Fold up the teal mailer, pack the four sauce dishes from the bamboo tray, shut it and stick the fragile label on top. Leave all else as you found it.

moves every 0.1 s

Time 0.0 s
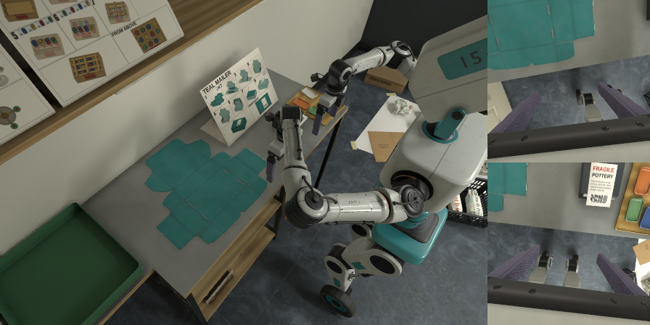C553 R585733471500600500565500576128e650676509 L536731412500600500565500576128e540668337

hold
R500503500 L500503500
R500510500e500509500 L500510500e500509500
R500518500e500518500 L500518500e500518500
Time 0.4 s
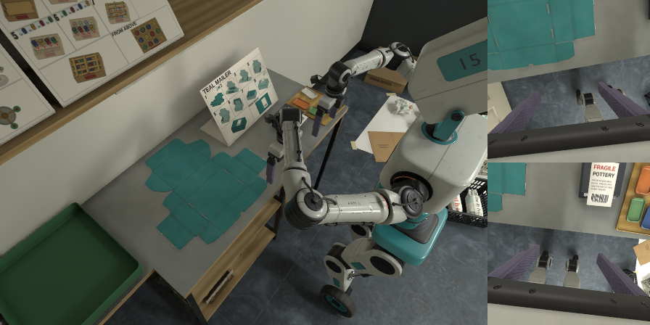C553 R586736471500600500565500576128e650677509 L536734412500600500565500576128e540669337

R500523500e500523500 L500523500e500523500
R500525500e500524500 L500525500e500523500
R500524500e500523500 L500524500e500523500
R500519500e500521500 L500519500e500521500
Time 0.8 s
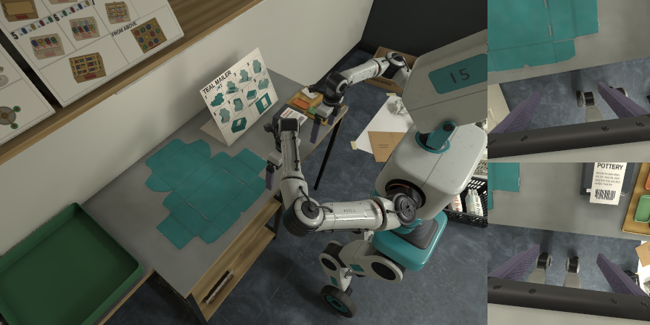C553 R585747471500600500565500576128e649688509 L536744412500600500565500576128e540679337

R500511500e500515499 L500511500e500516500
R500504500 L500504500
hold
hold
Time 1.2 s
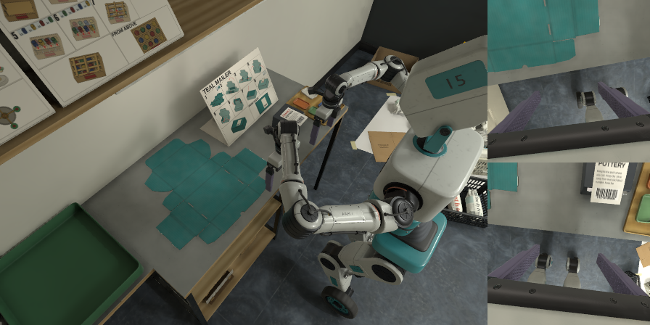C553 R585749471500600500565500576128e649691509 L536746412500600500565500576128e540683337

hold
hold
B500500502
B500500507
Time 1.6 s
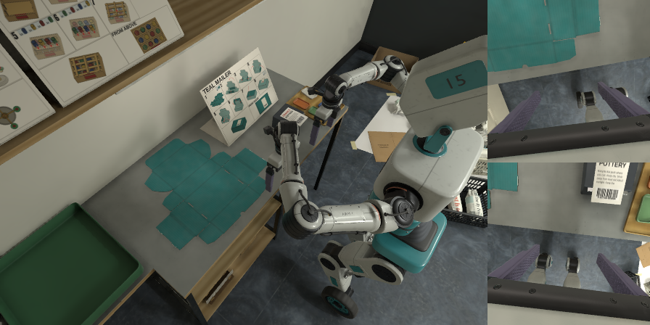C553 R585749471500600500565500576128e649692509 L536746412500600500565500576128e540683337

B499500515
B499500523
L500500499 B499500532
B499500540
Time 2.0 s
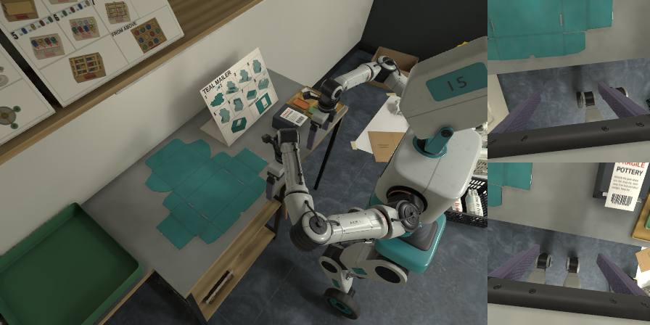C553 R579749464500600500558500581128e642692508 L535746401500600500558500581128e544683328

R499500499 L499500499 B499500547
B498500553
B498500559
B498500565
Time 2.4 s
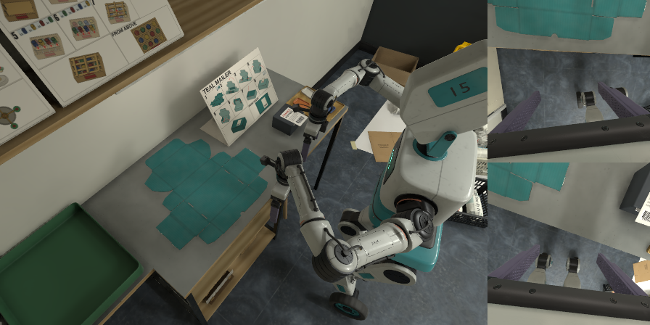C553 R569749449500600500544500590128e624692503 L536746379500600500544500590128e556683310

B498500570
B497500574
R500500499 L501500499 B497500577
B497499580
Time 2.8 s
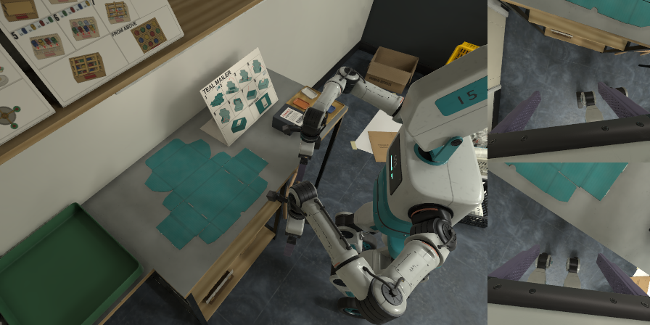C553 R559749425500600500522500598128e600692491 L543746350500600500522500598128e578683288

B498499581
B498500582
B497500581
B497500580
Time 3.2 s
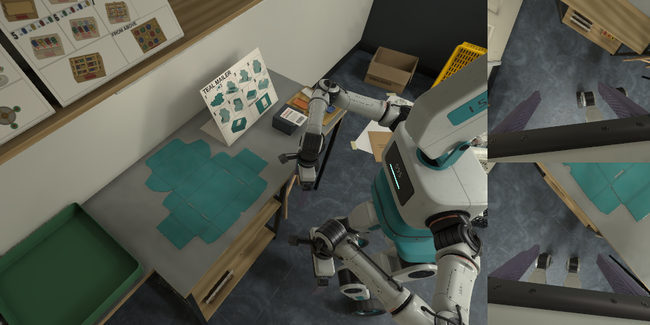C553 R554749398500600500497500600128e579692472 L558746321500600500497500600128e607683270

B498500578
B498500576
B497500572
B497500567
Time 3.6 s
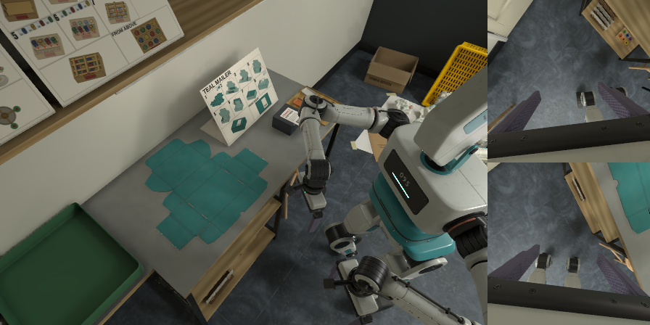C553 R557749373500600500475500597128e563692450 L577746299500600500475500597128e638684260

B498500561
B499500556
B499500550
R500500501 L499500500 B498500542
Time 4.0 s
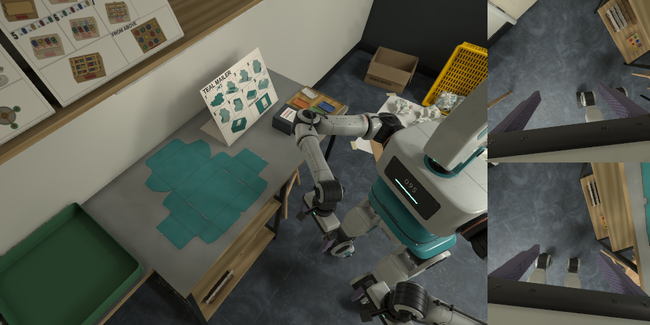C553 R561749355500600500459500591128e555692431 L594746286500600500459500591128e661684257

B498500534
B499499527
L499500501 B500499519
B500500510
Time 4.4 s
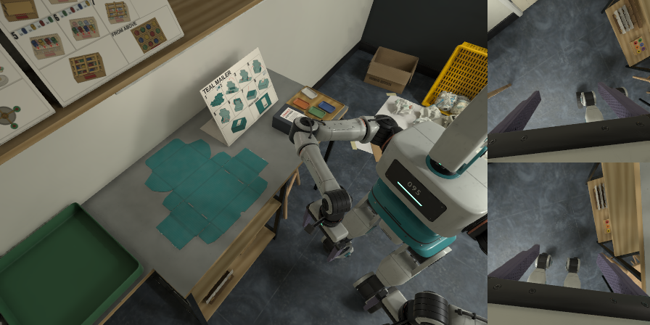C553 R564749349500600500452500588128e552692422 L602746281500600500452500588128e673683258

R499500501 B502501503
B509500502
B520500503
B531500506
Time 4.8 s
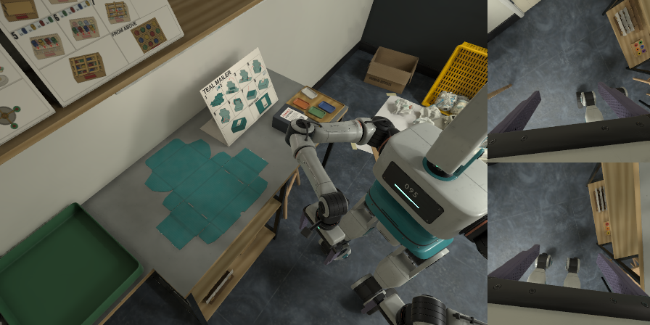C553 R560749345500600500452500588128e548692419 L598746278500600500452500588128e670683256

B542500507
B550500509
B557501510
B561501511
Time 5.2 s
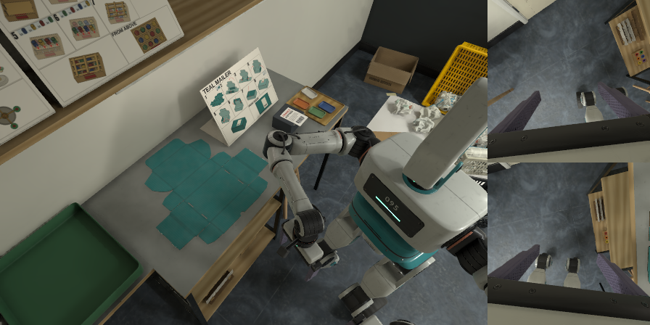C553 R541749331500600500449500586128e529692406 L581746265500600500449500586128e656683246

B564501512
B566501512
B565501512
B563500511
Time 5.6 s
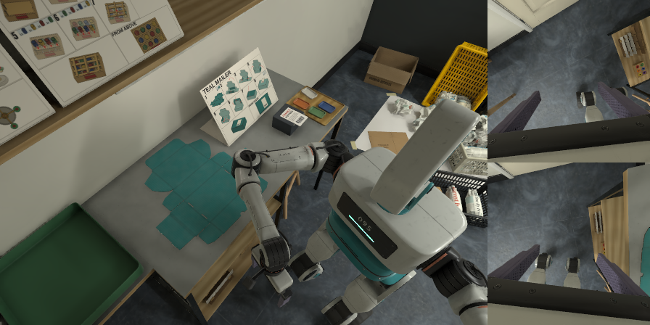C553 R518749312500600500446500584128e503692387 L561746248500600500446500584128e636683231

B558500511
B551500509
B543501508
B535501506
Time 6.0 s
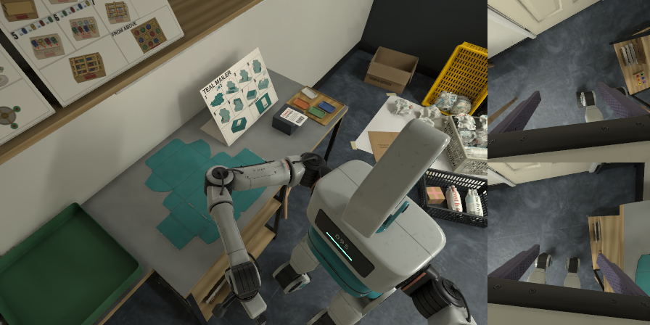C553 R501749298500600500444500583128e483692371 L546746234500600500444500583128e620683219

B525500505
B513500503
B504500499
B500500493
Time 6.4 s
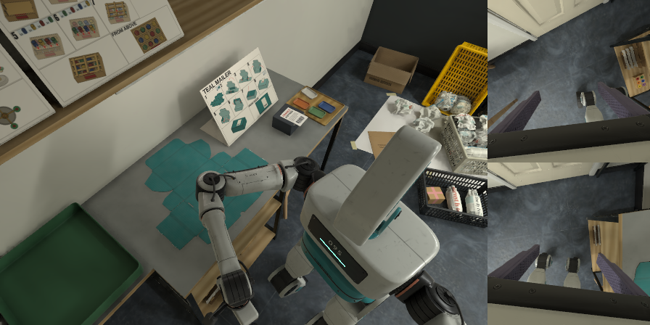C553 R498749294500600500444500583128e477692366 L542746231500600500444500583128e615683215

B501500486
B504500478
L499500500 B506500470
B507500462
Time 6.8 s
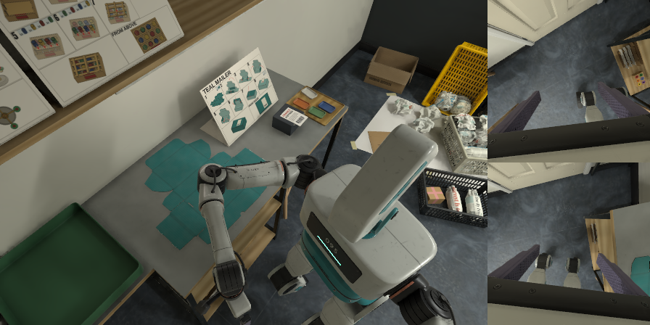C553 R493749301500600500450500587128e478692373 L532746235500600500450500587128e606683214

R500500501 L499500501 B508499455
B509499449
R499500501 B509500444
B510500438
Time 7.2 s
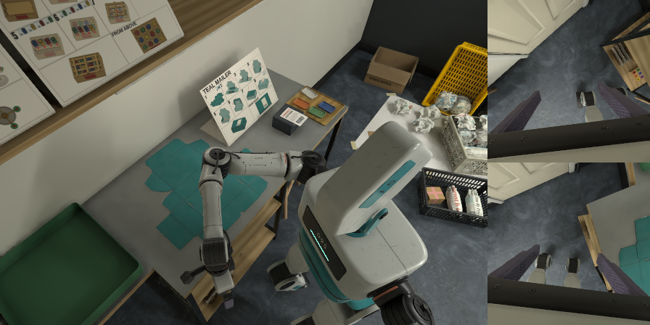C553 R483749317500600500465500594128e480692389 L511746245500600500465500594128e582683212

L500500500 B511499433
B512499428
B512499424
B512499422
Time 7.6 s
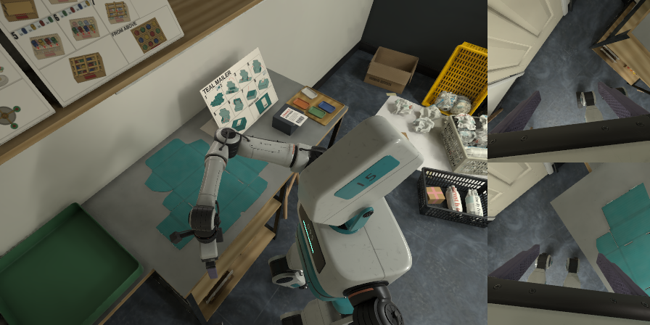C553 R475749340500600500486500599128e487692410 L486746264500600500486500599128e548683215

B513499420
R500500501 B513499418
B513499417
B513499418
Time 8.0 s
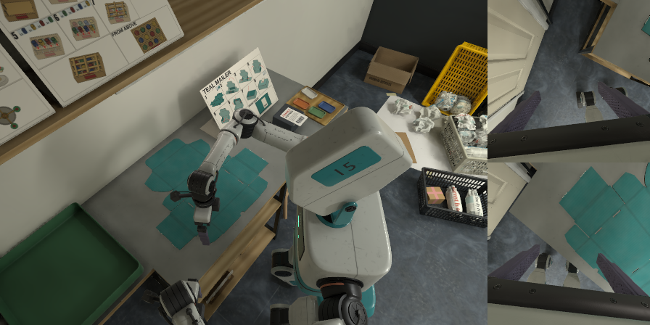C553 R472749368500600500512500599128e502692432 L464746291500600500511500599128e512683228

B513499419
B513499421
B513499423
B512499426
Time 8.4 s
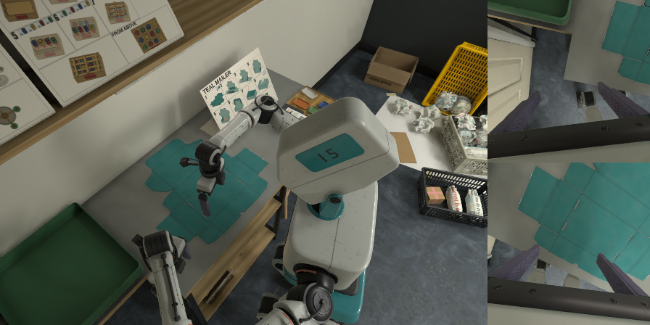C553 R475749394500600500535500594128e520692450 L449746321500600500535500594128e481683249

B511499430
B510500435
R500500499 B510500440
B509500445
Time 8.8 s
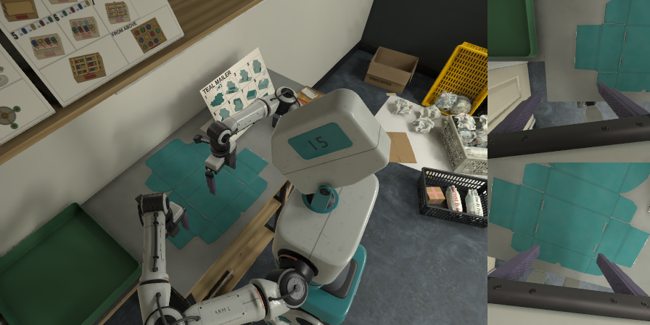C553 R482749412500600500551500586128e538692460 L443746345500600500551500586128e460683272

B508499452
B506499459
B505500466
L500500499 B504500473
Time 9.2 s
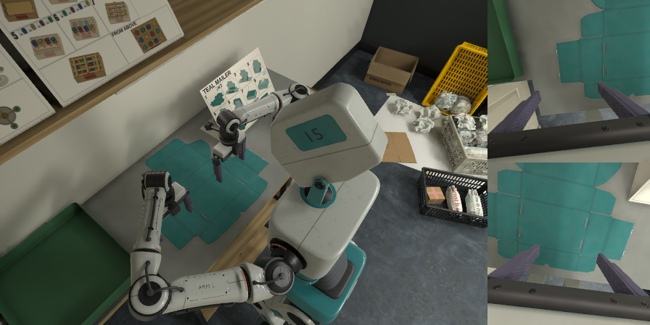C553 R489749425500600500562500578128e551692465 L442746365500600500562500578128e449683289

B503500481
B502500489
R499500499 L500500499
hold
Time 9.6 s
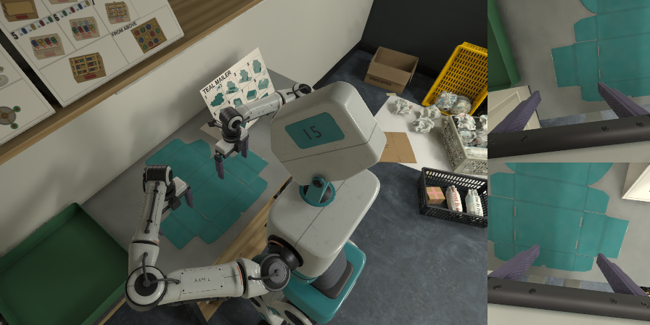C553 R491749428500600500565500576128e555692466 L442746368500600500564500576128e446683294

hold
hold
R501504496489511499460
R501508492478521498460
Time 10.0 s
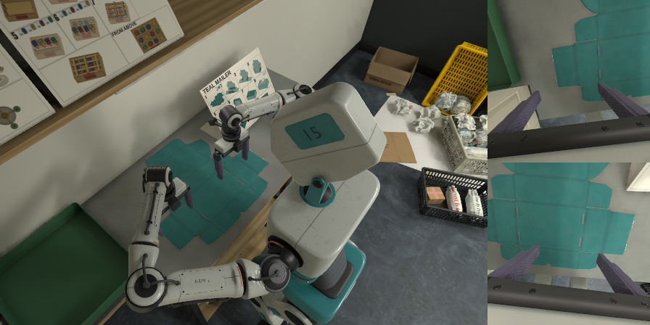C553 R491750426500599489573507568128e555693467 L442746368500600500564500577128e446683293

R500508492474525498460
R498504491475525498500
R496501492476524497460
R495500493476523497460
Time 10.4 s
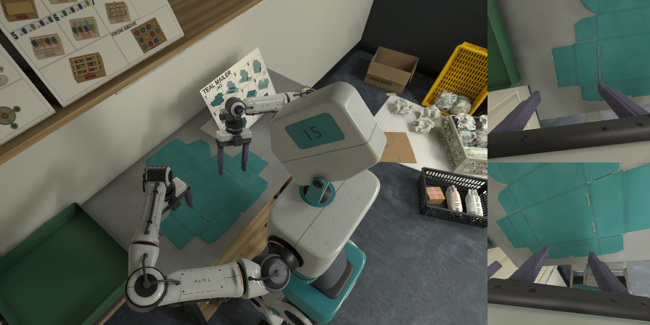C553 R490751423493589454592524531088e564704473 L442746368500600500564500577128e446683293

R495499493477522497500
R495498493477521497500
R494497493475522497500
R493496494473523496500
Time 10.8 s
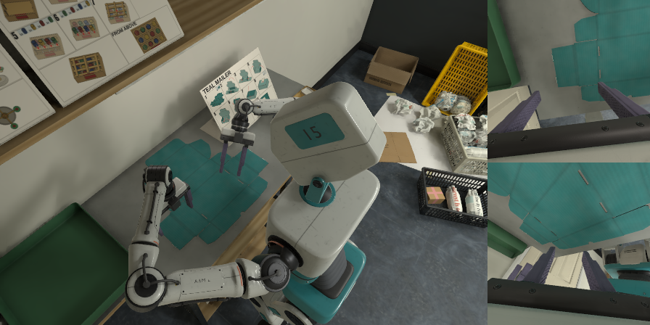C553 R487751420476567430597523489060e575715476 L442746368500600500564500577128e446683293

R493496496474522496500e528520504
R493496497476520496500e528519502
R494496498475521495500
R494497499474522495500
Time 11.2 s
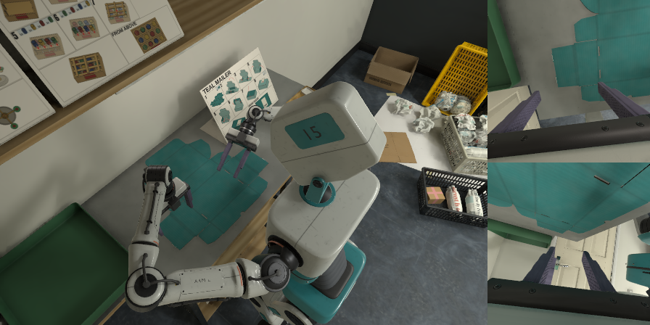C553 R484749419455540420588505453060e587724477 L442746368500600500564500577128e446683293

R494497501475522494500
R494497503475522494500
R494497504476522493500
R495498505477522492500
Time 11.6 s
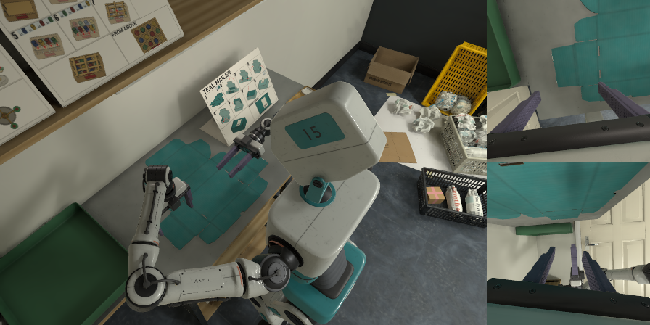C553 R481747420432518429567474430060e601732475 L442746368500600500564500577128e446683293

R495499506478523490500
R494500507478524489500
R494501508478524488500
R494502508479523487500
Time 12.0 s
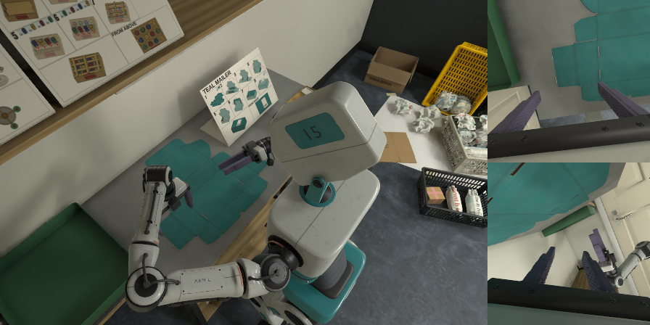C553 R479748423415511449537444426060e610732474 L442746368500600500564500577128e446683293

R494502509480522486500
R494502509481522485500e489470510
R495503509482522484500e483471509
R496506508483521483500
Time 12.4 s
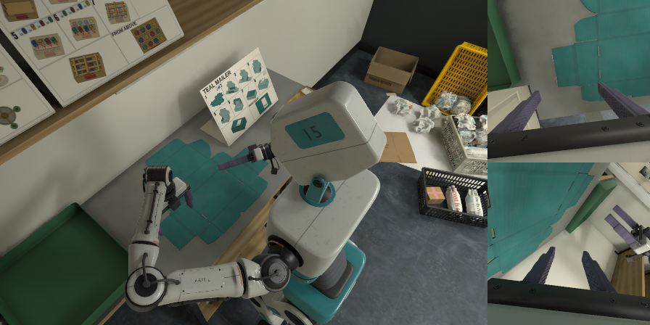C553 R477749427405522478494418443060e606721478 L442746368500600500564500577128e446683293

R495506507483521481500
R496507506483522479500 L500501504501502500460
R498508504485522478500 L501504522504514500460
R500509502486522477500 L503508542507527501460
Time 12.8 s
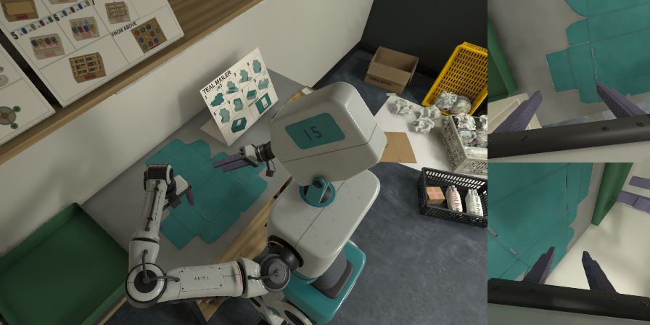C553 R476752429412548500454416473060e592711479 L442747375500600504575497566111e445684295

R503509500487522478500 L504510552509533501460
R508510497487521478500 L505509553510534501460
R513511493487522477500e459479488 L505509552510534501460e496508531
R517511488487523477500e458480485 L505509553510534501479e498508532
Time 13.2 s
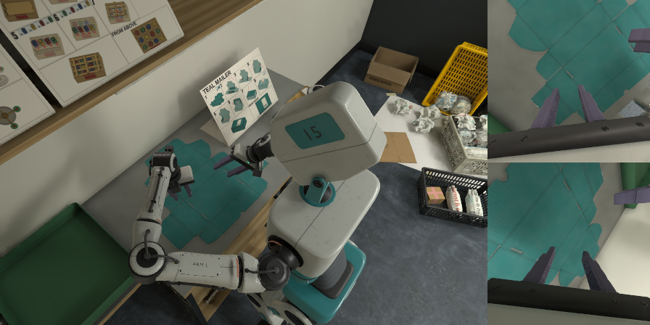C553 R480756426436575513425435510060e573702476 L445752398505599516598492520040e443687310

R521510482488522478500 L505509553510534501500e499511534
R525509478488520478500 L506509552510534501500e500515535
R530507470487521476500 L506509552510534501500e503515537
R534505463486522475500 L506510551510534501500
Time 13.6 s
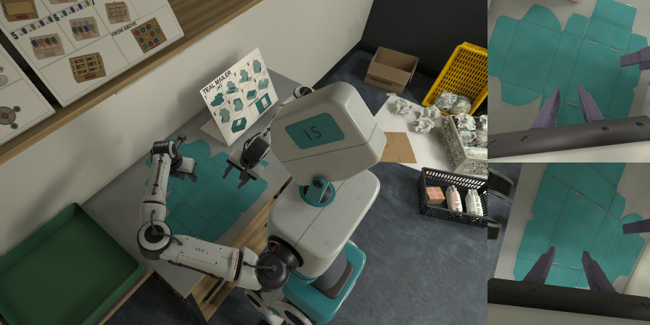C553 R491760415470595512417468546060e558697469 L447756420515596525594493468040e444692326

R535501460488521476500 L506512549510532501500
R533501464490517479500 L506517545510529501500
R520520478494510487500 L504528531507520501500
R507538492 L502536515504510501500
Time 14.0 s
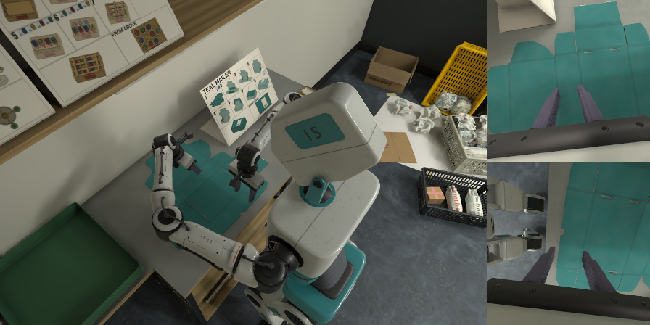C553 R502766403496600504425495565060e548700462 L450766436525593527577499436040e448702343

R501529499 L500525505
L499508502
R500501500 L500500500
hold
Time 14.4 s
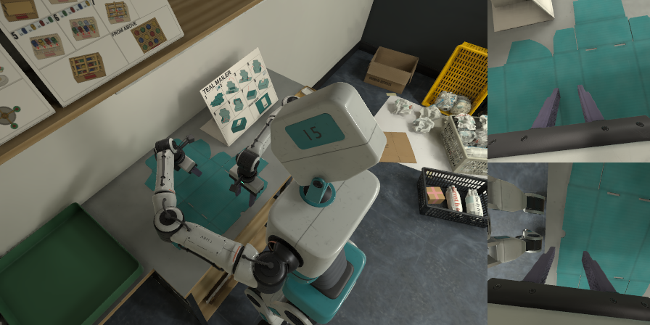C553 R502771403496600503424495565060e547704462 L450770437524593528576500435040e448706344

R499503500 L500504500
R500518500e498506500 L501520499e499505500
R500533499 L501536499
R499530500 L501534499
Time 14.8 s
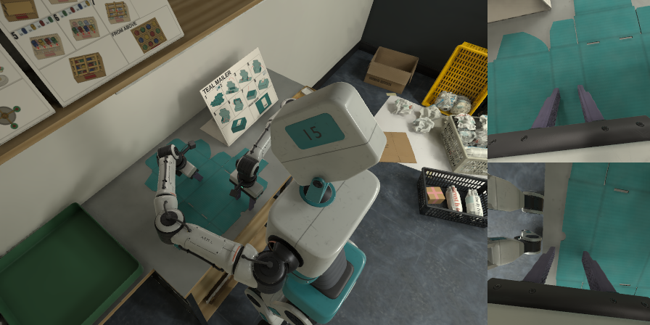C553 R502778402496600503424495565060e547707462 L450778436524593528576500435040e449709344

R498519501 L500522500
R497508503 L500512500
R495504504
R494504506
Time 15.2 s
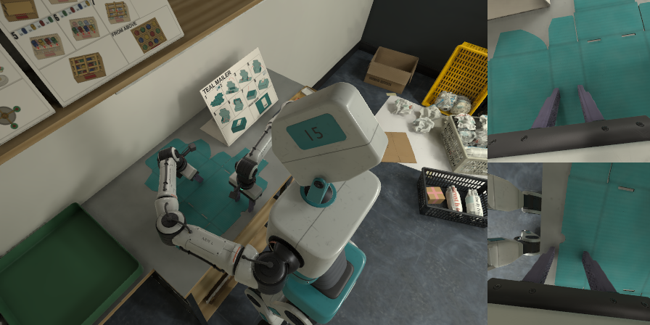C553 R502782403497600502424496565060e547710462 L450781436525592529576500435040e449711344

R492503507
hold
hold
hold
R497502504
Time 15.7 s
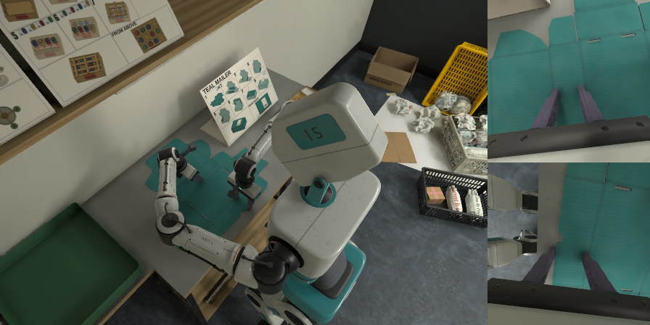C553 R501782404497600503424496565061e547710462 L450781436525592529576500435040e449711344

R497500504
R496497504
R497492503
R497485503501500501500
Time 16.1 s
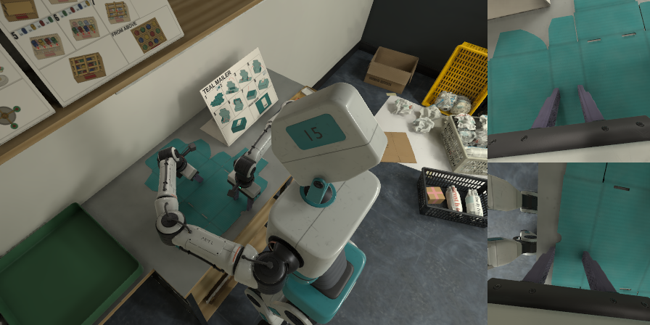C553 R500781404496600503424495565061e547709462 L450781436525592529576500435040e449711344

R496478504502500502500
R494469506504501504500
R491461508505501505500
R486455512505500506500e502469499
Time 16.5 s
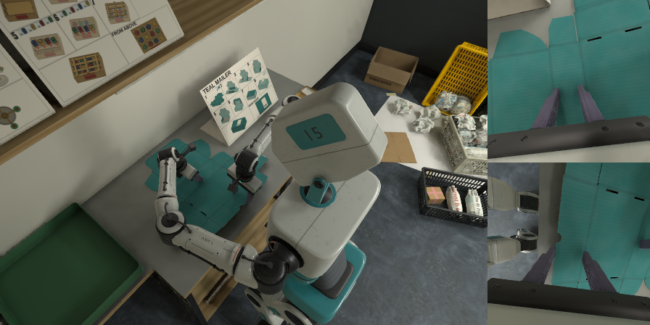C553 R499768405492599507425490565061e547702462 L450781436525592529576500435040e449711344

R482451515505500506500
R477451519505500506500
R474455522504500505500
R470459526
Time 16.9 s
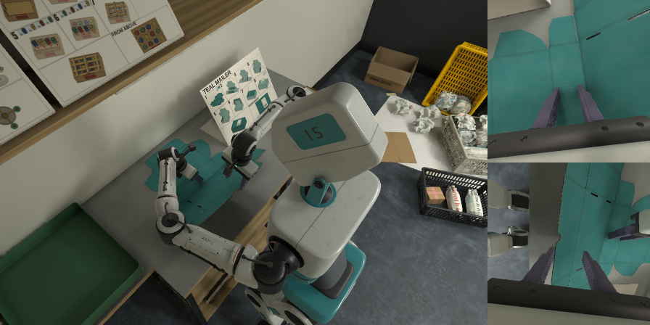C553 R492748411486598512425482564062e548690461 L450781437524592529576500435040e449711344

R469465527
R478481519
R492498508502501503500
R508518494503501505500
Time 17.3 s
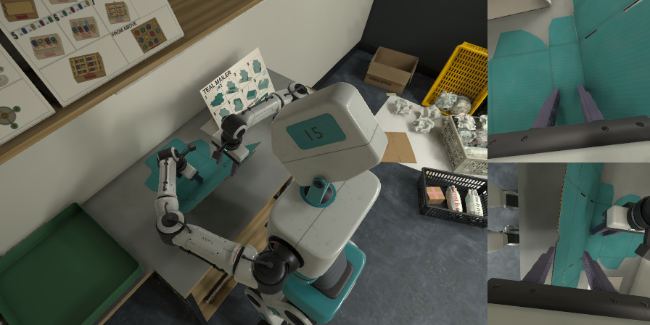C553 R485737417486598512425482564061e548686460 L450781437524592529576500435040e449711344

R521534483505501507500
R524544480508501510500
R521546482511500512500e492507496
R517543486512500514500
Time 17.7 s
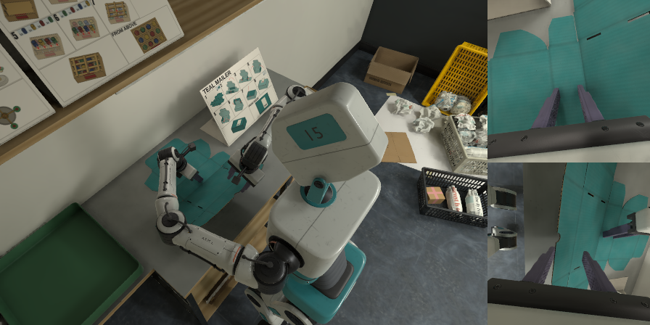C553 R496754408474594523429465561062e547690460 L450781437524592529576500435040e449711344

R513538489512500514500
R510531491510500512500
R508524493507500509500
R505513496504500505500
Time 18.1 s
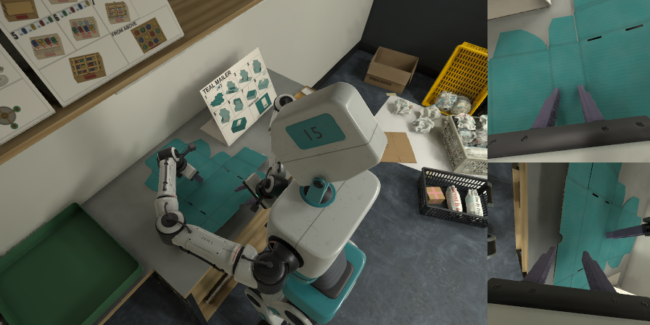C553 R501767403457583536437444554060e538694452 L450781437525592529576500435040e449711344

R502505499
hold
hold
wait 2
R499501501
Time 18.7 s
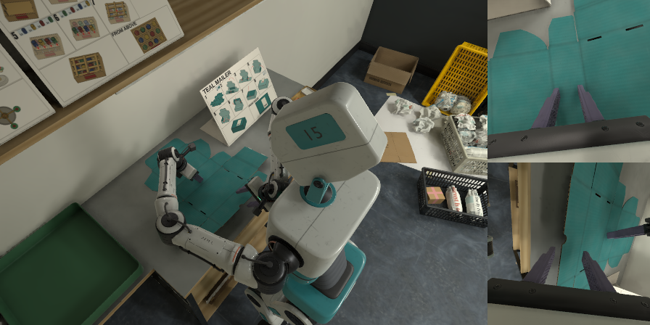C553 R501769403456582537438442553060e536695451 L450781437525592529576500435040e449711344

R498501502
hold
R499501501
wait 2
R495504506 L501498493
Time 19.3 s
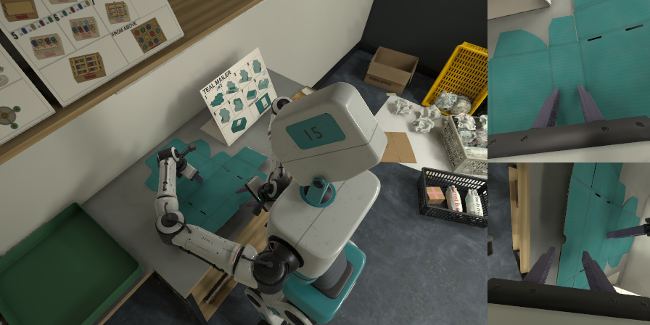C553 R501769403456582537438442553060e537695451 L450781437525592529576500435040e449711344

R491506511 L503485486
R493504508 L509479479
L516482472e488486468
R500500500 L520488469e490488467
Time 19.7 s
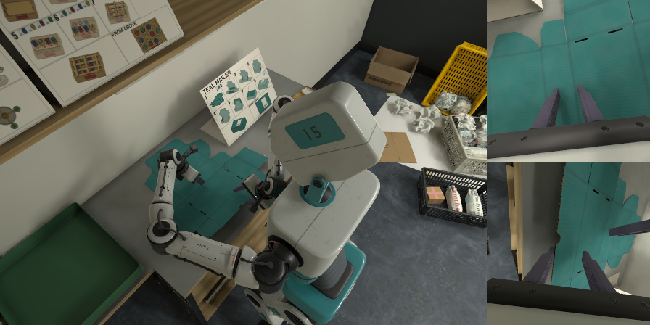C553 R499770406456582537438443554060e538695453 L453775429524593529576500435040e444706334

L519493471e492493470
L512504478e494501479
R499500500 L506514486e497505488
R497500503 L502519493
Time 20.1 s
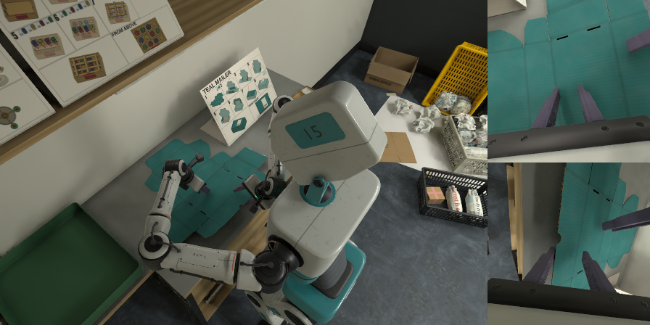C553 R499770406456582537438443553060e538695453 L459776418524593529576501435040e442706324

R495498505 L500516498
R493498506 L500516499
R491497507 L500519499
R486491510 L500517499
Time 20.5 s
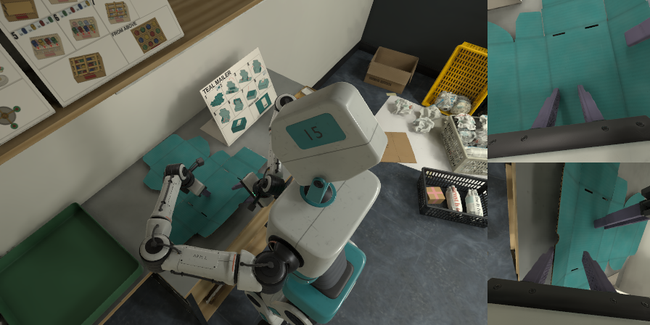C553 R497770408457582537438443553061e540695455 L460780417525592529576500435040e442708324

R483485513
R481486515
R479491516
R477497518
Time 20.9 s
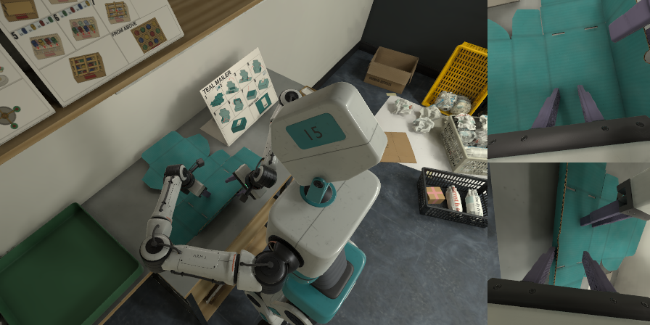C553 R490765414457582537437443553061e544692458 L460781418525592529576500435040e442709324

R476502519
R479508517e503503503
R482512515e501503501
R487513511e500506501
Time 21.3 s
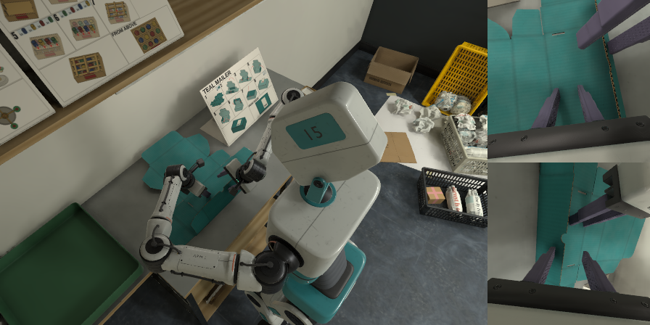C553 R481767421457582537438443554061e546693460 L460781418524592529576500435040e442709324

R491512508
R495508505
R497504502500500500500
R503497497498501496500
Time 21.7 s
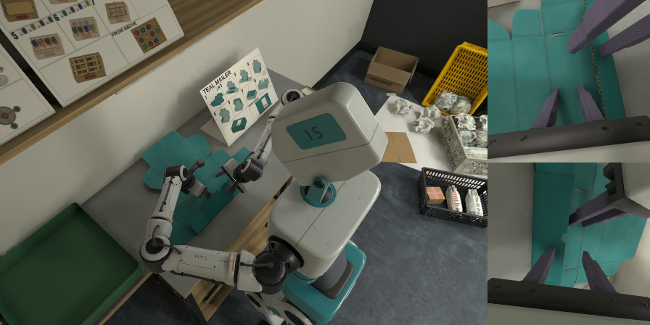C553 R479769423457582537438443554061e546694460 L460781418524592529576501435040e442709324

R510491492494501493500
R517491486491500490500
R520494483489500487500
R521501482487500484500
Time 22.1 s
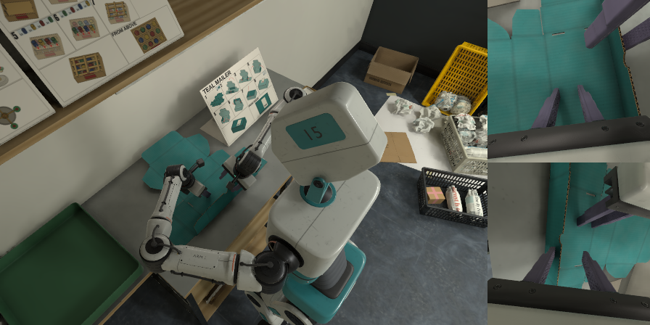C553 R486765417470592526431460560061e548693462 L460781418525592529576500435040e442709324

R522507481486500483500
R522509482488500486500
R519508484490500489500
R511505490
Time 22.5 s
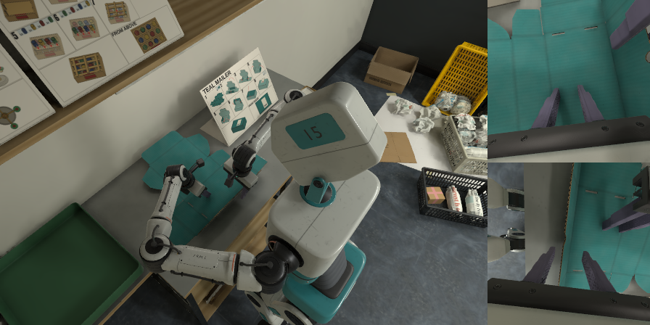C553 R494768410488599510425484565060e548697463 L460781418525592529576500435040e442709324

R503502497498500498500
hold
hold
R498484501500505502500e503489501
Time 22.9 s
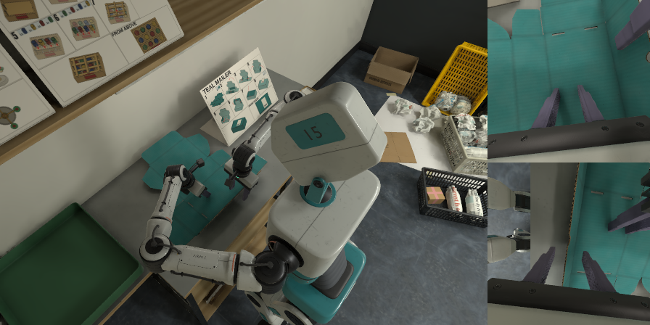C553 R496769409492599507425489565060e548698463 L460781418525592529576500435040e442709324

R497469501499511506540e507481502
R495475501497520511540e511485505
R493490502496528515540
R492497503496532517540
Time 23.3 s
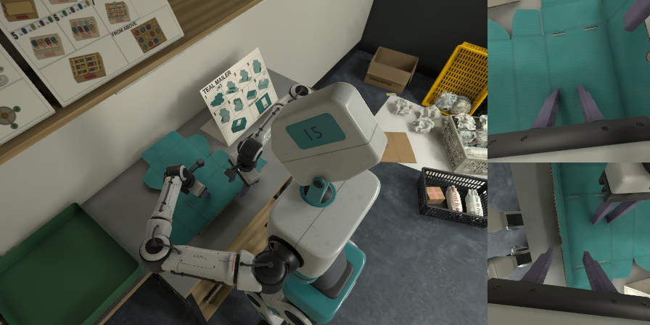C553 R494759409478597508449482584075e553692465 L460781418525592529576500435040e442709324

R493499503496533518533
R493499503495533518500
R493500503495532518500
R493501504495532517500
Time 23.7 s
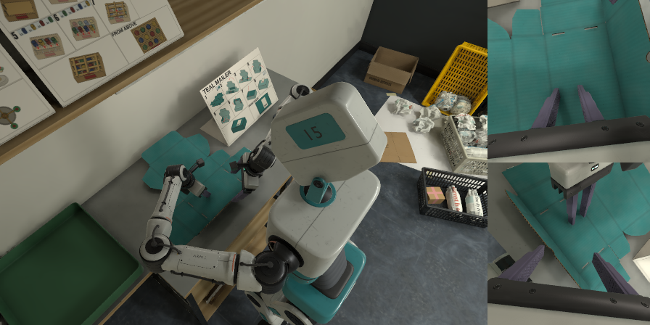C553 R491758410458589518501480598108e553693465 L460781418525592529576500435040e442709324

R493503506495533517500 L498505498499500500540
R492505508496533518500 L492487494499497497540
R491508509496531517500 L483466489499492494540
R485519513497525514500e485517489 L477459491501483488540e497487479
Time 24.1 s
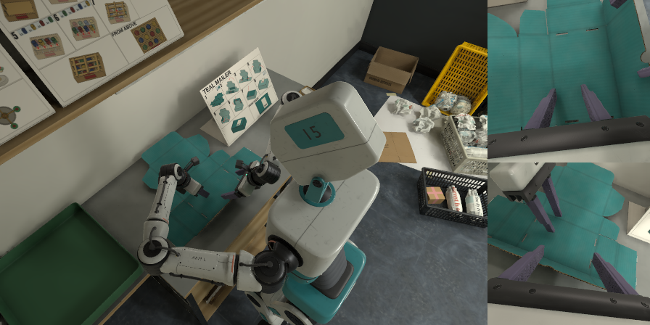C553 R488760414449578536550493586108e545698460 L456774415527592530580496439065e441707320

R480532518498517510500e492521495 L474467493501475482540
R480537517499509505500 L471475496500472478532
R485534512 L471477497500472478500
R494533506 L471478497501471479500
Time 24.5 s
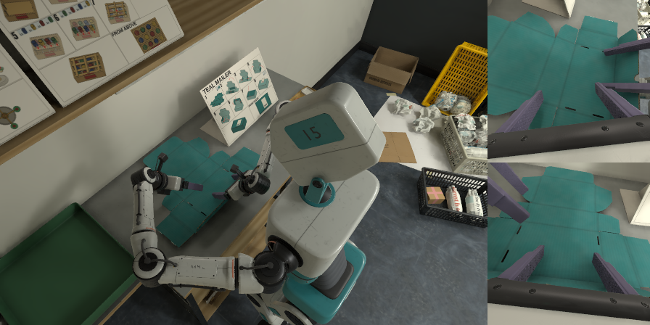C553 R480775420449574544565500576108e543707458 L444762413539581544592470475116e441706312

R500530501e499515498 L470478497501471479500
R501519499 L470478497501472479500
L469479498501472479500
L466483500501472478500
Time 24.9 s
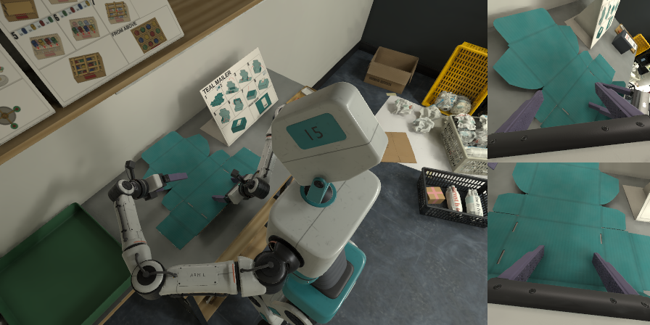C553 R480780421447572545565500576108e542710458 L431752412539568562580442513116e441707305

L464485503501472478500e501501491
L460492510500471479500e500501500
L456500518500471479500e499505511
L453507523501472479500e500508518
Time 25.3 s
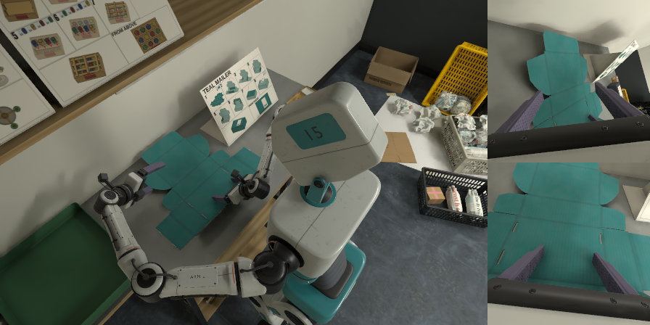C553 R480780421447572545565500576108e542710458 L414747416529556577544420541116e441709305

L453512524501473481500e500513523
L463515520501479485500e501516522
L476521515500487491500
L486530513500493496500
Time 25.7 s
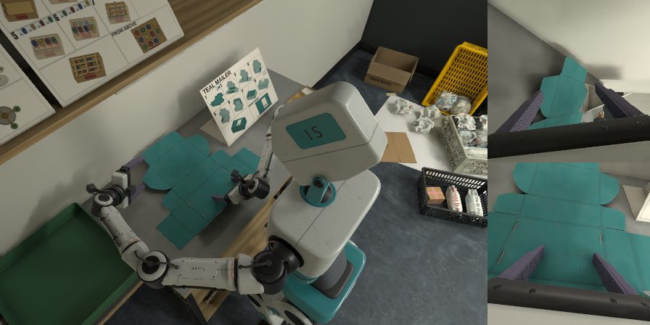C553 R480780421447572545565500576108e542710458 L398753424517550585511414549116e441715315

L493536511
L497526507
L499510503
hold
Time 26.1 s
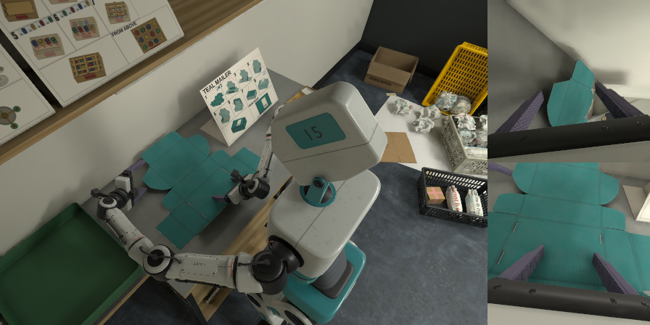C553 R480780421447572545565500576108e542710458 L397763427515550585508413549116e443720321

hold
hold
hold
L497501501
L497502501
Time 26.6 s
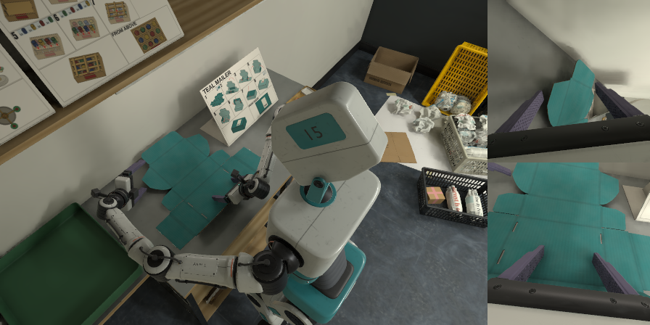C553 R480780421447572545565500576108e542710458 L397763427515550585509413549116e443720321

hold
hold
L503509518
L507515533
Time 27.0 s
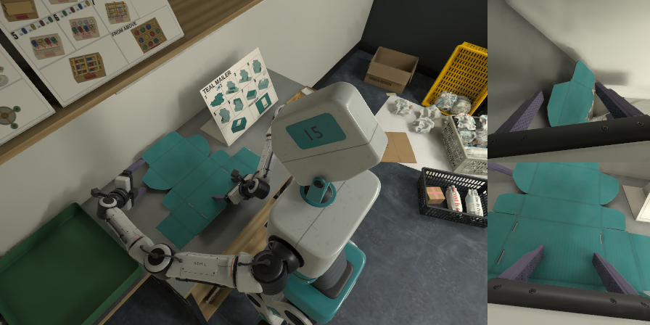C553 R480780421447572545565500576108e542710458 L397764430515550585509413549116e443721324

L506513527
L501504508500501501500
L503493497503505505500
L509483494506511509500
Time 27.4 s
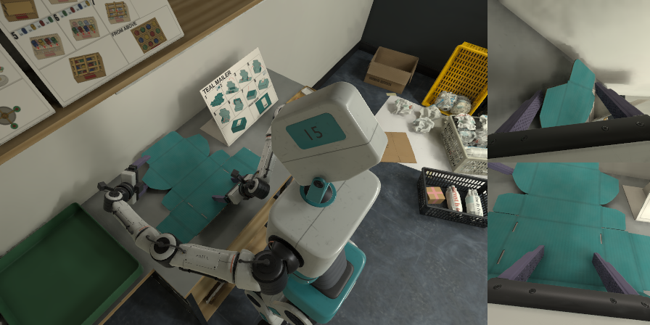C553 R480780421447572545565500576108e542710458 L400765436516549586513413547116e445722330

L515472489510517511500
L520463483514522512500
L523464478515524513500
L526470478515524514500
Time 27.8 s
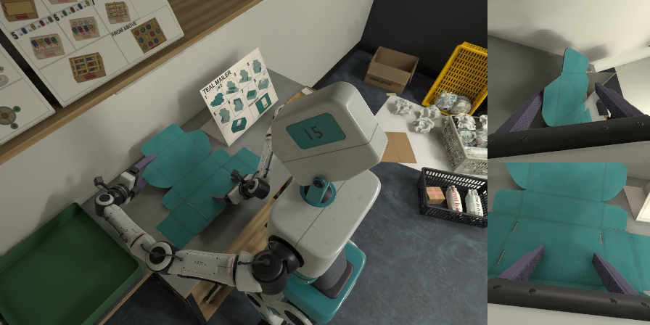C553 R480780421447572545565500576108e542710458 L408751428534537586541411522116e443721324

L528483489515521516500
L530497503513517518500
L532504514510514519500
L533505516508514520500
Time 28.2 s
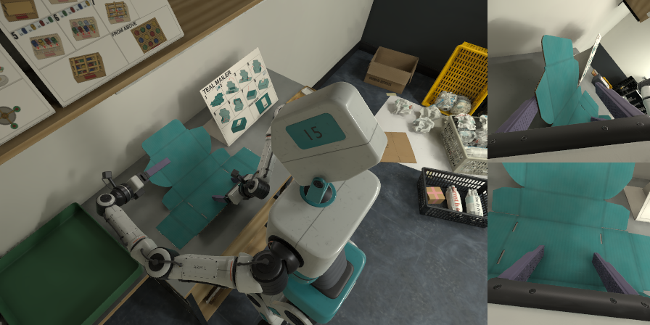C553 R480780421447572545565500576108e542710458 L421748427548533582566425492116e443723321

L535497501505516522500
L537491484501517522500
R502512498 L533490476499514519500
L529492477499512514500
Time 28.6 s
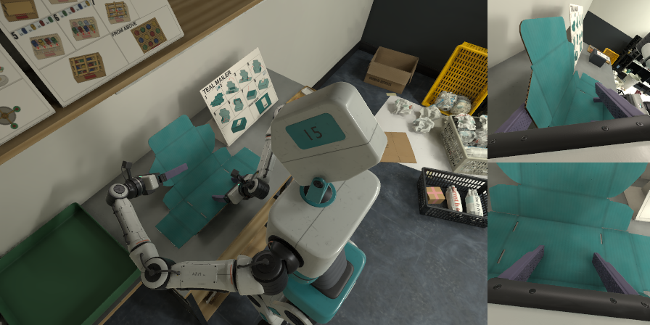C553 R480780421448572546566500575108e542711458 L435745422552546572582450473116e442721312

L528493478499511512500
L527494478498511511500
L524499476499510511500
R502512497 L523504476501510512500
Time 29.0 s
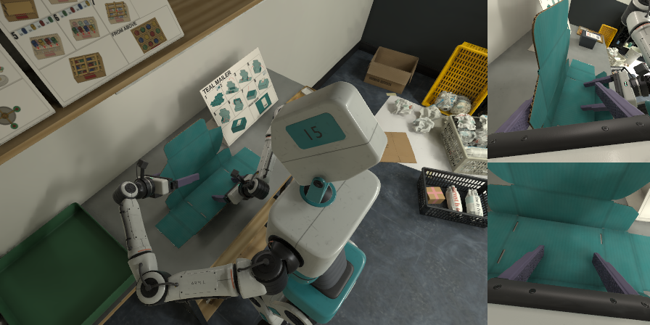C553 R480780421448572546566500575108e542711457 L447742412552556564585466460116e442718302

L523508476502510513500e503495475
L523510475502510513500
L525515470503513516500
L527521466504515518500
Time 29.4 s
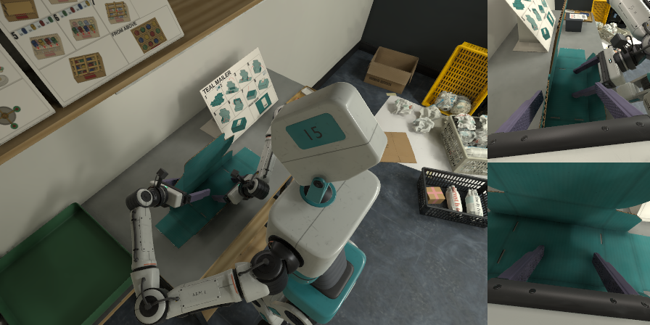C553 R480780421448572546566500575108e542711457 L456745402549564560584484448116e444717290

L527524469502512514500
L524523476500507507500
L518518483499503502500
L512513489
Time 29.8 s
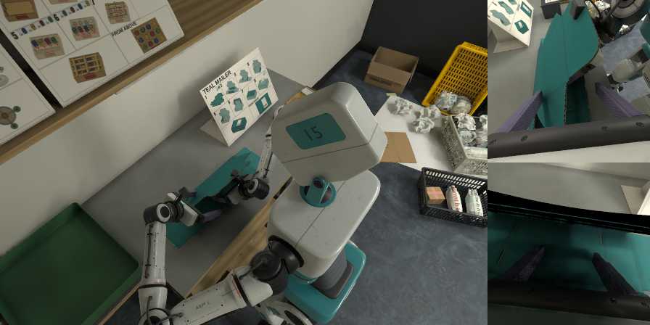C553 R480780421448572546566500575108e542711457 L468755389545570555577501436116e448717278

L506507495
L499501501
L483489512e492496517
L467479524
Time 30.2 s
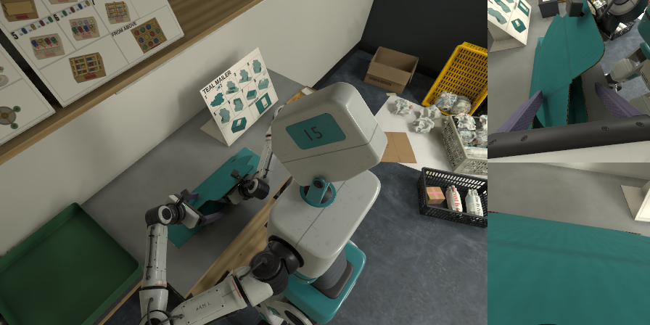C553 R480780421448572546566500575108e542711457 L467755390545570555577501436116e448717279

L456482528
L450492526
L446503524
L445511522
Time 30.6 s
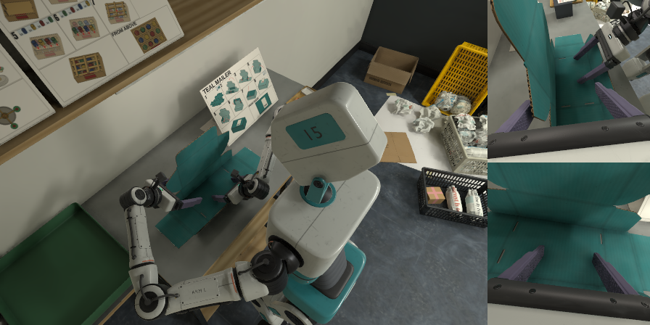C553 R480780421448572546566500575108e542711457 L446750401546570554576500435116e443717297

L454516512
L465517502
L471516496e499500509
L474514492e499498505
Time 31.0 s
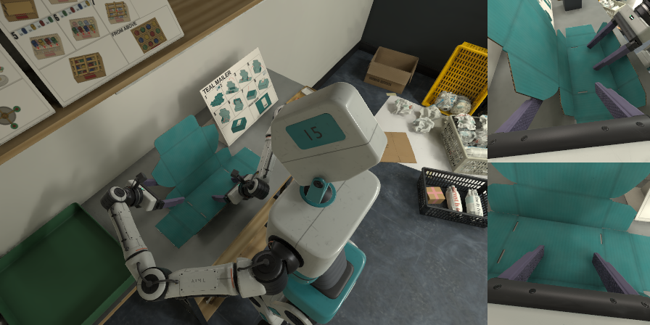C553 R480780421448572546566500575108e542711457 L430757403546570554576499435116e442719306

L474506483
L473499477500499501460
L469497489500499501460
L470500505499500500460
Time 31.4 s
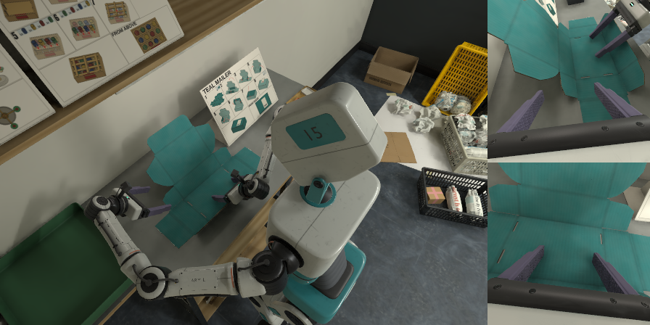C553 R480780421448572546566500575108e542711457 L418757396545570555577501436101e441717308

L482501510499500500460
L494502504499500500460
L498501500500500500460
L499501501500500500460
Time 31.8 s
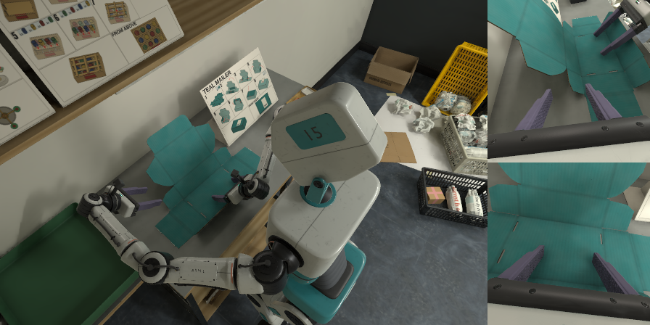C553 R480780421448572546566500575108e542711457 L414757398546570554576500436063e441716316

L499501502500500500460
L499502501500500500460
L499501500500500500464
hold
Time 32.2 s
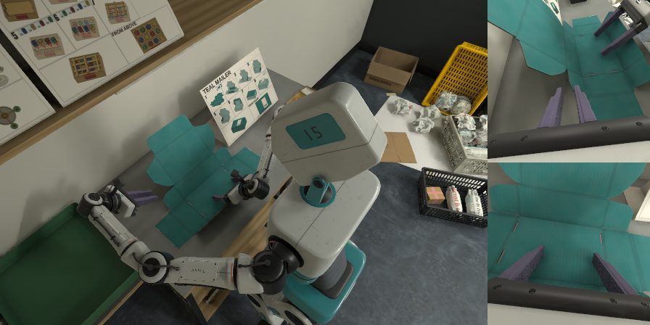C553 R480780421448572546566500575108e542711457 L414757399546570554576500435015e441716316

L499501501
L500501500
R506512494 L503501497
R510512490 L507502494
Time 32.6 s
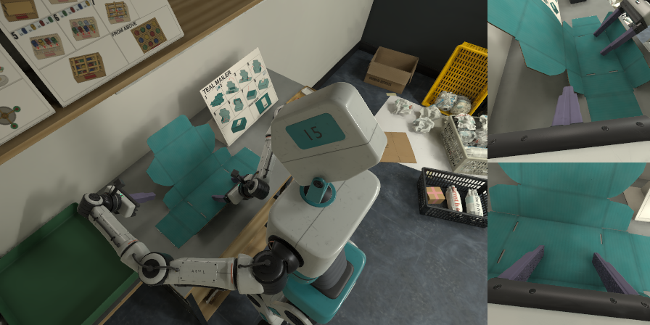C553 R480780421448572546566500575108e542711457 L414757398546571554576500435000e441716314

R514512487 L506501495
R514512487
hold
R505512496
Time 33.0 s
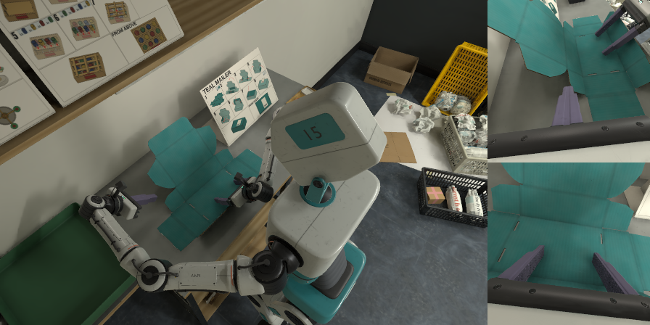C553 R482780418447571546565500576108e541712456 L416758397546571554576500436000e441717311

hold
hold
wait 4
L500500501
hold
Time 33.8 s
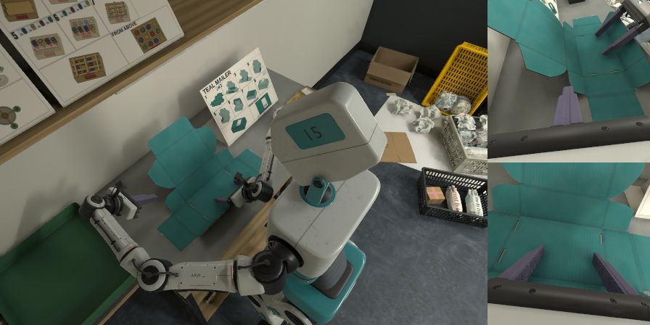C553 R482780418447572545565500576108e541712456 L416757397546570554576500435000e441717311

hold
hold
L499511505492490495500
L498521510485481490500
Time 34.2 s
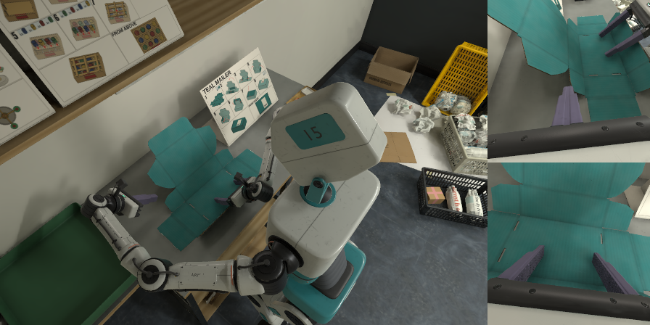C553 R482780418447571545565500576108e541712456 L416760398544573553582491444000e441717312

L498524513483478488500
L498524513483478487500e502500516
L500524514484478488500e500499518
L502526514485481490500
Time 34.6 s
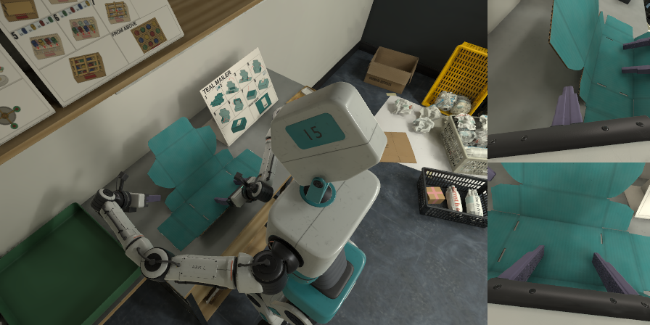C553 R482780418447572545565500576108e541712456 L416771404541578548591465478000e442717319

L508526516491488494500
L516524514496495497500
L522513499
L526500483
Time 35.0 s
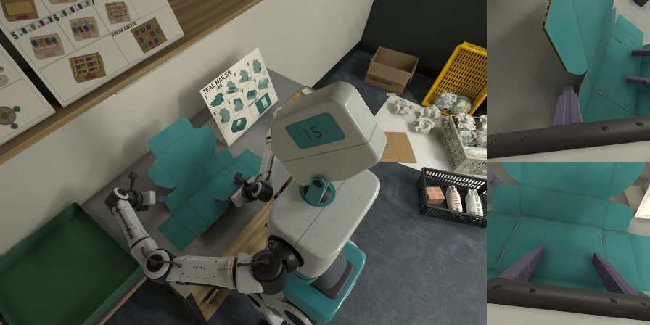C553 R482780418447572545565500576108e541712456 L424778406541579546591460488000e443721319

L527491476
L527489478501500499500
L526489486503500497500e502496468
L526490494505500495500
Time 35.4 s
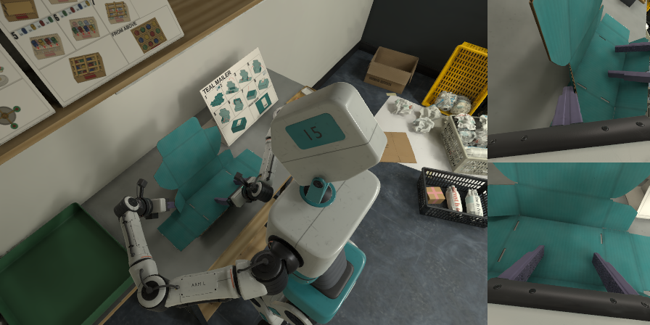C553 R482780418447572545565500576108e541712456 L435774398541577549591459487000e443721300

R504512498 L526491503504501496500
L526492510
L524496519
L520500525
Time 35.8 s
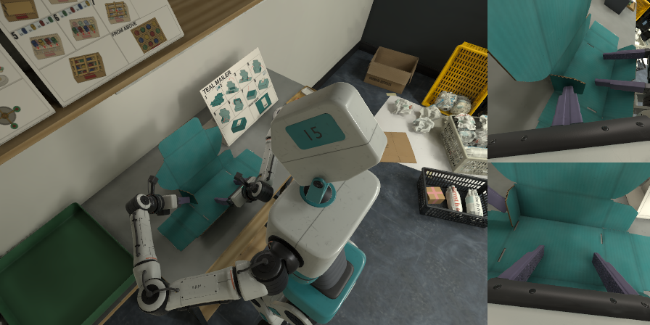C553 R482780418447572545565500576108e541712457 L446771403543575550589458486000e443721298

L514503524
L508505520
L503504513
L500502504
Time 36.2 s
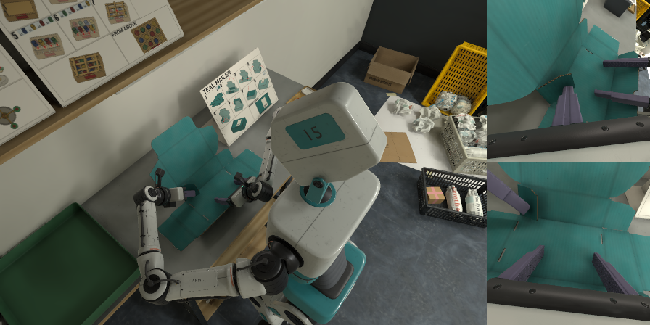C553 R482780418447572545565500576108e541712456 L450772410544574550589457485000e443723305

L495498489
L489496476
L476499471e502496480
L470503470499499499500e502495483
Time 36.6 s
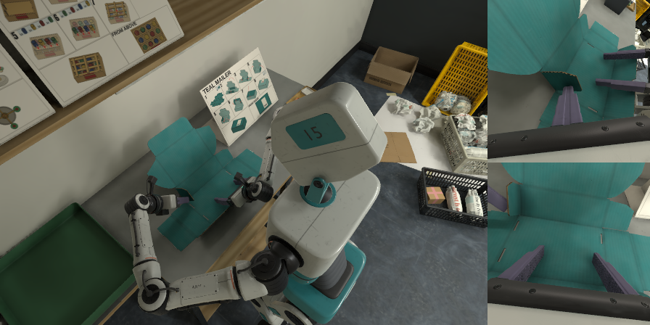C553 R482780418447572545565500576108e541712457 L442771400544574551589457486000e443722299

L487504463494491494500e504493473
L508504455489483491500
L519504451486480489500
L521505451486480488500
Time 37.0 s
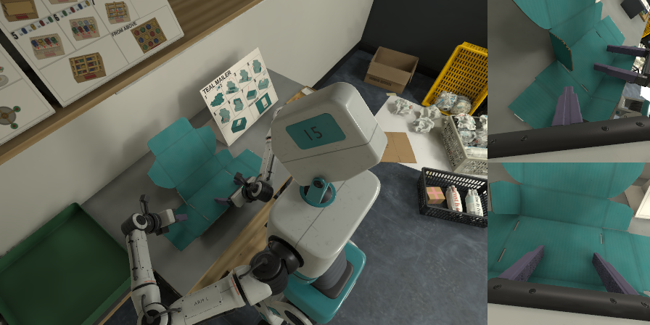C553 R482780418447572545565500576108e541712457 L445773381541577549583446515000e447718282

L522505452487481489500
L524505453489484490500
L528505459493490494500
L531506468497497497500
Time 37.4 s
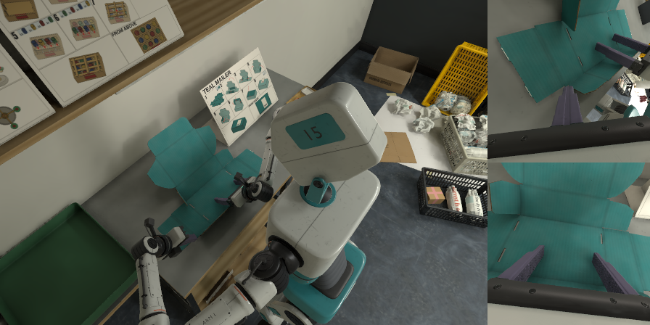C553 R482780418447572545565500576108e541712457 L457775361539579547571441539000e457712263

L527505482499500498500
L521504497
L522504513
L522503525
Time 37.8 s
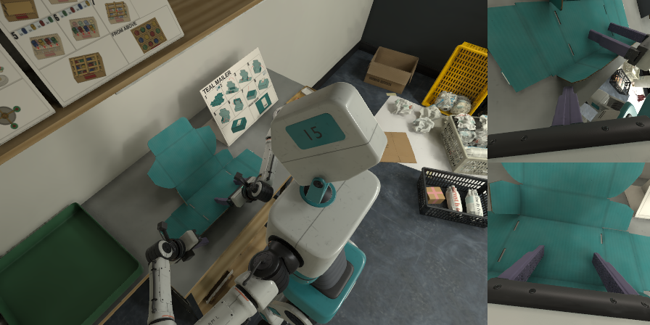C553 R482780418447572545565500576108e541712457 L467776362541579547570441539000e460710258

L507499525
L488496520
L478496519500500500500
L476498521e486503520
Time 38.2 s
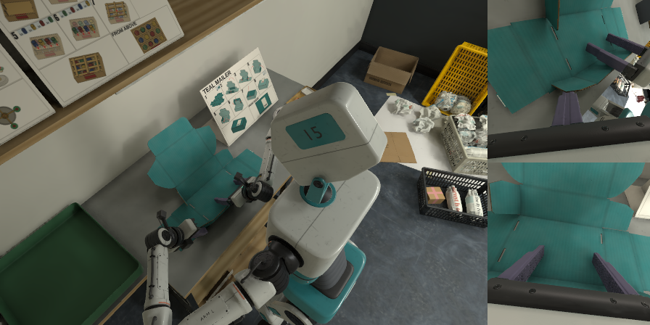C553 R482780418447572545565500576108e541712457 L464775370541579546570441539000e454714266

L480498524503500498500e487505522
L486498528505499496500e489508521
L496498531504499497500
L504497532
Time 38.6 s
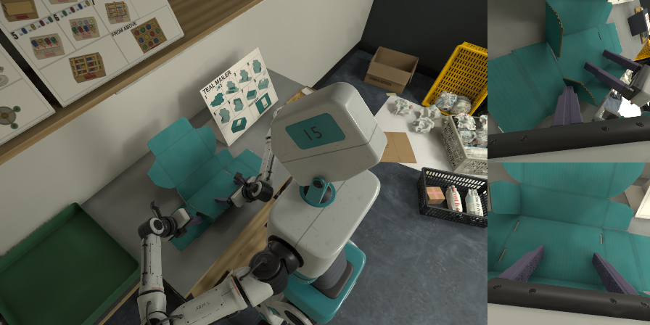C553 R482780418447572545565500576108e541712457 L459774382544575550568436536000e449717276

L512498529
L516500523
L519502516
L518502511
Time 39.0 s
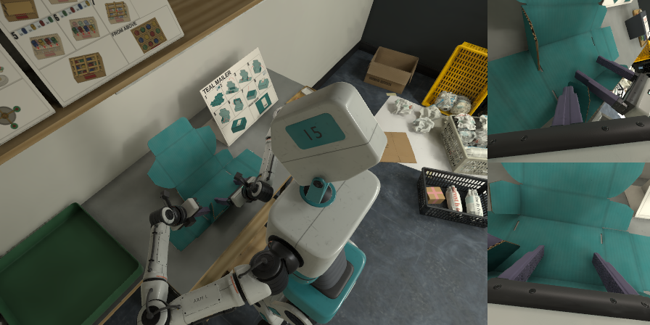C553 R482780418447572545565500576108e541712456 L467774392543575550568436536000e446719284

L513502505
L503502501
L489500494
L477499487
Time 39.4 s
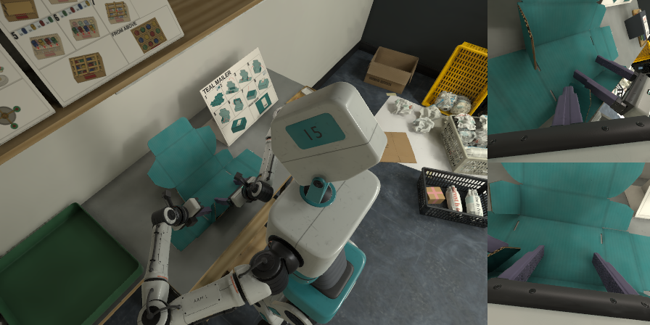C553 R482780418447572545565500576108e541712456 L465774391543575551568436536000e446719284

L475499474
L480500467
L488501477
L496501492
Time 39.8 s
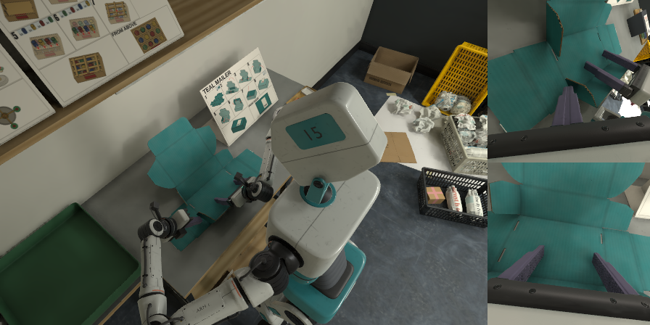C553 R482780418447572545565500576108e541712457 L459773381544574551568436536000e450717275

hold
hold
R504512498
L490499498494497502540
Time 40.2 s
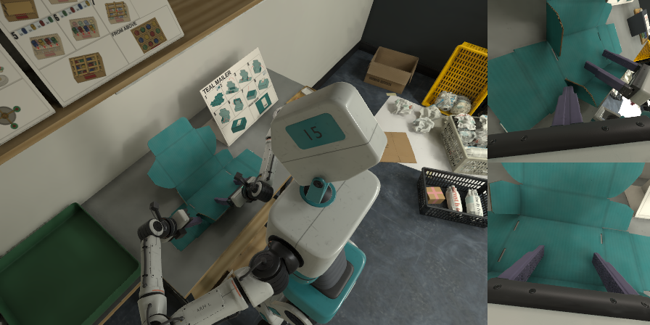C553 R482780418447572545565500576108e541712456 L458773380543575550568437537000e450717275

L473496492483490505540
L463494487475485509540e489485519
L462496484474485512540e488484523
L465504481475488514540e489487525
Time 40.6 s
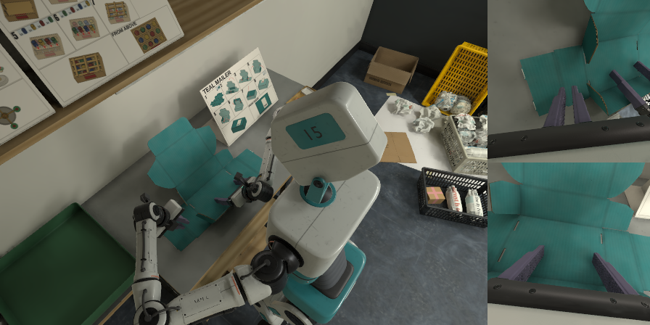C553 R482780418447572545565500576108e541712456 L443771375522594527565465568025e446712282

L471513478476494516540
L479517480481498515524
L488517488488499510500
L494517495494500504500
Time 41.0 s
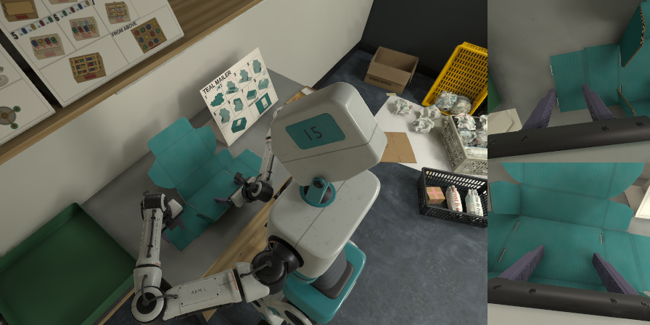C553 R482780418447572545565500576108e541712456 L436777368505600506565493575060e443711290

L498518499
L501515501
L503507503
L503502505
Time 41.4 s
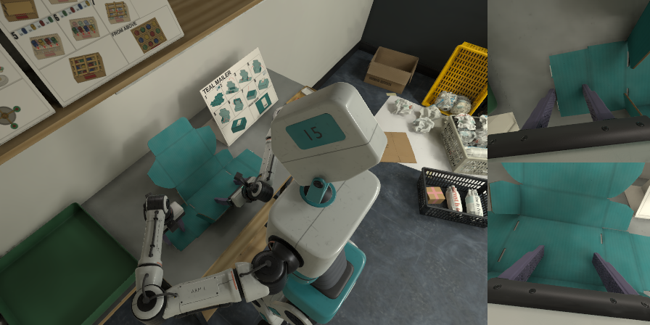C553 R482780418447572545565500576108e541712456 L436782368503600504565495575061e443712291

L504502506500500500500
L504501505
L503498504
L504494504
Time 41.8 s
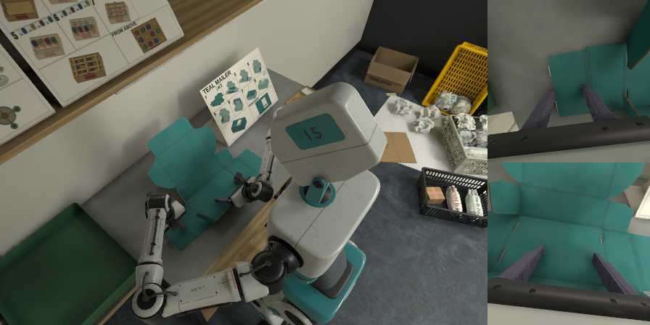C553 R482780418447572545565500576108e541712457 L436782368502600503565496576061e443712292

L504489505
L506484507
L508480510
L512478514
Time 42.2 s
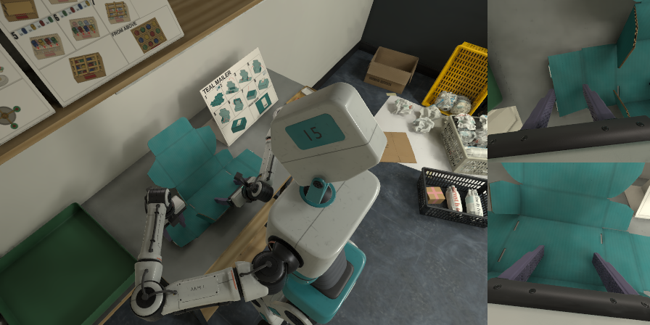C553 R482780418447572545565500576108e541712457 L437774370502600502565497576062e443710293

L516478519
L521481525
L525487530
L528496532e497497526
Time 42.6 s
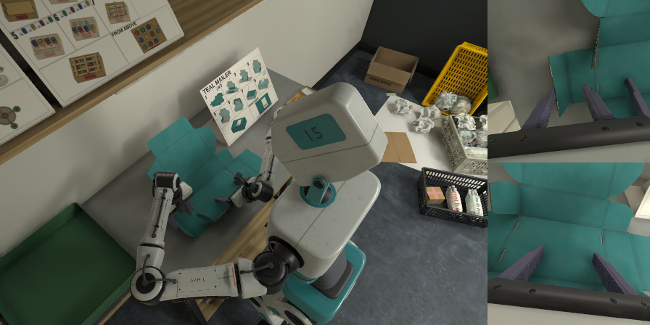C553 R482780418447571545565500576108e541712457 L445765379501600502565498576061e441707302

L527506532e498501525
L520511523e499502516
L509503511e500503506
L497499497e500500491
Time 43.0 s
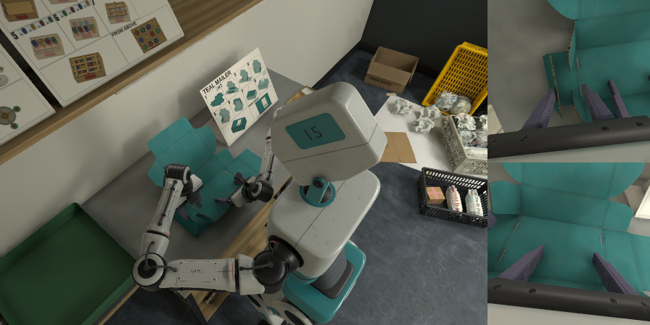C553 R482780418447572545565500576108e541712456 L452767386503600503565496575060e441707310

L485498484
L478501476
L477507474
L478509475505500495500
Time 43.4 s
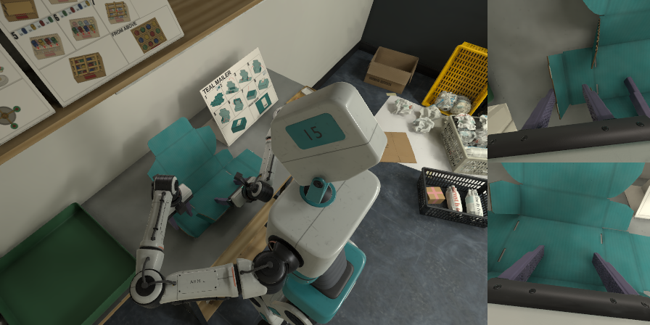C553 R482780418447572545565500576108e541712457 L443768376504600505566494575060e441707300

L480503478513500488500
L488503486520500483500
L499510499524500480500
L508516512523500481500
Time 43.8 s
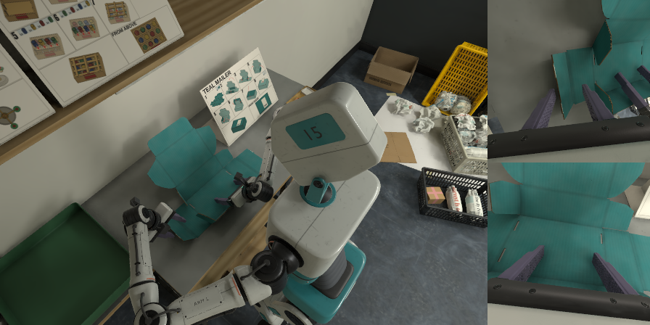C553 R482780418447572545565500576108e541712457 L440771372530589534559455567060e447712281

L515518521519499485500
L517514522511499491500
L513505516503500497500
L509493511496501503500e495493509
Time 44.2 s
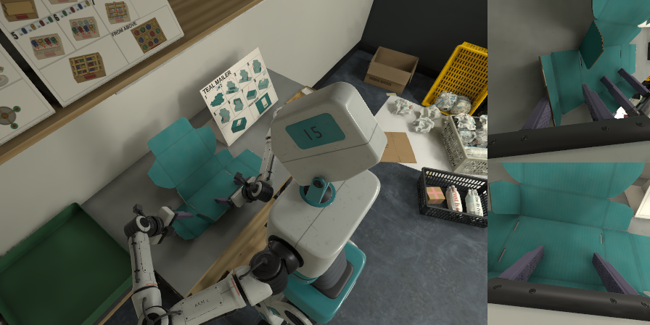C553 R482780418447572545565500576108e541712457 L446775379539581545553441561061e448717279

L507485509492500507500
L510479512489500509500
L514476517487500510500
L518475522487500511500
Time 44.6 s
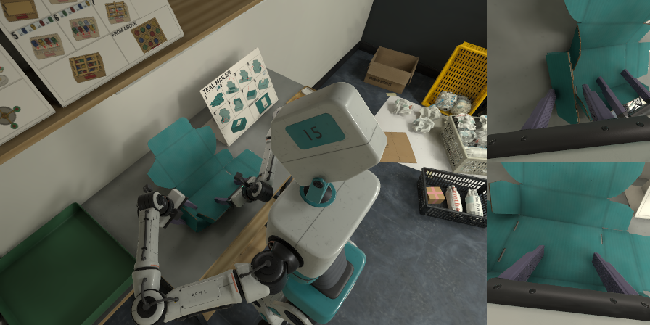C553 R482780418447572545565500576108e541712457 L450765385526592530560461570061e444711289

L521479526489500510500
L524485529491500508500
L526492532492500506500
L522498527495500505500
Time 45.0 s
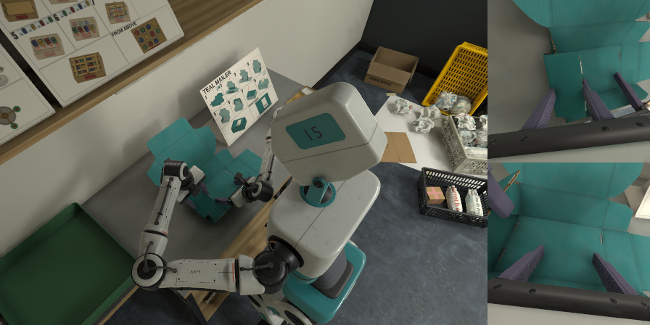C553 R482780418447572545565500576108e541712456 L459759395516597517564477574060e441705310

L512501515498500502500
L497503497501500499500
L482505480504500497500e499505467
L474510470505500496500e501506454
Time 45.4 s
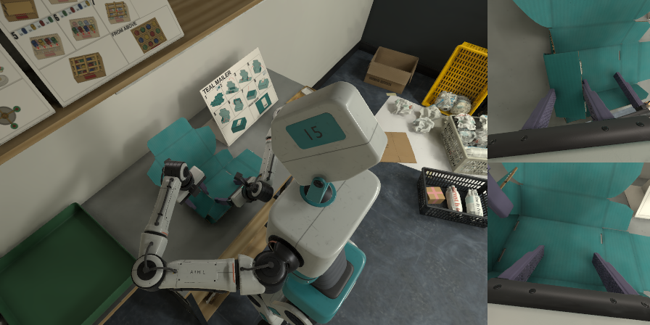C553 R482780418447572545565500576108e541712456 L458759393516597519564475573060e441705309

L474517470505500495500
L478519476504500496500
L482517480
L487512486500500499500
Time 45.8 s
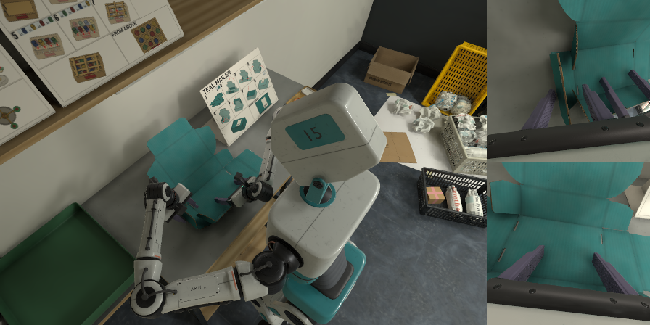C553 R482780418447572545565500576108e541712457 L449766383520595524562469572060e442709294

L493506493
hold
hold
hold
R510488495497499497460e503488504 L496475496
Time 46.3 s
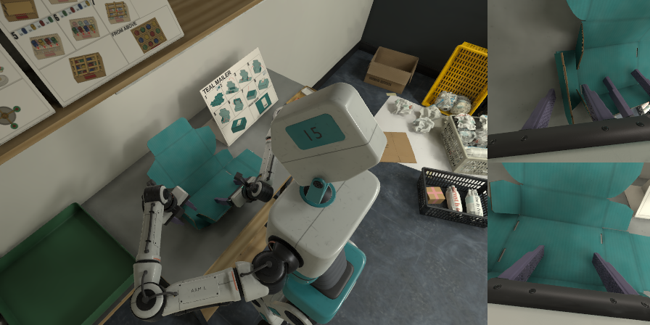C553 R482780418447572545565500576108e541712457 L448767382520595523562469572060e443710292

R515464494497499497460e504476506 L493452493500501500540
R515447498498500499460e508470508 L495450495500504502500e501488500
R517451500497499498460e513467511 L499463500500510503500e499486510
R522466503491498498460e529476524 L504477509500521506500
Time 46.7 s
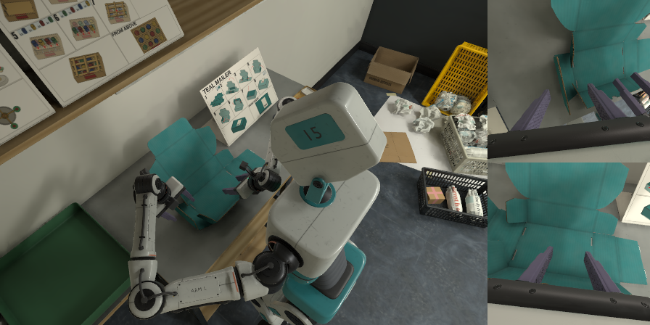C553 R489762416448575541564501577068e545700460 L446748380520595522568470567094e442703293

R528482505483496497460e549492535 L510488517501530508500
R533495507476494496460 L513494520501532509500
R535501507472493495464 L512497519501531509500
R538503506470493495500 L513500520502530509500
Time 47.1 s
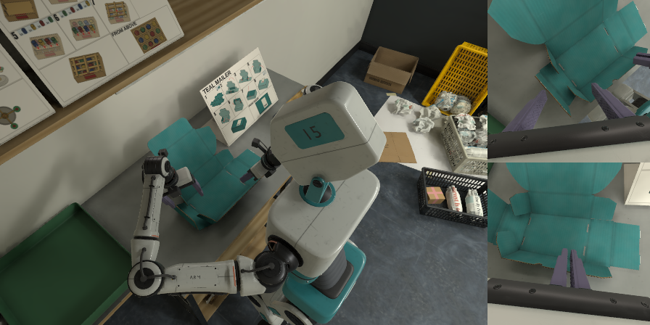C553 R503758419450586511558524578000e574702477 L451744388516597516594480528100e441700306

R540503505470493495500e603529514 L514502521502530508500
R541504505471493496500e598528498 L517505524501530507500
R541507506471493496500 L523511530501532507500
R535514507475494497500 L529517535501535507500
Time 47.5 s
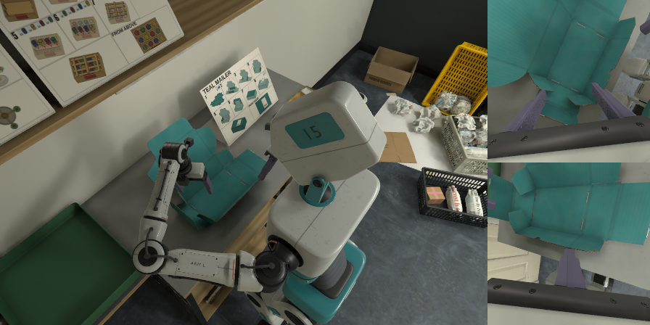C553 R521760421457584467553553566000e617711477 L459746399511599511598491481100e441700320

R522527507485496498500 L531523537501536507500
R509537507493498499500 L529530535501532506500e510509541
R499537508 L522542526501523504500e508514528
R495529508 L513551516501514502500
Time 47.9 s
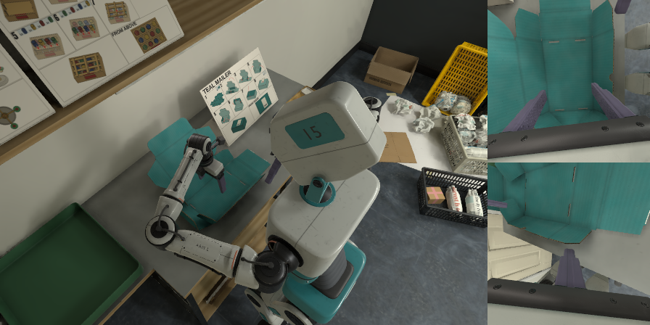C553 R526773424459578453551562559000e627715473 L471760413507600507579499439100e446704337

R496515504 L505554507501506501500
L501550501
L500541500
L500530500
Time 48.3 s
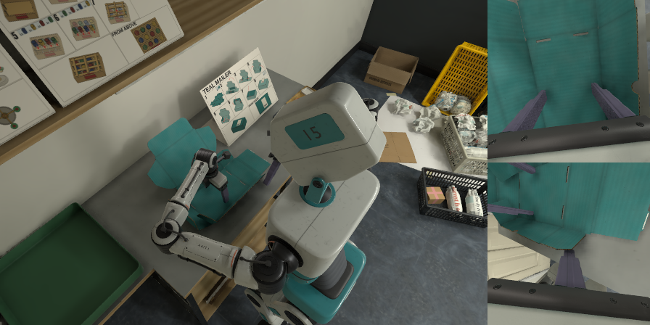C553 R525777425459578453551562559000e626716473 L473781415507600507575500434100e447715338

L500515500
L500513499500500499500
hold
hold
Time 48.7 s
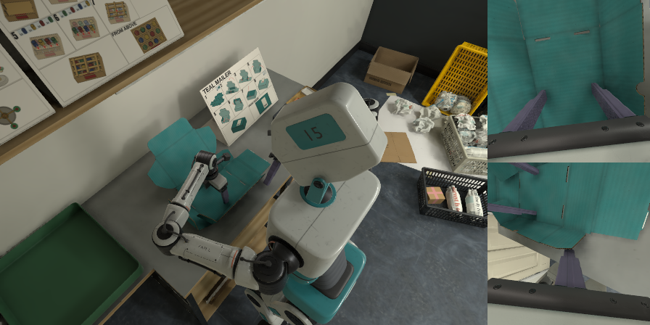C553 R525777425459579453551562559000e625716473 L473782415507599508575500434100e447716338

R492499508
R484497516
R478496521
R475495522
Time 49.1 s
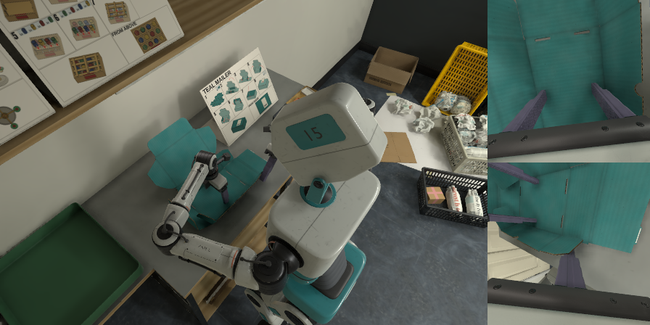C553 R520776431459579453551562559000e621717475 L473782415507599508575500434100e447716338

R471495517497500502500
R468495509495500504500e479506504
R467495499497500504500e474505504
R468496490499501502500e472505504
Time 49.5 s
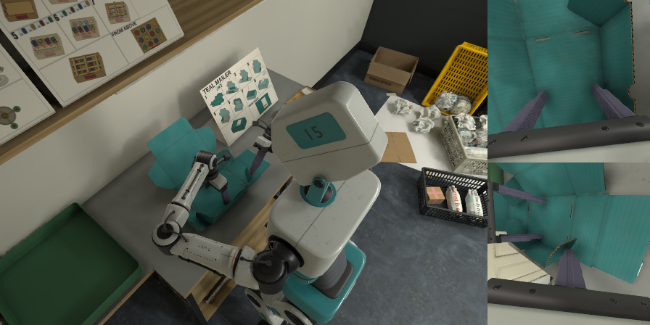C553 R507773434457575449548567557000e611720477 L473782415507599508575500434100e447715338

R474498484e474504503
R481499481e479501502
R487501479e485502501
R492503479
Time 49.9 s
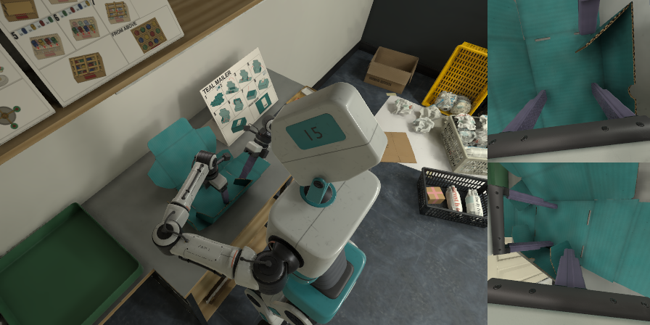C553 R498773426456574450549567556000e601721478 L473782415507599508575500434100e447716338

R496504486
R499503497
R504500513
R510497526
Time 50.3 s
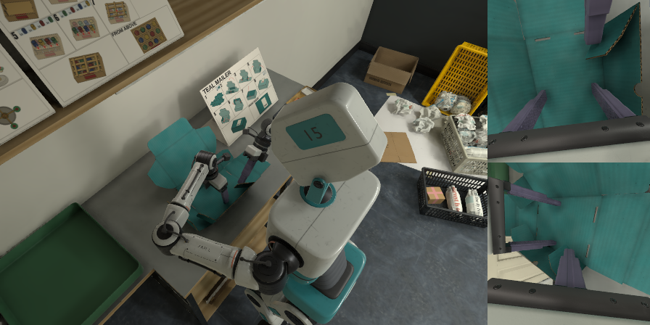C553 R498773425456574450549567556000e601722478 L473782415507599508575500434100e447716338

R520498530
R526501530
R510503540502500500500
R489503554505501500500
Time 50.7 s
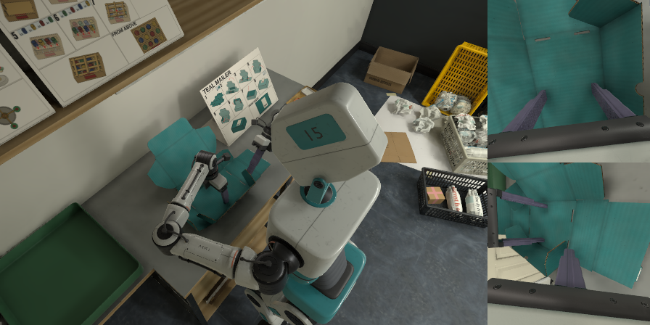C553 R506773439455575451548566557000e611720477 L473782415507599508575500434100e447716338

R477503560507502500500
R475504560507502500500e477499503
R469505556505501500500e466498503
R463506549503501500500
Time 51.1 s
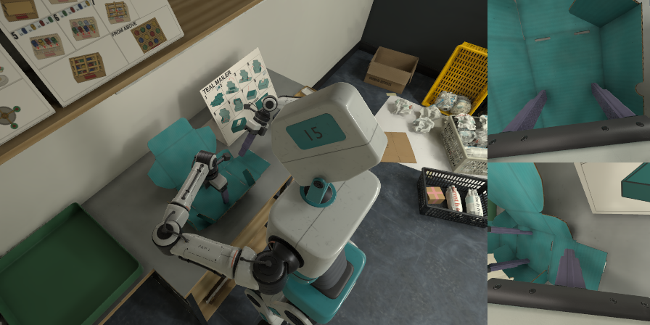C553 R496774465454578458549562561000e600720478 L473782415507599508575500434100e447716338

R463508533
R466510516
R462513500
R461515488
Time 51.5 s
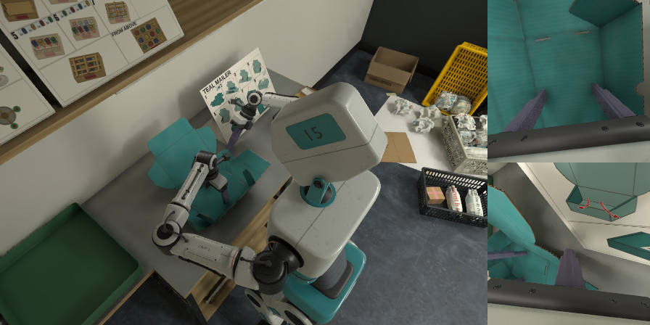C553 R481778473454578458549562561000e582722477 L473782415507599508575500434100e447716338

R485507479
R514495476
R527489478e536492508
R525489478499500500500
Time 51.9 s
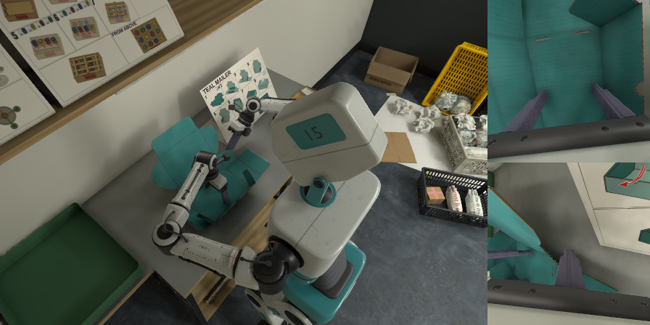C553 R481777465454579460550561562000e587722478 L473782415507599508575500434100e447716338

R517489477493498499500
R510488474488496498500
R500490470491497499500
R492491468
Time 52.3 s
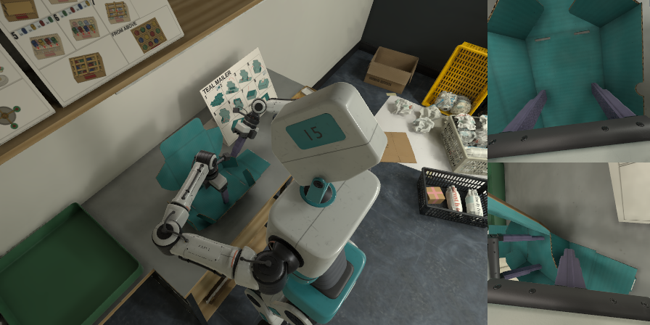C553 R487772452456574450549567556000e591722478 L473782415507599508575500434100e447716338

R485495473
R481500479
R479505485e479500497
R479507490
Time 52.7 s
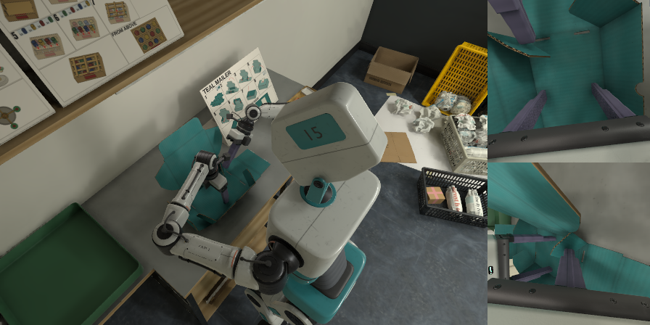C553 R480771442456574450549567556000e584722477 L473782415507599508575500434100e447716338

R485506495
R496503499
R511498507
R523495516
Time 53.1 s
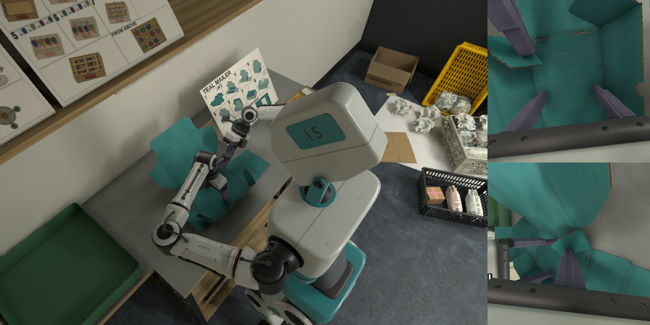C553 R477772441456574449548567556000e583722477 L473782415507599508575500434100e447716338

R525498528
R520502534
R511503523
R503502509
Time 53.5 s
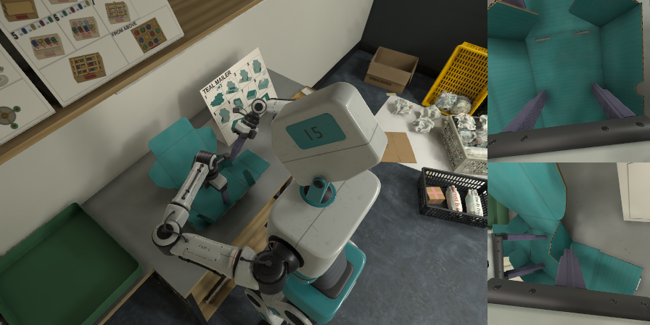C553 R487771453455574450548567556000e592722478 L473782415507599508575500434100e447716338

hold
hold
hold
hold
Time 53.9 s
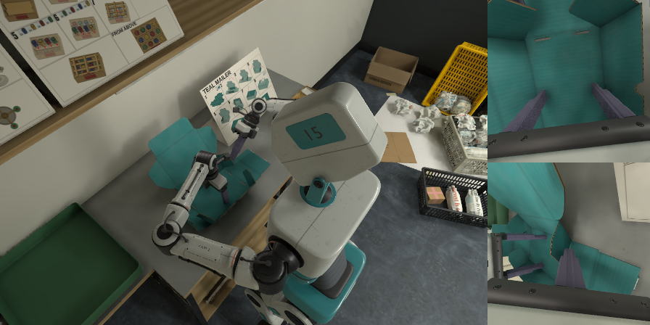C553 R487771453456574450548567556000e591722478 L473782415507599508575500434100e447716338

R525500500509500492540
R550499501518500484540
R554499504520500482540e519473504
R547503507519500483540e507478502
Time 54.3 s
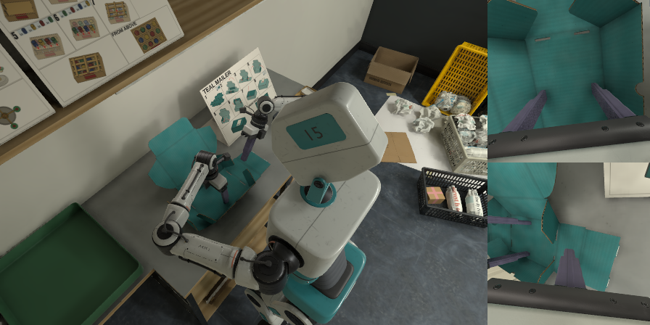C553 R504771453470589467559545568004e598714479 L473782415507599508575500434100e447716338

R537511514520500482540e494486501
R529518521521500481535e484490501
R517519518515500486500
R508517510509499492500
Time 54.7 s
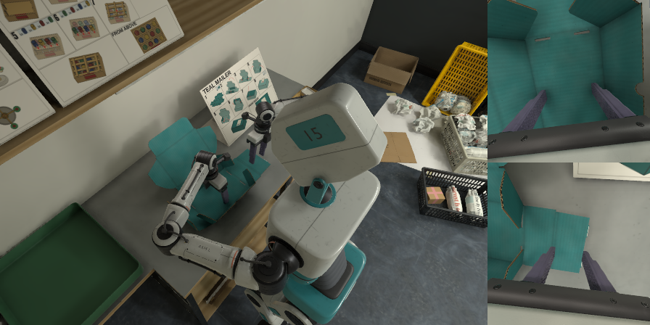C553 R517776459493599493565510575060e595710480 L473782415507599508575500434100e447716338

R503517504504499496500
R500518501
R497512499
R496505497
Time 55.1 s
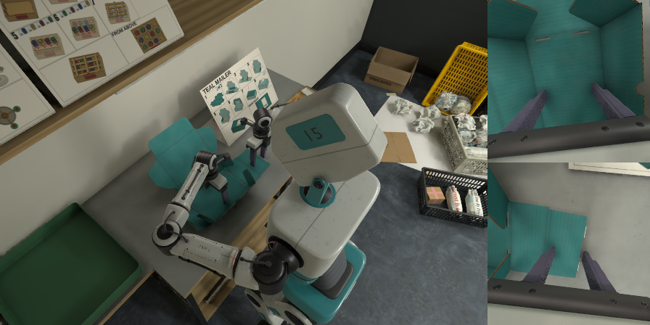C553 R517782460497600497565505576061e592711479 L473782415507599508575500434100e447716338

R495502496
R494502495
R496500497
R497497498
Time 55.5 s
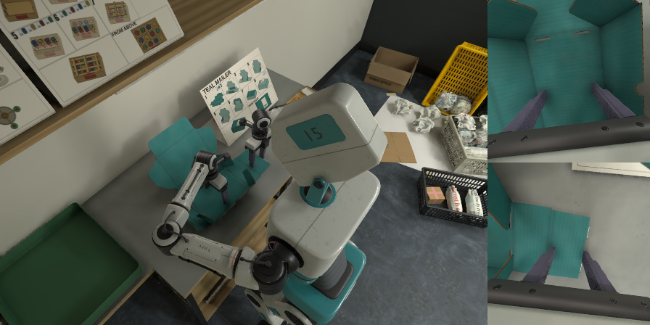C553 R516782459497600497565504576061e591712479 L473782415507599508575500434100e447716338

R497492498
R496487497
R494482494
R491478491
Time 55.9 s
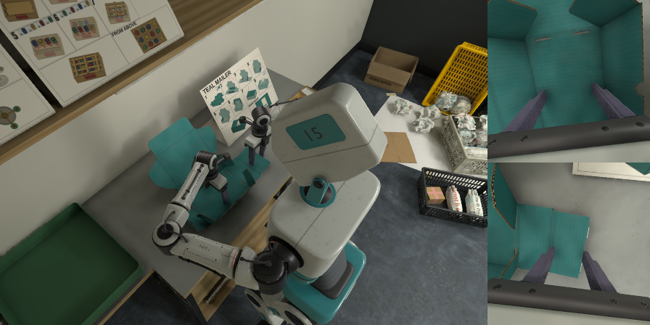C553 R516778459497600497565504576061e590710479 L473782415507599508575500434100e447716338

R486477485
R482479480
R477483474
R473490470
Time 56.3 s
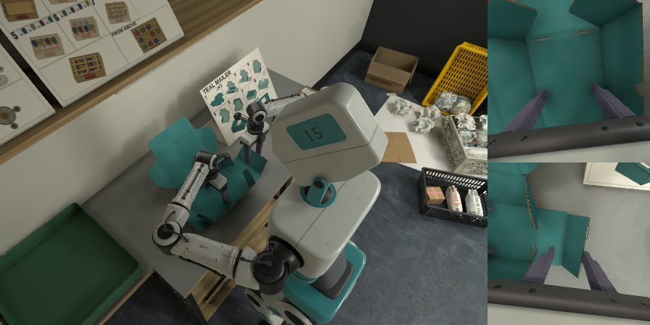C553 R511766452498600498566502575062e582706478 L473782415506600508575500434100e447716338

R472501468e472497493
R475509472
R485512483
R496511497
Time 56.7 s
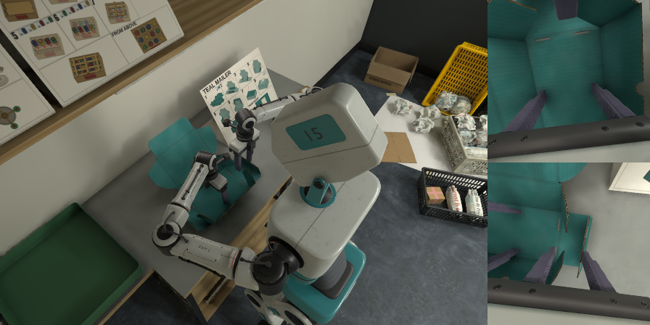C553 R501765441498600498565503576060e570704475 L473782415507599508575500434100e447716338

R509507513
R519507525
R523513530
R522519528497500502500
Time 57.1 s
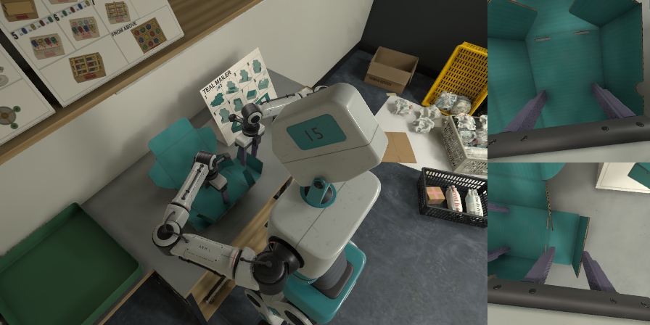C553 R508765450497600498565504576061e579705478 L473782415507599508575500434100e447716338

R519515524489500508500
R514508518481500515500
R506508507476500520500
R495513496475500522500
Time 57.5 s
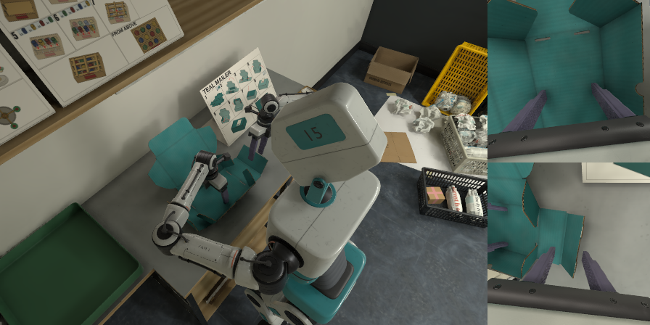C553 R514769457482596479563527573060e603712479 L473782415507599508575500434100e447716338

R485518486479500518500e527516495
R480517480485501513500
R483509482
R488499487500500500500
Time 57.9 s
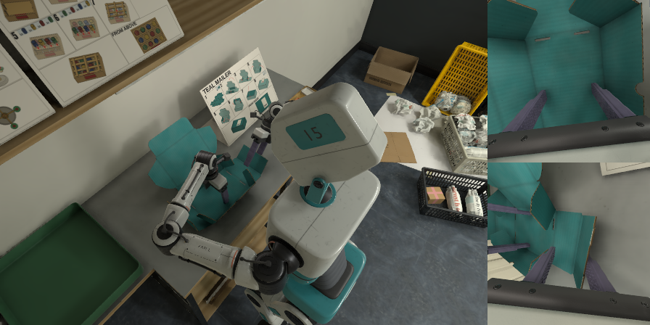C553 R508775449460580455552560560060e609718478 L473782415507599508575500434100e447716338

R491489491506500495500
R491483492509500491500
R488478487511500490500
R484475483513500489500
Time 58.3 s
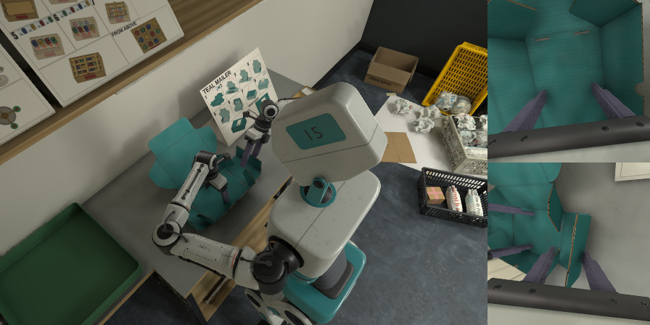C553 R504768445470589465558546567061e598713479 L473782415507599508575500434100e447716338

R480477478513500489500
R476481474511500491500e442477493
R473489471509500493500e444480487
R474495471507500494500e450484484
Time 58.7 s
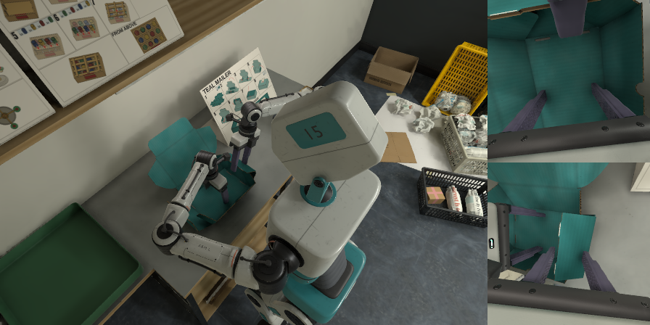C553 R495759434484597481563525573061e574704477 L473782415507599508575500434100e447715338

R482501481504500497500e468494488
R494503495
R509504513497500503500
R521507527495500504500
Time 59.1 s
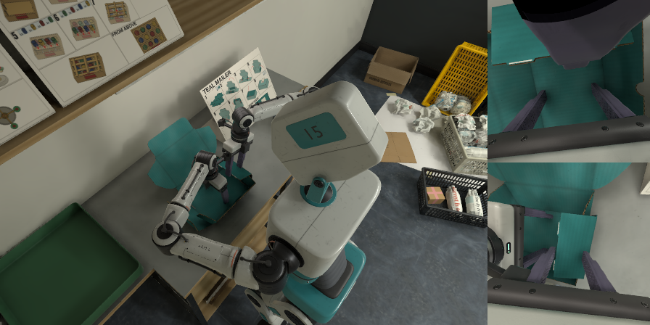C553 R492759431485597483564522574060e569703475 L473782415507599508575500434100e447715338

R525514532494500504500
R522519529495500504500
R518518524497500503500
R515514519
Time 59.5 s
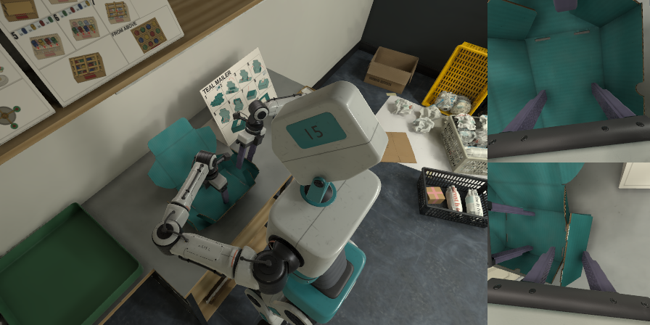C553 R502765443479595477562531572060e588709479 L473782415507599508575500434100e447715338

R508509511
R502504504
hold
hold
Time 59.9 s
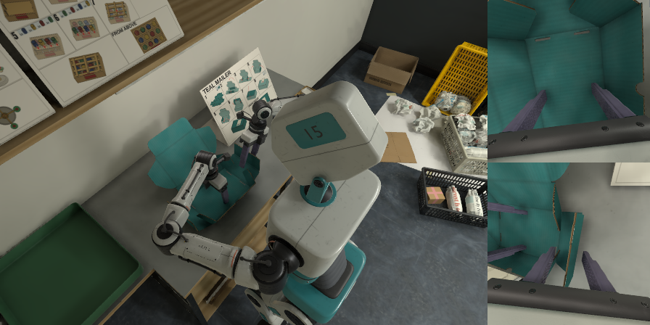C553 R505767445479595477562531572060e591710479 L473782415507599508575500434100e447715338

R501476504 L501487499500500500525
R504452507500500500466e502478501 L501463497e499494500
R507451507501500502500 L496450494503500499500e494477489
R508466505503500504500 L490456486504500498500e490473476
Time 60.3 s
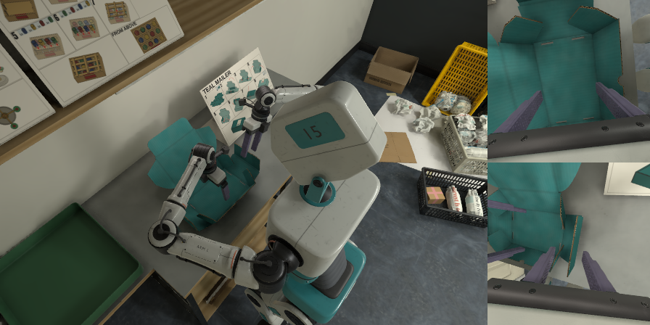C553 R507750448477595478561532572057e593703480 L472767413507599510575501434125e445710336

R512482508509500511500 L479463477506500496500
R517494511514500519500 L471471468508500495500
R521499512517500524500 L466482461508500495500
R521503512518499524500 L466493460505500497500
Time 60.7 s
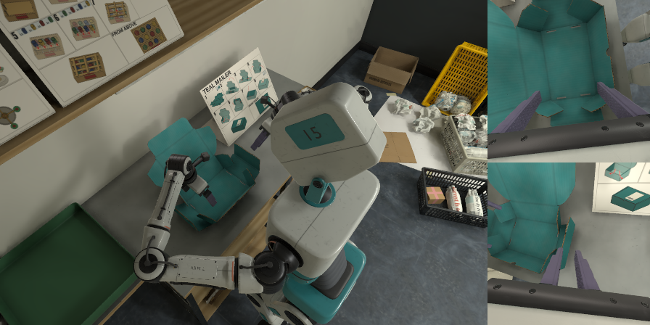C553 R513747452454589496554531578026e614704478 L461756401513597520575503434125e441707315

R513513509514499517500 L472501468502500498500
R505524505508499510500 L482507478
R495540502503500504500 L490513489
R489548500e490511503 L496515496e500503495
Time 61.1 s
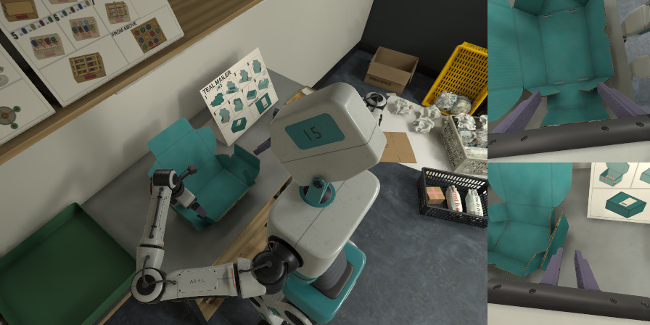C553 R516757455439579508548529583026e628708473 L452759391515596522575503434125e441710302

R491533499500500500500e490506504 L499511499e500500498
R497512500
hold
hold
hold
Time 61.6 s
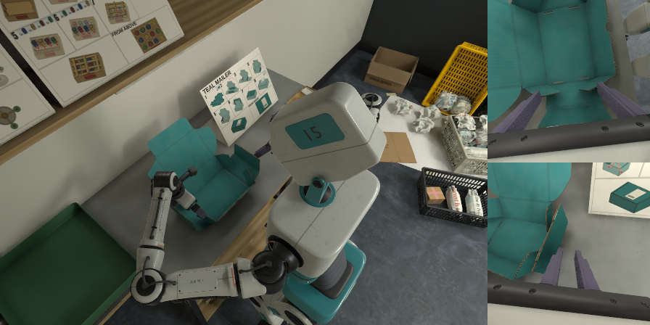C553 R514766455439579508548529583026e626710474 L451761390514596522576504435125e441709301

hold
hold
R500500499
hold
R500500500
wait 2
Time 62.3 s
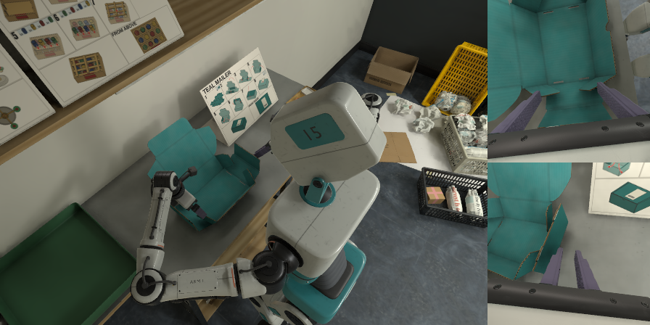C553 R514766454439579508548529583026e626710474 L451761390514596522576504435125e441709301

R494497495 L503504501499500500472
R487493490500500500510 L506506503499500500460
R485491490 L508508503499501499460
R485491492501501499520 L509511503498501497460
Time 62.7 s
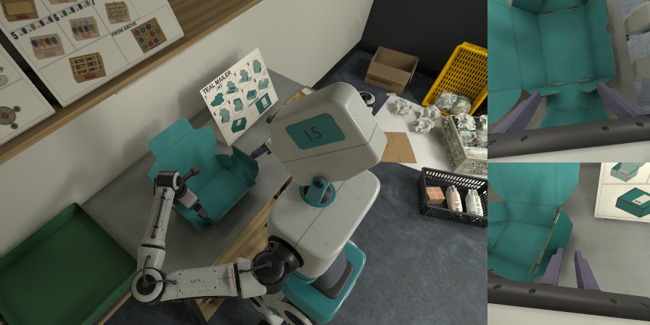C553 R510763451439579508548529583026e620710476 L453761391513597523576505435125e441709302

R483491491502502499500 L510514503495500494500
R480493489502502499518 L510518503493500492500
R478497487501501498500 L507521502493501493460
R478500484501501498500 L502520503495501495460
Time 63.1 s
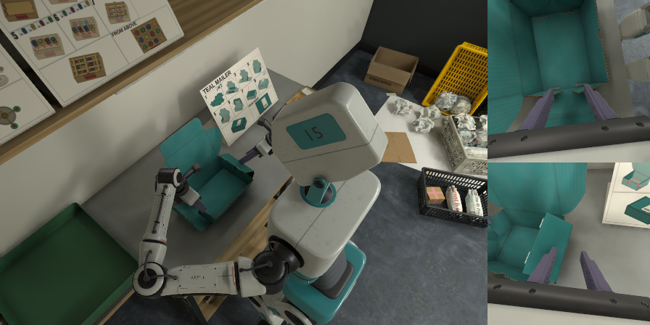C553 R501760445441580511550525583052e605710479 L456763392519597518575498434056e441710306

R480503483501501499500 L500519504497500497460
R481506482502501499500 L499515504498500498477
R485508483502502498500
R488509487503503497503 L499508502
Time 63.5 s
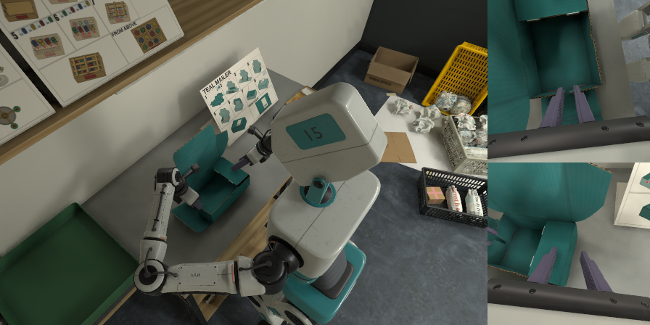C553 R494762438444581516553521582052e588712479 L456766393522596516575494434022e441712308

R493510492505504496500e468498495 L499508501499499500500
R497511496506505495493
R498513496507506493500
R498516495508507492483
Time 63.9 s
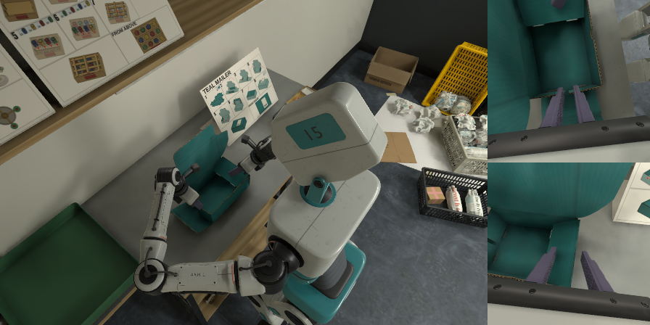C553 R492766435452583528561509579055e573712476 L456766393522596516575494434022e441712308

R498516496507506493500
R502517500505505495482
R502514502503502497500
R502512501500500498471
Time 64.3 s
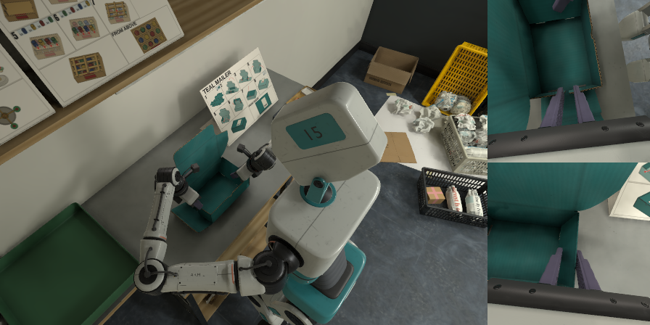C553 R493771435459583537566499575024e563713472 L456766394521596516575494434022e441712308

R504509503
R505509503
R504508502 L500508500
R503506501
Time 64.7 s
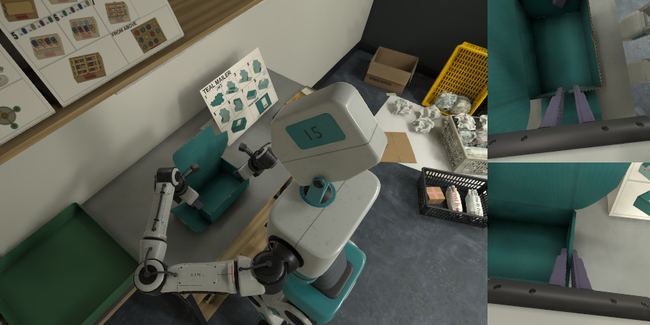C553 R494772436457583535565501576010e566714473 L456766394521596517575495435022e441712308

R503505501
R503504501
R503502501
R502501501
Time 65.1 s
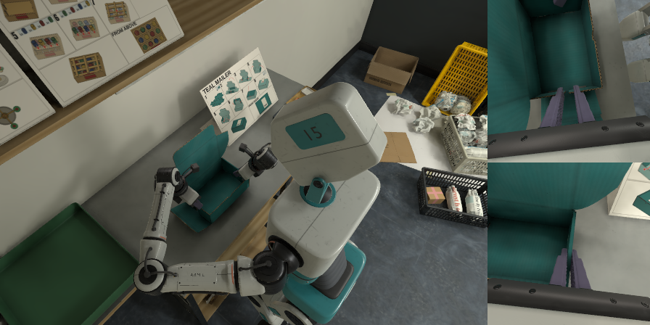C553 R494772436458583536565501576008e566714473 L456766394521596517575494434022e441712308

R501501501500501499500
hold
hold
hold
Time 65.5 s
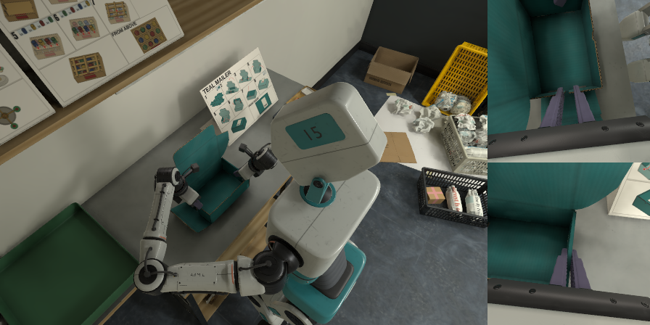C553 R494772436458584536565500576008e566714473 L456766394521596516575494434022e441712308

hold
hold
hold
L500488500499499500503
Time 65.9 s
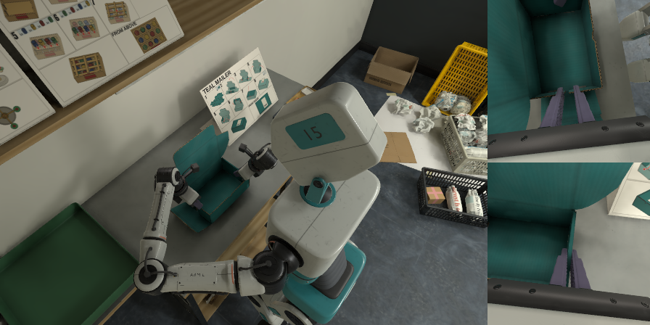C553 R494772436458584536565500576008e566714473 L456766394521596516575494435022e441712308

R501502501 L501471502499496499478
L505470509499488498500
R500503501 L509483515498478496500
R500503501 L511492521498469494500e500494512
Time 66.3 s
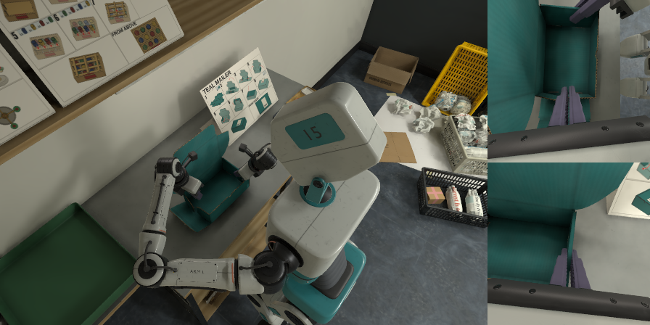C553 R494772436459584536566500575008e566714473 L459755398521596519589489455000e441708312

R500504501 L512495524498465493500e500494511
L513496525497463493500
L513497525497462493500
L513497525498462493500
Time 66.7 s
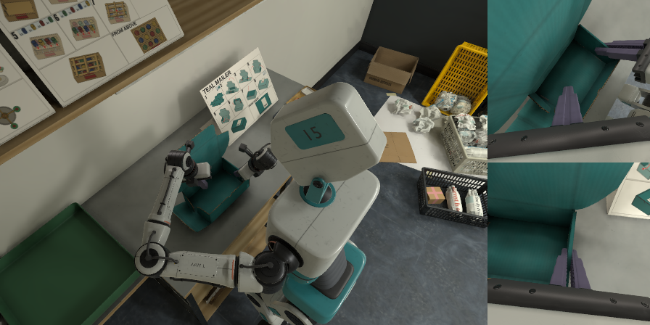C553 R494772436459584536566500575008e566714473 L465754409518595526597479510000e441706318

L513497524498463493500
L513498527498463492500
L516500531498464492500e505491526
L521504540498469494500e509491537
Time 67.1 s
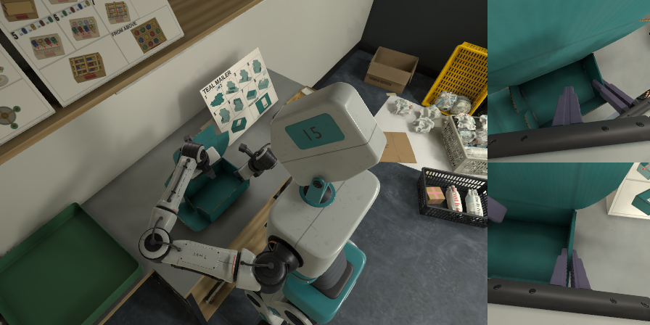C553 R494772436459584536566500575008e566714473 L472753422512594531575471559000e443703327

L526508548498477496500
L529513552499488498500
L527515549501496499500
L517510530
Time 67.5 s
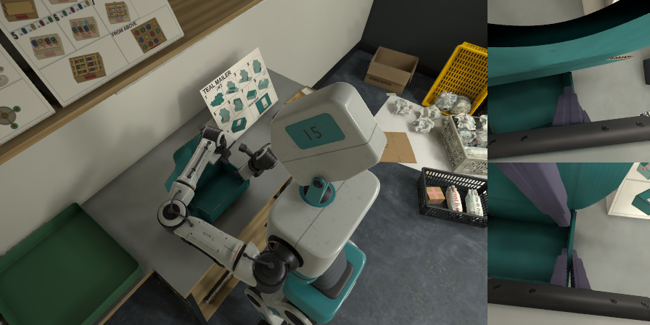C553 R494772436459584536566500575008e565714473 L484758442510594532564470571000e451704349

L505504510
hold
hold
R500504500499500500507 L500509501
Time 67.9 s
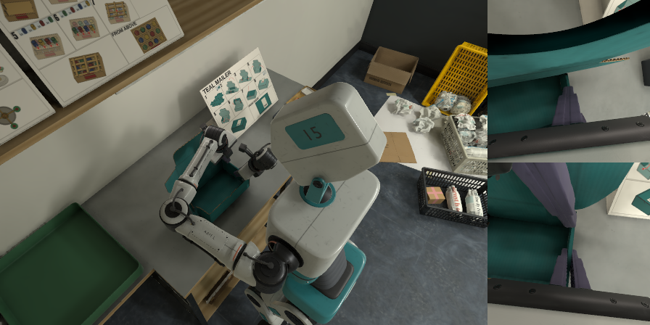C553 R494772436459584536566500575008e566714473 L484759443510594533564469570000e452704351

R500505500 L500517501
L499519500
L499515500
R500506501 L499515500
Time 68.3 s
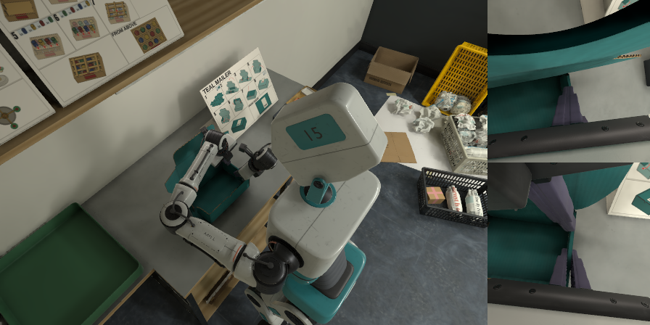C553 R494772436459584536566500575009e566714473 L484763443510593534564467570000e452707350

hold
hold
R500505500
hold
hold
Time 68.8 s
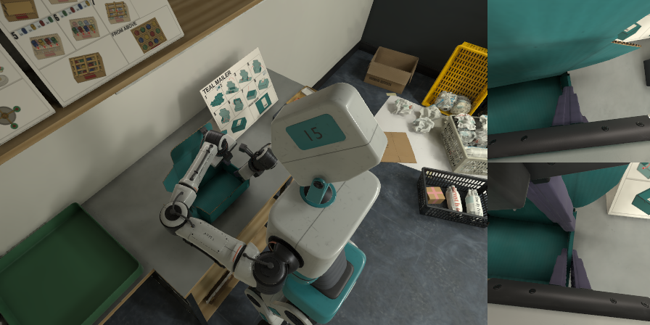C553 R494772436458584536566500575009e566714473 L484763443511593534564467570000e452707350

R500505500500500499509 L499517500
R500506500 L499520500
R500507500 L499521500
hold
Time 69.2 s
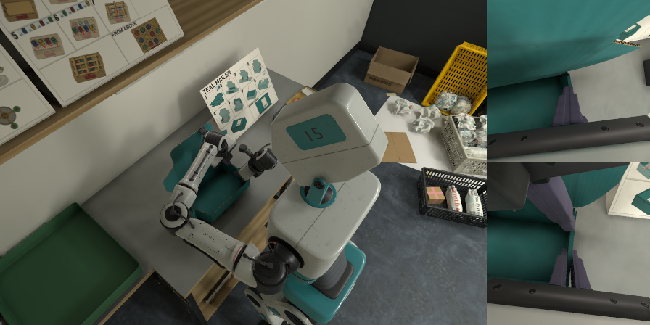C553 R494772436459584536566500575009e566714473 L484763443511593535564467569000e452708350

R500507500
R500507500
hold
R500506501499500499500
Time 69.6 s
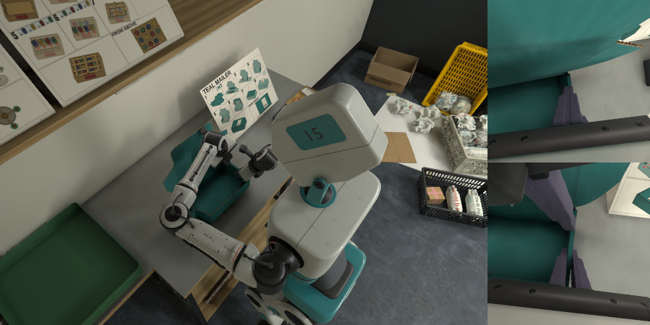C553 R494773436458583536566500575010e566715473 L484763443511593535564467569000e452708350

hold
hold
hold
hold
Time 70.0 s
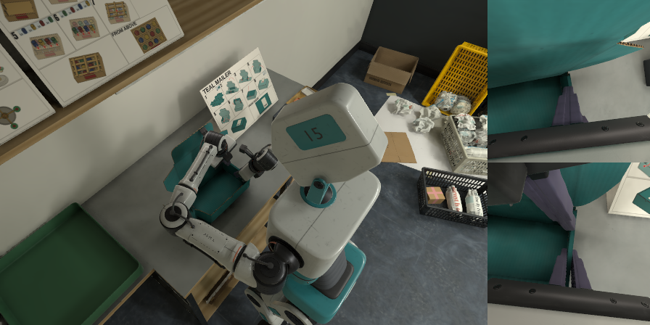C553 R495773436458583536566500575010e566715473 L484763443511593535564467569000e452708350

hold
R499505501499500499509
hold
hold
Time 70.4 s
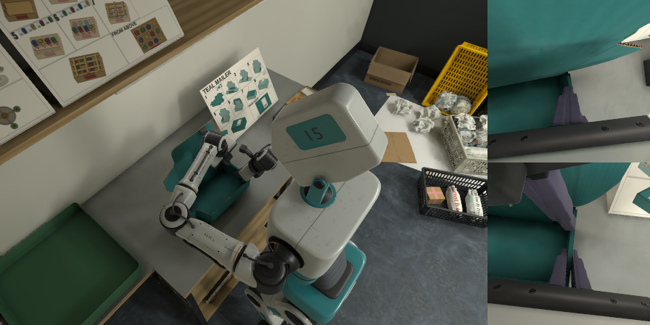C553 R495773436459584536566500575010e566715473 L484763443511593535564467569000e452708350

hold
hold
hold
hold
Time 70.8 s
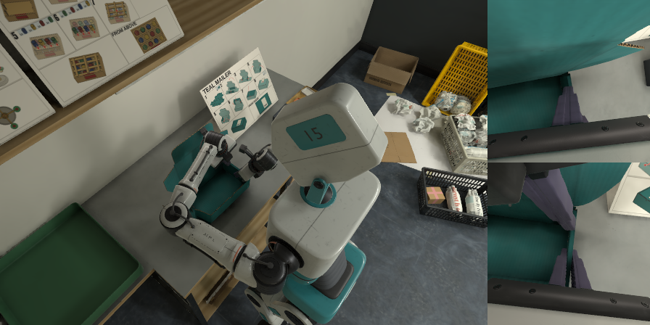C553 R495774436459584536566500575010e566715473 L484763443511593535564467569000e452708350

hold
hold
R499503501
hold
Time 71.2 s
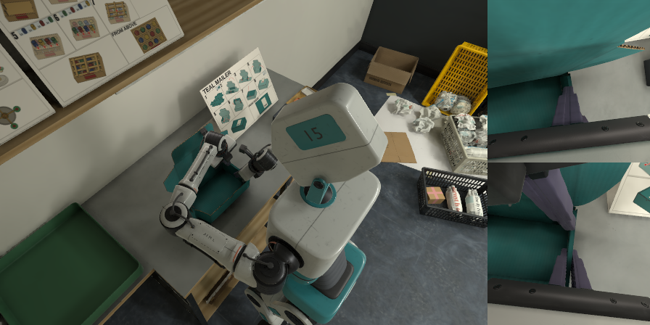C553 R495774436459584536566500575010e566715473 L484764443511593534564467569000e452708350

hold
hold
hold
hold
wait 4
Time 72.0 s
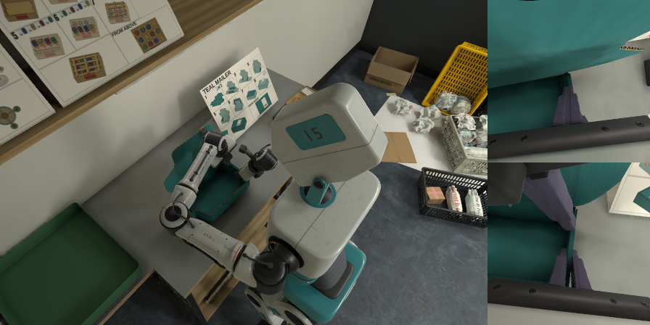C553 R495774436459584536566500575010e566715473 L484764443511593534564467569000e452708350

hold
hold
R498502501500500500490 L498504499e501495502
R498502502 L497491496497500501512
R497501503 L492483487499500501500
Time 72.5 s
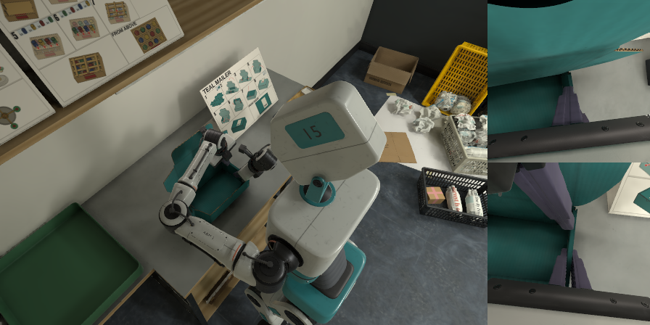C553 R494774436459584536566500575010e566715473 L483761442511594532564469570000e452706350

R498501502 L486481477
R498500501500501500500 L477482466
R499500501 L472483458501500500500
L470482453e484493449
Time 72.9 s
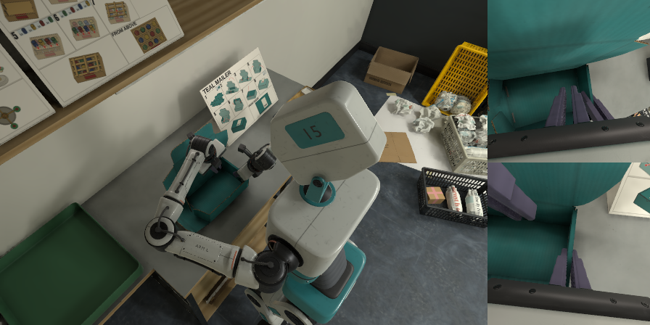C553 R494774437459584536566500575009e566715473 L473753426510593534564468570012e445704335

Re499498500 L471482452501501499500
L471481453
L470483453501501500500
L470489452504501501500
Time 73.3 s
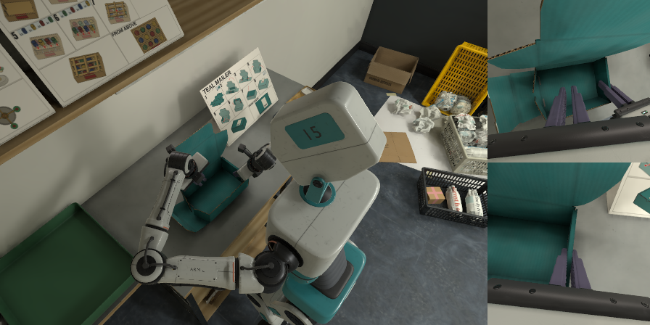C553 R494774437459584536566500575009e566714473 L460745406510592537565465568012e441702312

L471497451507502502500
L473506451511503503500
L474511452514504504500
L475514453515505505500
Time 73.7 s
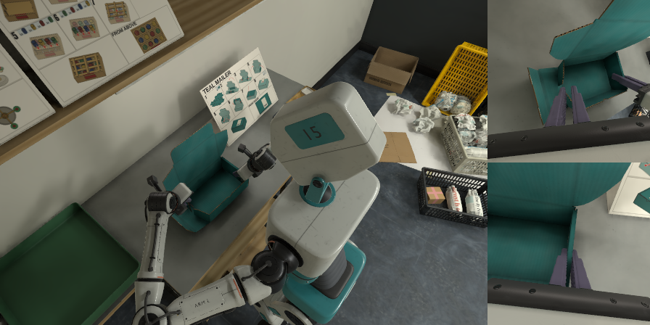C553 R494774437459584536566500575009e566714473 L447748384508584553570457557012e447707280

L475514453515505505500
L475514453515504505500
L476514455515503505500
L482515468511503504500
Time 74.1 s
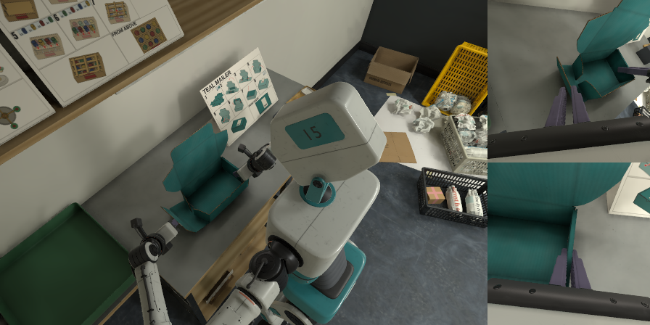C553 R494774437459584536566500575009e566714473 L437754365506571571576451543012e466705252

L490518485506502503500
L500529503
L507541515
L511548523500500500500
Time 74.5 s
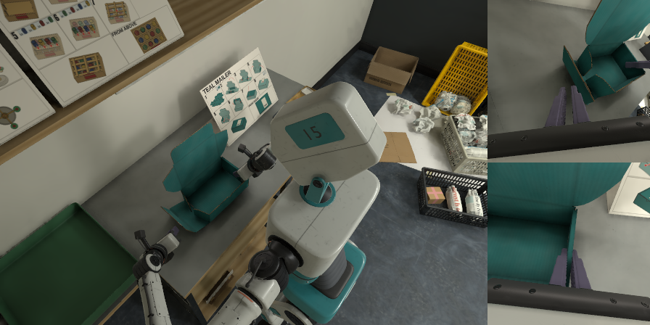C553 R494774437459584536566500575009e566714473 L437766366506568573577451540012e467705252

L512546524
L508529515
L503510505
hold
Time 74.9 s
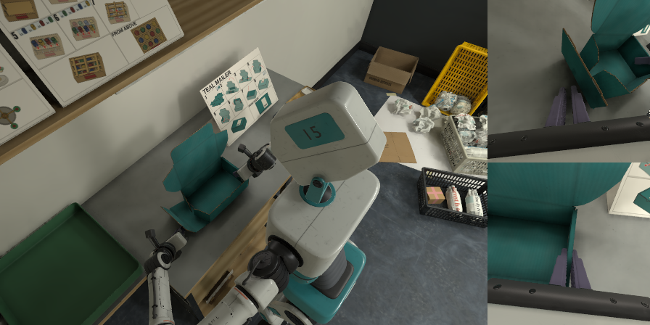C553 R494774437459584536566500575009e566714473 L440779373506568573577450540012e462710257

hold
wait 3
L500499499
hold
L500500500
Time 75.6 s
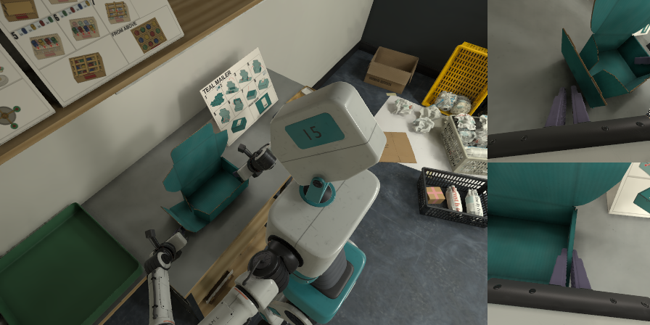C553 R494774437459584536566500575009e566714473 L440778373506568573577451540012e462710256

hold
hold
L503496505
L505491509500500500504
L504488511500500501500
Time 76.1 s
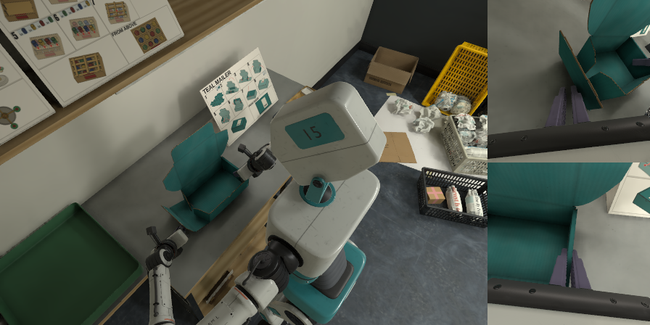C553 R494774437459584536567500574009e566714473 L441776375506568573577451540011e462710257

L502486511499499501518
L501485511498499502500
L506482514498499502518
L509480515494495505500e488497512
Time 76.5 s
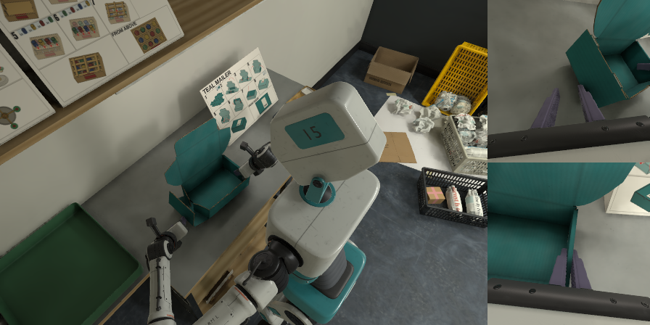C553 R495774439458584535568503574010e569715474 L439771377499573568577458547041e460710259

L515477519490492509500e482499522
L517475523491492510511
L524478530496495505500
L533483538500499501500
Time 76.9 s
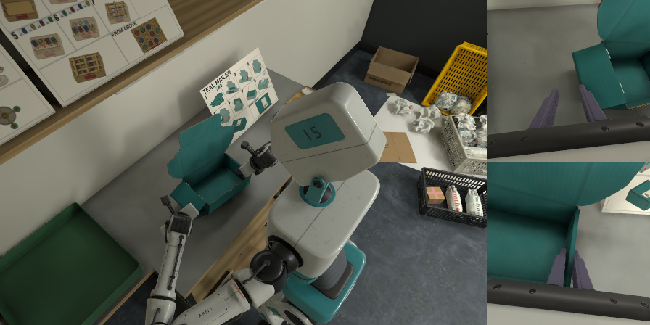C553 R496774441460584537569501572015e570715475 L441762381476582553573479565045e452710269

L541492543502502499500
L545500544503504498500
R509502517502505498500 L471504477497495502492
hold
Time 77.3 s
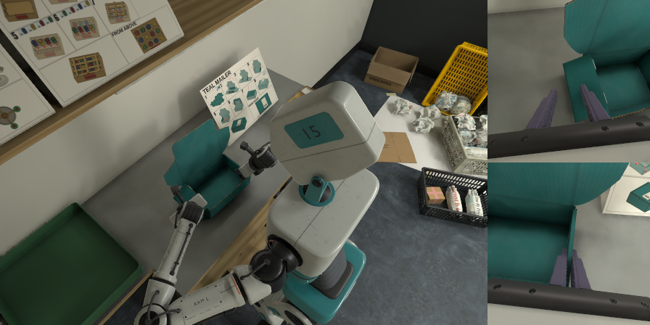C553 R496774442460583538570501572008e569715474 L441761383473582550572483567051e447711279

hold
L501500502
hold
hold
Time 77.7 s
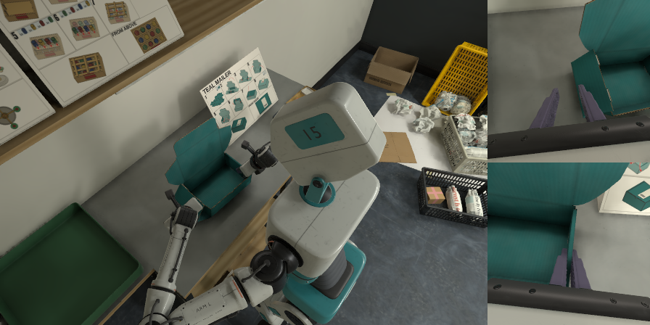C553 R497774442460583538570500572008e570715475 L442761383474582551573481566044e449710274

L507509501508510492486
L513517503517519484500
L511516502519519484500
L509512502517516486500
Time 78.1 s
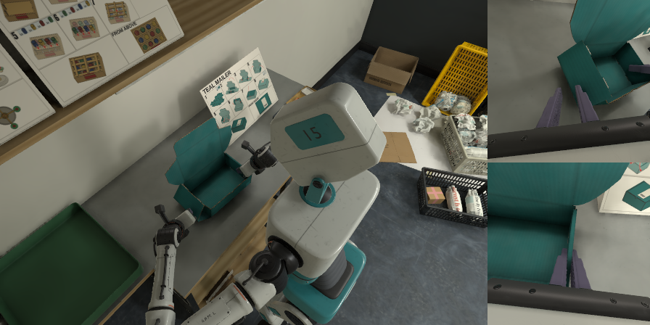C553 R497774442460583539570500572008e570715475 L446767384505571570579454541030e456711264

L508509502514513488500
L507505504509507494500
L508500507
L510498508500501500500
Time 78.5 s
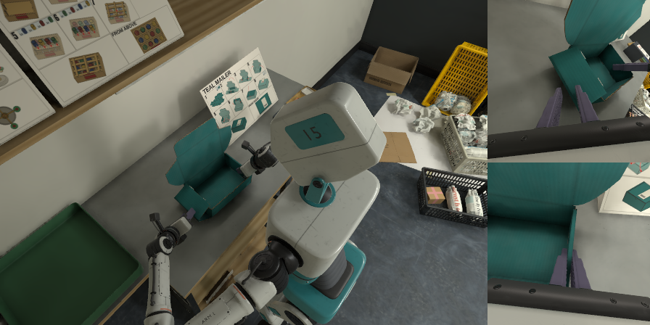C553 R497774442460583538569500572008e571715475 L449768386516562577578444528030e457712263

L509498509
L508497511497499501500
L506496514495497503500
L506495517493495506500
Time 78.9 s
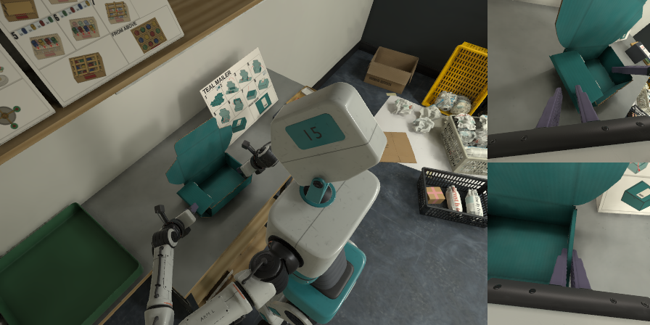C553 R497774442460583539570500571008e571715475 L451765390512566574579448533030e455713266

L505495519491494508500
L505496519491492508500
L505497519491492508500
L505498517492492508500
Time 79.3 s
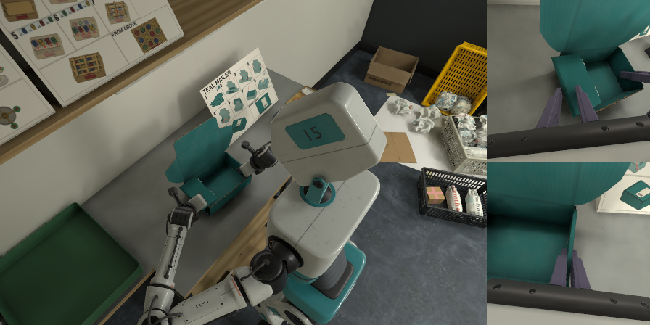C553 R497774442461583540571500570008e570715475 L454763398498576565580462547030e448713277

L505498517493492508500
L506498515494493507500
L506499512495495506500
L503499507
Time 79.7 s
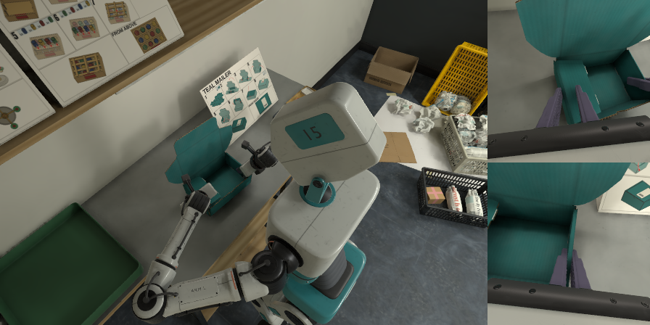C553 R497774442460583539570500571008e570715475 L457762403485580558578474556030e443713292

hold
hold
L500500500500500500500
hold
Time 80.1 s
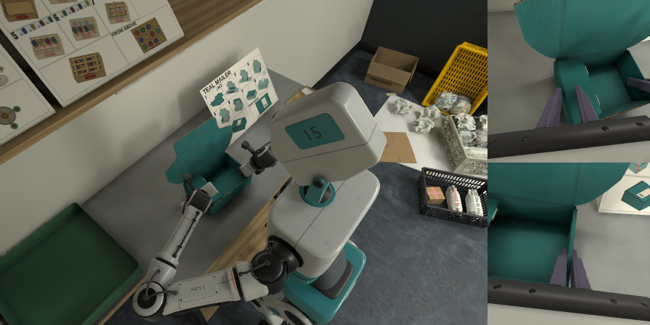C553 R497774442461583539570500571008e570715475 L457762403484580558578474557030e443713293

L500501500500500500507
L500501501499499501500
L500501502498498503500
L499501503497497503500
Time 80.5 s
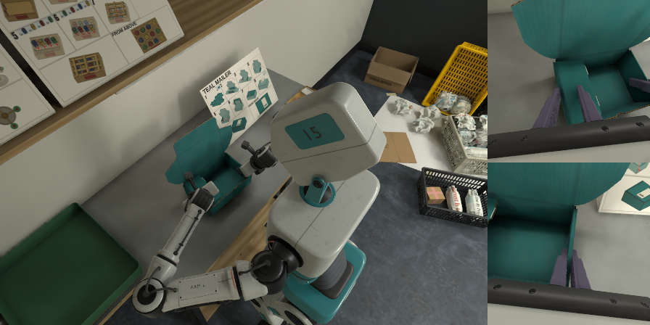C553 R497774442461583539570500571008e570715475 L457763404481581556578478559037e442713296

L499502502497497503503
L500505501495496504500
L502509500493494506500
L502512500492493507500
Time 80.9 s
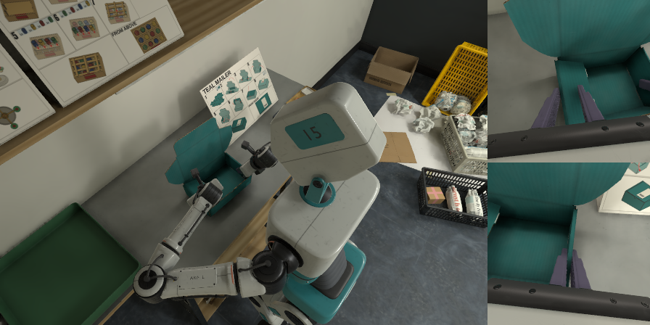C553 R497774442461583539570500571008e570715475 L457765404473583549575486565040e441713304

L502514500492493507497
L500516499494494506500
L499516498496496504490
L497513496497498502500
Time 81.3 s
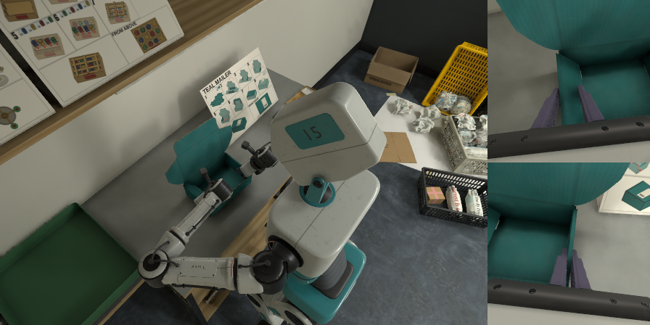C553 R497774442460583539570500572008e570715475 L457771404461584538569499572033e441715315

L497509496
L497506495500500500490
L497504493500500500469
L498501495
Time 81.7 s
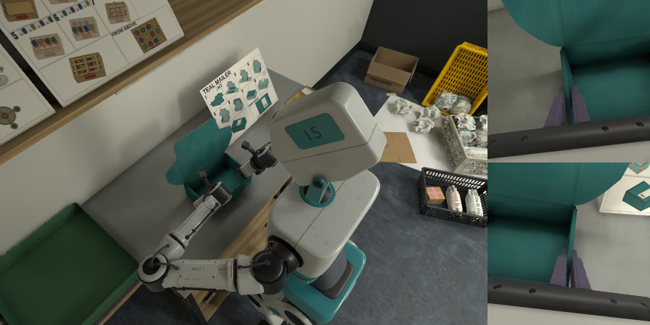C553 R497774442460583538569500572008e570715475 L456773401461584538569499572010e441716313

L499500497
hold
L500498500
hold
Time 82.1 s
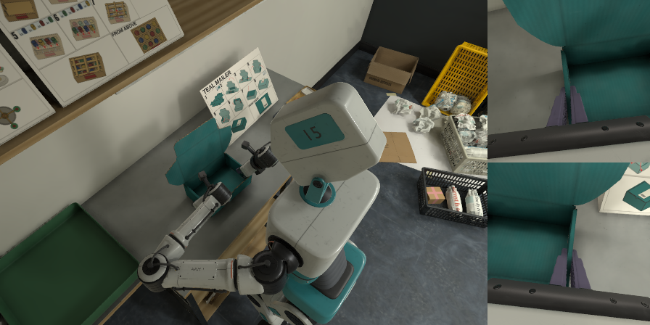C553 R497774441460583538569500572008e570715475 L456773401460584537569500572008e441716313

L500497500
hold
hold
hold
R500501501500501499518 L500500500
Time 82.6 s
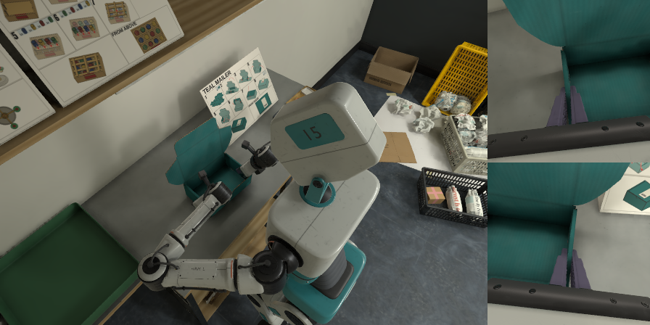C553 R497774441460583538569501572008e571715475 L456772401460584537569501572008e441716313

R500500501 L500501500
R501499501
R501494500 L500501500
R503474497 L500501500
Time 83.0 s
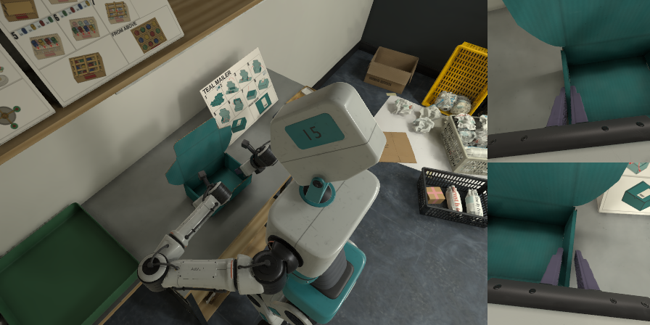C553 R497772441461584538570501571026e570714475 L456773401461584537569500572008e441716313

R505456495500500500474
R504458494499500500500e497476500
R498471494497500499500
R485483491492498498500
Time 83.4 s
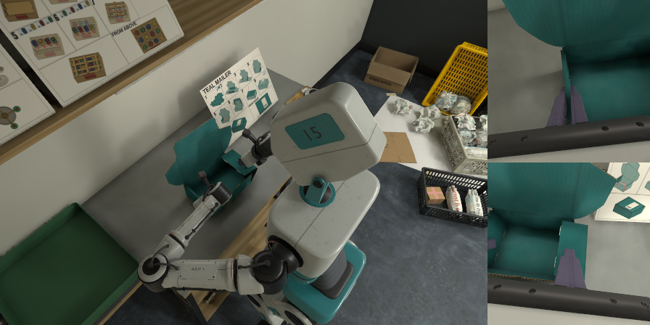C553 R497756438461585534569503572000e569706475 L456773401461584537569500572008e441716313

R472491487486497497500
R460495482480497496500
R451496477477496495500
R448497474477495495500
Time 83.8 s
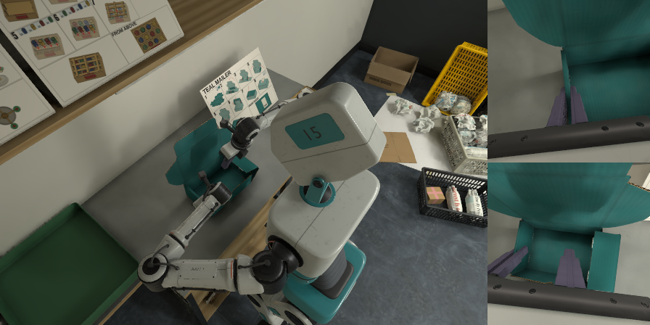C553 R479753430466594505566520572000e562707472 L456773401461584537569500572008e441716313

R449499473480496496500
R451504472487498498500e465504476
R452509470493499500500
R454513469
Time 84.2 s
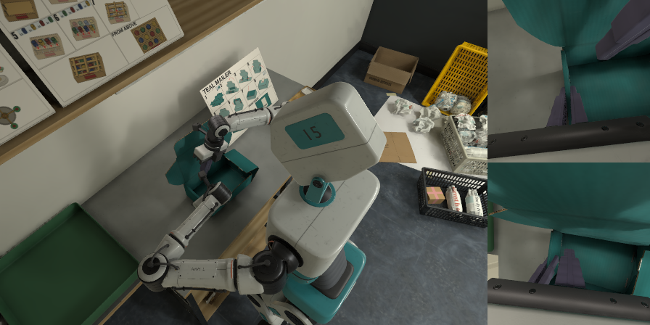C553 R457755418470594487565531569000e545709461 L456773401461584537569500572008e441716313

R458514470
R474509481
hold
R499501501
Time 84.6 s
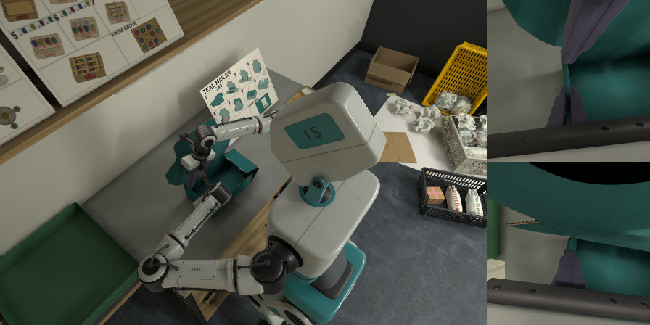C553 R448758411469594487565531570000e536710451 L456773401461584537569500572008e441716313

hold
R500502500 L500501500500500500507
R500509501
R500516501
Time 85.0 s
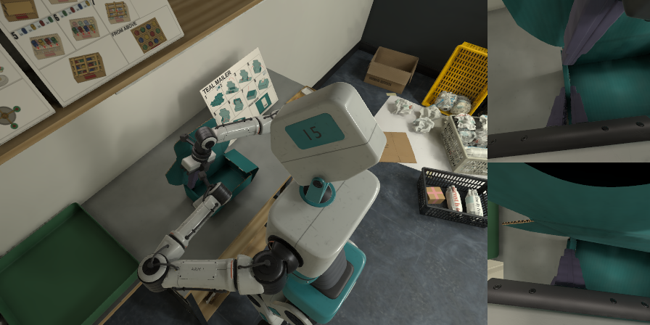C553 R448761411469594487565531570000e536711451 L456773401461584538569500572009e441716313

R500518500 L500501500
R500515500
R500513500 L500501500
hold
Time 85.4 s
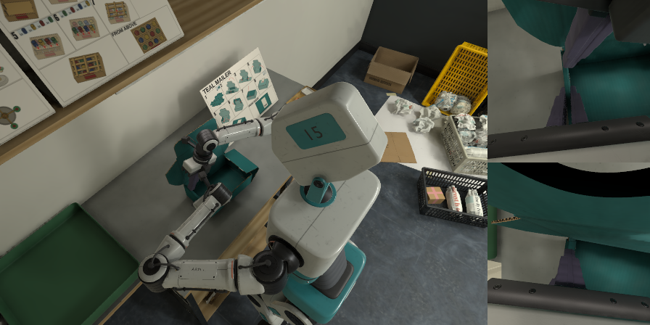C553 R448763411468594487564532569000e537713452 L456773401460584538569500572009e441716313

hold
hold
R500516501 L500502500500500500509
R500519500 L500503500
R500520501501500498500
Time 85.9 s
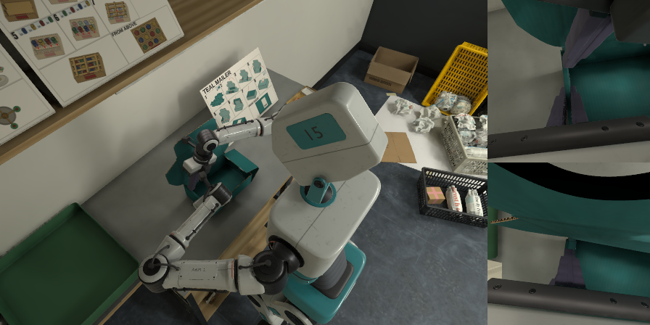C553 R448763411467593486564533569000e537714452 L456773401460584538569500572009e441717313

L500504500
L500504500
L500505500
hold
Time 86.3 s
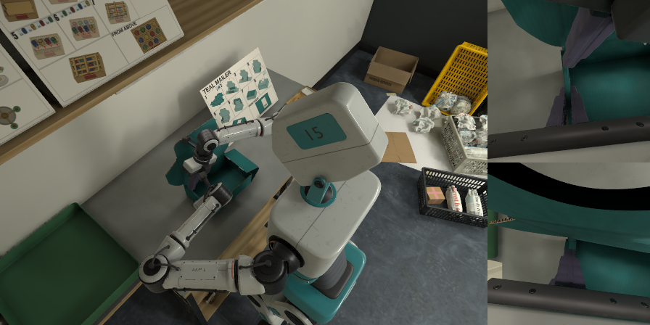C553 R448764411467593485564533569000e537714452 L456773401460583538569500572009e441717313

hold
hold
L500505500499500499509
hold
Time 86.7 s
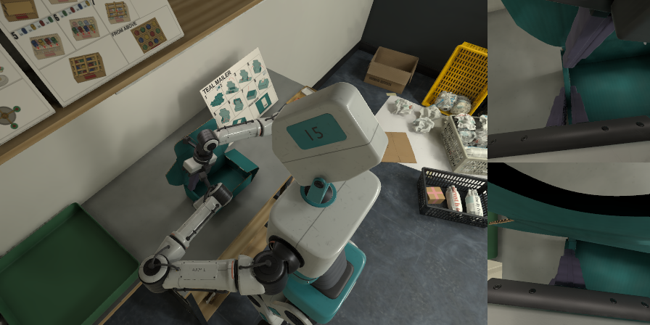C553 R448764411467593485564533569000e537714452 L456773401460583538569500572009e441717313

L500504500
L500504500
hold
hold
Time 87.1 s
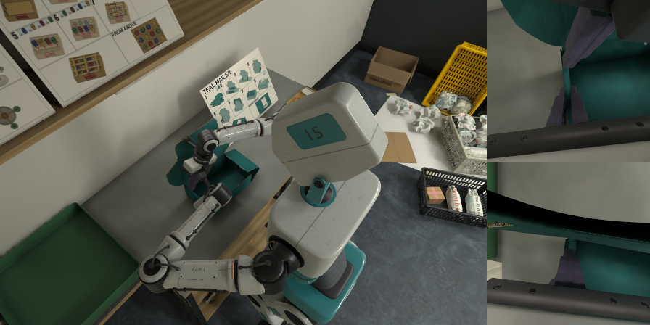C553 R448764411467593485564533569000e537714452 L456774401460584538569500572010e441717313

hold
R501502501e499495499 L500502500500500500490
R504489503502500498512e501489502
R512483509e508490510
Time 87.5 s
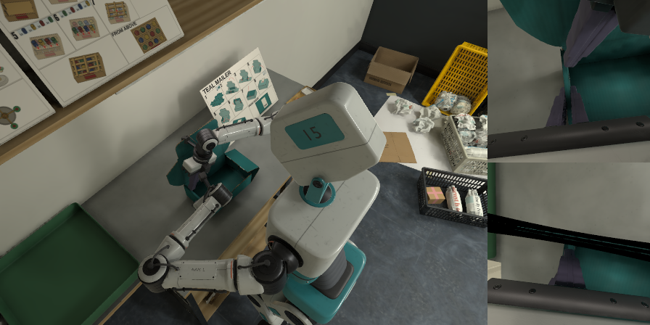C553 R449763412469594486565532570000e537712452 L456774401460584538569500572010e441717313

R521481516e517492519 L500501500
R531483525500500501500e529496529
R540482531499500501500e538497534
R544482533e541497532
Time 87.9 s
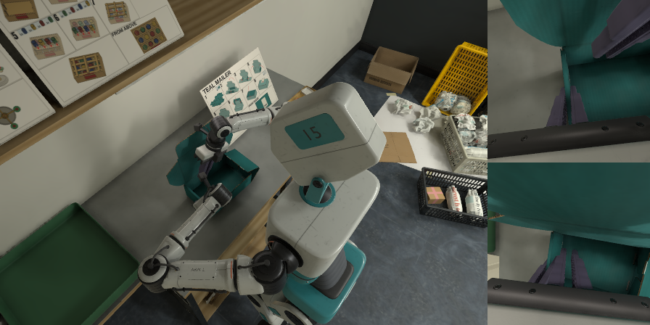C553 R462754422467593487564533569012e549710464 L456774401460584538569500572009e441717313

R545482534499500500500e544495529
R545482533499499501500
R545483533500499502520
R546490530500498506500
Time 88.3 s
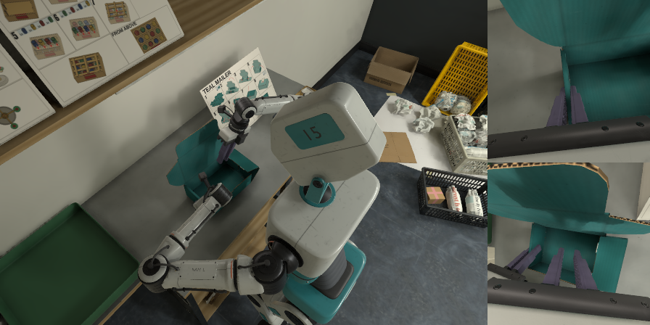C553 R482746436464592486563535570032e570709475 L456774401460584538569500572009e441717313

R546498527499496512500
R544507523499494518500 L500501500499500500500
R541513517500493522500
R540515513500492523500
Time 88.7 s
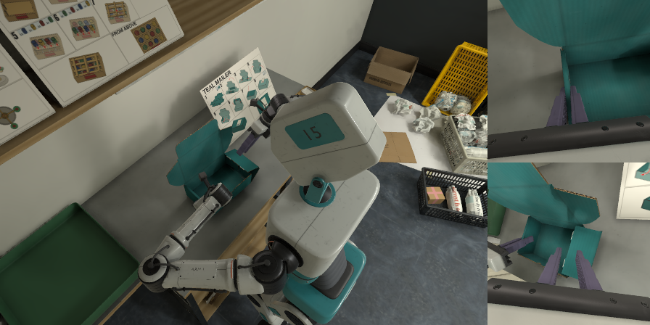C553 R499747445446583483549547573032e609716478 L456774401460584538569500572009e441717313

R539515512500492523500
R531514511501494519500
R518514509501497512500
R502523505500499506500
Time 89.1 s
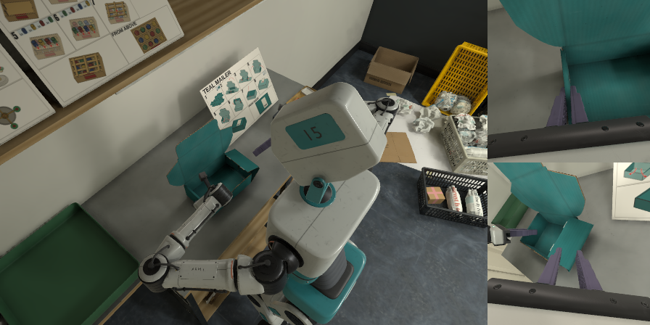C553 R514755449425562477524558578032e640709466 L456774401460584538569500572009e441717313

R490538502
R488537500
R494520500
hold
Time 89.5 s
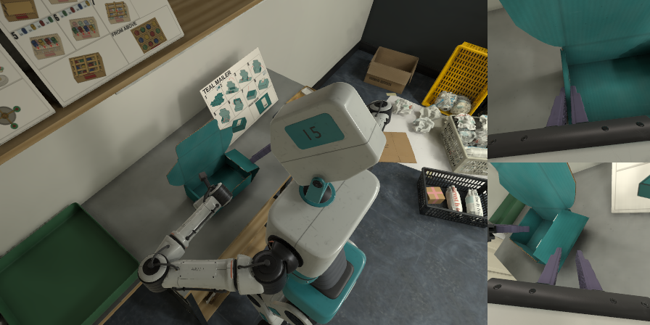C553 R511767450424560477523559577032e636714468 L456774401460584538569500572009e441717313

hold
R500500500
hold
R499500499500500500496
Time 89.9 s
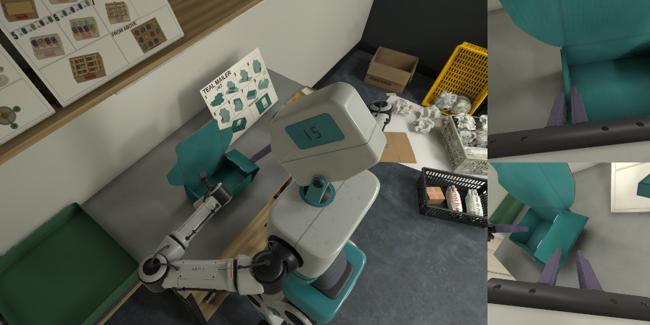C553 R511767450424560477523559578032e636714468 L456774401460584538569500572009e441717313

R497501497501500500500
R495501495501501499500
R494502493501502498500
R493503493502502498500
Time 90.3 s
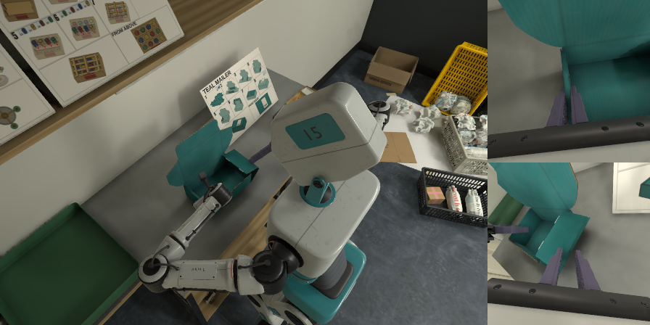C553 R509767448424561479525557578028e635715469 L456774401460584538569500572009e441717313

R490502494503502497500
R487500495504503495500e479509509
R484498495505505493500
R482498495507507492500
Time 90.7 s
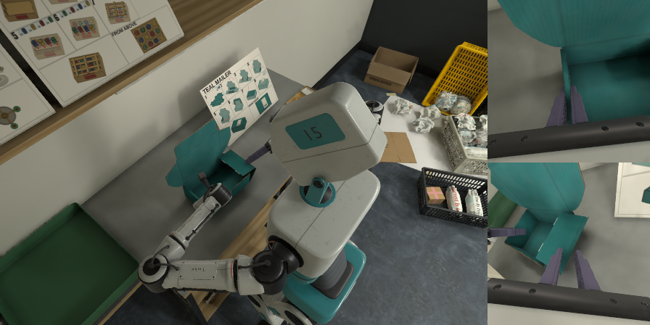C553 R506765447426566485530553580028e627718472 L455774400459584537568501573009e441717313

R482499496509508491500
R482500496509508491500
R482501495508508492500
R484501494508507493500
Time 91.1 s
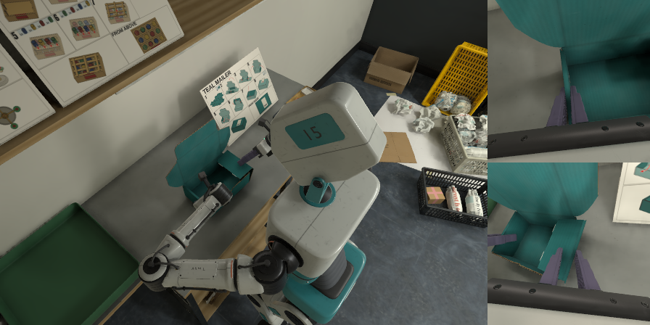C553 R499763444434575500544539581028e608724477 L455774401459584536567501574009e441717313

R487501493507506494500
R490500494506506495509
R493499496506505495500
R496500498506505495512
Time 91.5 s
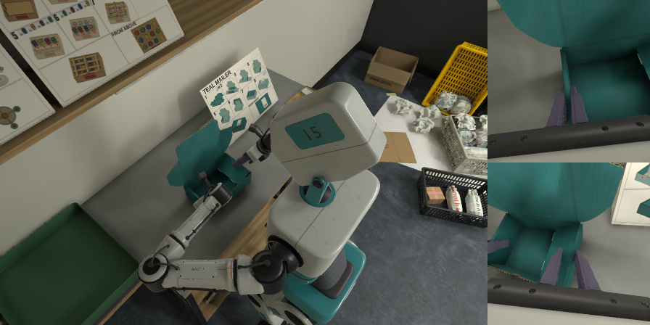C553 R493763442443581515556525579028e590726477 L456774401460584537569500572009e441717313

R498503499506506494500
R499506498507506493508
R500511497508506493500
R501514498508507493494
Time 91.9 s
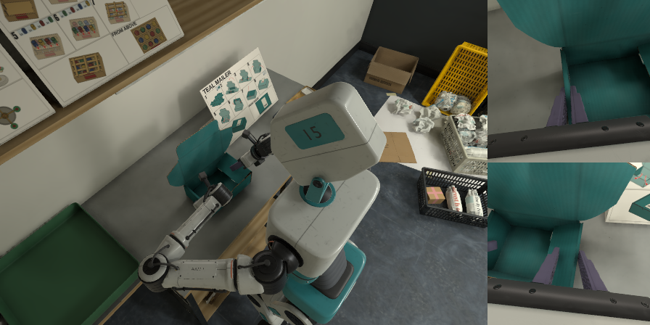C553 R493766441453583529564510576042e576726474 L456774401460584538569500572009e441717313

R502516499506506494500
R502516501504504495490
R503513502502502497486e495500498
R504511503501501499467e503499502
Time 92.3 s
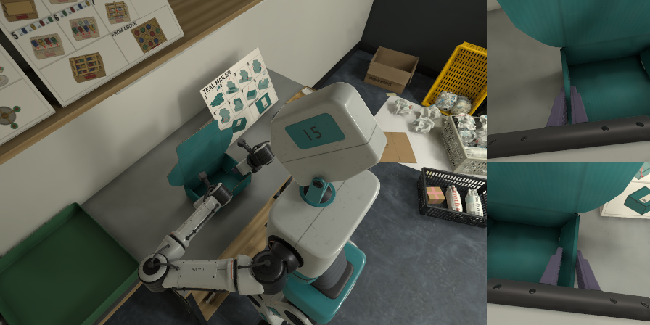C553 R494771441461584537570500572028e569728472 L456774401460584538569500572009e441717313

R505507504500500500500e508501503
R505506501e508504502
R504505501
hold
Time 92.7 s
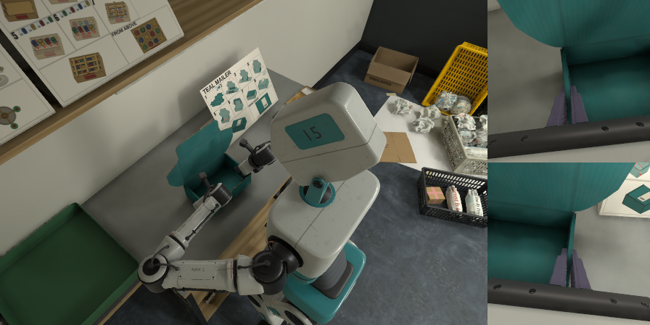C553 R495772442460584538570500572009e571728473 L456774401460584537569501572009e441717313

R503503501
R502502500
hold
R501500500
hold
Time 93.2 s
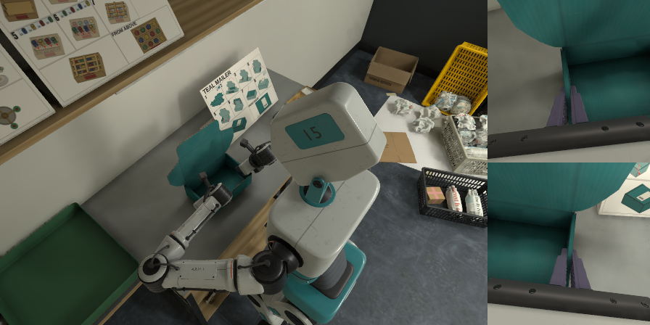C553 R496772442461584538570500572008e572728473 L456774401460584538569500572009e441717313

hold
L499501500500500500517
hold
hold
hold
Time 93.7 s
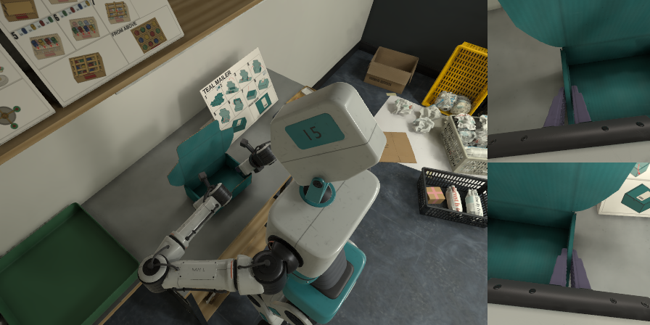C553 R496772442461584538570500571008e571728473 L456774401461584538570500572025e441717313

hold
hold
L501496500
R500501500 L503476498
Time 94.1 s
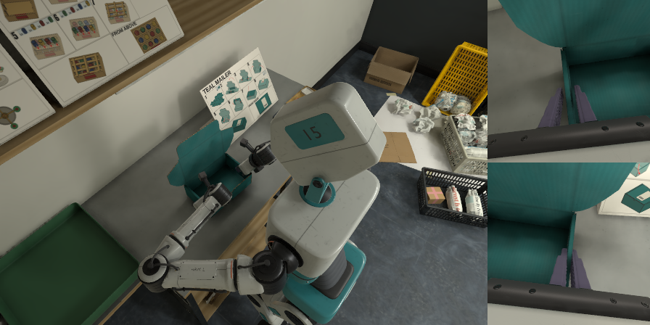C553 R496772442461584538570500572008e571728473 L456772401461584538569500572026e441717313

L506456495500500500474e498476502
R500502500 L506457496500500499500e499475503
L506469502499500497500
R500503500 L508482514498501492500
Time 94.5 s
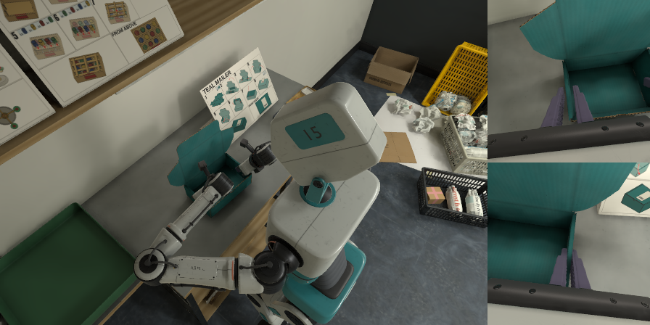C553 R496772442461584538570500571008e572728473 L459756401464585537570498572009e441708314

L513491527498502486500
L517494540497504480500
L521495549497505477500
L524497553497504477500
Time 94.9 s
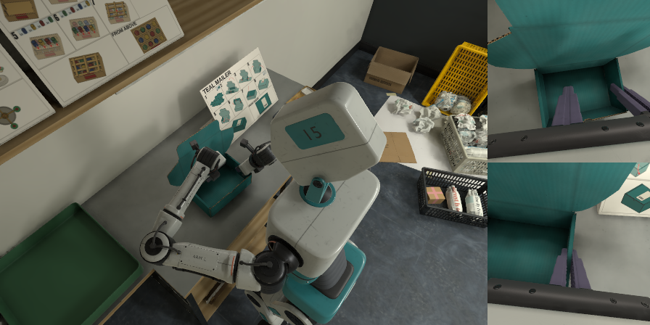C553 R496772442461584538570500571008e571728472 L468753419493594534570481568000e442708327

L525499553498503479500
L527504551499502486500e517503546
L528510549500501493500e520502544
L528513548501501498500e523502542
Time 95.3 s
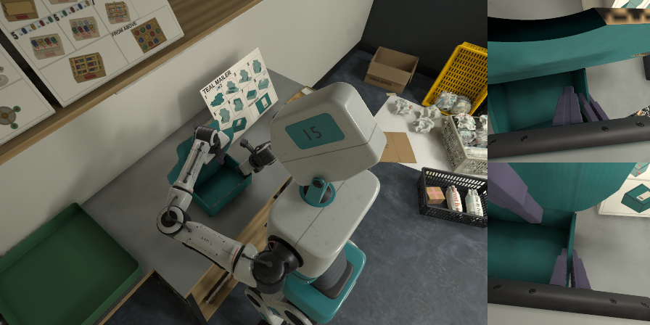C553 R496772442461584538570500571008e571728472 L480755441512594531568469567000e450709347

L526515543
L517510527
hold
hold
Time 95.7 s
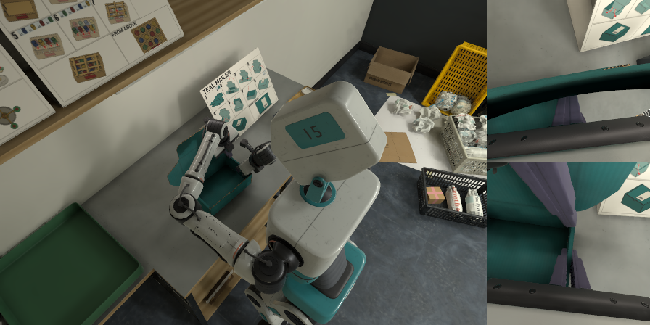C553 R496772442461584538570500571008e571727472 L486758450512594531568469567000e458710358

hold
hold
hold
L499501501
hold
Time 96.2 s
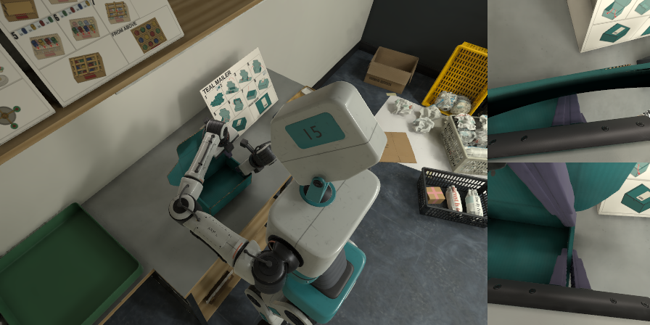C553 R496772442461584538570500571008e572727472 L486759450512594532568469567000e457710358

hold
hold
R500504500499500499507 L500509500
L500517500
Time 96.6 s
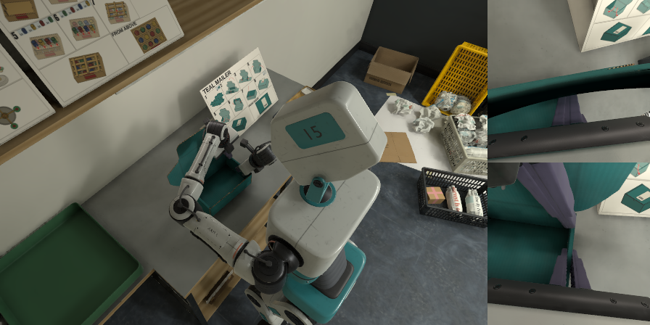C553 R496772442461584538570500571008e572727472 L486761450511594532568469567000e457711358

L499519500
R500505500 L499515501
L499514500
hold
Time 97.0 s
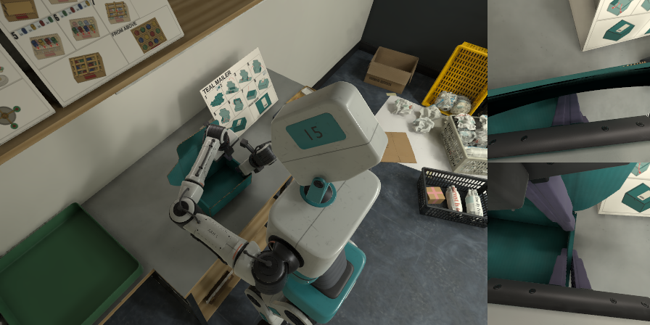C553 R496773442461584538570500572009e572728472 L486763450512594533568468566000e457713357

R500504500
hold
hold
hold
hold
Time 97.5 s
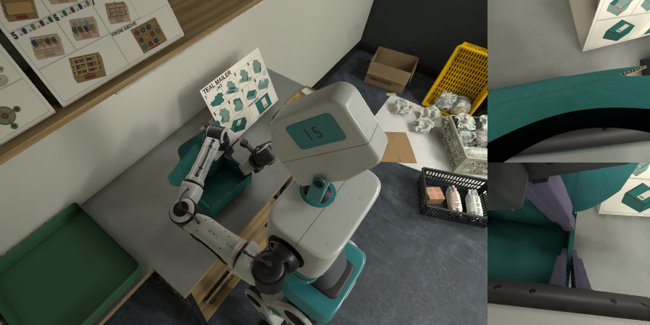C553 R496773442461584538570500571009e572728472 L486763450512594533568468566000e457714357

R500504500500500500509 L499517500
R500505500 L499521500
R500506500 L499522500
R500506500
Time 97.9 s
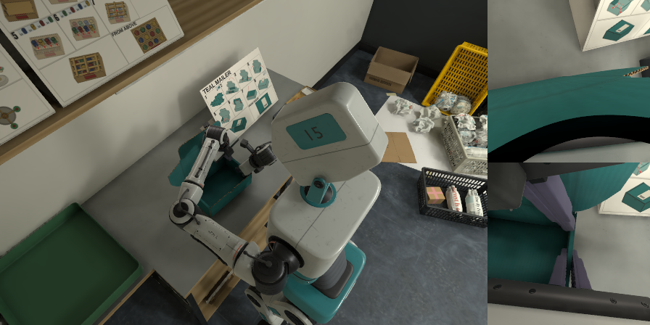C553 R496773442460584538570500571010e572728473 L486764450513593534568467566000e457714357

R500506500
R500506500499500499500
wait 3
R499505501500500499509
hold
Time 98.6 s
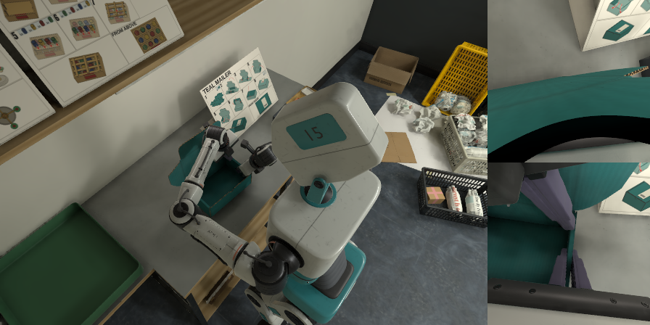C553 R496774442460584538570501571010e573728472 L486764450513593534568467566000e457714357

hold
hold
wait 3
R499503501500500499518
hold
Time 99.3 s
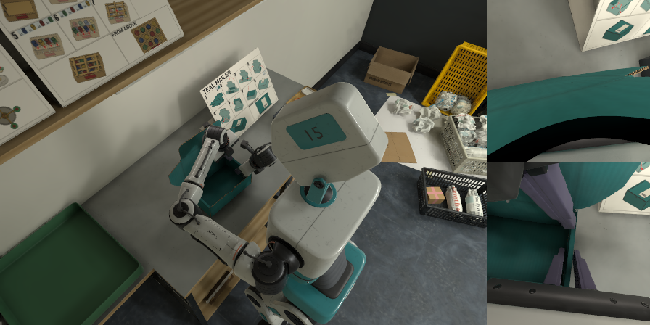C553 R496775442461584538570500571028e572729472 L486764450513593534568467566000e457714357

hold
hold
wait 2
L498514499
R499500501 L498504499
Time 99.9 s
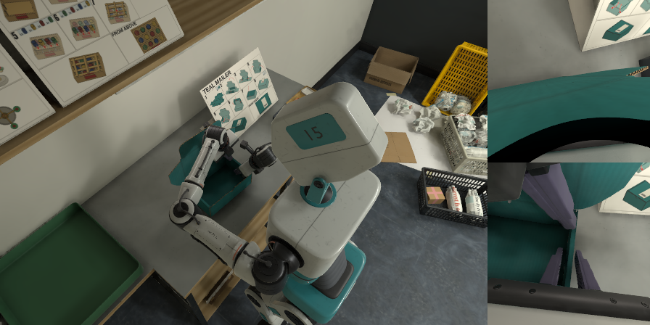C553 R496775442461584538570500571028e572729472 L486764450513593534568467566000e457714357

L499492500
L499481500
L500480500
L500490500
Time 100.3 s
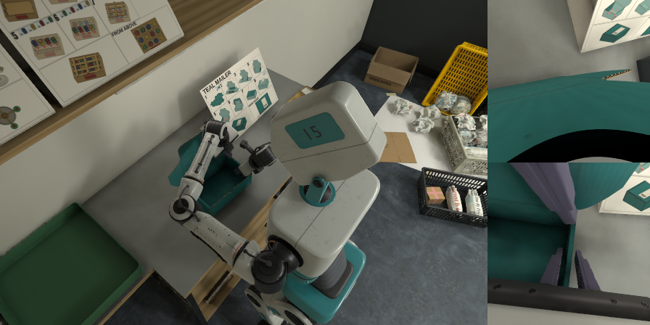C553 R496774442461584538570500571028e572728472 L486758450512594532568469567000e457711358

hold
hold
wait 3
R501501500
hold
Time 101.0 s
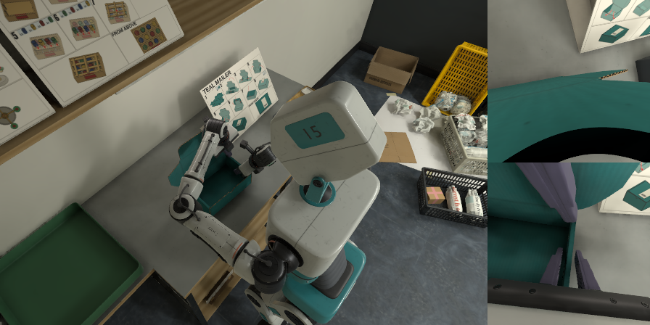C553 R496775442461584538570500571028e572728472 L486757450512594532568469567000e458710358

hold
hold
L495488480e488492485
R500496500 L489475460500501500540
R501474498 L483471452501505501540
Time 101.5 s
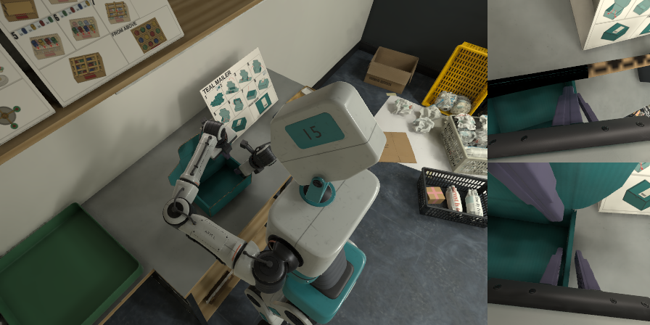C553 R496775443461584538570500571028e572729472 L484754445511594532568469566000e452708351

R504454497500500500537e492466506 L481473453503511503540
R507459501e499458509 L478477455505520506540
R511474508499500499500e512465510 L475480458507528509523
R520487522498499497500e532481512 L474483461508532510500
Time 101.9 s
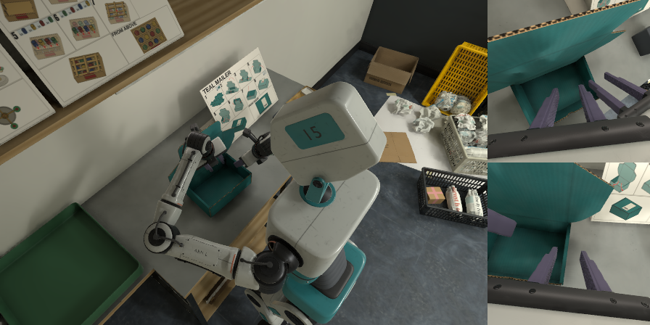C553 R499758443461584537570500572062e572714476 L473742423512592537586472542044e444706331

R528495535497499496500e552492514 L474484463508533510500
R534499543496499496500e565495511 L473484463509533510500
R536499547497499496500 L470484464509533509500
R535499549497500497500 L466483465509532508500
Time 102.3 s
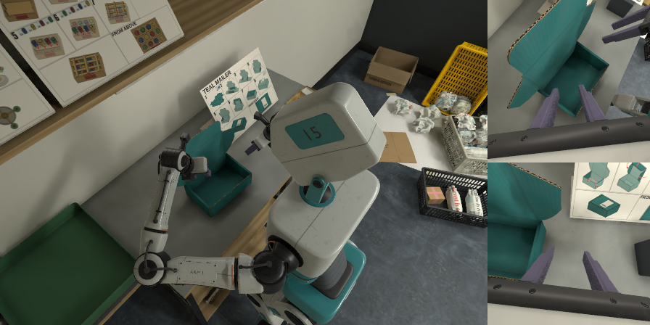C553 R513756461465588532568500573065e599711480 L461734407519589542598483492044e441708312

R534500550497500497500 L462481467509530506500
R534501551498500497500 L459481470509529504500
R533501551498499497500 L456480472509527503500
R532501551498499497500 L456480473509526502500
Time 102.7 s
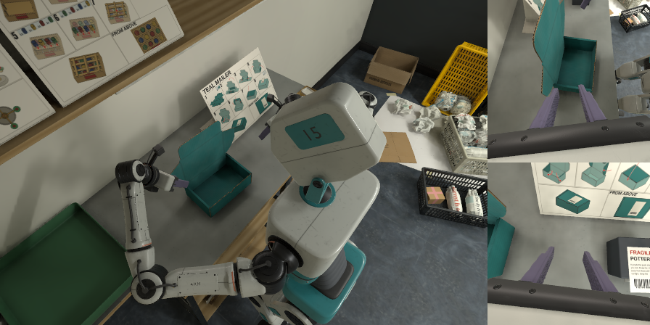C553 R529756483468591528568501574065e623709475 L443726393532584544586494449044e441709303

R533501551499500497500 L459482474508525502500e499488508
R533502551499500497500 L475489484505516502500
R532501551498499498500
R532501551498499498500
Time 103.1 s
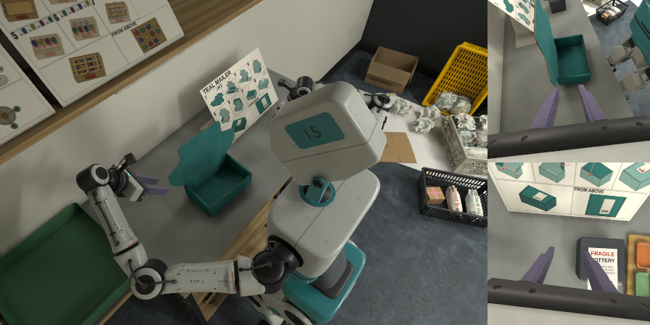C553 R543757505471593525567501574065e634707470 L432720386542580542571500430044e441706306

R533501551499500497500 L500501501
R533501550499500497500
R533502550499500497500
R533505550498500497500
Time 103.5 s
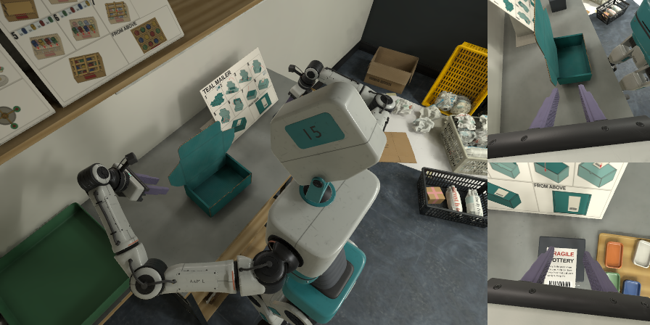C553 R558757527475594521566501575065e635707469 L432721386541581542571500430044e441706306

R532508550498499497500
R532512549498499496500
R531517547499499496500
R525526538499500497500
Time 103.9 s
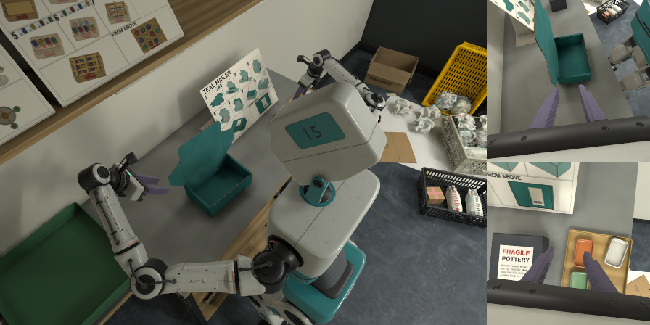C553 R571761546478596517565502576065e626709474 L432721386541581542571500430044e441706306

R518531529500500497500
R509522516
hold
hold
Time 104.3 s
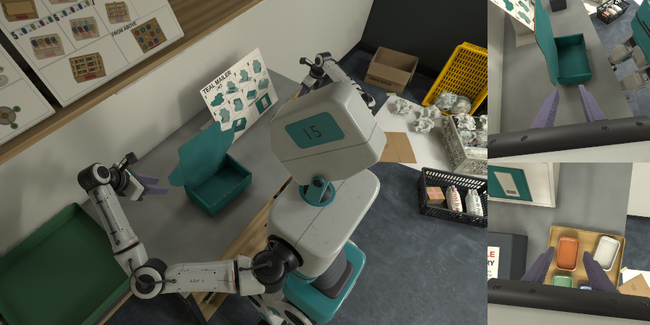C553 R577771556480597516565501576065e619712476 L432721386541581542571500430044e441706306

R499500500
hold
L500500500
hold
R499499500
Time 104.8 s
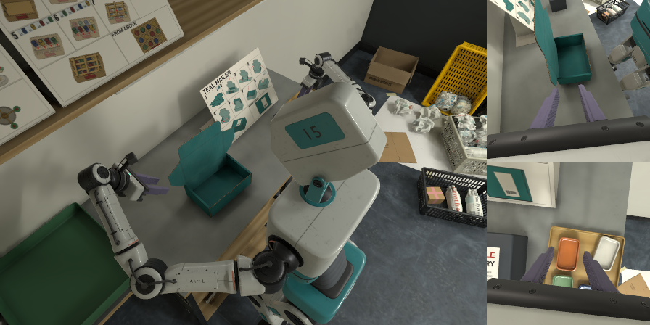C553 R577771556481597516565500576065e620712476 L432721386541581542571500430044e441706306

hold
hold
hold
R501512500500501500500
R502524499500503500500
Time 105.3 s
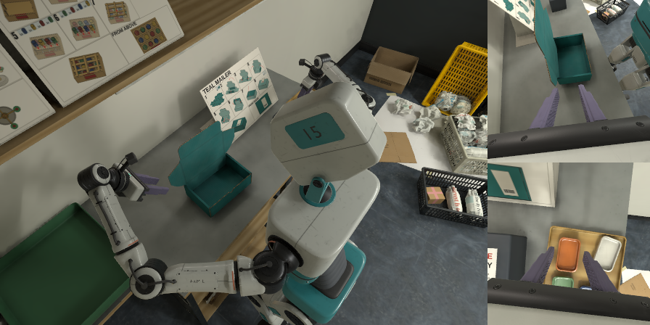C553 R577774556481597517566500575065e620712476 L432721386541581542571500430044e441706306

R502525499
R502518499
R501509499
R500503500
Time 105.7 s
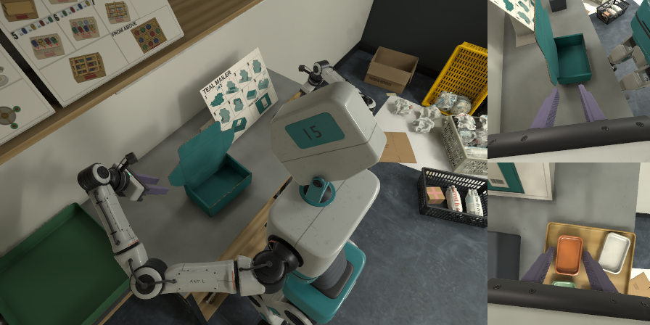C553 R578781555481597517567500574065e621714475 L432721386541581542571500430044e441706306

hold
R500500500500500500460
R500500500500500500460
R500500500500500500460
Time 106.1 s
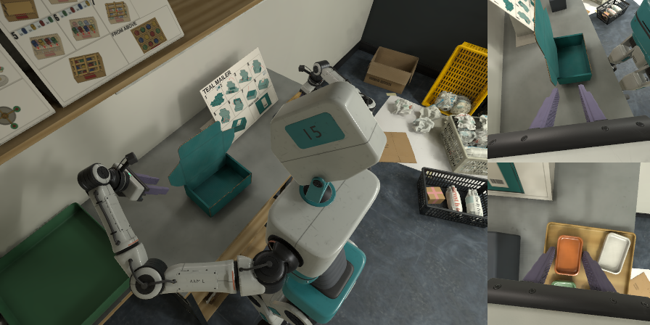C553 R578781555481597517567500574061e621714475 L432721386541581542571500430044e441706306

R500500500500500500460
R500500500500500500490
R500500500500500500490
R500500500500500500490
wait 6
R501500500
hold
hold
hold
R499480498e503489501
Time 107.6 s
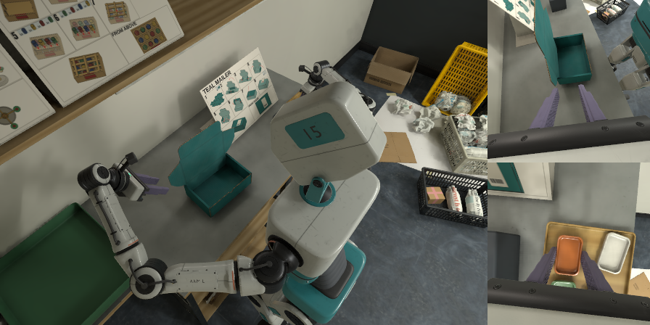C553 R578781555481597517567500574054e621714475 L432721386541581542571500430044e441706306

R496461495e505485500
R489457483
R481464471
R475468463
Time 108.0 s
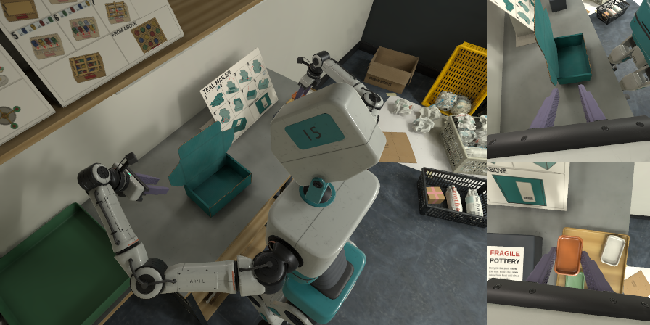C553 R572763547482597518567499574054e626709474 L432721386541581542571500430044e441706306

R471472458499501501500
R468479454
R467486451
R467493450
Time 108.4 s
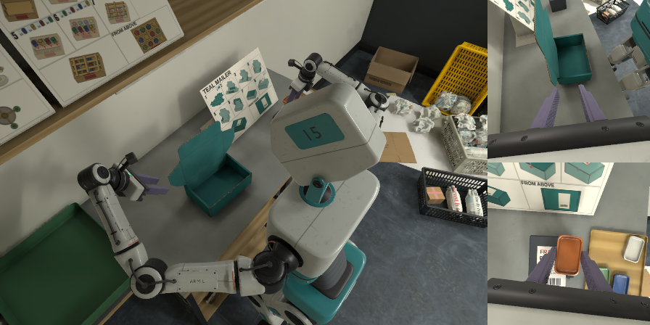C553 R558754527481596518568499573054e630708472 L432721386541581542571500430044e441706306

R467498449
R467500448499500500500
R466500448e488499506
R466499448
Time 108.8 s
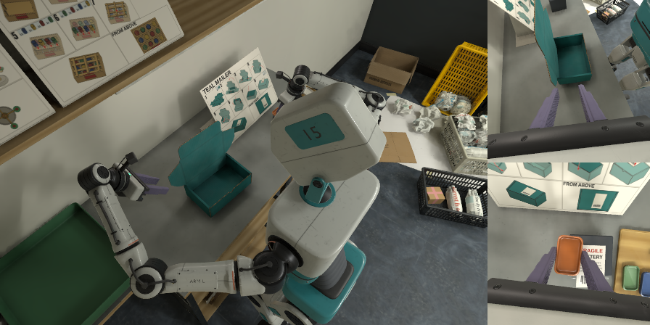C553 R544754505482597518568499573054e627708473 L432720386541581542571500430044e441706306

R466499448498500500500
R467500449
R467500449499501500500
R467499449
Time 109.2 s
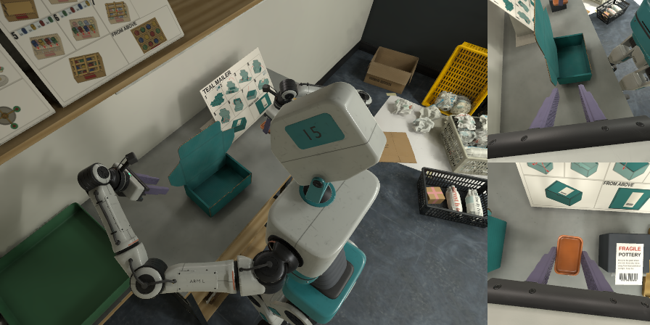C553 R529754482482597518569500572054e615709477 L432721386541581542571500430044e441706306

R466499450e459500508
R465499451
R463499453
R461499455
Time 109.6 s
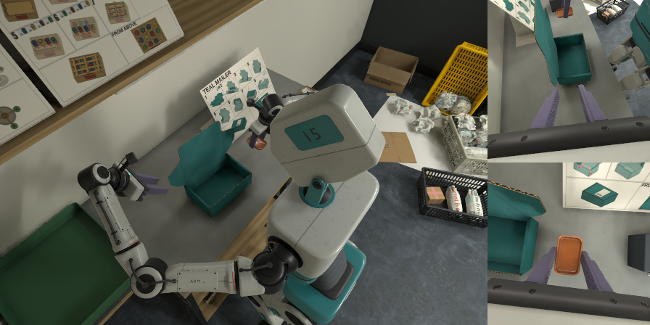C553 R513753461482597518569500572054e594709480 L432720386541581542571500430044e441706306

R459500456
R457500457500500501500e444492488
R456500458500501501500e448485484
R456499459e450487480
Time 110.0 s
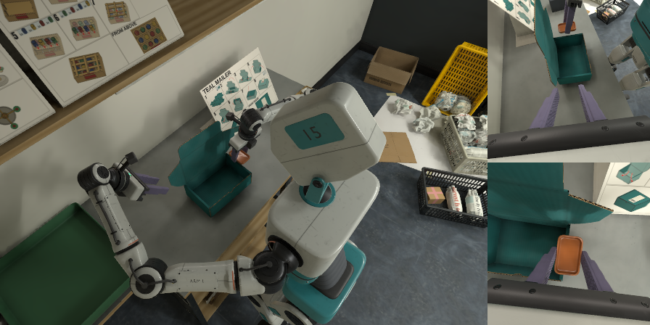C553 R494753443483597518570499571054e568705475 L432720386541581542571500430044e441706306

R456500460e449493474
R456500460e453496471
R457500460
R460500462
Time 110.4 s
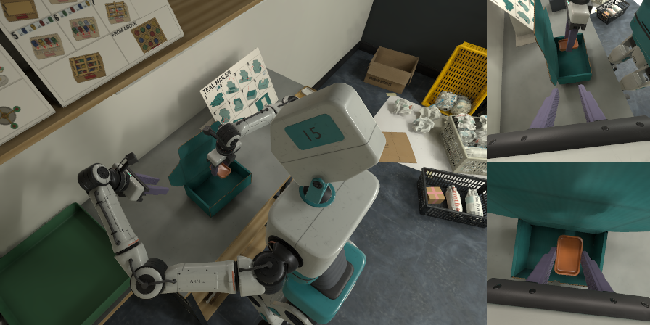C553 R477753428483597518570499571054e546703462 L432721386541581542571500430044e441706306

R465501467
R476506479
R487511490
R495509497
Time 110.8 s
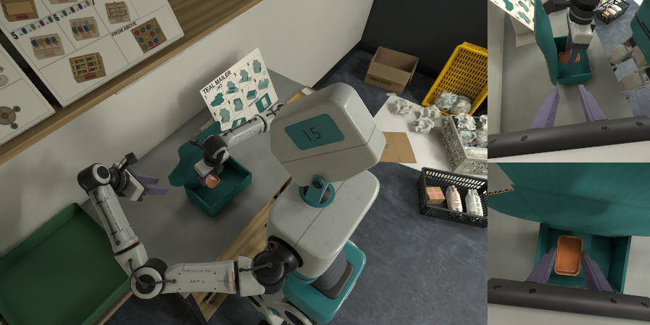C553 R466756417482597518570500571054e536703451 L432721386541581542571500430044e441706306

hold
hold
hold
R500519500
R500539500e502519502
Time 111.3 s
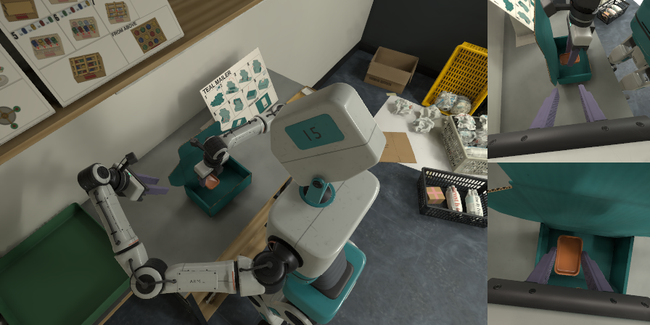C553 R466760417482597518570500571054e536706452 L432720386541581542571500430044e441706306

R500548500e503523502
R500544500e502520501
R500534500
R500520500500500500510
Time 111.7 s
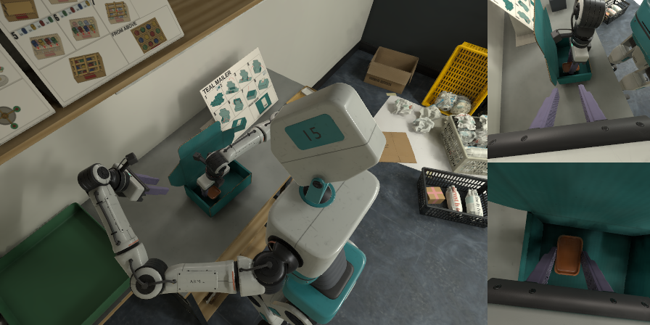C553 R466777417482597518570500571054e537715452 L432721386541581542571500430044e441706306

R500509500500500500508
hold
hold
hold
hold
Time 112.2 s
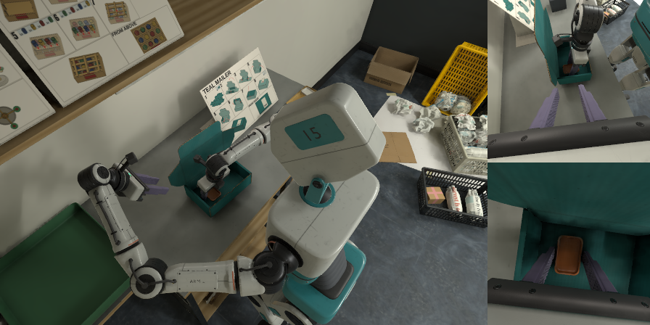C553 R466781417482597518570500571062e537716452 L432721386541581542571500430044e441706306

R500473500
R500448500
R501445501
R505458504500499500536
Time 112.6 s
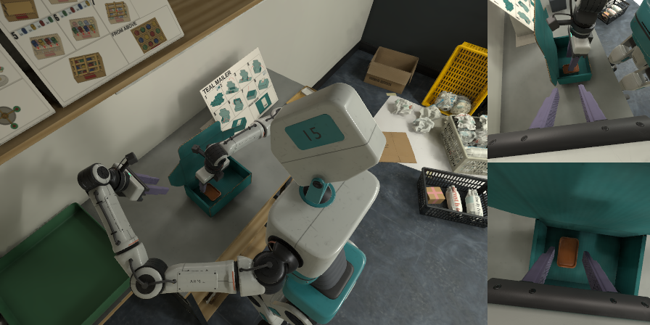C553 R466764417482597518570500571062e537708452 L432721386541581542571500430044e441706306

R513474513500497499500e511486513
R523487522500494499500e522492523 Le500497497
R534496531500491498500e533499532
R542499539500489497500e545502537
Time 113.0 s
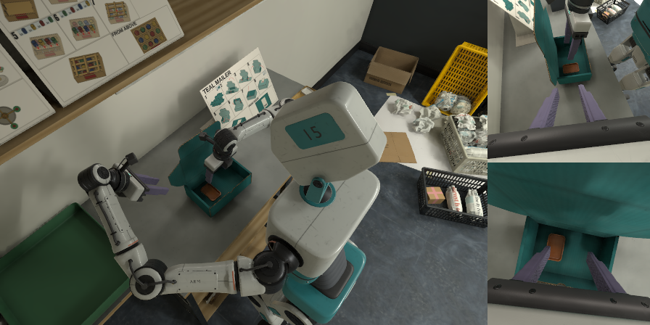C553 R476756426481597516563499577092e546704462 L432721386541581542571500430044e441705305

R545499542500488497500
R546500542500488497500
R546499541500488497500
R546500542500488497500
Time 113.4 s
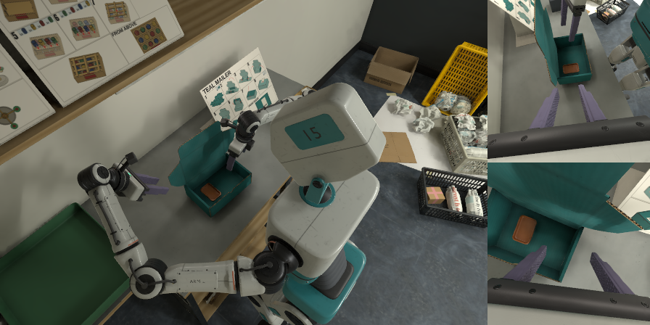C553 R496756444481597513548498588098e570706475 L432720386541581542571500430044e441705306

R546500542500487497500
R546500542500487497500e560500510
R546500542501487497500e560497505
R545500542501485497500
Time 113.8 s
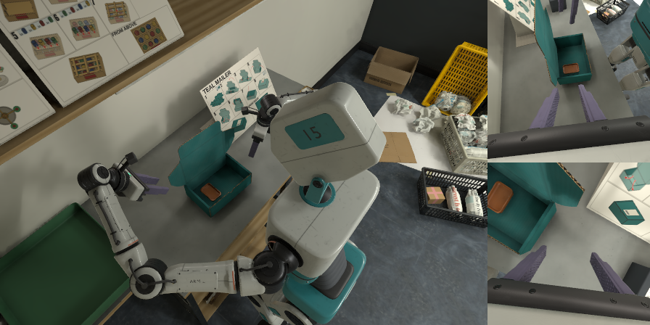C553 R516756462482598509529496596098e597707480 L432721386541581542571500430044e441705306

R544501543500484496500
R544501544500483496500
R544501543501483496500
R545501543501482496500
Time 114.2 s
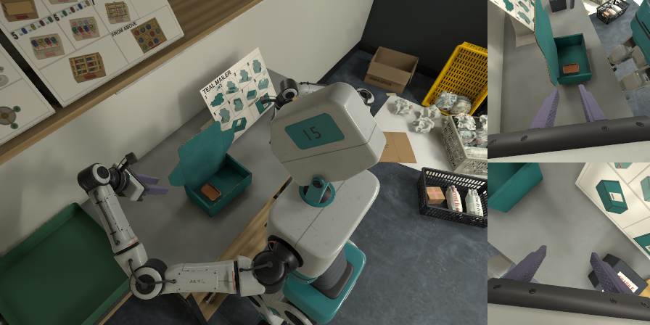C553 R536756481485599505504495600098e619707476 L432721386541581542571500430044e441705306

R545501543501482496500
R544501543501482497500
R544501543501482497500
R544501544501482496500
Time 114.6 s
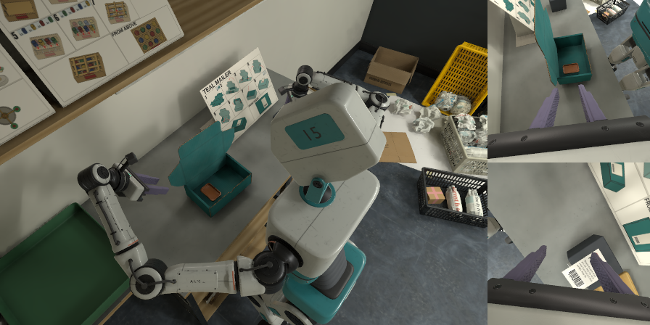C553 R553756497488599502480495598098e631707471 L432721386541581542571500430044e441705306

R544501544501482496500
R544502544501482496500
R545504543501480496500
R545508542501479496500
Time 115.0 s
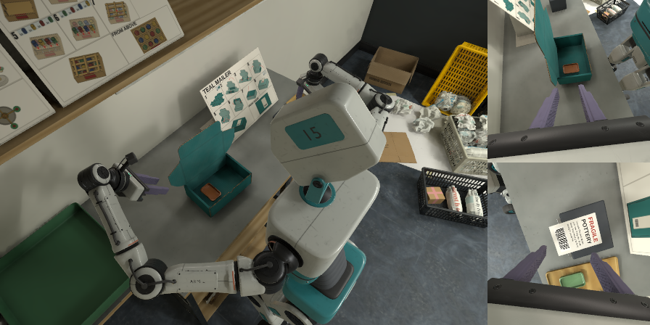C553 R575757518493600499450497587098e634707470 L432721386541581542571500430044e441705305

R545513541502477496500
R543518539502476495500e494500504
R533527534501481496500e492501505
R522532527501488497500
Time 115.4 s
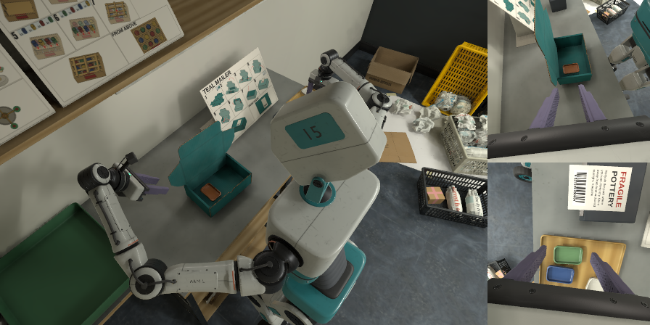C553 R594766534499600498425500566098e632707471 L432720386541581542571500430044e441705305

R511521515
R503508505
hold
hold
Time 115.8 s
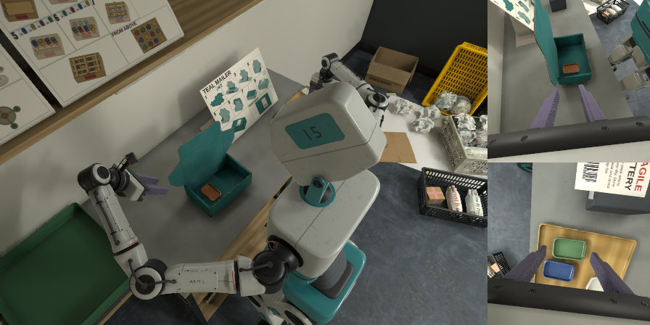C553 R597771538500600499422501563098e630708472 L432721386541581542571500430044e441705305

hold
hold
R501512501500499500500
R502523501
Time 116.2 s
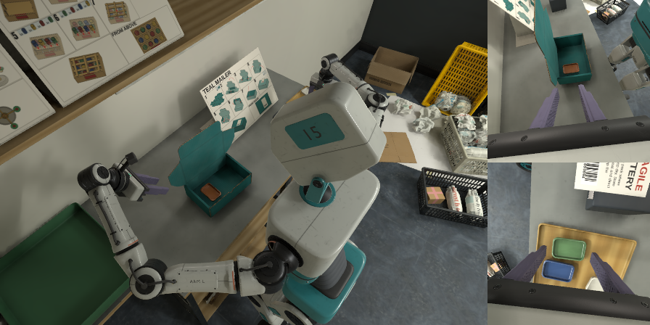C553 R597773538500600499422501563098e630708472 L432721386541581542571500430044e441705305

R501524500
R500518500
R500510500
hold
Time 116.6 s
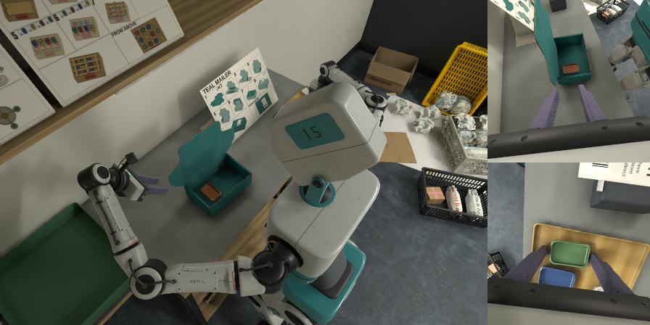C553 R597781539500600499422501562098e630710472 L432721386541581542571500430044e441705305

hold
R500499500501500500460
R500500500500500500460
R500500500500500500460
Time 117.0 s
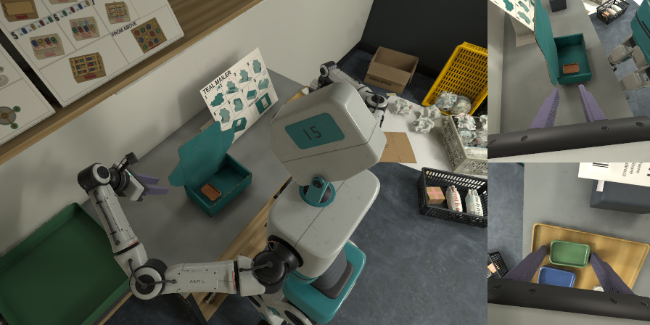C553 R597781539500600499422501562098e630710472 L432721386541581542571500430044e441705305

hold
R500500500500500500460
R500500500500500500490
R500500500500500500490
R500500500500500500490
hold
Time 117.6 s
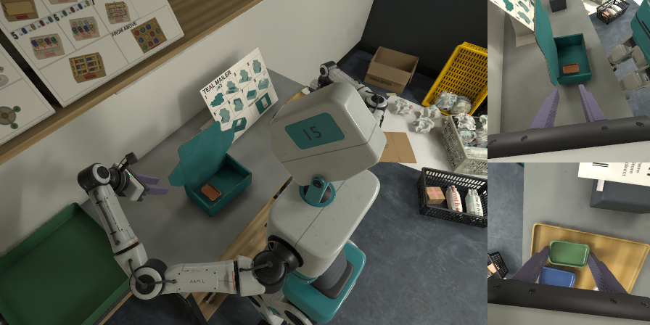C553 R597781539500600499422501562084e630710472 L432721386541581542571500430044e441705305

hold
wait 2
R498480498
R495461495
R485457486
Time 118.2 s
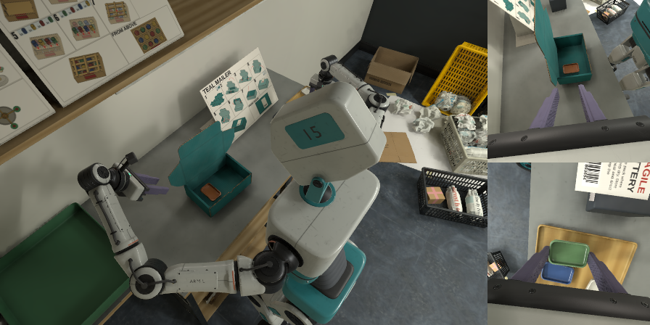C553 R595770537500600500422500562084e631708471 L432721386541581542571500430044e441705305

R474463476500501500500
R466468468
R462472463499501500500
R459479460499502500500
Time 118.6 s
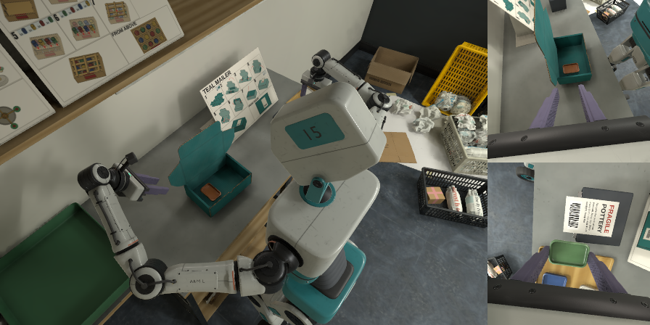C553 R580757523501600501423500564084e632707471 L432721386541581542571500430044e441705305

R456486458
R455492457498501501500
R455497457
R455500456499501500500
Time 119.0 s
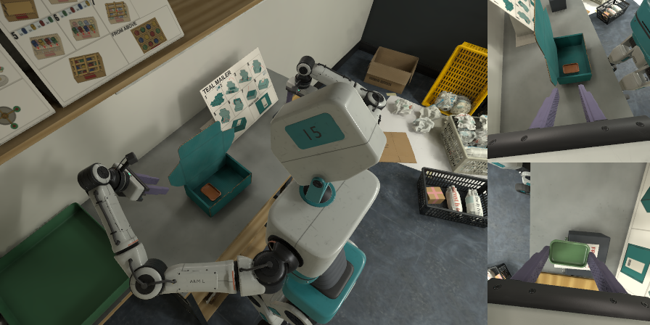C553 R561754504500600500424500565084e627707473 L432721386541581542571500430044e441705305

R455500456e477496510
R455499456499501500500e473494510
R455499457499502501500e468498510
R455500457e463501509
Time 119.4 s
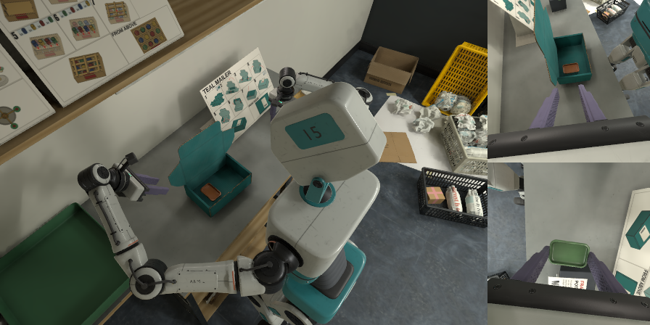C553 R541754486501600500426500567084e615706477 L432721386541581542571500430044e441705305

R455499457e459500507
R456499457499501500500e456500505
R456499457e453500503
R455499457500501501500e452494498 Le500501500
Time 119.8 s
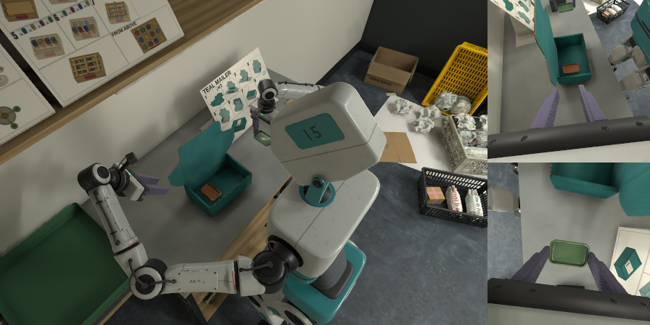C553 R521753467501600500426501568084e595706480 L432721386541581542571500430044e441705305

R455499458500501501500e453489495
R455499459e451490491
R454500459499501501500e448492486
R454500459500502501500
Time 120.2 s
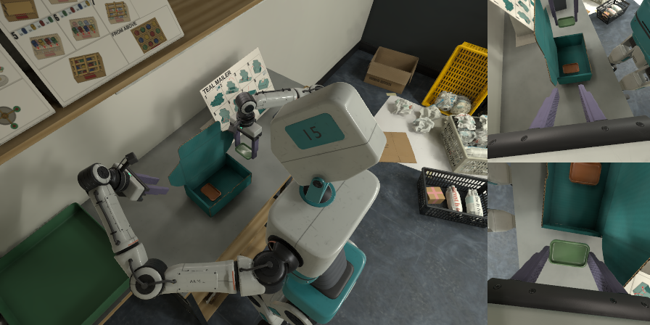C553 R501753449501600499428501569084e572702476 L432721386541581542571500430044e441705306

R455499460
R458500462500501501500
R463502467
R475507478
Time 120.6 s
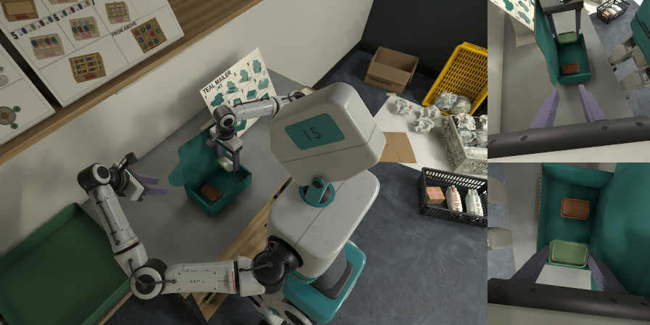C553 R484754434501600500429501570084e552701466 L432721386541581542571500430044e441705306

R487511489
R495508497
R499503499
hold
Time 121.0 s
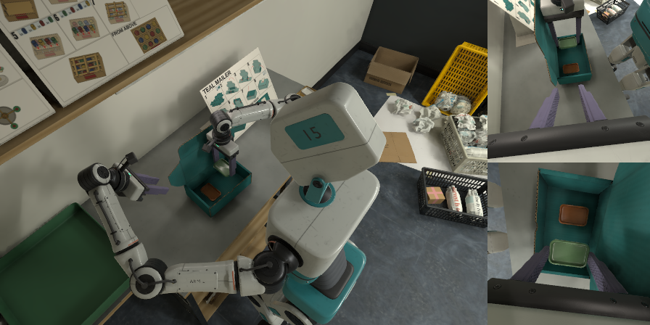C553 R482757432500600500429500570084e549702463 L432721386541581542571500430044e441705306

hold
R500519500
R500539500e502516503
R500548500
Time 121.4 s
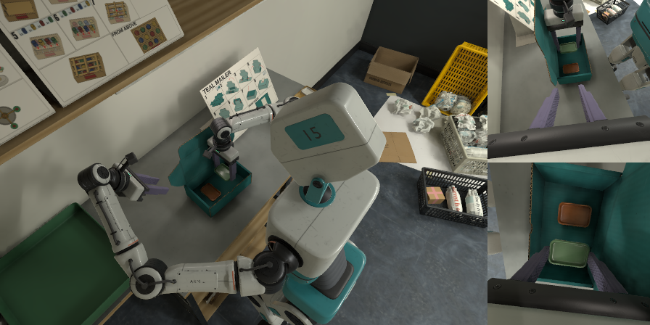C553 R482768432500600500429501570084e549706464 L432721386541581542571500430044e441705306

R500545500
R501534500
R500521500500500500510
R500510500500500500508
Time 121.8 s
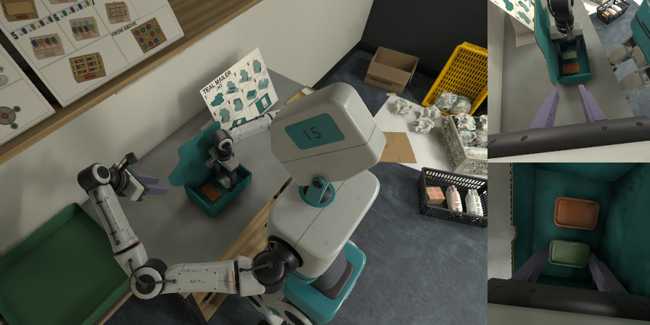C553 R482781432500600499429501570084e550714464 L432721386541581542571500430044e441705306

R500503500
hold
hold
hold
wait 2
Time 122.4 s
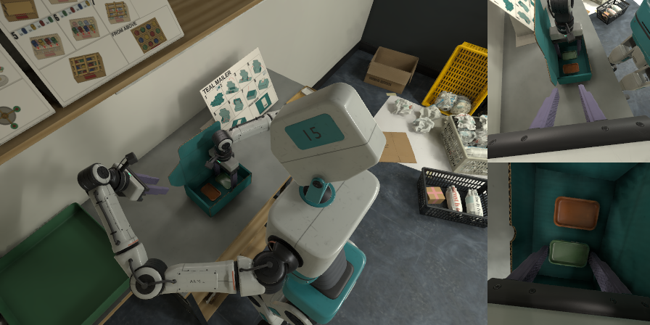C553 R482781432500600499429501570092e550714464 L432721386541581542571500430044e441705306

R500474500
R500449501
R501445501500501500500
R504456503500502500476e503476502
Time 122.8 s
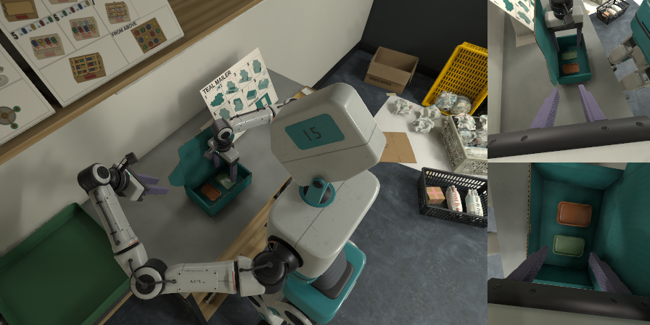C553 R482767432500600499429500570092e549707464 L432721386541581542571500430044e441705306

R512473511500504500500e512482508
R523487520500507500500e524493516
R534495530500511500500
R542497537500514500500
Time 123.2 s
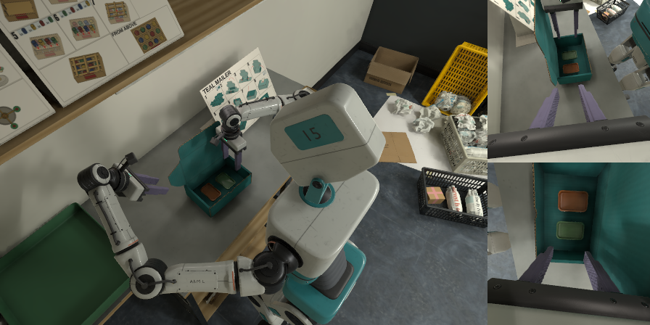C553 R491756440499600500437499578068e560702471 L432721386541581542571500430044e441706306

R546499539500515500500
R546499540500515501500
R546500540500515500500
R546500540499515500500e555501509
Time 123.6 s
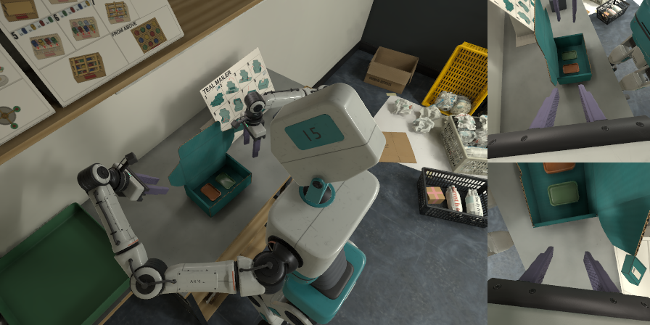C553 R512756457497600500457498590068e584704479 L432721386541581542571500430044e441706306

R546500541499516500500e557500505
R546501541500517500500e554501500
R545502541500517500500e550500496
R544501541500517500500
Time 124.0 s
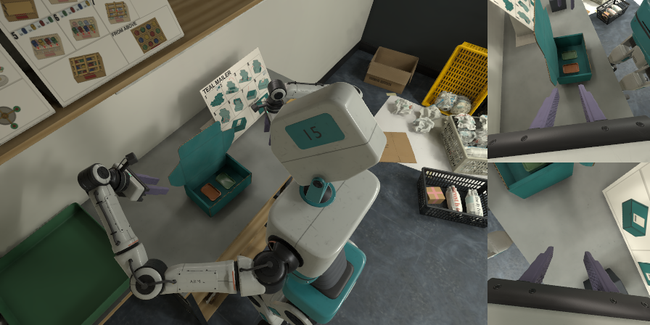C553 R532756475496600500480499598068e608705479 L432721386541581542571500430044e441705305

R544500542501517501500
R545501542501517501500
R545501542500517500500
R544500542500517500500
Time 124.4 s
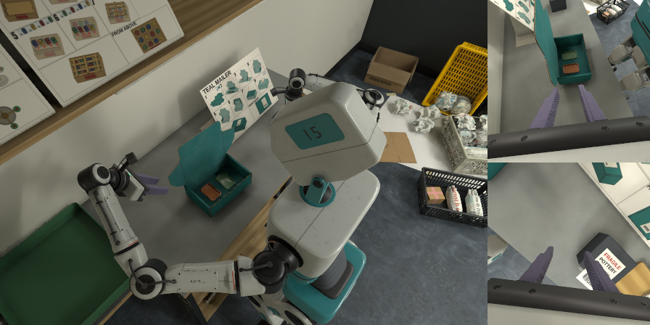C553 R552756493494600501507499600068e627705473 L432721386541581542571500430044e441705306

R544501542500517501500
R545501542501518501500
R545501542501518500500
R544502541501517500500
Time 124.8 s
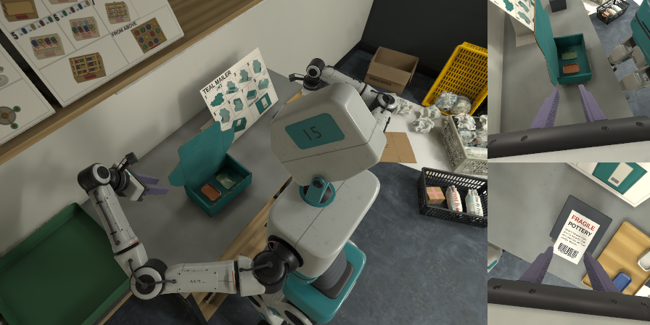C553 R572757512493600503533499594068e637705468 L432721386541581542571500430044e441705306

R544505541501516501500
R545507541501515501500
R545508541500514501500
R544510541500514500500
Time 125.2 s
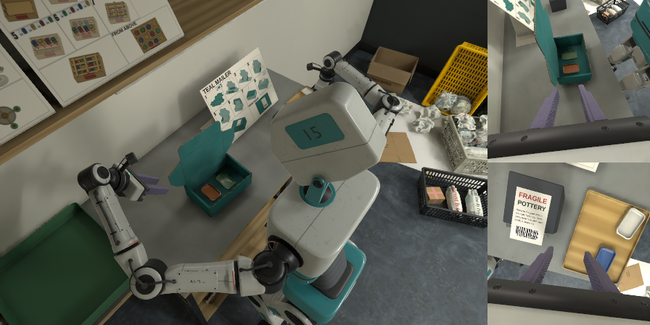C553 R592760529492600504554501584068e640705466 L432721386541581542571500430044e441705305

R543511541501513500500
R541513539501512500500
R531521532501509500500
R519527524502505500500
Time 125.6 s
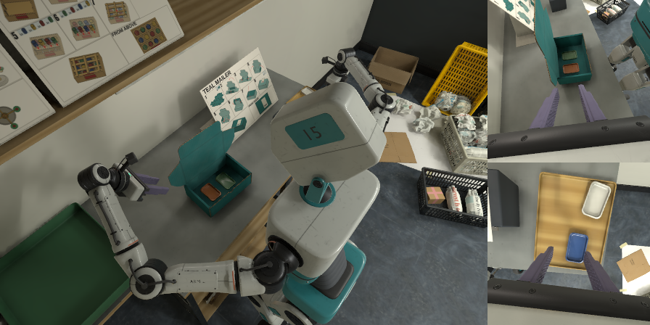C553 R609766545492600505568502574068e634707470 L432721386541581542571500430044e441705305

R509519513502502499500
R502506505501501499500
R499500501
hold
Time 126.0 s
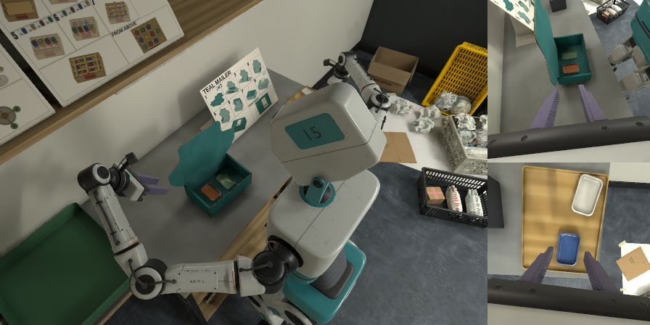C553 R612771548493600506570501572068e632708471 L432721386541581542571500430044e441705306

hold
hold
R499512500
R499524500
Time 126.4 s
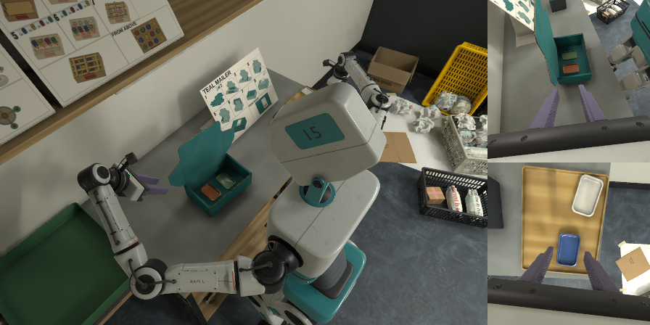C553 R611773548493600507569500572068e632708471 L432721386541581542571500430044e441705306

R499525500
R499518500
R499509500
R500503500
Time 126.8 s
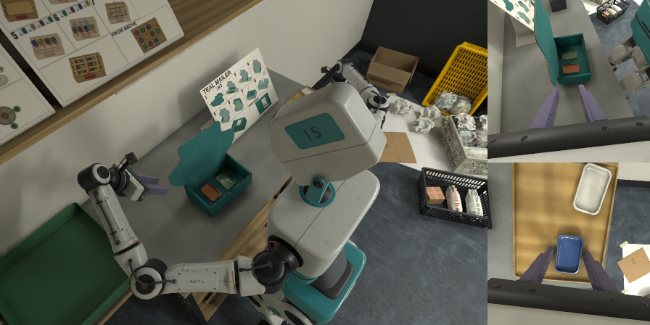C553 R611781548493600507569500572068e632710471 L432721386541581542571500430044e441705306

hold
R500499500500500500460
R500499500500500500460
R500500500500500500460
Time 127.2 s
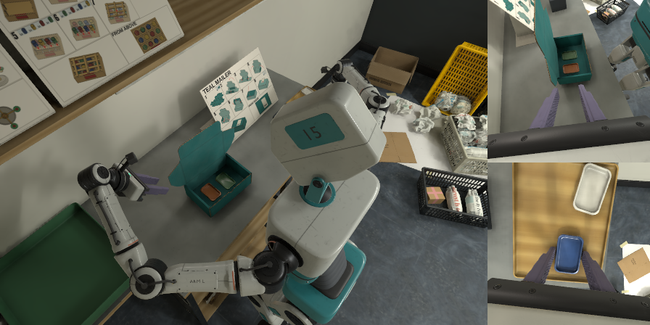C553 R611781548493600507569500572055e632710471 L432721386541581542571500430044e441705306

R500500500500500500460
R500500500500500500490
R500500500500500500490
R500500500500500500490
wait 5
R498482499
R495465496
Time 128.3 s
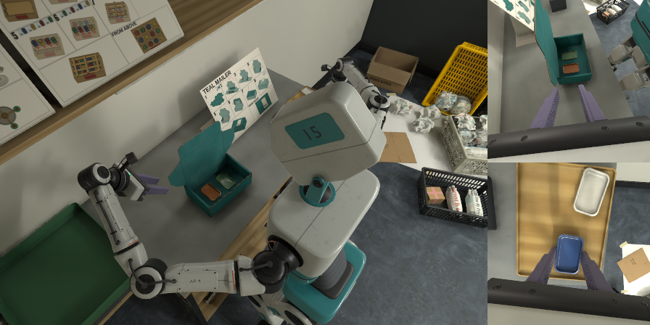C553 R611778548493600507569500572054e632709471 L432721387541581542571500430044e441705306

R487463487
R477472477
R468478469
R461479463
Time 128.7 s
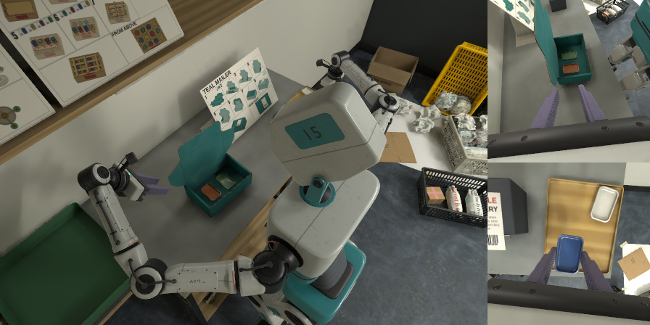C553 R599764537493600507570499572054e638706467 L432721386541581542571500430044e441705306

R458480459
R457481459
R457484459
R456487458499500501500
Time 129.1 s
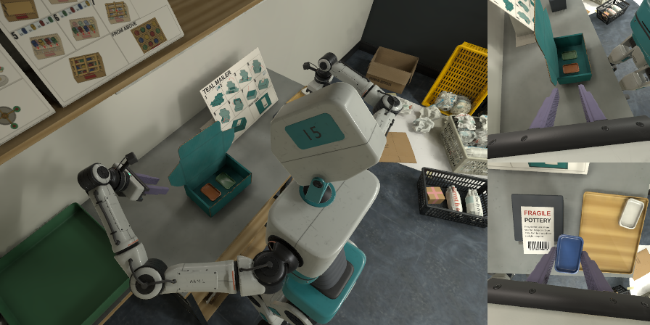C553 R581756520493599508570499572054e640706466 L432721386541581542571500430044e441705306

R454492457
R454496458
R454499458e481502512
R454500457e477500513
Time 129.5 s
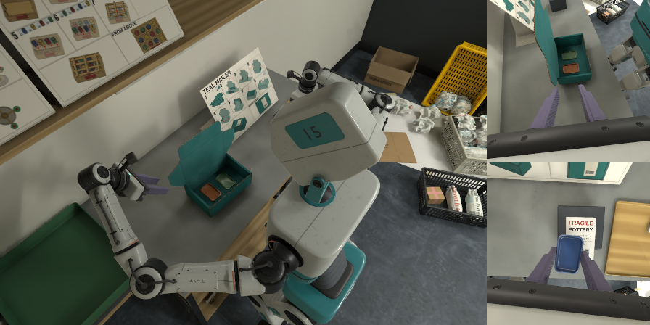C553 R563754504493599508570499572054e634706470 L432721386541581542571500430044e441705306

R454500457e473501514
R455500458e467502515
R455499458e462502514
R455498458e458500513
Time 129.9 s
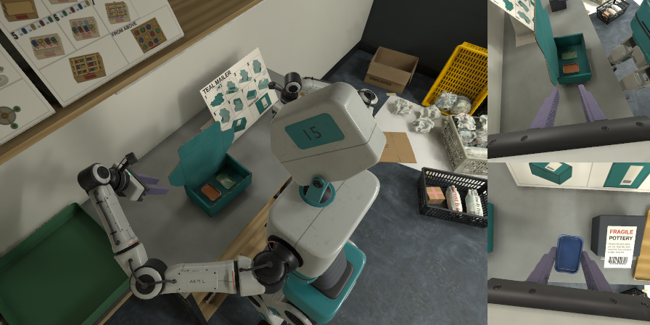C553 R541754484493599507570499572054e620707476 L432721386541581542571500430044e441705306

R455499458
R455499458
R455500458
R455499458
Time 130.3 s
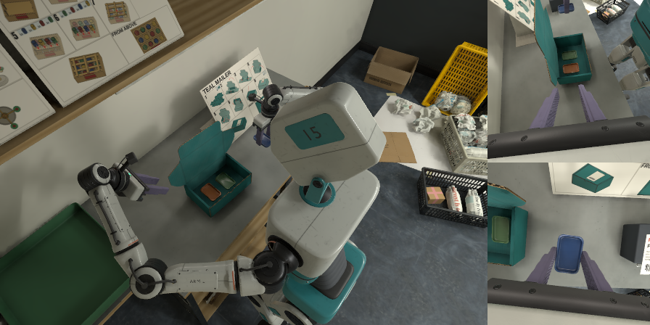C553 R523753468493600507570499572054e598707480 L432721386541581542571500430044e441705306

R455499459
R455499459500501501500e448488492 Le499500500
R455500459e448484487
R455500459e449490483
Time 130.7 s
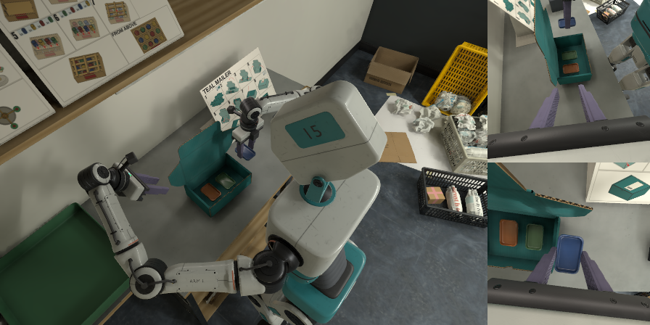C553 R501753447494600507570499571054e573703476 L432720386541581542571500430044e441705306

R455500459e449495478
R454499459e449496473
R454499459e453496470
R455500459e457495467
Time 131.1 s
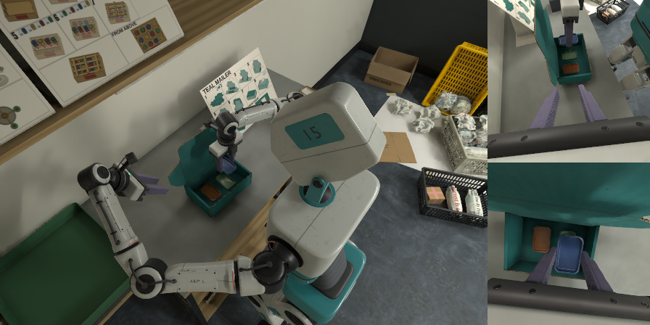C553 R480753429494600507570499571054e550701465 L432721386541581542571500430044e441706306

R458500462
R464501467
R475507478
R487511489
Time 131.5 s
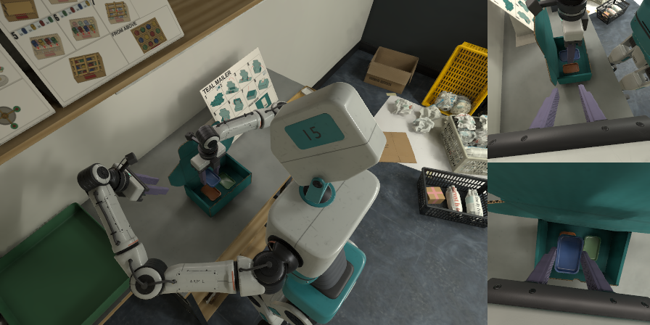C553 R467755417493600507570499571054e536700451 L432721386541581542571500430044e441706306

R495509497
hold
hold
hold
R500517500
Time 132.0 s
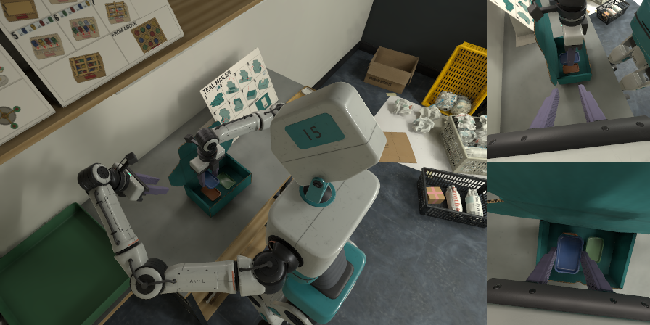C553 R466757417493599507570500571054e535702450 L432721386541581542571500430044e441706306

R500535500
R500542500
R500539500
R500529500e503512502
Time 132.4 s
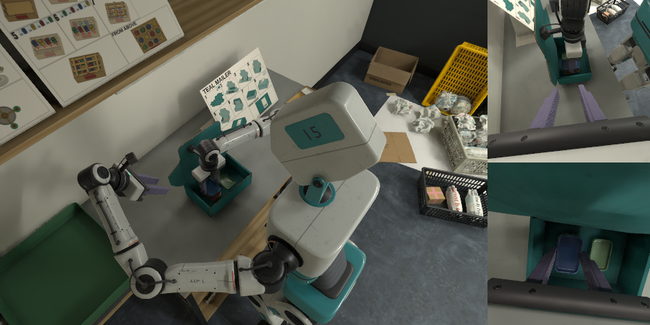C553 R466773417493599507570500571054e535711451 L432721386541581542571500430044e441706306

R500518500500500500510
R500508500500500500508
hold
hold
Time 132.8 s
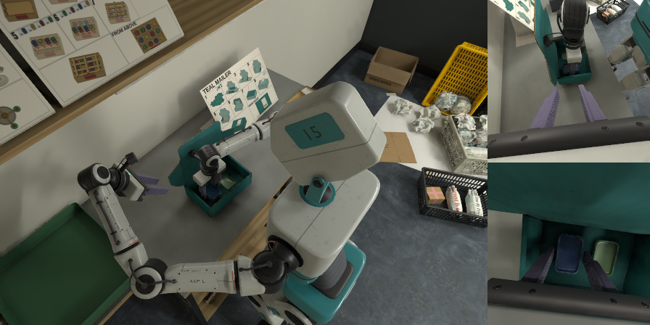C553 R466778417493599507570500571064e536712451 L432721386541581542571500430044e441706306

hold
hold
hold
hold
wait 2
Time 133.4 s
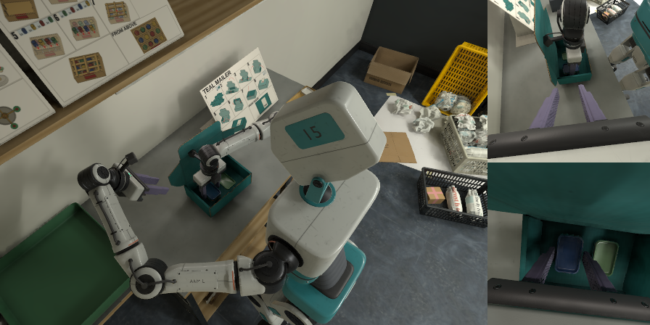C553 R466778417493599507570500571062e536712451 L432721386541581542571500430044e441706306

R500474500
R500450500500500500497
R502450502
R506464506
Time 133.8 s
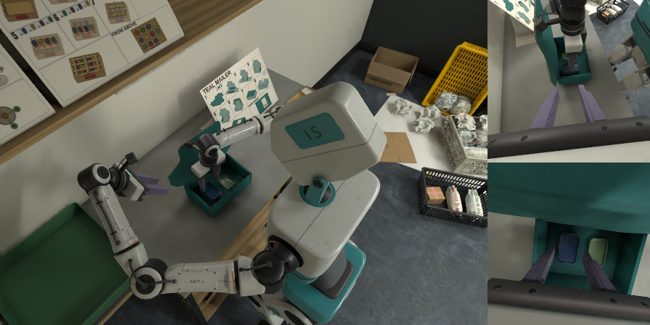C553 R467762417492599507570500571062e536705451 L432720386541581542571500430044e441706306

R516479516501500501500e515488517
R527491526e526493528
R537498534502501501500
R541499540503501502500
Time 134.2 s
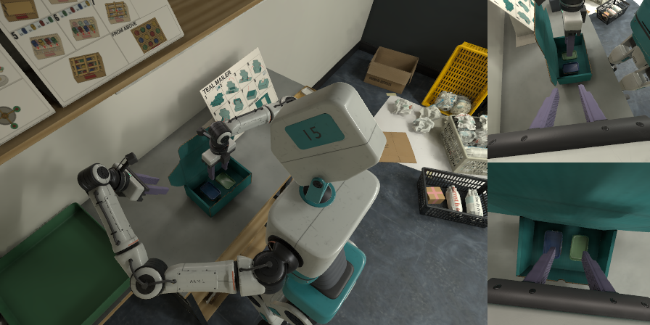C553 R477756427490599509571500571059e546702461 L432721386541581542571500430044e441706306

R544500542503501502500
R545500542502501501500
R544500542502501501500
R544500542503502501500e555502521
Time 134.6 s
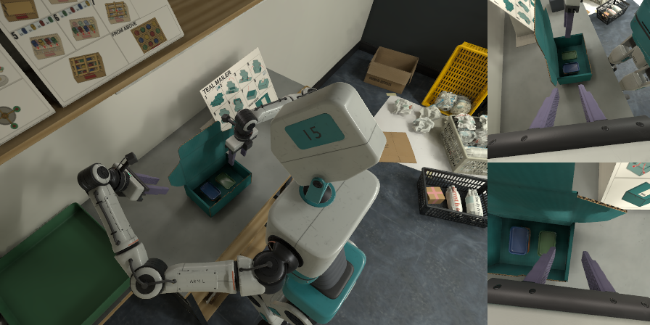C553 R497756445486598513572501570059e569704475 L432721386541581542571500430044e441706306

R544500543503502501500e557501516
R543500544503501502500e560501511
R540501546503501502500e560502506
R538500548504501503500
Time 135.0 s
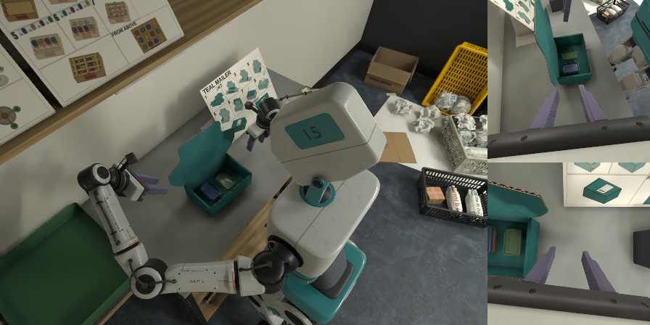C553 R516756465483597518573500568059e596704480 L432721386541581542571500430044e441706306

R535501549505502503500
R534501551505502503500
R533501552505502503500
R533501552505502504500
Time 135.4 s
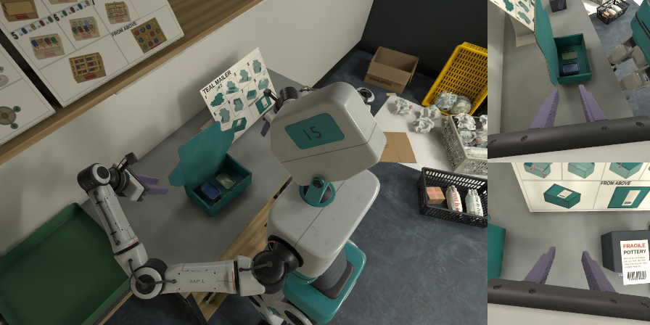C553 R531756486478594525574499567059e619706476 L432721386541581542571500430044e441706306

R532501552505502504500
R532501552505502504500
R532501552505502504500
R533501552506502504500
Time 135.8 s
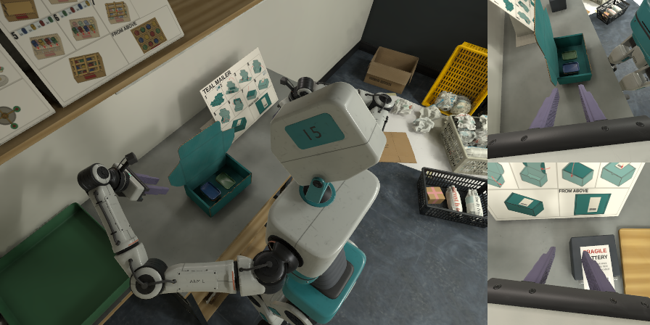C553 R544757506474591531576500565059e636706469 L432721386541581542571500430044e441706306

R532500552506502504500
R532500551505502504500
R533502550505502504500
R535503550505502504500
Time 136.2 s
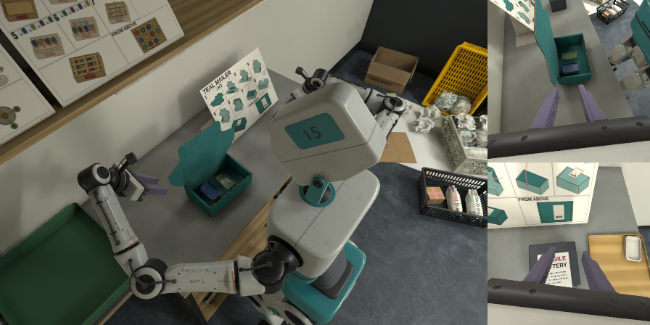C553 R560757532469586540578500563059e644705463 L432721386541581542571500430044e441706306

R536505549505502504500
R537506548504501503500
R538507547504501503500
R538508546504502503500
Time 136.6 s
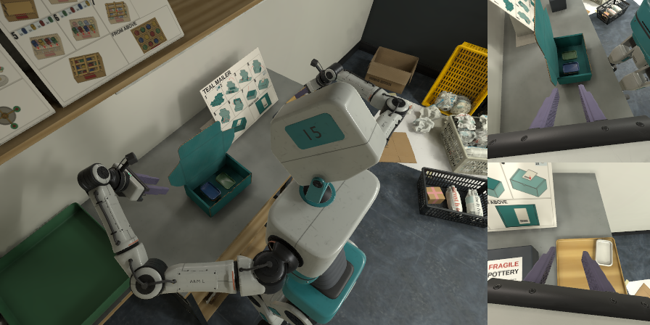C553 R577760553465582545579500562059e645705462 L432721386541581542571500430044e441706306

R537509545504502503500
R534511543503501502500
R526520535503501501500
R517526524502501501500
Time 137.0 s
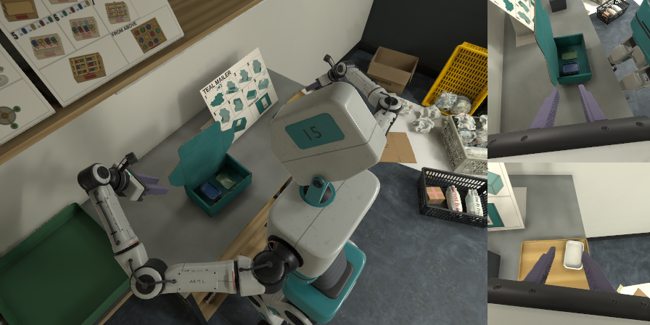C553 R592765571463579549580500560059e640707466 L432721386541581542571500430044e441706306

R508518513
hold
hold
hold
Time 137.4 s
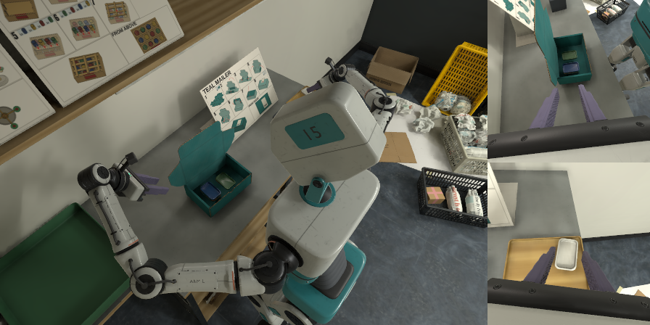C553 R594770574462578550580500560059e637709468 L432721386541581542571500430044e441706306

R500501500
hold
R499507499
R499519497
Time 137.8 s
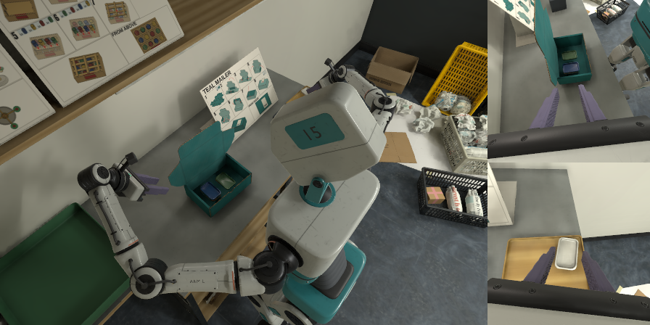C553 R594772574463578550580500560059e637709468 L432721386541581542571500430044e441706306

R500525497500501500500
R500521499
R500513499
R500506500
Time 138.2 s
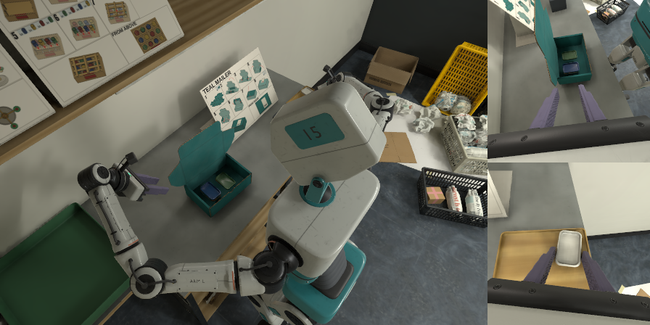C553 R594780573463578551581500559059e637710468 L432721386541581542571500430044e441706306

hold
R500501500
R500501500500500500460
R500501500500500500460
R500501500500500500460
hold
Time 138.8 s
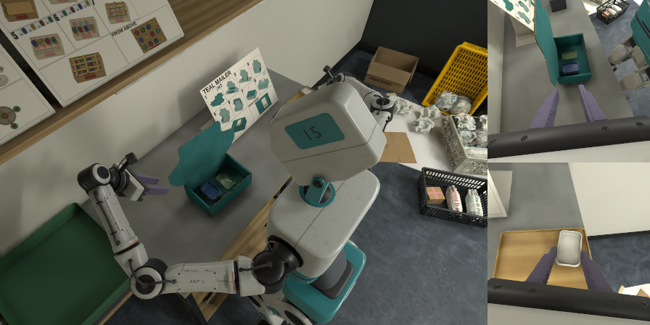C553 R594780573463578551581500559055e637710468 L432721386541581542571500430044e441706306

R500501500499500500490
R500501500499500500490
R500501500500500500490
hold
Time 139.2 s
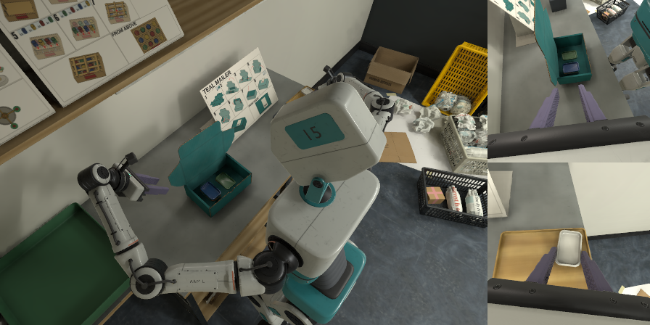C553 R594780573463578551581500559054e637710468 L432721386541581542571500430044e441706306

hold
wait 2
R499483499
R496466496
R490464487500499500500
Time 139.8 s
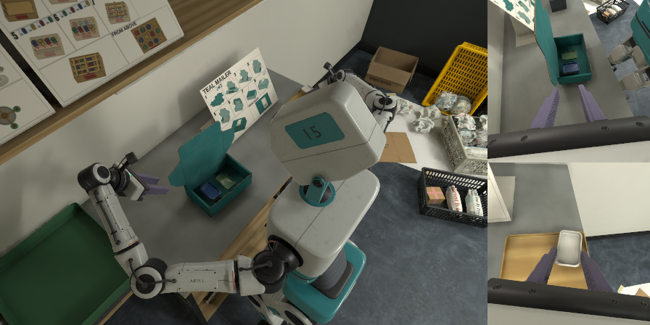C553 R593773572463578551581500559054e639709467 L432721387541581542571500430044e441706306

R480473477
R472480466500499500500
R466482458
R463482455
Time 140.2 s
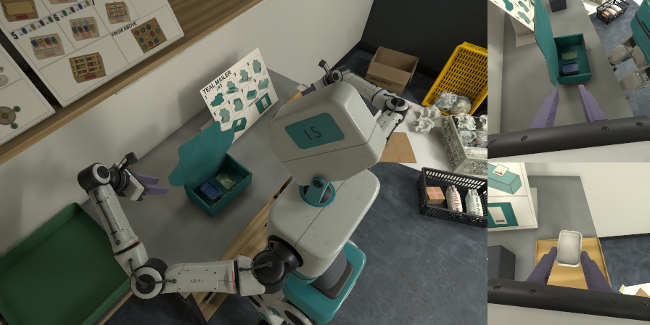C553 R582763558463578551580499560054e647704461 L432721386541581542571500430044e441706306

R462483454499498501500
R463485453
R464487452499498500500
R464491451499498500500
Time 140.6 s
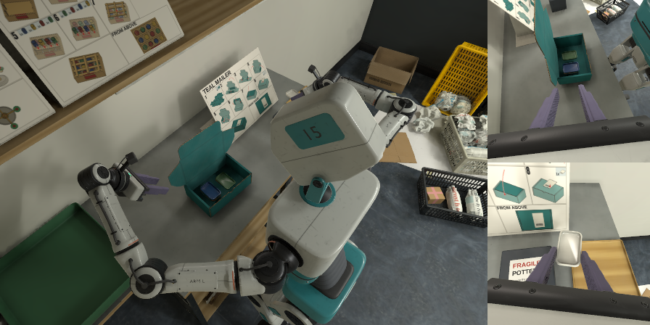C553 R566756538462578550579499561054e650702458 L432721386541581542571500430044e441706306

R465494450499498500500
R466497449499497501500
R467499449
R467500448500498500500
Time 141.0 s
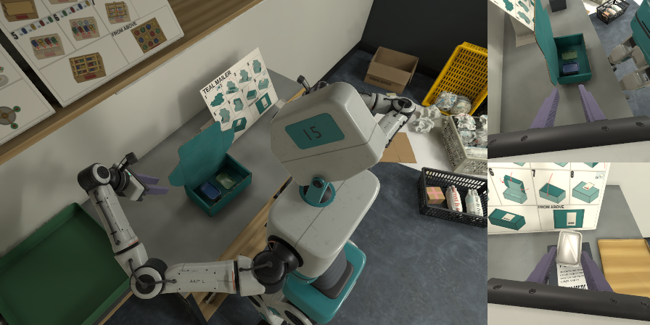C553 R551754516460578548577500563054e648702459 L432721386541581542571500430044e441706306

R467499448500498500500
R467499449499498500500
R467500449499498500500
R467500448500497500500e461512524
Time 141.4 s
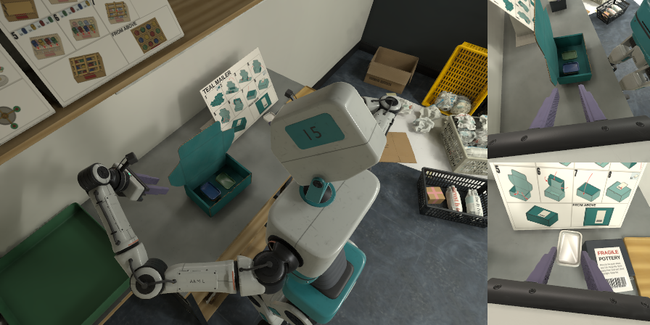C553 R536754494459578547576500565054e638708467 L432721386541581542571500430044e441706306

R467499448e453509524
R466498450500498500500
R465500450499498500500
R465500450499498500500
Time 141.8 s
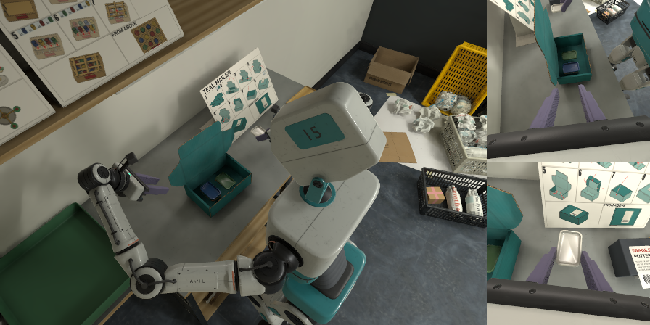C553 R521753471458578546574500567054e613713478 L432721386541581542571500430044e441706306

R464500450500498500500
R462499452500498500500e424505499
R459499453499498500500e428489493
R458500454499497501500e433471485
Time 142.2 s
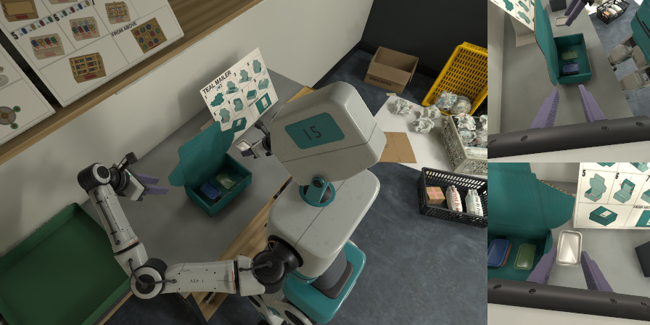C553 R504753451457578545572500569054e579713478 L432721386541581542571500430044e441706306

R459500455e437467480
R463500458e447470477
R468502464499498500500e456481474
R477506476
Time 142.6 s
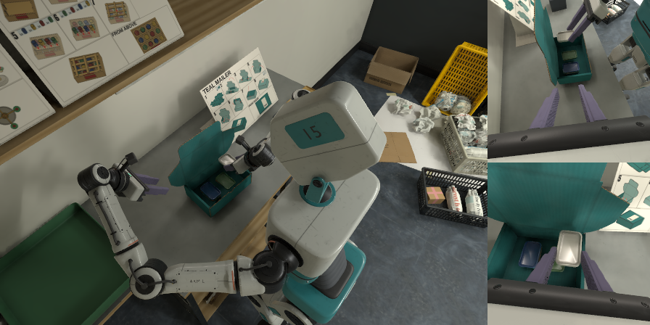C553 R489753435456578545571500570054e555701468 L432721386541581542571500430044e441706306

R488510487
R496508495
hold
R500500499500499500500
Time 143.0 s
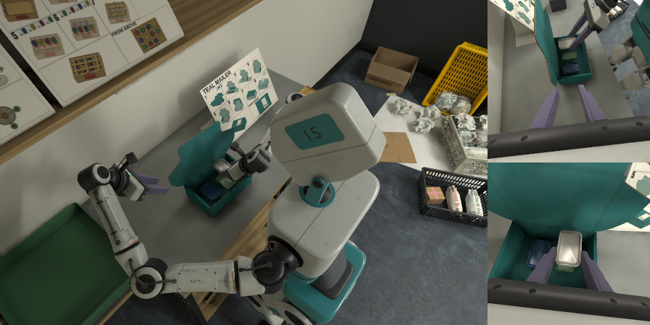C553 R484757430455578544570501571054e551703466 L432721386541581542571500430044e441706306

hold
R500503500
R500517500
R500533500
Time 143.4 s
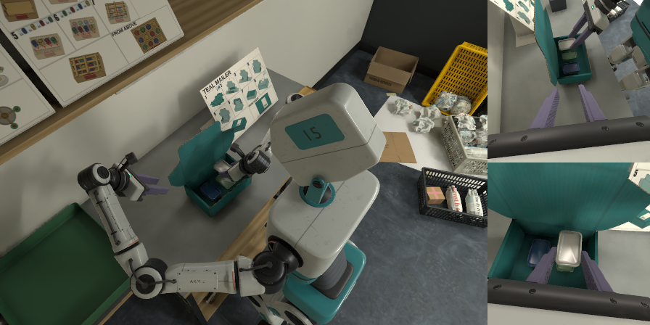C553 R484760429455578543570500571054e551705466 L432721386541581542571500430044e441706306

R500539500
R500536500e499516498
R501527500e500511499
R501517499500500500510
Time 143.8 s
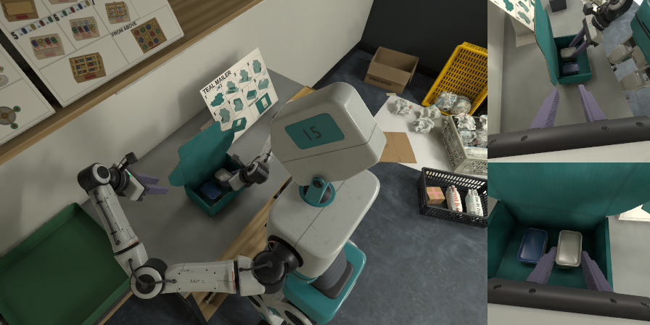C553 R484775429455578544570500571054e551712465 L432721386541581542571500430044e441706306

R501509500500500500508
R499502500500500500500
hold
hold
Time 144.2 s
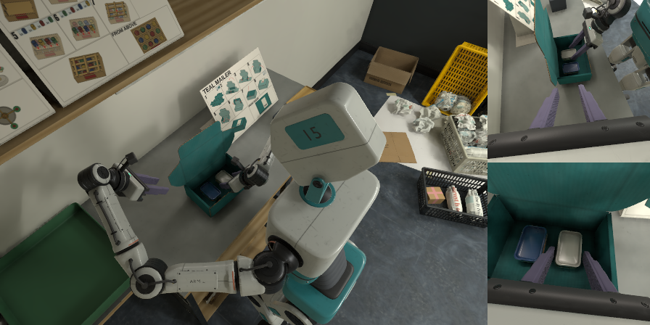C553 R484777429455578544570500571062e551714465 L432721386541581542571500430044e441706306

hold
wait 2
R500473500
R501447501500499500482
R504443505500494500500e516466512
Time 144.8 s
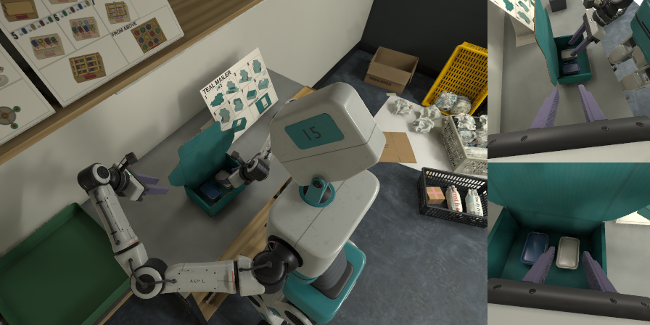C553 R484766429455578543570500572062e551708466 L432721386541581542571500430044e441706306

R509451511500486500500
R515455520500476500500
R521458525500468500500 L500501502
R523461525500466500500e596491524 L502504514496497503500
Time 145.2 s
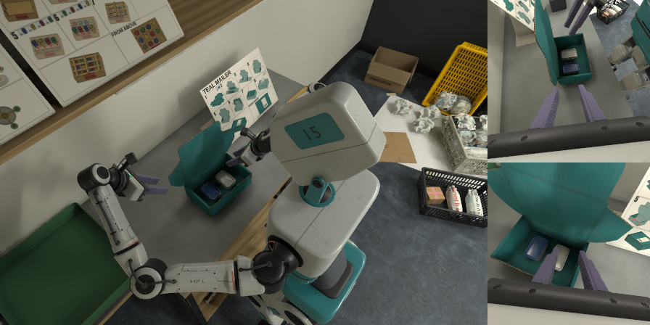C553 R491745437443578526542501591044e577698477 L432721387541581542571500430044e441706306

R522463524500467501500e588493509 L504509528492493506500
R517463523499467501500e569499500 L502511535493493507500
R511463522499467500500e544505498 L496511534495495505500
R504462520500466500500e515501498 L493509529497497502500
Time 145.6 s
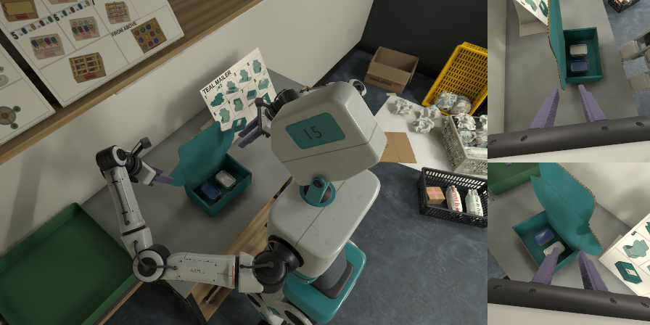C553 R499729447437578494493502600044e607698478 L432725400531588537577500436044e441703317

R492461518500465501500 L495505516499499501500
R482459516500464501500 L498502505
R478463513500466501500
R477469512501471501500
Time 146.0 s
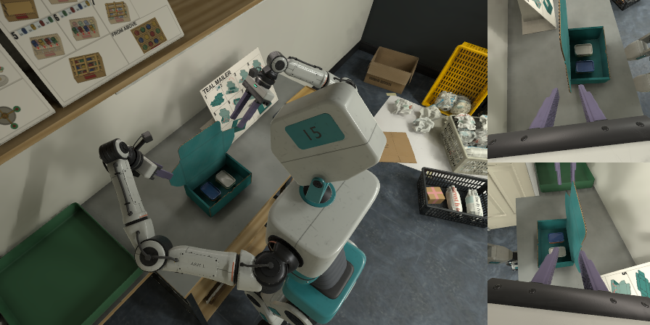C553 R494713454446577466449502586044e594695479 L431726404529589536578500437044e442702321

R474483512501481501500
R472496511501490500500
R481503508
R493503504501500500500
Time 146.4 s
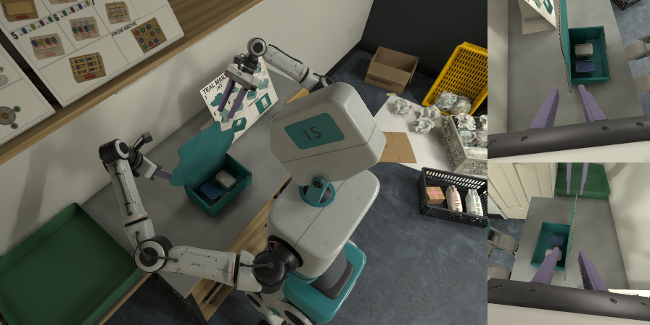C553 R483707459456576453428502570044e576692476 L431726404529588536578500437044e442703321

hold
hold
hold
hold
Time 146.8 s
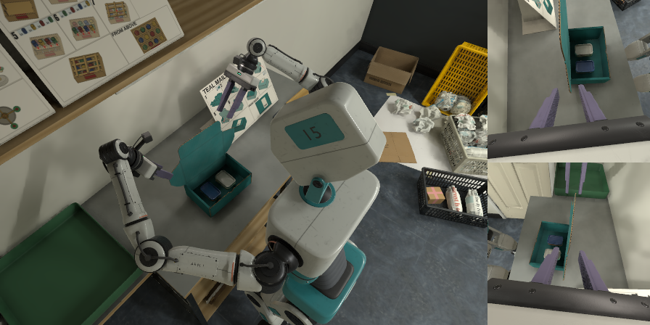C553 R483707459456576453429501570044e577692476 L431726404529588536578500437044e442703321

R493512493 L504512505500499500500
R486525485e498509501 L508525510
R482530482 L509531512500498500500
R485526484500500501500 L509527511
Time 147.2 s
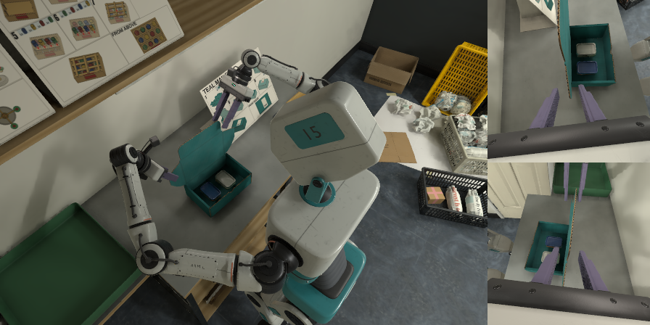C553 R477716454456577454429501570044e575695476 L434735408529589537579500439044e441707321

R491516490 L506516507
R497505497
hold
R501500500500500500460 L500500500500500500460
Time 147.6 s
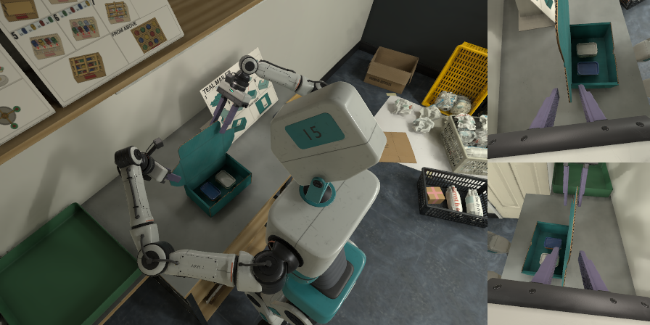C553 R475720451455576454429501570044e574697476 L436739410529588537579500439044e441710321

R500500500500500500460 L500500500500500500460
R500500500500500500460 L500500500500500500460
hold
R500500500500500500475
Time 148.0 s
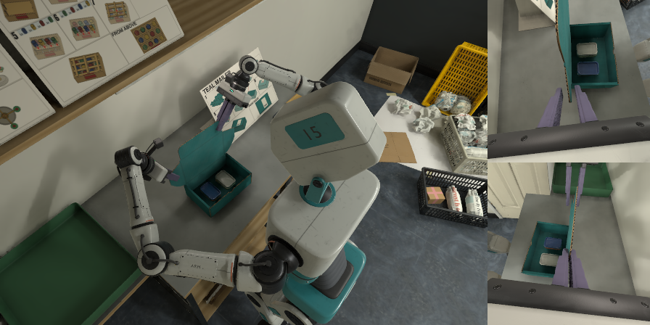C553 R475720451455576454429501570004e575697476 L436739410529588537579500439027e441710321

L500500500500500500473
R500500501
hold
hold
hold
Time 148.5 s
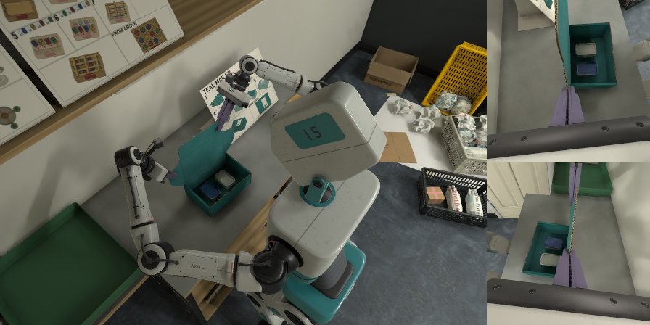C553 R475720451455576454429501570002e574697476 L436739410529588537579499439002e441710321

R502500499508500508500
R504501497517501517500
R506503496523501523500
R506504496526500526500e548507506
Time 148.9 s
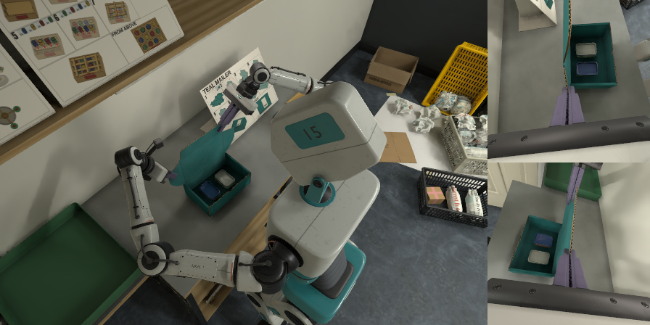C553 R476720450438573470433470568002e587700479 L436739410528588537579500439002e441710321

R506506496528500527500
R506507496527500527500
R505508497525500524500
R504508498522500521500
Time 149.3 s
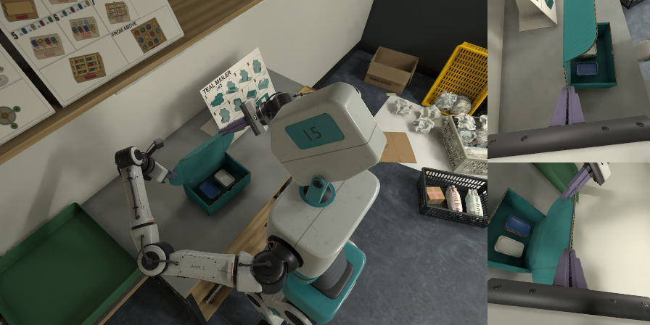C553 R479722448413548496455423546002e605706479 L436739410528588538579501439002e441710320

R503508498520500520500e518529496
R502508498519500518500e514540495
R502508499518500517500e512540492
R501508500517500517500
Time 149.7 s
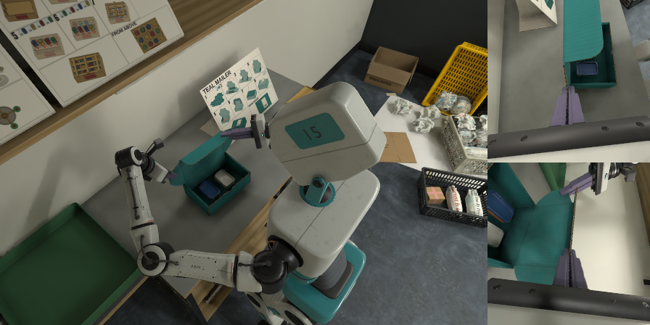C553 R480724447402520506482404519002e612721477 L436739410528588538579501439002e441710320

R501507500517500517500
R500507500517500517500
R500507500516501516500
R501506500513501513500
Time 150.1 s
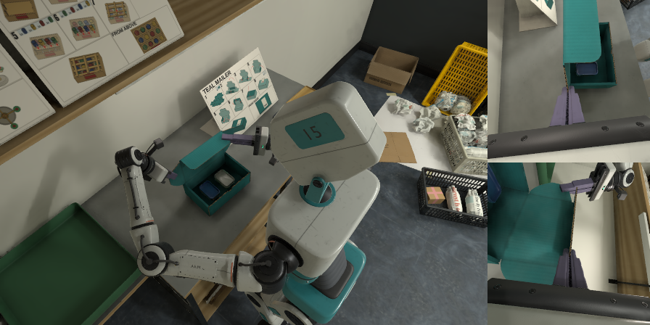C553 R480727447401491507508401493002e616738470 L436739410528588538579501439002e441710320

R501504500508501508500
R500500500497501497500
R500497501488501487500
R500496501484500484500
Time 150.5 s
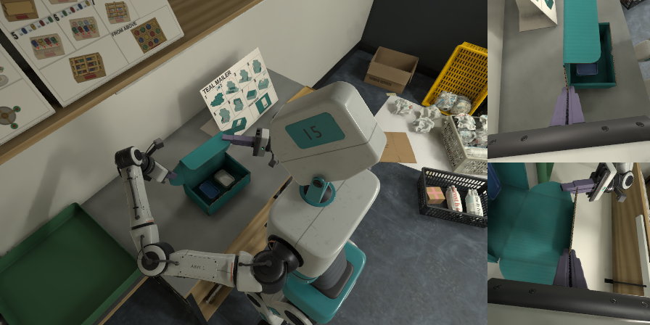C553 R480727446400495508505400495002e616736471 L436739410528588538579501439002e441710320

R500496502483500484500
R499496502483500483500
R499496502482501482500
R499497503482501482500
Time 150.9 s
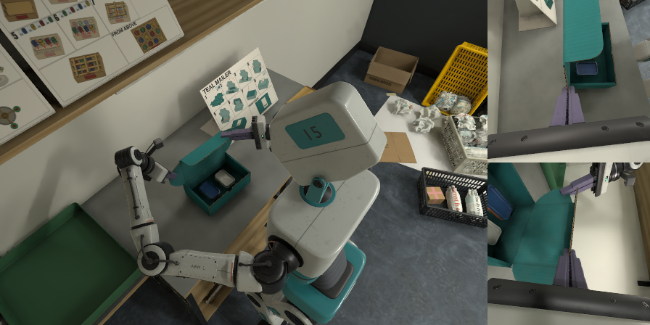C553 R480725447402520506482403518002e612719477 L436739410529588537579500439002e441710321

R498497503482501482528
R499498502486501486500
hold
hold
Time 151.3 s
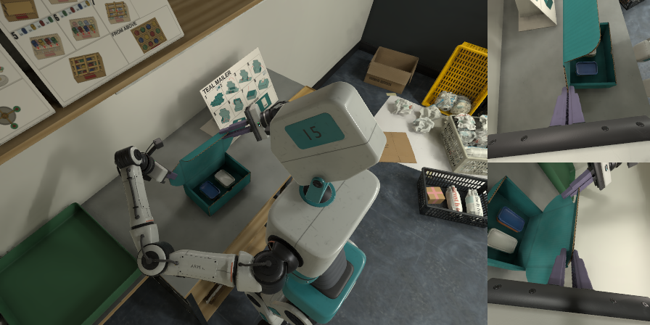C553 R479723447410543499460417539023e607711479 L436739410529588537579500439002e441710321

hold
hold
hold
hold
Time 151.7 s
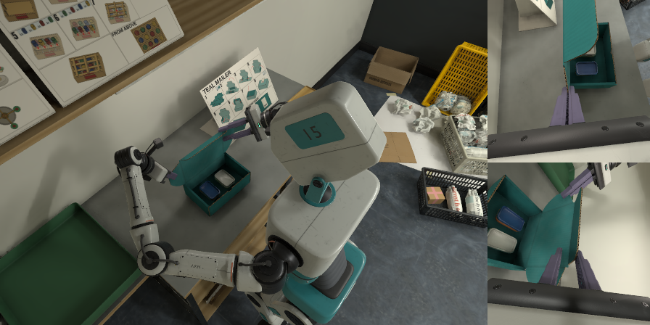C553 R479723447409542500461416539030e607712479 L436739410529588537579500439002e441710321

R520489501498500498514
R538480503496500495500
R535484509493501490500
R521496515489501484500
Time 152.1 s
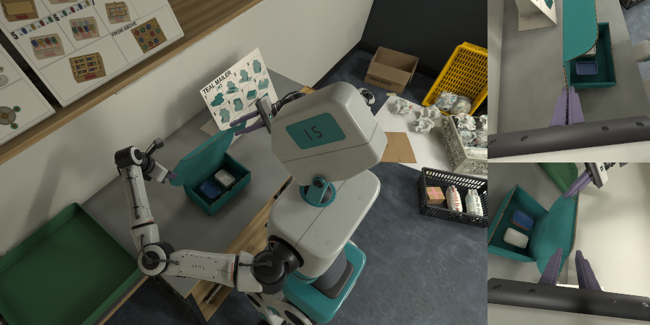C553 R491718449413549498455422544030e617707477 L436739409528588537579500439002e441710321

R511505522485502477500
R506509525483502472500
R505511526482502470500e459486506
R505511525482503470500e455484503
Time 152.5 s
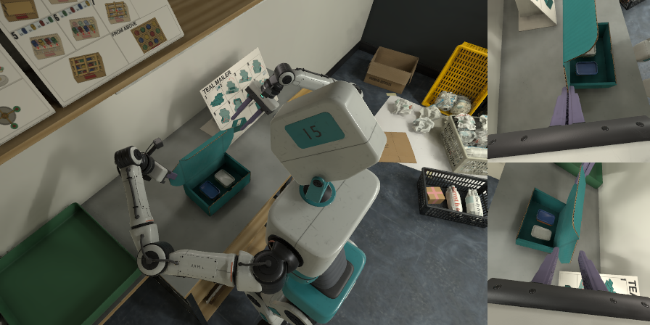C553 R495721461441579481431464563044e605702479 L436739410529588537579500439002e441710321

R505509524483503472500
R502509521486502476500
R493510514491502483500
R486511508496502491500
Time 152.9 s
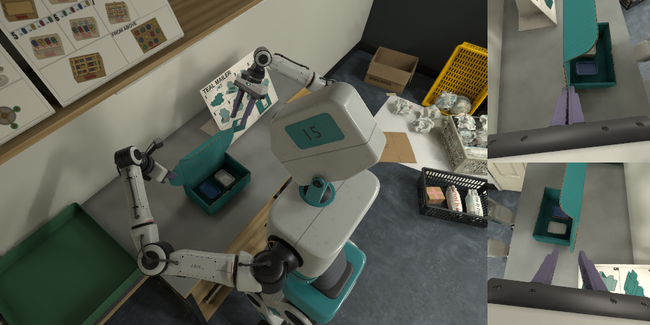C553 R494725468467588465427499568044e585697479 L436739410529588537579500439002e441710321

R489508504499501496500
hold
hold
hold
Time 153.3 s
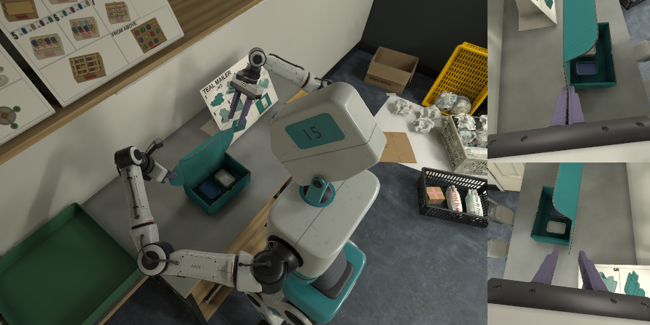C553 R492727469468588465427501568044e581697478 L436739410529588537579500439002e441710321

R494512496500503501500
R489524492500506500500
R487530490500507500500
R488527490500506500500
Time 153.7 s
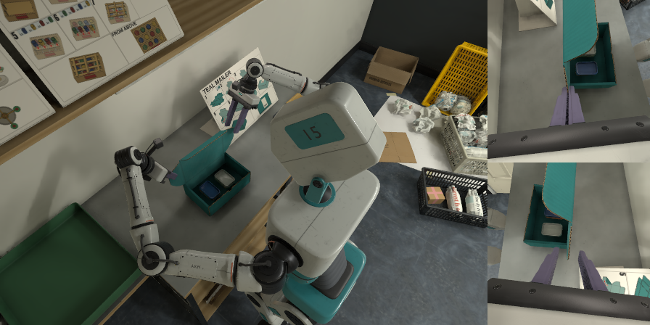C553 R488735466466588468432501573044e581701478 L436739410529588537579500439002e441710321

R494517494e502504500
R498506498 Le500498498
Re501500500
R500499500500500501460
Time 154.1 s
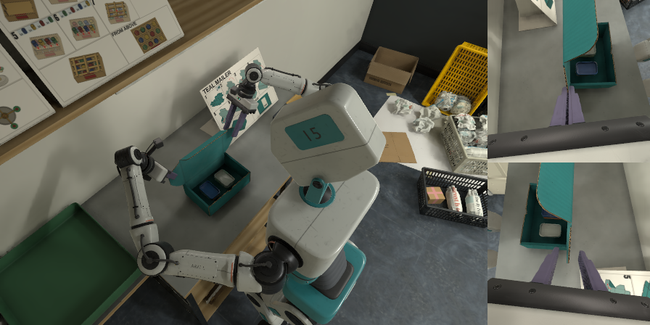C553 R487740464465588469434501575044e582702478 L436739410529588537579500439002e441710321

R500501500500500500460
R500499500500500500460
R500500500
R500500500500500500460
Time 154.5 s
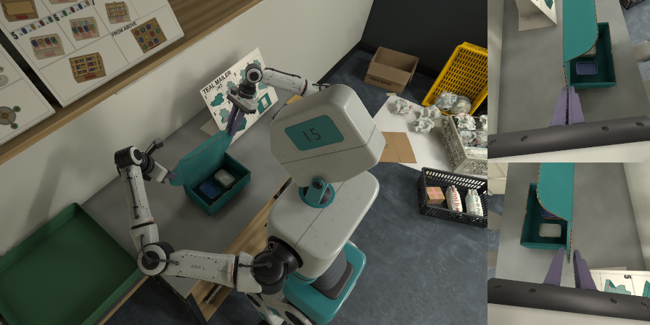C553 R487739465465588469434501575010e582702478 L436739410529588537579500439002e441710321

R500500500500500500479
hold
hold
hold
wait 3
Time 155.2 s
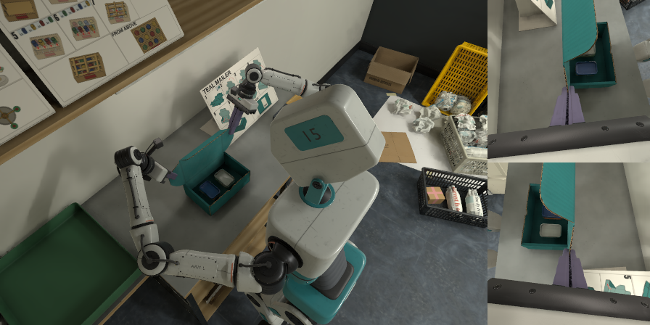C553 R487739464465588469434500575002e582702478 L436739410529588537579500439002e441710321

R500500500498507498500 L498500502499494499500
R501500498497516497500 L498500503497487498500
R503500494499526497500 L503499500498476499500
R505499489500534498500 L510499496498467500500
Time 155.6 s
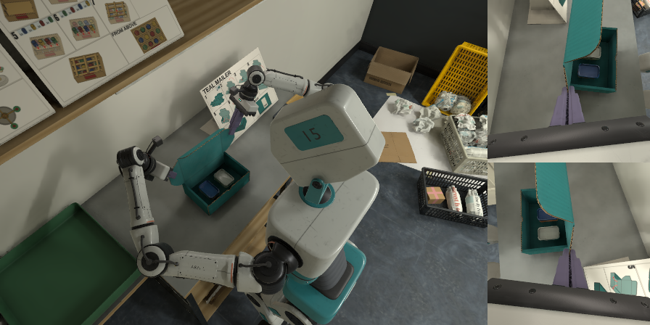C553 R487739463461589475453504588002e585702479 L436739410523589540590497456002e441711318

R505499486501538498500 L514499496499463501500
R503499486500538498500e504485499 L514499498498462501500
R501500486500538497500 L514500500498462500500
R498500486500538497500 L514500502498462500500
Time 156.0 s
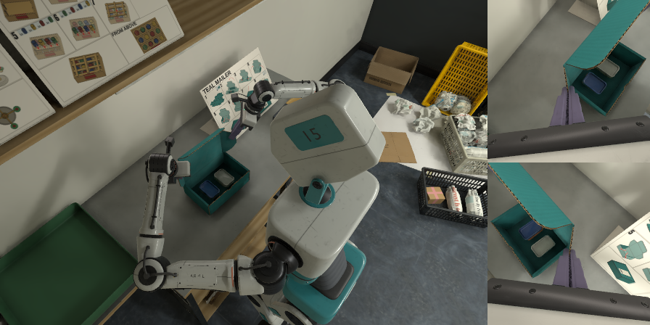C553 R488739457455589502509502600002e588697479 L442739409496589545599498513002e441710311

R495500489500538498500 L512499507498462500500
R492498493500538498500 L509499512498463501500e502485533
R489499497501537500500 L506500516500464502500
R488501500503533503500 L504501517503467504500
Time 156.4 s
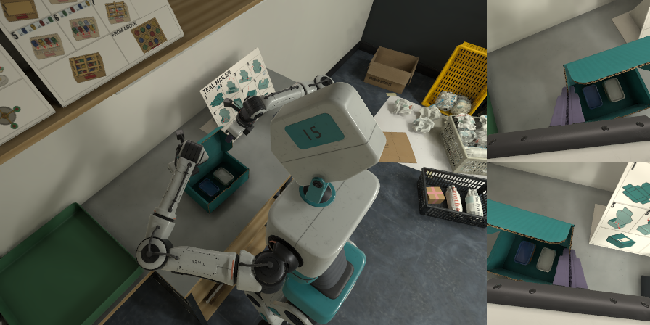C553 R485739454465590527562500579002e572689474 L446738414472590534577500564002e442705325

R492504504506521508500 L502505515507478507500
R497507508510510512500 L501507512512490512500
R501512508515504517500 L502512507516497517500
R504516506519502520500e506511504 L502516504519499521500
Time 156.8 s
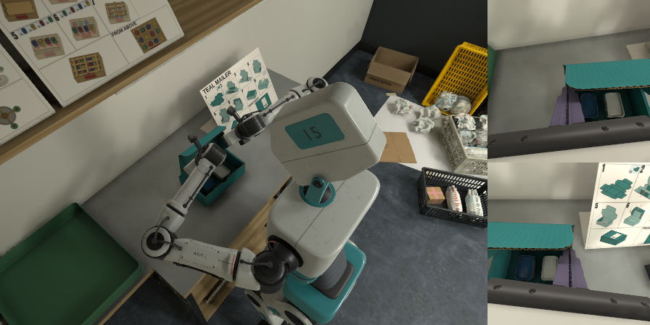C553 R483742456457577548576503565002e569691473 L447742419450577541562498579002e443708329

R506519504521500521500e502506502 L502520502521500523500e498525487
R507522503522499521500e490525500 L503523500521501523500e500528490
R507523501521499520500e481537497 L503525498519501522500e503534493
R506523499518500518500e477536493 L504525497517501520500e505533497
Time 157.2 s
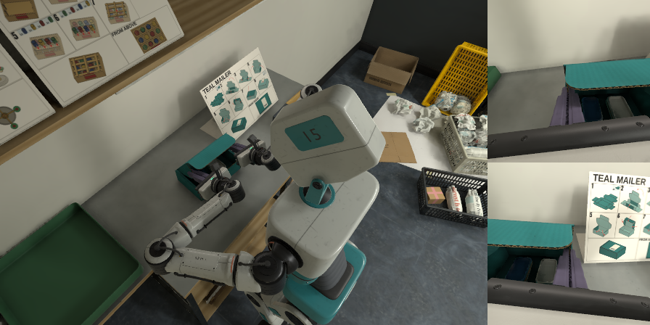C553 R485751457436540566573505568002e566701473 L449751420431540561565495576002e443720325

R504514499511500511500 L503516497510501512500
L501507498503500504500
hold
hold
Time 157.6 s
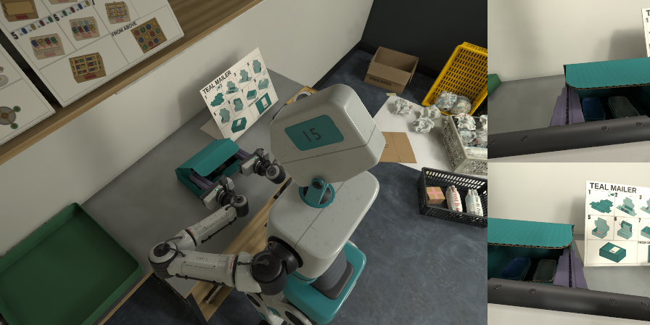C553 R486755457433526569572505569002e562706472 L450754420428526565566495575002e444725325

L499503499500500500522
hold
R500500500
hold
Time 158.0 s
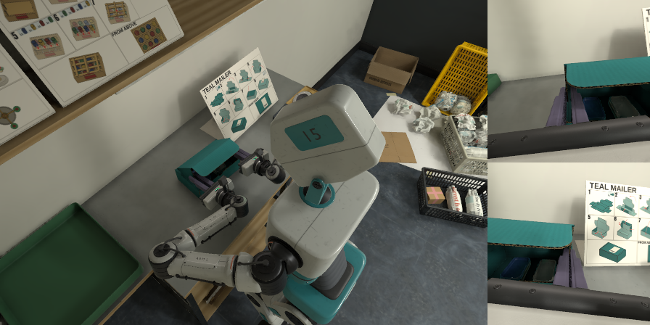C553 R486755457433527569573505569002e562706472 L450755419428526565566495575021e444725324

hold
L500500500
L502499498
L511495489
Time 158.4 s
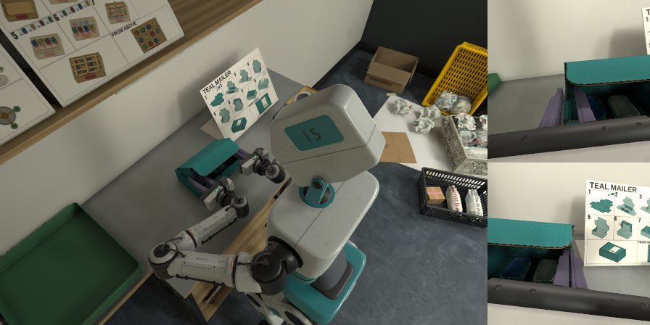C553 R486755457433527569573505569002e562706472 L450754418428526565566495575024e444726324

L518492480499501499500
L508492478495504496500
L492494480492507493500e492476459
L482492485491510490500
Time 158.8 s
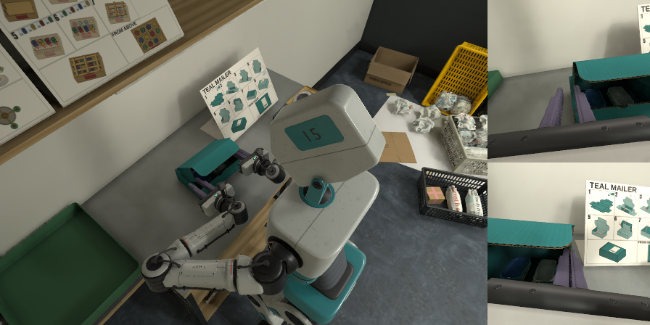C553 R486755457433527569573505569002e562706472 L451751409436537567571496570024e442721315

L479489491492512487500
L478486499494514484500
L478484506496515483500
L479483509497515483540
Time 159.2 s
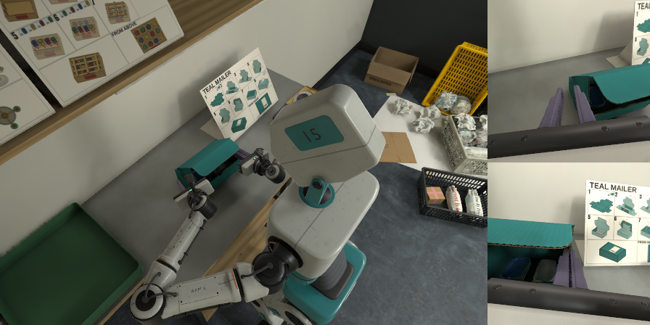C553 R486755457433527569573505569002e562706472 L442745410461555574582484555024e443708290

L481483514497515483540
L483484521496515483540
L485486525494515483540e493498525
L489488527494515484540e491508537
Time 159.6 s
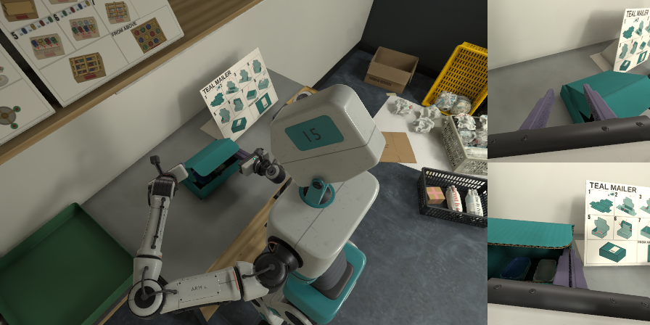C553 R486755457433527569573505569002e562706472 L434738419493567574586466538075e443703292

L496494530494515484540
L499497533495515485500
L502500535495514485500
L513511539496512486500
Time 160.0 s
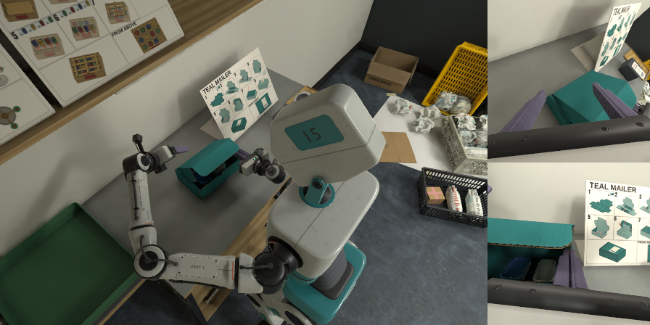C553 R486755457433527569573505568002e562706472 L435737434526570567583448522105e441705316

L525523544498509488500
L530531544498507490500
L531532541498505493500
L527530532499503497500e513511533
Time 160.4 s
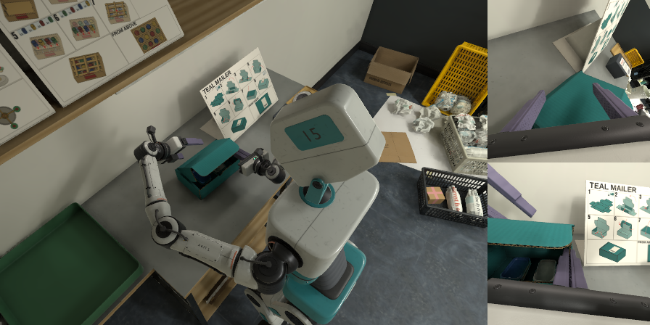C553 R486755457433527569573505568002e562706472 L449750452543567560577437515105e447712340

L520526523499501500500e510508520
L516524518498500502500e509507516
R500500500500500500522 L515522516498500503500e508505514
L509514510
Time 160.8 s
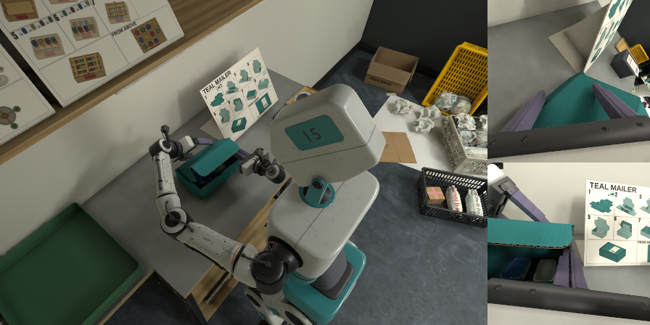C553 R486755457433527569573505569002e562706472 L456760460542570558578440516105e451715349

L502504503500500501500
R499500500
hold
hold
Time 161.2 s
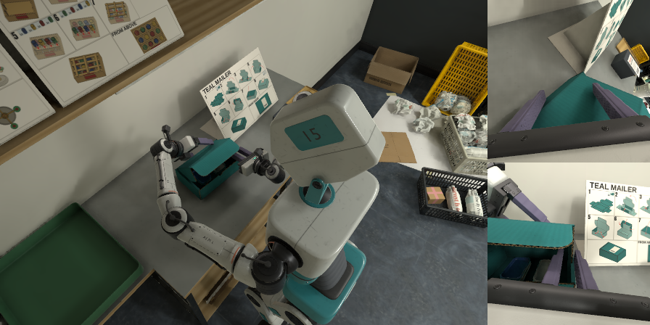C553 R486755457433527569573505569024e562706472 L456760460542570558578440516105e452715349

R502499498
R511495490
R520492484499499499500
R519493494497496496500e516489506
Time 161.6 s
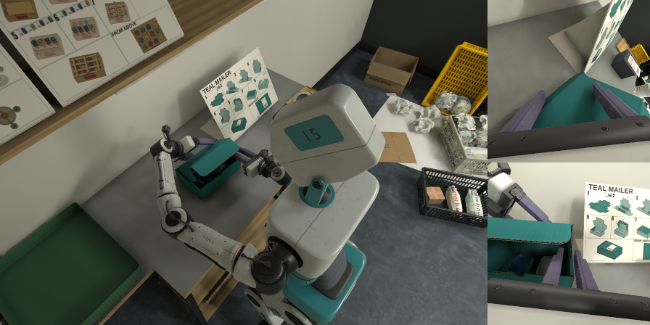C553 R492753452432529567571505570024e562707472 L456760460542570558578440516105e452715349

R512494510495494493476e538478515 L501501500
R505493519493494490500e551474517
R502490519491494489500e552474511
R504483514488496486500e551478508
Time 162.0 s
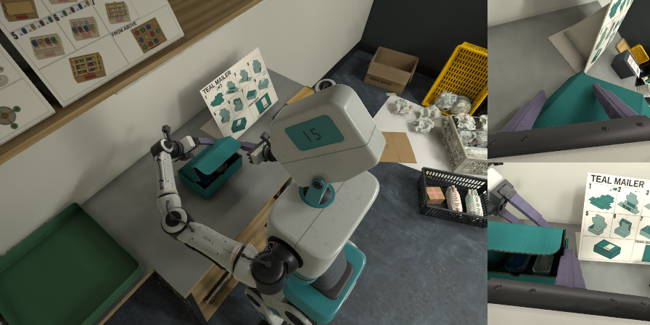C553 R494749459433547557566503575000e581696477 L456760460542569559578440516105e452715349

R508475508484498483500e542485503
R506469499482500480500e518486499
R499467492482502478500e489478494
R494469484483503478500e469471488
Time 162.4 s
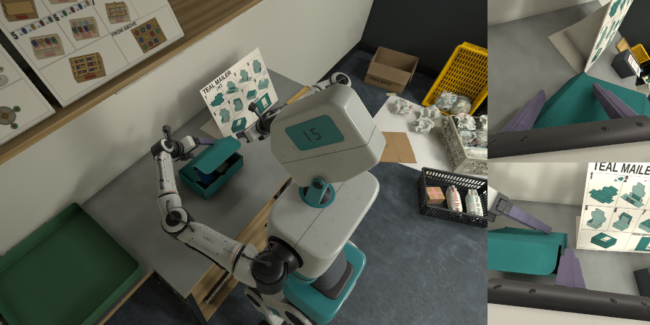C553 R495735458452577541567503574000e589688477 L456760460542570558578440516105e452716349

R489476476487502481500
R484485467491501487500
R476497458496501493500
R469507453e450489475
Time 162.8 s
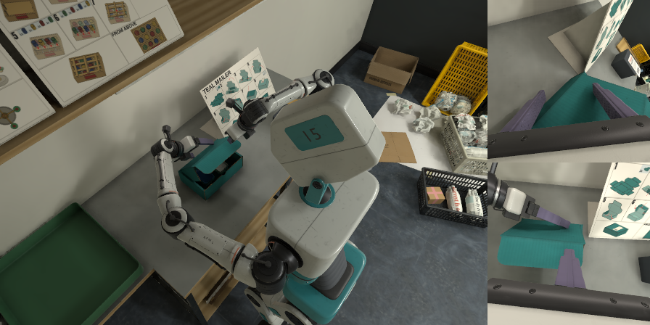C553 R486730443467589532569500572000e570679470 L456760460542570558578440516105e452716349

R468516456
R473518465
R485513481
R495504494
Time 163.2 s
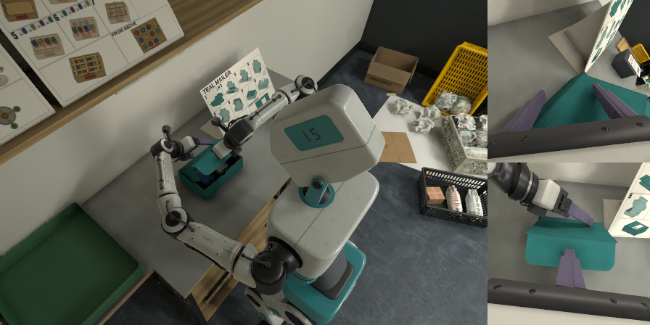C553 R477736431467589533569499572000e554679461 L456760460542570558578440516105e452715349

hold
hold
R505514501504498505500 L503500499500499501500
R509526502509497510500 L506500498500498501500
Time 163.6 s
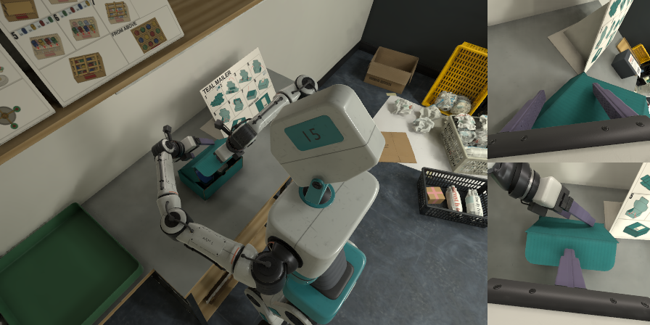C553 R478738430464587534568500573000e554680462 L457760460541570558579440516105e451715349

R507528502509498511500 L505501498500499502500
R501524502508500509500 L502502499500501503500
R497521503508500508500 L501502499500502503500
R495517505507500508500e492505496 L501501499500502502500
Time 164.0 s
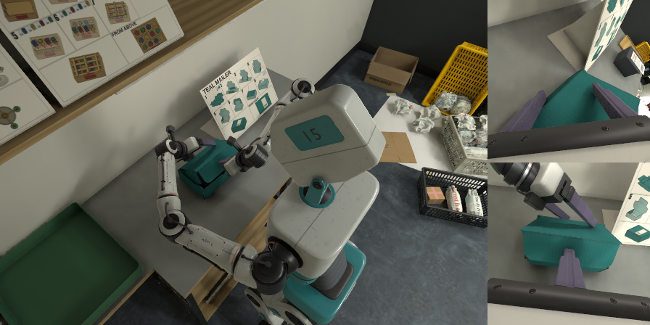C553 R479749431449573546567500574000e553684462 L458761459538572558581444515105e450715347

R494514506507500508500 L501501499500502502500
R493513507507500508500 L501501500500502502500
R494511506506500506500 L502502499499502501500
R495508505504500504500 L502503499499502502500
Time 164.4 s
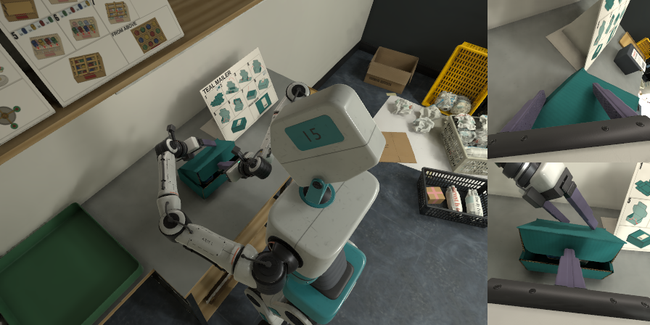C553 R477754433442563552567500574000e550687461 L458760459538572558583446513105e450715347

R498510502 L503504498498503504500
R500512500 L503506497498504506500
R502513499 L503507498497505507500
R503512498 L503507498497505507500
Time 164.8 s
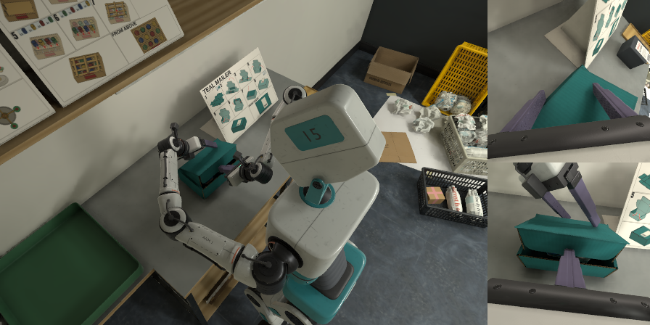C553 R477759432442562552567500575000e548690460 L459761458536576555587451510105e451713348

R502507499 L502506498
R501502500 L501505498498502503500
R507497493e497496496 L501505498
R515494487e494496492 L501505499498501502500
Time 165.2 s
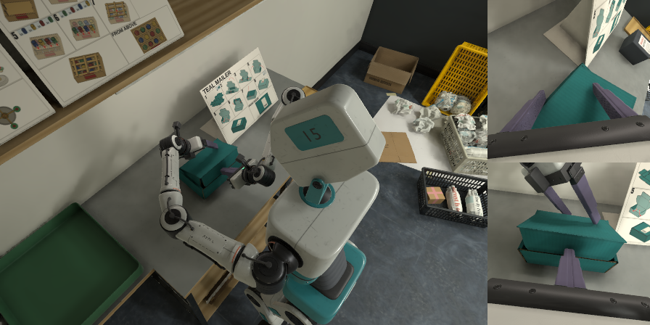C553 R481760430441562552567500574000e547691460 L459762458534578553589455509105e451712349

R511495490e496497495 L501504499499501502500
R504498497
hold
hold
R516494518502495491536 L502506501497504504497
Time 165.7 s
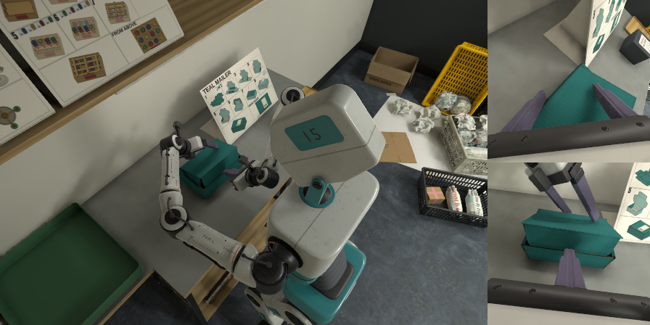C553 R483759428442562552567500574000e546690459 L459762458534578553589456508105e451712349

R533488537503489481500e558475535 L503508503495507508500
R541486544502485478500e575474535 L504509503493507510500
R542487543502484479500e578483527 L503507502493505511496
R542489542503484480500e577492520 L501507500493504510500
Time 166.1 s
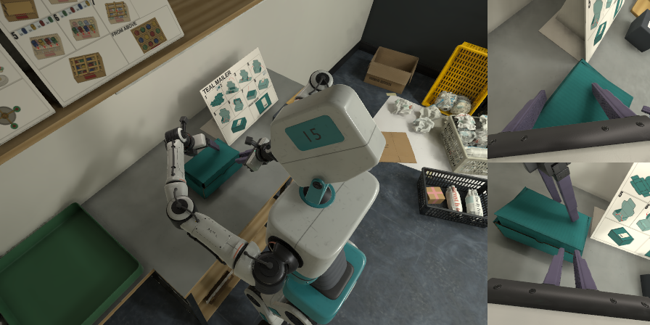C553 R497754442451574545551482584021e575681472 L460763459530584545594465503102e456709356

R542490542503483480500e576500514 L500507499494503509500
R542493542503482482500e573509507 L499506499495502507500
R543495542503481484500e571516501 L499505499497501505500
R545497541504480486500
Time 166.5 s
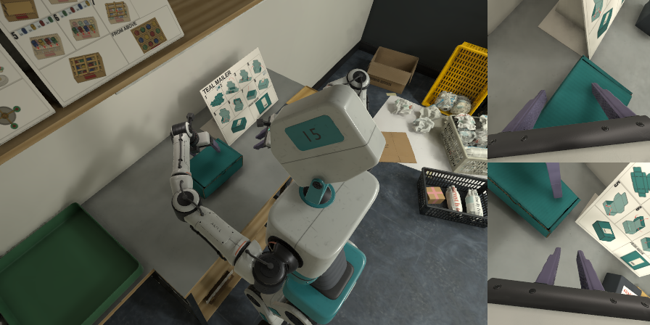C553 R518750463462586535515468594036e609684475 L461765459521591537597476502101e459706360

R546499540505480488500 L498500498500501501460
R547502539507480491500 L492482492503503498460
R547504538509480493500 L486464486507507497460
R548505536512480496500 L488463483506517504460e489484481
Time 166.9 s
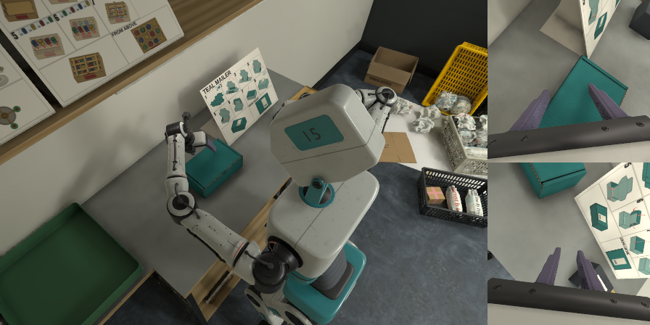C553 R538751479464588531482460590036e637701468 L457757456525588540597475496076e455705355

R548506534514481499500 L496474483503526512460
R546507530518483503500 L501482485500528516460
R543507525522485507500e552548424 L500484486499527516460
R538504520526487511500e547531409 L499485486499526516460
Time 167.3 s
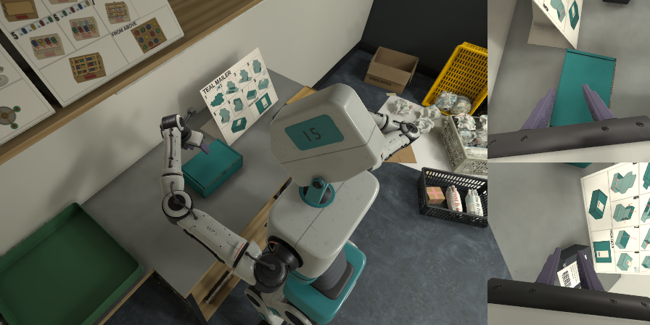C553 R556753490452579539464442573036e660724442 L456749450522591534592493462061e455697353

R535501516527488513500e535522404 L500485486500526516500
R530500512525490512500e519515417 L499488489500521513500
R522500509519493510500e510501442 L499494495500511507460
R517501506515495508500e506489463 L499500499500503502475
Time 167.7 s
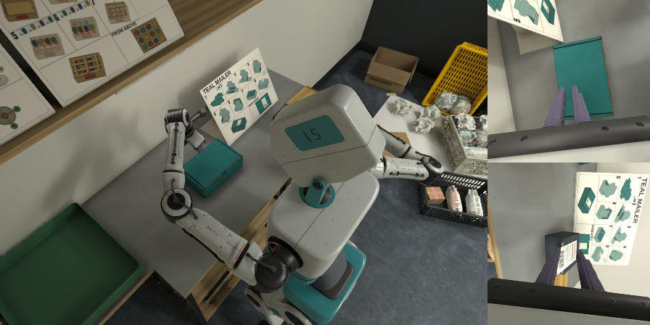C553 R571754497432548554468413537036e670729408 L456743445512595528573511433004e455693352

R516501506513496507500e504492473
R516509509511497506500e499505482
R515522514508498504500e496513493
R511524512505498502500e496512500
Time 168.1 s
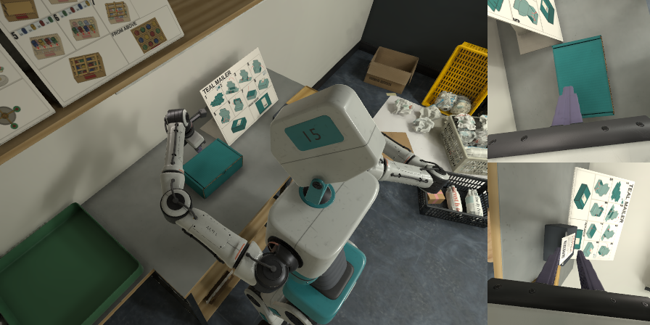C553 R578758501425533558475406521036e670730400 L456743445512595529573511433000e454693352

R505513506502499501500e499505501
hold
hold
R500500499
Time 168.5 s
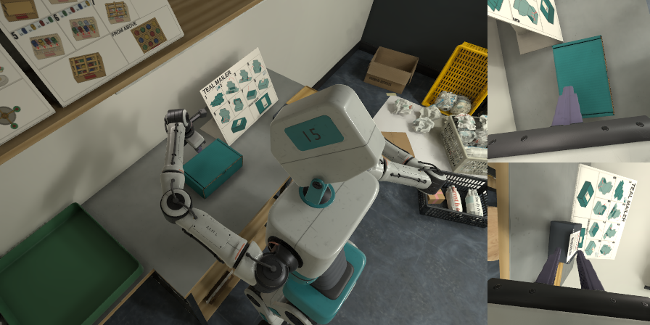C553 R579762502425531558476405519036e670732400 L456743445512595528573511433000e454693352

hold
hold
L501499500
hold
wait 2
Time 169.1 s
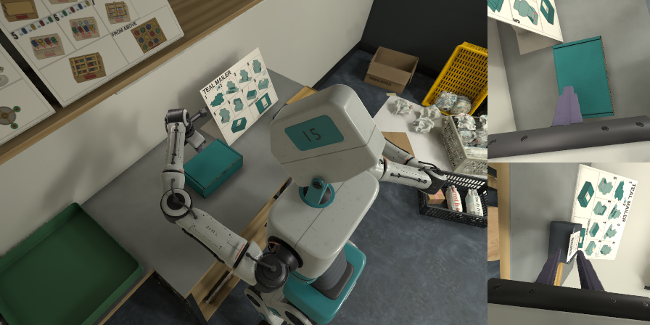C553 R579762502425531558475405519036e670732400 L456743445512595529573511433000e455693352

R492503506
R484506512
R483505513
R486502510
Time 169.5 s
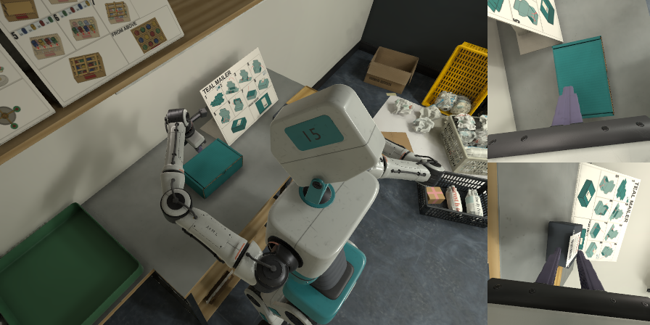C553 R574763506424531558475405519036e670730409 L456743445512595528573511433000e455693352

R492500505
R498500502
hold
R500500500500500500464
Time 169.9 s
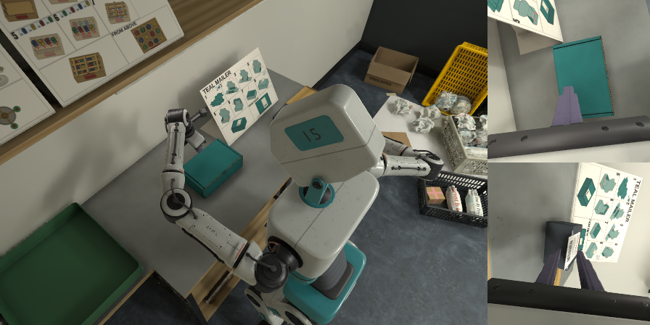C553 R572764508425531558475405519036e670728412 L456743445512595529573511433000e455693352

hold
hold
hold
hold
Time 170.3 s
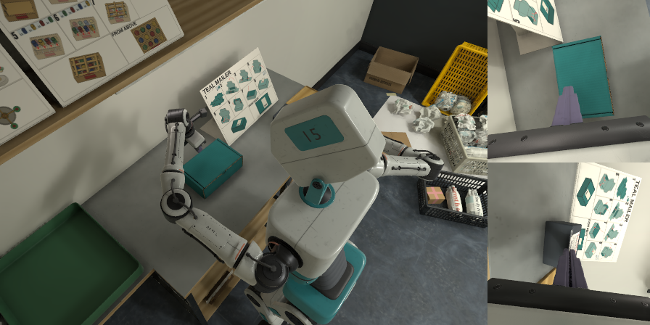C553 R572762508424530558476405518000e670728412 L456743444512595529573511433000e455693352

hold
hold
hold
hold
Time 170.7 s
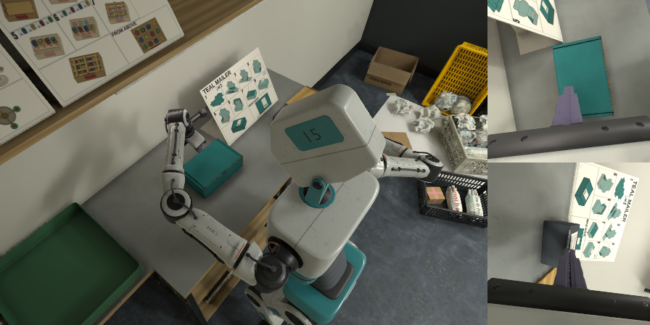C553 R572762508424529558477404518000e670729412 L456743444512595529573511433000e455693352

hold
Re500499501
Re499505498
R501501500498500498500
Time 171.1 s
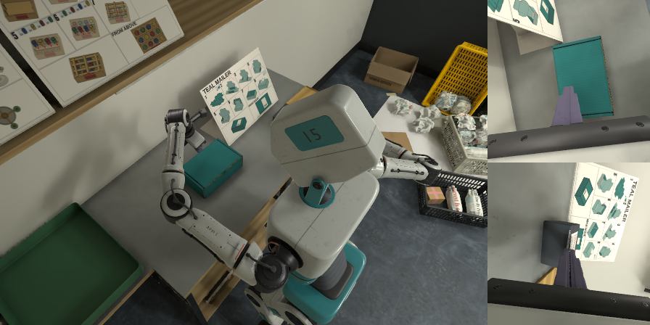C553 R572762508424529558477404518000e669732411 L456743444512595529573511433000e455693352

R501490500497500497500e506476508
R501479500496500496500e508462512
R500475499497500496500e506462511
R493476497497500496500e503469511
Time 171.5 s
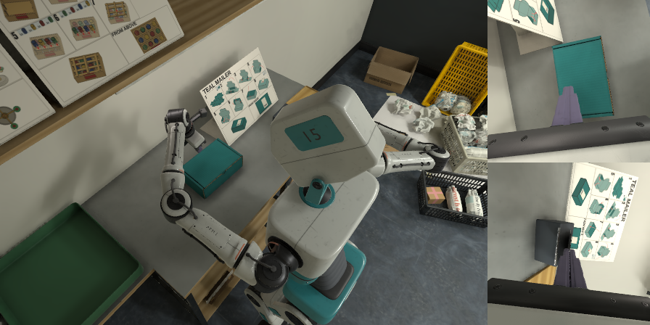C553 R571753507426537557471407522000e672719414 L456743445512595529573511433000e455693352

R483480495497500497500e499477516
R472486492497501497500e496494521
R462492489496502496500
R457494489497503496500
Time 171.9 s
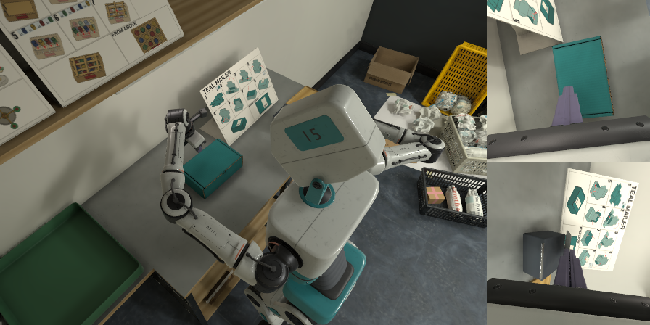C553 R558748504429544555466410528000e670716424 L456743445512595529573511433000e455693352

R453495488497503496500
R448494486496503495500
R445494485495503495500
R445495484495503495500
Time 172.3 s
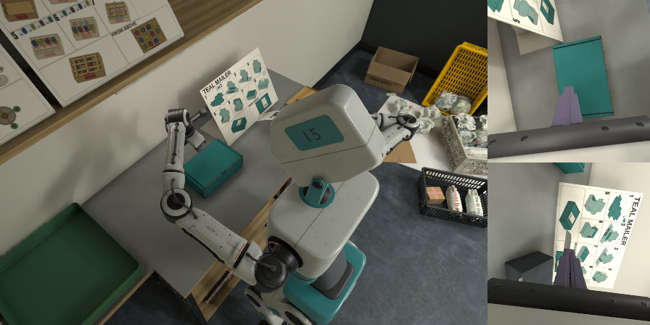C553 R535746498435552555461415534000e656716451 L456743445512595528573511433000e455693352

R446496481496502495500
R447496478497502496500
R450497472e430463536
R453497465
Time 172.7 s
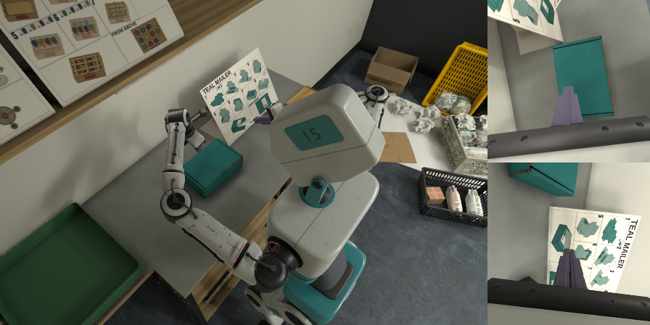C553 R512744487439557555458418538000e628700473 L456743445512595528573511433000e455693352

R457498461501500501500
R459501456501500502500
R461501454503500504500e424486503
R463502454504500505500e424491496
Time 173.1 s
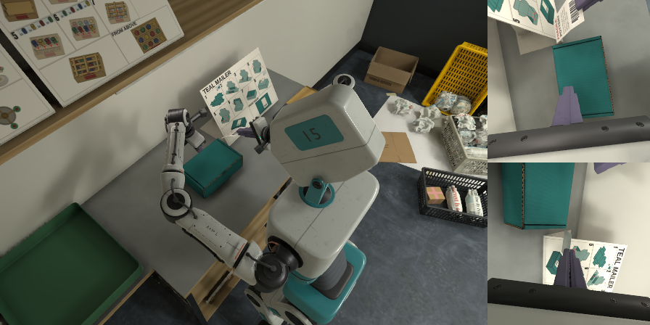C553 R496744471438554557460416536000e595691478 L456743445512595528573511433000e455693352

R464503453506499507500e423500488
R465505453508499509500e421504479
R466506452509499510500e421507469
R468505454509500510500
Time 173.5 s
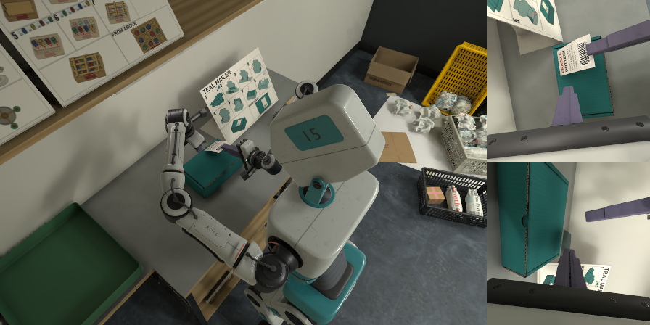C553 R479746448431536563473407524000e561692470 L456743445512595528573511433000e455693352

R480503469505500507500
R493501488
hold
R500500501500499500500
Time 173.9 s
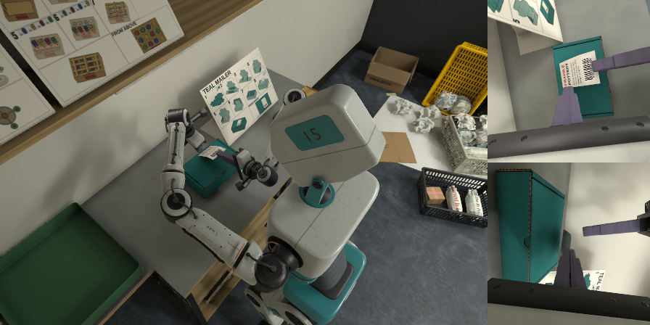C553 R475747443430531564477405522000e550696463 L456743445512595528573511433000e455693352

hold
hold
R500508500
R499516500
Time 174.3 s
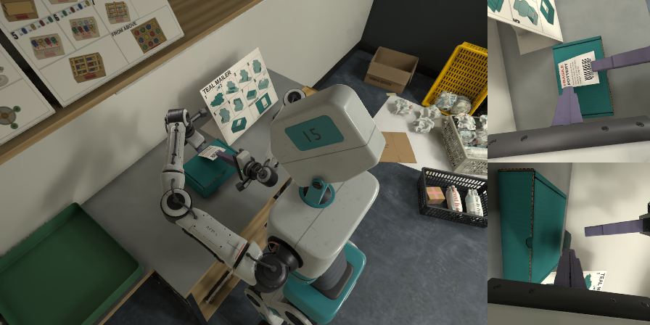C553 R475749443430531564477405522000e550696463 L456743445512595529573511433000e455693352

R500517500
R501514499 L502503503
R502512498 L510514515500499500500
R503513498e495506496 L517527527500498500500
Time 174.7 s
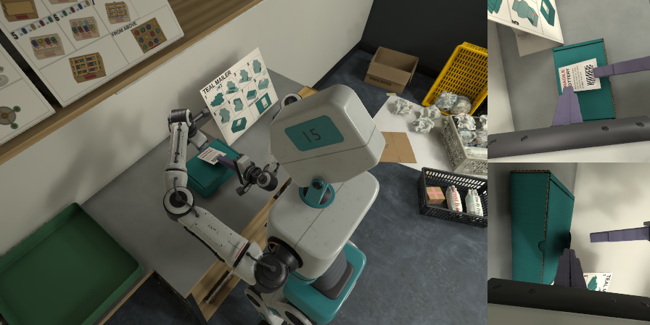C553 R476755442430531564477405522000e548701463 L459747449512595529574511433000e456694354

R503513498 L515536525
R503512497 L508538514
R503510497 L503532505e500513503
R502508498500501500512 L501523502
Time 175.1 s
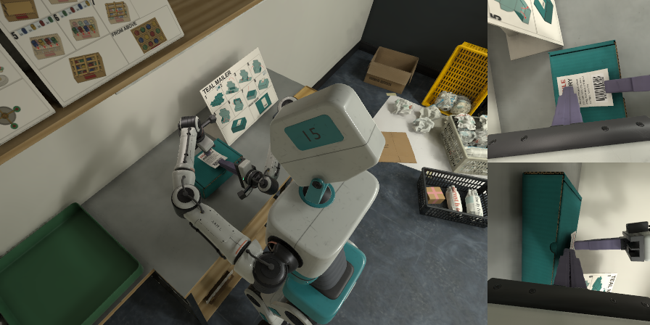C553 R477760441430531564477405522000e546704462 L462762455512595528574511434000e460701360

R502503499 L500512500
R501500499500500499514
R501498500
R500499500 L500505500499500500500
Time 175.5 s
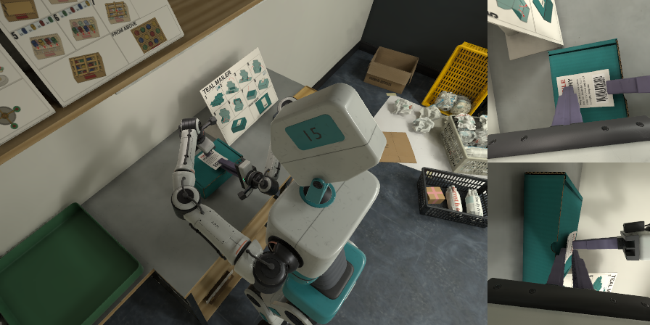C553 R477760441430532564477405521014e546704461 L462763455512595529574511434000e459702360

R500498500
hold
hold
hold
R508498493
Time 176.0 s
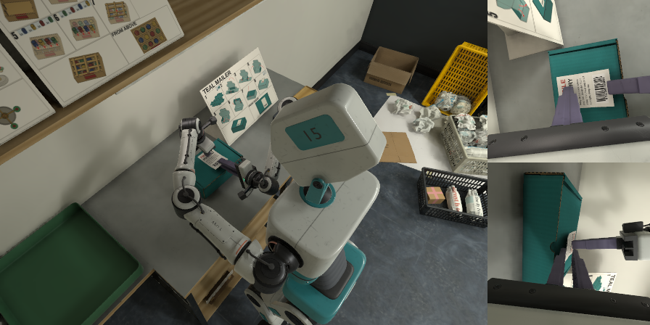C553 R477759441430532564477405521014e546704461 L462763455512595529574511434000e459702360

R516496486500500500540
R517496486499500500540
R515495491498500498540 L500503499
R518492498494500493532 L501497499
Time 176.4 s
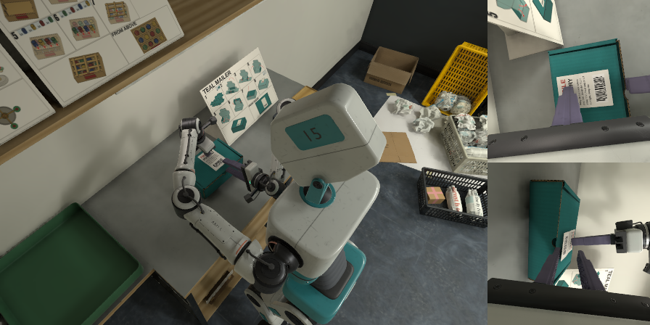C553 R483756436430532564478405522048e545704460 L463763454512595529574511434000e459702360

R526494503489500486500 L502490498
R533485508485501481500e543474528 L508488493
R534477509483500480500e554469527 L516493486
R523484504488500488500 L524497478
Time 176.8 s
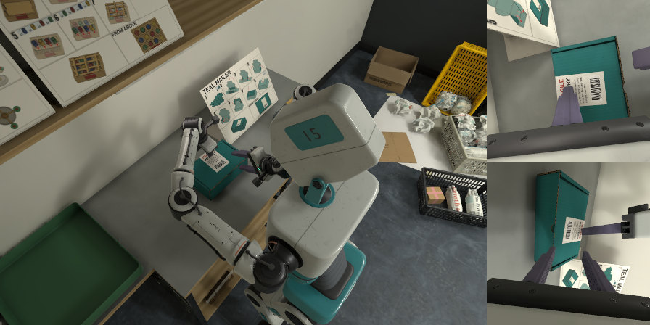C553 R497750438442560554455420541060e562694471 L466759451511595529574511434000e457700357

R508494501495500496500 L529499473e485493477
L522502479
L512506489
L505512496
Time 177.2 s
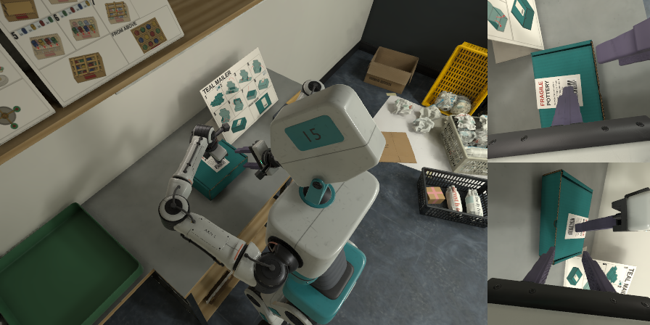C553 R499748438444565551453424544060e566693472 L475760443511595529574511434000e452699350

L502514499
L500510500
hold
hold
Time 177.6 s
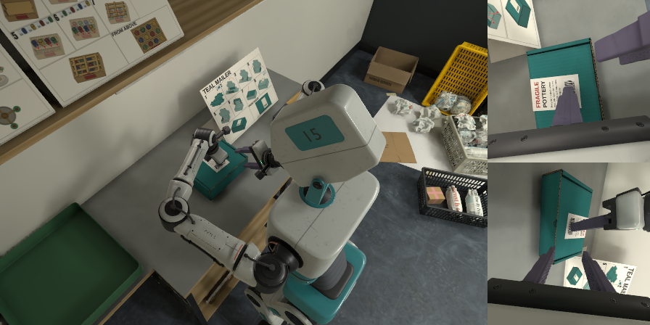C553 R499748438444565551453424544060e566693472 L476763442512595529574511434000e452701350

hold
hold
L499486498500500500540
L497468495500500500540
L491462486500500500540e496479487
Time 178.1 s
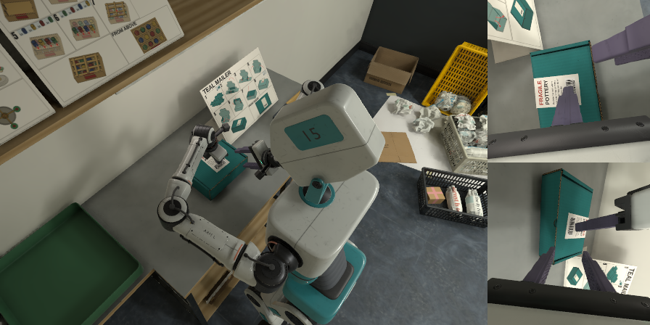C553 R499748439444565551453424544060e566693472 L475756441512595529574511434000e452698349

L486468475500500500540
L482471467500500500540
L481473466500500500522
L488483478
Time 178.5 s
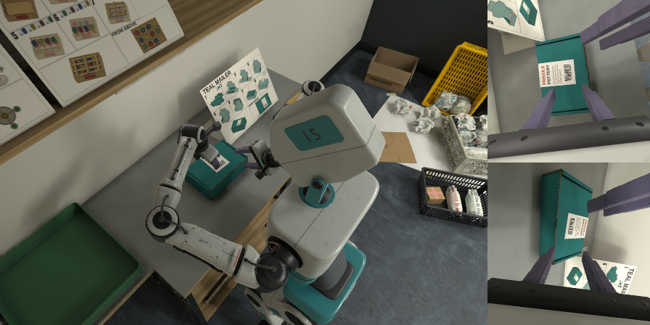C553 R499748438444565551453424544060e566693472 L468743429511595529575511434060e447692336

hold
L500500500
hold
hold
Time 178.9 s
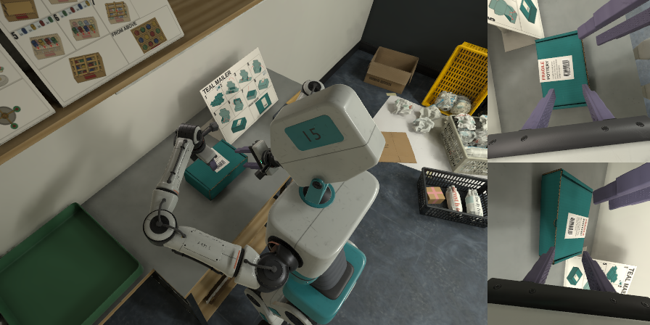C553 R499748438444565551453424544060e566693472 L467742427511595529574511434060e446691334

hold
hold
hold
hold
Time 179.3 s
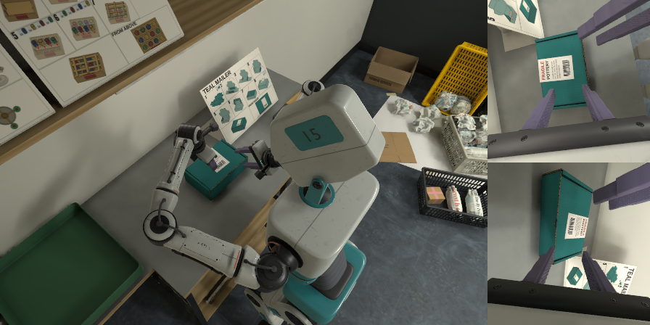C553 R499748438444565551453424544060e566693472 L467742427511595529574511434060e446691334

hold
hold
hold
hold
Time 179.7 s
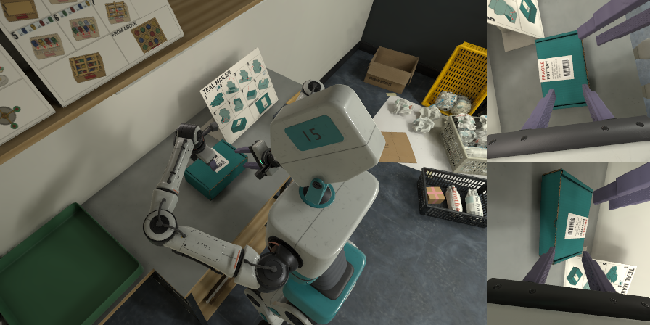C553 R499748438444565551453424544060e566693472 L467742427511595529574511434060e446691334

done
